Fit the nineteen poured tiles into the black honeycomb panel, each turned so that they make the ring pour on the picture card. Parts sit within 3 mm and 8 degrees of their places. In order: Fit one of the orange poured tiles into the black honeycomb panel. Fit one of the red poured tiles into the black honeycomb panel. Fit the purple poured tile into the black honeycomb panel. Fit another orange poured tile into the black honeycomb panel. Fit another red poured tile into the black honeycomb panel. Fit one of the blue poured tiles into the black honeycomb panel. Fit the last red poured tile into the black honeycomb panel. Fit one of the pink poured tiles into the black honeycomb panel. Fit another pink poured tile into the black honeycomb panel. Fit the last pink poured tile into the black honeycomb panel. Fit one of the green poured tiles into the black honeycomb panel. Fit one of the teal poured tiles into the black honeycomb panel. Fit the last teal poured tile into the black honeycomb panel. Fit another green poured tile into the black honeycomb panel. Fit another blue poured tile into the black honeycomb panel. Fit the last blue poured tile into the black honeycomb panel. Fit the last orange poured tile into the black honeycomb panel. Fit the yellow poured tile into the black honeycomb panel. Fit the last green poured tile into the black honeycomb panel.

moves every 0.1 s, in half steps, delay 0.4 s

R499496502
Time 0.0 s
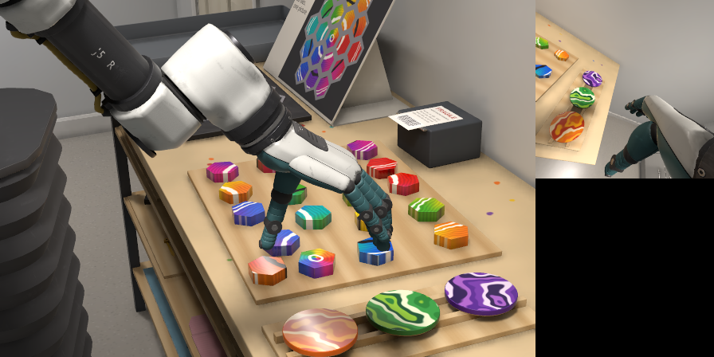C525 R510613455500600500600500508096t515488623i521606624m504606625r487607622l472604602e434514417

hold
Ri501500500r500489501l500498501
R499498502i502500500m501500500r500458494l502476507
Rm502500500r502437467l506446496
Rm502500500r503449447l507439468
Ri501500500r502476456l505461455
Rl501489465
Rr500500496l500501484
Rr500500498l500501494
Rr500501496l501500497
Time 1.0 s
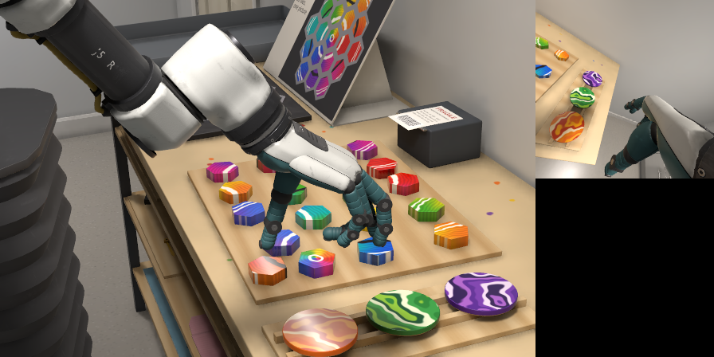C525 R510613455500600500600500508096t515488623i523606624m506606625r490540580l478541587e434514417

R498496500500500498500
R499494496r500500498
R499490490499502496500r500500499
R502488483497504495500
R501488479496504493500
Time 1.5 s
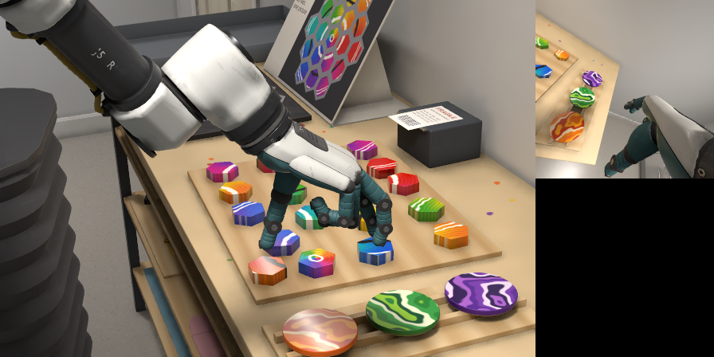C525 R510613455500600500600500508096t515488623i524605624m506606625r490540568l479539560e434514417

R501488473496504491500
R500486469496506491500
R499484465495506489500
R497484464495508489500
R496486460495508489500
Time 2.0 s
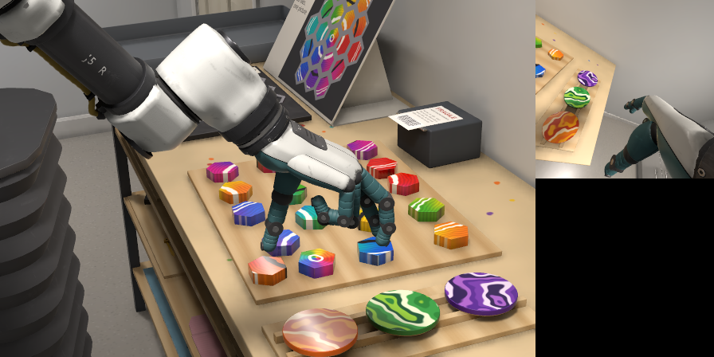C525 R511612451504600498600496506096t515488623i524605624m506606625r490540566l479539560e429518412

R493488458493508489500
R493488458493510489500
R490490459494510491500
R488494460494512491500
R486500462494512493500
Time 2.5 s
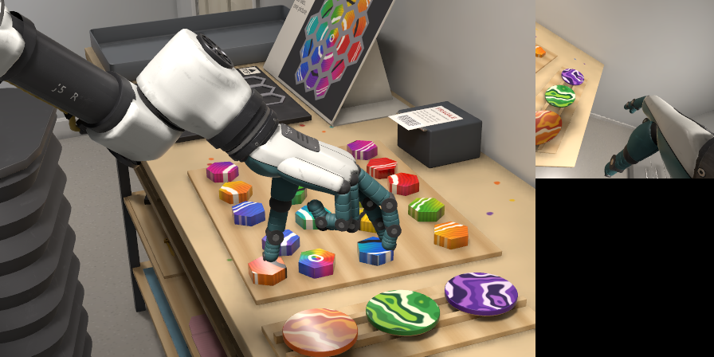C525 R511609443512599495599488501096t515488623i524605624m506606625r490540566l479539560e421525406

R484502469494512493500
R483504473495510495500
R480508478495510497500
R481512484496510501500
R482516492499510502500e471602516
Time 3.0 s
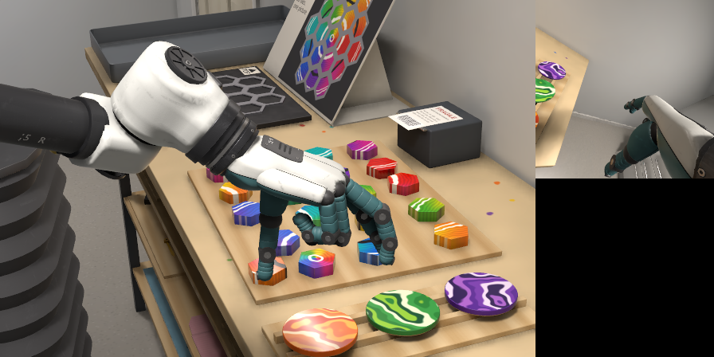C525 R509608432519598489598481493096t515488623i524605624m506606625r490540566l479539560e409542399

R482518501499508502500e477608522
R482522509501506504500e480622534
R483522515501504506500
R485520522501504506500
R485522531502502508500
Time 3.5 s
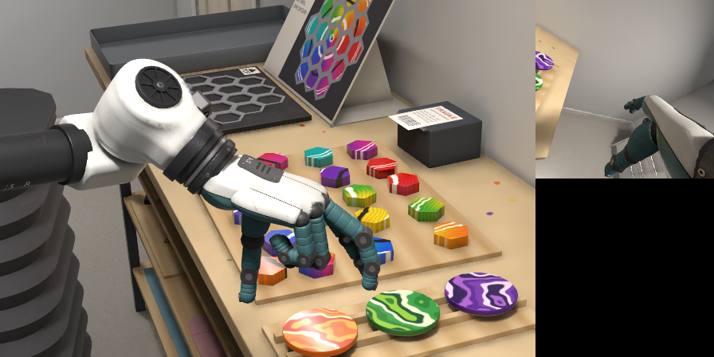C525 R504611426518597484597479485096t515488623i524605624m506606625r490540566l479539560e399572400

R487520538504500509500
R488518542506496509500
R491516546506496509500
R492514548506494509500
R493510551506492509500
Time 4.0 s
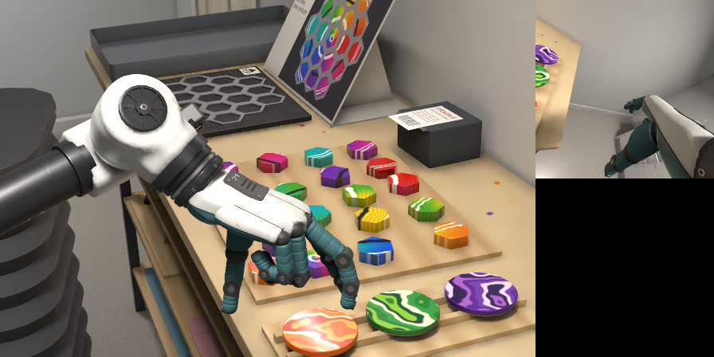C525 R500616430514598485597483482096t515488623i524605624m506606625r490540566l479539560e398593410

R493506551506492509500
R493504553506490507500
R495502553506490507500
R496500549506490507500
R497500544506492507500
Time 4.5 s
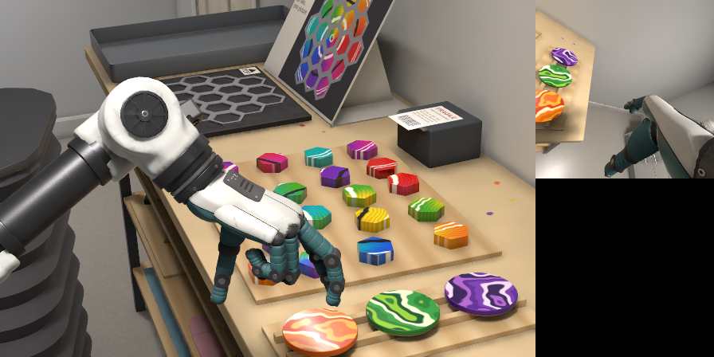C525 R497620440507599491599491485096t515488623i524605624m506606625r490540566l479539560e402611425

R496498540505492505500
R497496536505492503500
R497496530505492503500
R498496523
R498496517502496501500
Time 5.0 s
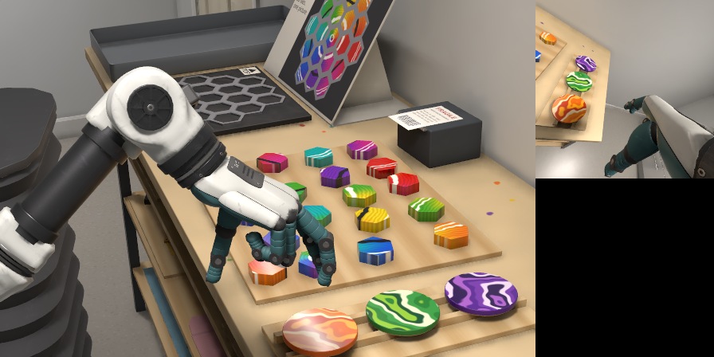C525 R495621453502600497600498493096t515488623i524605624m506606625r490540566l479539560e408621443

R499496513
hold
hold
hold
hold
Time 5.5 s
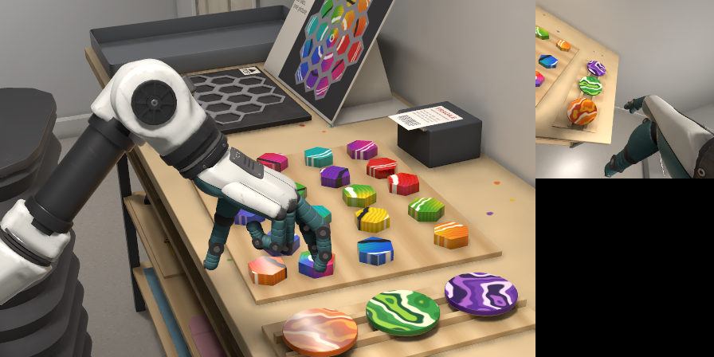C525 R495621458500600500600500498096t515488623i524605624m506606625r490540566l479539560e410623448

hold
R499496504
R500494506
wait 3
B500500501
B500503509
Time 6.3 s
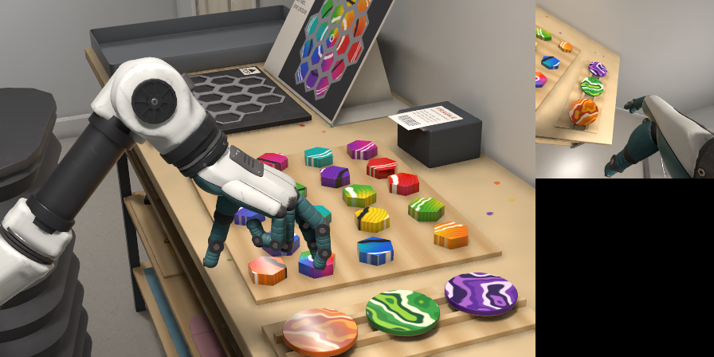C525 R495621459500600500600500498096t515488623i524605624m506606625r490540566l479539560e411624449

B501507523
B502512540
B502517554
B502521565
B502522572
B502522573
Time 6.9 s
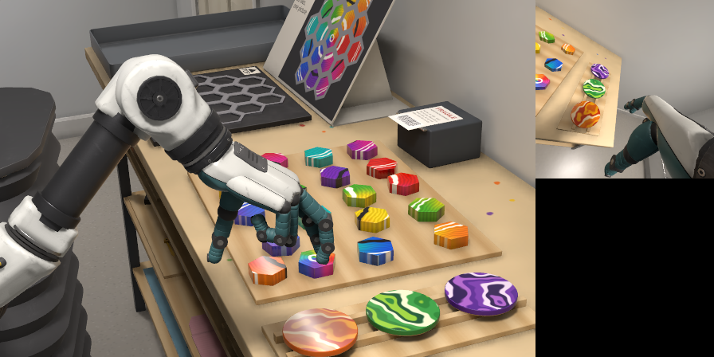C525 R497621465500600500600500503096t515488623i524605624m506606625r490540566l479539560e416624454

B502522571
B502520563
B502516551
B501511535
B501505519
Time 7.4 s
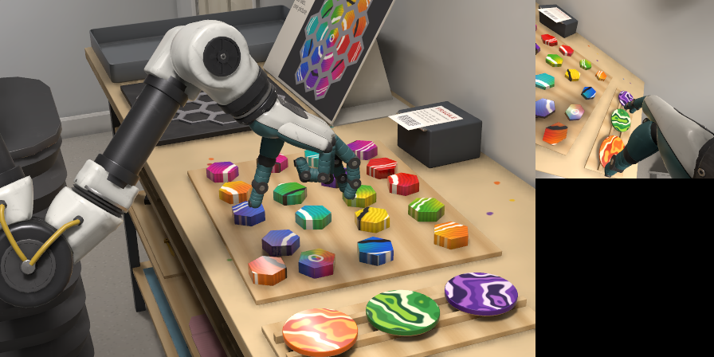C525 R507621501500600500597500524096t515488623i524605624m506606625r490540566l479539560e428624470

hold
hold
hold
hold
hold
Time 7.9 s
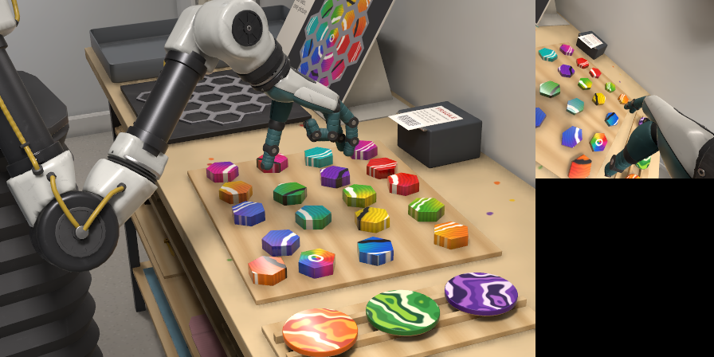C525 R509621528500600500592500539096t515488623i524605624m506606625r490540566l479539560e437623484

hold
hold
hold
R496502501t500502501i500497501m500498500
R494510500500502500500t500512501i500485501m500488500
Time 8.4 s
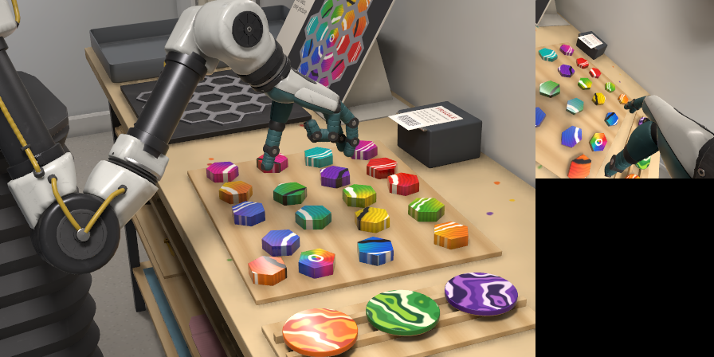C525 R509621527500600500592500539096t515488623i524605624m506606625r490540566l479539560e437624485

R485528498500504500500t500511501
R476550494500506500500t500513501i500489500m500488500
R465572491500508500500t500512500i500490500m500488500
R457586486500510500500t500511500i500496500m500488500
R452590483500512500500t500504500i500496500m500495500
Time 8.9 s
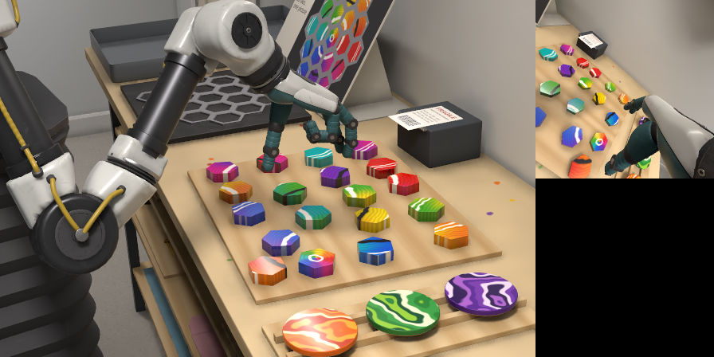C525 R509621527500600500592500539095t515492624i524600626m506603625r490540566l479539560e436624484

R452586483500512498500i500501500
R457576486500510498500t500505500i500497500m500498500r500500499l500500499
R464564489500508500500t500503500r500501500
R478546493500506500500t500504500m500497500r500500499
R487534497t500499500i500500499m500499500r500500501
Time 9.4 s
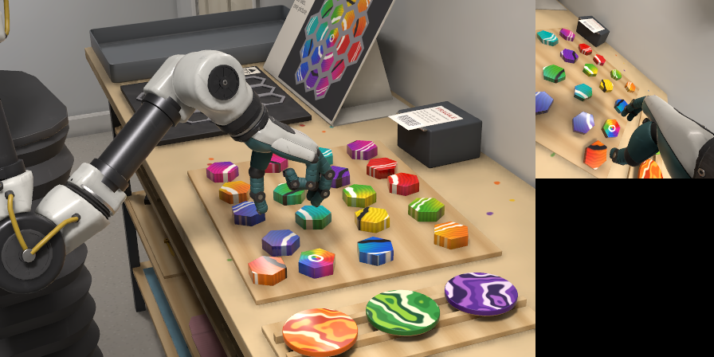C525 R500641523499600501595500531061t515509625i524585626m506584625r490540566l479539560e412628481

R494524501i500500499
R499518502t500499500
R500512502i500500501
R500506502i500500501
hold
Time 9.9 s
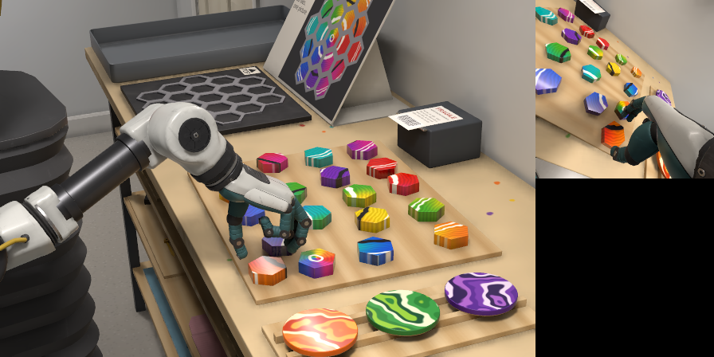C525 R494653521500600501597500526055t515512625i524582625m506582625r490540566l479539559e401629481

hold
hold
hold
hold
R501498504
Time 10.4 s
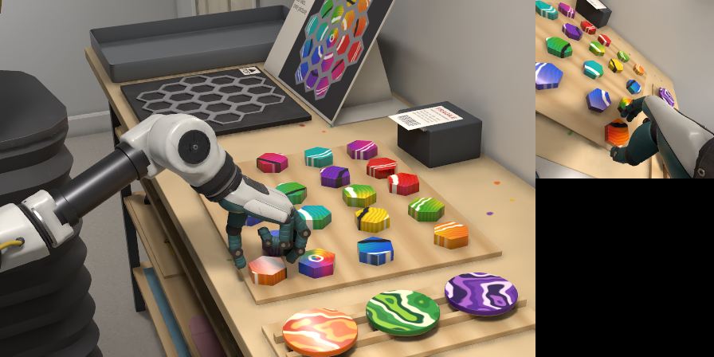C525 R493657521500600501597500526057t515511625i524583626m506582625r490540567l479539559e400629482

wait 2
R500498502
hold
R500500502
R500510502498502500500
R502518501t500504500i500496500m500495500
R502520501
R500514502t500504500i500495500m500495500
Rt500504500i500495500m500496500r500500499
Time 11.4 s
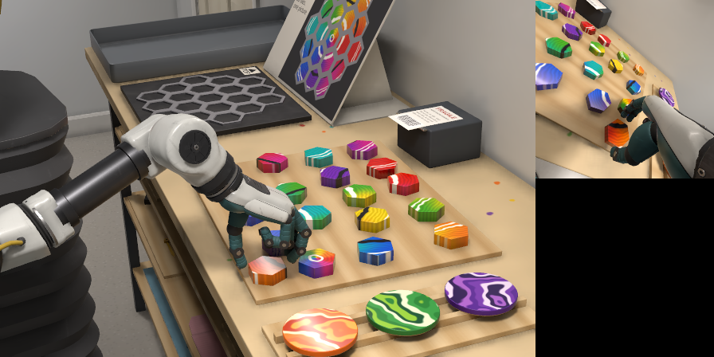C525 R494657521500600500597500526057t515511625i524583626m506582625r490540567l479539559e400629482

Rt500499500i500499500m500499500
Rt500506499i500497499m500497499
Rt501513498i499495499m500494498r500500497l500500498
R500494502t501518497i499492499m500492498l501500497
R500488502r500500497
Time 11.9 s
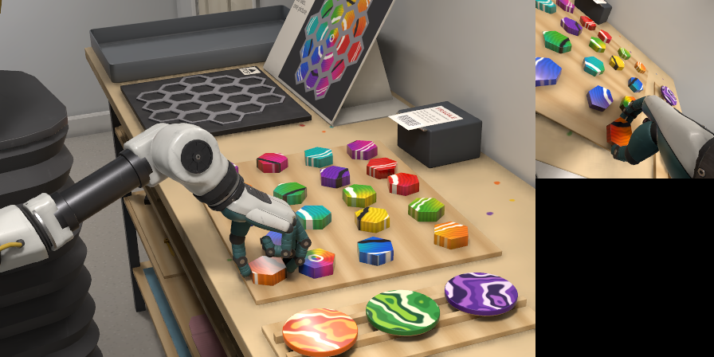C525 R494660521500600500597500525048t515514625i524577626m506577626r490540566l479539559e399629483

R500474502t501518497i500490499m500490498r500500497l501501497
R501464504r500500497
R504460507500496500500r500500497l500500498
R510466516500492500500r500500497l500500498
R525474535500480500500t500517497i499492498m500491498l500501498
R542480559500468500500t500516497m500492498r500501498l500501498
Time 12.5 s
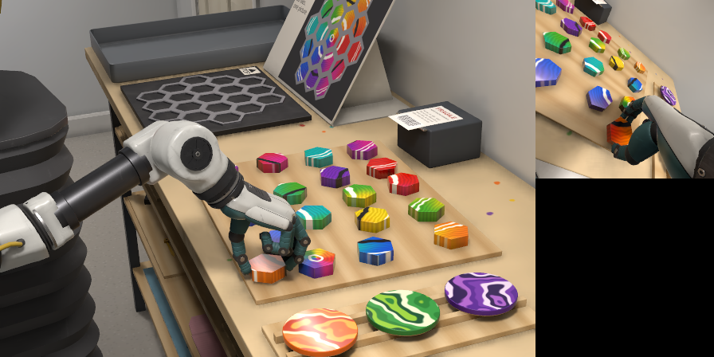C525 R494658521500600500597500525045t516516624i524576626m506576625r490540562l479540555e401629483

R560488582500454500500t500515498i499493499r500501498
R571490597500444500500t501516498l500501499
R577494606500438500500t501517497i499492499m500491498r500501499l500501499
R579496608500436500500
R580496610500436500500
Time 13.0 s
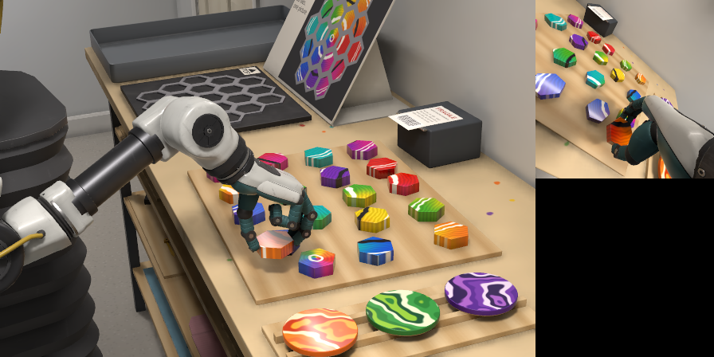C525 R499651528500600500592500540045t515516624i524576625m506576625r490540558l479541552e412630490

R579496606500438500500t501516498m499492498r499501499
R574496603502440500500
R571498597502442500500
R558496580501452498500t502515498i499493499r500502499
R543496561501464498500
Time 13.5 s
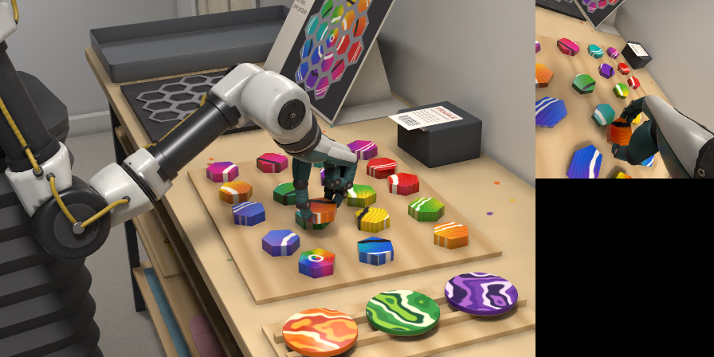C525 R516651551499600499564501577045t515516624i524576625m507576625r490541557l478542551e432628506

R524496537501478498500
R511496520500488500500
R502496508
hold
hold
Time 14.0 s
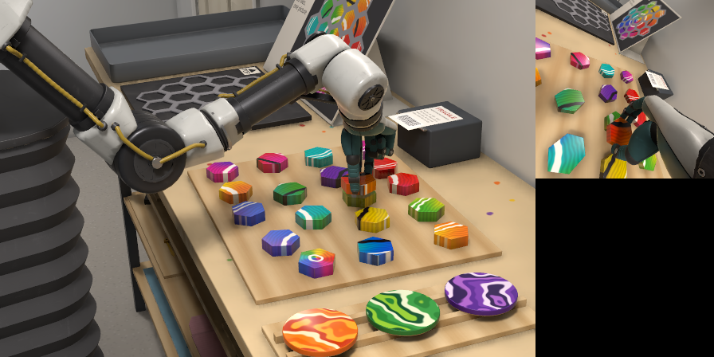C525 R532651572500600500525500597045t516516625i523576625m506576625r490543556l478542551e455613524

hold
Rt500515497
hold
hold
R496496499t500516498i500492499
Rt500517498m500491498
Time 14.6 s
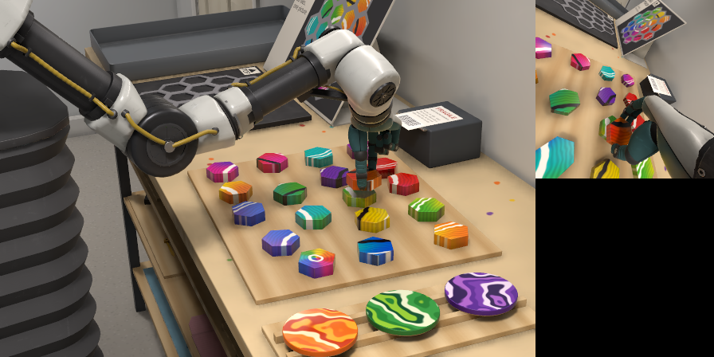C525 R534651575500600500520500598045t516516624i523576625m506576625r490543556l478542551e458610526

Rt500518497
hold
Rt501516497m500492498
Rt501515498i499493499 B500500501
Rt501514498 B502504507
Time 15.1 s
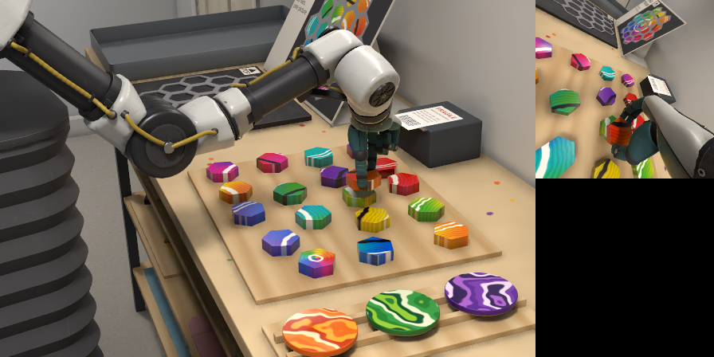C525 R534651575500600500520500598045t515516624i524576625m506576625r490543556l478542551e457611526

Rm500493498 B505510520
B509517535
B512524550
Rt501515498m500492498 B514530560
B516535569
B517538576
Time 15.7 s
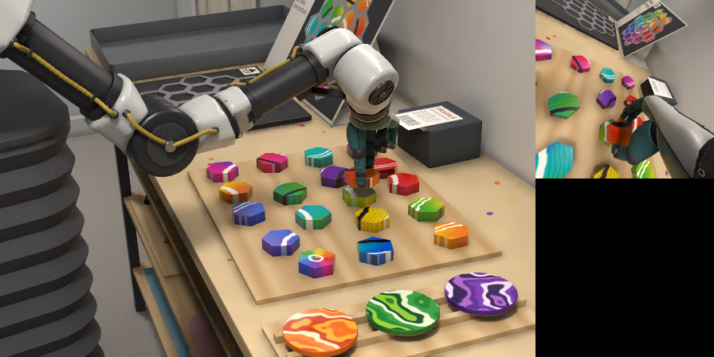C525 R533651579500600500518500598045t515516624i524576625m506576625r490543556l478542551e458611529

B517539579
B516538577
B516537574
B515533566
B513528557
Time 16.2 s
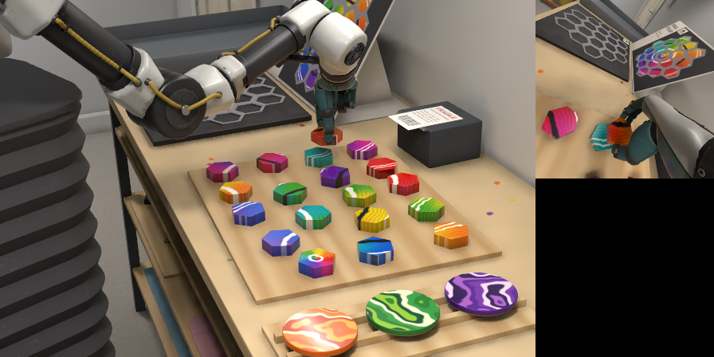C525 R517651635500600499494501600045t515516624i524576625m506576625r490543556l478542551e455611571

B510521544
R499496496502500500500 B507514530
B504507514
hold
hold
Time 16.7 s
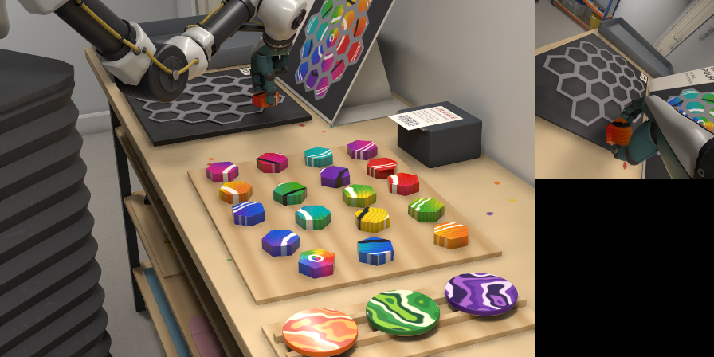C525 R491651679500600499472501596045t515516624i524576625m506576625r490543556l478542551e447611599

hold
hold
hold
hold
hold
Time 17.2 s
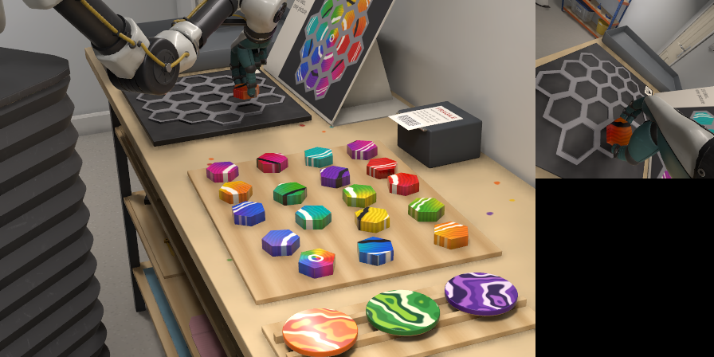C525 R484651688500600500467500594045t515516624i524576625m506576625r490543556l478542551e443611607

hold
hold
hold
R498506499
R498516499500498500500
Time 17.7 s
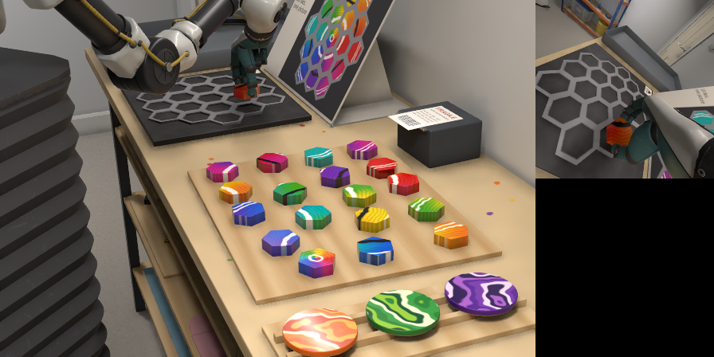C525 R484651688500600500467500594045t515516624i524576625m506576625r490543556l478542551e443611607

R498518499
R500512498
hold
hold
hold
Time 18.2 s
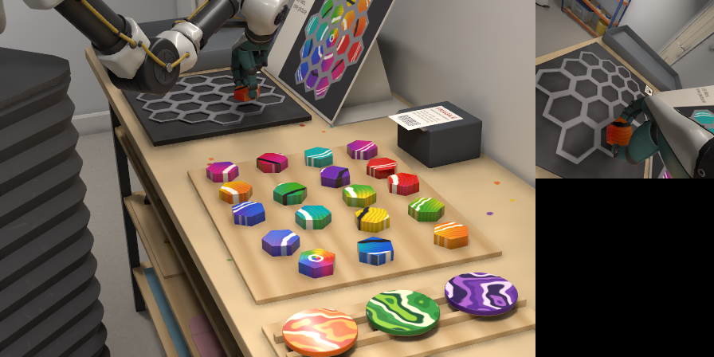C525 R484653688500600500466500594045t515516624i524576625m506576625r490543556l478542551e444611607

R500506498500502500500
R500516498500504500500
R500520498500504500500
R498514500
R498510500
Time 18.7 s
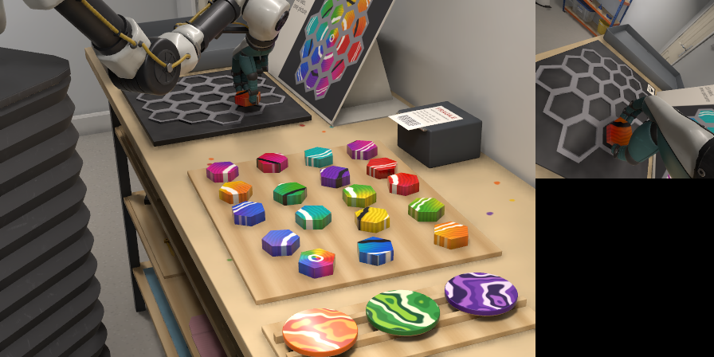C525 R484655688500600500466500594045t515516624i524576625m506576625r490543556l478542551e444611607

R498506499
hold
hold
hold
Rt501508499i500496499m500496499
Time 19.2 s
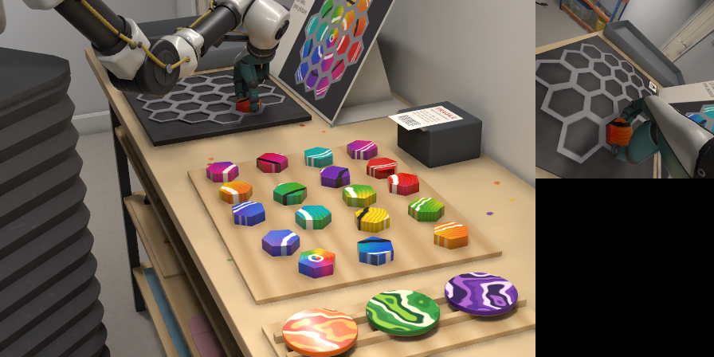C525 R485659688500600500468500595045t515516624i524576625m506576625r490543556l478542551e443611606

Rt499500500i500500501m500499500
Rt500498500i500502500m500502500
Rt500496500i500504500m500504500
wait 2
Ri500502500m500502500
Ri500502500m500502500
R496494501
R496490501
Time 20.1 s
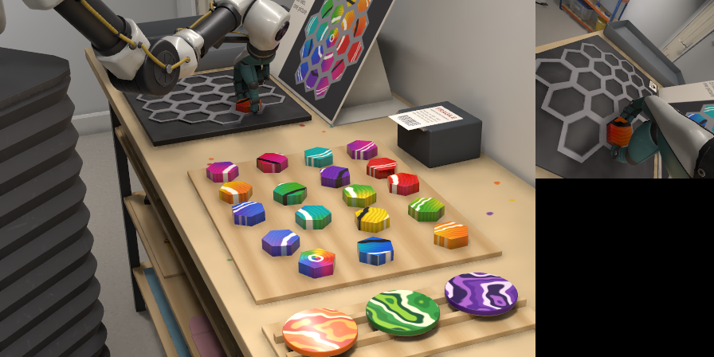C525 R485659688500600500468500595053t515511624i524579625m506579625r490543556l478542551e444611606

R498480500i500501500m500501500r500499501l500500501
R498468500t500501500r500498504l500499504
R501464496r500499503l500499503
R504466491r500498506l501498505
R516474473500502500500t500499500i500502500m500502500r500499504l500500503
R533480450500504500500r500500504l500500503
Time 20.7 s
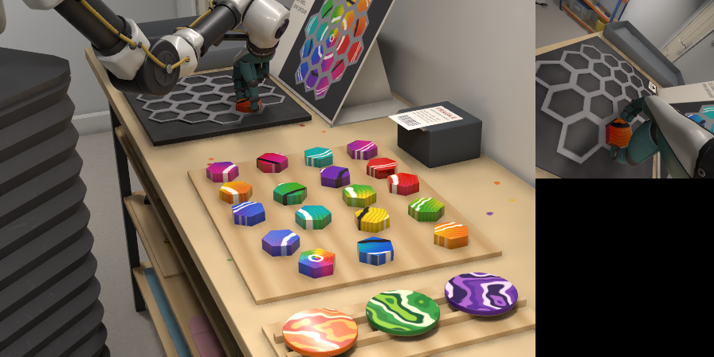C525 R485658688500600500468500595055t515511624i524581625m506581625r490543556l478542551e443611606

R554486420500504500500r500500502l500500502
R571490399500504500500r500500502
R580494384500506500500r500500502
R583496381500506500500r500500502l501500501
R584496379500506500500
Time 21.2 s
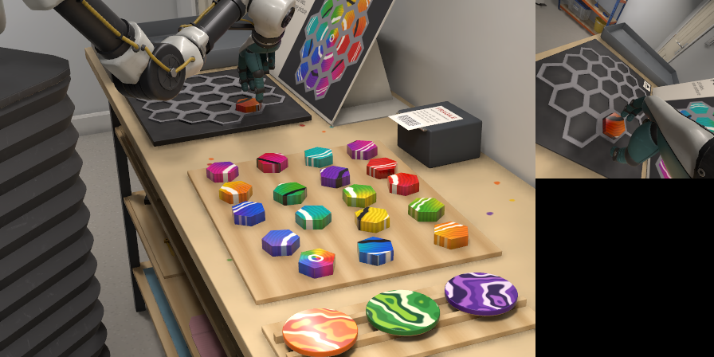C525 R489652682500600500469500595057t515511624i524583625m506583625r490541563l478540557e446612603

R583496381500506500500r500499501
R583496380500506500500l500499501
R583496381500506500500
R584496379500506500500
R584496379498506500500
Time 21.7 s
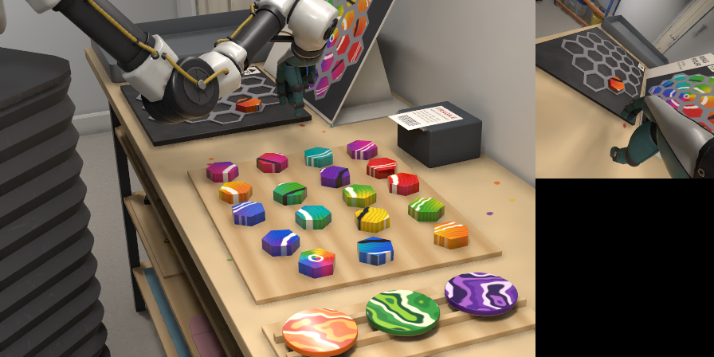C525 R509651654500600500474500596058t515511624i524583625m506583625r490541566l479540559e461613579

R581496382500506500500
R578496387500506500500
R569500400
R556502420500504500500
R537508445
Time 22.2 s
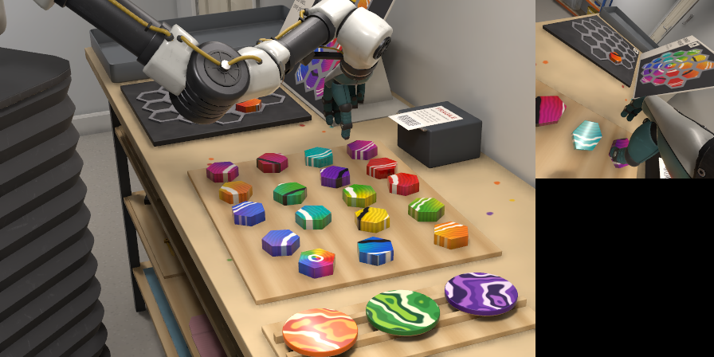C525 R530651625500600500479500598058t515511624i524583625m506583625r490540566l478539560e474602555

R521514468
R507518486
R499518496498500499500
R498512500
R496506501
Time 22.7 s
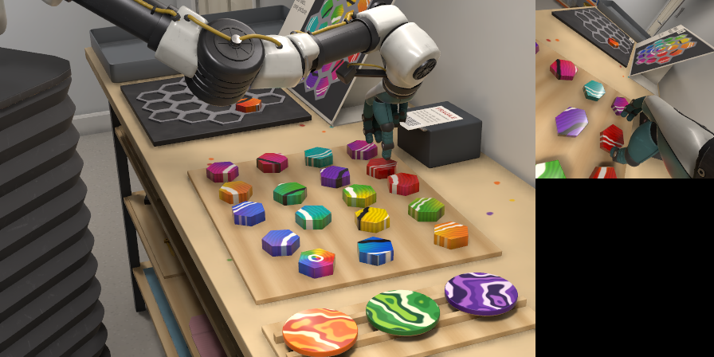C525 R545653605500600501482499598058t515511624i524583625m506583625r490540566l478539560e481592549

R496502499
hold
hold
hold
R496496501
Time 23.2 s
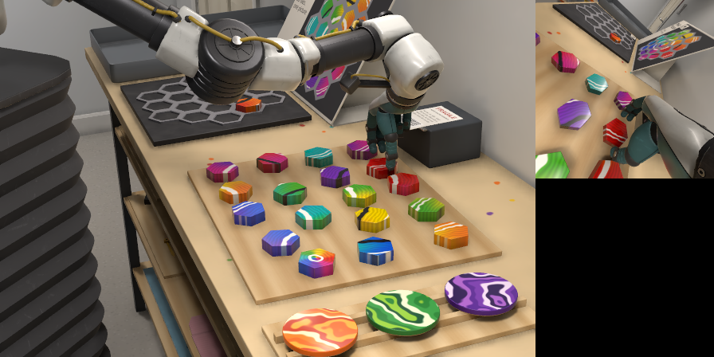C525 R546656604500600500482500598058t515511624i524583625m506583625r490540566l478539560e480593551

R496498501
R496508501500502500500
R494516500t500505500i500495500m500495500
R494518500
R496510499i500495500m500495500
R498502500t499504500i500495500m500495500
Rt499500500i500499500m500499500
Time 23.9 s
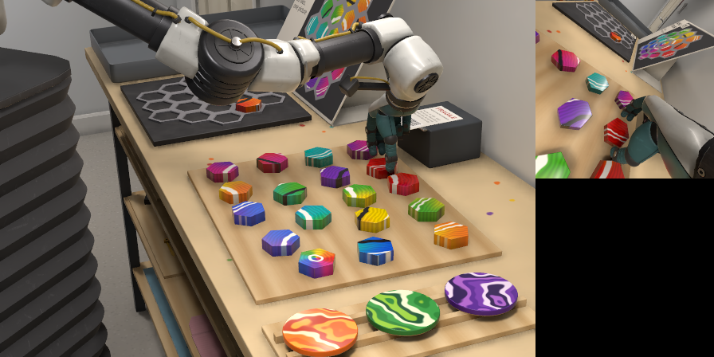C525 R546658605500600500482500598058t515511624i524583625m506583625r490540566l478539560e480594552

Rt500506500i500498500m500498500r500500499l501500499
Rt501513498i499495499m500496499r500500497l501500497
R496492499t502518497i499492499m500493498
R496486499r500500497l501500497
R496472501t501517497i499490499m499490498r500500497l501500497
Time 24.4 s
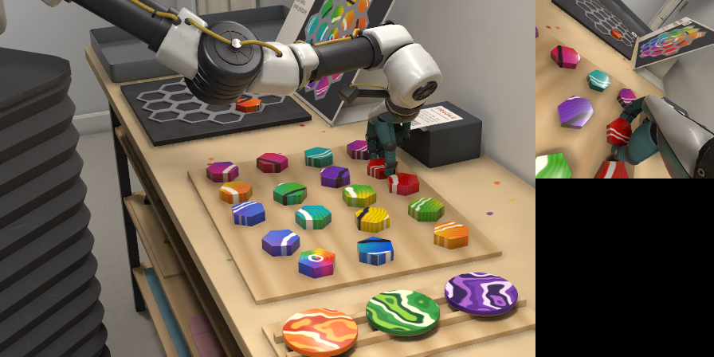C525 R545660605500600500483500598048t515515625i524577625m506578625r490540566l479539560e480595554

R494462501r500500497
R491460504r500500497l500500498
R484464510m500491498r500500497l500500498
R467472531500498500500
R443478552r500501498l500501498
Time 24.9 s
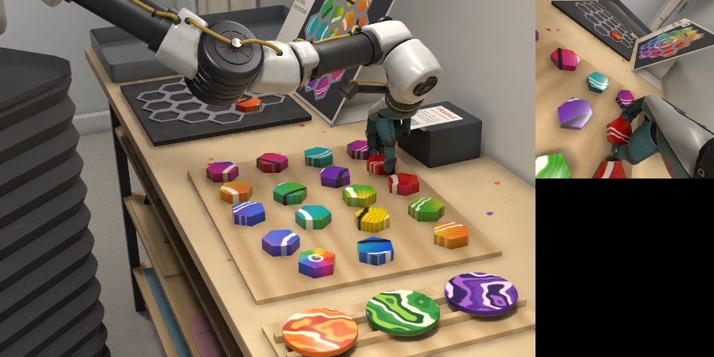C525 R545657605500600500483500598045t516517624i523577626m506577625r490540561l479539555e480594551

R419486577500496500500
R404490591500494500500
R398494601502492501500r499501499l500501499
R396496601502494501500
R396498601500494502500
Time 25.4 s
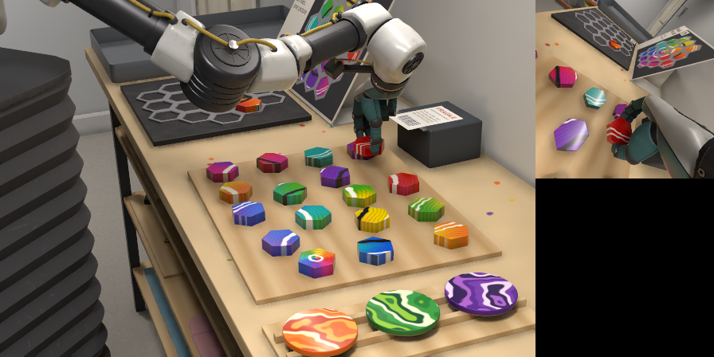C525 R538651612500600500482500598045t516517624i523577626m506577625r490540558l479540552e479594546

R396496601500494500500t500517497r500501499l500501499
R395496604500492500500
R398496601500494500500
R395498604500494500500m500492498r500502499
R396498601500494500500
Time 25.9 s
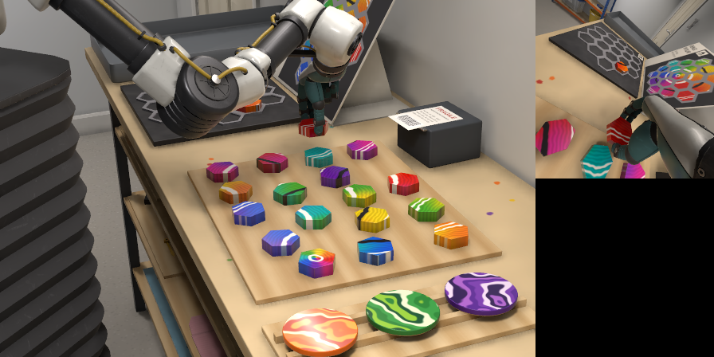C525 R514651635499600500476500597045t516517624i523577626m506577625r490541557l478541551e470607552

R397502599500492500500
R406506590
R419510577500494498500t501516497i500492498
R440512557
R463512534
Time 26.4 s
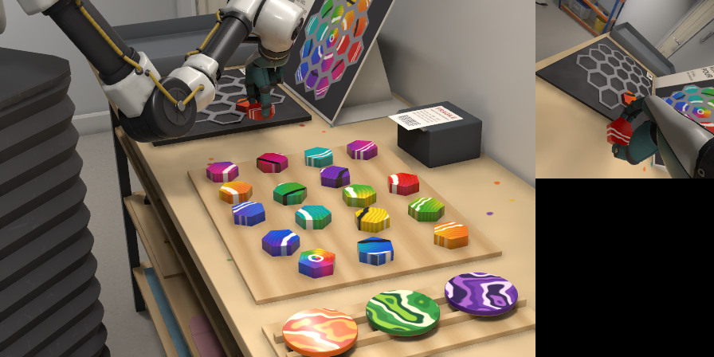C525 R487651662499600500471500596045t515517624i523577626m506577625r490543556l478542551e448621581

R480508518t501517497i499491499
R491502504t501518497
hold
Rm499491498
hold
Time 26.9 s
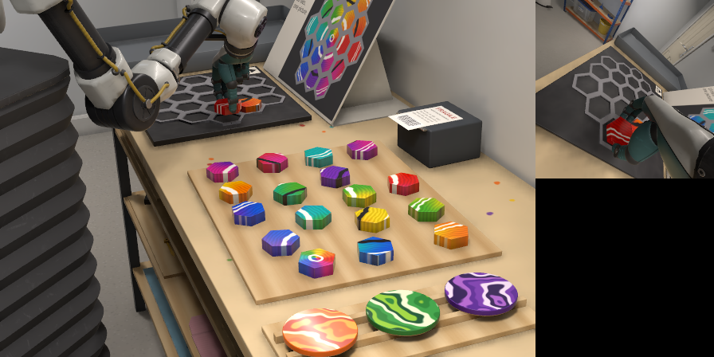C525 R474654675500600500468500595045t515517624i524576625m506577625r490543556l478542550e436622593

hold
R497506503
R499516502500498500500
R499518502
R498514500
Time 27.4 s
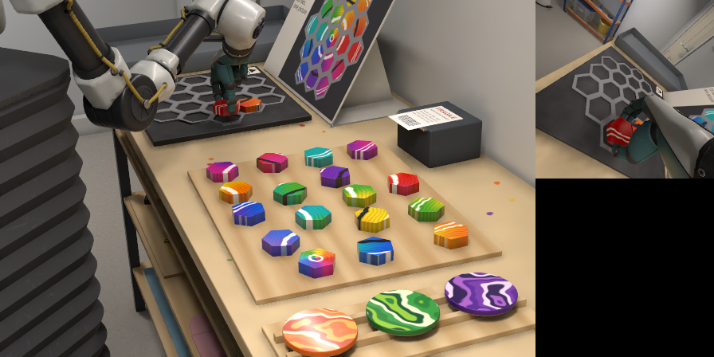C525 R474655675500600500468500595045t515517624i524576625m506577625r490543556l478542550e435622594

R498510499
R498508499
hold
hold
R498502500
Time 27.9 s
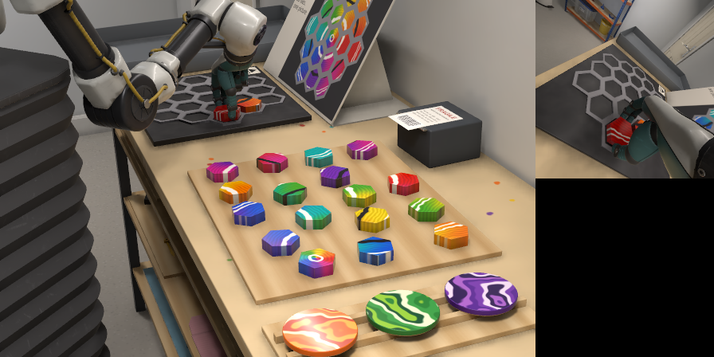C525 R474658676500600500467500594045t515516624i524576625m506576625r490543556l478542550e434622594

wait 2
Rt501509499i500496499m500496499
Rt501500500i500499500m500499500
Rt500498500i500502500m500502500
Rt500496500i500504500m500504500
hold
Rm500503500
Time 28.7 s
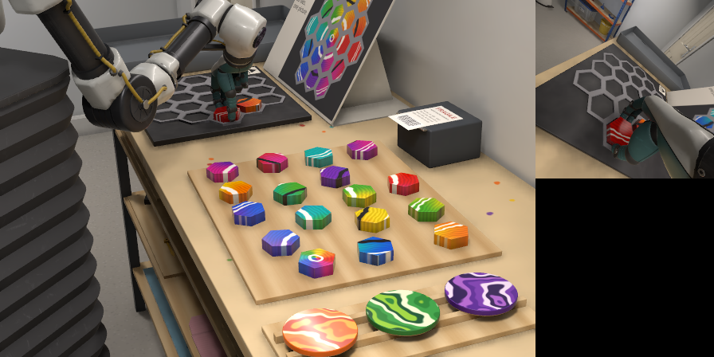C525 R474659675500600500467500595046t516516624i524576625m506576625r490543556l478542550e434622594

Ri500503500
Rm500502500
R498494500
R498490500
R498480500
R498468499t500501500r500498504l500499504
R499464496l500499503
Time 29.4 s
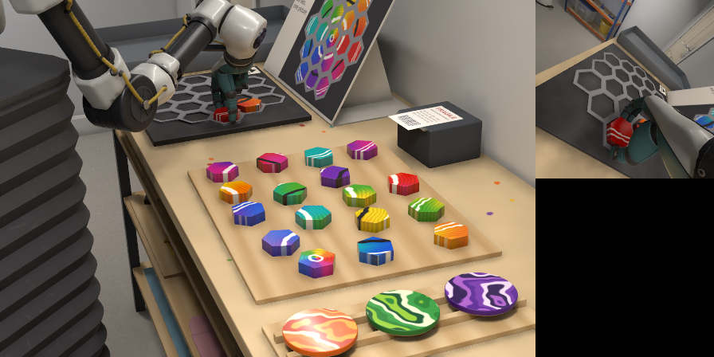C525 R474659675500600500467500595055t516511624i524581625m506581625r490543556l478542550e434622594

R501466489r500498507l501498506
R513474472500498500500t499498500i500502500m500502500r500500504l500499503
R532480446500496500500r500500504
R553486416500492500500r500500502l500500502
R569490391500490500500t500499500r500500502
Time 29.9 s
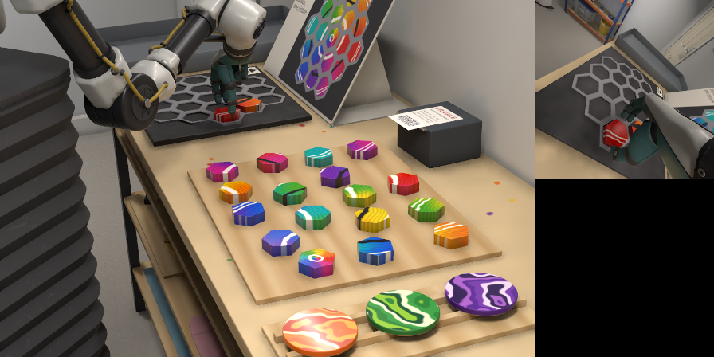C525 R474654675500600500467500595055t516512624i524581625m506582625r490541559l478541554e435622594

R575494375500488500500r500500502
R580496370500488502500l501500502
R578496370500488502500r500499501
R579496372500488500500
R578496370500488500500
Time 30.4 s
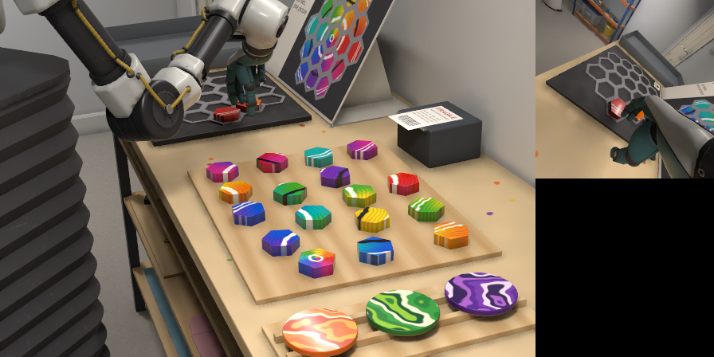C525 R485651658501600500462500593058t515510624i524583625m506583625r490541564l478539558e446622580

R580496370500490500500
R581498372498490500500
R578496377500490500500
R568498394500490500500
R554502412500492500500
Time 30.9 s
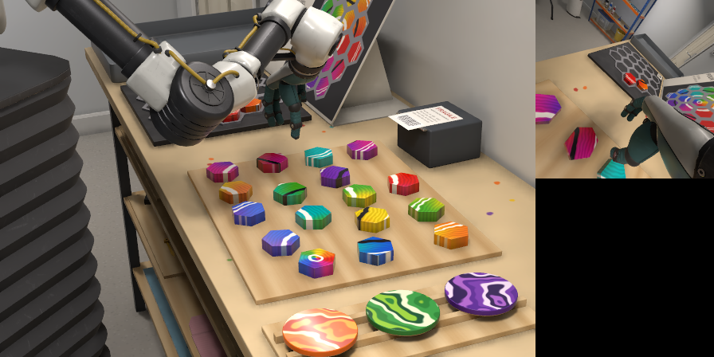C525 R505651627500600500453500588058t515510624i524583625m506583625r490540566l479539559e468607547

R536510439
R518516466498496500500
R507518486
R499518496
R498514500500500500500
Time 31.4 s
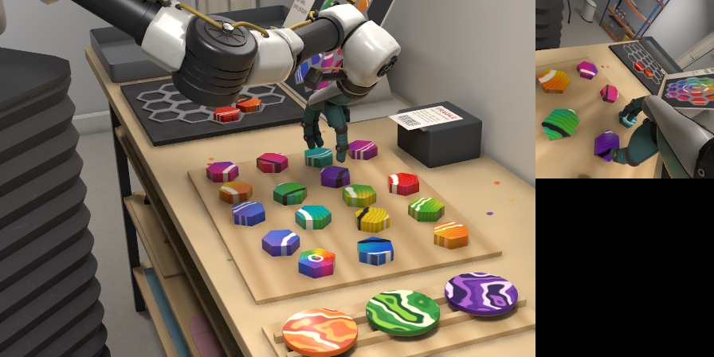C525 R522651601500600501447500585058t515510624i524583625m506583625r490540566l479539559e478586531

R498508500
R498502500
hold
hold
hold
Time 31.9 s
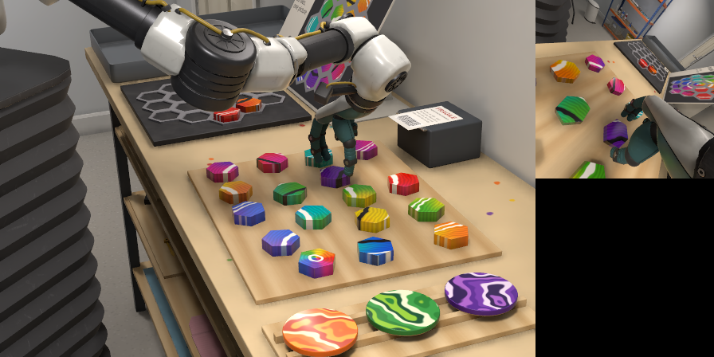C525 R524656597500600500446500584058t515510624i524583625m506583625r490540566l479539559e478588532

R496508501
R496518501500502500500t500505500i500494501m500496501
R496520501
R498512500i500495500m500495500
R498504500t500504500i500496500m500495500
R498500500t500504500
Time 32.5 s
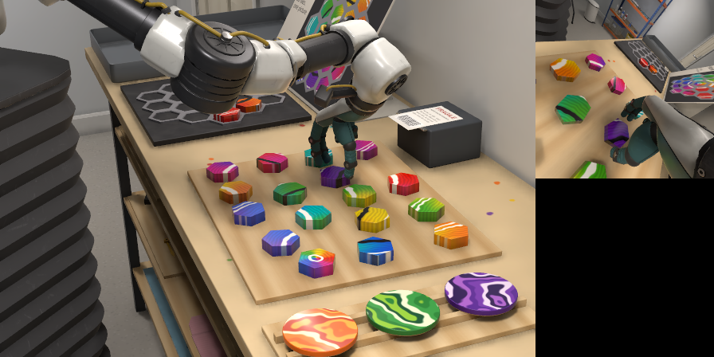C525 R524658597500600500446500584058t515510624i524583625m506583625r490540566l479539559e478589533

Rt500505499i500497499m500498499
Rt501511499i499494499m500496499r500500497l500500497
R498492500t501517497i499491498m500493498
R498486500r500500497
R498472500t501518497i499489499m500491498r500500497l501501498
R496464501l501501498
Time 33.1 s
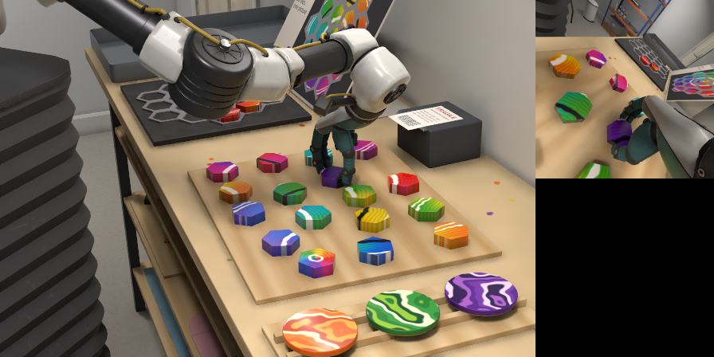C525 R524660598500600500446500584047t515515624i524577625m506577625r490540566l479539559e477592535

R493460506500498500500r500500497l501501498
R485464514500496500500m500492498r500500497l500500498
R468472535500492500500
R447480559500488500500t501516497i499491498m500493498r500501497l500500498
R423488586500480500500t501515498l500501498
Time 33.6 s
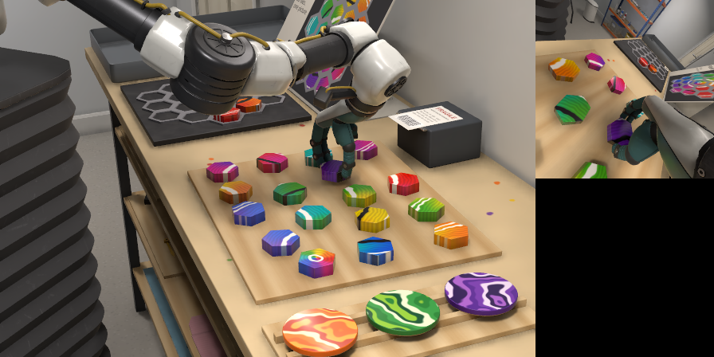C525 R524657598500600500446500584045t515516624i524576626m506576625r490540561l479540555e478589533

R409490602500476500500m500494499
R401494612500474500500m500493499r499501499l500501499
R401496614500474500500t502517497
R401496614500474500500
R399496613500474500500r500502499
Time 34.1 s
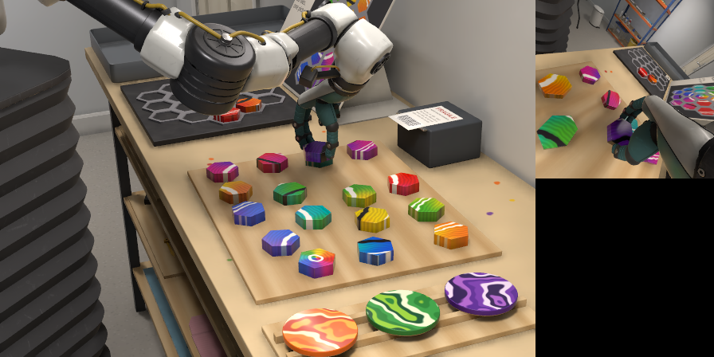C525 R515651607500600500440500580045t515516624i524576625m506576625r490541557l479541552e477591534

R400496610500474500500
R399498613500474500500
R401498612500474500500t501515498
R399496613500474500500
R401496612500474498500
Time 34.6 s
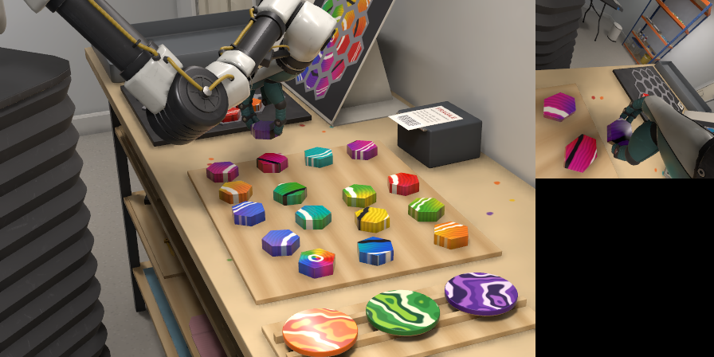C525 R491651634500600500424500565045t515516624i524576625m506576625r490542556l478542551e464613560

R401496612500474498500
R398496611500474500500
R398498611500474500500
R402500608502476500500
R409504602502478500500
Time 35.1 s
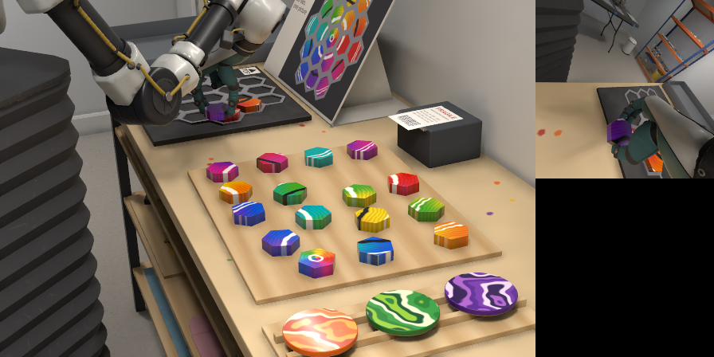C525 R465651664500600500411500545045t515516624i524576625m506576625r490543556l478542551e438617600

R424508584502480500500
R442512563501484498500
R462512539
R480508518502496500500
R491504506
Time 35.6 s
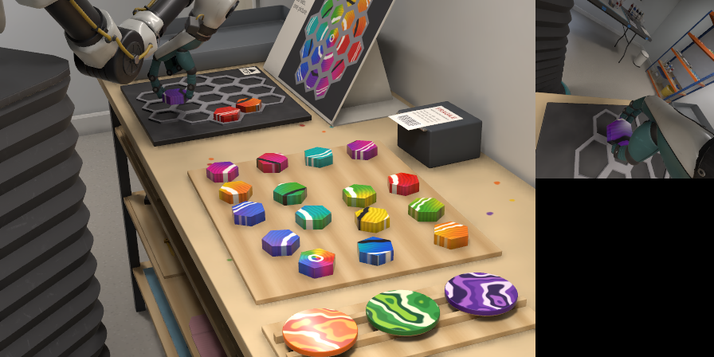C525 R442652690499600500403499525045t515516624i524576625m506576625r490543556l478542551e426604623

hold
hold
hold
R496506499500498500500
R496514499500496500500
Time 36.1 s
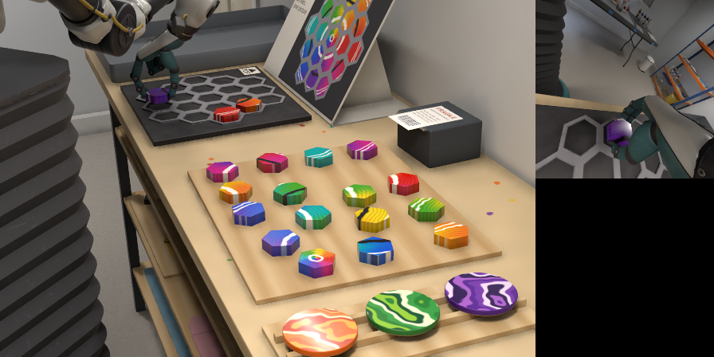C525 R436655697500600500402500519045t515516624i524576625m506576625r490543556l478542551e424598627

R496516499
R498514499
R498510499
R498506499
R498502499
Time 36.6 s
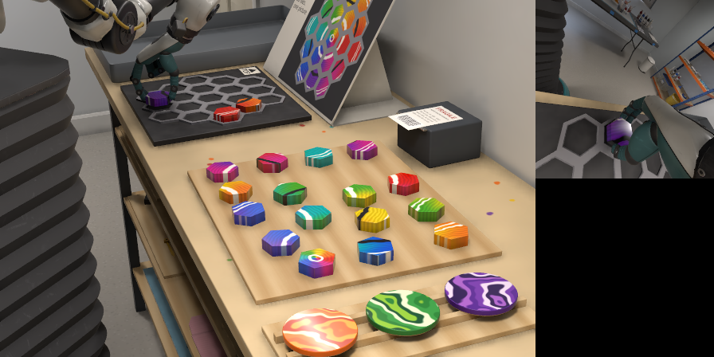C525 R436657698500600500402500518045t515516624i524576625m506576625r490543556l478542551e425598628

hold
hold
hold
Rt501512498i500494499m500495498
Rt500504500i500498500m500498500
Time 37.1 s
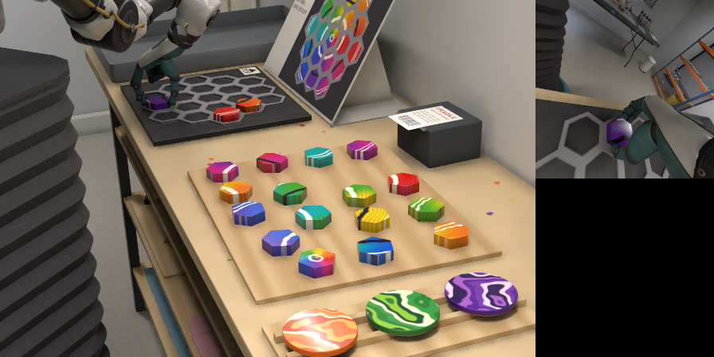C525 R436659697500600500402500517045t515516624i524576625m506576625r490543556l478542551e425597628

Rt500499500i500501500m500501500
Rt500497500i500503500m500503500
Rt500496500i500504500m500504500
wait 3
Rm500501500r500499501l500499501
R498492499t500501500r500499502l500500502
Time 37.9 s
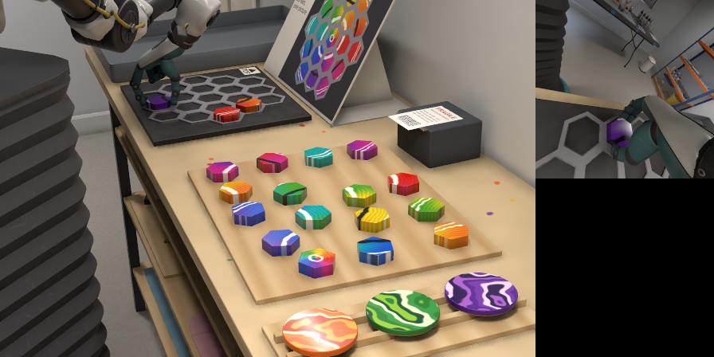C525 R436659697500600500402500518052t515512624i524579625m506579625r490543556l478542551e425597628

R498484499
R498474499r500499502l500500503
R498466499i500501500r500497504l501498505
R501466496500504498500t500501500r500498506
R509472487500510498500t500498500i500503500m500503500l500499502
R531480467500528500500r500501503l500500502
R554484447500546500500m500502500r500500502
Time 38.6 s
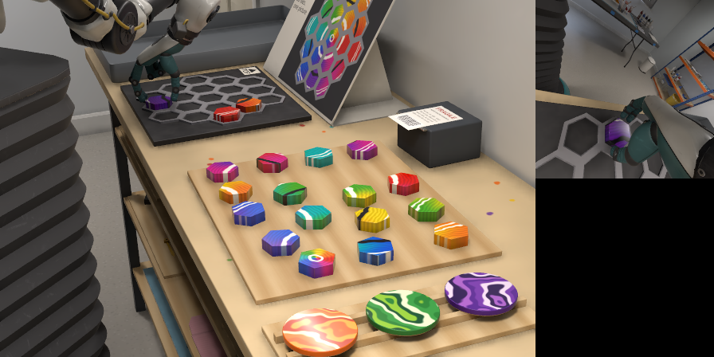C525 R436656697500600500402500518054t515512625i524580625m506581625r490542559l478541554e425598628

R573490423498562500500r500500502
R584492410498572500500
R594496399500580500500l501499501
R599498396500586500500
R601498393500588500500
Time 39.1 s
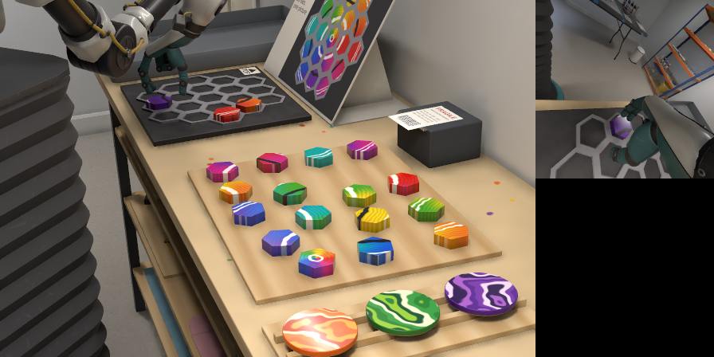C525 R445651689500600500410500543059t515510625i524583625m506584625r490540565l478540559e425610616

R600498392500588500500
R598498392500588500500
R596498391500588500500
R594498391500588500500
R593498389500588500500
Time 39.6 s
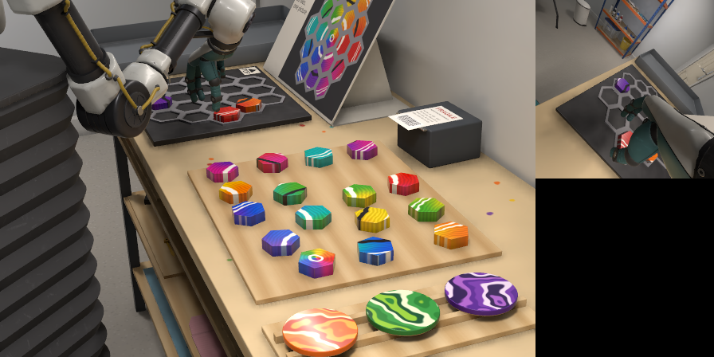C525 R466651667500600500453500588059t515510625i524583625m506584625r490540566l479539560e432624592

R593498389500588500500
R593496389500588500500
R593498389500590500500
R591498388498590499500
R589498388498588499500
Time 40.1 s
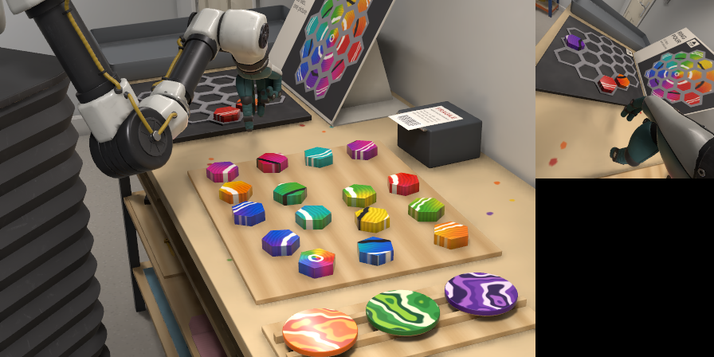C525 R490651640500600500524500597059t515510625i524583625m506584625r490540566l479539560e444625555

R588498386498588500500
R592498383500590500500
R591500381498592500500
R589498382498592499500
R585498383498590500500
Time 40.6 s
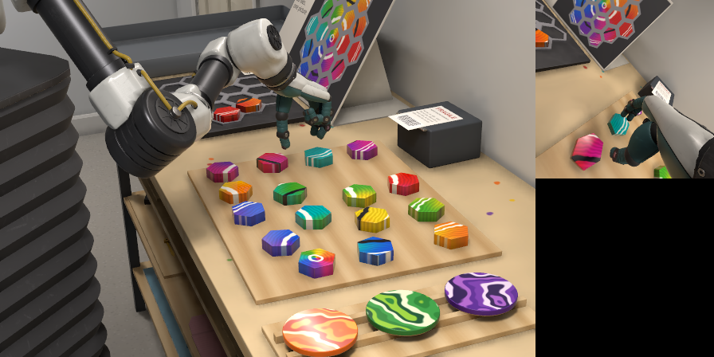C525 R515651610500600500586500550059t515510625i524583625m506584625r490540566l479539560e458606525

R585496381498590499500
R584498379498588500500
R582496378498590500500
R584496377500590500500
R577496381500586498500
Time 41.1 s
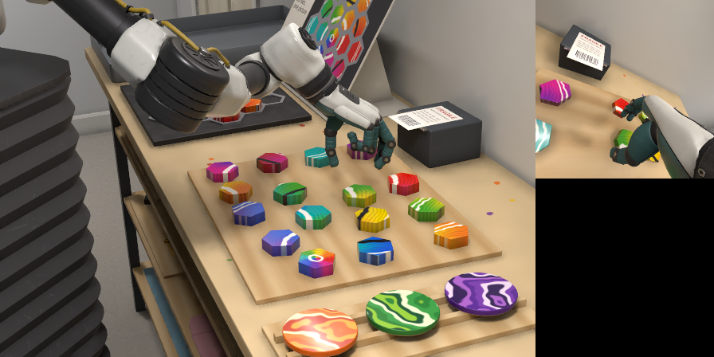C525 R536651582500600500598500478059t515510625i524583625m506584625r490540566l479539560e471587518

R570498387498580500500
R557502403498570500500
R543508425498556500500
R525516452498538500500
R510520475498520500500
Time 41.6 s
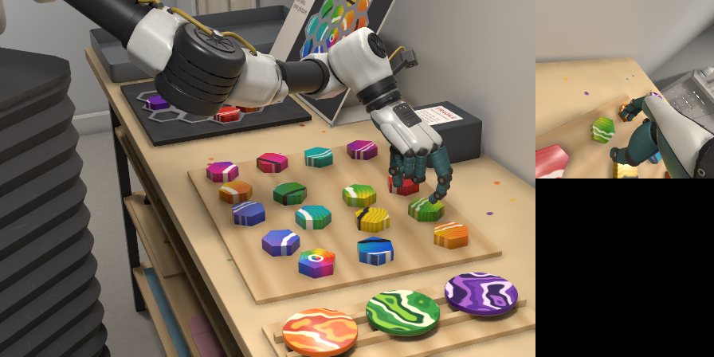C525 R555650556501600501564500424059t515510625i524583625m506584625r490540566l479539560e474587523

R500522492500508500500
R496520499
R494512501
R494508501
R496502501
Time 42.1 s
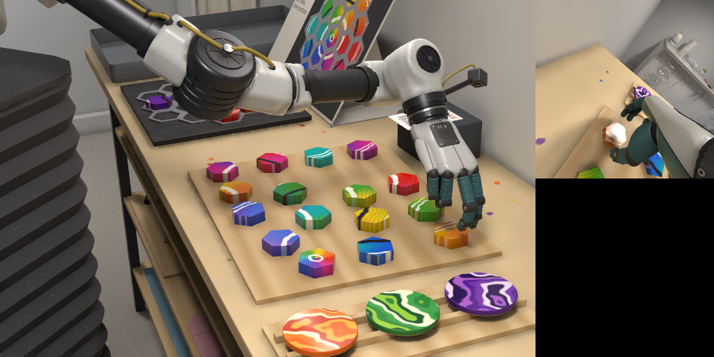C525 R564654541500600500533500406059t515510625i524583625m506584625r490540566l479539560e477595541

hold
hold
hold
hold
hold
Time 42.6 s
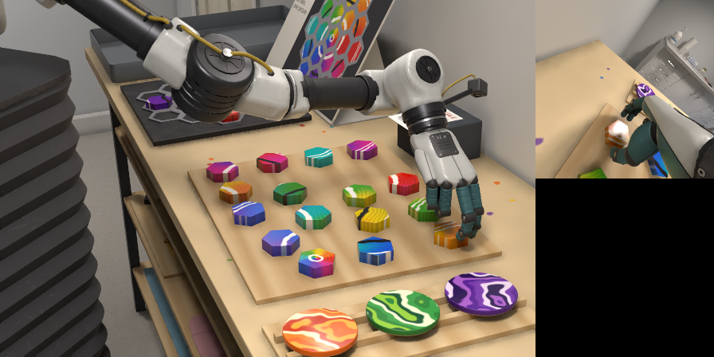C525 R564657542500600500533500406059t515510625i524583625m506584625r490540566l479539560e477596542

R494494501
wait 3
R494506500
R492516500t500505500i500495500m500495500
R492518502
R496510501i500495500m500495500
R496504501t500504500i500495500m500495500
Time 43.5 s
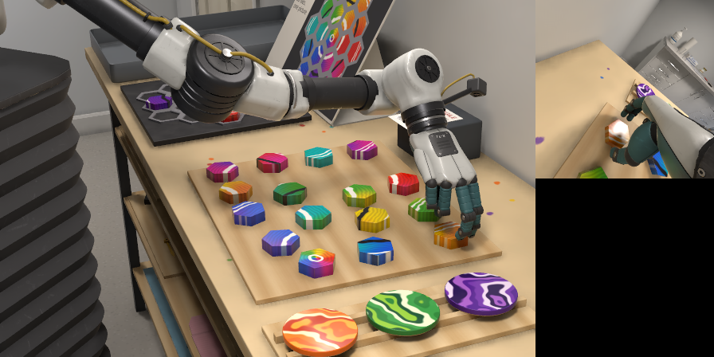C525 R564657542500600500533500406059t515510625i524583625m506584625r490540566l479539560e476596542

Rt500504500
Rt499500500i500499500m500499500
Rt500507499i499498499m500498499r500500499l500500499
R496492501t501514498i499494499m500495498r500500497l500500497
R496484501t501518497i499492499m500492498l501500497
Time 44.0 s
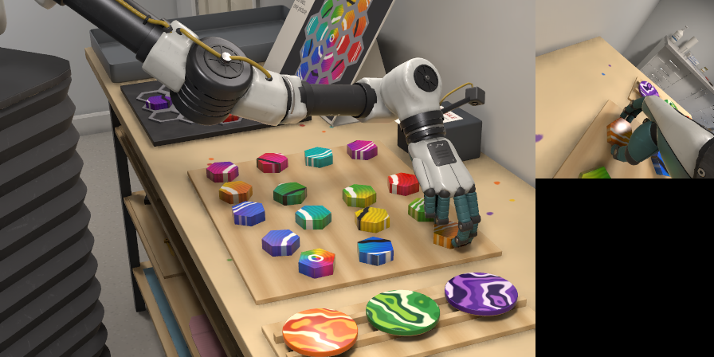C525 R563660542500600500533500406049t515514625i524578625m506578625r490540566l479539560e476598544

R498470499498502500500r500500497
R496462501498500500500t501517497i499490499m499490498r500500497l501501497
R499460504500496500500
R501464510500488500500r500500497l500500498
R505472528500468500500t501518497m500491498r500500497l500500498
R510478547500444500500
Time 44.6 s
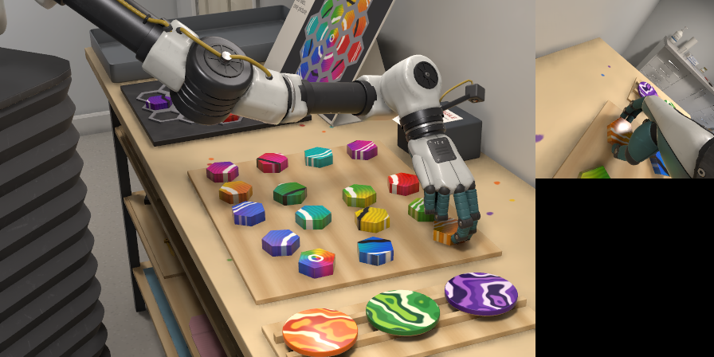C525 R563657542500600500533500406045t515516624i524576625m507577625r490540563l479539557e476596542

R513484567500420500500
R516488577500406500500r500501498l500501498
R511492582502398500500
R506496581502396500500t501517497i500492498m500492498
R499496577502394500500r499502499l500501499
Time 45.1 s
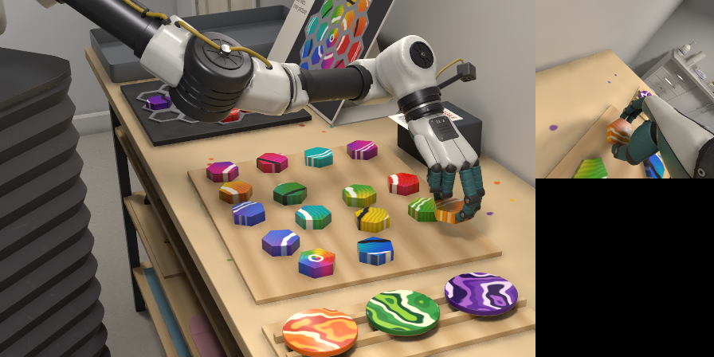C525 R565652547500600499551500414045t515516624i523576625m506576625r491540559l479540553e476594536

R494496572502394500500
R488494565502400500500
R486496557502410500500
R484494550502416500500
R480496542502422500500
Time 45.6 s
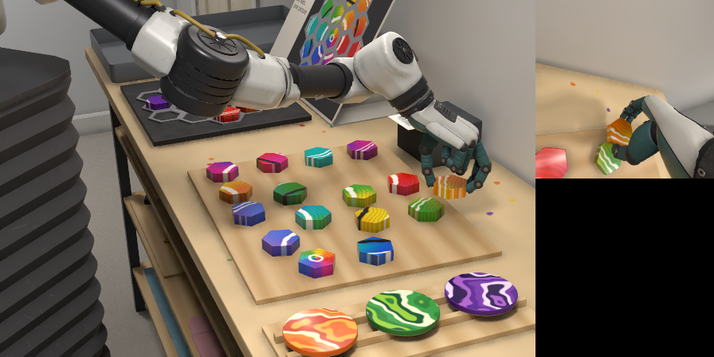C525 R567651567500600499599500488045t515516624i524576625m506576625r490541556l478541551e476585524

R479494538501428498500
R476496535500432500500
R474494534500432500500
R467496533500426500500
R463496534500424500500
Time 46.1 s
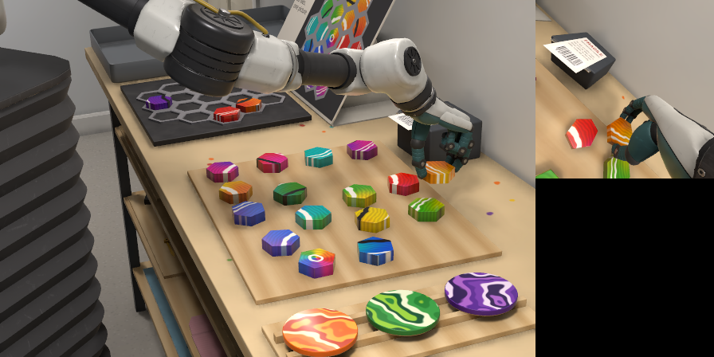C525 R563651579500600500582500557045t515516624i524576625m507576625r490542556l478541551e478579523

R453494535500416500500
R444494537500404500500
R435496535500396500500
R427496535500392500500
R421496529500396500500
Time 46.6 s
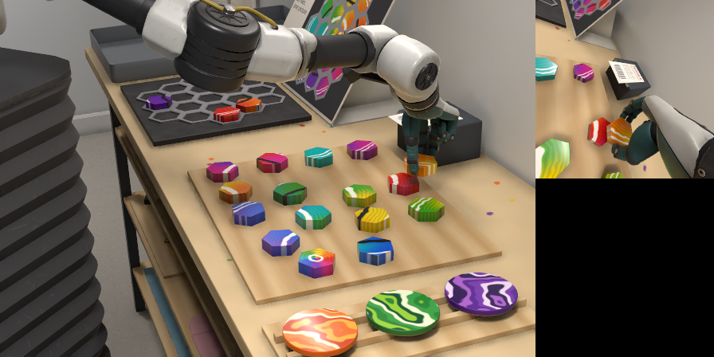C525 R558651586500600499543500590045t515516624i524576625m507576625r490542556l478541551e480581528

R417496523500398500500
R423498516498410500500
R435496511498426500500
R452496506496450501500t502518497i499491499m499491498r500501499
R471498501498472500500
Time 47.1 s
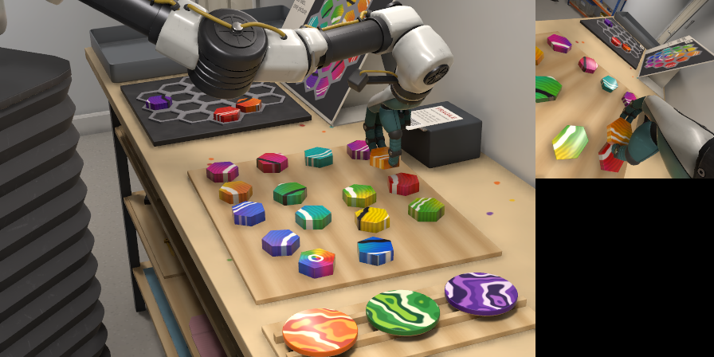C525 R543651595501600501462500592045t515516624i524576625m507576625r490542556l478541551e482588544

R485498500498488500500
hold
hold
hold
B502502504
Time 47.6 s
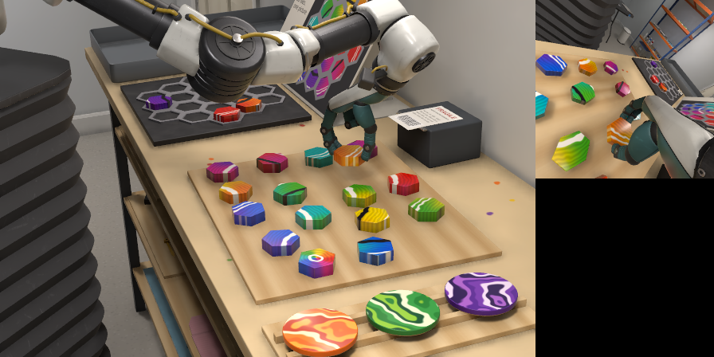C525 R530651598500600501419500558045t516516624i524576625m506576625r490543556l478541551e481593552

B508507515
B517515532
B526523548
B533529561
B538533569
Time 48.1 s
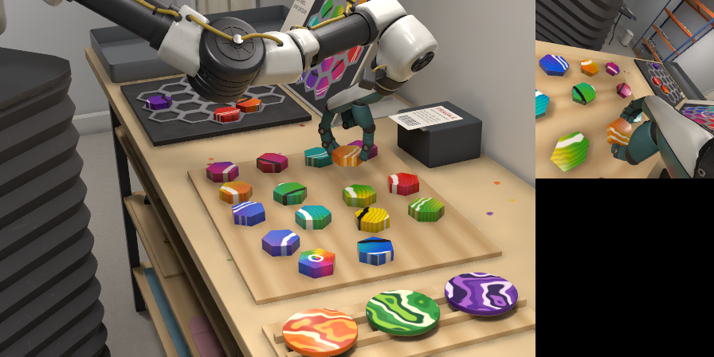C525 R529651601500600501418500557045t516516624i524576625m506576625r490543556l478541551e481593555

B539536573
B538536572
R496494491t500518497m500492498 B535533568
B530527558
B524521545
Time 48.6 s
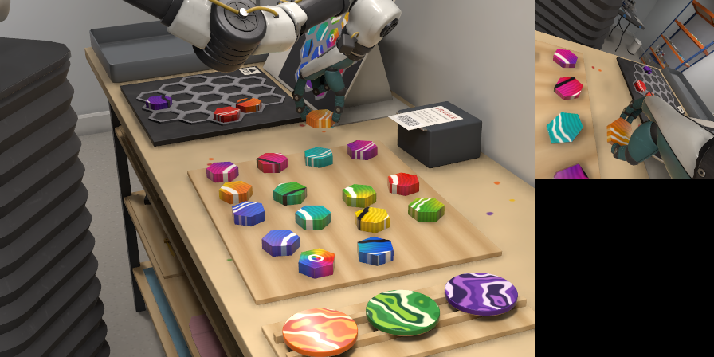C525 R518651650500600500409500540045t516516624i524576625m506576625r490543556l478541551e480593590

B515513528
hold
hold
hold
hold
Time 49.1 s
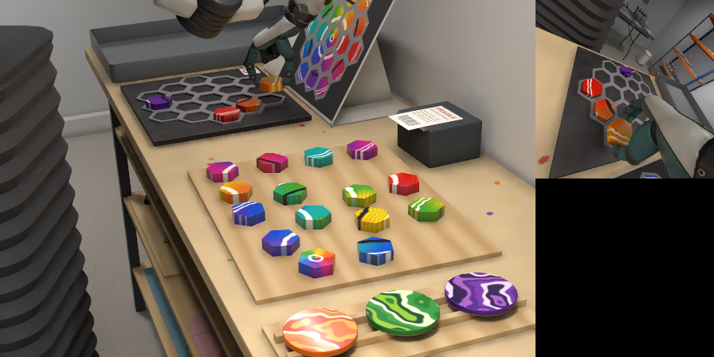C525 R495651700500600500402500520045t515516624i524576625m506576625r490543556l478541551e470593637

hold
hold
hold
hold
hold
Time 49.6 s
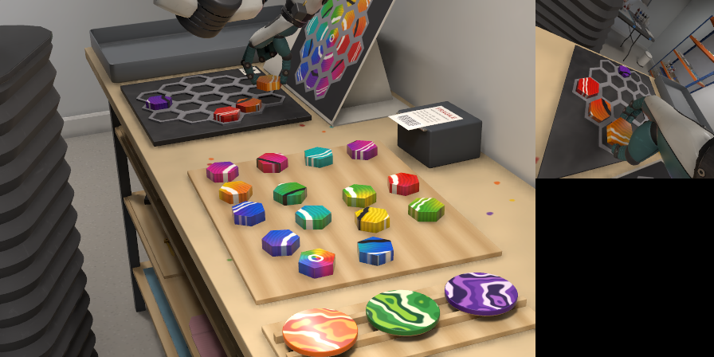C525 R495651699500600500402500520045t515516624i524576625m506576625r490543556l478541551e469593638

R499504496
R497512497
R497518497
R498520499500502500500
R500518498
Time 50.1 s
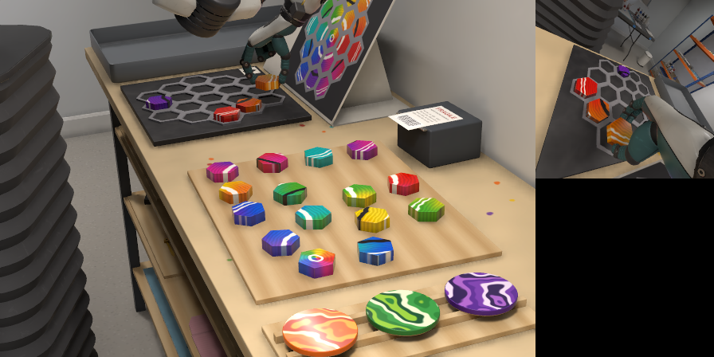C525 R495651700500600500402500520045t515516624i524576625m506576625r490543556l478541551e469593638

R498516499
R497514497
R497514497
R497510497
R496506499
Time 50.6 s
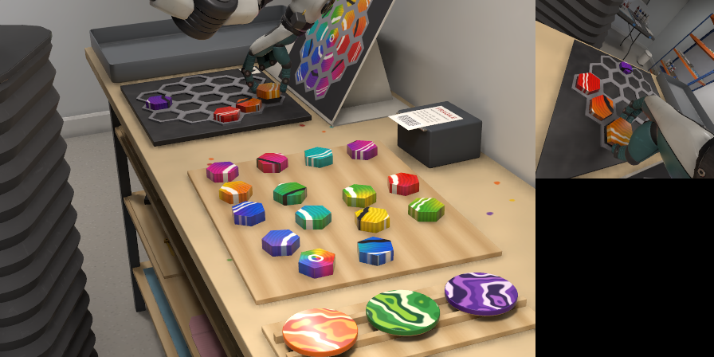C525 R495656700500600500402500521045t515516624i524576625m506576625r490543556l478541551e468594640

hold
hold
hold
Rt501513498i499494499m500494498
Rt500504500i500498500m500498500
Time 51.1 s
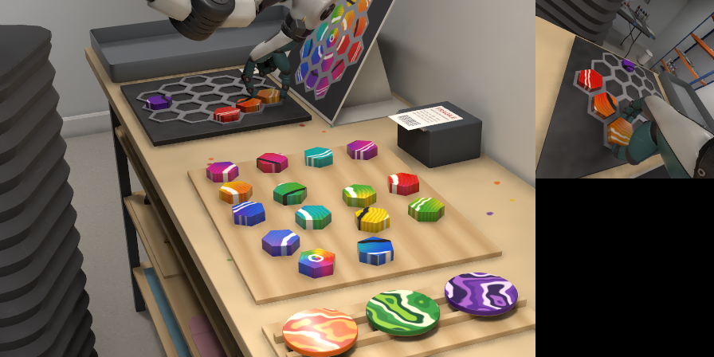C525 R495659700500600500402500521045t515516624i524576625m506576625r490543556l478541551e466596642

Rt500499500i500501500m500501500
Rt500497500i500503500m500503500
Rt500496500i500504500m500504500
Rt500497500
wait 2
Ri500501500
R498490499
R498484499
R498472499m500501500r500499502l500499501
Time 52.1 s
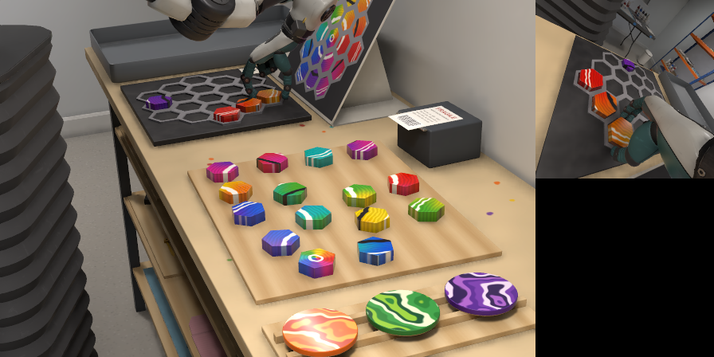C525 R495659700500600500402500521054t515511624i524580625m506580625r490543556l478541551e466596642

R495466495t500501500r500499504l500499503
R492464486500508500500r500498507l501498506
R487470474500518500500t500499500i500503500m500502500l501499505
R483476467500522500500r500500503
R481480468500520500500i500502500r500500502l500500502
R486488479500514500500r500500502l500500502
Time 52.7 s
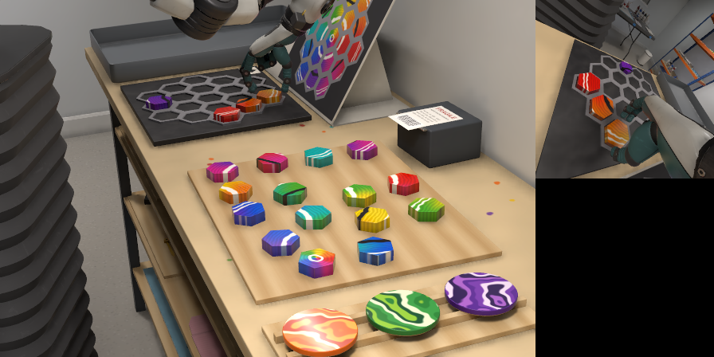C525 R495654699500600500403500522055t515512624i524581625m506582625r490541560l478540554e469594637

Rr500499503
Rr500500502l500500502
R498496500
Rr500500501
hold
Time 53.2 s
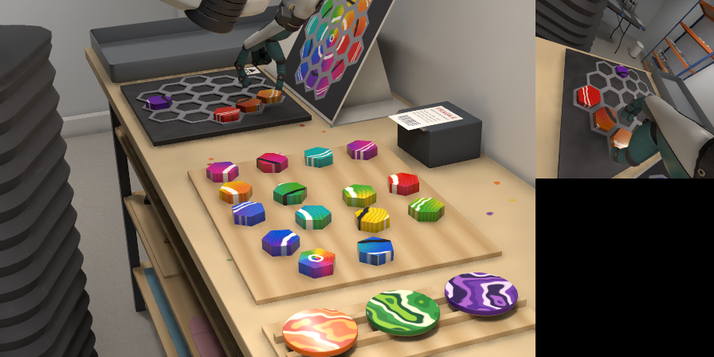C525 R492651693501600500406501535058t514511624i524583625m506583625r490541564l478539558e475587623

B500499498
B498497490
B495495479
B492492468
B490489457
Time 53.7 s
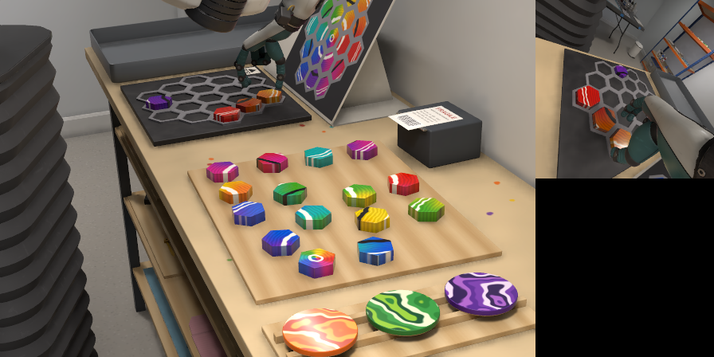C525 R492651693500600500407500536058t514511624i524583625m506583625r490540566l478539560e475587622

B488486446
B486484438
B483482430
B482481424
B481480420
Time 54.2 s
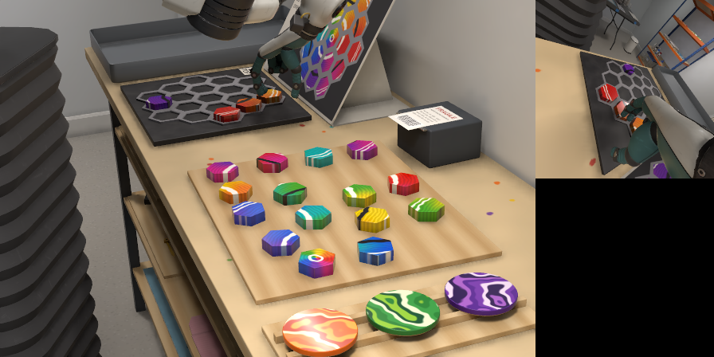C525 R502651675500600500411500545058t514511624i524583625m506583625r490540566l478539560e478587609

B480479418
B479479415
B480479416
B481479416
B482480421
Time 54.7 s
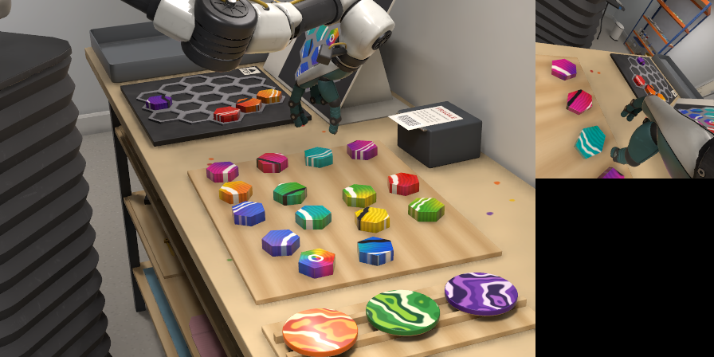C525 R519651625500600500425500566058t514510624i524583625m506583625r490540566l478539560e478587570

B483482427
B484483434
B486485442
B488488451
B491490460
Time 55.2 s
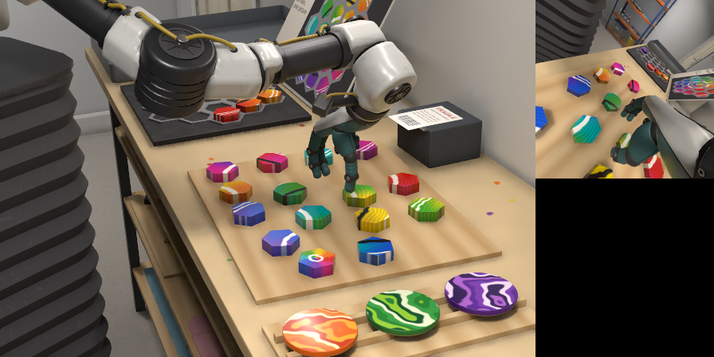C525 R521651566500600500448500585058t514510624i524583625m506583625r490540566l478539560e466587524

B494493472
R499498504500500500500 B497496484
hold
hold
hold
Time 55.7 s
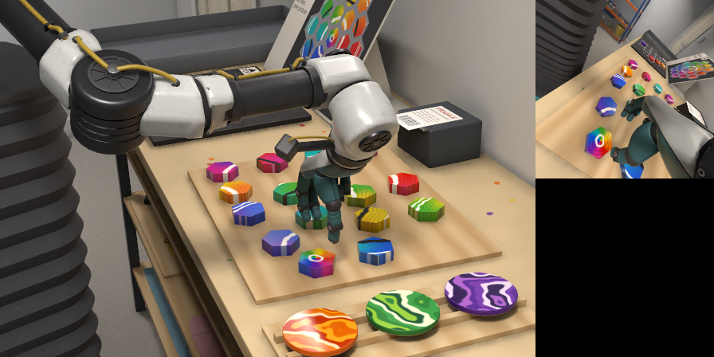C525 R513651529500600500465500593058t514510624i524583625m506583625r490540566l478539560e449586494

hold
hold
hold
hold
hold
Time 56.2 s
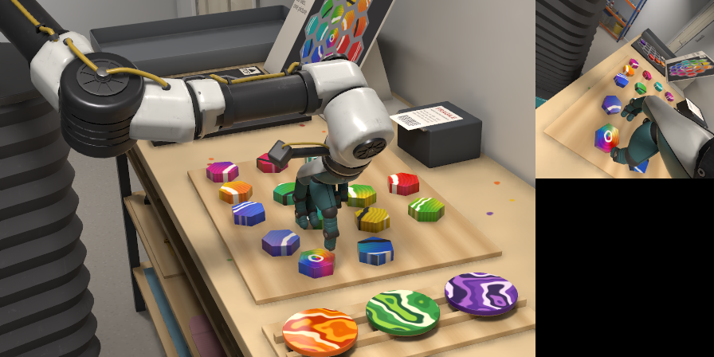C525 R513651528500600500465500594058t514510624i524583625m506583625r490540566l478539560e448586493

R495506495
R493516489500502500500
R493526487
R493528489500502500500
R495528495
R498526499t501505500i500495500m500495500
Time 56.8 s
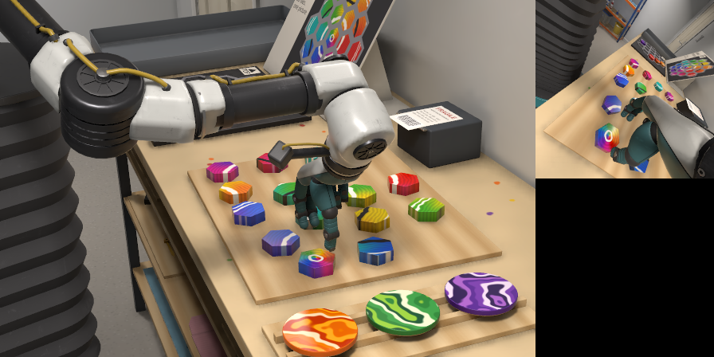C525 R512652527500600500465500594058t514510624i524583625m506583625r490540566l478539560e447587493

R499518502
R499512502t500505500i500495500m500495500
Rt500504500i500495500m500495500
Rt500499500i500499500m500499500
Rt500506499i500498500m500497499r500500499l501500499
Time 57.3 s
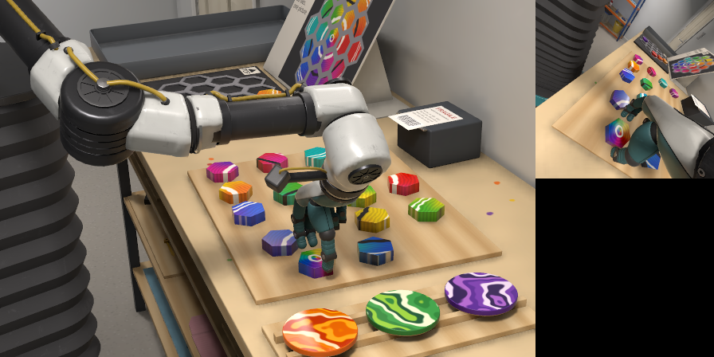C525 R512659525500600500467500594053t515513624i524581625m506581625r490540566l478539560e447591496

Rt501514498i499495499m500495498r500500497l501500497
R496492501t501518497i499493499m500493498
R496484501i499492499r500500497
R498472500t501517497i499491499m500491498r500500497l501500498
R499462502l501500498
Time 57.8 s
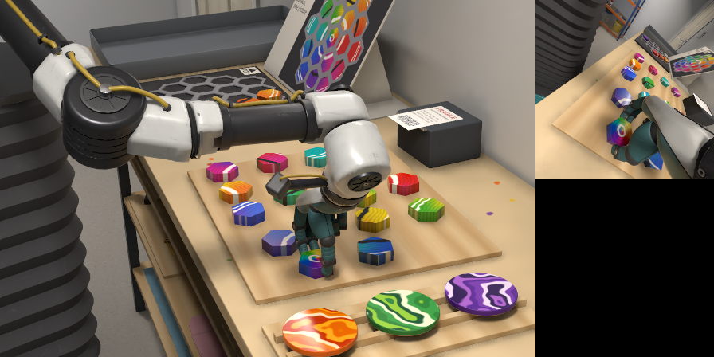C525 R512660525500600500467500594046t515516624i524577625m506577625r490540565l479539559e447592497

R498460509500504500500r500500497l500500498
R501466518500512500500r500500497l500500498
R503474545500530500500
R509480574500548500500r500501497l500501498
R511486600500564500500
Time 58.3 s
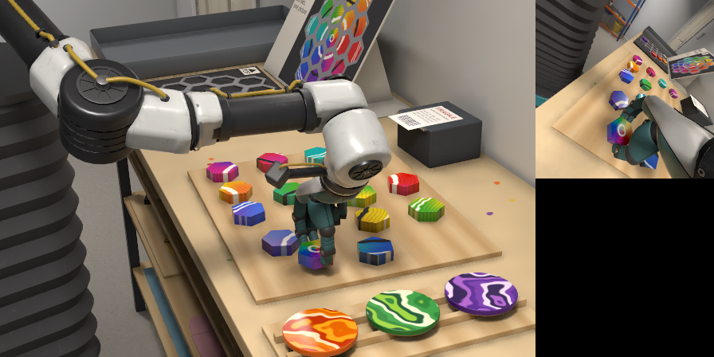C525 R512655525500600500467500594045t515517624i523577625m507577625r490540561l479539555e447587493

R513492612500572500500
R512494617502574500500r499501499l500501499
R514496616501572498500
R514496612501572498500
R514496612501572498500r500501499l500501499
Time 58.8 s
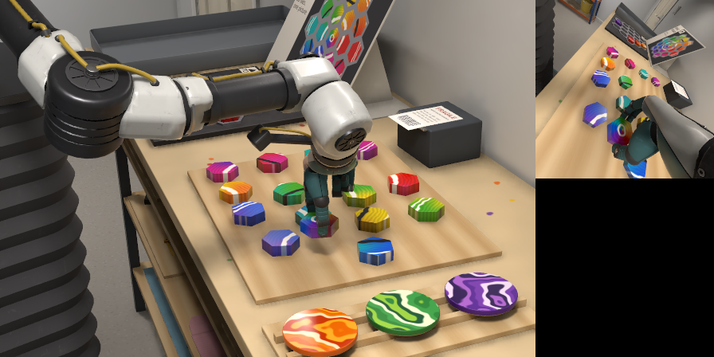C525 R514651542499600499507501600045t515517624i523577625m507577625r490541557l479540552e443586490

R514496612500572498500
R515498616500574498500
R515498616500574498500
R514498616498576500500
R514496618498576500500
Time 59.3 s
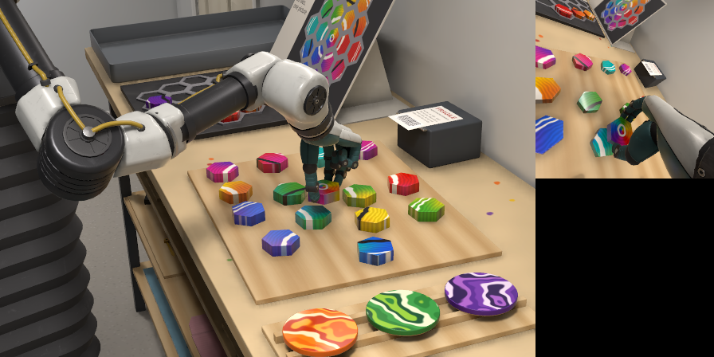C525 R517651566499600500557500582045t515517624i523577625m507577625r490542556l478542551e437605501

R513496612498572500500
R509496597498560499500
R506496571498544499500
R503496543498526499500
R499496519
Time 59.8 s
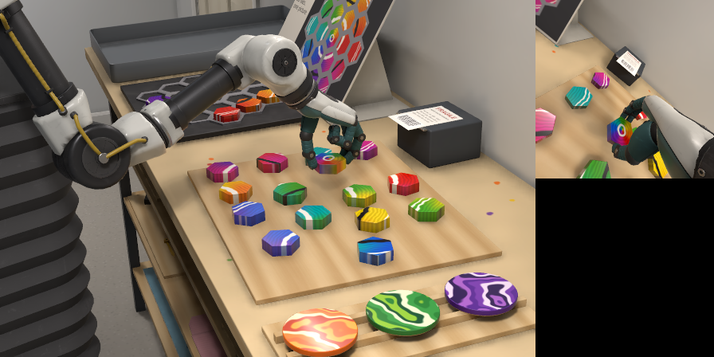C525 R521651593499600501594500534045t515517624i523577625m507577625r490542556l478542551e430625548

R497498505500504500500
hold
hold
R497496503
hold
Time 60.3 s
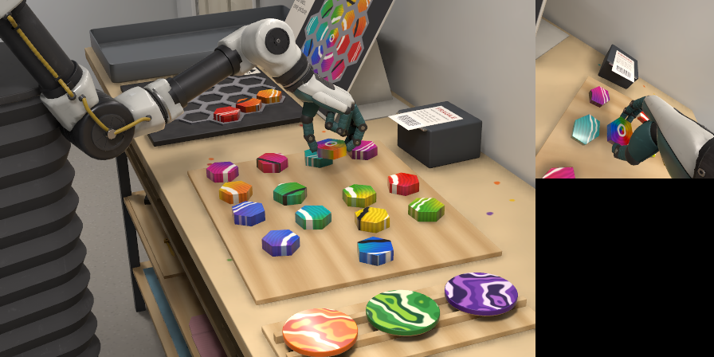C525 R523651606500600500600500508045t515517624i523577625m507577625r490542556l478542551e428623571

B500500506
B500500516
B500500529
B500500541
B500500552
B500500562
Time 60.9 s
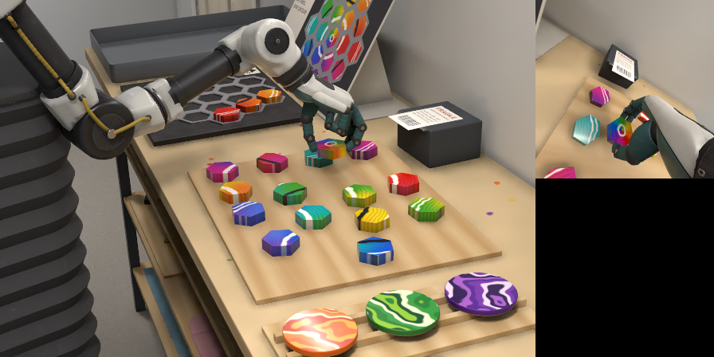C525 R522651606500600500600500508045t515517624i523577625m507577625r490542556l478542551e428622571

B500500570
B500500577
B500500580
B500500582
B500500583
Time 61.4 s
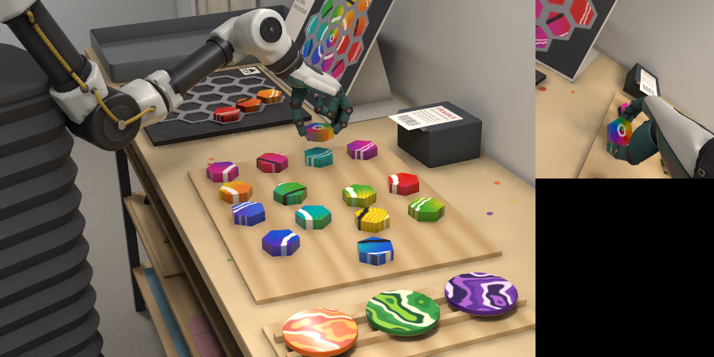C525 R517651629500600500597500523045t515517624i523577625m507577625r490542556l478542551e429622580

B500500580
B500500578
B500500573
B500500565
B500500555
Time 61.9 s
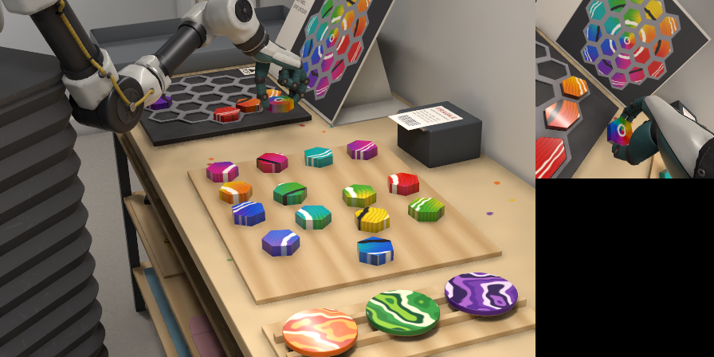C525 R496651672500600500586500552045t515517624i523577625m507577625r490542556l478542551e427622600

B500500545
B500500534
B500500522
hold
hold
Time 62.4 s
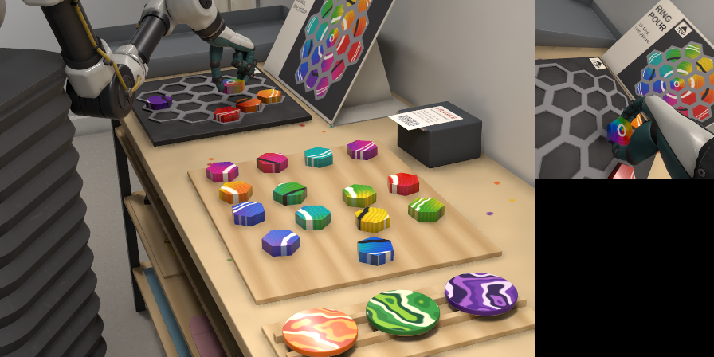C525 R474651698500600500573500569045t515517624i523577625m507577625r490542556l478542551e423622611

hold
R492504502 B500500500
R487512507500498500500
R484520508
R486520508500498500500
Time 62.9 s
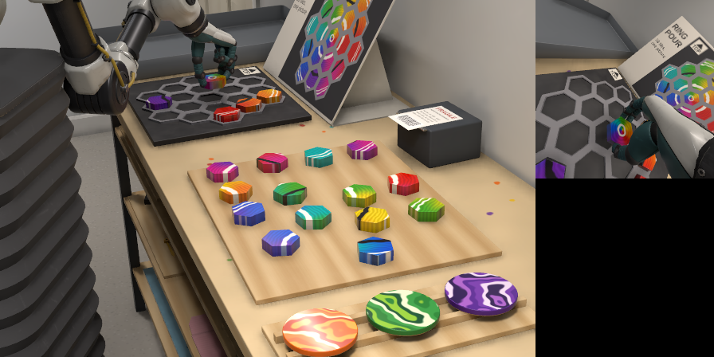C525 R466651705500600500567500574045t515517624i523577625m507577625r490542556l478542551e421622615

R490520502
R496516501
R500514498
R500512498
R498510499i500491499m499492499r500501500
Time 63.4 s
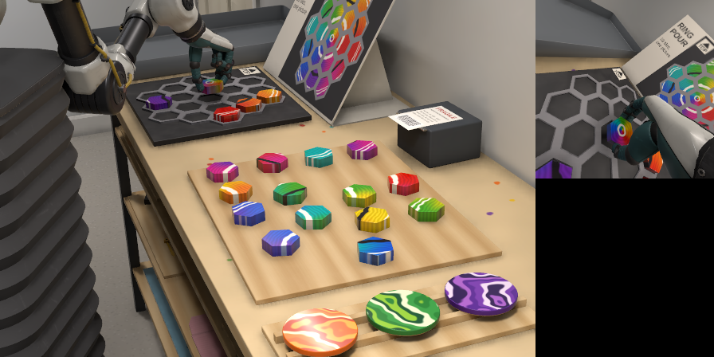C525 R464655706499600500567501575045t515517624i523577625m507577625r490542556l478542551e419622615

R498506499
R498504499
hold
hold
hold
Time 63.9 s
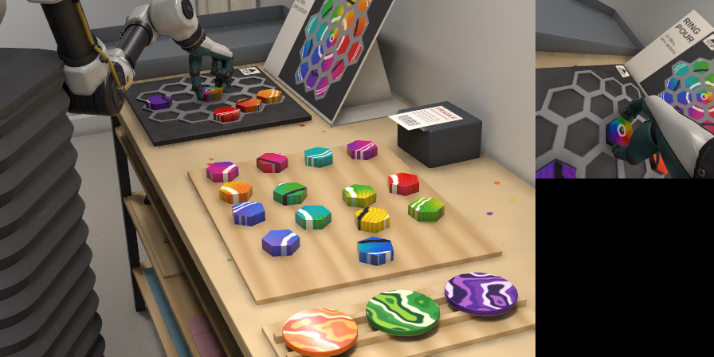C525 R463659706500600500567500575045t515516624i524576625m506576625r490543556l478542551e419623614

Rt501509499i500496499m500496499
Rt500501500i500500501m500499500
Rt500498500i500502500m500502500
Rt500496500i500504500m500504500
Rm500504500
hold
Ri500502500
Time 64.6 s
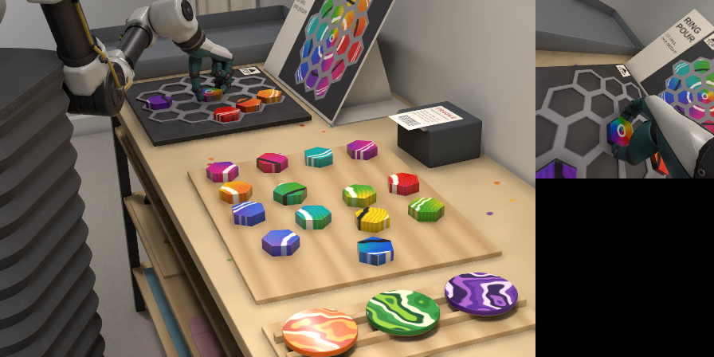C525 R463659706500600500567500575048t515514624i524577626m506577625r490543556l478542551e419623614

Ri500502500m500502500
R498494499
R498490499m500502501
R498480500t500501500r500500501l500500501
R498468500r500497503l501498503
R498462499500496500500r500498506l501497504
R494466493500492500500m500499499r500500504l500499503
R490472484500480500500t500498500i500502500m500502499r500500503l500499502
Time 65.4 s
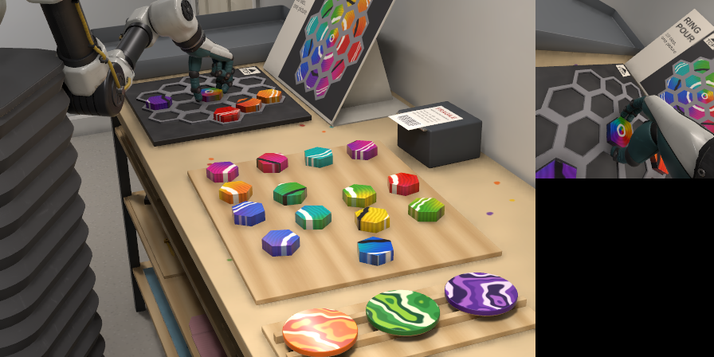C525 R463659706499600500567501575055t515512624i524582625m506582625r490543556l478542551e419623614

R484480469500462500500r500500502l500500502
R477486452500442500500m500502500
R469490438500424500500r500500502l500500502
R466492430502414500500r500500502
R463494427500408500500r500500502l500500502
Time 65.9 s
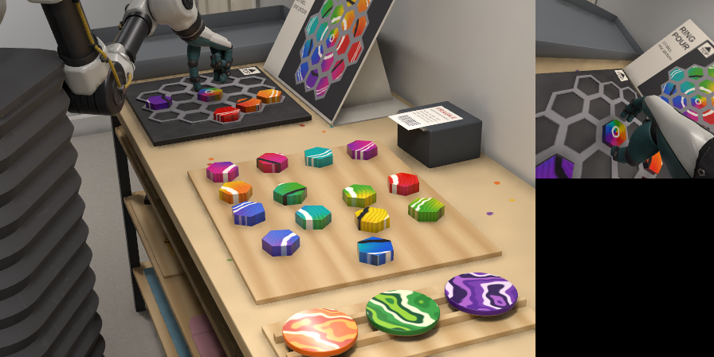C525 R462652705499600500560501580056t515512624i524583625m506582625r490541562l478540555e420624612

R463496429500408500500r500500502
R461498429500406502500l501500501
R463498429499408502500r500499501l501500501
R464498431499412502500
R468496438499422502500
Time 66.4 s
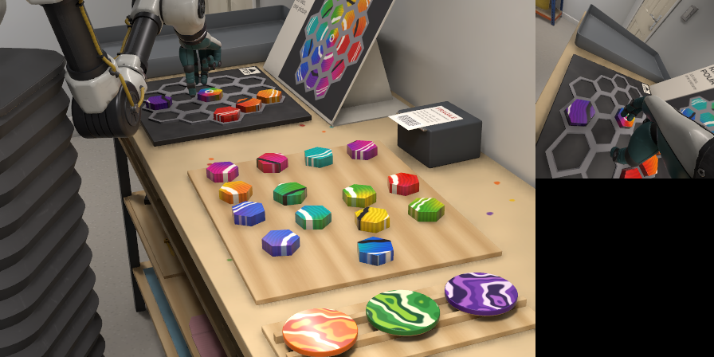C525 R455651690501600500499500600058t515510624i524583625m506584625r490541565l478539558e432628594

R473498451499438502500
R481498468499456502500
R489498482500474500500
R494498493500488500500
R497498497
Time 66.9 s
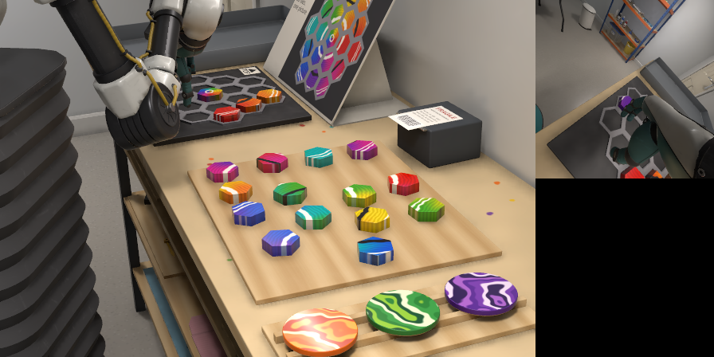C525 R448651675501600500438500578058t515510624i524583625m506584625r490540566l479539559e445626585

hold
hold
hold
hold
R499498502
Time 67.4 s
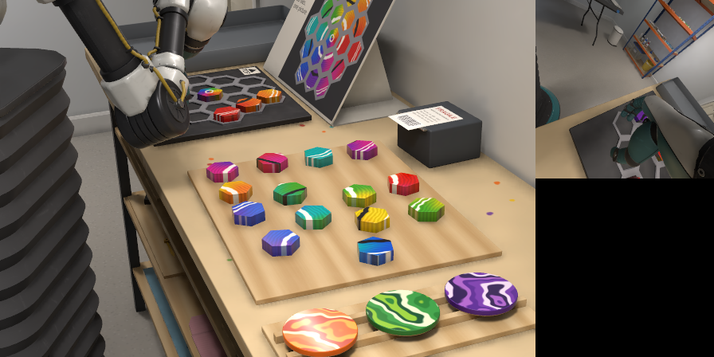C525 R446651670500600500422500563058t515510624i524583625m506584625r490540566l479539559e448624584

hold
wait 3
R498498500 B499498495
B497495485
B494492474
R501498496 B492489463
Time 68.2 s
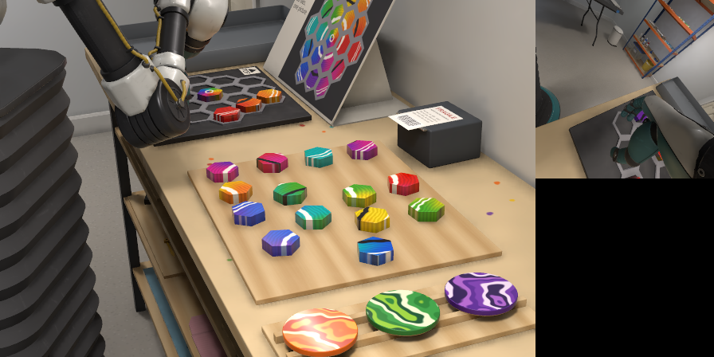C525 R446651670500600500422500563058t515510624i524583625m506584625r490540566l479539559e449624584

B490486453
B488483443
B485480434
B484478427
B483477422
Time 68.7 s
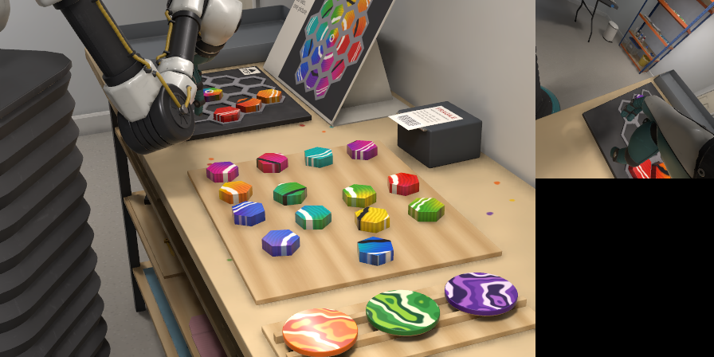C525 R456651661500600500428500569058t515510624i524583625m506584625r490540566l479539559e451624576

B482477419
B481476416
B480475414
R496496501500500500500 B481475415
B482476418
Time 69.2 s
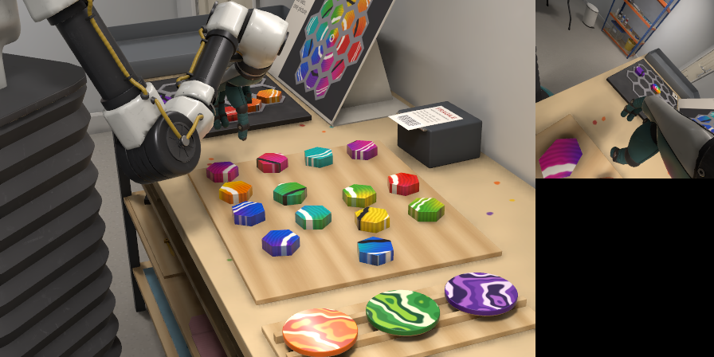C525 R483651622500600500449500586058t515510624i524583625m506584625r490540566l479539559e454624540

B483477423
B484479428
B486481435
B488483443
B489486452
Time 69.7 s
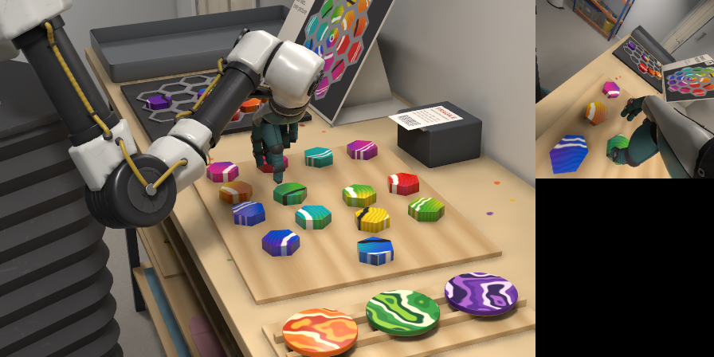C525 R498651576500600500477500597058t515510624i524583625m506584625r490540566l479539559e447624506

B492489463
B495492474
B497495485
hold
hold
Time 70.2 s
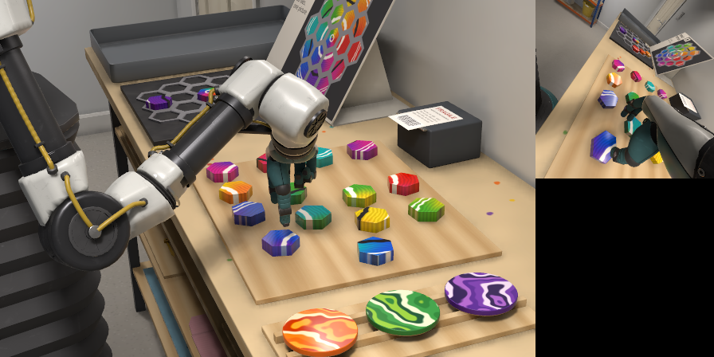C525 R500651543500600500496500600058t515510624i524583625m506584625r490540566l479539559e437624485

hold
hold
hold
hold
hold
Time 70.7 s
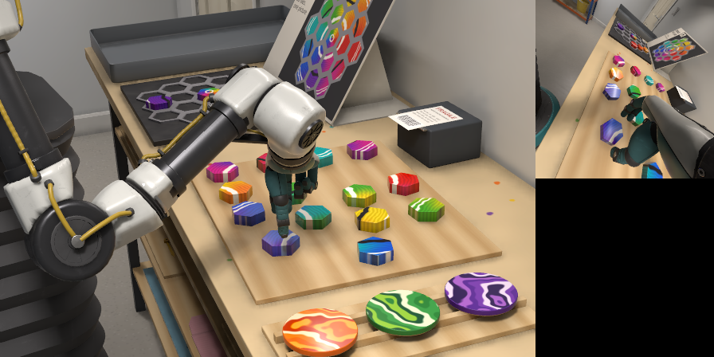C525 R500651539500600500498500600058t515510624i524583625m506584625r490540566l479539559e435624482

hold
R496506507
R494518510500498500500
R493528512
R494528510
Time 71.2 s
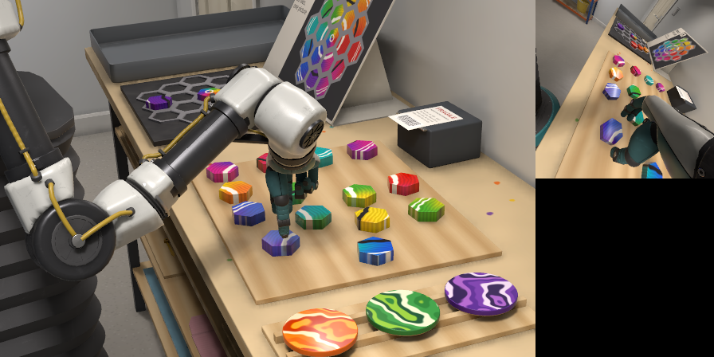C525 R500651539500600500498500600058t515510624i524583625m506584625r490540566l479539559e436624482

R496528507
R497526503t500505500i500495500m500495500
R499520502
R498512500t500505500i500495500m500495500
Rt500504500i500495500m500495500
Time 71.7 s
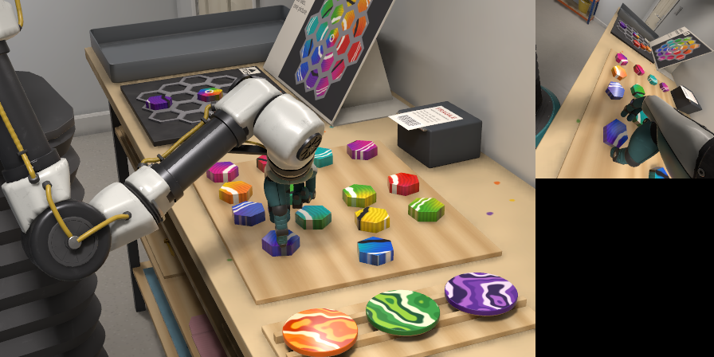C525 R499656541500600500497500600058t515510624i524583625m506584625r490540566l479539559e434626485

Rt500504500
Rt500503500i499499500m500499500
Rt501510499i499497500m500497499r500501498l500500498
R499494502t501517497i499493499m500494498r500500497
R499486502t501517497m500493498r500500497l501500497
R500474502t501518497i499490498m500491498r500500497
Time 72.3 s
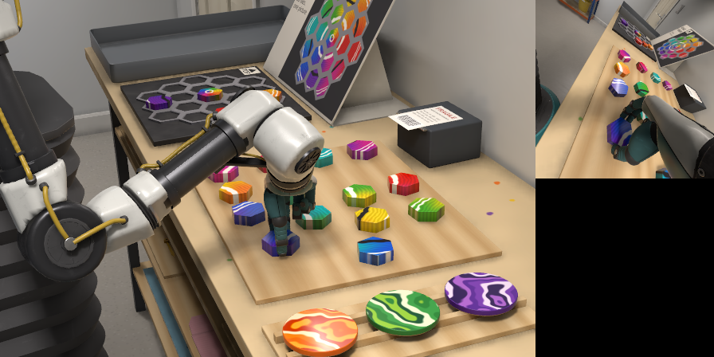C525 R499660541500600500497500600048t515515624i524577625m506577625r490540566l479539559e432627486

R500464502m500490498r500500497l501501498
R505462503r500500497l500500498
R514464505500504500500m500491498r500500497l500500498
R539474508500514500500
R565482512500526500500r500501497l500501498
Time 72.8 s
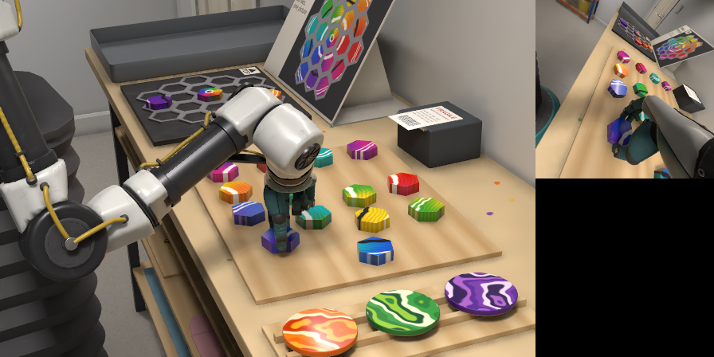C525 R499658541500600500497500600045t515517624i524577625m506577625r490540563l479540556e432626486

R593488517500536500500
R611490521500542500500
R623494522500548500500r499501499l500501498
R623496522500548498500
R619496521500546498500
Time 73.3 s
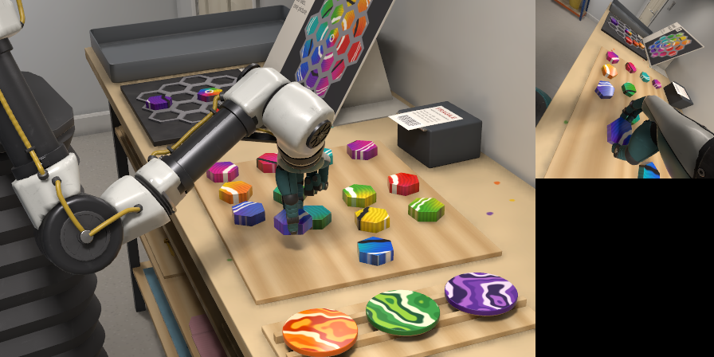C525 R508651543500600500509500600045t515517624i524576625m506577625r491540558l479540553e441624490

R613496520500544498500t500518497i500491499r500501499
R593496517500538498500
R570496515499528496500
R543496507499518496500
R522496505499510496500
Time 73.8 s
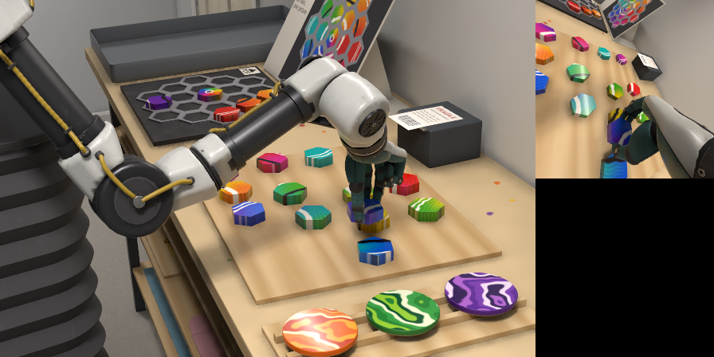C525 R534651547499600500542500591045t515517624i524576625m506577625r490542557l478542551e453619502

R504496501t502517497i499492499r500501499
hold
R498496500
hold
hold
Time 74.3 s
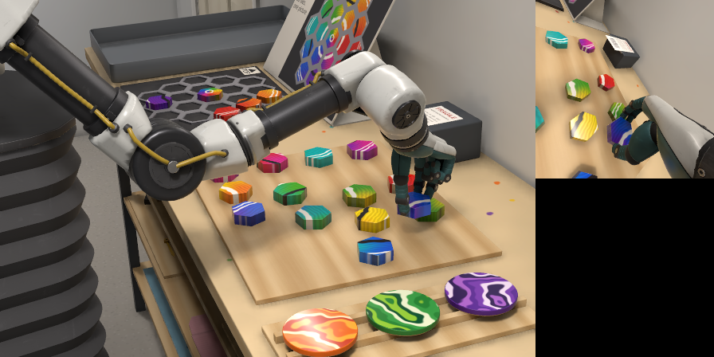C525 R551651550500600500560500580045t515517624i524576625m507577625r490542556l478542551e461612511

hold
hold
R496494499
hold
hold
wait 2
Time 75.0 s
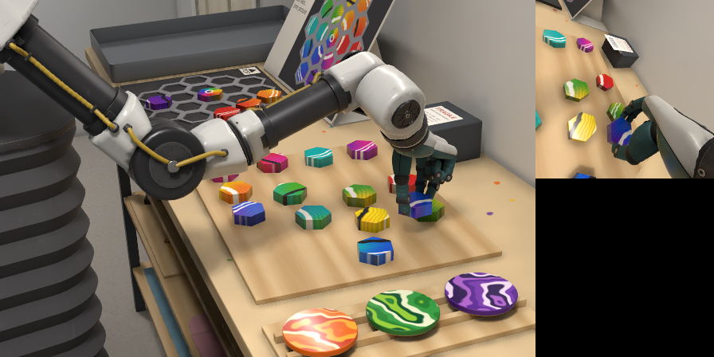C525 R551651550500600500560500580045t515517624i524576625m507577625r490543556l478542551e461612511

B500500504
B500500512
B500500521
B500500530
B500500539
B500500547
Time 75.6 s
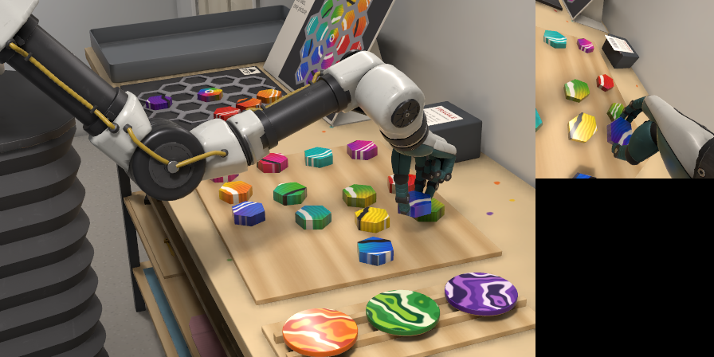C525 R551651552500600500559500581045t515517624i524576625m507577625r490543556l478542551e462612512

B500500555
B500500562
B500500569
B500500574
B500500579
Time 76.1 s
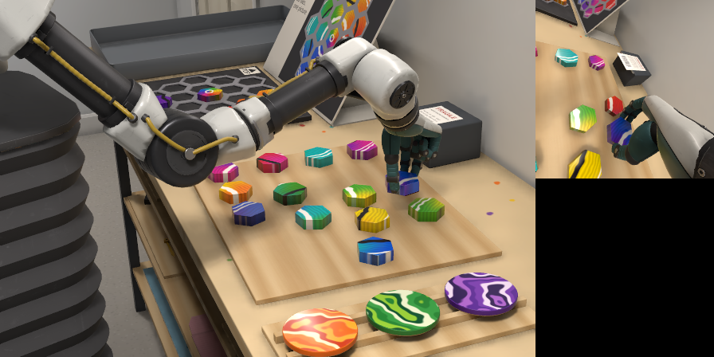C525 R548651572500600500549500587045t515517624i524576625m507577625r490543556l478542551e464612520

B500500582
B500500585
B500500588
B500500587
B500500588
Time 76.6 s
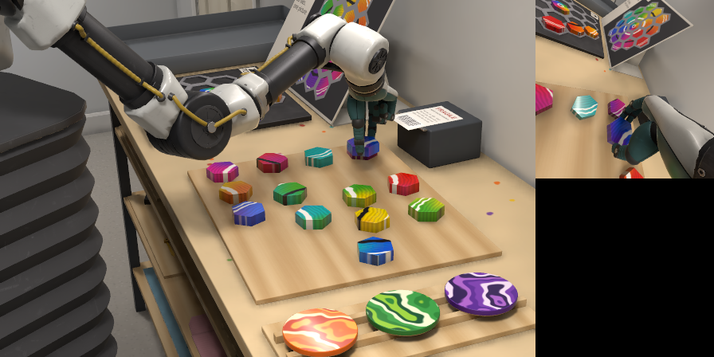C525 R535651612500600500525500597045t515517624i524576625m507577625r490543556l478542551e467612540

B500500587
B500500586
B500500582
B500500577
B500500574
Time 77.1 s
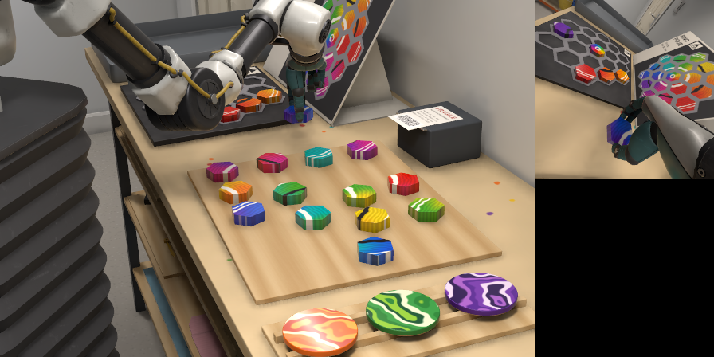C525 R503651659500600500491500600045t515517624i524576625m507577625r490543556l478542551e462612570

B500500568
B500500562
B500500554
B500500547
B500500539
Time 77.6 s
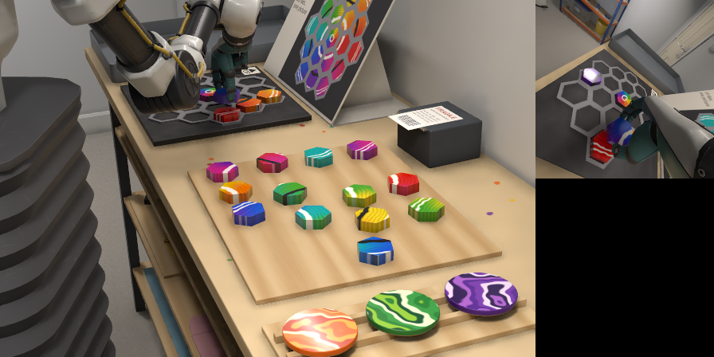C525 R470651684500600500467500594045t515517624i524576625m507577625r490543556l478542551e454612586

B500500530
B500500521
B500500512
hold
hold
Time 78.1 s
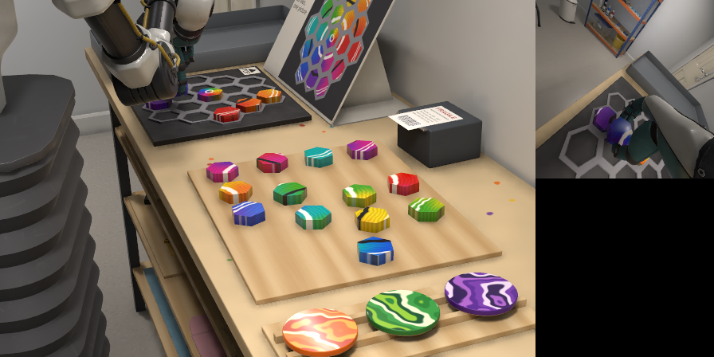C525 R443651697500600500451500587045t515517624i524576625m507577625r490543556l478542551e444612600

hold
R504500507500504500500
R513506519500512500500
R526512539500522500500
R534514551500530500500
R531510548502528500500
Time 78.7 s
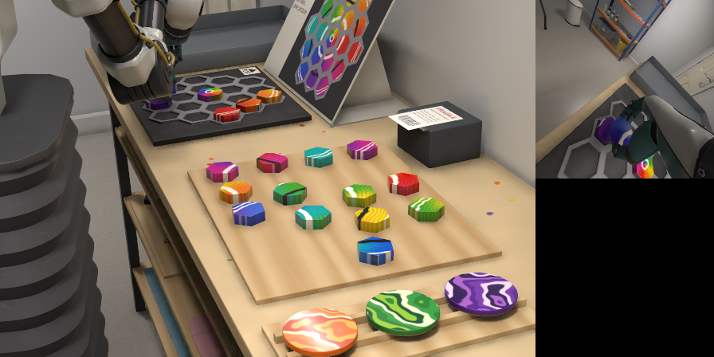C525 R440651698500600500449500586045t515517624i524576625m507577625r490543556l478542551e442612601

R520506530502518500500
R509502512
hold
R498496499501502498500
R497496497
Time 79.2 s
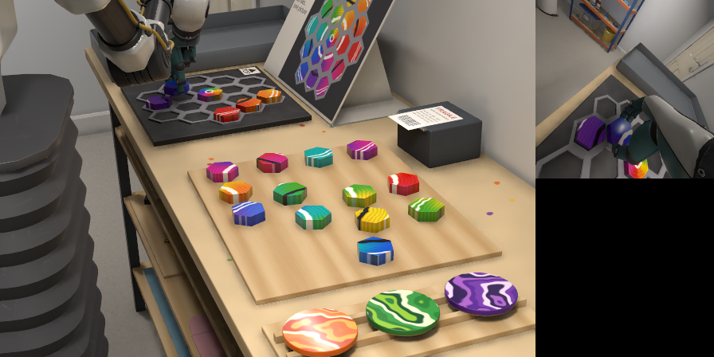C525 R446654708499600500464500593045t515517624i524576625m507577625r490543556l478542551e441606608

hold
hold
R498504499
R498512500500502500500
R498516500t502517497m499492498
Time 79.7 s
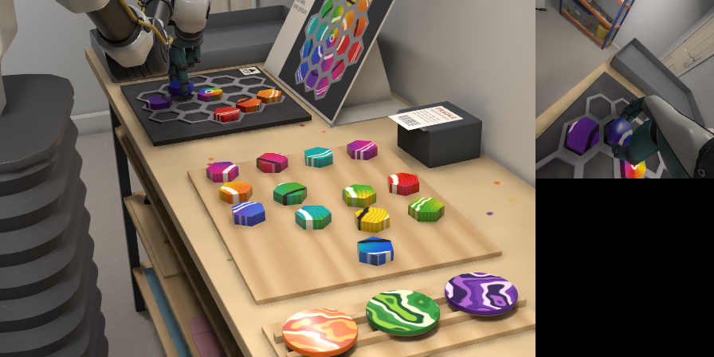C525 R447655709500600501468500595045t515517624i524576625m507577625r490543556l478542551e441605609

R498512499
R497510497
R499508496
hold
hold
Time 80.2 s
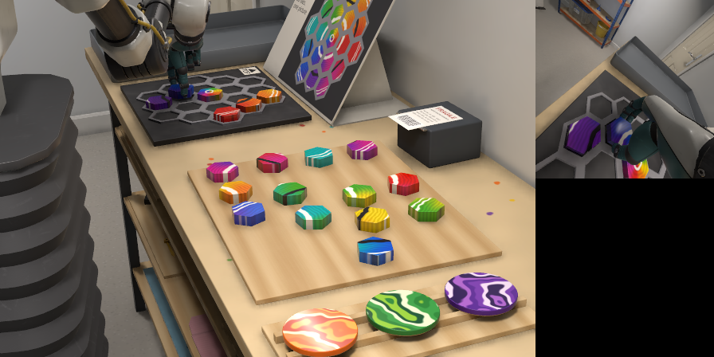C525 R447657710500600500469500595045t515517624i524576625m506577625r490543556l478542551e440605609

hold
Rt501509499i500495499m500496499
Rt499500500i500499500m500499500
Rt500498500i500502500m500502500
Rt500496500i500504500m500504500
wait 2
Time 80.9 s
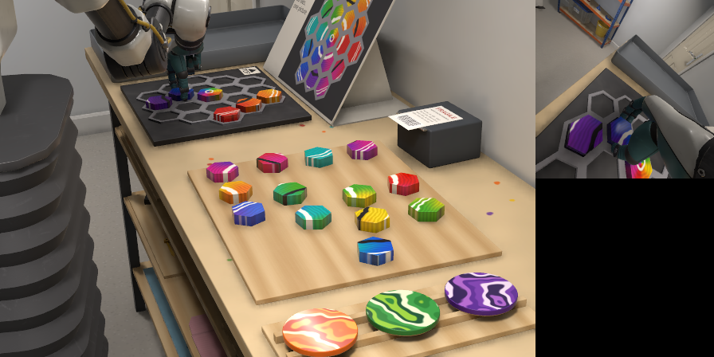C525 R447659710500600501469500595047t516515624i524577625m506577625r490543556l478542551e440605609

hold
Rt500497500
R497494497
R498488499
R498478499
R498468499t500501500r500499502l500499501
R501464496t499501500r500498506l500498505
R506466492500498500500r500499505l500499504
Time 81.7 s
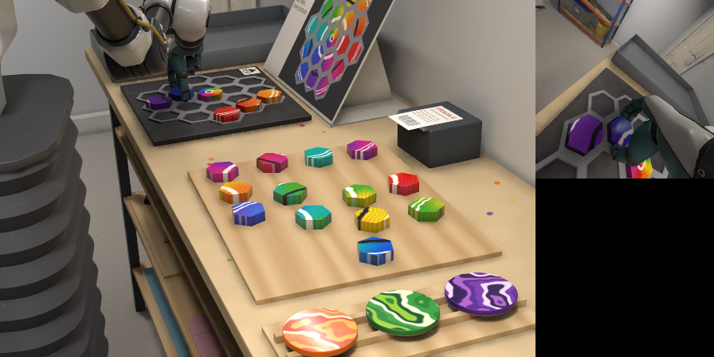C525 R447659709500600500469500595054t516512624i524581625m506581625r490543556l478542551e440605609

R522472480500494500500t499498500i499503500m500503500r500499503l500500505
R543480460500490500500r500498504l501499504
R571486438500484500500l501499504
R593490420500480500500r500499503
R605492411498476500500r500500502
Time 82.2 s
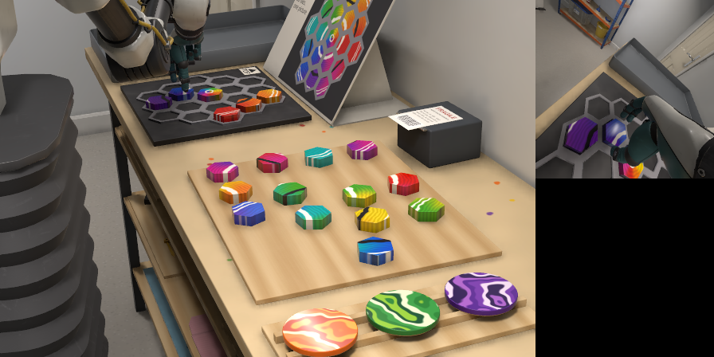C525 R449652708500600501467500595055t515512624i524581625m506582625r490541561l478540555e442606608

R610494407498476500500
R608496408499474502500r500501501
R608496408500474502500
R610496407500474500500
R608496408500476500500
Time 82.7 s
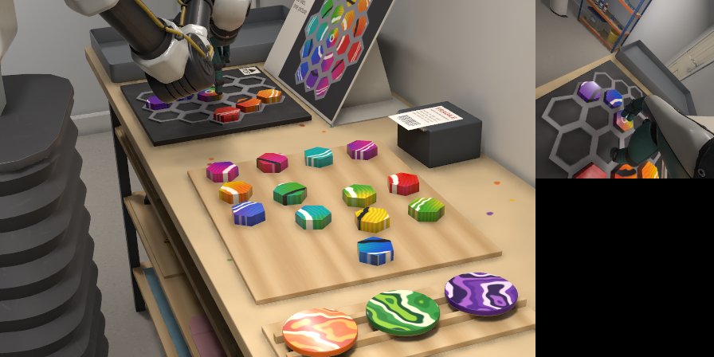C525 R471651691501600500452500588059t515510624i523584625m506584625r490539565l479539559e465609593

R608496408498476500500
R610496406498476500500
R608496408500476500500
R605496411500476502500
R592496423500480502500
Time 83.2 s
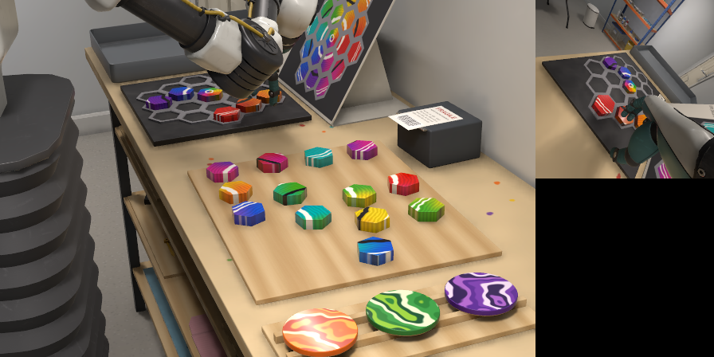C525 R494651671501600500437500577059t515510624i523584625m506584625r490540566l479539559e486601579

R573494438500484500500
R546496455500488500500
R526496473
R509498487498496500500
R501496496
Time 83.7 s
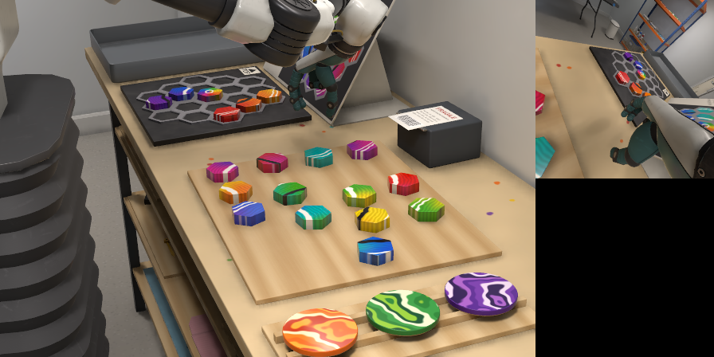C525 R520651651500600501423499564059t515510624i523584625m506584625r490540566l479539559e501586570

hold
hold
hold
hold
hold
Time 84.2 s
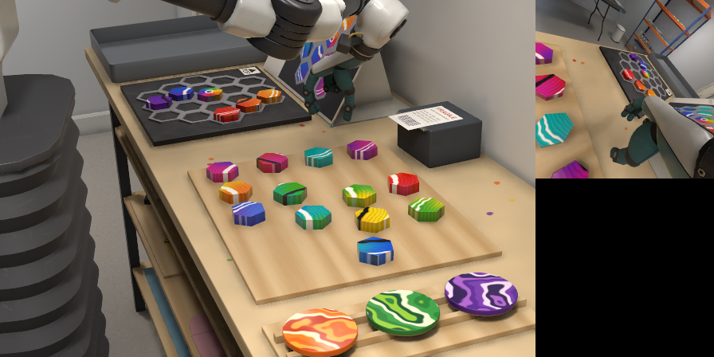C525 R525651647499600500420499560059t515510624i523584625m506584625r490540566l479539559e502584571

R494496500
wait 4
B500500492
B500500477
B500500459
B500500444
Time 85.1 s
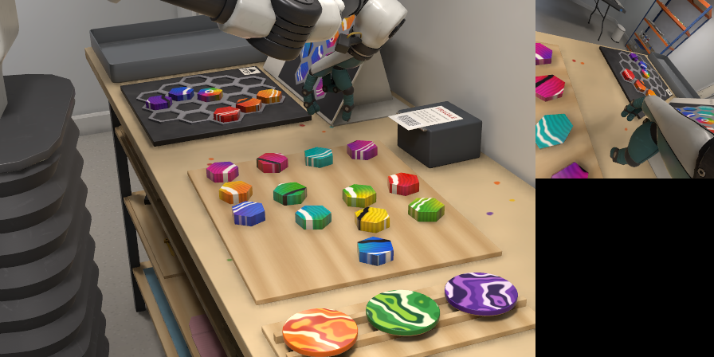C525 R525651647499600500420499560059t515510624i523584625m506584625r490540566l479539559e501584571

B500500434
B500500428
B500500429
B500500433
B500500442
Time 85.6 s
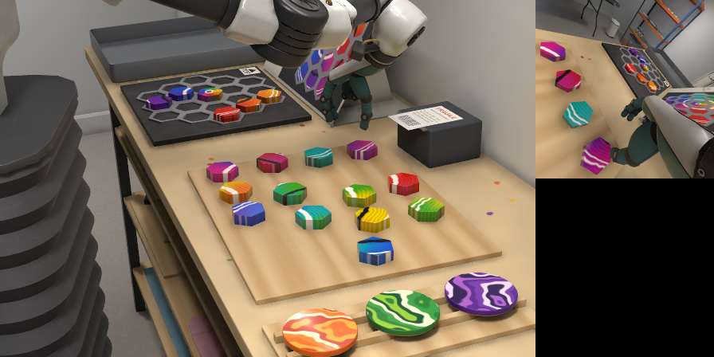C525 R534651632500600500427500568059t515510624i523584625m506584625r490540566l479539559e504584559

B500500457
B500500473
hold
hold
hold
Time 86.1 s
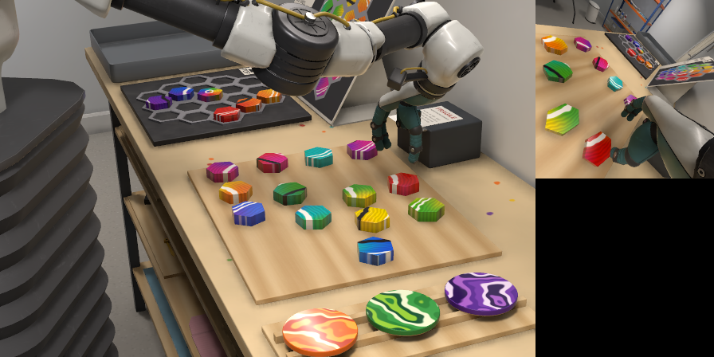C525 R552651591500600501446499584059t515510624i523584625m506584625r490540566l479539559e504584527

hold
hold
hold
R490506502
R487516505500502500500
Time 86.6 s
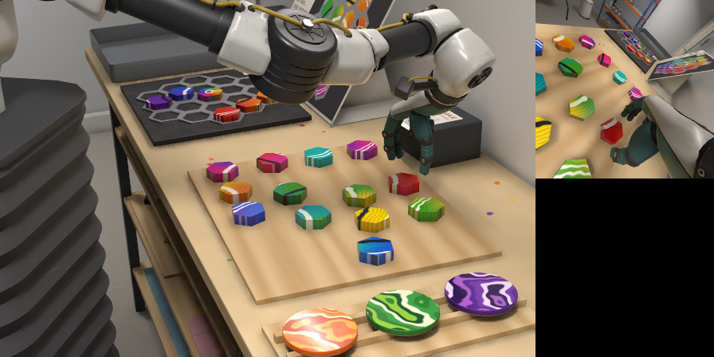C525 R554651586500600500449499586059t515510624i523584625m506584625r490540566l479539559e504584525

R485524506
R489526505
R492528502
R494526501t500505500i500495500m500495500
R496518499
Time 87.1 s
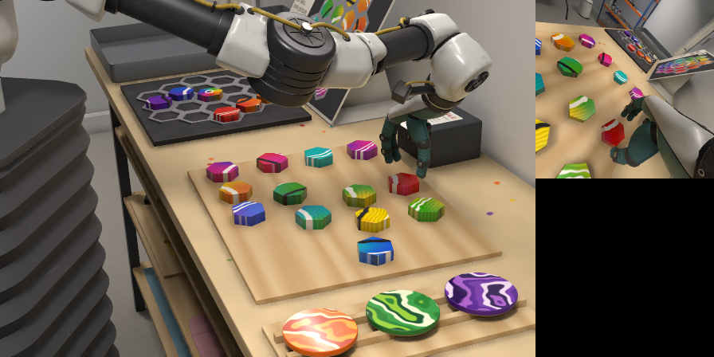C525 R553653587499600501450499586059t515510624i523584625m506584625r490540566l479539559e503585525

R496510499t500505500i500495500m500495500
R498502499t500504500i500495500m500495500
Rt500504500
Rt500501500i501500500m501500500
Rt500507499i500498499m500498499r500500499l500500499
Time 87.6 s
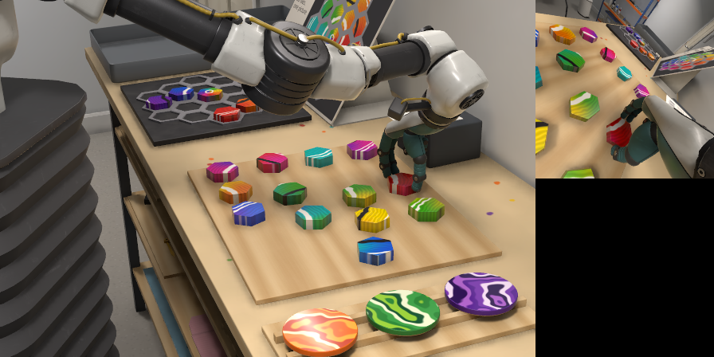C525 R552660588499600500450499586051t515514624i523579625m506580625r490540566l479539559e502589529

R496492499t501514498i500495499m500495498r500500497l500500497
R496484499t501517497i499492499m499492498
R496472499r500500497
R496462499t501517497i499490499m500491498r500500497l501501498
R491458504500502500500l501501498
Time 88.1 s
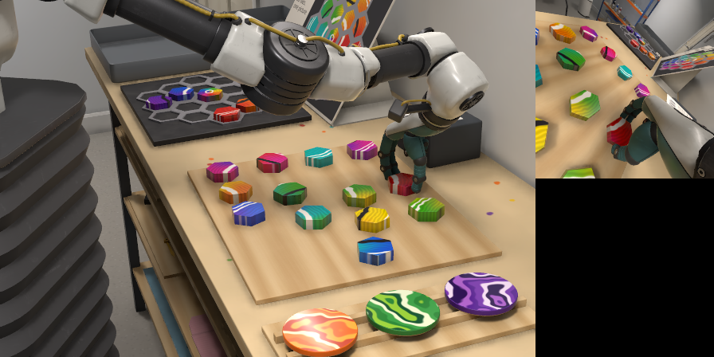C525 R552660588499600500450499586047t515516624i524577625m506578625r490540565l479539559e501590529

R485464512500506500500r500500497l501501498
R468472535500514500500r500500497l500500498
R450478561500522500500
R425486587500530500500i499491499r500501498l500500498
R411490604500534500500
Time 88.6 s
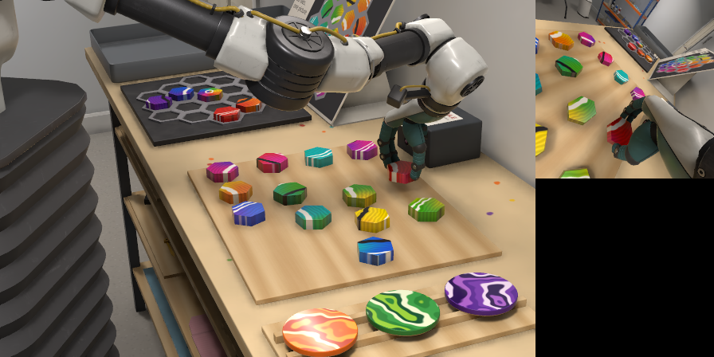C525 R551653589500600500451500587045t515517624i524577625m506577625r490540560l479540555e503586524

R403496612502538500500
R402496618502540500500r499501499l500501499
R404496616502540500500
R404496618500540500500
R406496615500540500500t502517497r500501499l500501499
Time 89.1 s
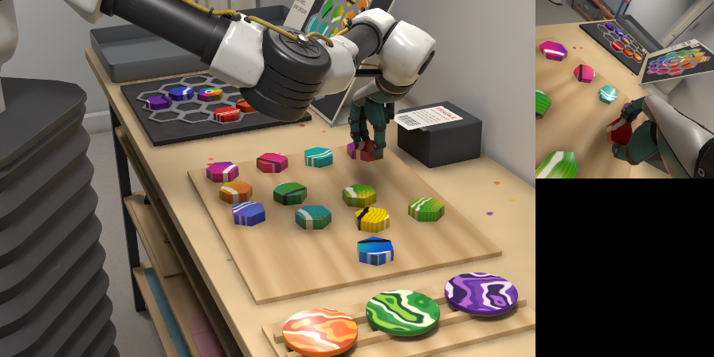C525 R537651606500600500470500595045t515517624i524577625m506577625r491541557l479540552e501588520

R404496618500542500500
R404496616500542498500
R404498616500540498500
R405498613500540498500
R405500613500540498500
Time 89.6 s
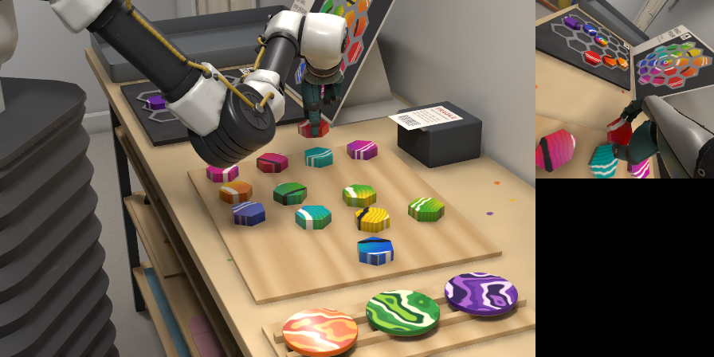C525 R512651637499600501507499600045t516517624i524577625m506577625r490542556l478542551e477616542

R405500613500540498500
R405502613500538498500
R408504608500538498500
R413508603500536498500
R427512587500530498500
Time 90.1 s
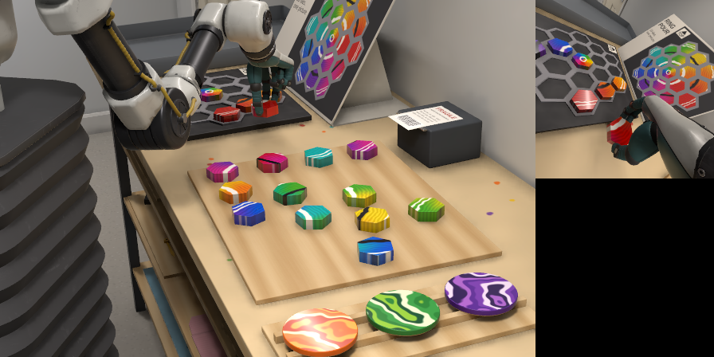C525 R491651662499600501537500593045t516517624i524577625m506577625r490542556l478542551e451620567

R443516566500522498500
R466518538500514500500
R482512517500508500500
R495506503
hold
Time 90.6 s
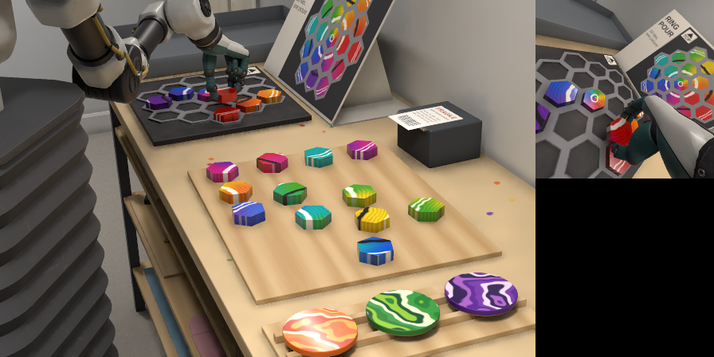C525 R470653688500600500563500578045t516517624i524577625m506577625r490542556l478542551e430605593

hold
hold
hold
hold
R501498496
hold
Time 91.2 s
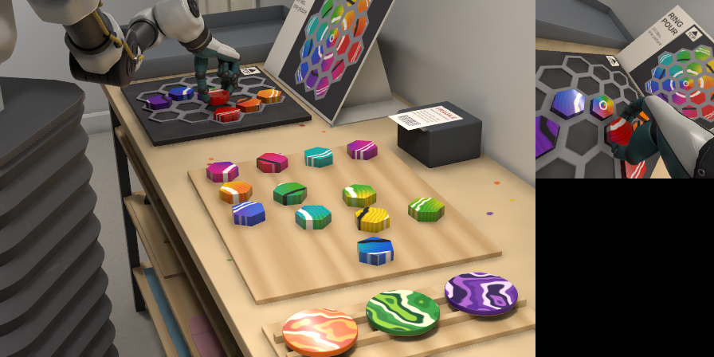C525 R468655691500600500566500575045t516517624i524577625m506577625r490542556l478542551e430602595

R501498496
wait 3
R498504500
R500510500
R500516500
R500514498
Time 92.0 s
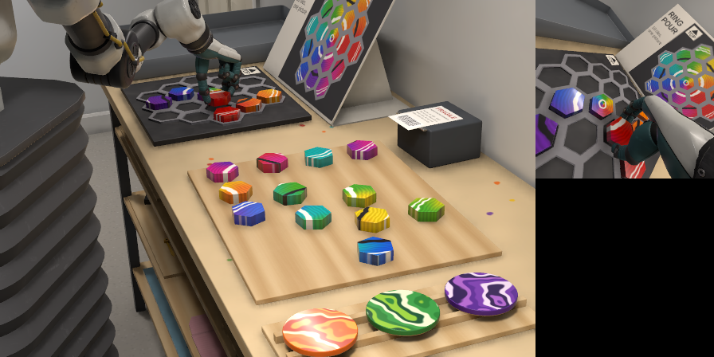C525 R468655690500600500566500575045t516517624i524577625m506577625r490542556l478542551e430603595

R498510499t500517497m499492499r500501500
R498504499
R498502499
hold
hold
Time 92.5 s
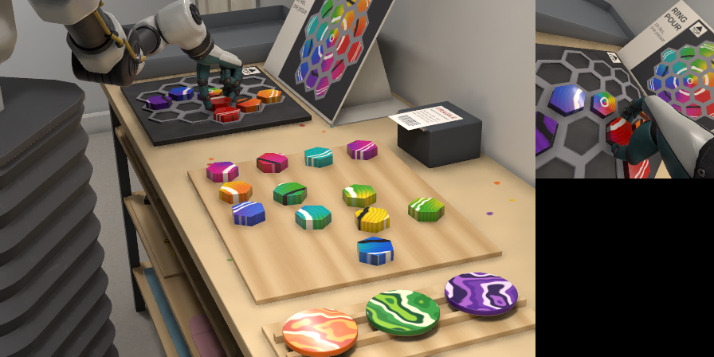C525 R469659690500600500566500575045t516517624i524577625m506576625r490542556l478542551e431602595

hold
Rt500513498i500493499m500494499
Rt500504500i500498500m500498500
Rt500499500i500501500m500501500
Rt500497500i500503500m500503500
Rt500497500i500504500m500504500
R498498499
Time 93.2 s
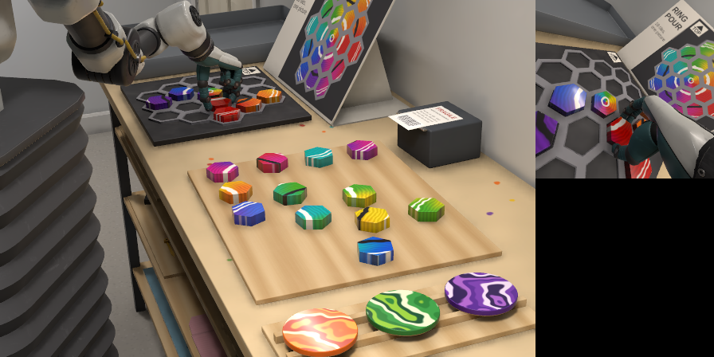C525 R469659691500600500566500575045t515516624i524576625m506577625r490543556l478542551e431602595

hold
Rm500502500
Rm500503500
R498492499
R498484499
R498474499r500499501l500499501
R497466497m500499500r500500503
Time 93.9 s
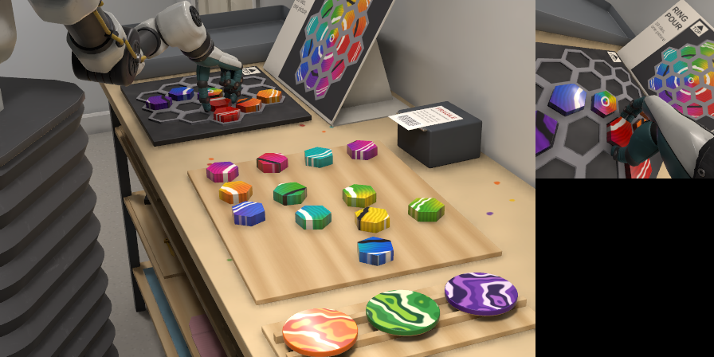C525 R469659690500600500566500575053t515512624i524581626m506580625r490543556l478542551e431602595

R500464494500498500500r500499504l501498505
R509468487500496500500t500498500i500503500m500501500r500497505l501499504
R529476470500492500500r500498506l501499506
R553482449500490498500i500502500l500499504
R575488429500486500500r500501503l500499504
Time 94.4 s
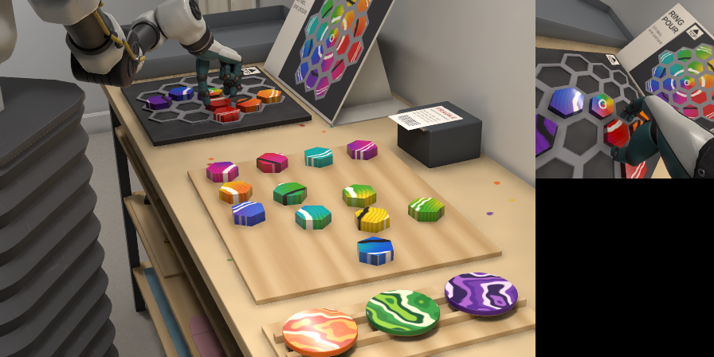C525 R469654690500600500565500576054t515512624i524581626m506582625r490543559l478541552e430603594

R588492415500482500500r500500502l500500502
R596494407500480500500
R597496405500480500500
R596496407500480500500
R596496407500480500500
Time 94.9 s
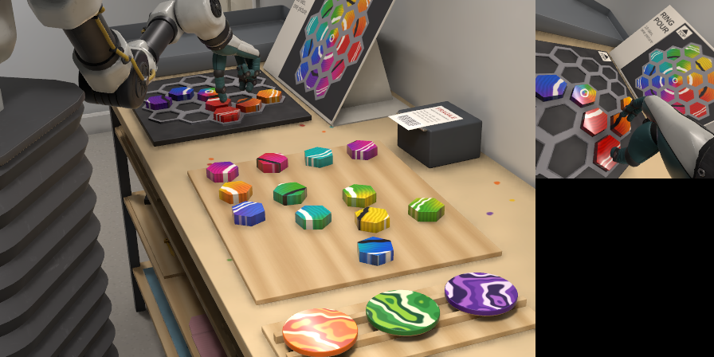C525 R480651680500600500559500581058t515510624i524583626m506583625r490541565l479539559e434610588

R598496407500480500500
R598496407500480500500
R598498407500480500500
R595500405500480500500
R592502408500482500500
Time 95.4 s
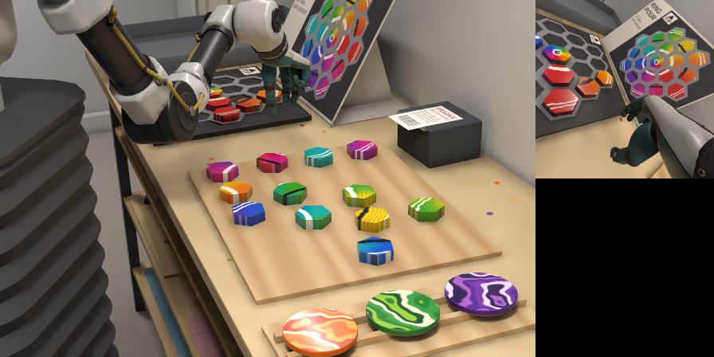C525 R504651657500600501544499590058t515510624i524583626m506583625r490540566l479539560e454619569

R587508413500482500500
R573514430500486500500
R558520444500488500500
R533518467
R516514481500496500500
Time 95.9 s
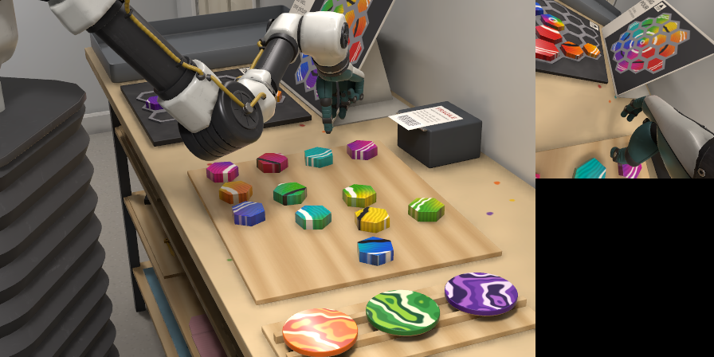C525 R530652634500600501528499596058t515510624i524583626m506583625r490540566l479539560e482612542

R503506495
R500500498
hold
hold
R498500500500508500500
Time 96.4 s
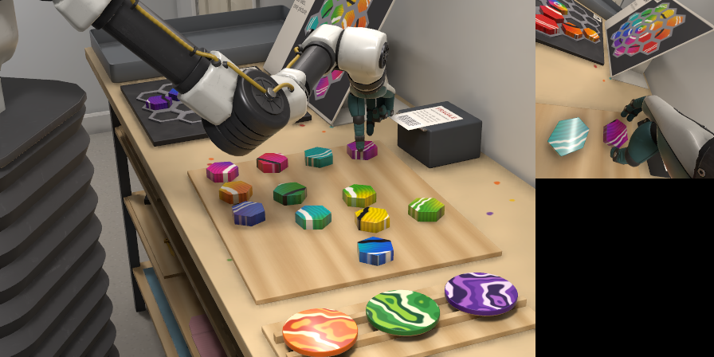C525 R539656625500600501522499598058t515510624i524583626m506583625r490540566l479539560e488607537

R496504501500514500500
R494510501500512500500
R496514499t500505500i500495500m500495500
R498514499
R498510499t500505500i500495500m500495500
Rt500504500i500495500m500495500
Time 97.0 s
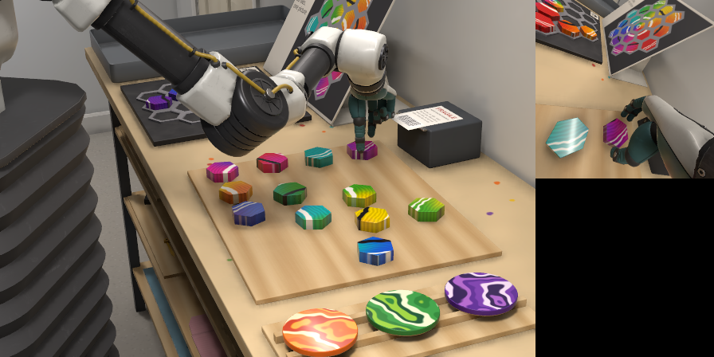C525 R539657626500600501527499596058t515510624i524583626m506583625r490540566l479539560e486609537

R500500500t500504500
Rt500503500i500498500m500499500
Rt501510499i499496499m500497499r500500498l500500498
R498494500t501517497i499493499m500494498r500500497l500500497
R498488500t501518497m500493498
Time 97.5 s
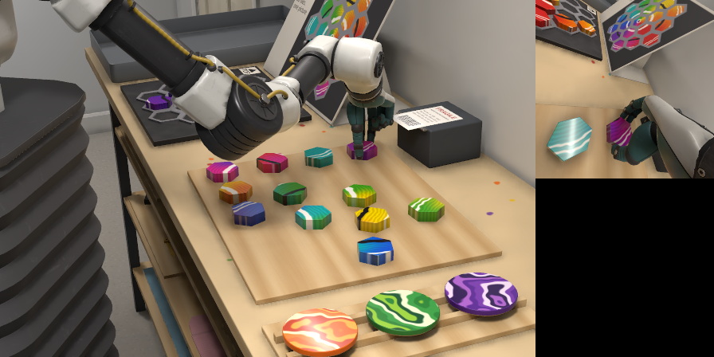C525 R538660625501600501528499596048t515515624i524577626m506577625r490540566l479539559e485610537

R498474500t501518497i500491499m500491498r500500497l501501497
R496462501i499490498r500500497
R492460502500504500500l501501498
R485464506500510500500r500500497l500500498
R463474518498528500500
R439480534498546500500t501518497r500501497l500500498
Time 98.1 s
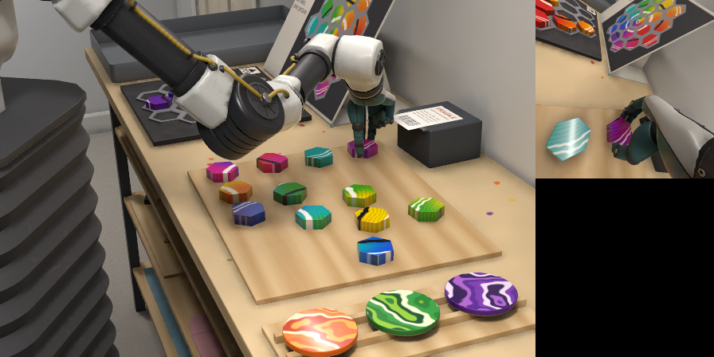C525 R539659626500600500528500596045t515517624i524577625m506577625r490540562l479540556e486609537

R417488548500564500500
R405490556500576500500
R396494560500584500500i500491499r499501499l500501499
R392494563500586500500
R386498564498590500500
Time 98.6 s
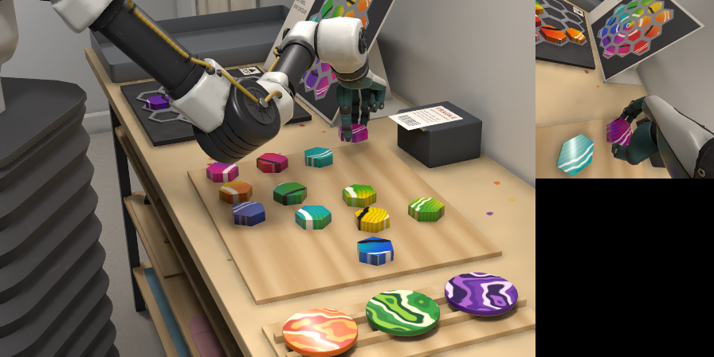C525 R533652629500600500544500590045t515516624i523576625m506576625r491540558l479540553e482612538

R381498568498596499500r500501499l500501499
R376496571498598499500
R378496571498594499500t501517497i499492499m500492498r500501499
R388494564500588500500
R410496550500572498500t501516497
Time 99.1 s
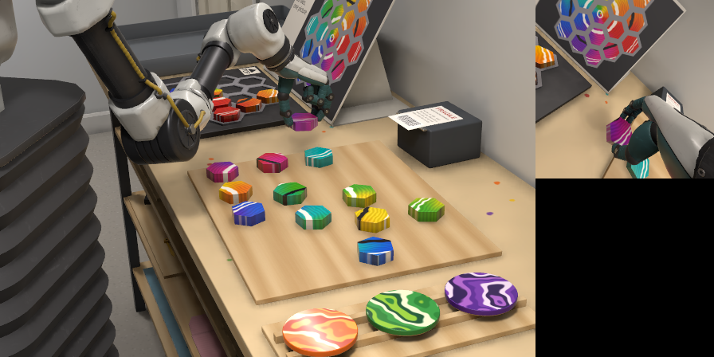C525 R509651642499600501590501543045t515516624i524576625m506576625r490542557l478541552e451623562

R433494536500554500500
R459496519500532500500
R479494507500516500500
Rt501517497
R496496499
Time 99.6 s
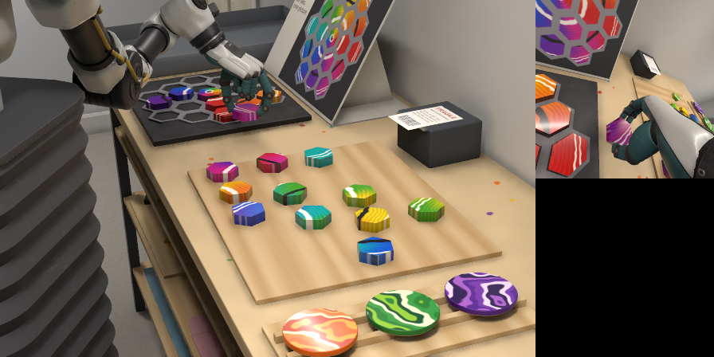C525 R482651658500600500595500470045t515516624i524576625m506576625r490543556l478542551e431608590

hold
hold
hold
hold
hold
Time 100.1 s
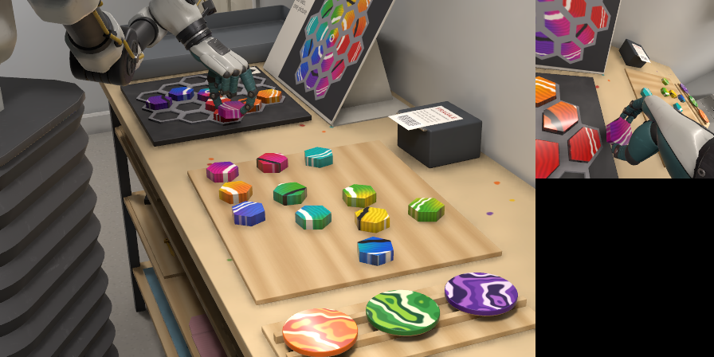C525 R477651661500600500590499456045t515516624i524576625m506576625r490543556l478542551e430602595

R498496500
hold
hold
R498496499
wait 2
B500500506
B500500521
B500500540
R496496499 B500500556
B500500563
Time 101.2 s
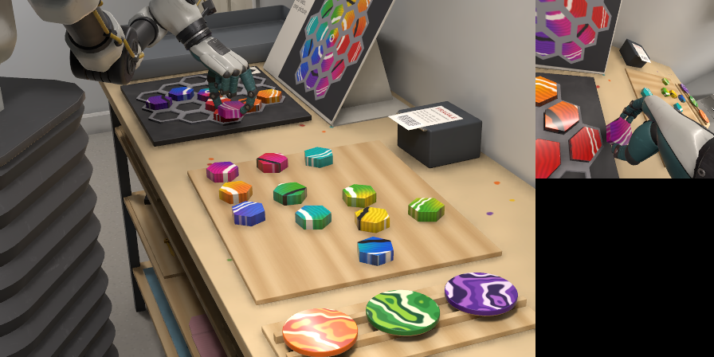C525 R477651661500600500590500456045t515516624i524576625m506576625r490543556l478542551e430602596

B500500562
B500500554
B500500539
B500500519
hold
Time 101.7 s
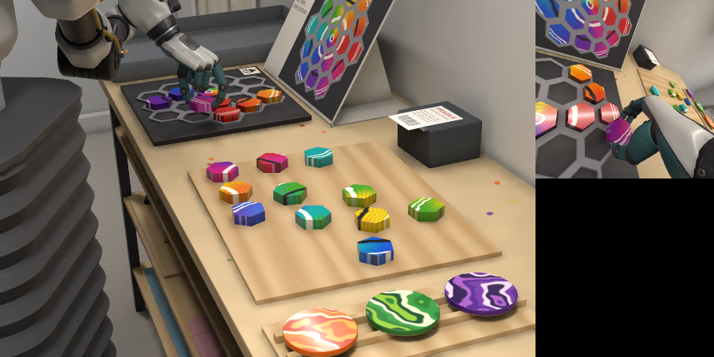C525 R459651673500600500595500469045t515516624i524576625m506576625r490543556l478542551e422602601

hold
hold
hold
hold
R492504500
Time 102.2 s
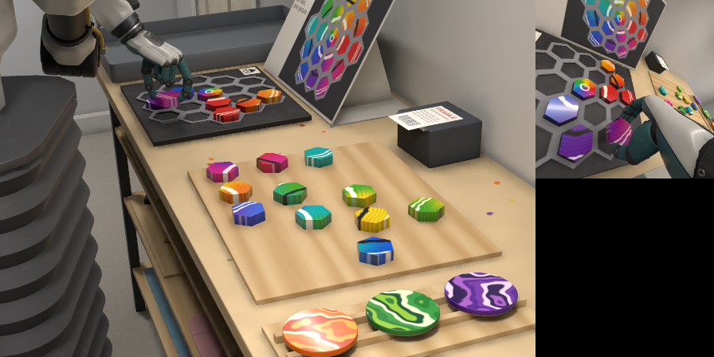C525 R443651681501600500598499480045t515516624i524576625m506576625r490543556l478542551e415602605

R488512501
R486518502500498500500
R488518501
R492518500
R496518499
R498516499
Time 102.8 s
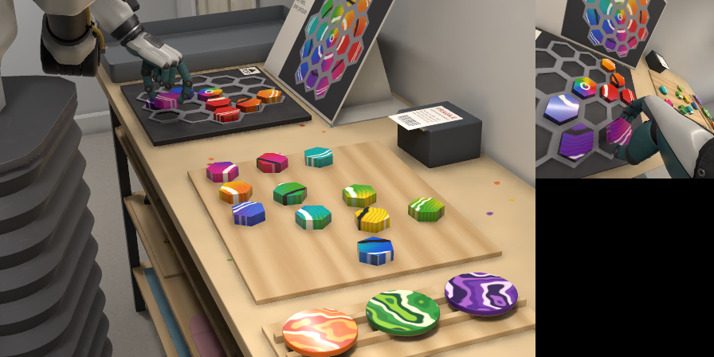C525 R443652681500600500598499480045t515516624i524576625m506576625r490543556l478542551e414601605

R499512496
R499510496
R500506498
R498502499
hold
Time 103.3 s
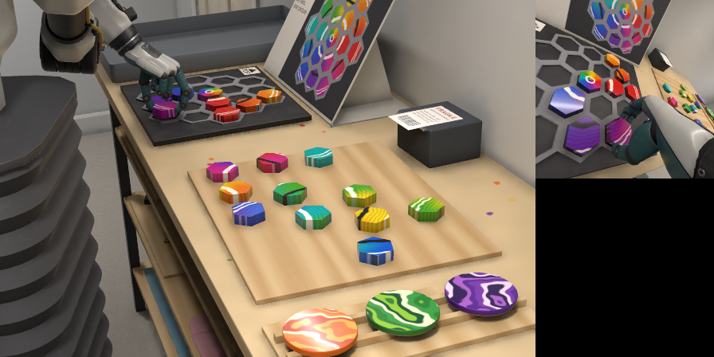C525 R441657681500600500598500481045t515516624i524576625m506576625r490543556l478542551e414600606

hold
Rt501509499i500496499m500496499
Rt501500500i500500501m500499500
Rt500498500i500502500m500502500
Rt500496500i500504500m500504500
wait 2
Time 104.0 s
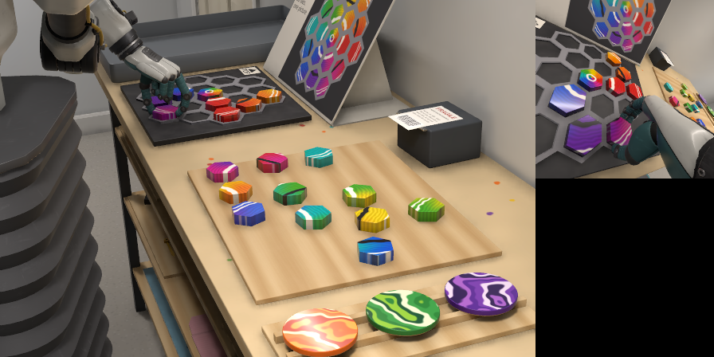C525 R441659681501600500598499481047t516515624i524577626m506577625r490543556l478542551e414600606

Ri500502500
hold
R500494498
R500488498
R500478498r500499502l500499502
R497468497r500499504l500499503
R499466496t500501500r500497505l501498506
R504468493500498500500r500499506l500499503
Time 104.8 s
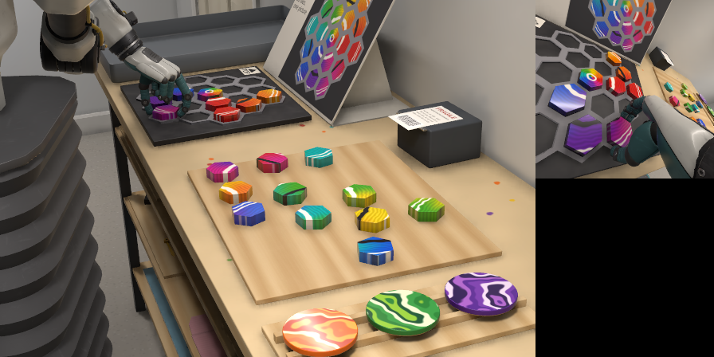C525 R441659681500600500598500481054t515512624i524581625m506581625r490543556l478542551e414600606

R522474482500492500500t500498500i500502500m500503500l501498504
R546480463500486500500r500500504l501499503
R567488441500480500500r500500502l501499503
R579490424500474498500r500500502
R580494411500470498500l500500501
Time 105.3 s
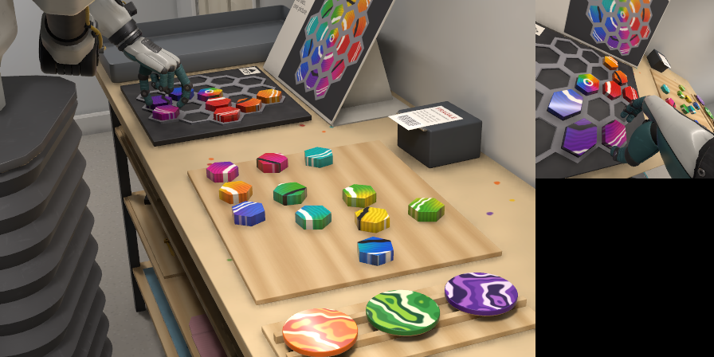C525 R442653681500600500598500482054t515512624i524581625m506581625r490540562l478540556e414603604

R579496399500466498500
R576496385500464500500
R565496376500462500500
R553496371500462500500
R540496366500462498500
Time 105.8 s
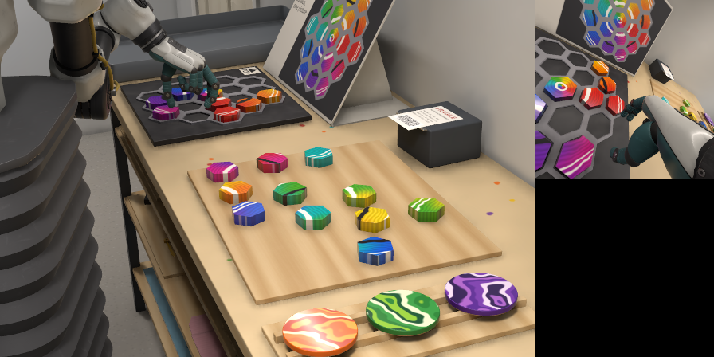C525 R457651667500600500600500499059t515510624i524583625m506583625r490540566l479539559e420617589

R527498363500464498500
R513504365500466500500
R503510375500468500500
R494516398500474500500
R491520426500482500500
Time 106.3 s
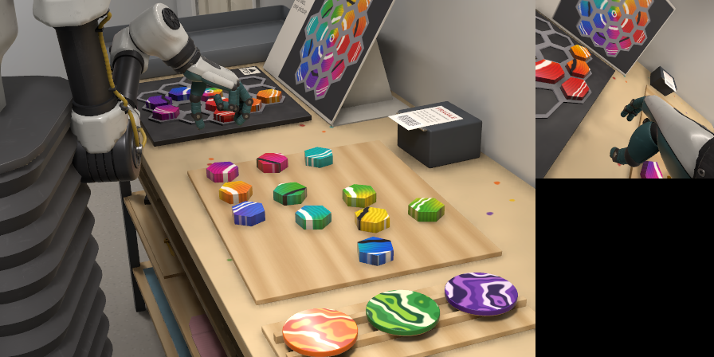C525 R473651637500600500595500530059t515510624i524583625m506583625r490540566l479539559e435631556

R493520456500490500500
R497514480
R497508497
R498502500
hold
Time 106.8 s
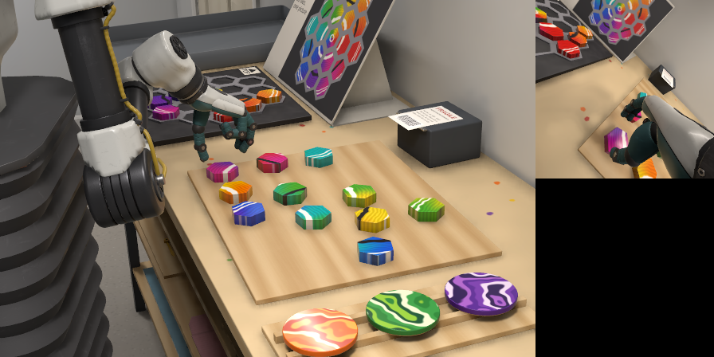C525 R474654610501600501585499552059t515510624i524583625m506583625r490540566l479539559e446627520

hold
hold
hold
R497498505
R498500507
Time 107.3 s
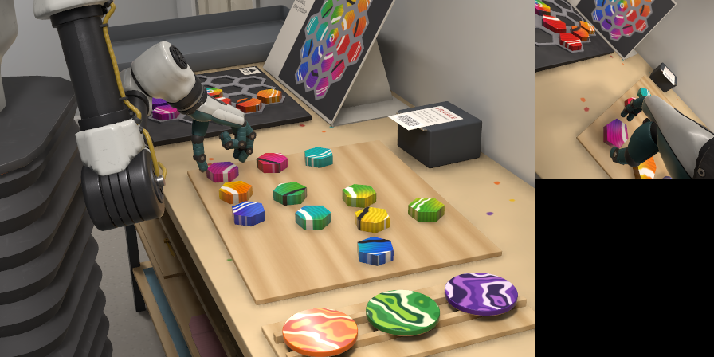C525 R474656607501600501584499554059t515510624i524583625m506583625r490540566l479539559e447625515

hold
R497498505
hold
hold
hold
R498508500
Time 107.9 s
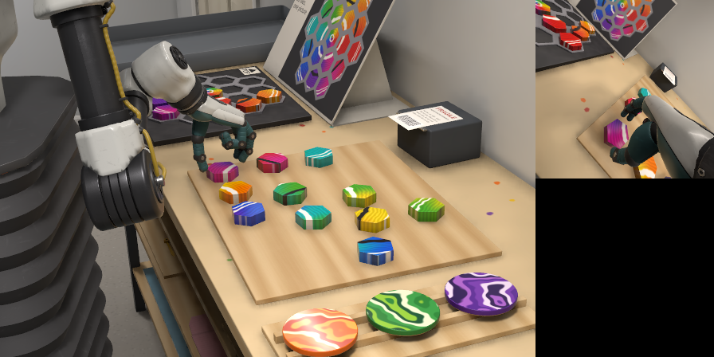C525 R474657607501600500584499554059t515510624i524583625m506583625r490540566l479539559e446625516

R498516500t500505500i500495500m500495500
R498518500498500500500
R498512500t500505500i500495500m500495500
Rt500504500i500495500m500495500
Rt500504500
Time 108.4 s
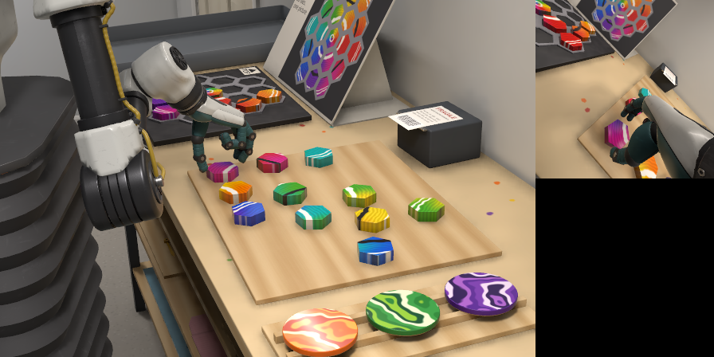C525 R474658608501600501584499554057t515510624i524582625m506583625r490540566l479539559e446626515

Rt500502500i499499500m500499500
Rt500509499i499497499m500497499r500500499l500500499
R498494500t501516498i499494499m500494499r500500497l501500497
R498488500t501518497i499492499m500493498
R499474502t501518497i499490499m500491498r500500497
R497464505r500500497l501500497
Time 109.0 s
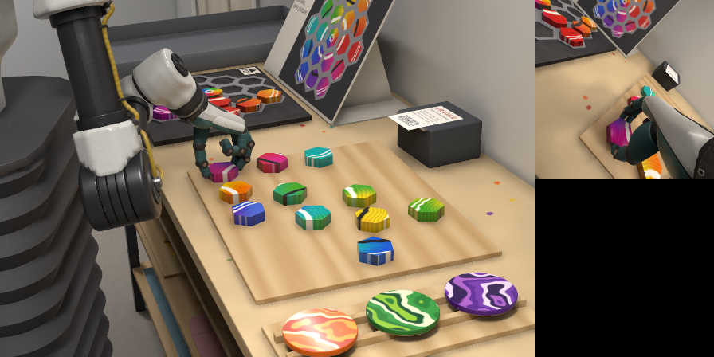C525 R474660607500600500584500554047t515515624i524577625m506577625r490540566l479539559e446626515

R496462509500498500500
R493468520500494500500r500500497
R487476547500480500500m499491498r500500497l500500498
R479482578500466500500
R470488609500452500500
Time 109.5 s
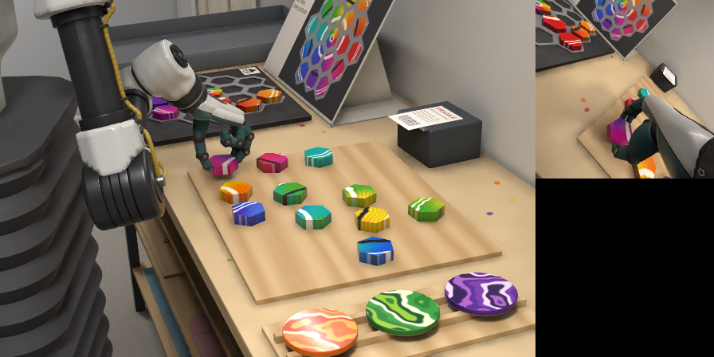C525 R474655608500600500584500554045t515517624i523576625m507577625r490540561l480539555e447626516

R466494631500444500500r499501498l500501499
R463496644500438500500
R463496646500436500500
R463496646502436500500t501517497i500491499m500492498r500501499l500501499
R462498642502436500500
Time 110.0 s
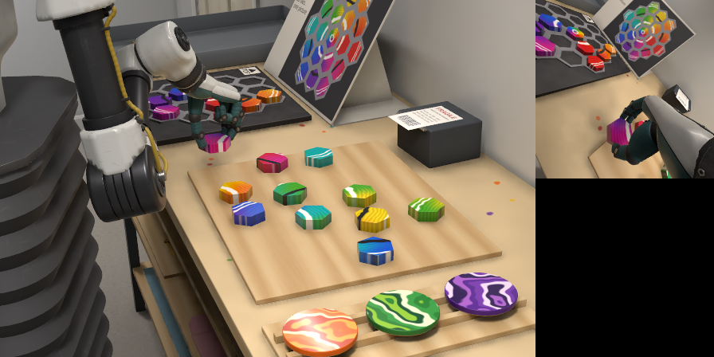C525 R470651624500600500569500573045t515516624i523576625m506576625r491540558l479539553e445629528

R462498642502436500500
R460498642502436501500t501516497r500502499l500501499
R463502638502438501500
R466506631502442501500
R472510608502452500500
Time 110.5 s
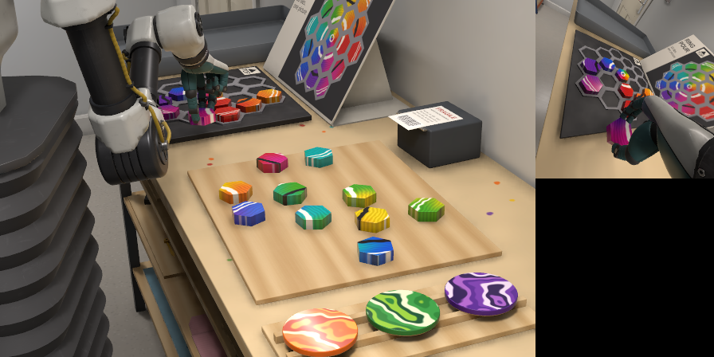C525 R460651662501600499517501599045t515516624i524576626m506576625r490541557l478541551e443628564

R478512582502462500500t501516498i499492499
R483512548502476500500
R490508523502488500500
R495504505
Rt500514498m500493499
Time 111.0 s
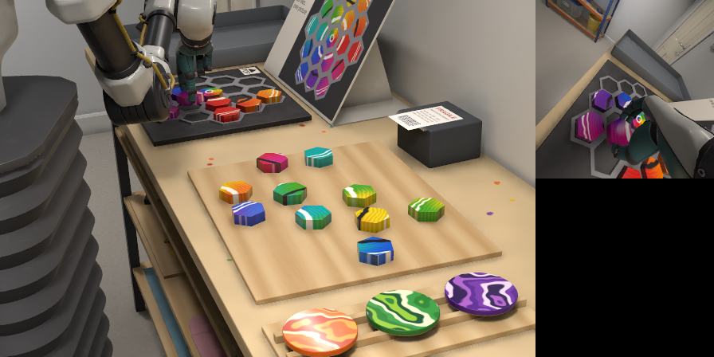C525 R454653689500600500476501597045t515516624i524576626m506576625r490543556l478542550e443617588

Ri500493499
hold
Rt501513498
Rm499494498
Rt501512498i499494499
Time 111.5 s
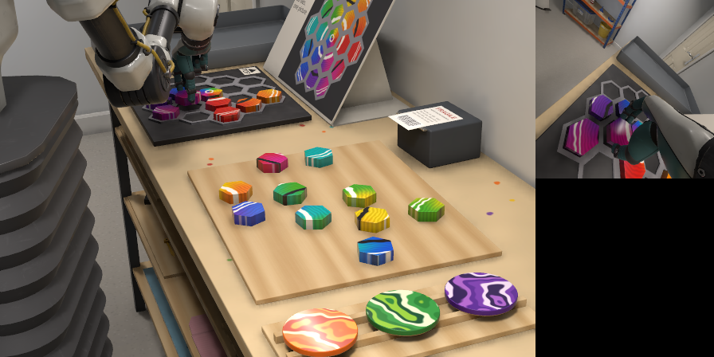C525 R452655694500600500468500595045t515516624i524576626m506576625r490543556l478542550e442612595

R497496497
R499496494t501513498
Rt502516498i500492499m500493499
Rt502518497m500492498
R498496499i499491499
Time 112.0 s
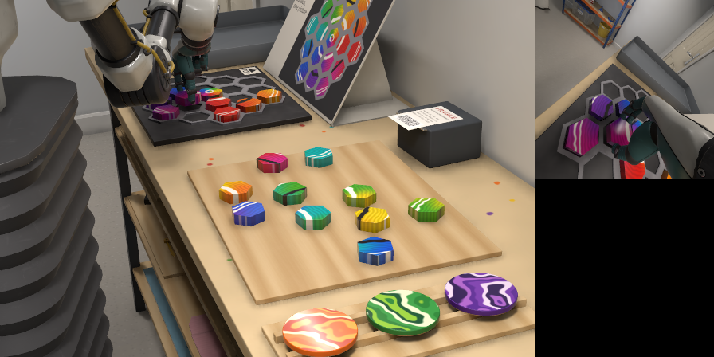C525 R452655694500600500468500595046t515516624i524576626m506576625r490543556l478542550e442612595

Rt501517497
R498498499t501516497i499492498
R496506501500498500500
R496512501t501515498i500492499m500493499
R498514500t501516497m500493498
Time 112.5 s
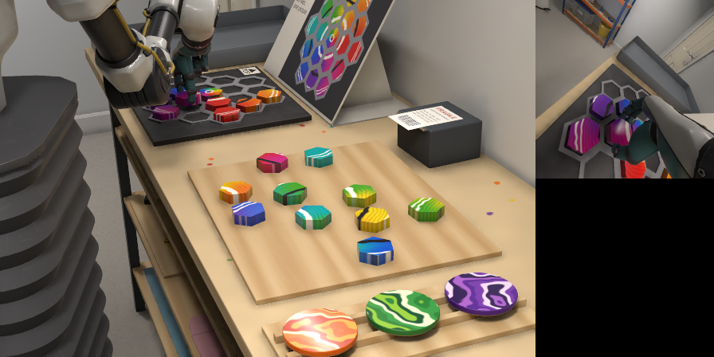C525 R452655694500600500468500595045t515516624i524576626m506576625r490543556l478542550e442613595

R498512499t501518497i499491499m500492498
R497508497
R497504497t501516498i499492499
hold
hold
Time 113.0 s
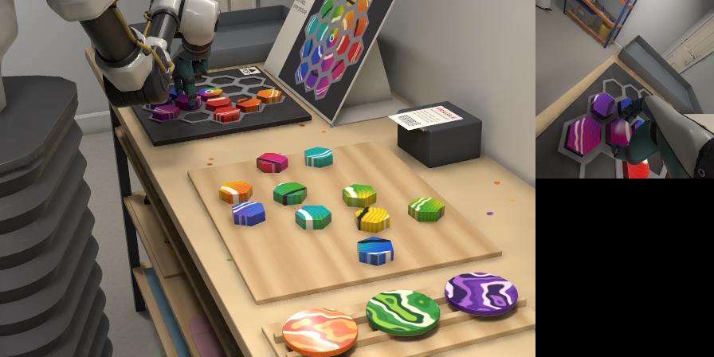C525 R452658694500600500467500594045t515516624i524576626m506576625r490543556l478542550e442612595

Rt501516498m500494499
hold
Rt501515498i500493499
hold
R499500496t501511498i500495499m500496499
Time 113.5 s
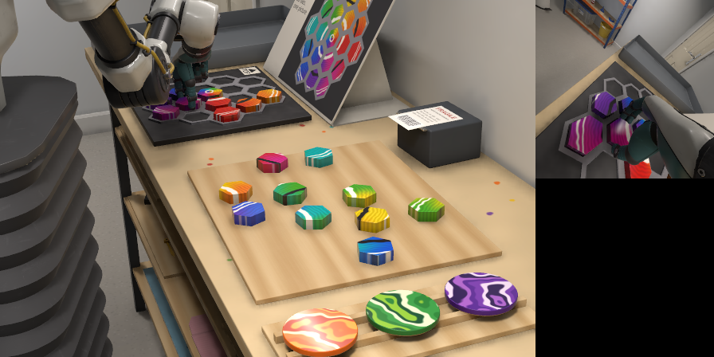C525 R452659694500600501467499594045t515515625i524576626m506576625r490543556l478542550e442613595

Rt500504500i499498500m500499500
Rt500499500i500501500m500501500
Rt500497500i500503500m500503500
Rt500497500i500503500m500504500
hold
hold
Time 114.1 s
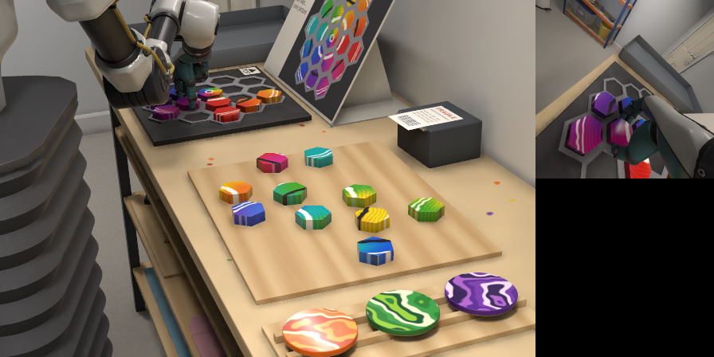C525 R452659694500600501467499594047t515514625i524577626m507576625r490543556l478542550e442613595

Ri500501500m500504501
R498498499m500504501
R498492499m500505501
R498486499
R498474499m500505501
R500466498m500503500
R502466491500496500500t500501500i500501500m500499500r500499502l500499501
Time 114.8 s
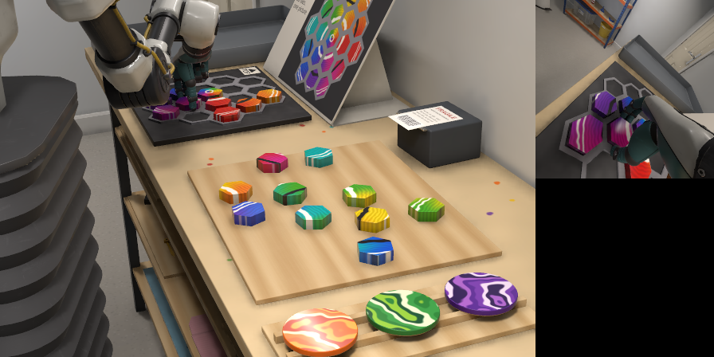C525 R452659694500600501467499594052t515512625i524580626m506578625r490543556l478542550e442613595

R508472482500490500500t500498500i500504500m500501500r500498506l501498505
R522480457500476500500m500501500r500499505l500498504
R538484430500460500500i500502500r500499503l501499506
R555488399500440500500r500498504
R564492380498426500500l501500504
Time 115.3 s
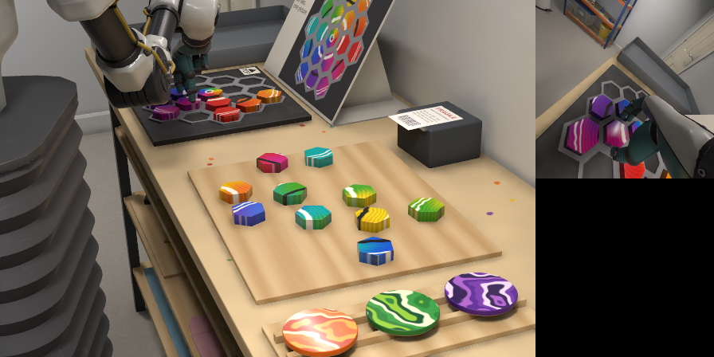C525 R452653693500600500466500594055t515512625i524581626m507582626r490542557l478541551e443613594

R571494368498420500500r500499503l500500502
R571496366499418502500r500500502
R571496366499418502500
R571496366498418500500r500501501
R571498368498418500500
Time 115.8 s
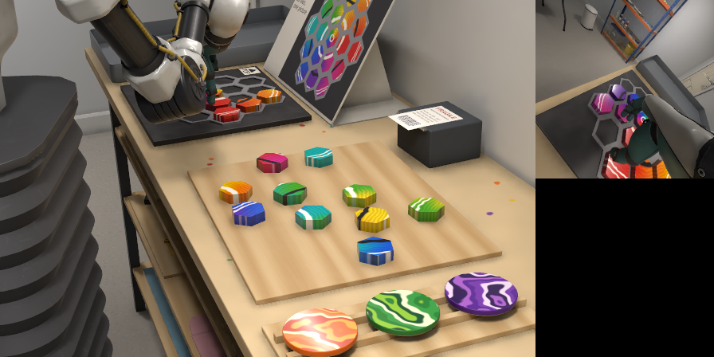C525 R462651676501600501435500576059t515510625i524583626m507583626r490539564l479539558e459615584

R573500366498418500500
R570504372499422502500
R566508380499426502500
R556516397498436500500
R541520419498450500500
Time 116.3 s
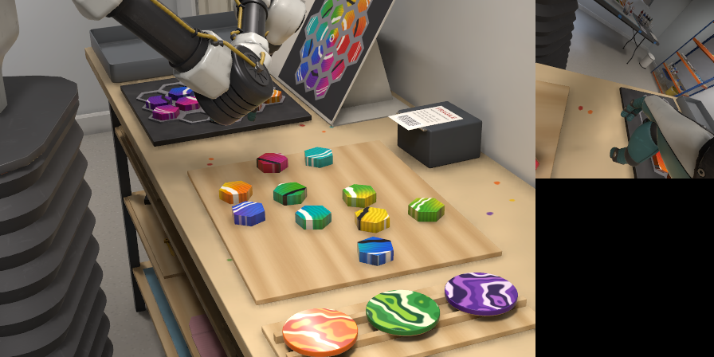C525 R480651645501600501402501518059t515510625i524583626m507583626r490540566l478539559e484607567

R524518450498470500500
R512514474498484500500
R504506491
hold
hold
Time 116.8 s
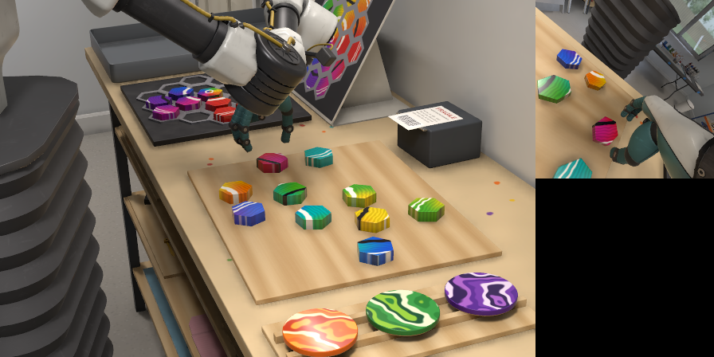C525 R495655617499600501408500460059t515510625i524583626m507583626r490540566l478539559e495599555

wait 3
R498498500
hold
hold
R498496500
hold
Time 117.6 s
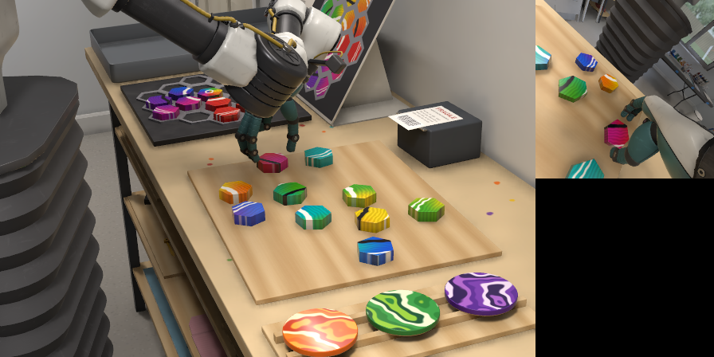C525 R496656615499600500410499457059t515510625i524583626m507583626r490540566l478539559e495600554

hold
R498508499
R498516499t500504500i500495500m500495500
R496518501
R498510500t500505500i500495500m500495500
Rt500504500i500495500m500495500
Rt500504500
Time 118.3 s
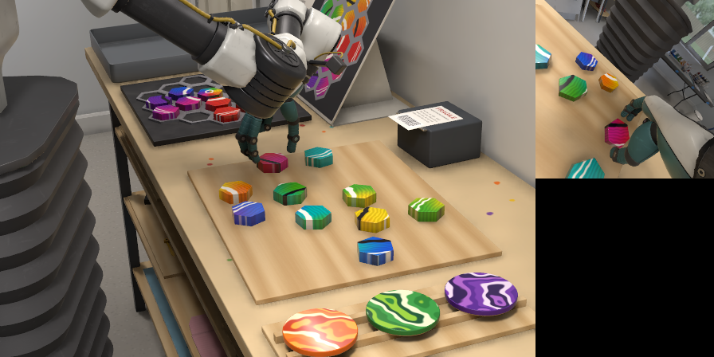C525 R497657615499600500410499457059t515510625i524583626m507583626r490540566l478539559e494600555

R498498499t499500500i500499500m500499500
Rt500507499i499497499m500497499r500500499
R498494500t501514498i499494499m500494498r500500497l500500498
R498486500t501518497i499492499m500492498l501500497
R498472500r500500497
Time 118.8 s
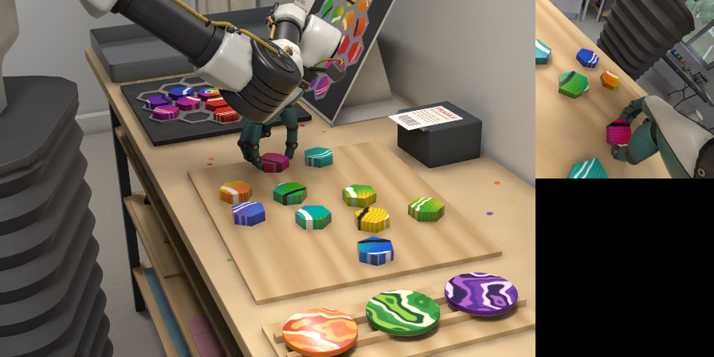C525 R496660615499600500410499457048t515514625i524577626m507577626r490540566l478539559e493602556

R498462499t501518497i499490499m499490498r500500497l501501498
R496462501500506498500l500500498
R492466508500512500500r500500497l500500498
R484474525500532500500
R472480542500552500500t501516498i500492499m500492498r500501497l500501498
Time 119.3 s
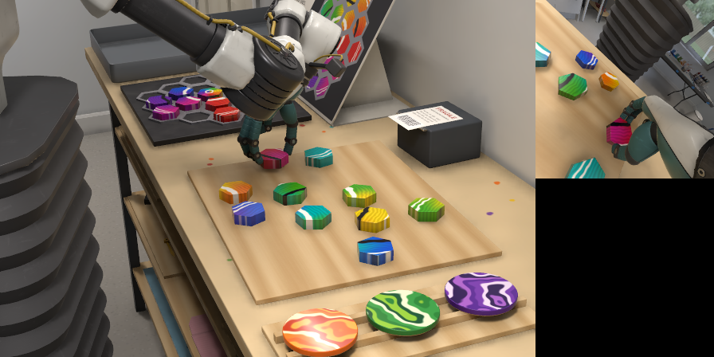C525 R496657616499600500410499457045t515516624i524576625m507576625r490540562l479540556e494601555

R462488559500574500500t501514498m500493498l500501498
R454492570500588500500t501513498i500493499l500501498
R452496577502596500500m500494499r499501498l500501498
R448496578502598500500t501512499i499494499
R448496578502600501500r499501499
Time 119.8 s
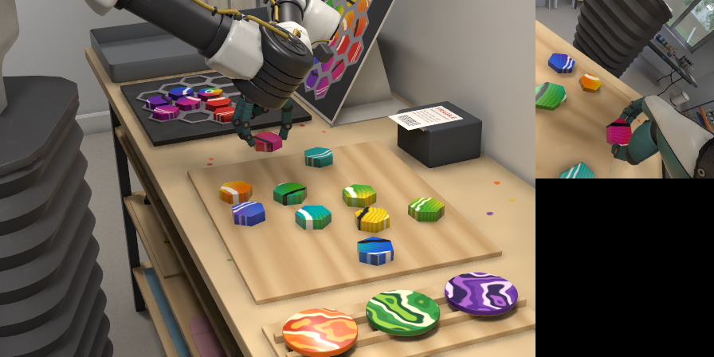C525 R493651621500600500402500480045t515516624i524576626m506576625r491541558l479540553e497597554

R448496578502600501500r500502499
R448498579502598500500t501512498
R448498579502596500500i500495499m500495498
R450498577502594500500
R451498575501594498500t500513498i500494499m500494498
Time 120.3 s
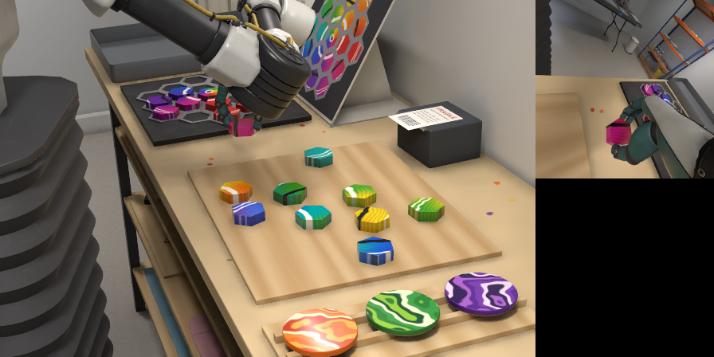C525 R481651641500600499423500563046t515515625i523575626m506576626r490542556l478542551e494602549

R453498574501592498500t501516498i499492499m499493498
R453498574501592498500t501518497i499491498m499491498
R453502572500590498500
R452504570499590496500
R454508563499582496500m500492498
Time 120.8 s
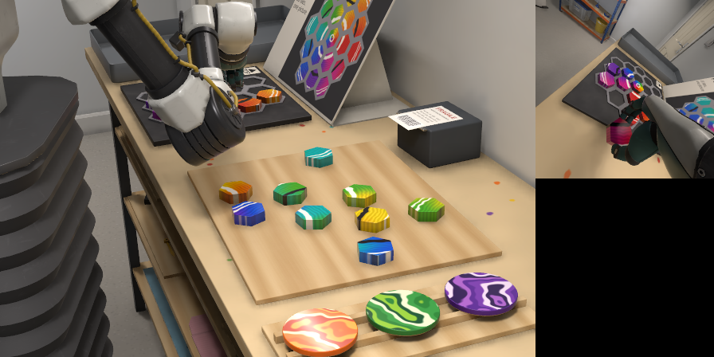C525 R470651658499600500482500598046t515515624i524576625m507576625r490543556l478542551e472620556

R462510553499568496500
R473512538500548498500
R485510520500528498500
R491506506501514498500
hold
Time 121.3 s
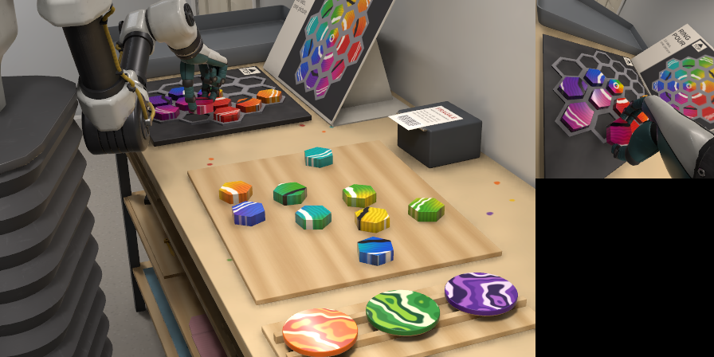C525 R459653675499600500555501584045t515515624i524575625m506575625r490543556l478542551e431624579

hold
hold
R498498499
hold
hold
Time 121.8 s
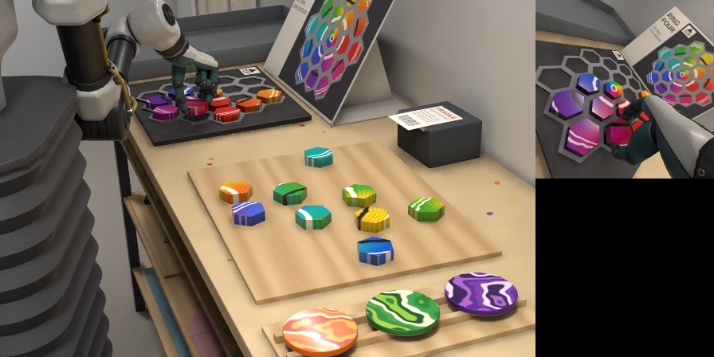C525 R457655678500600500566500575045t515515624i524575625m506575625r490543556l478542551e427622582

R499498496
hold
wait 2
R500502500
R500510500
R500514500
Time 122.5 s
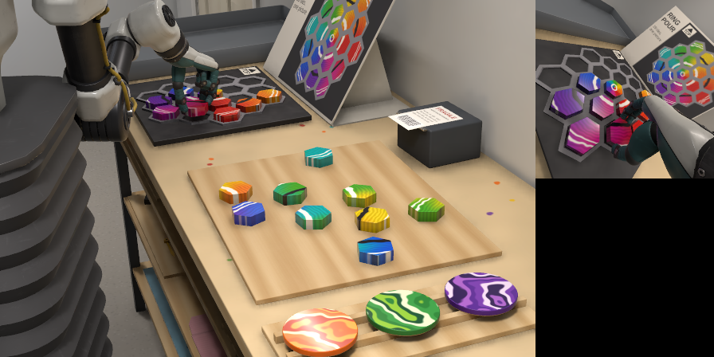C525 R457655678500600500566500575045t515515624i524575625m506575625r490543556l478542551e427622582

R498514499
R498510499
R498506499
hold
R500502498498498500500
R500502498
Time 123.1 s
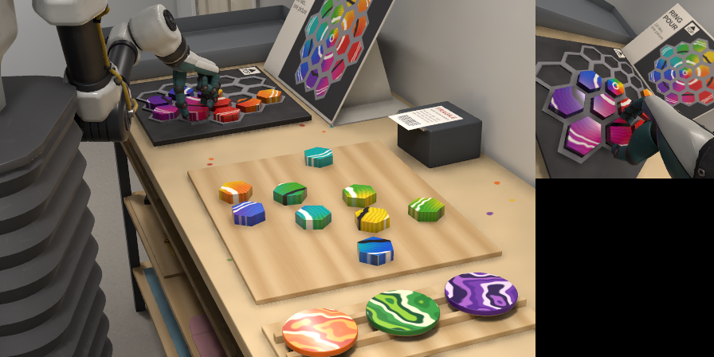C525 R458658678500600500566500575045t515515624i524575625m506575625r490543556l478542551e427622582

hold
hold
R497500497
Rt500514498i500494499m500494499
Rt500505500i500498500m500498500
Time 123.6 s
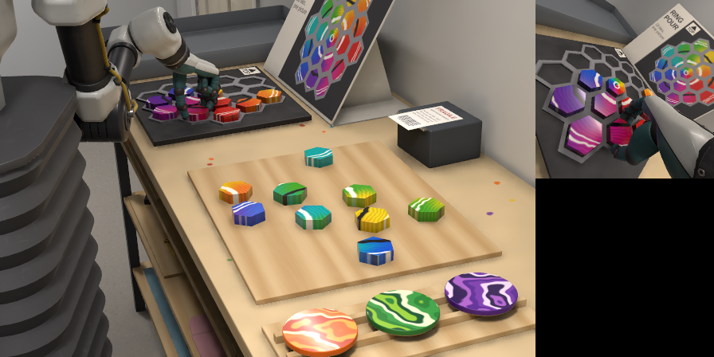C525 R458659678501600500565499576045t515515624i524575625m506575625r490543556l478542551e428622582

Rt500499500i500501500m500501500
Rt500497500i500503500m500503500
hold
Rm500503500
hold
R498494499m500504501
R498486499m500504501
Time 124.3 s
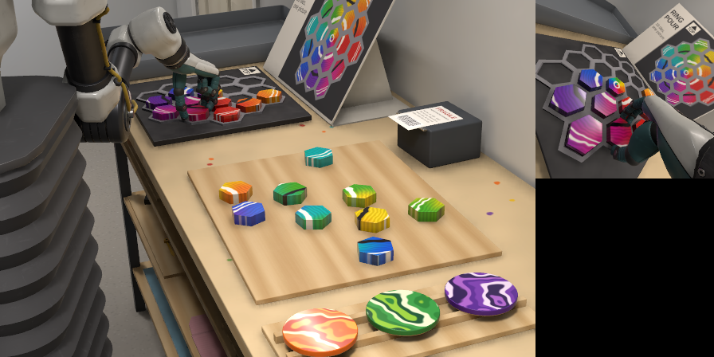C525 R458659678501600500565499576049t515513624i524578625m506576625r490543556l478542551e428622581

R498476499
R500466500
R505466497500496500500i500501500r500499502l500499501
R516472492500490500500t500498500i500505500m500504500r500498506l501498505
R545480482500472500500r500498504l500499504
R575484472500452500500m500503500r500499507l500499503
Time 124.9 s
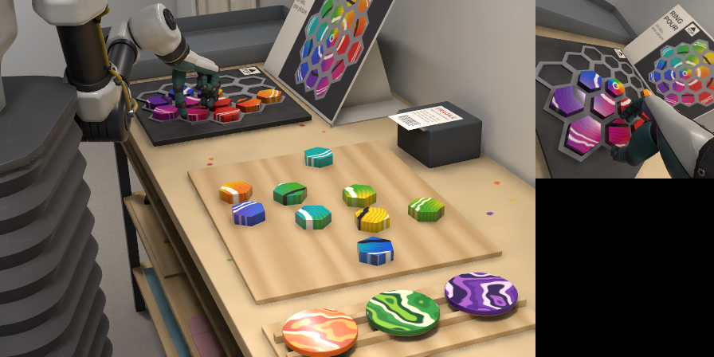C525 R458655678500600500565500576052t515512624i524579625m506580625r490543556l478542551e427622582

R604490463500436500500r500499505l501498503
R617492457500428500500r500499505
R621494456500426500500r500500502l501499502
R619494457500424500500r500500501l500500501
R617494457500424502500
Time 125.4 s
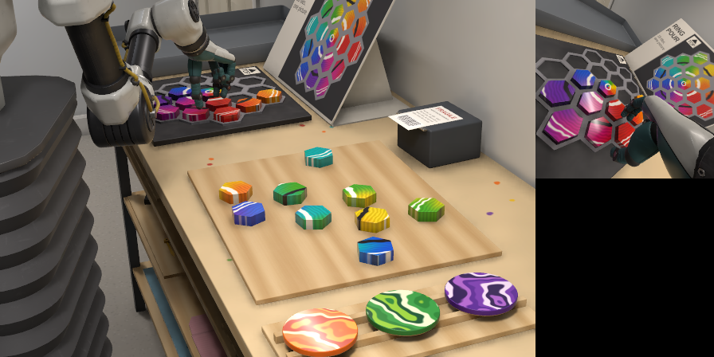C525 R468651675500600500547500588058t515510624i524583625m506584625r490541562l478540555e437623579

R614494460500428502500l500501501
R612494461500432502500
R595494467502442501500l500501501
R574492475502454501500
R544496485502470500500l500500501
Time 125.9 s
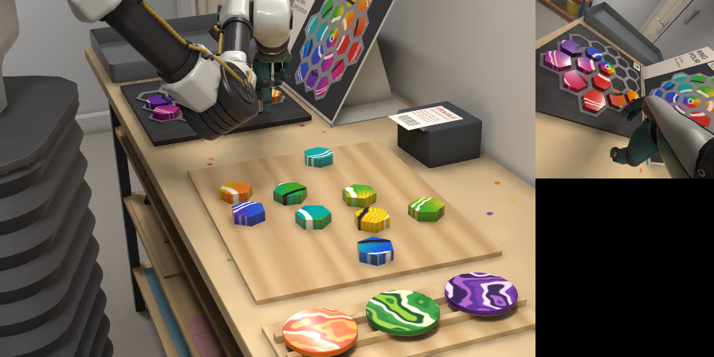C525 R497651665501600499487501599058t515510624i524583625m506584625r490540566l479538558e477614566

R520496491500484500500
hold
hold
hold
hold
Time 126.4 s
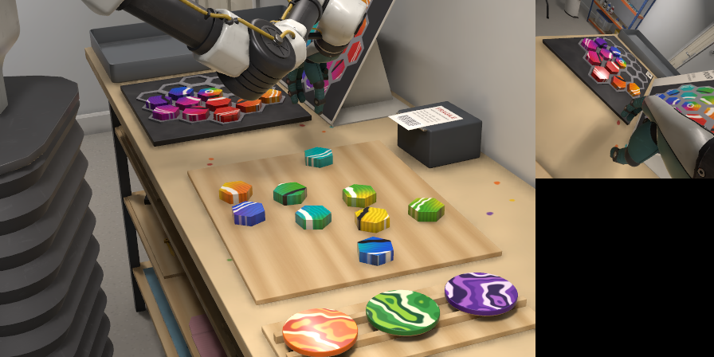C525 R515651659500600501449500586058t515510624i524583625m506584625r490540566l479539559e491599570

B500500494
R498496499 B500500483
B500500469
B500500455
B500500443
B500500433
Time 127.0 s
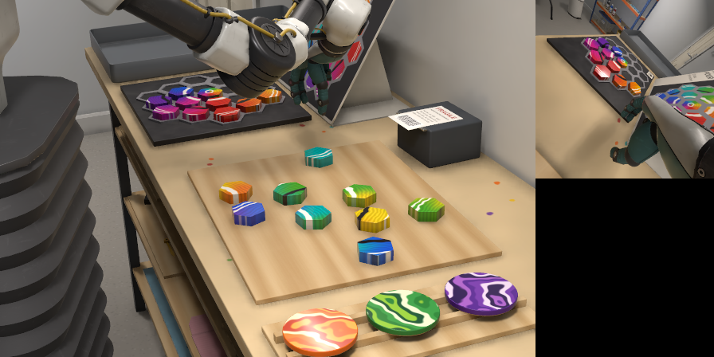C525 R518651657500600500450500587058t515510624i524583625m506584625r490540566l479539560e491598569

B500500427
B500500422
B500500420
B500500420
B500500423
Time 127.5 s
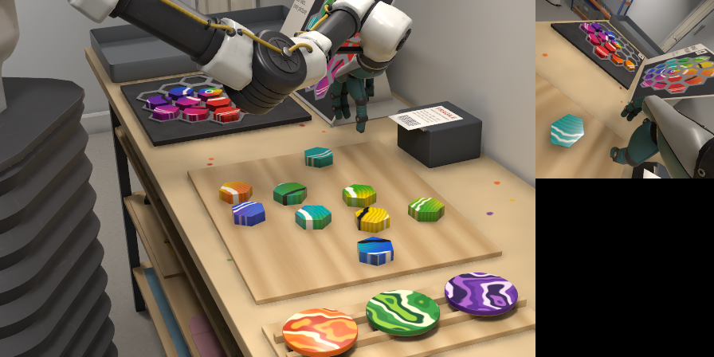C525 R537651631500600500466500594058t515510624i524583625m506584625r490540566l479539560e494598552

B500500432
B500500439
B500500451
B500500463
B500500477
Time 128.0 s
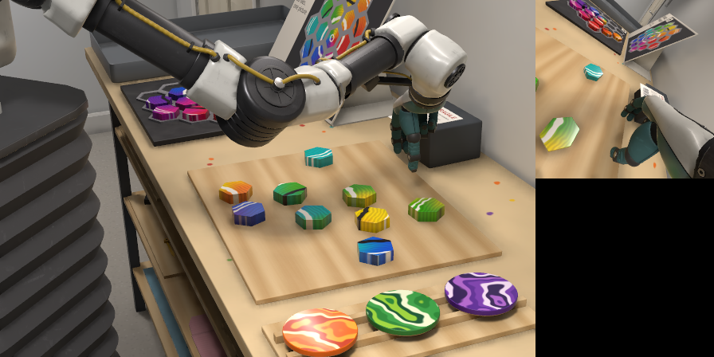C525 R555651586500600500493500600058t515510624i524583625m506584625r490540566l479539560e493598522

hold
hold
hold
hold
hold
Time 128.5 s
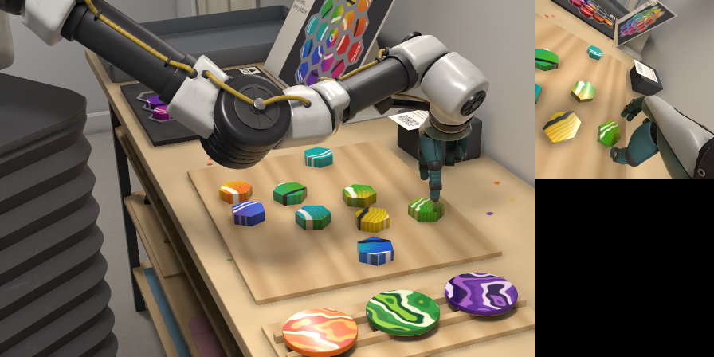C525 R560651562500600500507500600058t515510624i524583625m506584625r490540566l479539560e488598504

hold
R492506502
R488516503500502500500
R486526503
R490526502
R492528502
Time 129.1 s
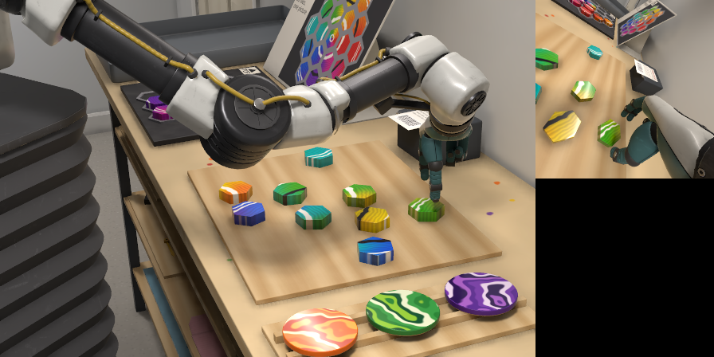C525 R559651563500600500507500600058t515510624i524583625m506584625r490540566l479539560e488599505

R494526501t500505500i500494500m500495500
R496518501
R498510500t500505500m500495500
Rt500504500i500496500m500495500
Rt500499500i500500501m500499500
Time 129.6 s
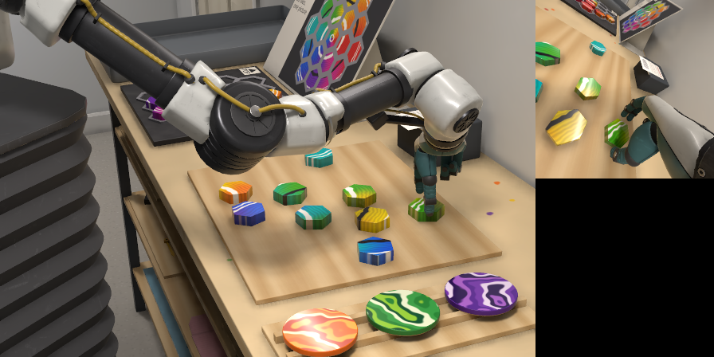C525 R558659563500600500508500600057t515511624i524582625m506583625r490540566l479539560e486601506

Rt500506499i500497500m500498499r500500499l500500499
R496496499t501513498i499495499m500495498r500500497l501500497
R496492499t501518497i499492498m500493498
R498484499t501516498i499492499r500500497l501501497
R498472500t501517497i499490499m500491498r500500497l501500497
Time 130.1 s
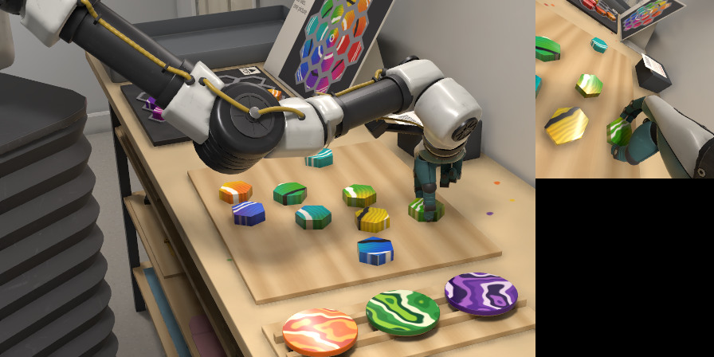C525 R558660563500600500508500600048t515514624i524578626m506578625r490540566l479539560e486602507

R496462501500502500500l500500498
R495460503500504500500r500500497l500500498
R492464508500510500500r500500497l500500498
R486474526500524500500
R477480547500540500500r500501498l500501498
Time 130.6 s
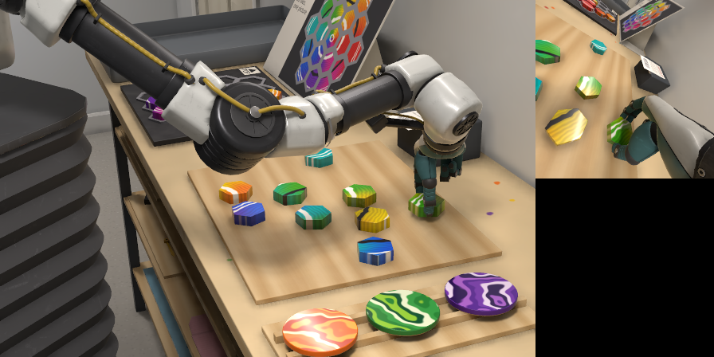C525 R558658563500600500508500600045t515517624i524577625m507577625r490540561l479539555e486601506

R467488571500558500500
R458490585500572500500
R455494596500582500500r499501499l500501499
R455496596500584498500
R455496598500584498500
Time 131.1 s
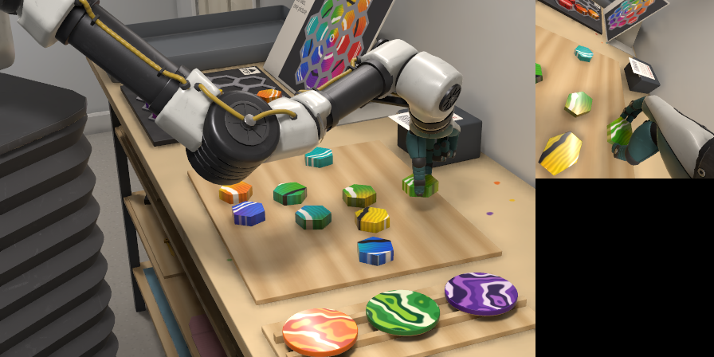C525 R555651569500600500527500596045t515517624i524576625m507577625r491540558l479540552e484603503

R455496598500584498500r500501499l500501499
R454498603498588500500
R451498606498592500500
R451498606498590500500
R452498603498588499500
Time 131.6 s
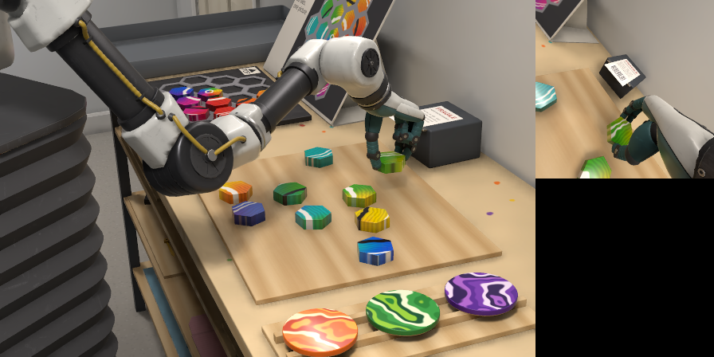C525 R544651594500600501585500552045t515517624i524576625m507577625r490542557l478541551e464620530

R457496590498576499500
R465494571500560498500
R475494546500542500500
R486496526500524500500
R492496510500512500500
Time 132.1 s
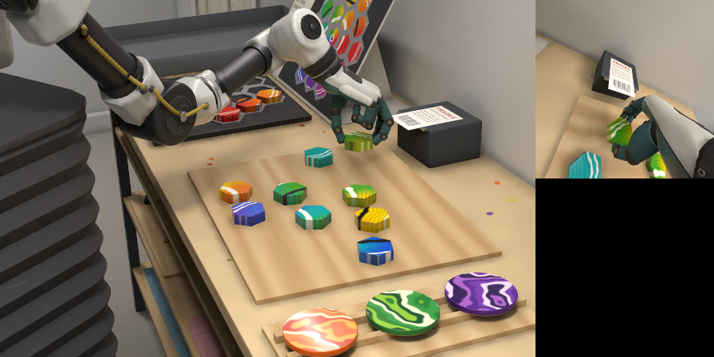C525 R534651616499600500599501489045t515517624i524576625m507577625r490542556l478542551e454613559

hold
hold
R496496501
hold
hold
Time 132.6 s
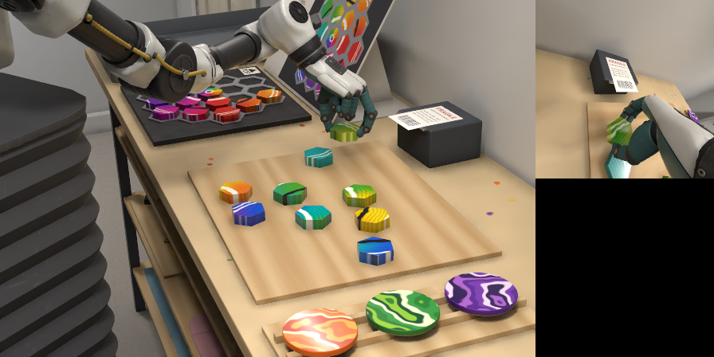C525 R530651625500600500593500463045t515517624i524576625m507577625r490542556l478542551e454602573

B504504501
B510512504
B517521508
B524530511
B531537514
B536544516
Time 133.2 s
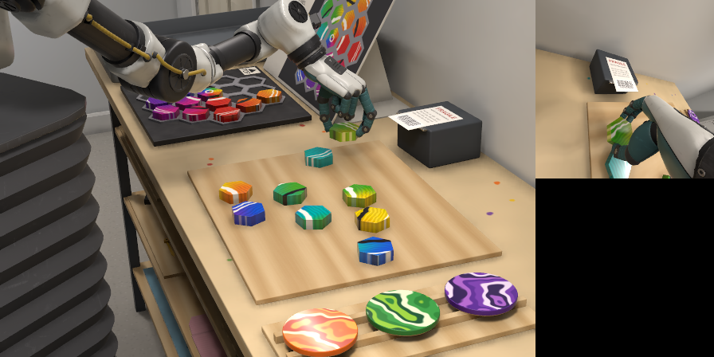C525 R530651625500600500593500463045t515517624i524576625m507577625r490542556l478542551e454601574

B540549519
B543553520
B544553520
B545555521
B544554521
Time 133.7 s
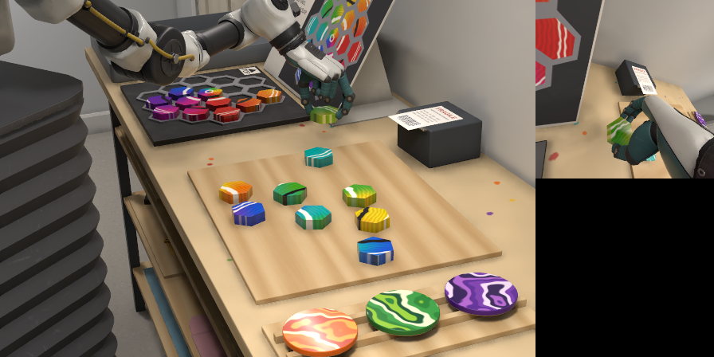C525 R520651655500600500595500468045t515517624i524576625m507577625r490542556l478542551e445601604

B542552519
B539547517
B535542516
B528534513
B522527510
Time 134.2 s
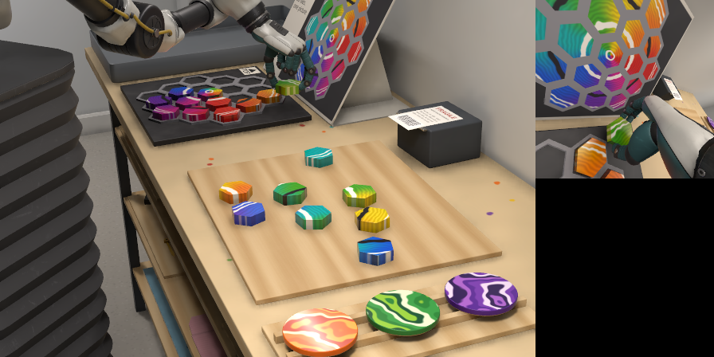C525 R504651695500600500597500474045t515517624i524576625m507577625r490542556l478542551e434601635

B515518507
B508509504
hold
hold
hold
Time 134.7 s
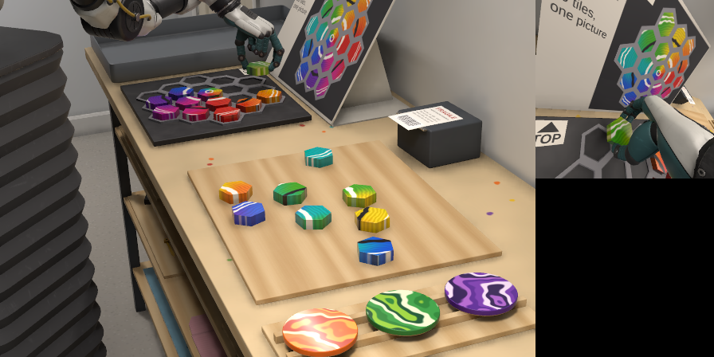C525 R489651726500600500598500479045t515517624i524576625m507577625r490542556l478542551e422602661

hold
hold
hold
hold
hold
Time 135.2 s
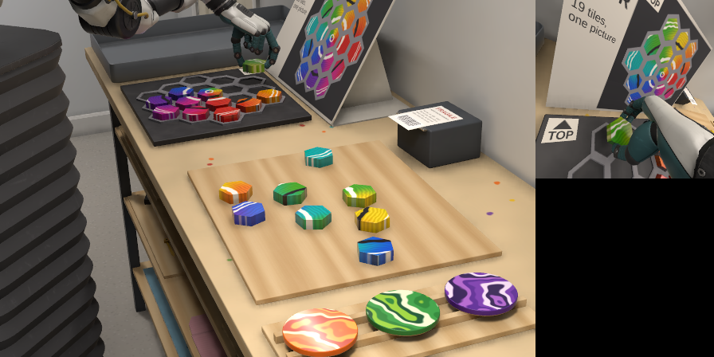C525 R488651729500600500598500480045t515517624i524576625m507577625r490542556l478542551e421602665

R492504500
R485512504
R481518507500502500500t500517497i500491499m499492499r500501500
R485520506
R490518502
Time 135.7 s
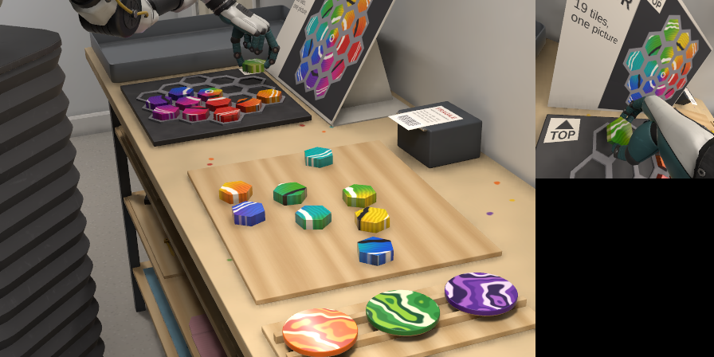C525 R488651729500600500598500480045t515517624i524576625m507577625r490542556l478542551e421601665

R494516500
R498514499
R498514499
R498510499
R498506499t502516497i499492498
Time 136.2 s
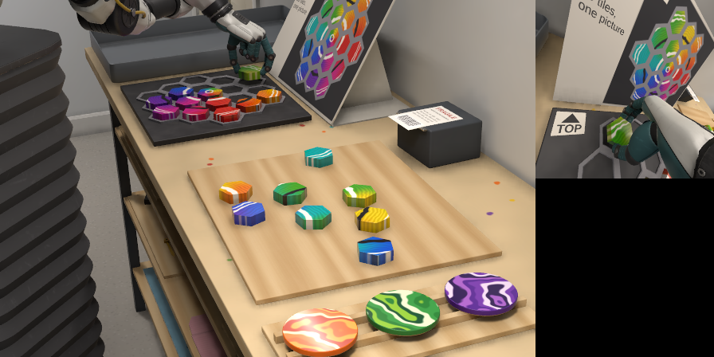C525 R485656731500600500598500479045t514517624i524576626m506577625r490543556l478542550e420601666

hold
hold
hold
Rt501513499i500494500m500494499
Rt500505500i500498500m500498500
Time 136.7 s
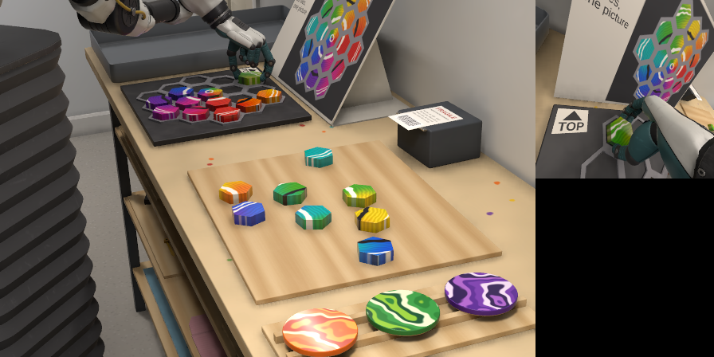C525 R485659731500600500598500479045t514516624i524576625m506577625r490543556l478542550e420600666

Rt500499500i500501500m500501500
Rt500497500i500503500m500503500
Rt500497500i500504500m500504500
R498498499
hold
Rm500503500
hold
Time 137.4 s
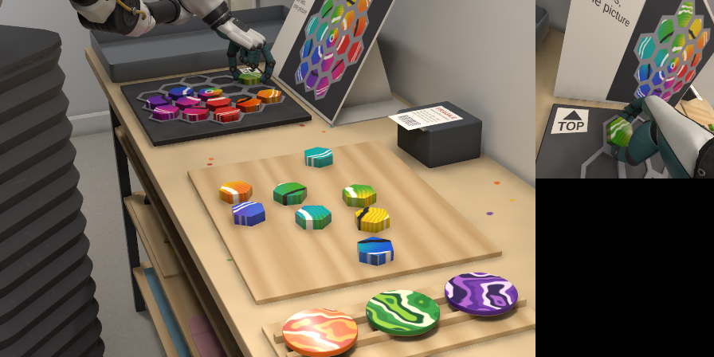C525 R485659731500600500598500479051t515513624i524579625m506578625r490543556l478542550e421600666

R498492499
R498484499
R498472500r500499502l500499501
R498466499r500497503l500499503
R499464494r500498506l501498506
R501470481500504500500t500498500i499503500m500502500r500500504l501499504
R509476454500510500500r500500503
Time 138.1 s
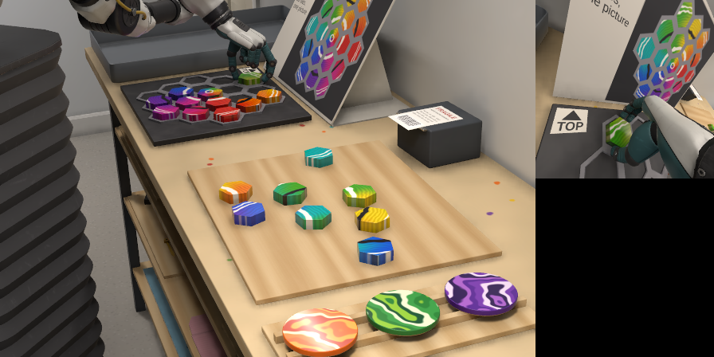C525 R485659730500600500598500479054t515512624i524580625m506581625r490543556l478542550e420601666

R520484425500516500500r500500502l500500502
R528488394500520500500r500500502
R535492373500524500500r500500502
R537494362500528500500r500500502l500500502
R538496360498530500500r500500502
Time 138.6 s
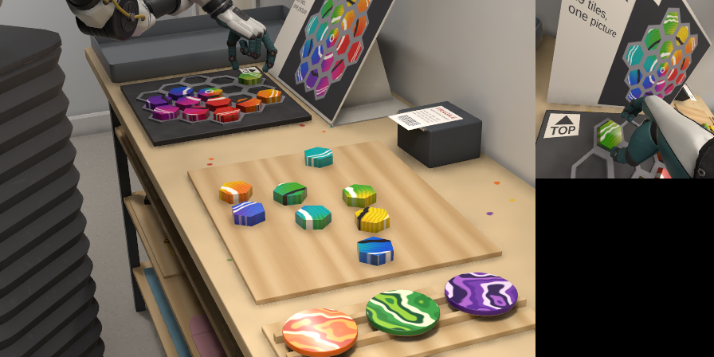C525 R486652725500600500597500475058t515510624i524583625m506583625r490541562l479540556e420606661

R538496360498528500500
R538496360498528500500r500499501l501499501
R538496360498528499500
R538496360498528499500
R538496360498528500500
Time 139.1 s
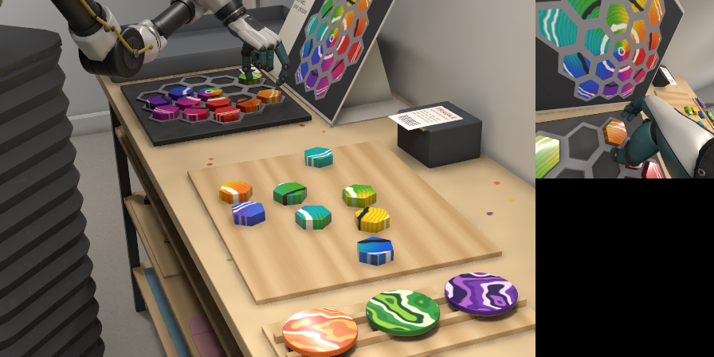C525 R495651698500600501590501457058t515510624i523583625m506583625r490541565l478540559e424617645

R538496360500530500500
R538496360500530500500
R538500360500528500500
R537502362498526500500
R535508371498526500500
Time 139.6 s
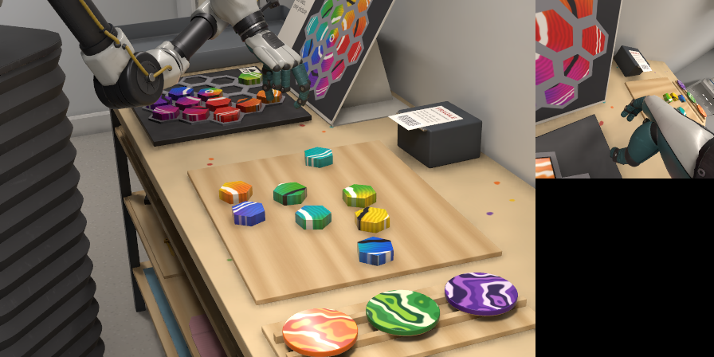C525 R506651661500600500576500436058t515510624i523583625m506583625r490540566l479539560e438622613

R528514394498522500500
R521518420500518500500
R511518454
R506514476500506500500
hold
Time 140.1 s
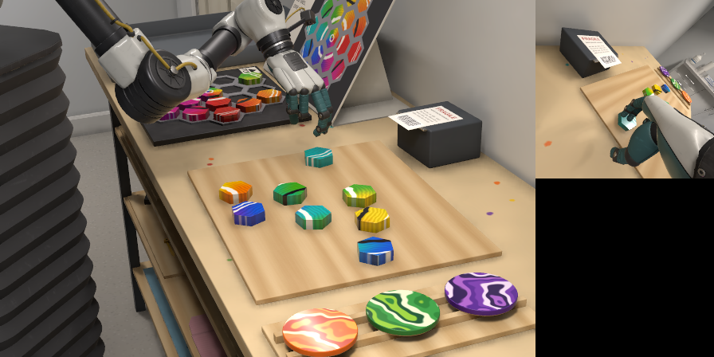C525 R514652631500600500562500421058t515510624i523583625m506583625r490540566l479539560e450613586

hold
hold
hold
R498498500
R498504500
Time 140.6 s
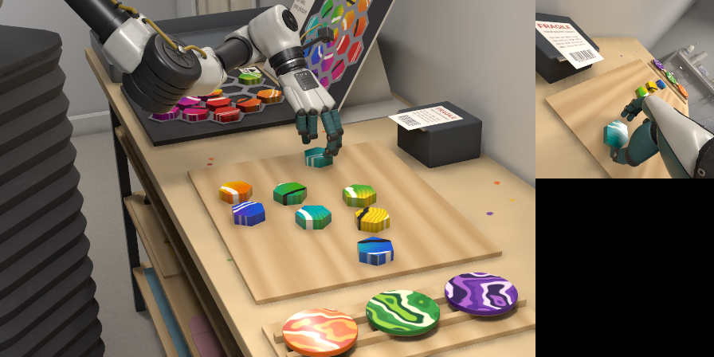C525 R518656619500600500554500416058t515510624i523583625m506583625r490540566l479539560e455604575

R499514502
R499520502t500505500i500495500m500495500
R499516502
R499508502t500505500i500495500m500495500
R499502502498498500500t500504500i500495500m500495500
Rt500504500
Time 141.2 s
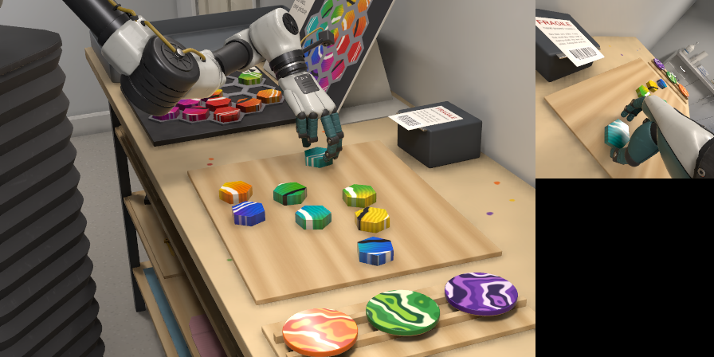C525 R518658619500600500554500416058t515510624i523583625m506583625r490540566l479539560e454606576

R498498500500500500500i500499500m500499500
R498494500t500510499i500497500m500497499r500501498l500500498
R498490500t501517497i499494499m500494498r500500497l500500497
R498480500t501517497i499493499m500493498l501500497
R499468502t501518497i499490499m500490498r500500497l501501497
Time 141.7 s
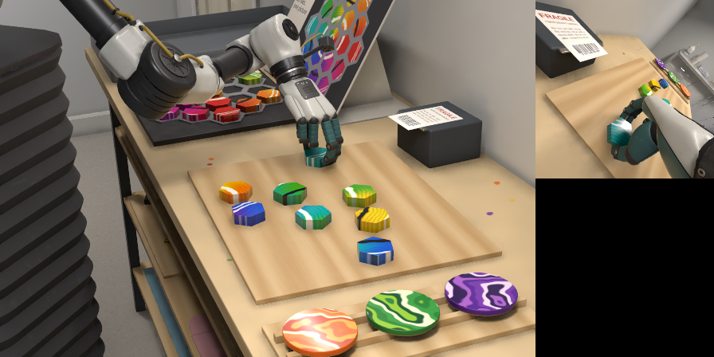C525 R518660619500600499555500416047t515514625i524577625m506577625r490540566l479539560e452608578

R497460505500498500500t501517497r500500497
R492462510500494500500r500500497l500500498
R483468529500480500500r500500497l500500498
R469478556500462500500
R453484589500440500500t501516497m500491498r500501497l500501498
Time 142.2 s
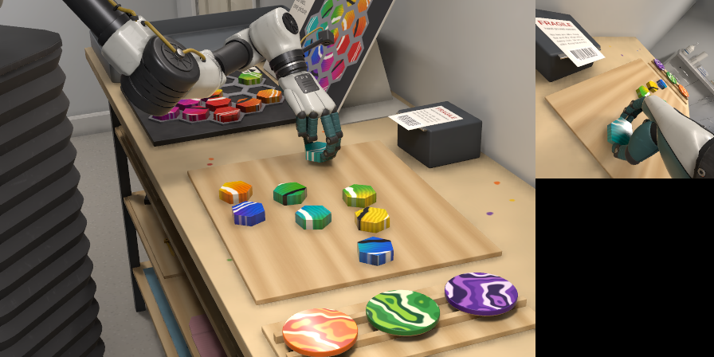C525 R518657619500600500555500416045t515517624i523577625m506577625r490540562l479540556e454606576

R438490613500422500500
R428494630500410500500i500492498m500492498l500501498
R425496633500408500500r499501499
R425498633500406500500t501516498l500501499
R425498633500406500500t501517497i499492499r499501499
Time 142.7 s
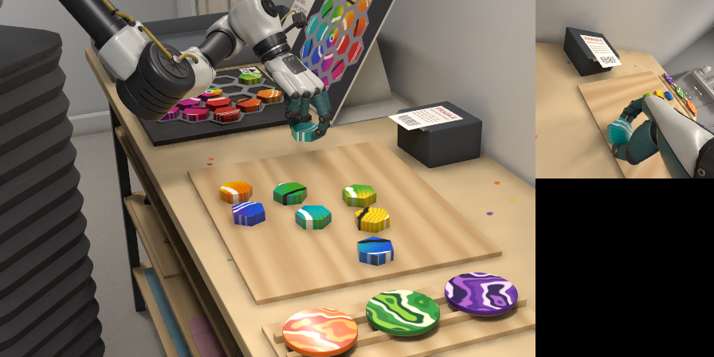C525 R511651631500600500577500436045t515516624i523576626m506576625r491540558l479540553e452608577

R427498633500406500500
R427498634502406500500t502518497i499491499m499491498r500502499
R427500634502406500500
R425500635502404500500
R425500635502404500500t501517497m500492498
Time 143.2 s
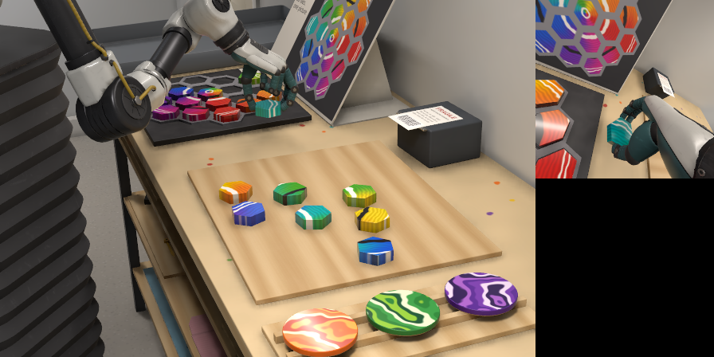C525 R492651666500600499599501515045t515516624i524576625m507576625r490542556l478542551e428627597

R425498633502406501500
R425500633500406502500
R425500633500406502500
R426502631500406502500
R429504626502410501500
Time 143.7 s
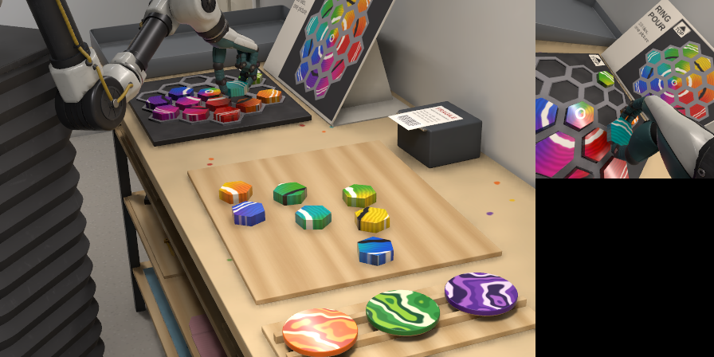C525 R476651695501600499565500576045t516516624i524576625m506576625r490543556l478542551e418629614

R436508612502420501500
R446514588500436502500
R464514559500456502500t501516497i499492499
R479512532500474502500
R491506513502488500500
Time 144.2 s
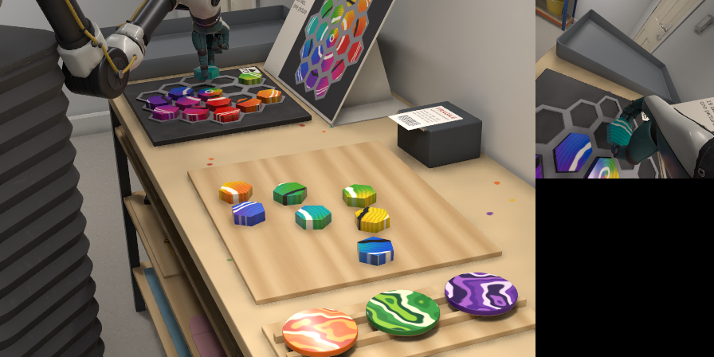C525 R459651726501600500495500600045t516516624i524576625m506576625r490543556l478542551e416623639

R494502501t501517497
hold
hold
hold
R498506500
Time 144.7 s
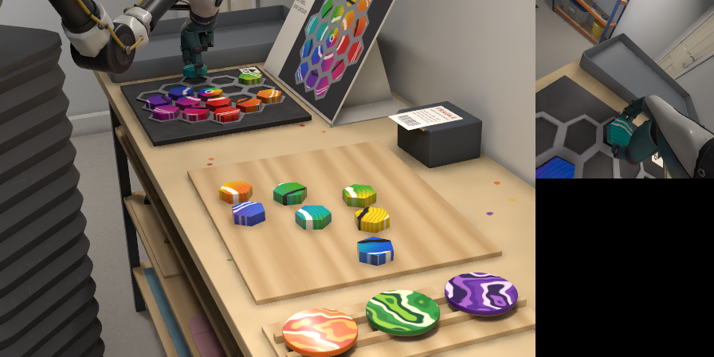C525 R453655738501600500467500594045t516516624i524576625m506576625r490543556l478542551e418615651

R498514500500502500500
R498518499
R498514499
R496510499
R498506500
R498504499
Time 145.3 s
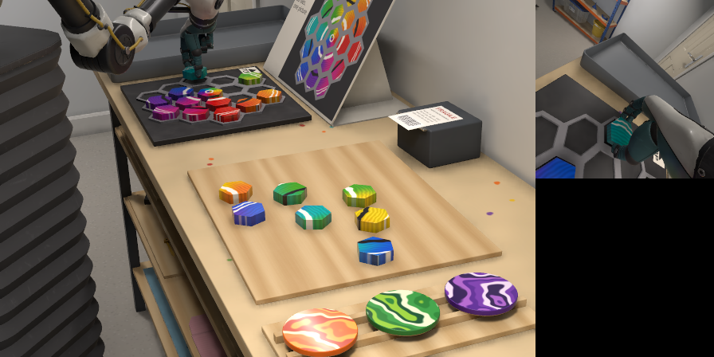C525 R453657738500600500468500595045t516516624i524576625m506576625r490543556l478542551e418615651

hold
hold
Rt500509499i500496499m500496499
Rt500499500i500499500m500499500
Rt500498500i500502500m500502500
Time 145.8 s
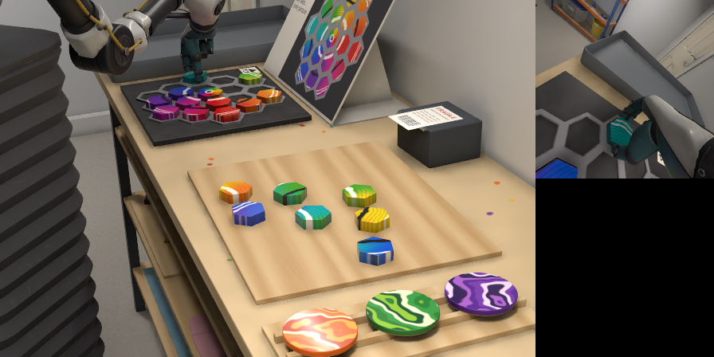C525 R452659738500600501468500595045t516516624i524576625m506576625r490543556l478542551e418615651

Rt500496500i500504500m500504500
hold
hold
hold
Rt500498500
R498494499t500498500
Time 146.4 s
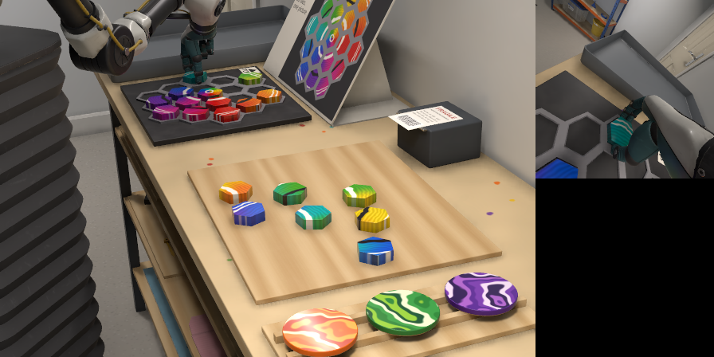C525 R453659738500600500468500595051t516514624i524579625m507579625r490543556l478542551e418615651

R498488499
R498478500t500501500m500501500r500499501l500500501
R498468500r500498503l500500503
R499464496500498500500r500497504l500499503
R505468488500492500500t499501500r500499506l501498506
R526474466500478500500t499498500i500503500m500502500r500499504l500499503
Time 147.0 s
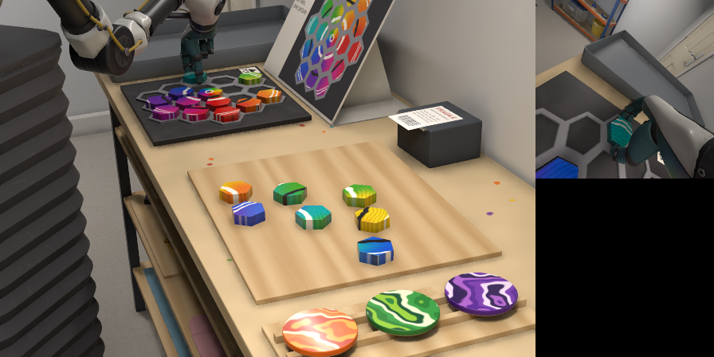C525 R453658737500600500468500595055t516511624i524581625m507580625r490543556l478542551e418616651

R551480435500458500500l500500503
R571484414500444500500m500502500r500500502l500500502
R573490407500440500500r500500502
R557494425500452500500r500500502
R533496452498468500500r500500502
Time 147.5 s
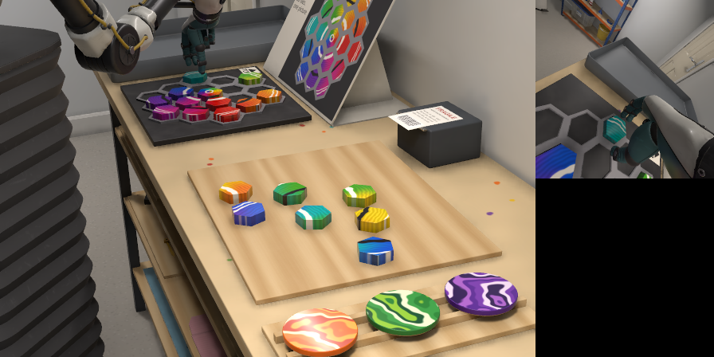C525 R457652732501600500456500590057t515511624i524583625m507583625r490540563l478540557e425615648

R511496479l501499501
R502496493
hold
hold
hold
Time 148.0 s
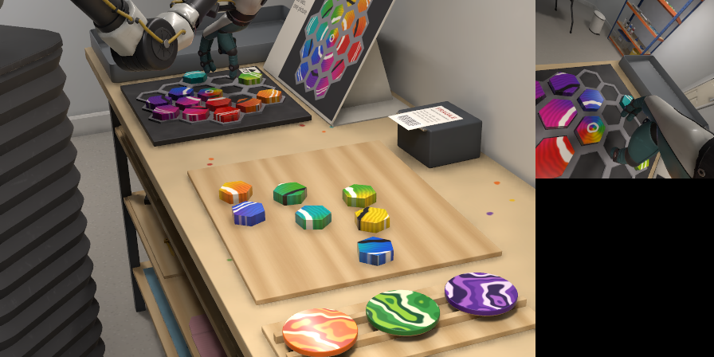C525 R470651717501600500428500569058t515510624i524584625m507583625r490540566l478540559e439612642

R498496499
B499499496
R496496499500498500500 B497496485
B494492469
B491489453
B487486440
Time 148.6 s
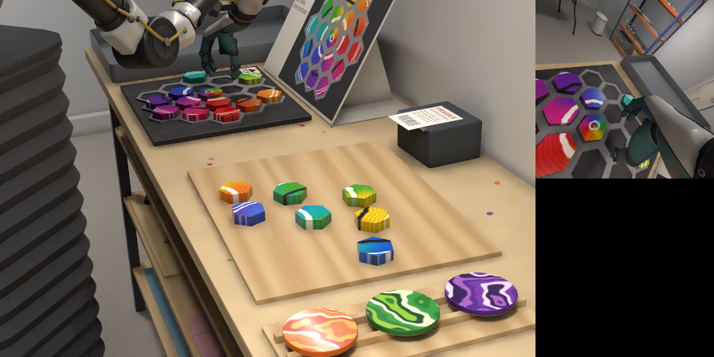C525 R470651717500600500428500570058t515510624i524584625m507583625r490540566l479539559e440612642

B485483431
B484482426
B484482426
B485483430
B487485436
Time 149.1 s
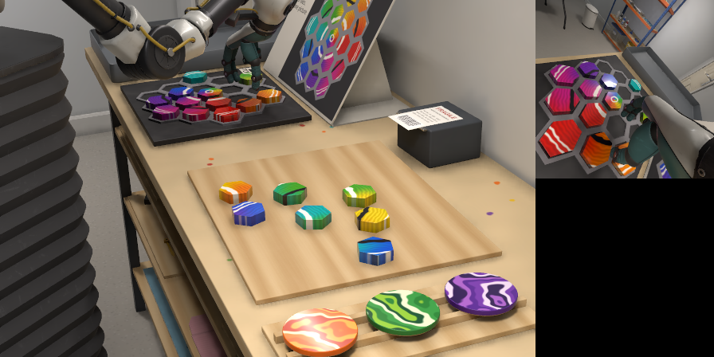C525 R485651693500600500438500579059t515510624i524584625m507583625r490540566l479539559e444612626

B490488449
B493491464
B496495481
B498497489
R499498502500500500500 B499495483
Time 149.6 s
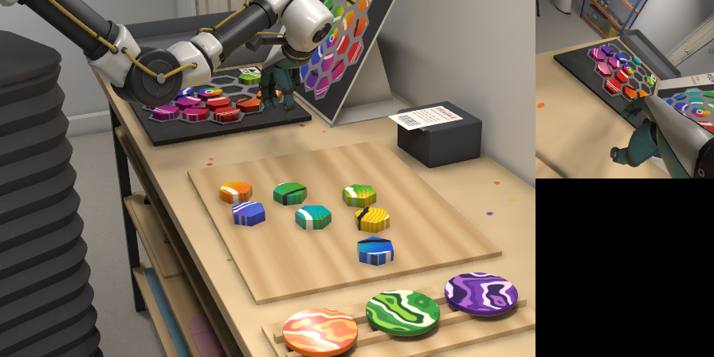C525 R502651650500600500459500591059t515510624i524584625m507583625r490540566l479539559e446612595

B498489467
B496484450
B494480438
B494477429
B494476426
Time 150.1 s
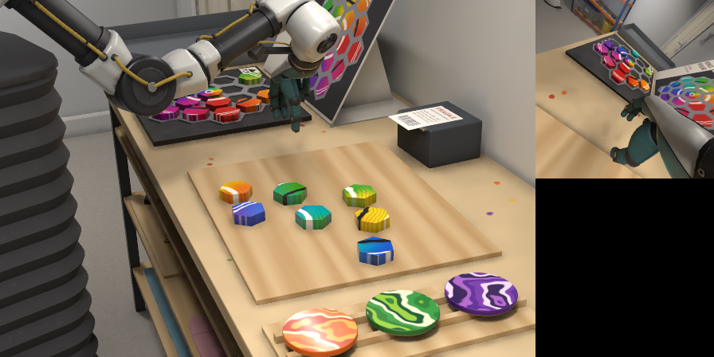C525 R505651636500600500467500594059t515510624i524584625m507583625r490540566l479539559e445612584

B494477428
B494479433
B495482441
B496486455
B497491471
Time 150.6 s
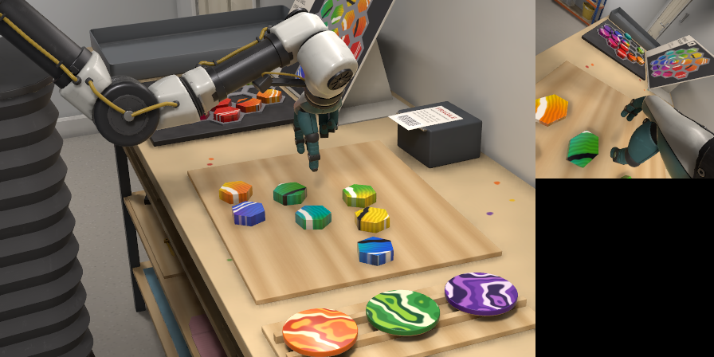C525 R513651586500600500492500600059t515510624i524584625m507583625r490540566l479539559e441612550

hold
hold
hold
hold
hold
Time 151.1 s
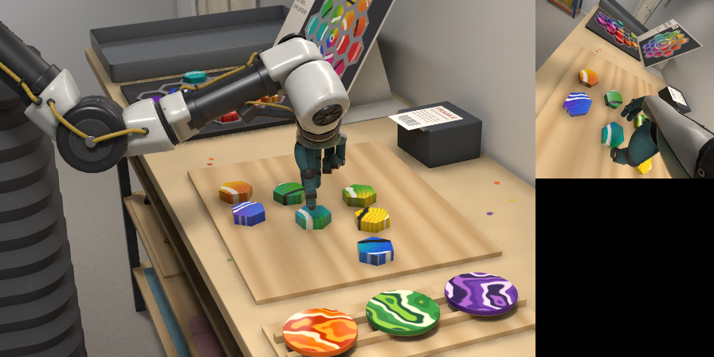C525 R511651559500600500506500600059t515510624i524584625m507583625r490540566l479539559e435612535

hold
hold
hold
hold
R499506504
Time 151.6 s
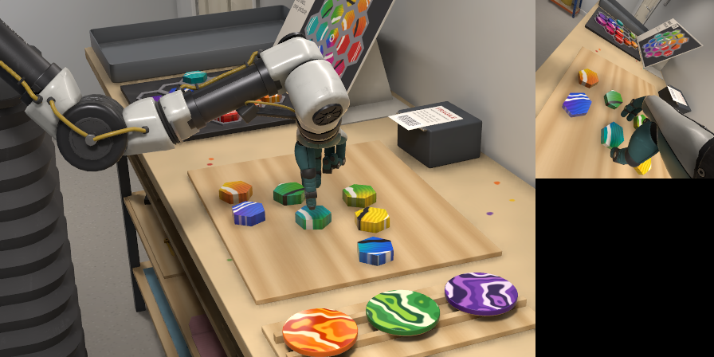C525 R512651560500600500506500600059t515510624i524584625m507583625r490540566l479539559e435612534

R501516506
R501526506
R501528506
R499528504
R499526502t500505500i500495500m500495500
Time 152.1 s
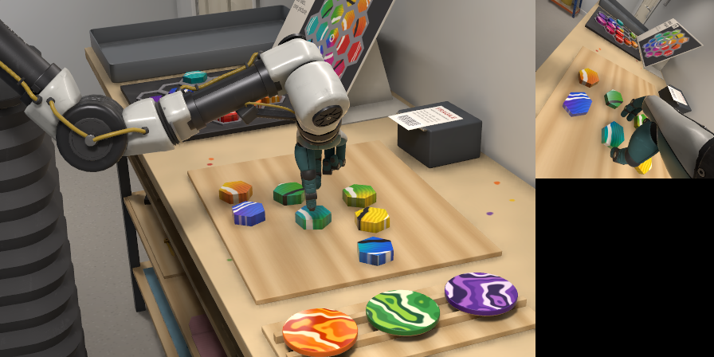C525 R512653560500600500506500600059t515510624i524584625m507583625r490540566l479539559e435612535

R498518500
R498512500t500505500i500495500m500495500
Rt500504500i500495500m500495500
Rt500504500
Rt500503500i500499500m500499500
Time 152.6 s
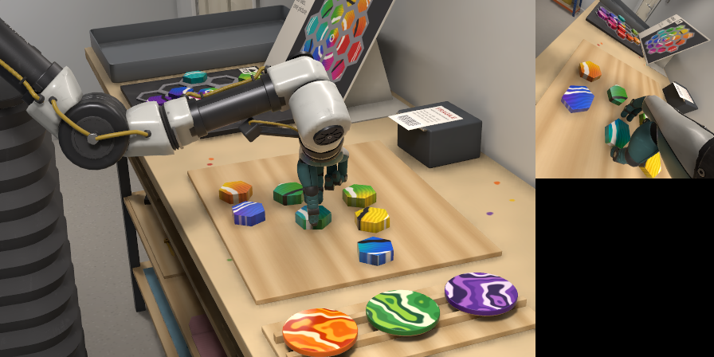C525 R512659561500600500506500600054t515512624i524581625m507581625r490540566l479539559e435612536

Rt501510499i499497500m500497499r500500498l500500498
R496492501t501517497i499494499m500494498r500500497
R496486501t501517497i499492499m499493498l501500497
R498474500t501518497i499490499m499491498r500500497
R498464500t501517497m499490498r500500497l501501497
R497460505500496500500
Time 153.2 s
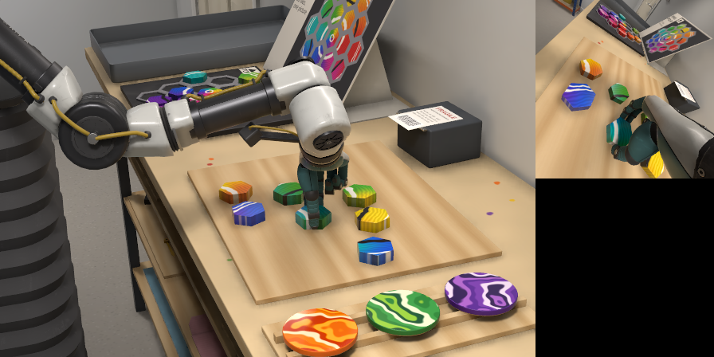C525 R512660561500600500506500600047t515515624i524577625m507577625r490540566l479539559e435612536

R494464510500486500500m500491498r500500497l500500498
R491472523500462500500l500500498
R486478535500440500500r500501497l500500498
R486484541500430500500
R485490537500436500500l500501498
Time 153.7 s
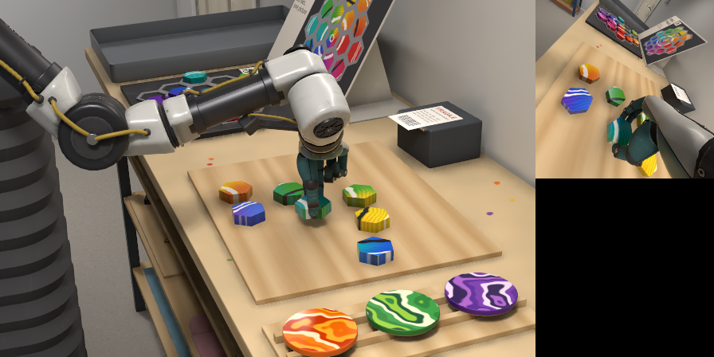C525 R512655561500600500505500600045t515517624i523577626m506577625r490540561l479540555e436611536

R488494526500454500500
R491496513498474500500r499501499
R495496503
R497496503500498500500
Rt500516497r500501499l500501500
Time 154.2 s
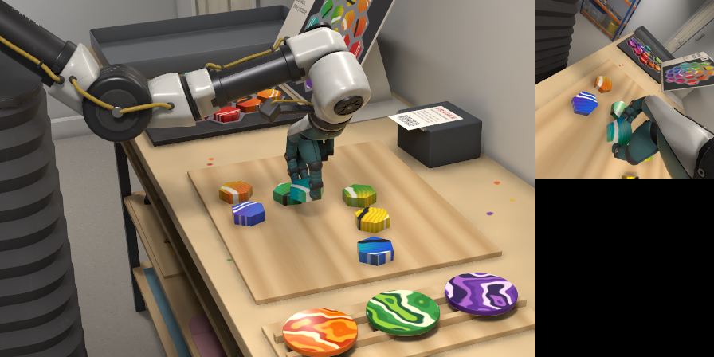C525 R510651568500600501462500593045t515517624i523577626m506577625r490541558l479540552e444603545

R497496503
hold
hold
B500501502
B501503510
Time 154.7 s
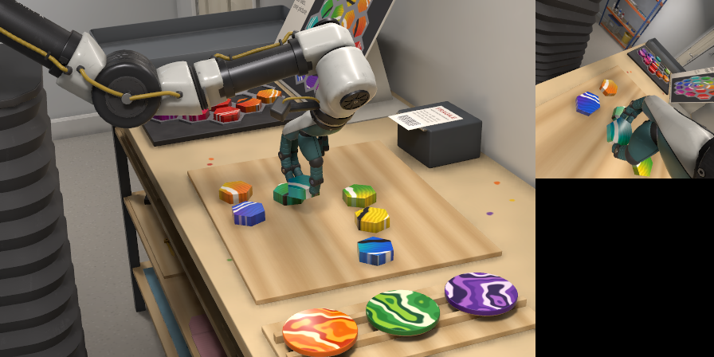C525 R509651570500600500452500588045t515517624i523577626m506577625r490542557l478541551e446600547

B503506521
B504510532
B505514542
B506516552
B507519562
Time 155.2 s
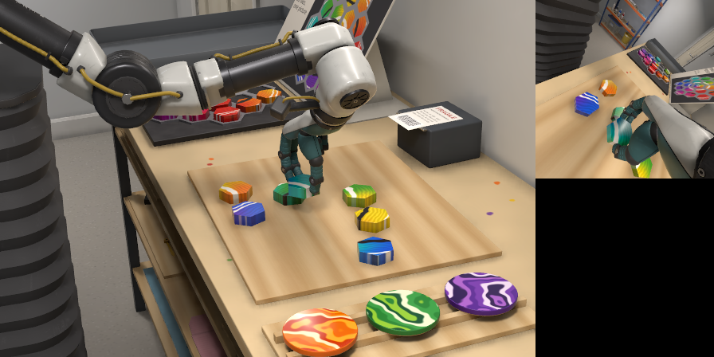C525 R509651571500600501451500587045t514516624i523576626m506576625r490542556l478542551e446601549

B508522570
B509524574
B509525580
B509526583
B509526584
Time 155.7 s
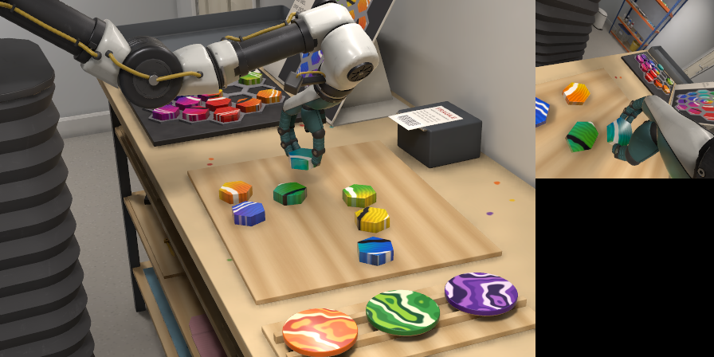C525 R510651602500600501438500578045t514516624i523576626m506576625r490542556l478542551e451601569

B509527585
B509526583
B508525580
B508524575
B508522569
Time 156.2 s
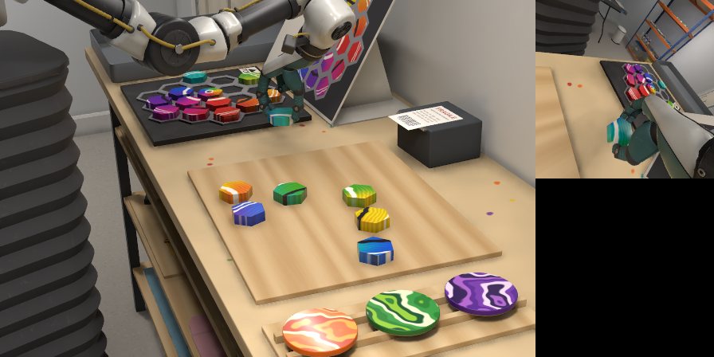C525 R498651659500600500417500555045t514516624i523576626m506576625r490542556l478542551e451601614

B507519562
B506516553
B505514543
B504510532
B502506521
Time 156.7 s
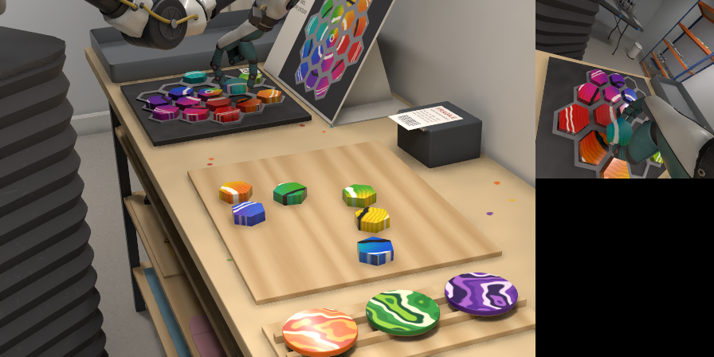C525 R473651704500600500405500531045t514516624i523576626m506576625r490542556l478542551e441601647

B501503510
hold
hold
Rt502517497m500492498r500501499
hold
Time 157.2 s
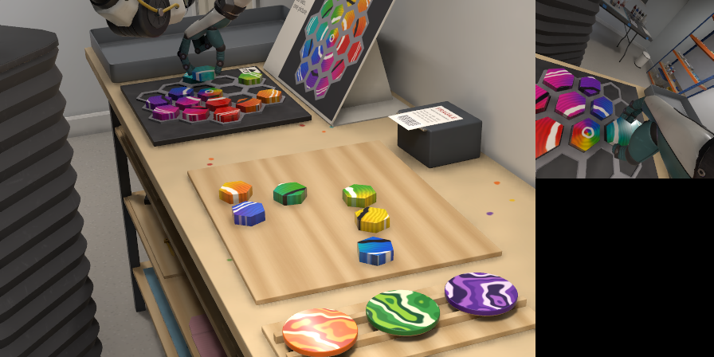C525 R458651722500600500402500519045t514516624i523576626m506576625r490542556l478542551e435601659

hold
R494504500500498500500
R494512500500496500500
R492518500
R492518502
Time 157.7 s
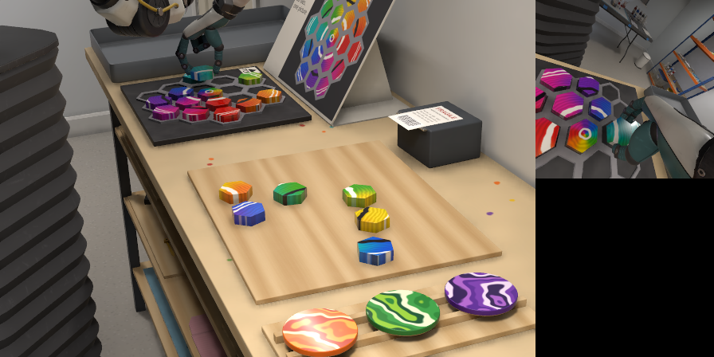C525 R458651722500600500402500519045t515516624i523576626m506576625r490543556l478542551e435601659

R494518500500498500500
R496516499
R498516499
R498514499
R498510499
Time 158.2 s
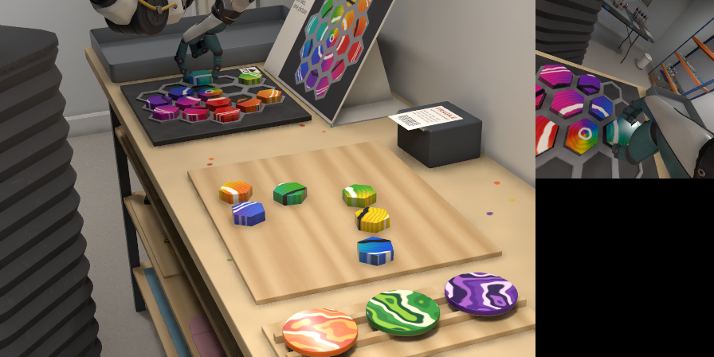C525 R457654722499600500402499518045t515516624i523576626m506576625r490543556l478542551e434600660

R498506499
hold
hold
hold
Rt501509499i500496499m500496499
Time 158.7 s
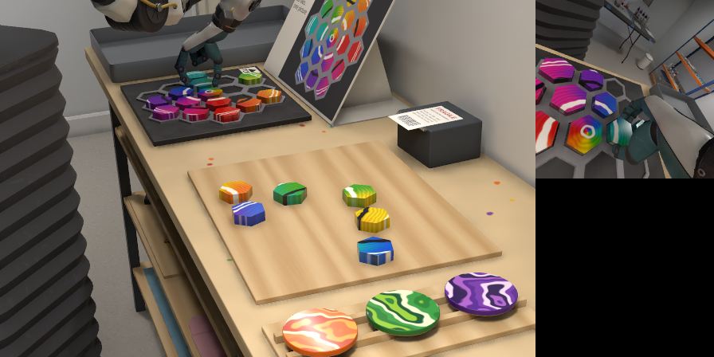C525 R457659722499600500401499517045t515516624i523576626m506576625r490543556l478542551e434599661

Rt500501500i500499500m500499500
Rt500498500i500502500m500502500
Rt500496500i500504500m500504500
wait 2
Rt500498500
hold
R498494499t500498500
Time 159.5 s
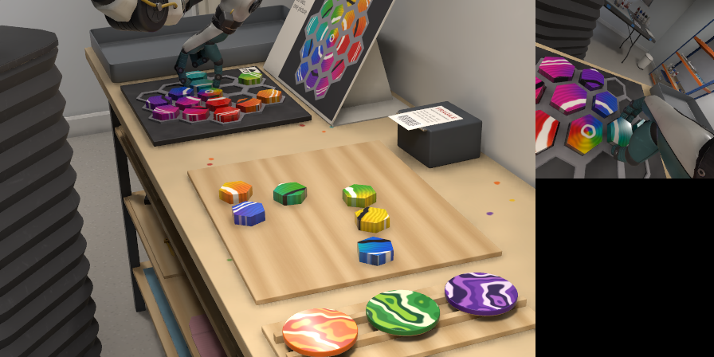C525 R457659722499600500401499517053t515513624i524580625m506580625r490543556l478542551e434599661

R498488499
R498478499t500499500i500501500r500499502l500499501
R498468499t500501500r500498504l501498503
R499466496500502500500r500497505l501498506
R504468491500504500500r500499506l500500504
R519474477500510500500t500499500i500502500m500503500r500500503l500500502
R538480457500520500500r500500502l500500502
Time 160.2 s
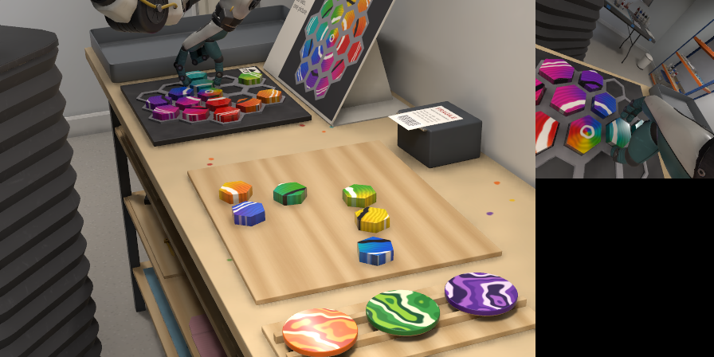C525 R457657722499600500401499517055t515511624i524581625m506581625r490542557l478541552e434599661

R563486432500532500500r500500502
R580492411500542500500
R592494400500546500500r500500502l500500502
R595496395500548500500r500500502
R597496394500548500500
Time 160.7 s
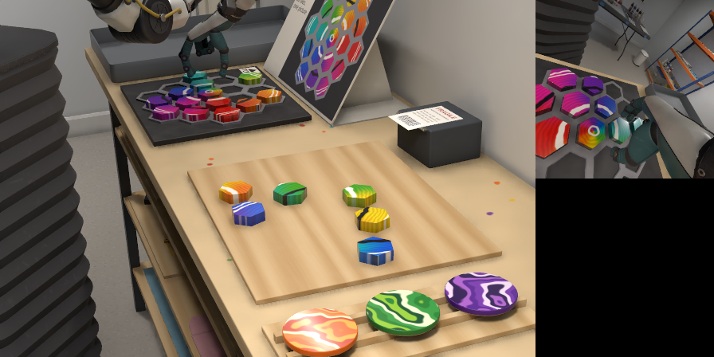C525 R463651717500600500403500526057t515511624i524583625m506583625r490540563l478540557e437603655

R597496394500550500500l501499501
R595496397500550500500
R595496397500550500500
R597498396500548500500
R599498394500550500500
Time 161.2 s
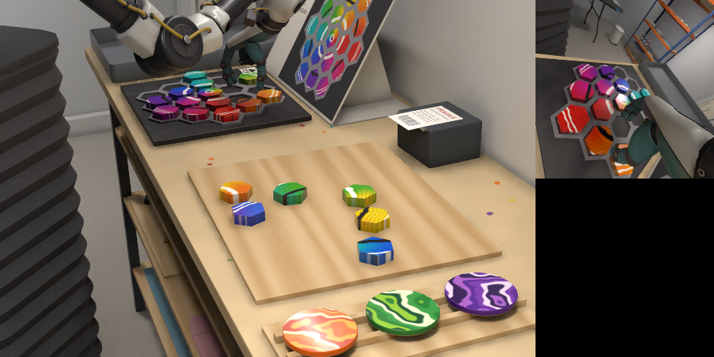C525 R486651693500600500420500561058t515511624i524583625m506584625r490540566l478540559e452609626

R597496394500550500500
R597496394500550500500
R595496397500548500500
R590498402501546498500
R583496413500542498500
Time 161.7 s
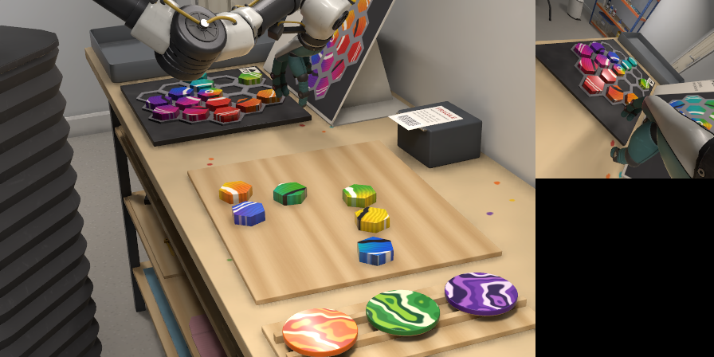C525 R510651668500600500452500588058t515511624i524583625m506584625r490540566l479539560e464599598

R564496430500534498500
R543496452500524500500
R524496471
R509498487500506498500
hold
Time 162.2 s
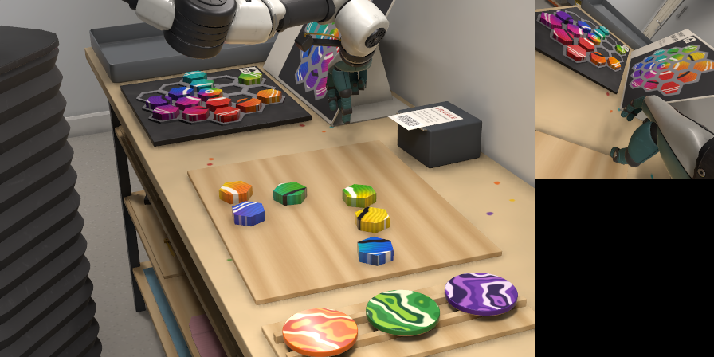C525 R532651645500600500488500599058t515511624i524583625m506584625r490540566l479539560e470585582

hold
hold
hold
hold
R494494501
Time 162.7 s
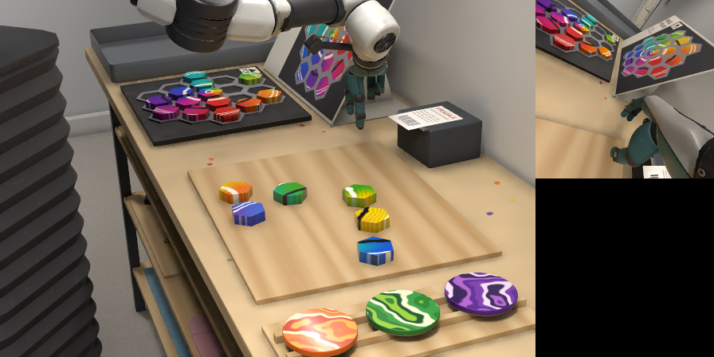C525 R537651640501600500497500600058t515511624i524583625m506584625r490540566l479539560e471583581

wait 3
B500500496
B500500484
B500500466
B500500449
B500500437
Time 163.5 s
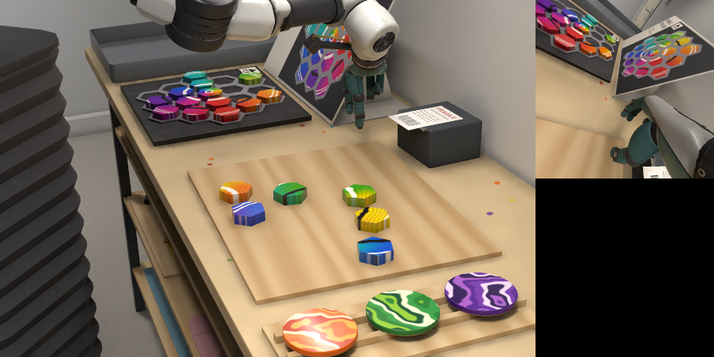C525 R537651639500600500497500600058t515511624i524583625m506584625r490540566l479539560e471582580

B500500431
B500500430
B500500436
B500500446
B500500463
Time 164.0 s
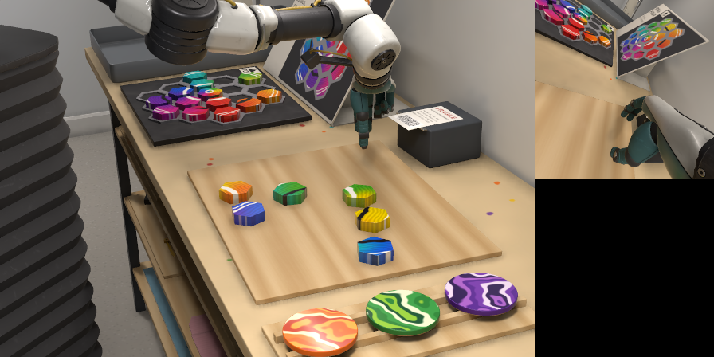C525 R537651607500600500515500599058t515511624i524583625m506584625r490540566l479539560e462582561

B500500482
hold
hold
hold
hold
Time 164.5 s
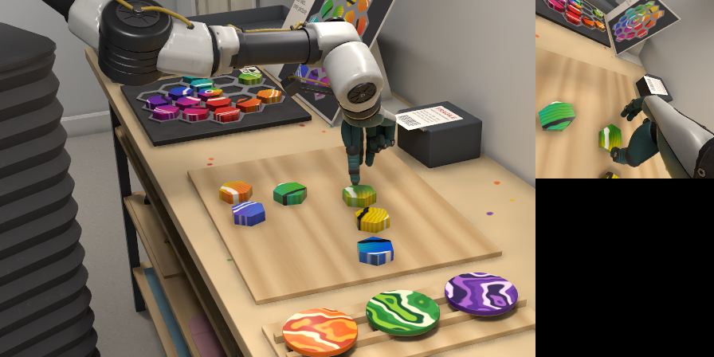C525 R532651578501600500531499595058t515511624i524583625m506584625r490540566l479539560e450582545

hold
R496506501
R496516501
R496526501
R496530501500502500500
R497528503
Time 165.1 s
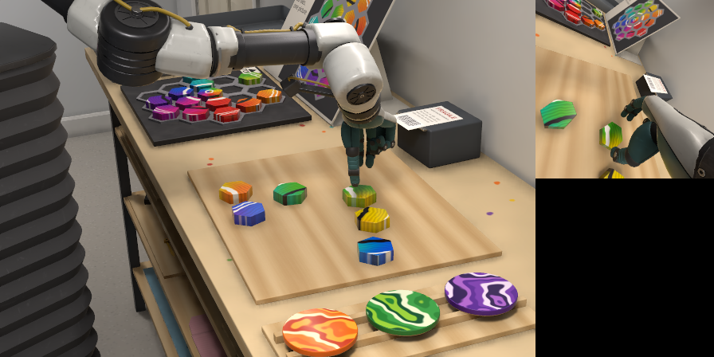C525 R532651578501600500531500595058t515511624i524583625m506584625r490540566l479539560e450582545

R496526501t500505500i500495500m500495500
R496518501
R496510501t500505500i500495500m500495500
R496502501t500504500i500495500m500495500
Rt500499500i500499500m500499500
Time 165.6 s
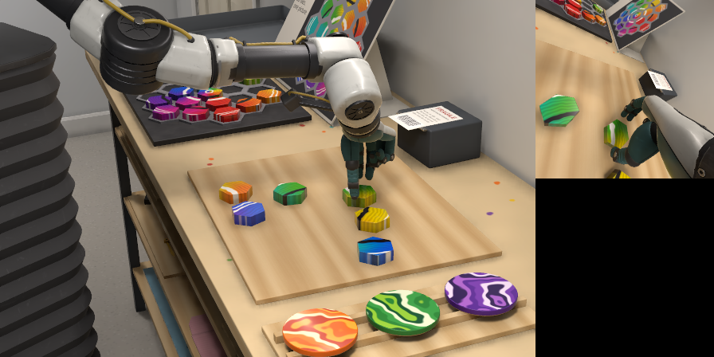C525 R532658578500600500531499595058t515511624i524583625m506583625r490540566l479539560e450588549

Rt501506500i500498500m500498500r500500499l500500499
Rt501513498i499495499m500496499r500500497l500500497
R496492501t501518497i499492499m500493498l501500497
R498486500r500500497
R499472502t501517497i499490499m499490498r500500497l501501497
R497462503
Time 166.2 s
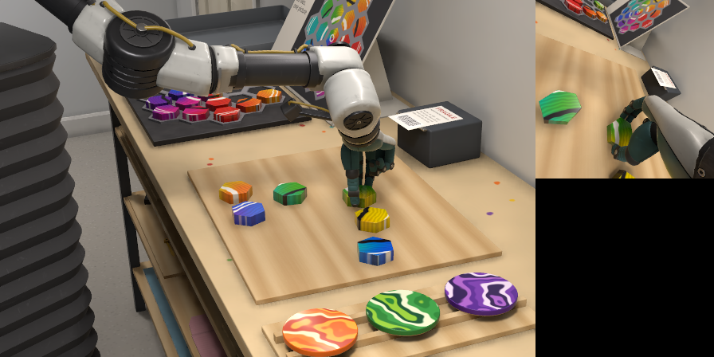C525 R532660578501600500531500595047t515515624i524577625m506578625r490540566l479539560e450589550

R494458508r500500497l500500498
R488464518500498500500m500491498r500500497l500500498
R479472545500494500500
R466478575500490500500r500501497l500501498
R452486610500486500500
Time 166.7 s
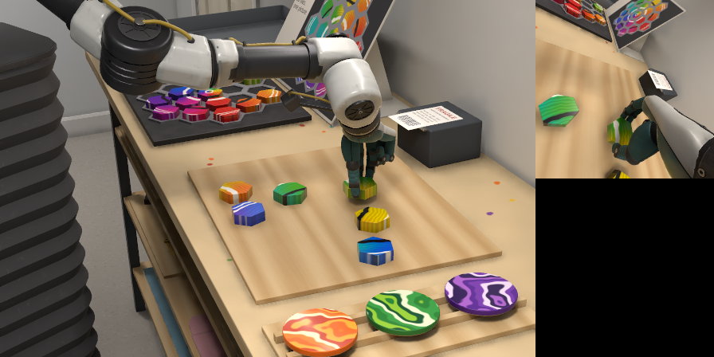C525 R532655579501600500531500595045t515517624i523577626m506577625r490540561l479540555e450585547

R445490630500482500500
R440494644500480500500r499501499l500501499
R440494645500480500500
R439496646500482500500
R438498644502482500500r500502499l500501499
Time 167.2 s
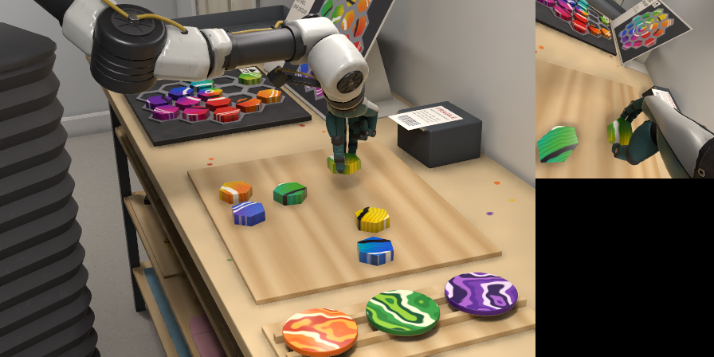C525 R525651594501600500524500597045t515517624i523577626m506577625r491541557l479540552e448585544

R438498644502482500500
R440498644500480500500
R440496644500480500500
R440496644500480500500
R439496642500482500500
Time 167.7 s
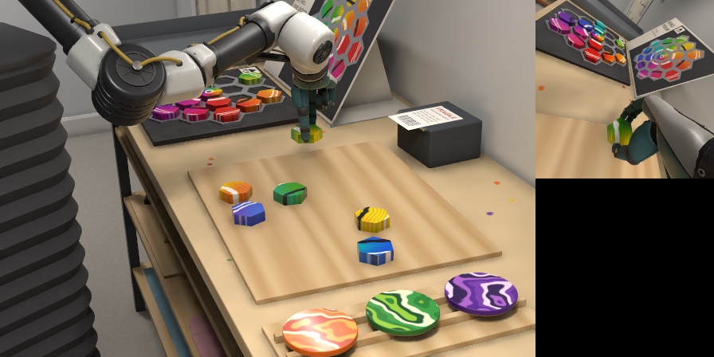C525 R510651632501600501507499600045t515517624i523577626m506577625r490543556l478542551e443607565

R439496642500482500500
R439496642500482500500
R438496642500480500500
R438496644500480500500
R439498642500482498500
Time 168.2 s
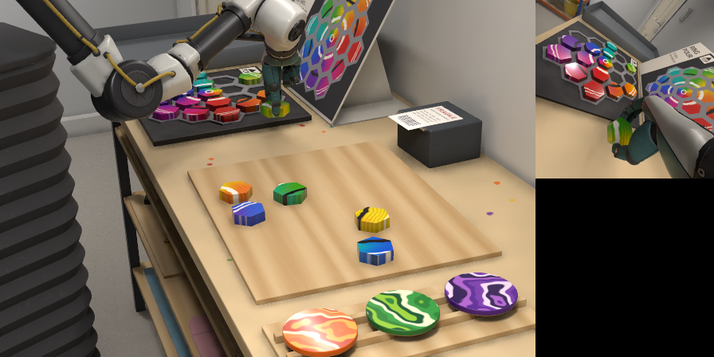C525 R497651663500600501493499600045t515517624i523577626m506577625r490543556l478542551e437617593

R442500637500484498500t500517497i500491498
R444504628500484498500
R451508608502486500500
R463512582502488500500
R478512549
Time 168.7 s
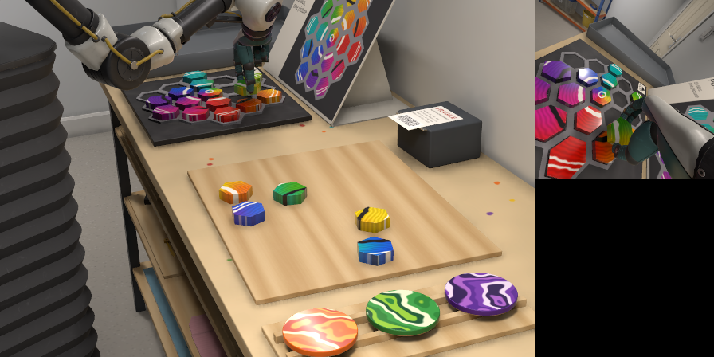C525 R481651701500600500476500597045t515517624i523577626m506577625r490543556l478542551e427612632

R488508526
R494504508
hold
hold
hold
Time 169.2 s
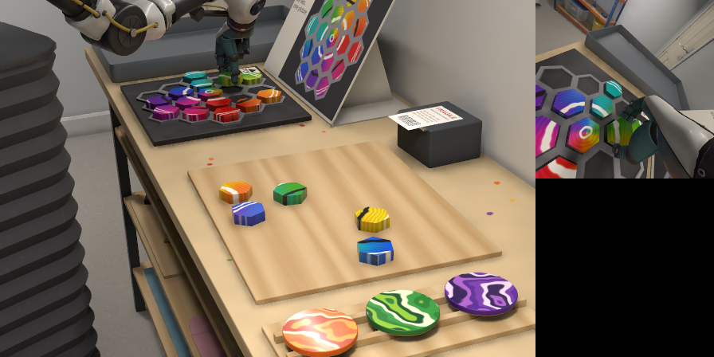C525 R474654718500600500468500595045t514517624i524576625m506577625r490543556l478542551e426603644

hold
R500496498
hold
hold
R498498499
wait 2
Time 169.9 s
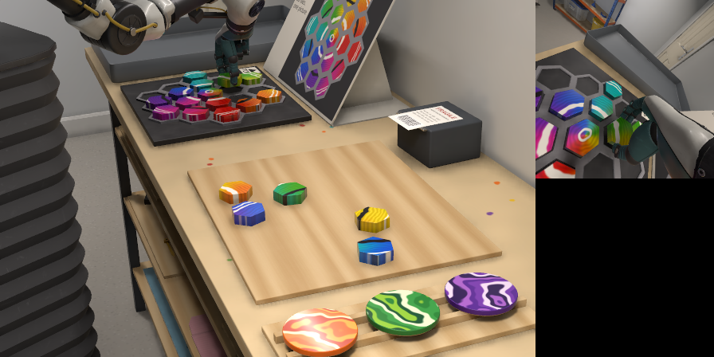C525 R474655719500600501468500595045t514517624i524576625m506577625r490543556l478542551e425603644

R496504499
R496512499500502500500
R496518499
R496516501
R496510501
R498504500
R498502500
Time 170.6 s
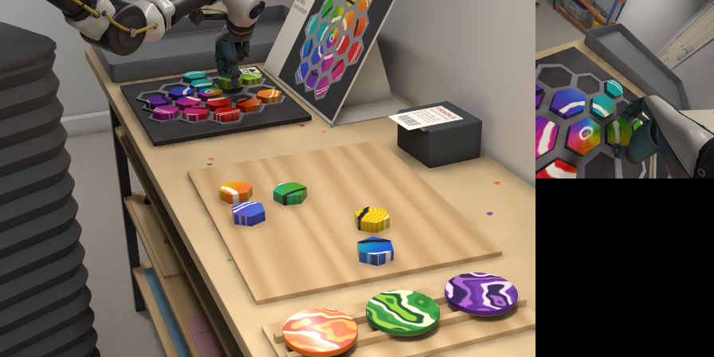C525 R474656719500600501468499595045t514517624i524576625m506577625r490543556l478542551e425603644

Rt502518497i499491499
hold
hold
Rt501509499i500495499m500495499
Rt499500500i500500499m500499500
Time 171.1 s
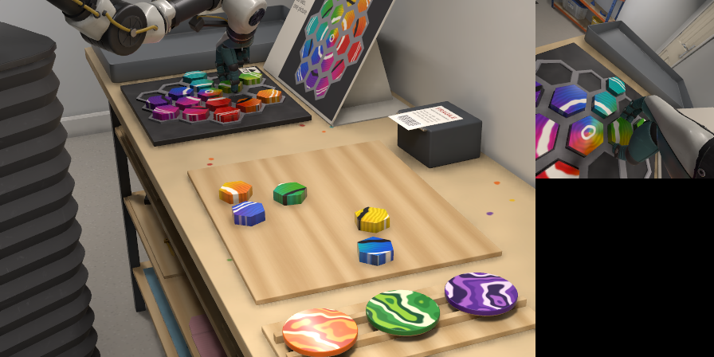C525 R474659719500600501469499595045t514517624i524576625m506577625r490543556l478542551e426603644

Rt500498500i500502500m500502500
Rt500496500i500504500m500504500
R496498499
Rt500498500
hold
Rt500499500
R498494500
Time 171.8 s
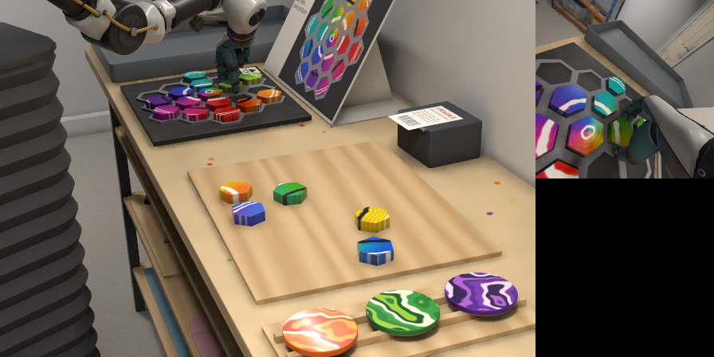C525 R474659719500600500469500595051t514514624i524580625m506580625r490543556l478542551e426603644

R498488500t500498500
R498480500r500499501l500500501
R498470499t501500500r500498504l500498504
R497466497500502498500r500499503l500499503
R502466491500504498500r500498506l500499504
R509474473500512500500t500498500i500503500m500502500r500499504
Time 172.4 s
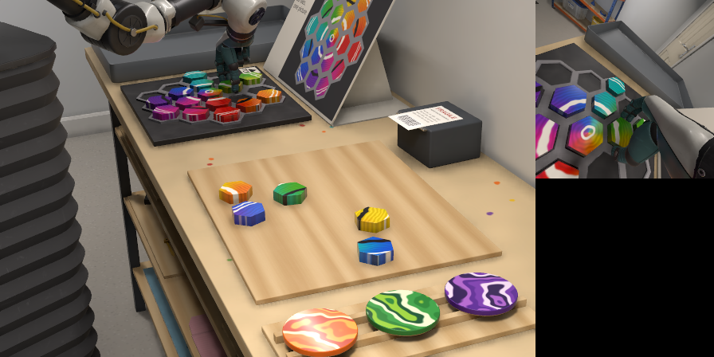C525 R474658719500600500469500595054t514512624i524581625m506581625r490543556l478542551e426603644

R523480445500524500500t500498500r500500504l501498504
R536486414500540500500m500502500r500500502
R546490391500550500500r500500502l501499503
R552494375500558500500r500500502
R553498369498560500500r500500502
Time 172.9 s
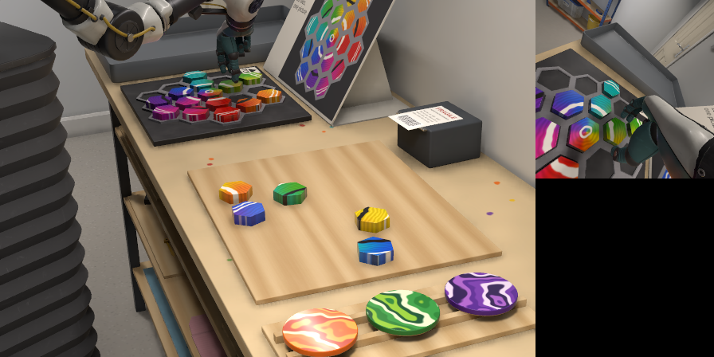C525 R475652716500600501474500597056t515511624i524582625m506582625r490541562l478540556e424605643

R552498367498560500500
R552498367500560500500
R550496367500560500500
R548496368500562500500
R547496368498560500500
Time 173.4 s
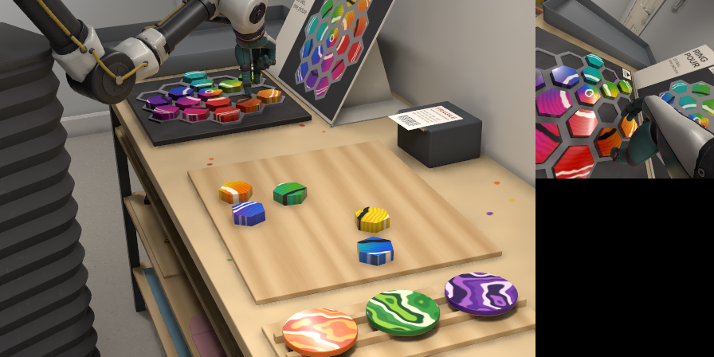C525 R488651685500600500522500597058t515510624i524584625m506583625r490541566l479539559e422621618

R544498367498560500500
R546498366500560500500
R544498365500562500500
R544498365500562500500
R542496365498560500500
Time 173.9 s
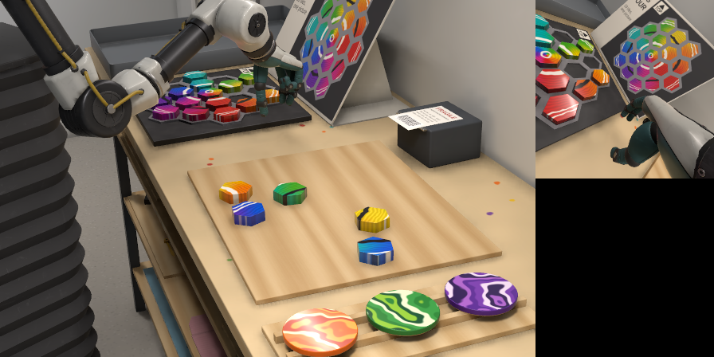C525 R500651656500600500563500578058t515510624i524584625m506583625r490541566l479539559e423625595

R542498365498560500500
R540496366500562500500
R538498366500562498500
R537496364500562498500
R535498363498562500500
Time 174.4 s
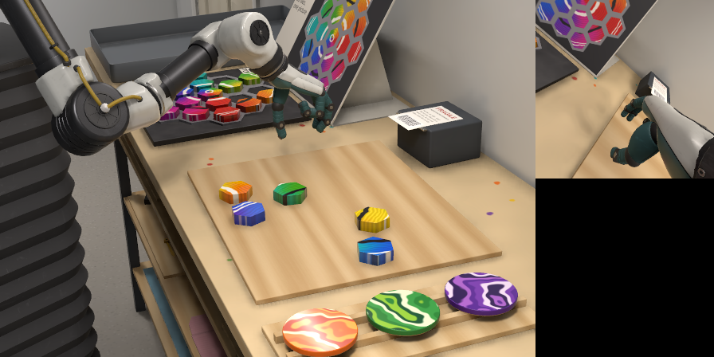C525 R511651623500600500593500537058t515510624i524584625m506583625r490541566l479539559e427618565

R535496363500562500500
R533498363500562500500
R533496363500560500500
R532496362500560500500
R530496362498560500500
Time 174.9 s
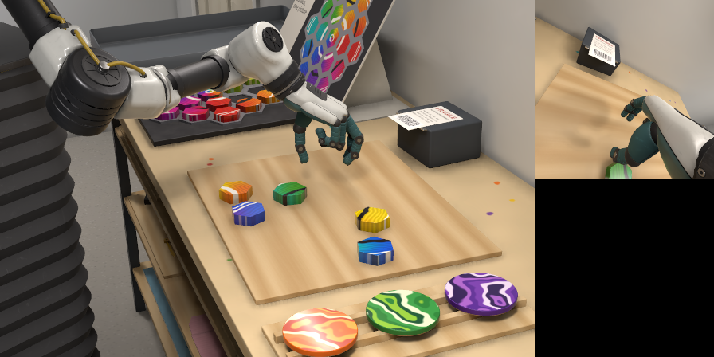C525 R520651590500600500599500487058t515510624i524584625m506583625r490541566l479539559e434599541

R529500363498560500500
R524504370498558500500
R521510383500552500500
R515518405500542500500
R506522436498530500500
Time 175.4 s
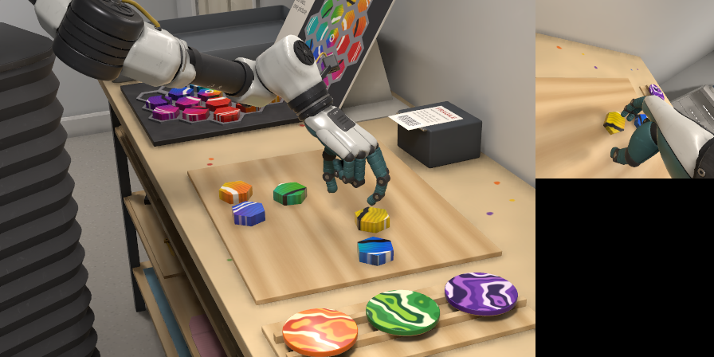C525 R529651556500600500580500441058t515510624i524584625m506583625r490541566l479539559e441576532

R502520467498516500500
R499512488498508500500
hold
hold
hold
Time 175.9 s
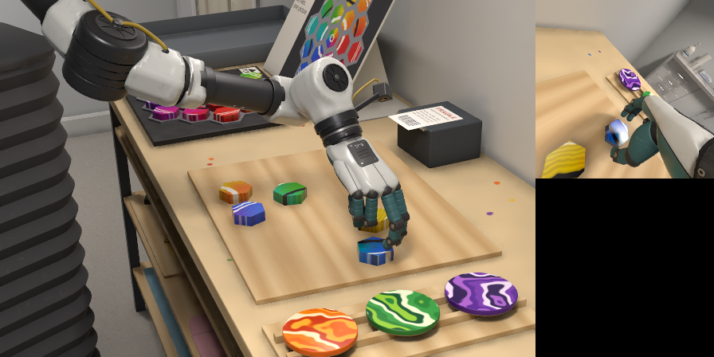C525 R534655532499600500554500416058t515510624i524584625m506583625r490541566l479539559e442584537

hold
hold
R497494503
hold
R497494503
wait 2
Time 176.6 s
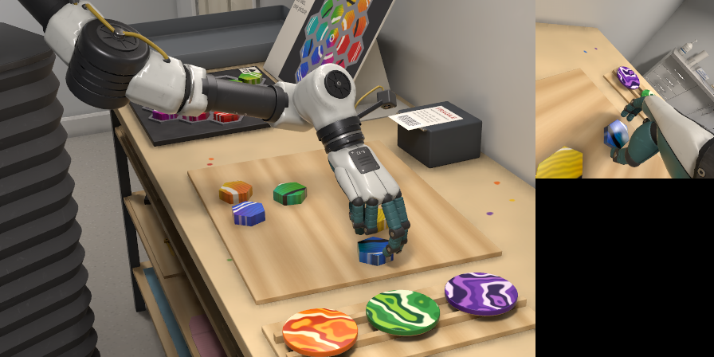C525 R534657531499600500553500415058t515510624i524584625m506583625r490541566l479539559e442588539

R496506501
R496516501t500505500i500494500m500495500
R496518501
R497510503t500505500m500495500
R497502503t500504500i500496500m500495500
Rt500504500
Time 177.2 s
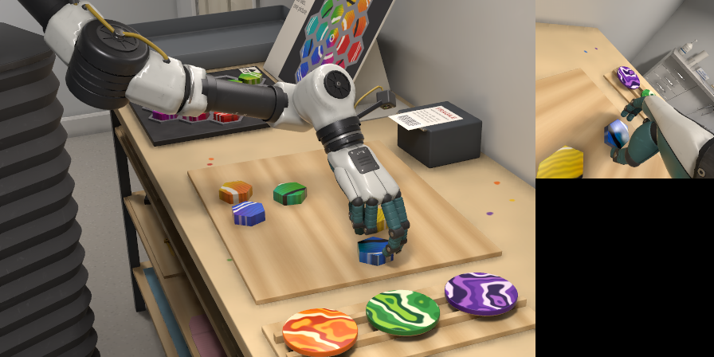C525 R533658532499600500553500415057t515511624i524583625m506582625r490541566l479539559e441590540

Rt500503500i500499500m500499500
Rt501510499i499496500m500497499r500500498l500500498
R498492500t501517497i499493499m500494498r500500497
R498486500t501517497i499492499m500493498l501500497
R498472500t501518497i499490499m499491498r500500497
R497462503m499490498r500500497l501501497
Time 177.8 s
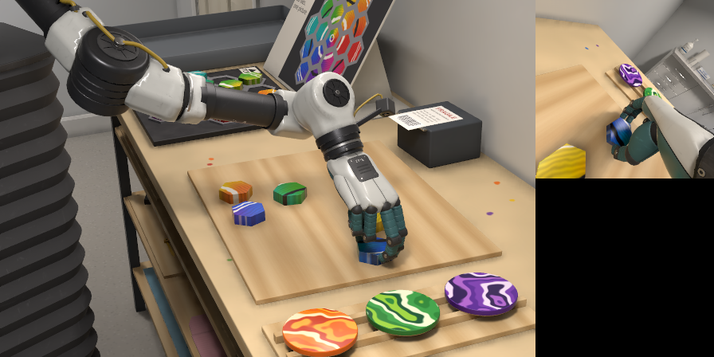C525 R533660532499600500553500415048t515515624i524577625m506577625r490541566l479539559e441592542

R498458509500494498500
R501464518500488500500m500491498r500500497l500500498
R506472548500468500500l500500498
R511478582500448500500t501517497r500501497l500500498
R512486617500422500500
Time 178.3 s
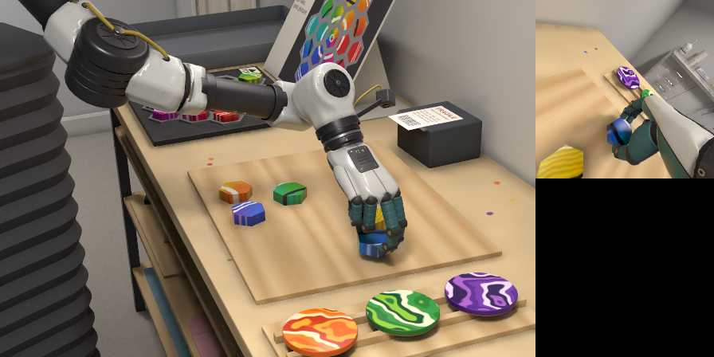C525 R533655532499600499553500415045t515517624i523577625m506576625r490541561l479540555e441588539

R509490638500406500500
R502494650500396500500t501516497m500492498r499501498l500501499
R495496650502396500500
R488496644502396500500
R483496633502402500500
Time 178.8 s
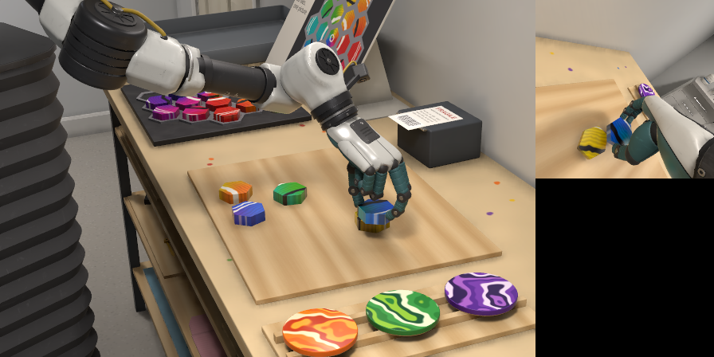C525 R536651549500600499582500443045t515516624i523576625m506576625r490541558l479540552e442580534

R474496624502406500500i500492498r500501499l500501499
R467496620502408500500
R460496618502408500500
R452498618500406500500
R442498620500402500500t502518497i499491499m499491498
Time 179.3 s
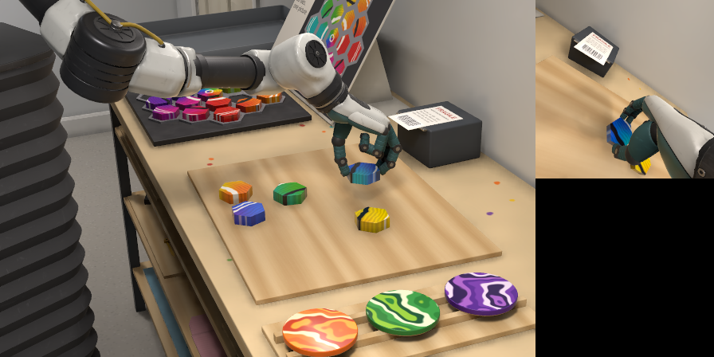C525 R534651583500600499597500524045t515516624i523576625m506576625r490542556l478541551e441585537

R431496623502398500500
R420496624502392501500
R410496622500390502500
R400496619500392502500
R394496610500396502500
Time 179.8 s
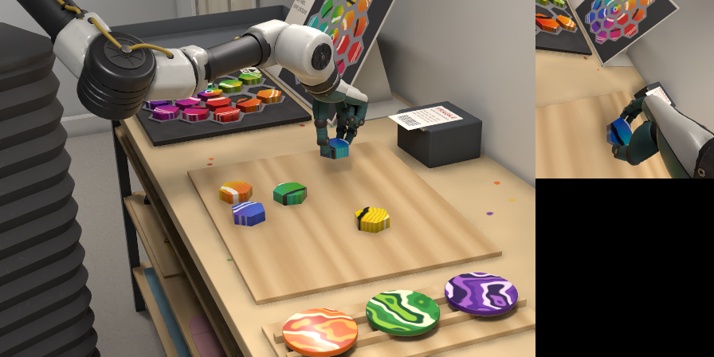C525 R521651614501600499545500589045t515516624i524576625m506576625r490543556l478542551e443598550

R395496599500404502500
R411496579500422502500
R432496555500444502500
R458496529499466502500
R477496514499482502500
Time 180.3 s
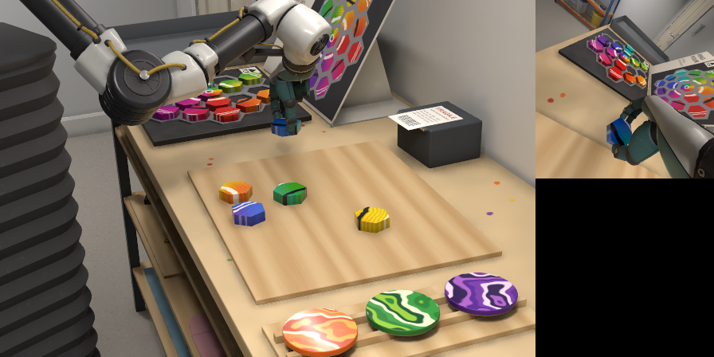C525 R501651638501600500468500595045t515516624i524576625m506576625r490543556l478542551e444609571

hold
R494498501
hold
hold
hold
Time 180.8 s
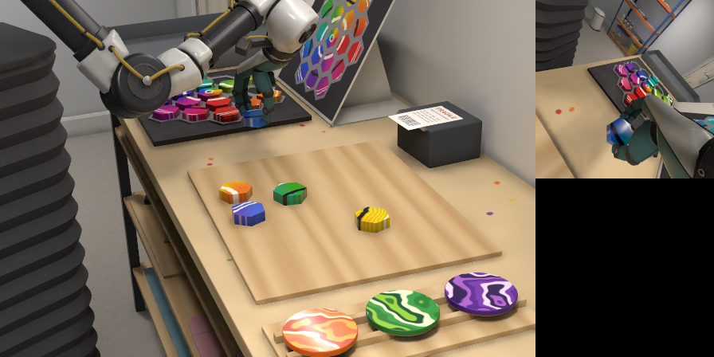C525 R489651648500600500436500577045t515516624i524576625m506576625r490543556l478542551e442614589

hold
hold
Rt500518497m500492498
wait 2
B500500501
B500500508
B500500520
R498498500 B500500533
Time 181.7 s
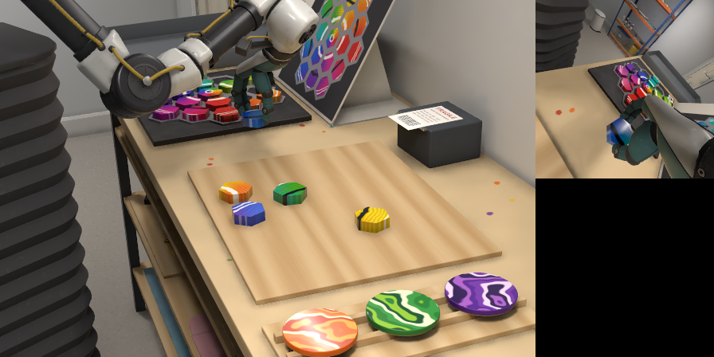C525 R489651648500600500436500577045t514516624i524576625m506576625r490543556l478542551e442614589

R498498500t502517497i499492499 B500500545
B500500555
B500500565
B500500573
B500500578
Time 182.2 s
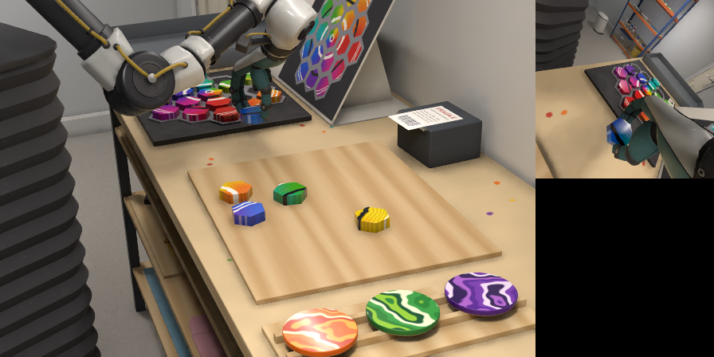C525 R487651657500600500432500573045t514516624i524576625m506576625r490543556l478542551e444614596

B500500582
B500500582
B500500580
B500500576
B500500571
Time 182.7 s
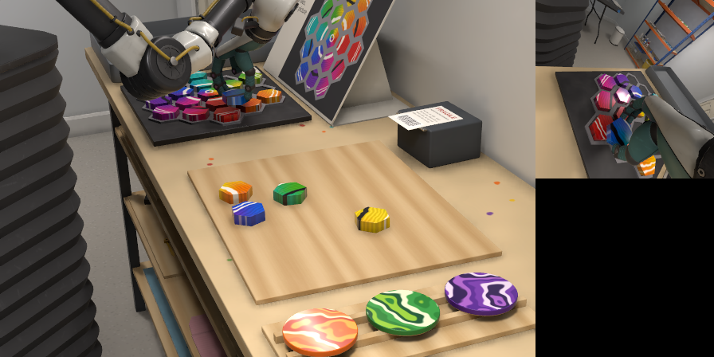C525 R477651684500600500417500556045t515516624i524576625m506576625r490543556l478542550e448614614

B500500563
B500500554
B500500541
B500500530
B500500516
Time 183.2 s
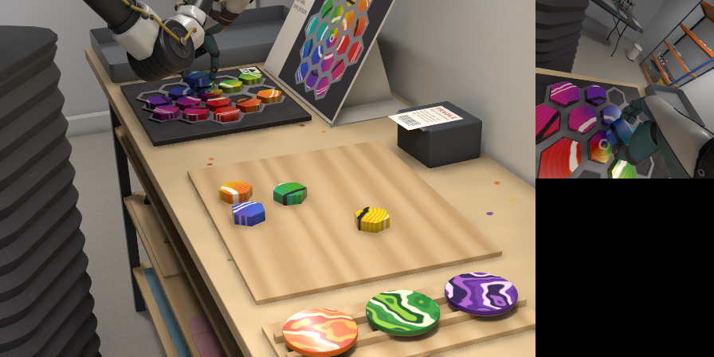C525 R455651714500600500405500532045t515516624i524576625m506576625r490543556l478542550e447614639

hold
hold
hold
R497504495 B500500500
R496512493500498500500
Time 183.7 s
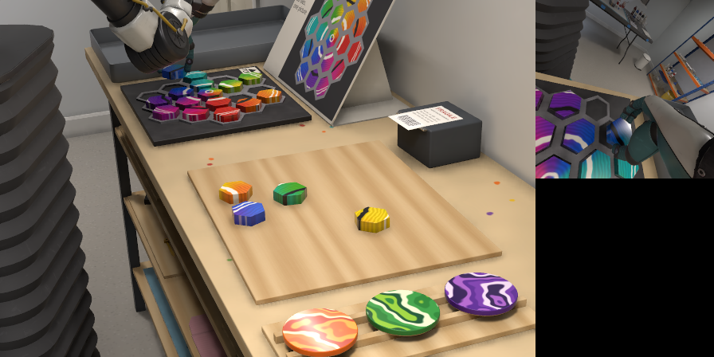C525 R442651727500600500402500518045t515516624i524576625m506576625r490543556l478542551e443614651

R496518491
R496518493
R496518493
R497516497
R500514498
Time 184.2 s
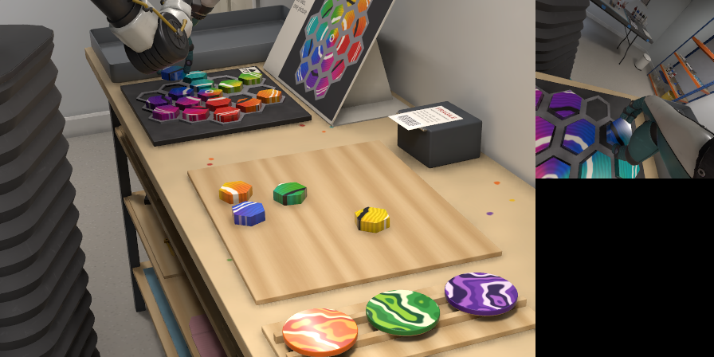C525 R441653726500600500402500518045t515516624i524576625m506576625r490543556l478542550e443615650

R500512500
R498510499
R498506499
R498502499
hold
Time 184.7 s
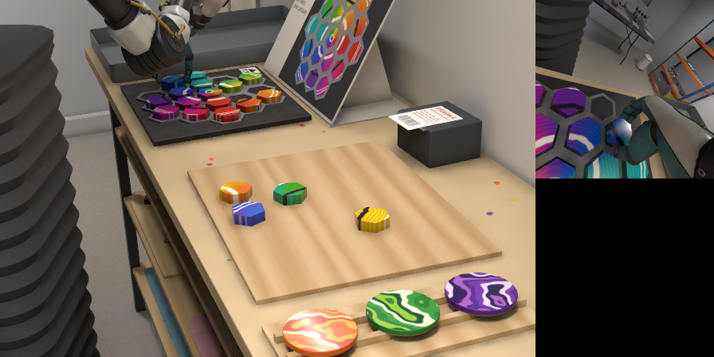C525 R441657725499600500402499517045t515516624i524576625m506576625r490543556l478542550e442616650

hold
Rt500509499i500495499m500496499
Rt500501500i500500501m500499500
Rt500498500i500502500m500502500
Rt500496500i500504500m500504500
hold
R498498499
hold
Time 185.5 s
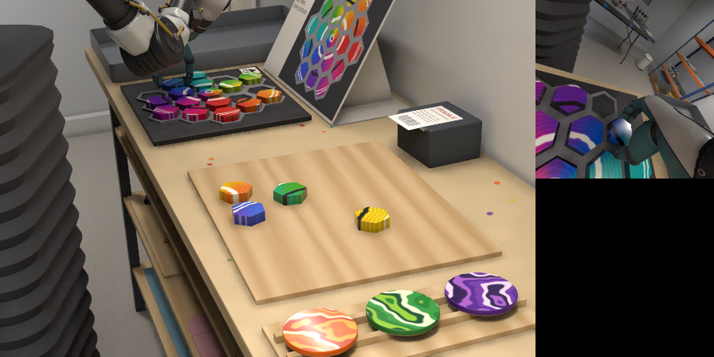C525 R441659725500600500402500517048t515515624i524578626m506577625r490543556l478542551e441616650

Rt500497500
R500494498
R500488498t501496500
R500480498
R498470499
R499466494500498500500t501497500
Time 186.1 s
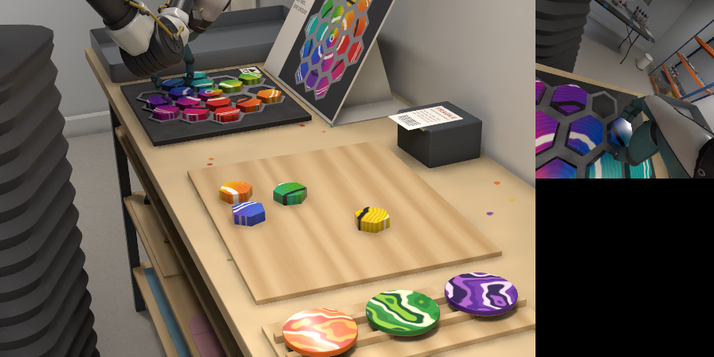C525 R441659725500600500402500517052t514513624i524581625m506581625r490543556l478542551e441616650

R500468485500496500500t500499500
R506474459500490500500t500499500i500503500m500503500r500498504l500499504
R512482425500484500500r500499503l500499503
R517486398500478500500t500501500i500502500r500498507l501498506
R518490394500476500500r500499504l500500503
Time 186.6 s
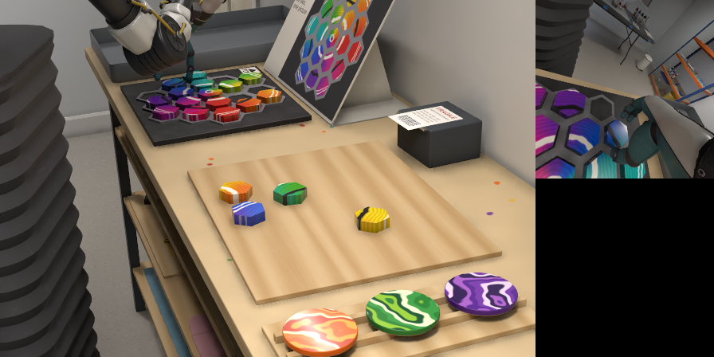C525 R442653724500600500401500516056t515510624i524581625m506581625r490543556l478542550e444615649

R515494414500480500500t500501500l500500503
R509496446500488500500r500500502l500500502
R502498477498494500500r500500502
Rr500500502
Rr500500502l501500501
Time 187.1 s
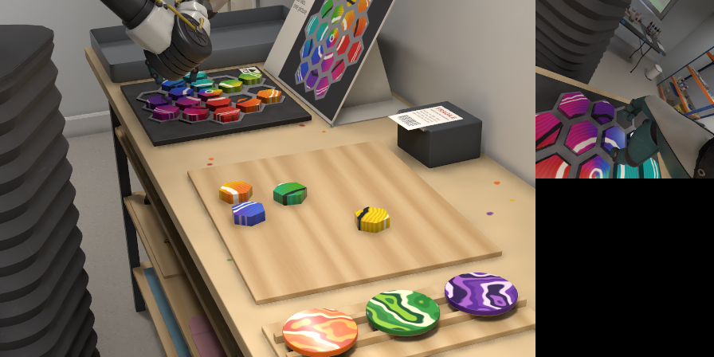C525 R445651706500600500400500502058t515510624i524583625m506583625r490540562l478540556e455612634

Rr500500502
hold
Rl500499501
B499499495
B497496485
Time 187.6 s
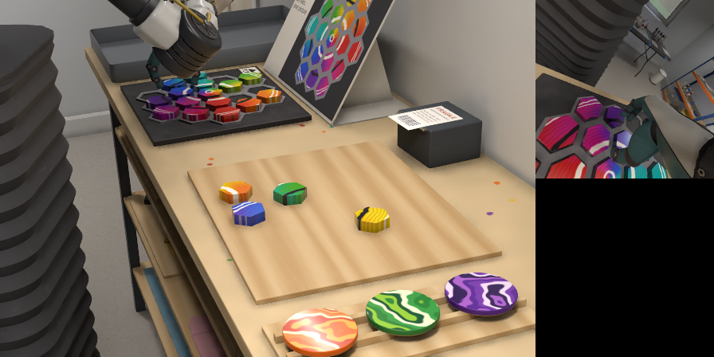C525 R446651701500600500400500498058t515510624i524583625m506583625r490540565l479540559e460608627

B494493473
B491491463
B488489453
B486486443
B484484435
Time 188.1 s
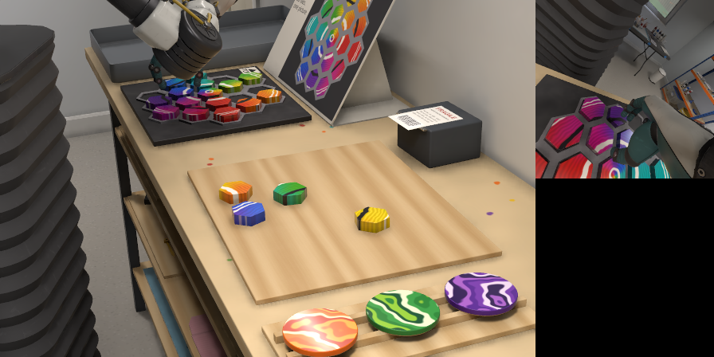C525 R450651697500600499400500502058t515510624i524583625m506583625r490540566l478539560e461608622

B483483428
B481482423
B480481418
B479480416
B479480415
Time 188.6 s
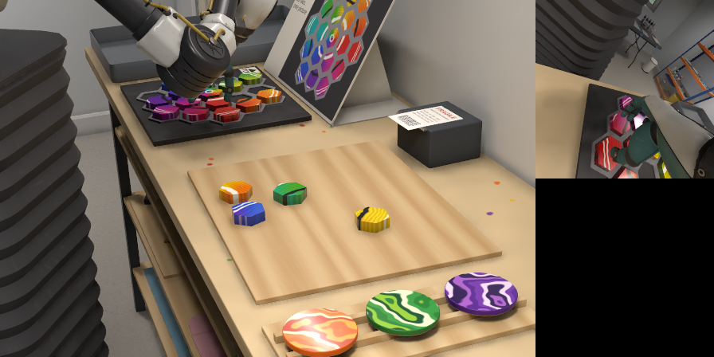C525 R467651671500600500402500519058t515510624i524583625m506583625r490540566l478539560e465608600

B479480416
B480481419
B481482423
B483483427
B485485435
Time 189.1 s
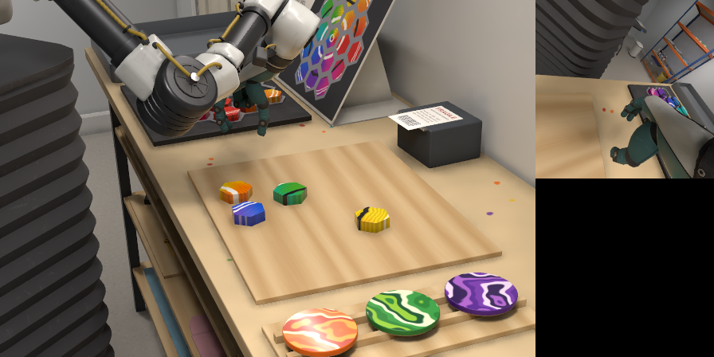C525 R486651620500600500413500550058t515510624i524583625m506583625r490540566l478539560e460608550

R499496502500500500500 B486487443
B488489452
B491491462
B494493474
B497496485
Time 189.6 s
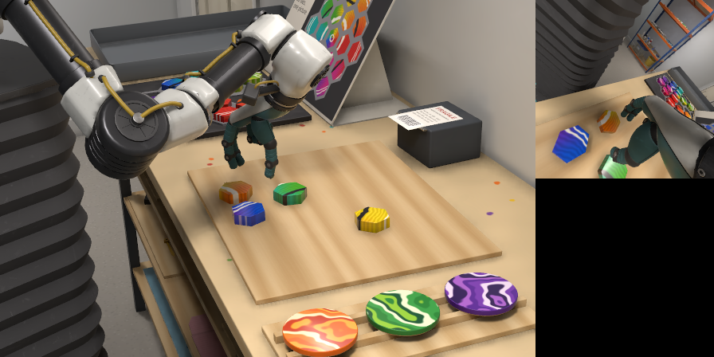C525 R488651580500600500428500569058t515510624i524583625m506583625r490540566l478539560e446608518

hold
hold
hold
hold
hold
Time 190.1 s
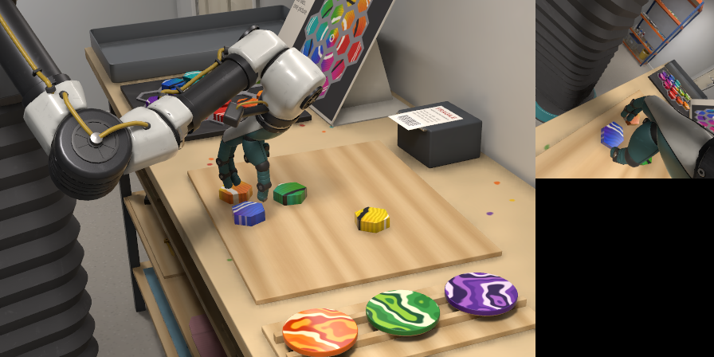C525 R486650565500600500434500575058t515510624i524583625m506583625r490540566l478539560e439608507

R498506500
R497518503
R497528505
R497530505
R497528503
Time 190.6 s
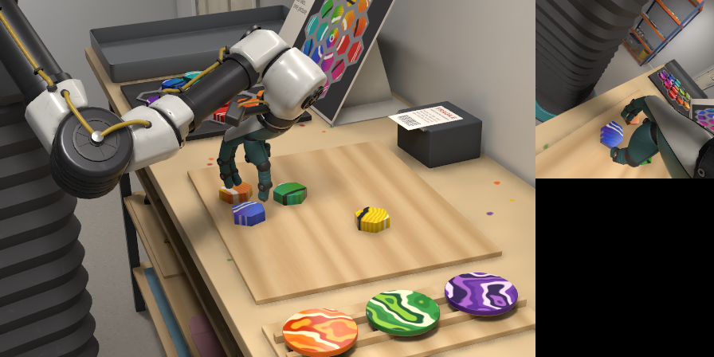C525 R487651565500600500434500575058t515510624i524583625m506583625r490540566l478539560e439608508

R498526500t500506500i500495500m500495500
R498520500
R499512502i500495500m500495500
R499502502t500504500i500495500m500495500
Rt500502500i500499500m500499500
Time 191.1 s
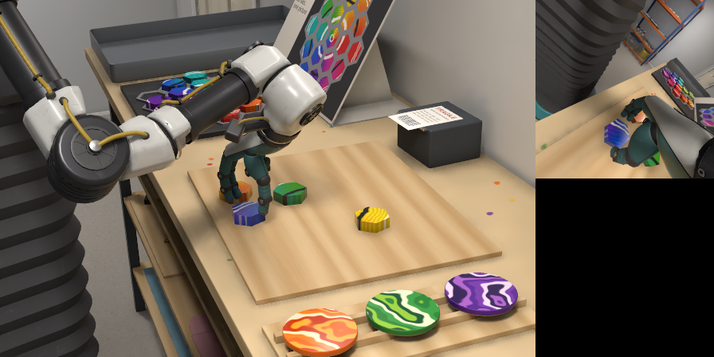C525 R486658566500600500434500575056t515511624i524582625m506583625r490540566l478539560e437612511

Rt500509499i499496500m500497499r500500498l501501498
Rt501516497i499494499m500494498r500500497
R500494500t501517497i499493499m500493498l501500497
R498486500t501517497i499490498m500491498r500500497l500500498
R499474502r500500497l500500498
R499464504500502500500r500500497l501500498
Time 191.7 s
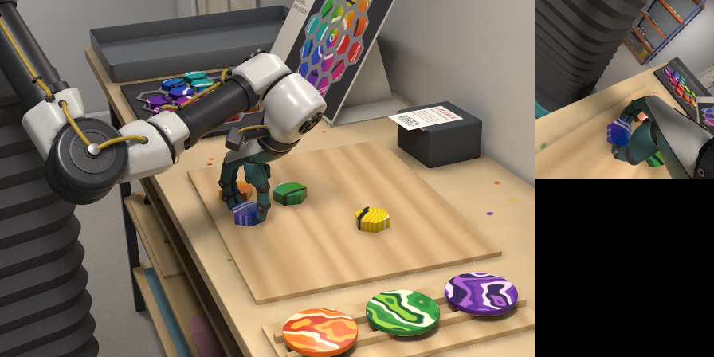C525 R486660566500600500434500575046t515517624i523578625m506578625r490540564l479540558e436613512

R499460519500518500500t501517497i500491499r500500497l501501498
R499464535500534500500
R497472546500542500500r500501497l500500498
R497480546500540500500
R498490532500528500500i499491499r500501498l500500498
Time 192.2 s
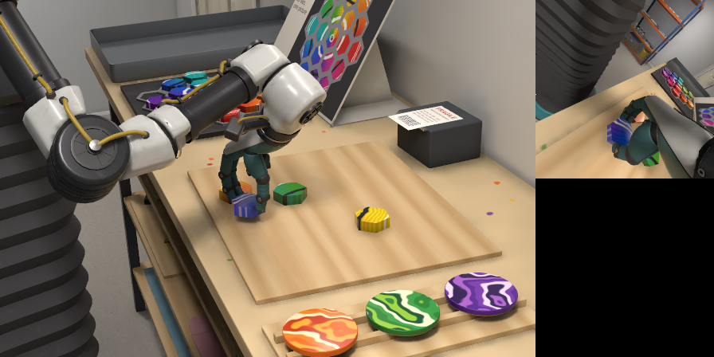C525 R486655566500600500435500576045t515517624i523577625m507577625r490540561l479540555e437611510

hold
hold
R498496500r499501499l500501499
hold
B500500502
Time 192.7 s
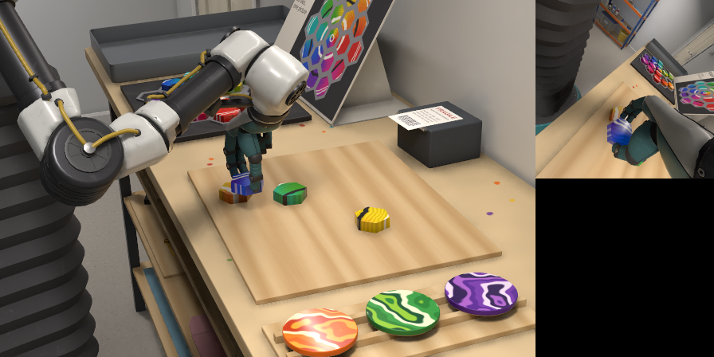C525 R486651575500600500459500591045t515517624i524577625m507577625r490541557l479540552e435612509

B502502509
B504505519
B506507530
B508509540
B510512550
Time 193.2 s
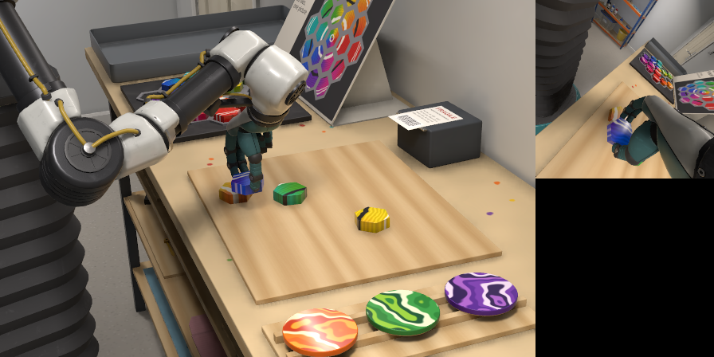C525 R486650576500600500458500591045t515517624i524577625m507577625r490542556l478541551e436612510

B512514558
B513516567
B515517573
B515518578
B516519582
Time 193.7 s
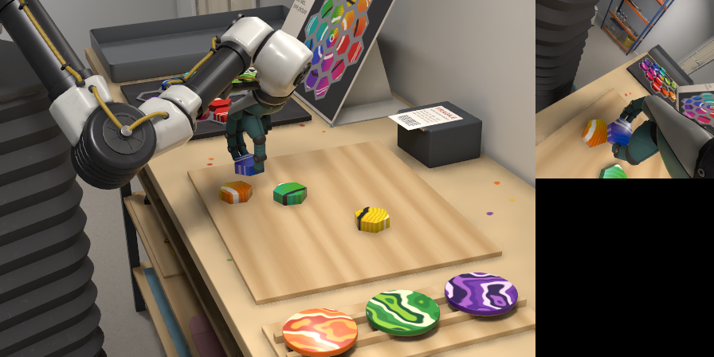C525 R486651600500600500445500584045t515517624i524577625m507577625r490542556l478541551e447612527

B516520584
Rt502517497m499491498r500501499l500501500 B517521585
B517521586
B516521585
B515520582
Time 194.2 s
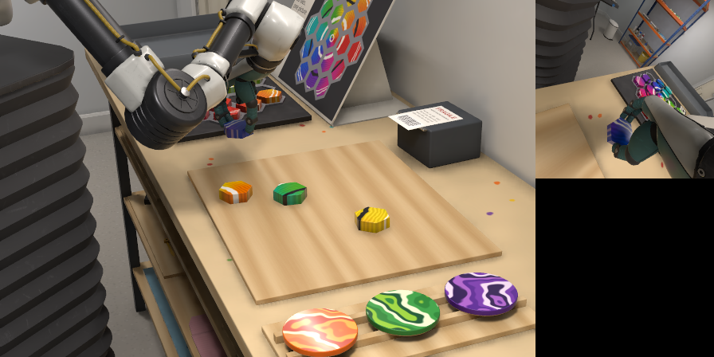C525 R478651644500600500424500566045t515517624i524577625m507577625r490542556l478541551e459612563

B515518576
B514517571
B513515566
B511513557
B510511548
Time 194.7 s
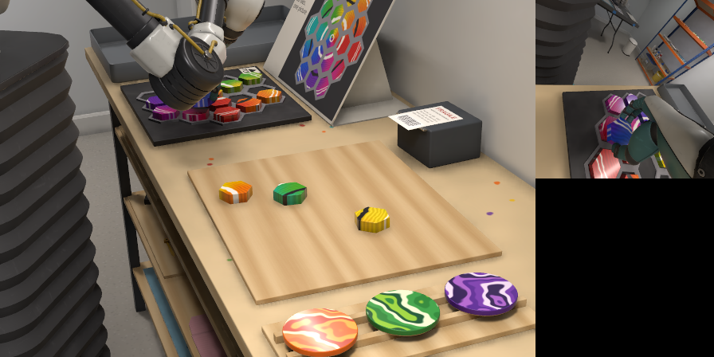C525 R455651686500600500409500541045t516517624i524577625m506577625r490543556l478542551e462612603

B507509538
B505506528
B503504517
hold
hold
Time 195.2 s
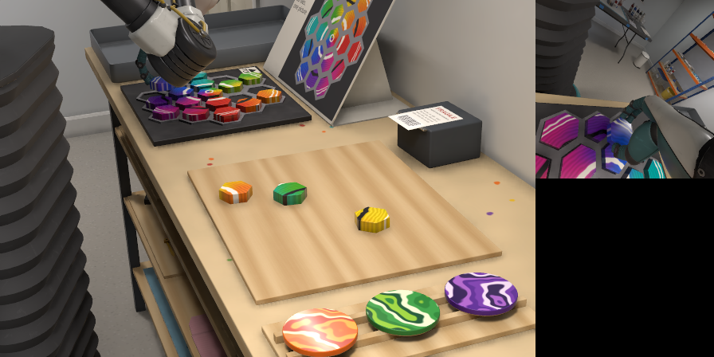C525 R436651708500600500403500524045t516517624i524577625m506577625r490543556l478542551e458612625

hold
hold
hold
R496498501
R496504501
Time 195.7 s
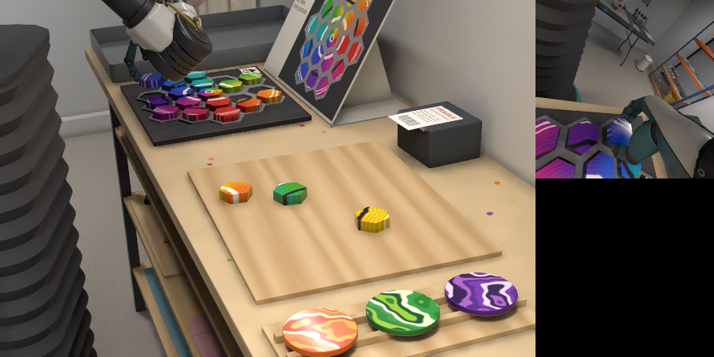C525 R431651712500600500402500519045t516517624i524577625m506577625r490543556l478542551e456611633

R497512503500502500500
R495518503
R495520503
R496520501
R498518500
R498516499
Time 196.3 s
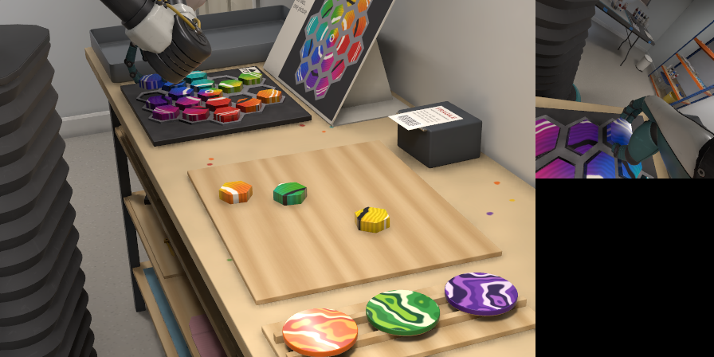C525 R431652712500600500402500520045t516517624i524577625m506577625r490543556l478542551e454613633

R498514499
R498510499
R498506500t500517497m500492498
hold
R498500500
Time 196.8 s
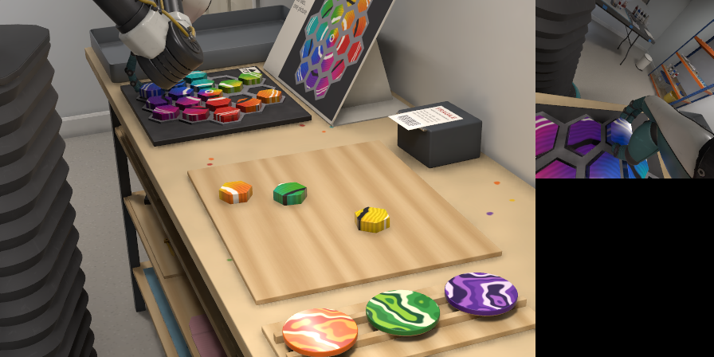C525 R431657713500600500402500520045t516517624i524577625m506577625r490543556l478542551e451615633

hold
hold
hold
R496498501t501513498i499493499m500494499
Rt500504500i500498500m500498500
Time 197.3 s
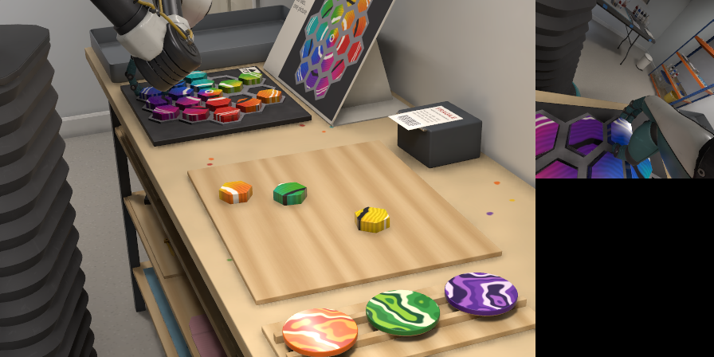C525 R430659713500600500402500520045t515517624i524577625m506577625r490543556l478542551e450616633

Rt500499500i500501500m500501500
Rt500497500i500503500m500503500
Ri500503500
Rm500502500
R498496499
R498492499
R498484499
R498474500
R498466499500504500500r500499502l500500502
R491466490500516500500r500498506l501498505
R482472478500532500500t500497500i500503500m500503500r500499505l501496505
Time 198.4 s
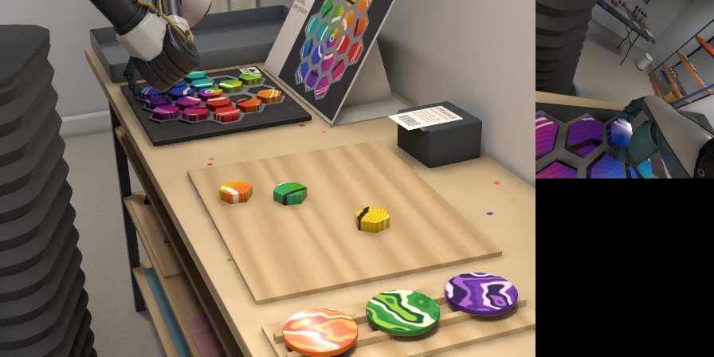C525 R430659713500600500402500520052t515513624i524580625m507580625r490543556l478542551e450616633

R476480471500540500500r500499503l501498505
R476484471500540500500t500497500r500498503l500500503
R485490483500526500500r500498503l500500503
R492496494r500499503
hold
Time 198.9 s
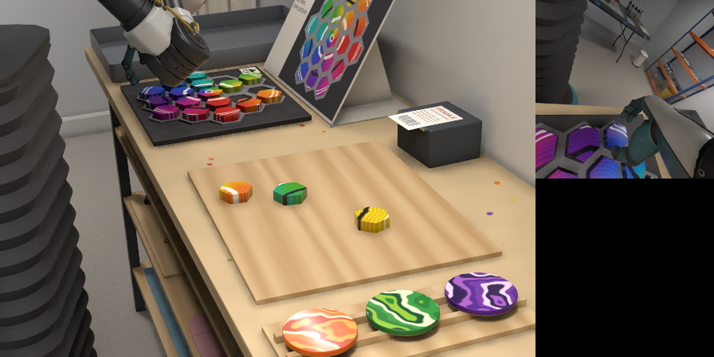C525 R429652710500600500406500534055t515512624i524582625m507582625r490541561l478539556e457611625

Rr500501501
R498498500r500501501
Rr500501501 B499499498
B498498491
B495495480
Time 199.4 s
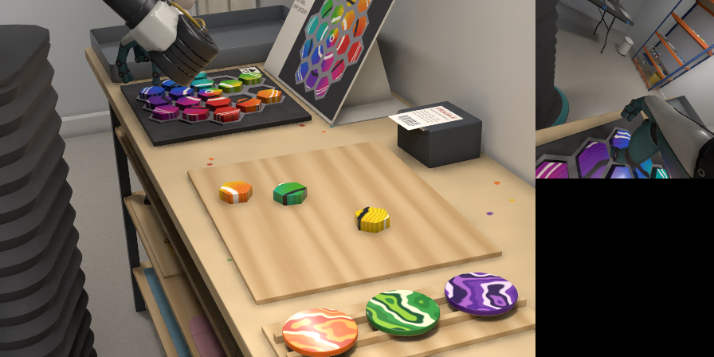C525 R426651707500600500412500547058t515510624i524583625m507583625r490539565l478539559e459609620

B493493468
B490490457
B487488447
B484486438
B483485431
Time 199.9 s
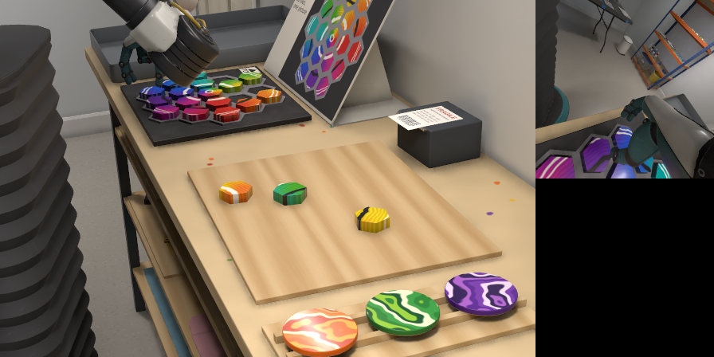C525 R429651705500600499413500549058t515510624i524583625m507583625r490540566l478539559e460609617

B482484425
B480483420
B479482417
B479481414
B479482415
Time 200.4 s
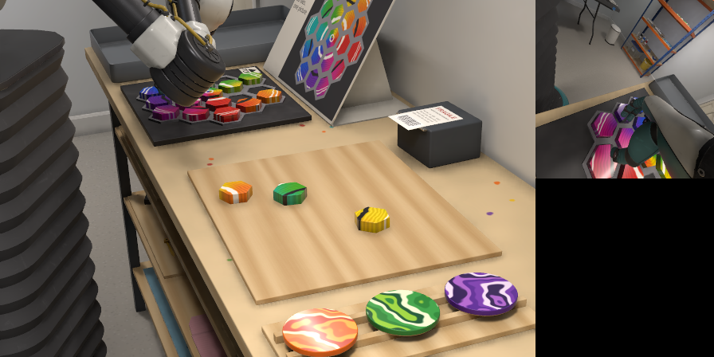C525 R450651682500600499424500565058t515510624i524583625m507583625r490540566l478539559e463609590

B479482418
B480483420
B482484425
B483485431
B485486439
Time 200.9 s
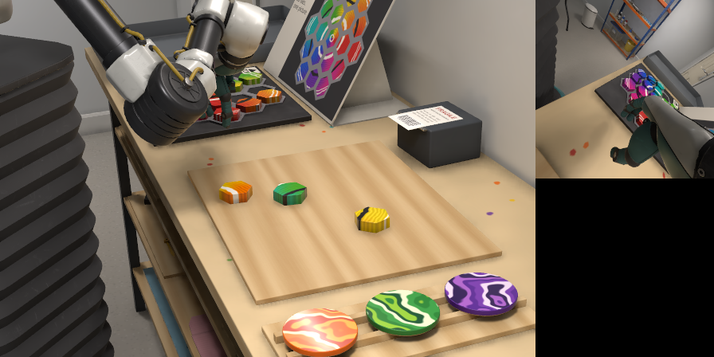C525 R471651641500600500446500584058t515510624i524583625m507583625r490540566l478539559e457609550

B487489449
B490491457
B493493468
B496495480
hold
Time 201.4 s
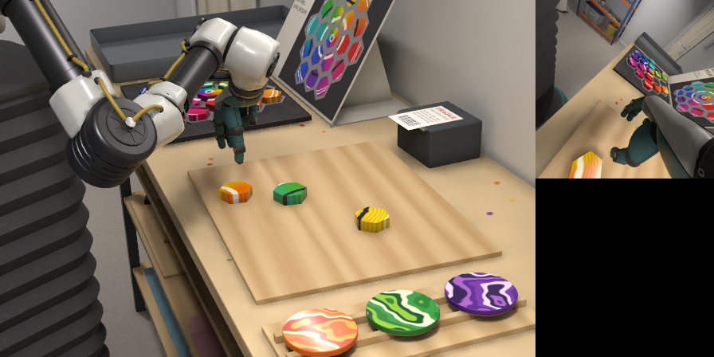C525 R479651602500600500470500595058t515510624i524583625m507583625r490540566l478539559e443609517

hold
hold
hold
hold
hold
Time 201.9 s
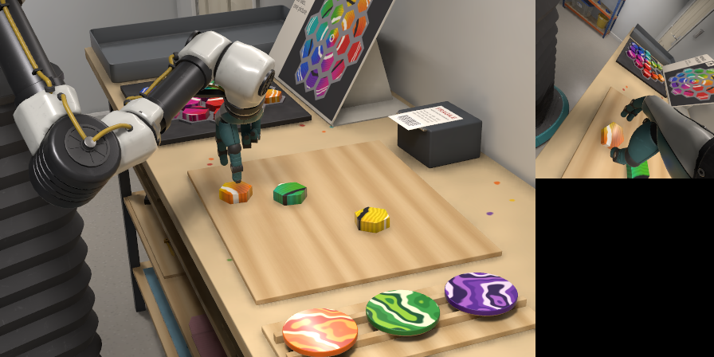C525 R480651586500600500479500598058t515510624i524583625m507583625r490540566l478539559e435609505

R500508500
R500518502
R501526504
R501528504
R500528502
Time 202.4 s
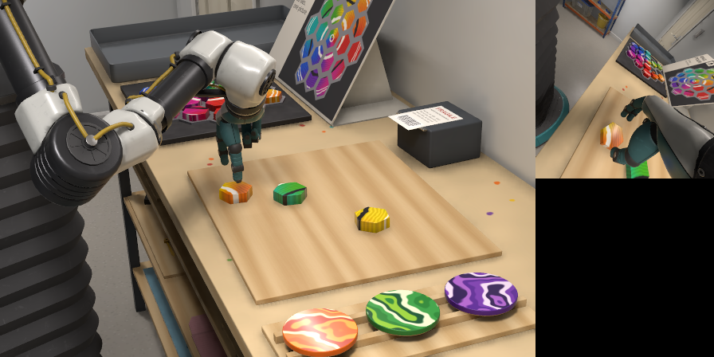C525 R480651586500600500479500598058t515510624i524583625m507583625r490540566l478539559e435609505

R499526502t500506500i500495500m500495500
R499520502
R500512502i500495500m500495500
R500504502t500504500i500495500m500495500
Rt500502500i500499500m500499500
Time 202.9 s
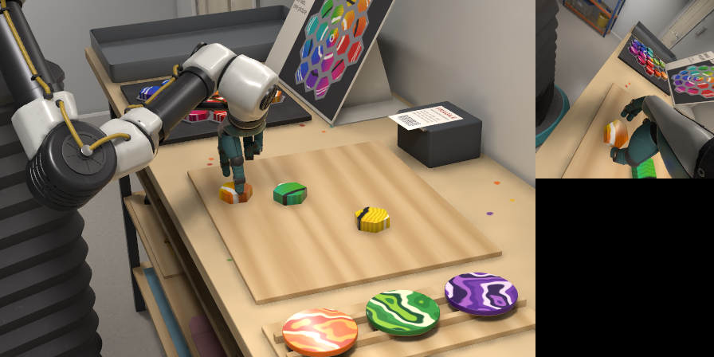C525 R481657586500600500479500598058t515510624i524583625m507583625r490540566l478539559e432613508

Rt501509499i499496499m500497499r500500499l501500499
R498498500t501516498i499494499m500494498r500500497l501501497
R498494500t501517497i499492499m499493498
R499486502t501518497i499491499m499491498r500500497
R499474502i499490499r500500497l501500498
R499464504t501517497l500500498
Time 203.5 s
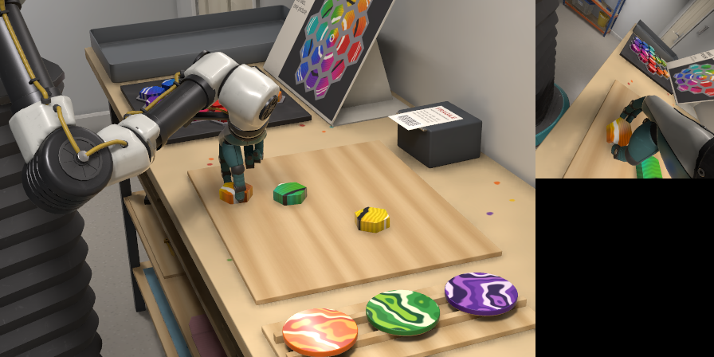C525 R481660586500600500479500598047t515516624i524577625m507577625r490540565l479539559e430615510

R502462508500504500500r500500497l500500498
R508468516500510500500r500501497l500500498
R523474540500524500500
R539482564500540500500r500501498l500501498
R557488593500558500500
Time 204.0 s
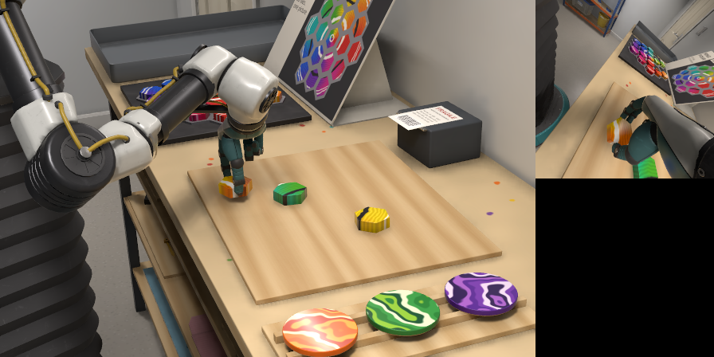C525 R481655586500600500479500598045t515517624i523577625m506577625r490540561l479540555e433612508

R567492609500568500500
R572496620500574500500t500517497r500501499l500501499
R575498621500578498500
R575498621498578499500
R572496620498578499500r499501499
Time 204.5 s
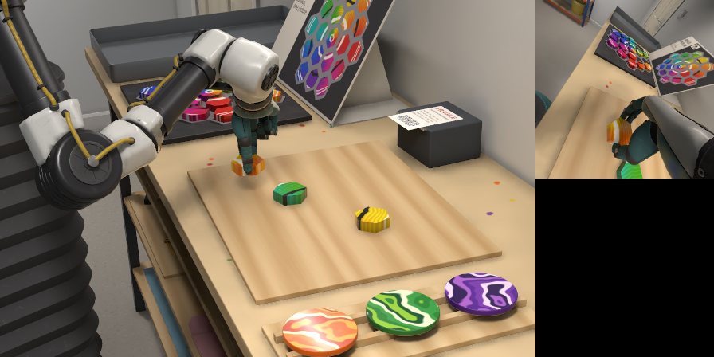C525 R489651600499600500510500600045t515517624i523577625m506577625r490541557l478541552e430624533

R572496618498576499500
R566496611499570496500
R555496593499558496500
R541496570499546496500
R526496543499530496500
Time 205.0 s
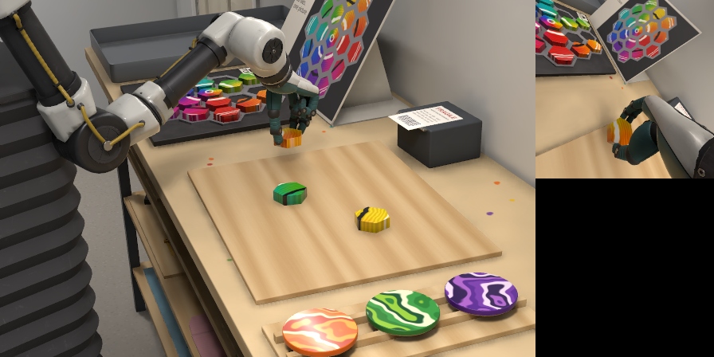C525 R506651626498600500562501578045t514517624i523577625m506577625r490542556l478542551e427625569

R512496524499516496500
hold
hold
hold
B500500504
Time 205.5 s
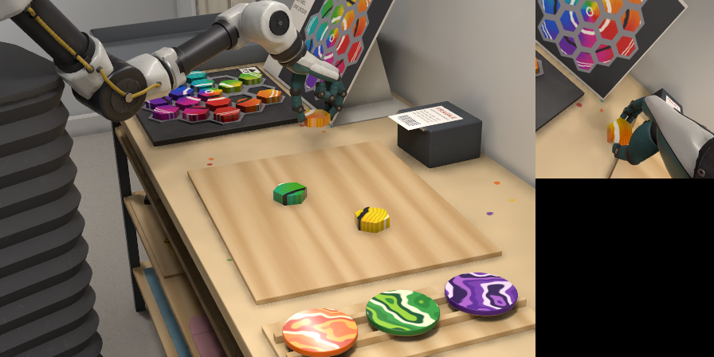C525 R519651646499600500591501543045t514517624i523577625m506577625r490543556l478542551e431613593

B500500515
B500500531
B500500547
B500500560
B500500569
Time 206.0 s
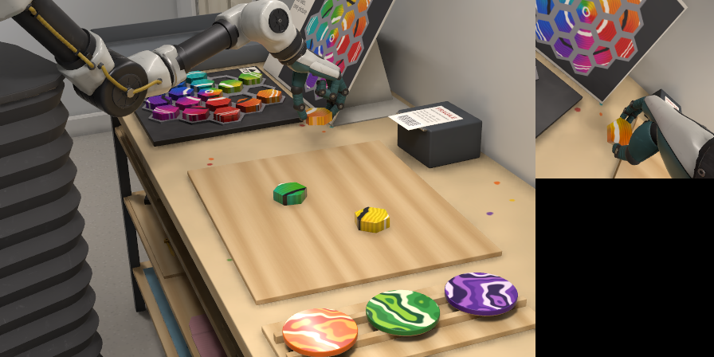C525 R518651649500600500590500543045t514517624i523577625m506577625r490543556l478542551e431613594

B500500574
B500500574
B500500571
B500500562
B500500551
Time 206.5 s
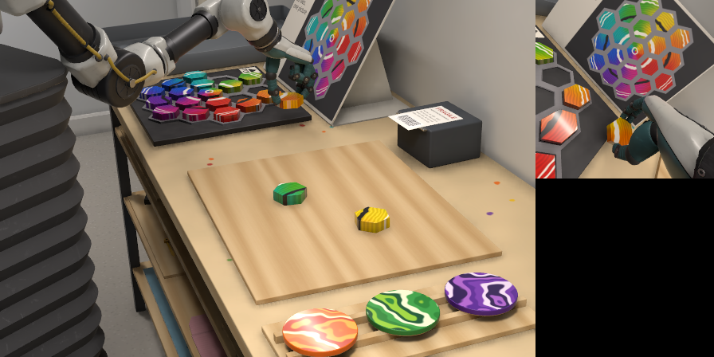C525 R501651679500600500579500561045t514517624i523577625m506577625r490543556l478542551e428613607

B500500535
B500500518
hold
hold
R501504496 B500500500
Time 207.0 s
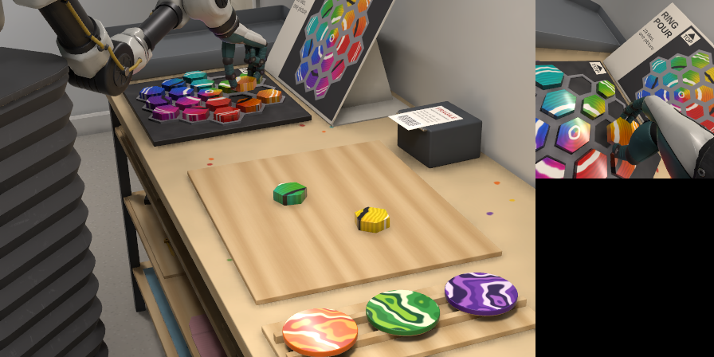C525 R479651703500600500566500575045t514517624i523577625m506577625r490543556l478542551e422613618

R502510493500502500500
R502518491
R502518493500502500500
R501518496500502500500
R500516498
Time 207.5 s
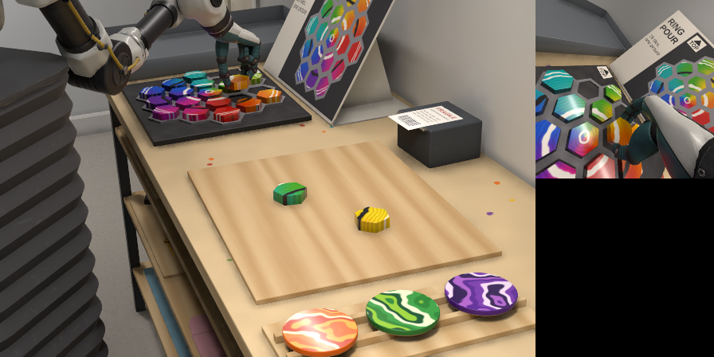C525 R478652704500600500565500576045t514517624i523577625m506577625r490543556l478542551e422614618

R498514499
R498514499
R498510499
R498506499
R498500499
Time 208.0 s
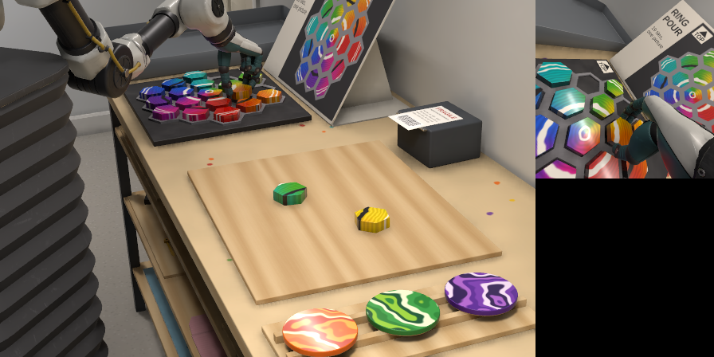C525 R479657703500600500566501575045t514517624i523577625m506577625r490543556l478542551e422614617

hold
hold
Rt501509499i500495499m500496499
Rt500499500i500499500m500499500
Rt500498500i500502500m500502500
Rt500497500i500503500m500503500
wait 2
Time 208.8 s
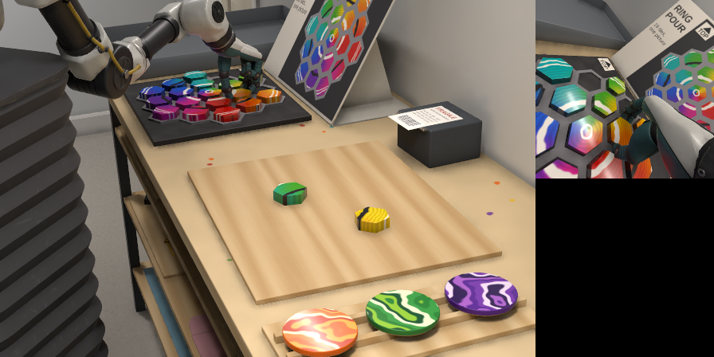C525 R479659703500600500566500575046t514516624i523577625m506577625r490543556l478542551e422615616

R498494499
R498488499m500499500
R498480500t500498500
R496470501t500498500
R504464501500492498500t500499500
R519466503500478498500m500501500r500498503l500500502
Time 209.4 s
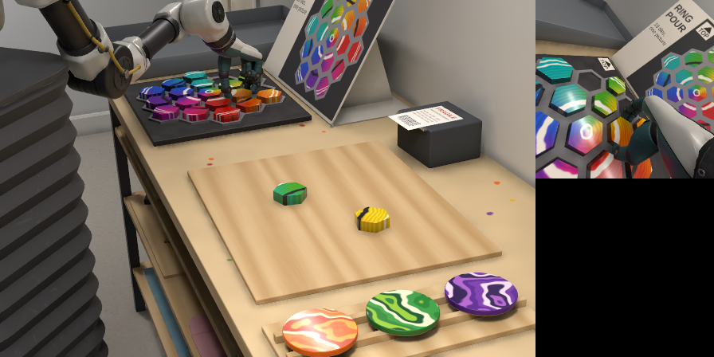C525 R479659703500600500566501575051t514514624i523580625m506580625r490543556l478542551e422615616

R534472504500468500500t501497500i500503500m500504500r500498506l501498505
R538478505500464500500r501498506l500499503
R530484503500472500500i500503500r500500502l501497504
R515490500500484500500r500500502l501499504
Rr500500502l501499503
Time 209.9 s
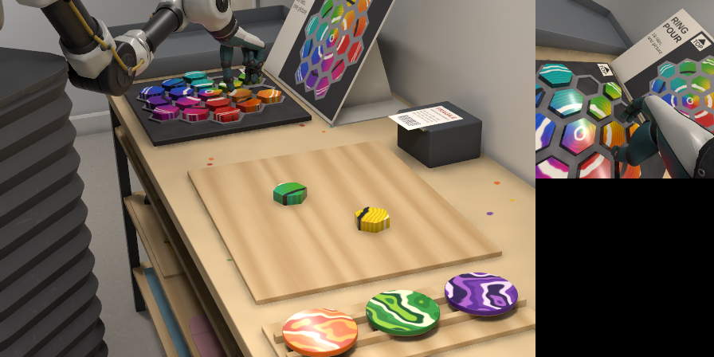C525 R482653703501600499559500581052t514513624i523580625m506580625r490541558l478542552e424614617

R496496499
Rr500500502l500500501
Rr500500502
Rr500500502
B500500498
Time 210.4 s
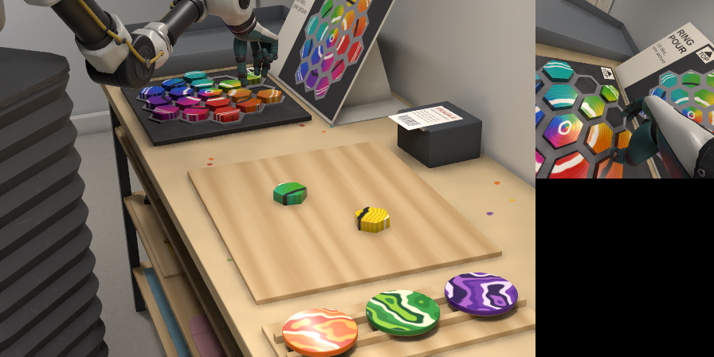C525 R487651704500600499546501589058t515510624i523583625m506583625r490540564l479539558e432611617

B500500491
B500500481
B500500470
B500500461
B500500451
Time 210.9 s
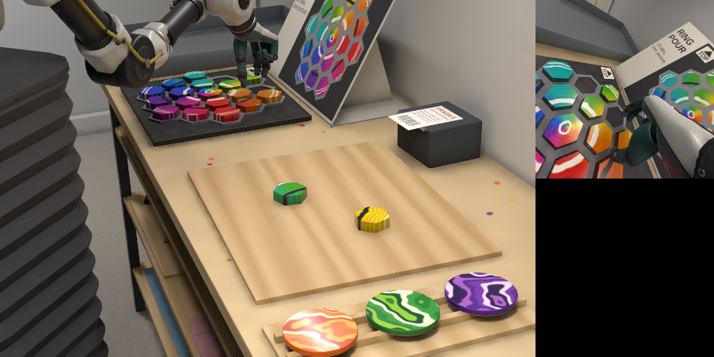C525 R488651703500600499547501588058t515510624i524583625m506583625r490540566l479539559e432611617

B500500442
B500500435
B500500429
B500500423
B500500418
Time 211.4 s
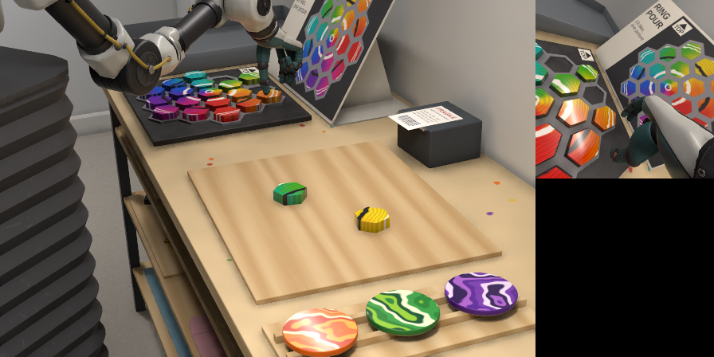C525 R504651684500600499559501581058t515510624i523583625m506583625r490540566l479539559e436611607

B500500415
B500500413
B500500414
B500500416
B500500417
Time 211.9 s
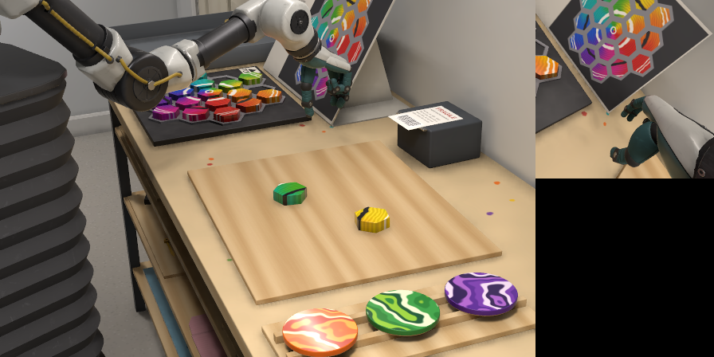C525 R526651644500600499579501562058t515510624i523583625m506583625r490540566l479539559e440611588

B500500421
B500500426
B500500433
B500500441
B500500449
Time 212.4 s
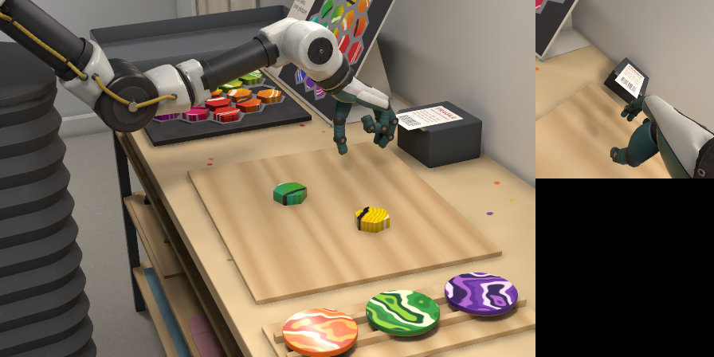C525 R537651600500600500592500538058t515510624i523583625m506583625r490540566l479539559e439611571

B500500457
B500500468
B500500477
B500500489
hold
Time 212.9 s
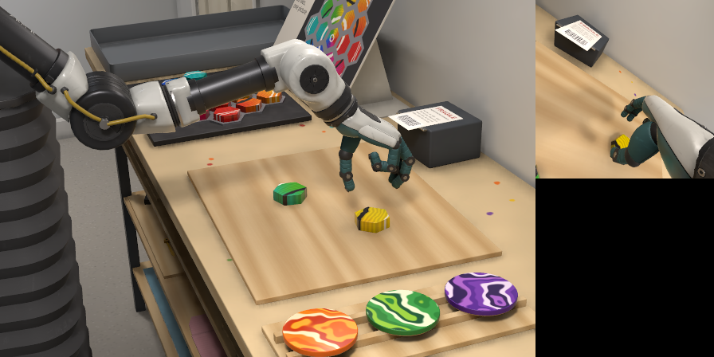C525 R536651564500600500598500517058t515510624i523583625m506583625r490540566l479539559e434611556

hold
R500506506
R501516510500498500500
R501526512
R501528510500496500500
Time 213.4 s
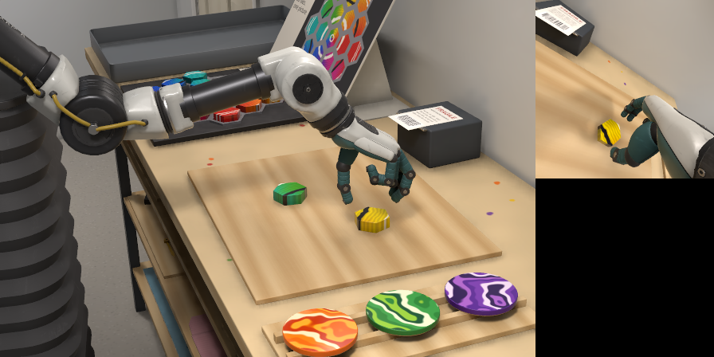C525 R535651555500600500599500512058t515510624i523583625m506583625r490540566l479539559e432611551

R498528509
R497524505t500506500i500495500m500495500
R499518502
R498512500i500495500m500495500
Rt500504500i500495500m500495500
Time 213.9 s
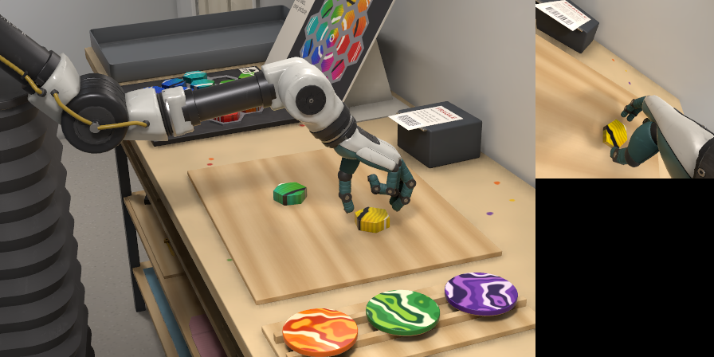C525 R535657557499600500599501514058t515510624i523583625m506583625r490540566l479539559e433611552

Rt500501500i500499500m501500500
Rt500507500i500497500m500498500r500500499l500500499
Rt501514498i500495499m500495499r500500497l501500497
R498492500t501517497i499492499m500492498
R499486502r500500497l501501497
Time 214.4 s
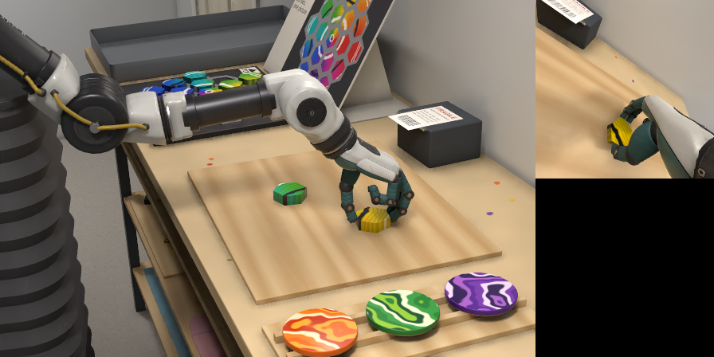C525 R535660557499600500599501514048t515515624i524578625m506578625r490540566l479539559e432611552

R499472502t501517497i499490499m500490498r500500497l501501497
R497462505
R495460512r500500497l500500498
R490466523l500500498
R483474546r500501497l500500498
R477482562500498500500
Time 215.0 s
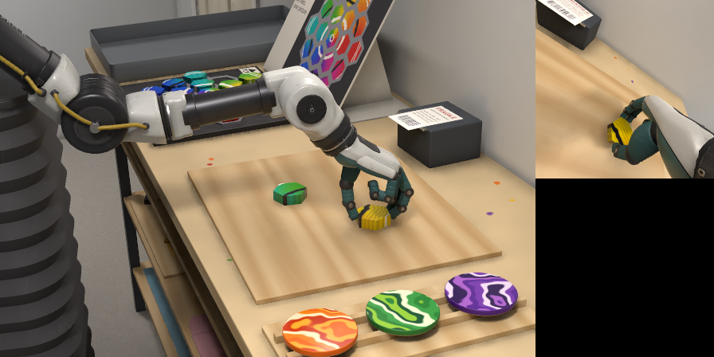C525 R535657557499600500599501514045t515517624i524577625m507577625r490540561l479540555e432611552

R480486559
R487490538m499491498r499501499l500501499
R494494516
hold
Rr500501499l500501499
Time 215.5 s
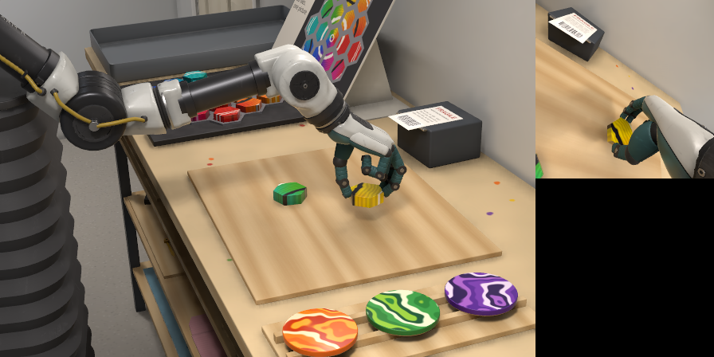C525 R532651566499600500599501515045t515517624i524577625m507577625r490541558l479540552e430612559

hold
hold
B500501502
B501504511
B502510524
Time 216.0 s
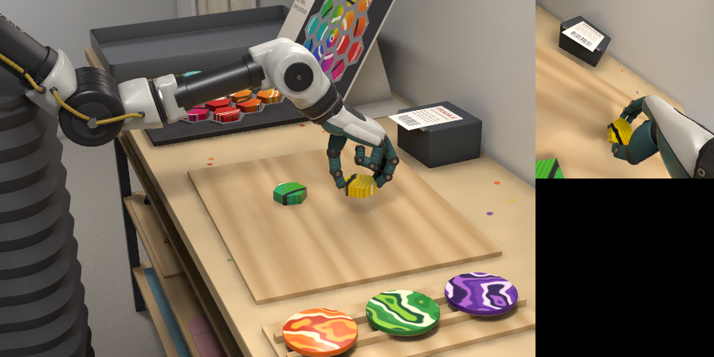C525 R531651569499600500599501515045t515517624i524577626m506577625r490542556l478541551e429612560

B502515537
B503520549
B503524559
B503528568
B503530575
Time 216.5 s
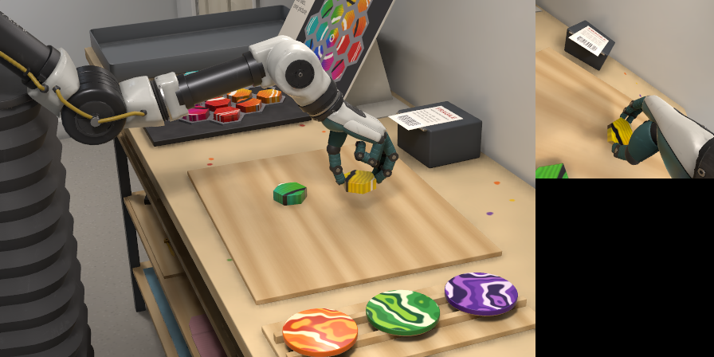C525 R532651578499600500598501519045t515517624i524577626m506577625r490542556l478542551e431611568

B504531579
B504532582
B504533581
B503532580
B503530574
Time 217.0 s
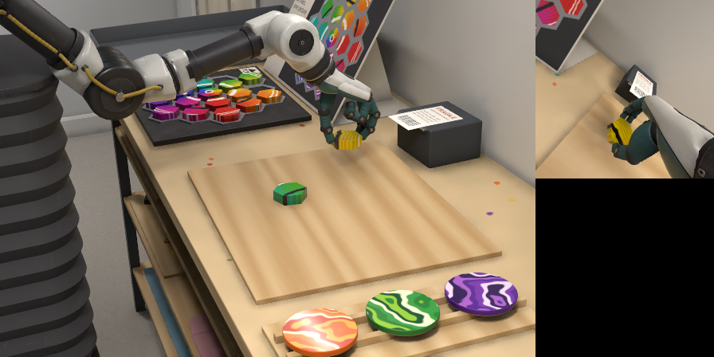C525 R528651629499600500591501541045t515517624i524577626m506577625r490542556l478542551e432612597

B503527567
B503524558
B503519548
B502514536
R500496498 B501509524
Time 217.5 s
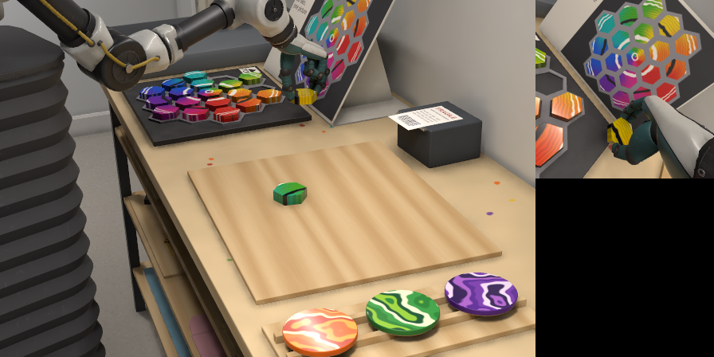C525 R510651682500600499578501563045t515517624i524577626m506577625r490542556l478542551e426612623

hold
hold
hold
hold
hold
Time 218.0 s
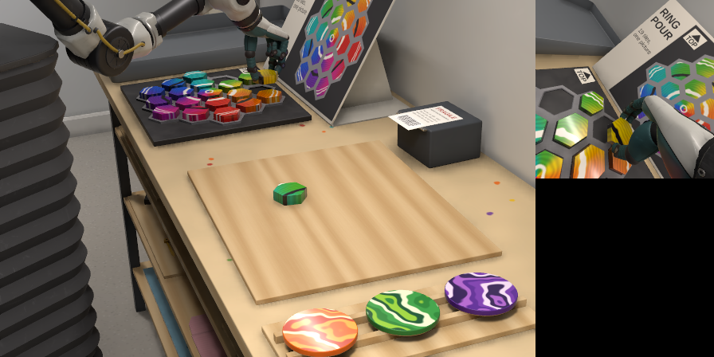C525 R492651713500600499567501574045t515517624i524577626m506577625r490542556l478542551e419612641

hold
hold
hold
hold
hold
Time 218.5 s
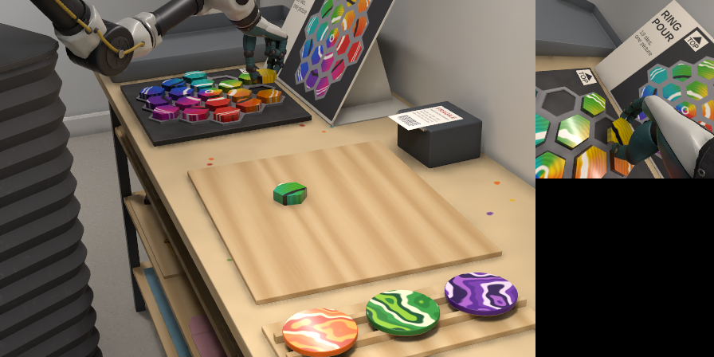C525 R493651712500600499567501574045t515517624i524577626m506577625r490542556l478542551e419612641

R492504508500496500500
R486512516500492500500
R482518519500490500500
R486518516500492500500
R490518509
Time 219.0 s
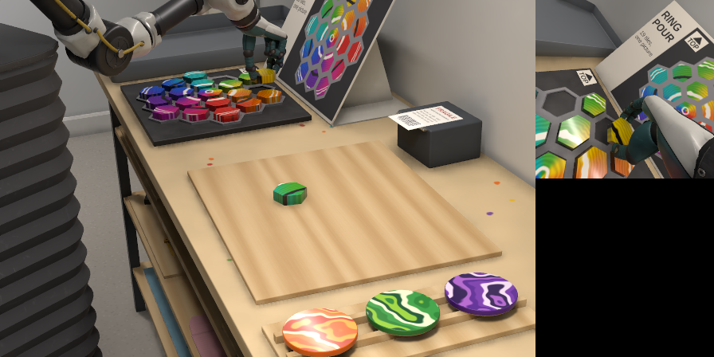C525 R492651712500600500567501574045t515517624i524577626m506577625r490542556l478542551e419612641

R495516503502498500500
R498514499
R498514499
R498510500
R498508499
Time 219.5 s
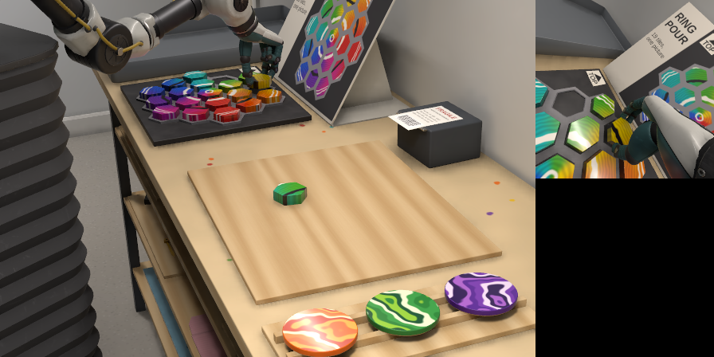C525 R490656716499600499562501578045t515517624i524577626m506577625r490542556l478542551e418611642

hold
hold
hold
R498498500
Rt500513498i500493499m500493498
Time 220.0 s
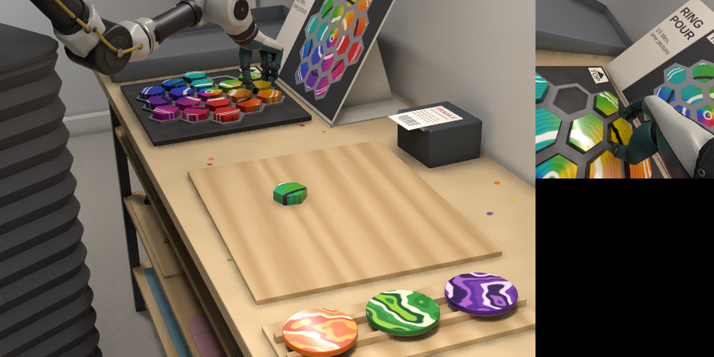C525 R490659716499600500562500578045t515517624i524577626m506577625r490542556l478542551e419611641

Rt500504500i500498500m500498500
Rt500499500i500501500m500501500
Rt500497500i500503500m500503500
Ri500503500m500503500
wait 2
R496490501
R496484501t500498500
R498472500
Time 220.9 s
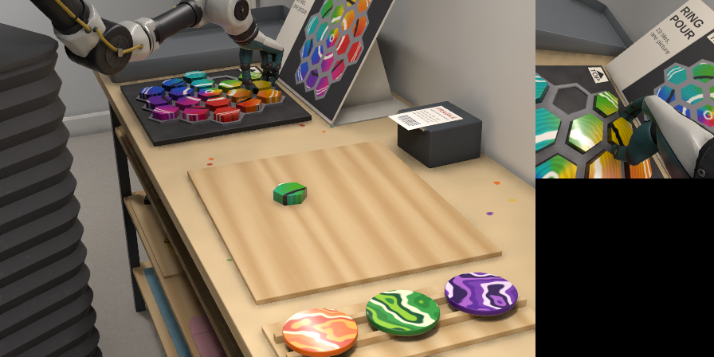C525 R490659716499600500562500578050t515514624i524580626m506579625r490542556l478542551e419611641

R498466499t500499500r500499502l500499502
R498466492500496498500r500500503l500499504
R499472482500492498500t500497500i500503500m500504500r500499503l501497504
R504480451498482500500r500499507l501499505
R507484422498470500500m500503500r500499505l500500503
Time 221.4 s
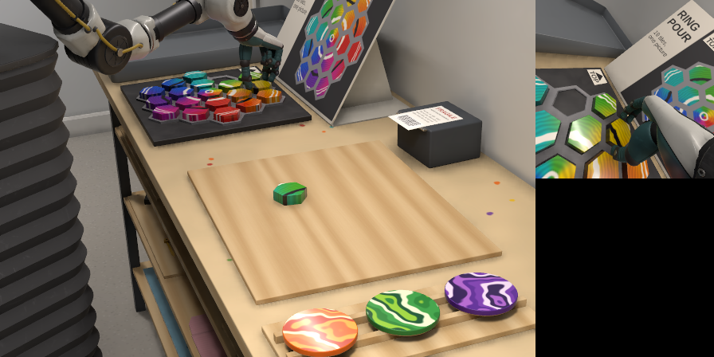C525 R490655716500600500562500578053t515513624i524580626m506580625r490542556l478541551e418611642

R510490386500454500500r500499504l500500503
R511492365500444500500r500500502
R511494352500440502500r500500502l500500502
R511494352500440502500l501500502
R513496350500438502500
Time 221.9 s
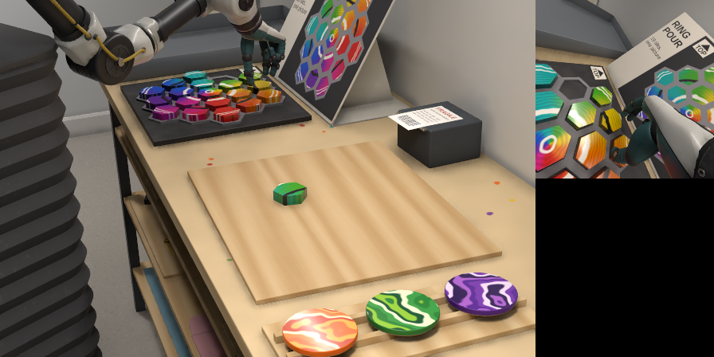C525 R491651702500600499546500589058t515510624i524583626m506584625r490541564l478540557e421617631

R513498350498438500500
R512498348498438500500
R510496349499438502500
R513496350500440502500
R514496348500440502500
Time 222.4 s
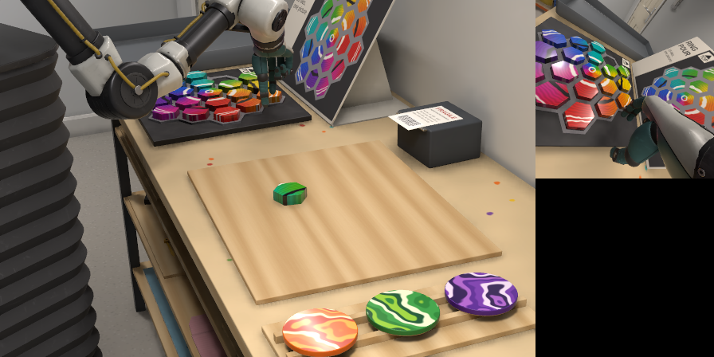C525 R495651667501600500498500600059t515510624i524583626m506584625r490541566l479539560e437619595

R514496348500438502500
R514496348499438502500
R515498350499438502500
R513500350499440502500
R512504354500442500500
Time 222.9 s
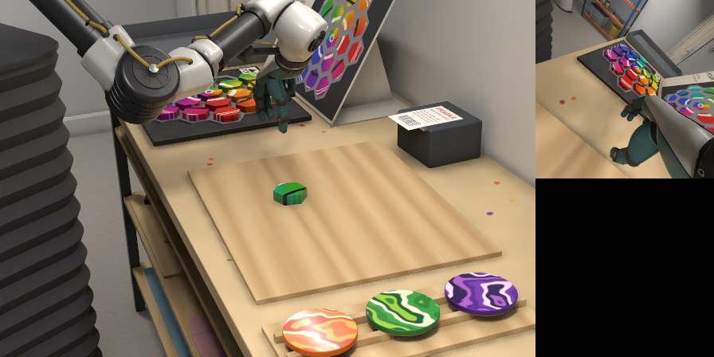C525 R498651634501600500454501589059t515510624i524583626m506584625r490541566l479539560e448607569

R512508361500444500500
R509516384498454500500
R508520411498464500500
R502520446498478500500
R501514471498488500500
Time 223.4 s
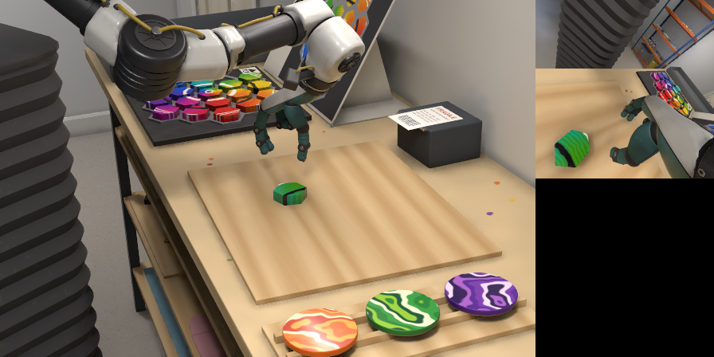C525 R502652596501600501415501552059t515510624i524583626m506584625r490541566l479539560e454590554

R498506490
hold
R498498499
hold
hold
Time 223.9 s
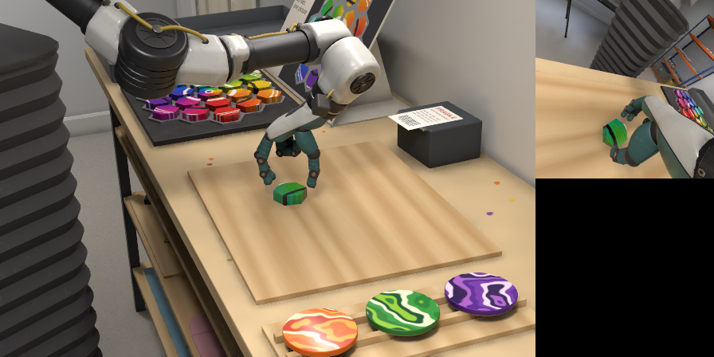C525 R504656583500600500407500536059t515510624i524583626m506584625r490541566l479539560e454591555

R497506503
R497516503t500505500i500495500m500495500
R497518503
R498510500t500505500i500495500m500495500
R498504500t500504500i500495500m500495500
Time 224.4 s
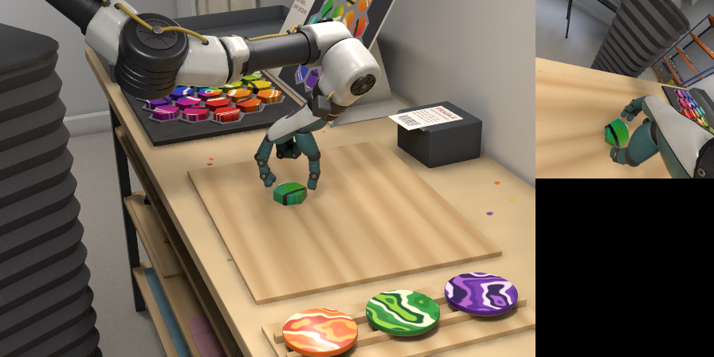C525 R504657583500600500407500536059t515510624i524583626m506584625r490541566l479539560e454592556

Rt500504500
Rt500502500i500498500m500499500
R496496501t500509499i499497499m500497499r500500498l500500498
R496492501t501516498i499494499m500494498r500500497
R496484501t501518497i499492499m500493498l501500497
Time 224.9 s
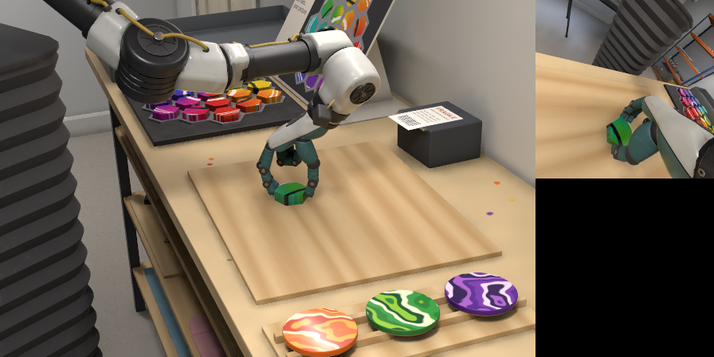C525 R504660583500600500407500536048t515515624i524577626m506577625r490541566l479539560e454594558

R498472500t501518497i500490499m500491498r500500497l501500497
R497462503r500500497
R496460507r500500497l500500498
R492466518500502500500r500500497l500500498
R489474544500508500500
R482480573500512500500t501517497r500501497l500501498
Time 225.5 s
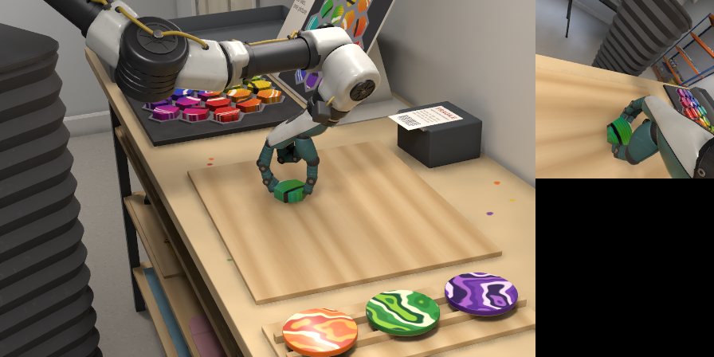C525 R504657583500600500407500536045t515517624i524576626m506577625r490540562l479539556e454591555

R474486606502518501500
R469492628502520501500t501516497i499492498m500492498l500501498
R468494638500522500500r499501498
R466496641500524500500t502515498i499492499l500501499
R466496641500524500500t502517497i499491499r500501499l500501499
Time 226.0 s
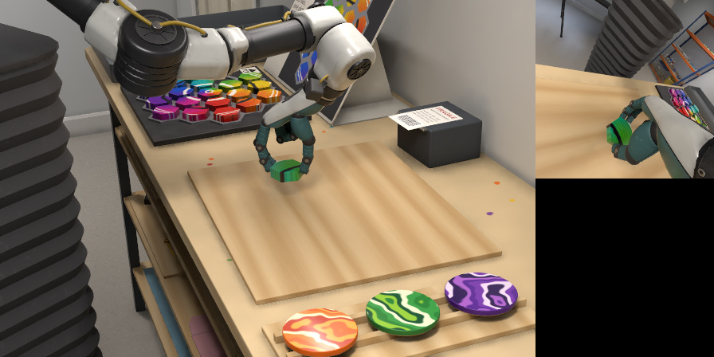C525 R502651590501600500408501540045t515516624i524576626m506577625r490540559l479540554e454590554

R466498641502524500500t502518497r500502499
R466496641502522500500t501518497
R464496641502524500500
R466496639500524500500t501517497m499492498
R466498639500524498500
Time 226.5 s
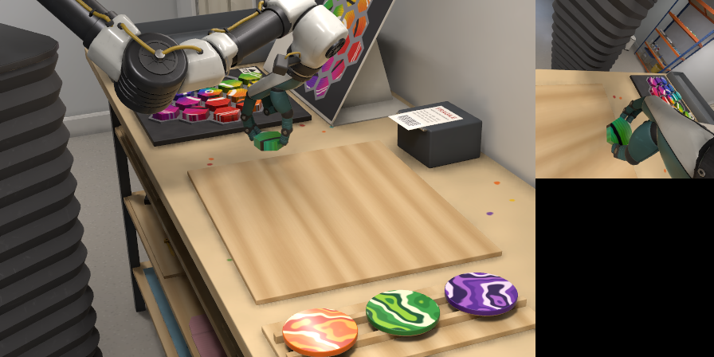C525 R495651622500600500417500556045t516516624i524576625m507576625r490542556l478541551e451603568

R466498639500522498500
R466496641500522498500
R468496638500522500500
R466496641502524500500
R465496637501524498500
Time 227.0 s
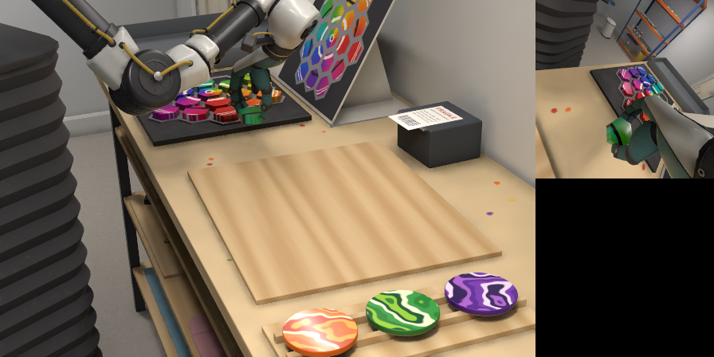C525 R487651656500600500430500571045t516516624i524576625m506576625r490543556l478542551e444614595

R465496637501524498500
R465496637501522498500
R467498637501522498500
R468502632501522498500
R470506625501522498500
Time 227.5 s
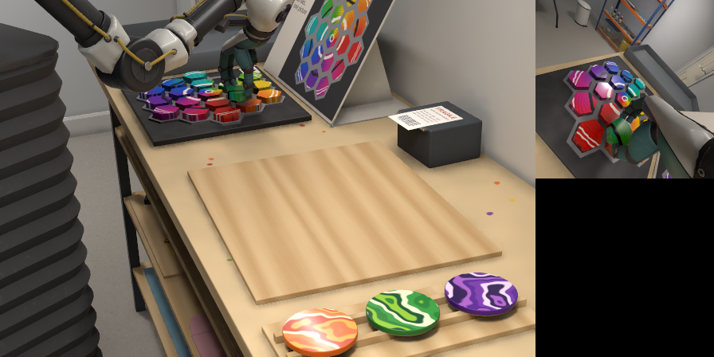C525 R478651693500600499446500584045t516516624i524576625m506576625r490543556l478542551e432613629

R474510606502518500500
R479514580502514500500
R487514547501510498500
R494510524
hold
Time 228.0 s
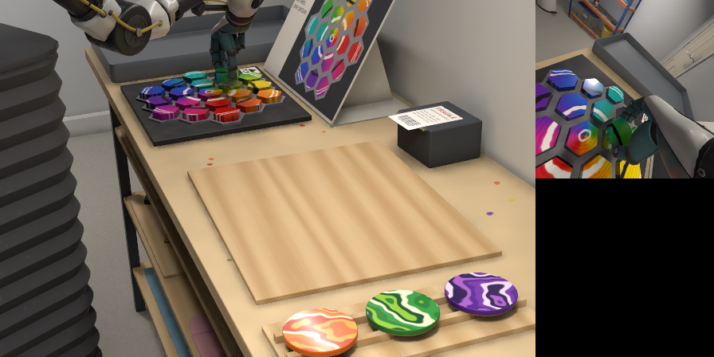C525 R471652725500600499462500593045t516516624i524576625m506576625r490543556l478542551e427599650

hold
hold
hold
R498498499
R498502500
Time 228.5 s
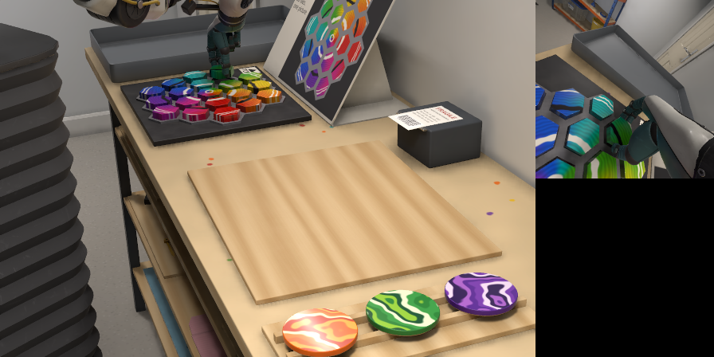C525 R469654734500600500467500594045t516516624i524576625m506576625r490543556l478542551e427593654

R498508500
R498512500500498500500
R498516499
R498512499
R498508499
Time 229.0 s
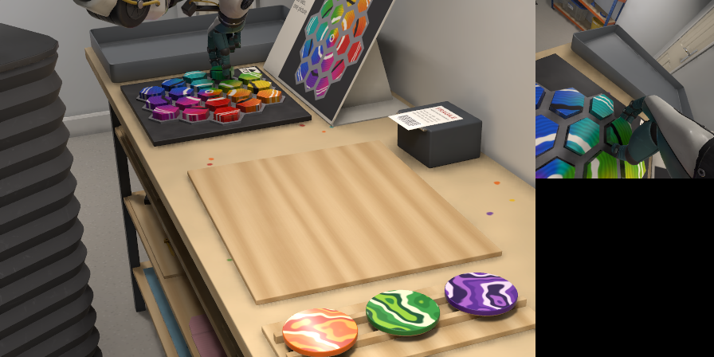C525 R469655735501600500467500594045t516516624i524576625m506576625r490543556l478542551e427593654

R496504499
hold
hold
hold
hold
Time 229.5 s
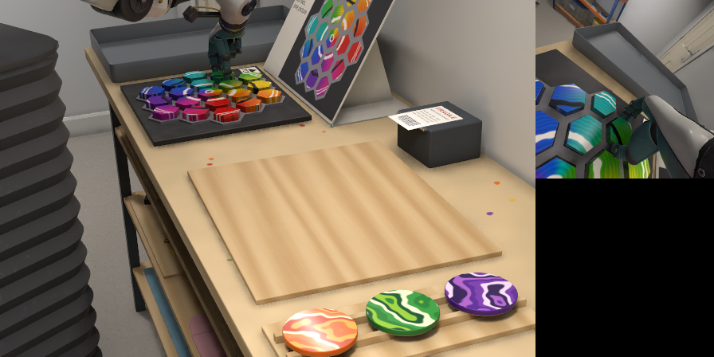C525 R469659735500600500466500594045t516516624i524576625m506576625r490543556l478542551e429591655

hold
R496496501t500513498i499493499m500494499
Rt500504500i500498500m500498500
Rt500499500i500501500m500501500
Rt500497500i500503500m500503500
Ri500503500
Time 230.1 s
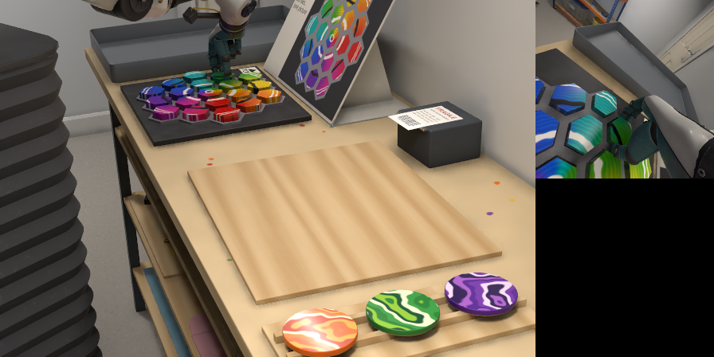C525 R469659735500600500466500594045t516516624i524576625m506576625r490543556l478542551e429590655

Rm500502500
R498496499
R498492499t500499500
R498484499
R498474499
R498466499i500501500
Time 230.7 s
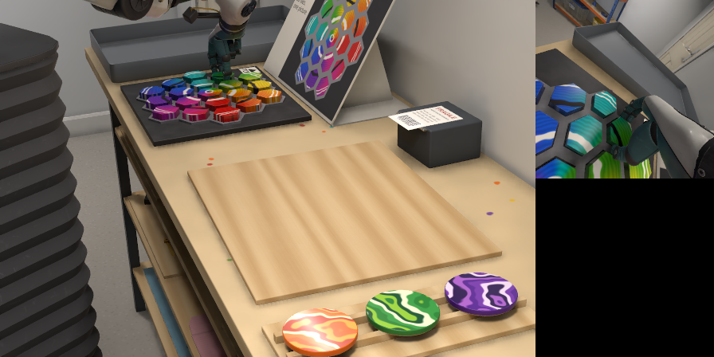C525 R469659735500600500466500594051t516513624i524580626m506580625r490543556l478542551e429590655

R498466492r500498504l500499504
R502468483t499495500i500506500m500506500l500499503
R509476454t499491500i500509500m500509500r500498507l501498506
R520478427m500508500r500499504l500499503
R528482392r500500504l500500503
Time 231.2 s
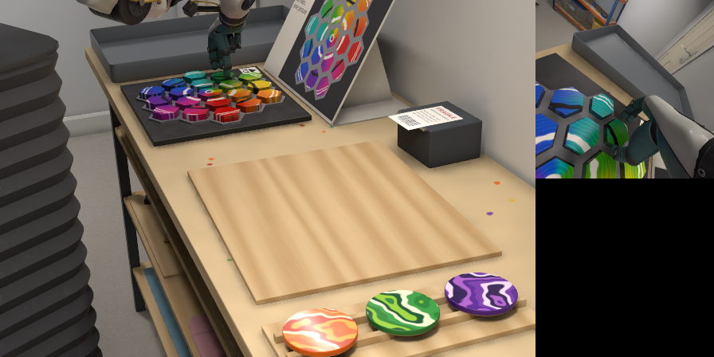C525 R469654735500600500466500594052t516513624i524580626m506580625r490543556l478542551e428592655

R533482372r500500502l500500502
R538484358r500500502l501499502
R538484358r500500502l501499502
R540482358
R538482360r500499501
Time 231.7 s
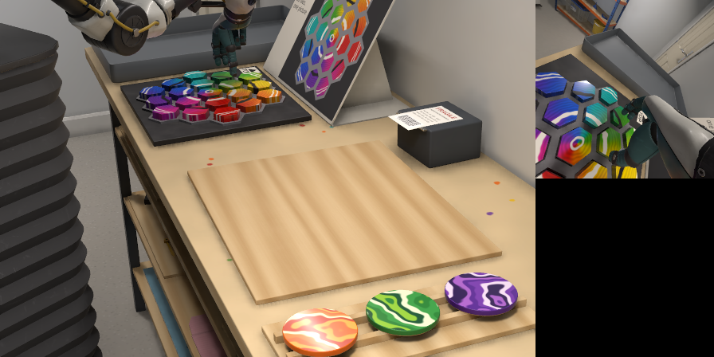C525 R473649719501600500467500594070t515504624i524589626m506589625r490541563l478540557e426604646

R540482358
R540482358
R539482356
R538482358
R537484362
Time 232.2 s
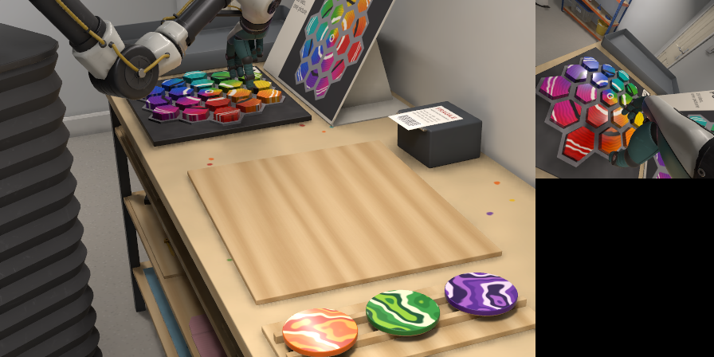C525 R483646685501600500467500594070t515504624i524589626m506589625r490540566l479539559e432617620

R535484371
R528486394
R521488420
R510492452
R506494476
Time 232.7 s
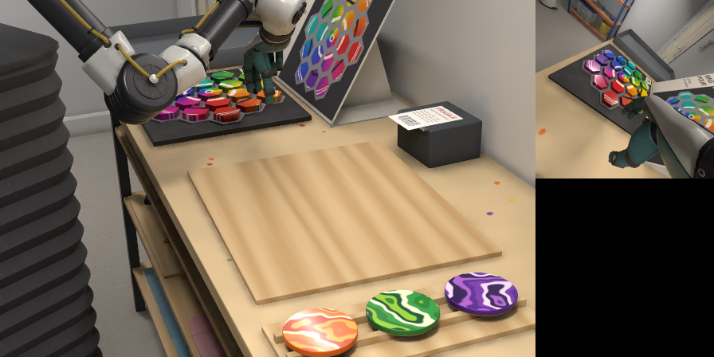C525 R494642648501600500466500594070t515504624i524589626m506589625r490540566l479539559e447609574

hold
hold
hold
R498496500
hold
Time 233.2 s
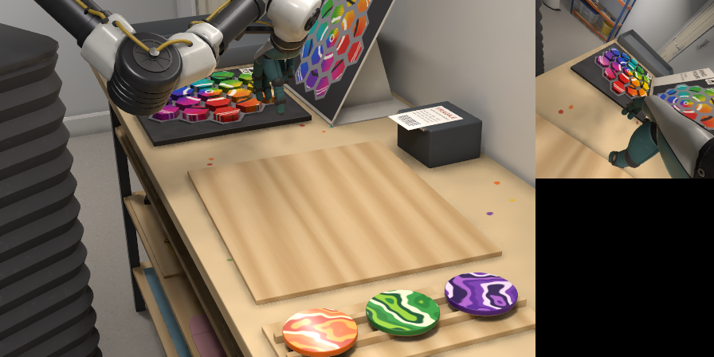C525 R497641636501600500466500594070t515504624i524589626m506589625r490540566l479539559e450599560

hold
R498498500
hold
hold
hold
hold
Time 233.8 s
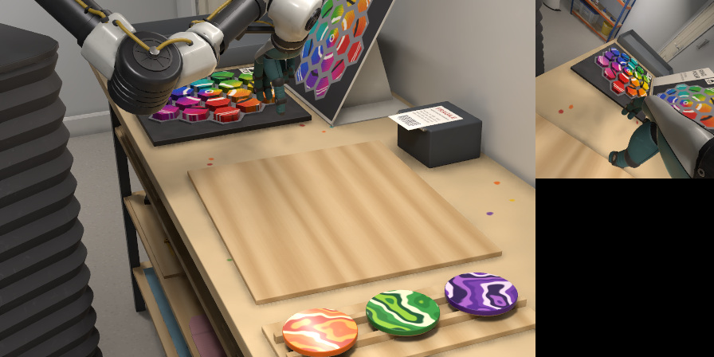C525 R497641636500600500466500594070t515504624i524589626m506589625r490540566l479539559e451599560

hold
hold
hold
hold
hold
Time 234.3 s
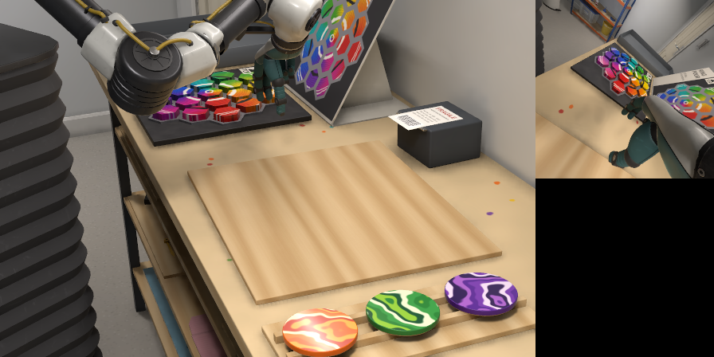C525 R497641636500600500467500594070t515504624i524589626m506589625r490540566l479539559e451599560

done
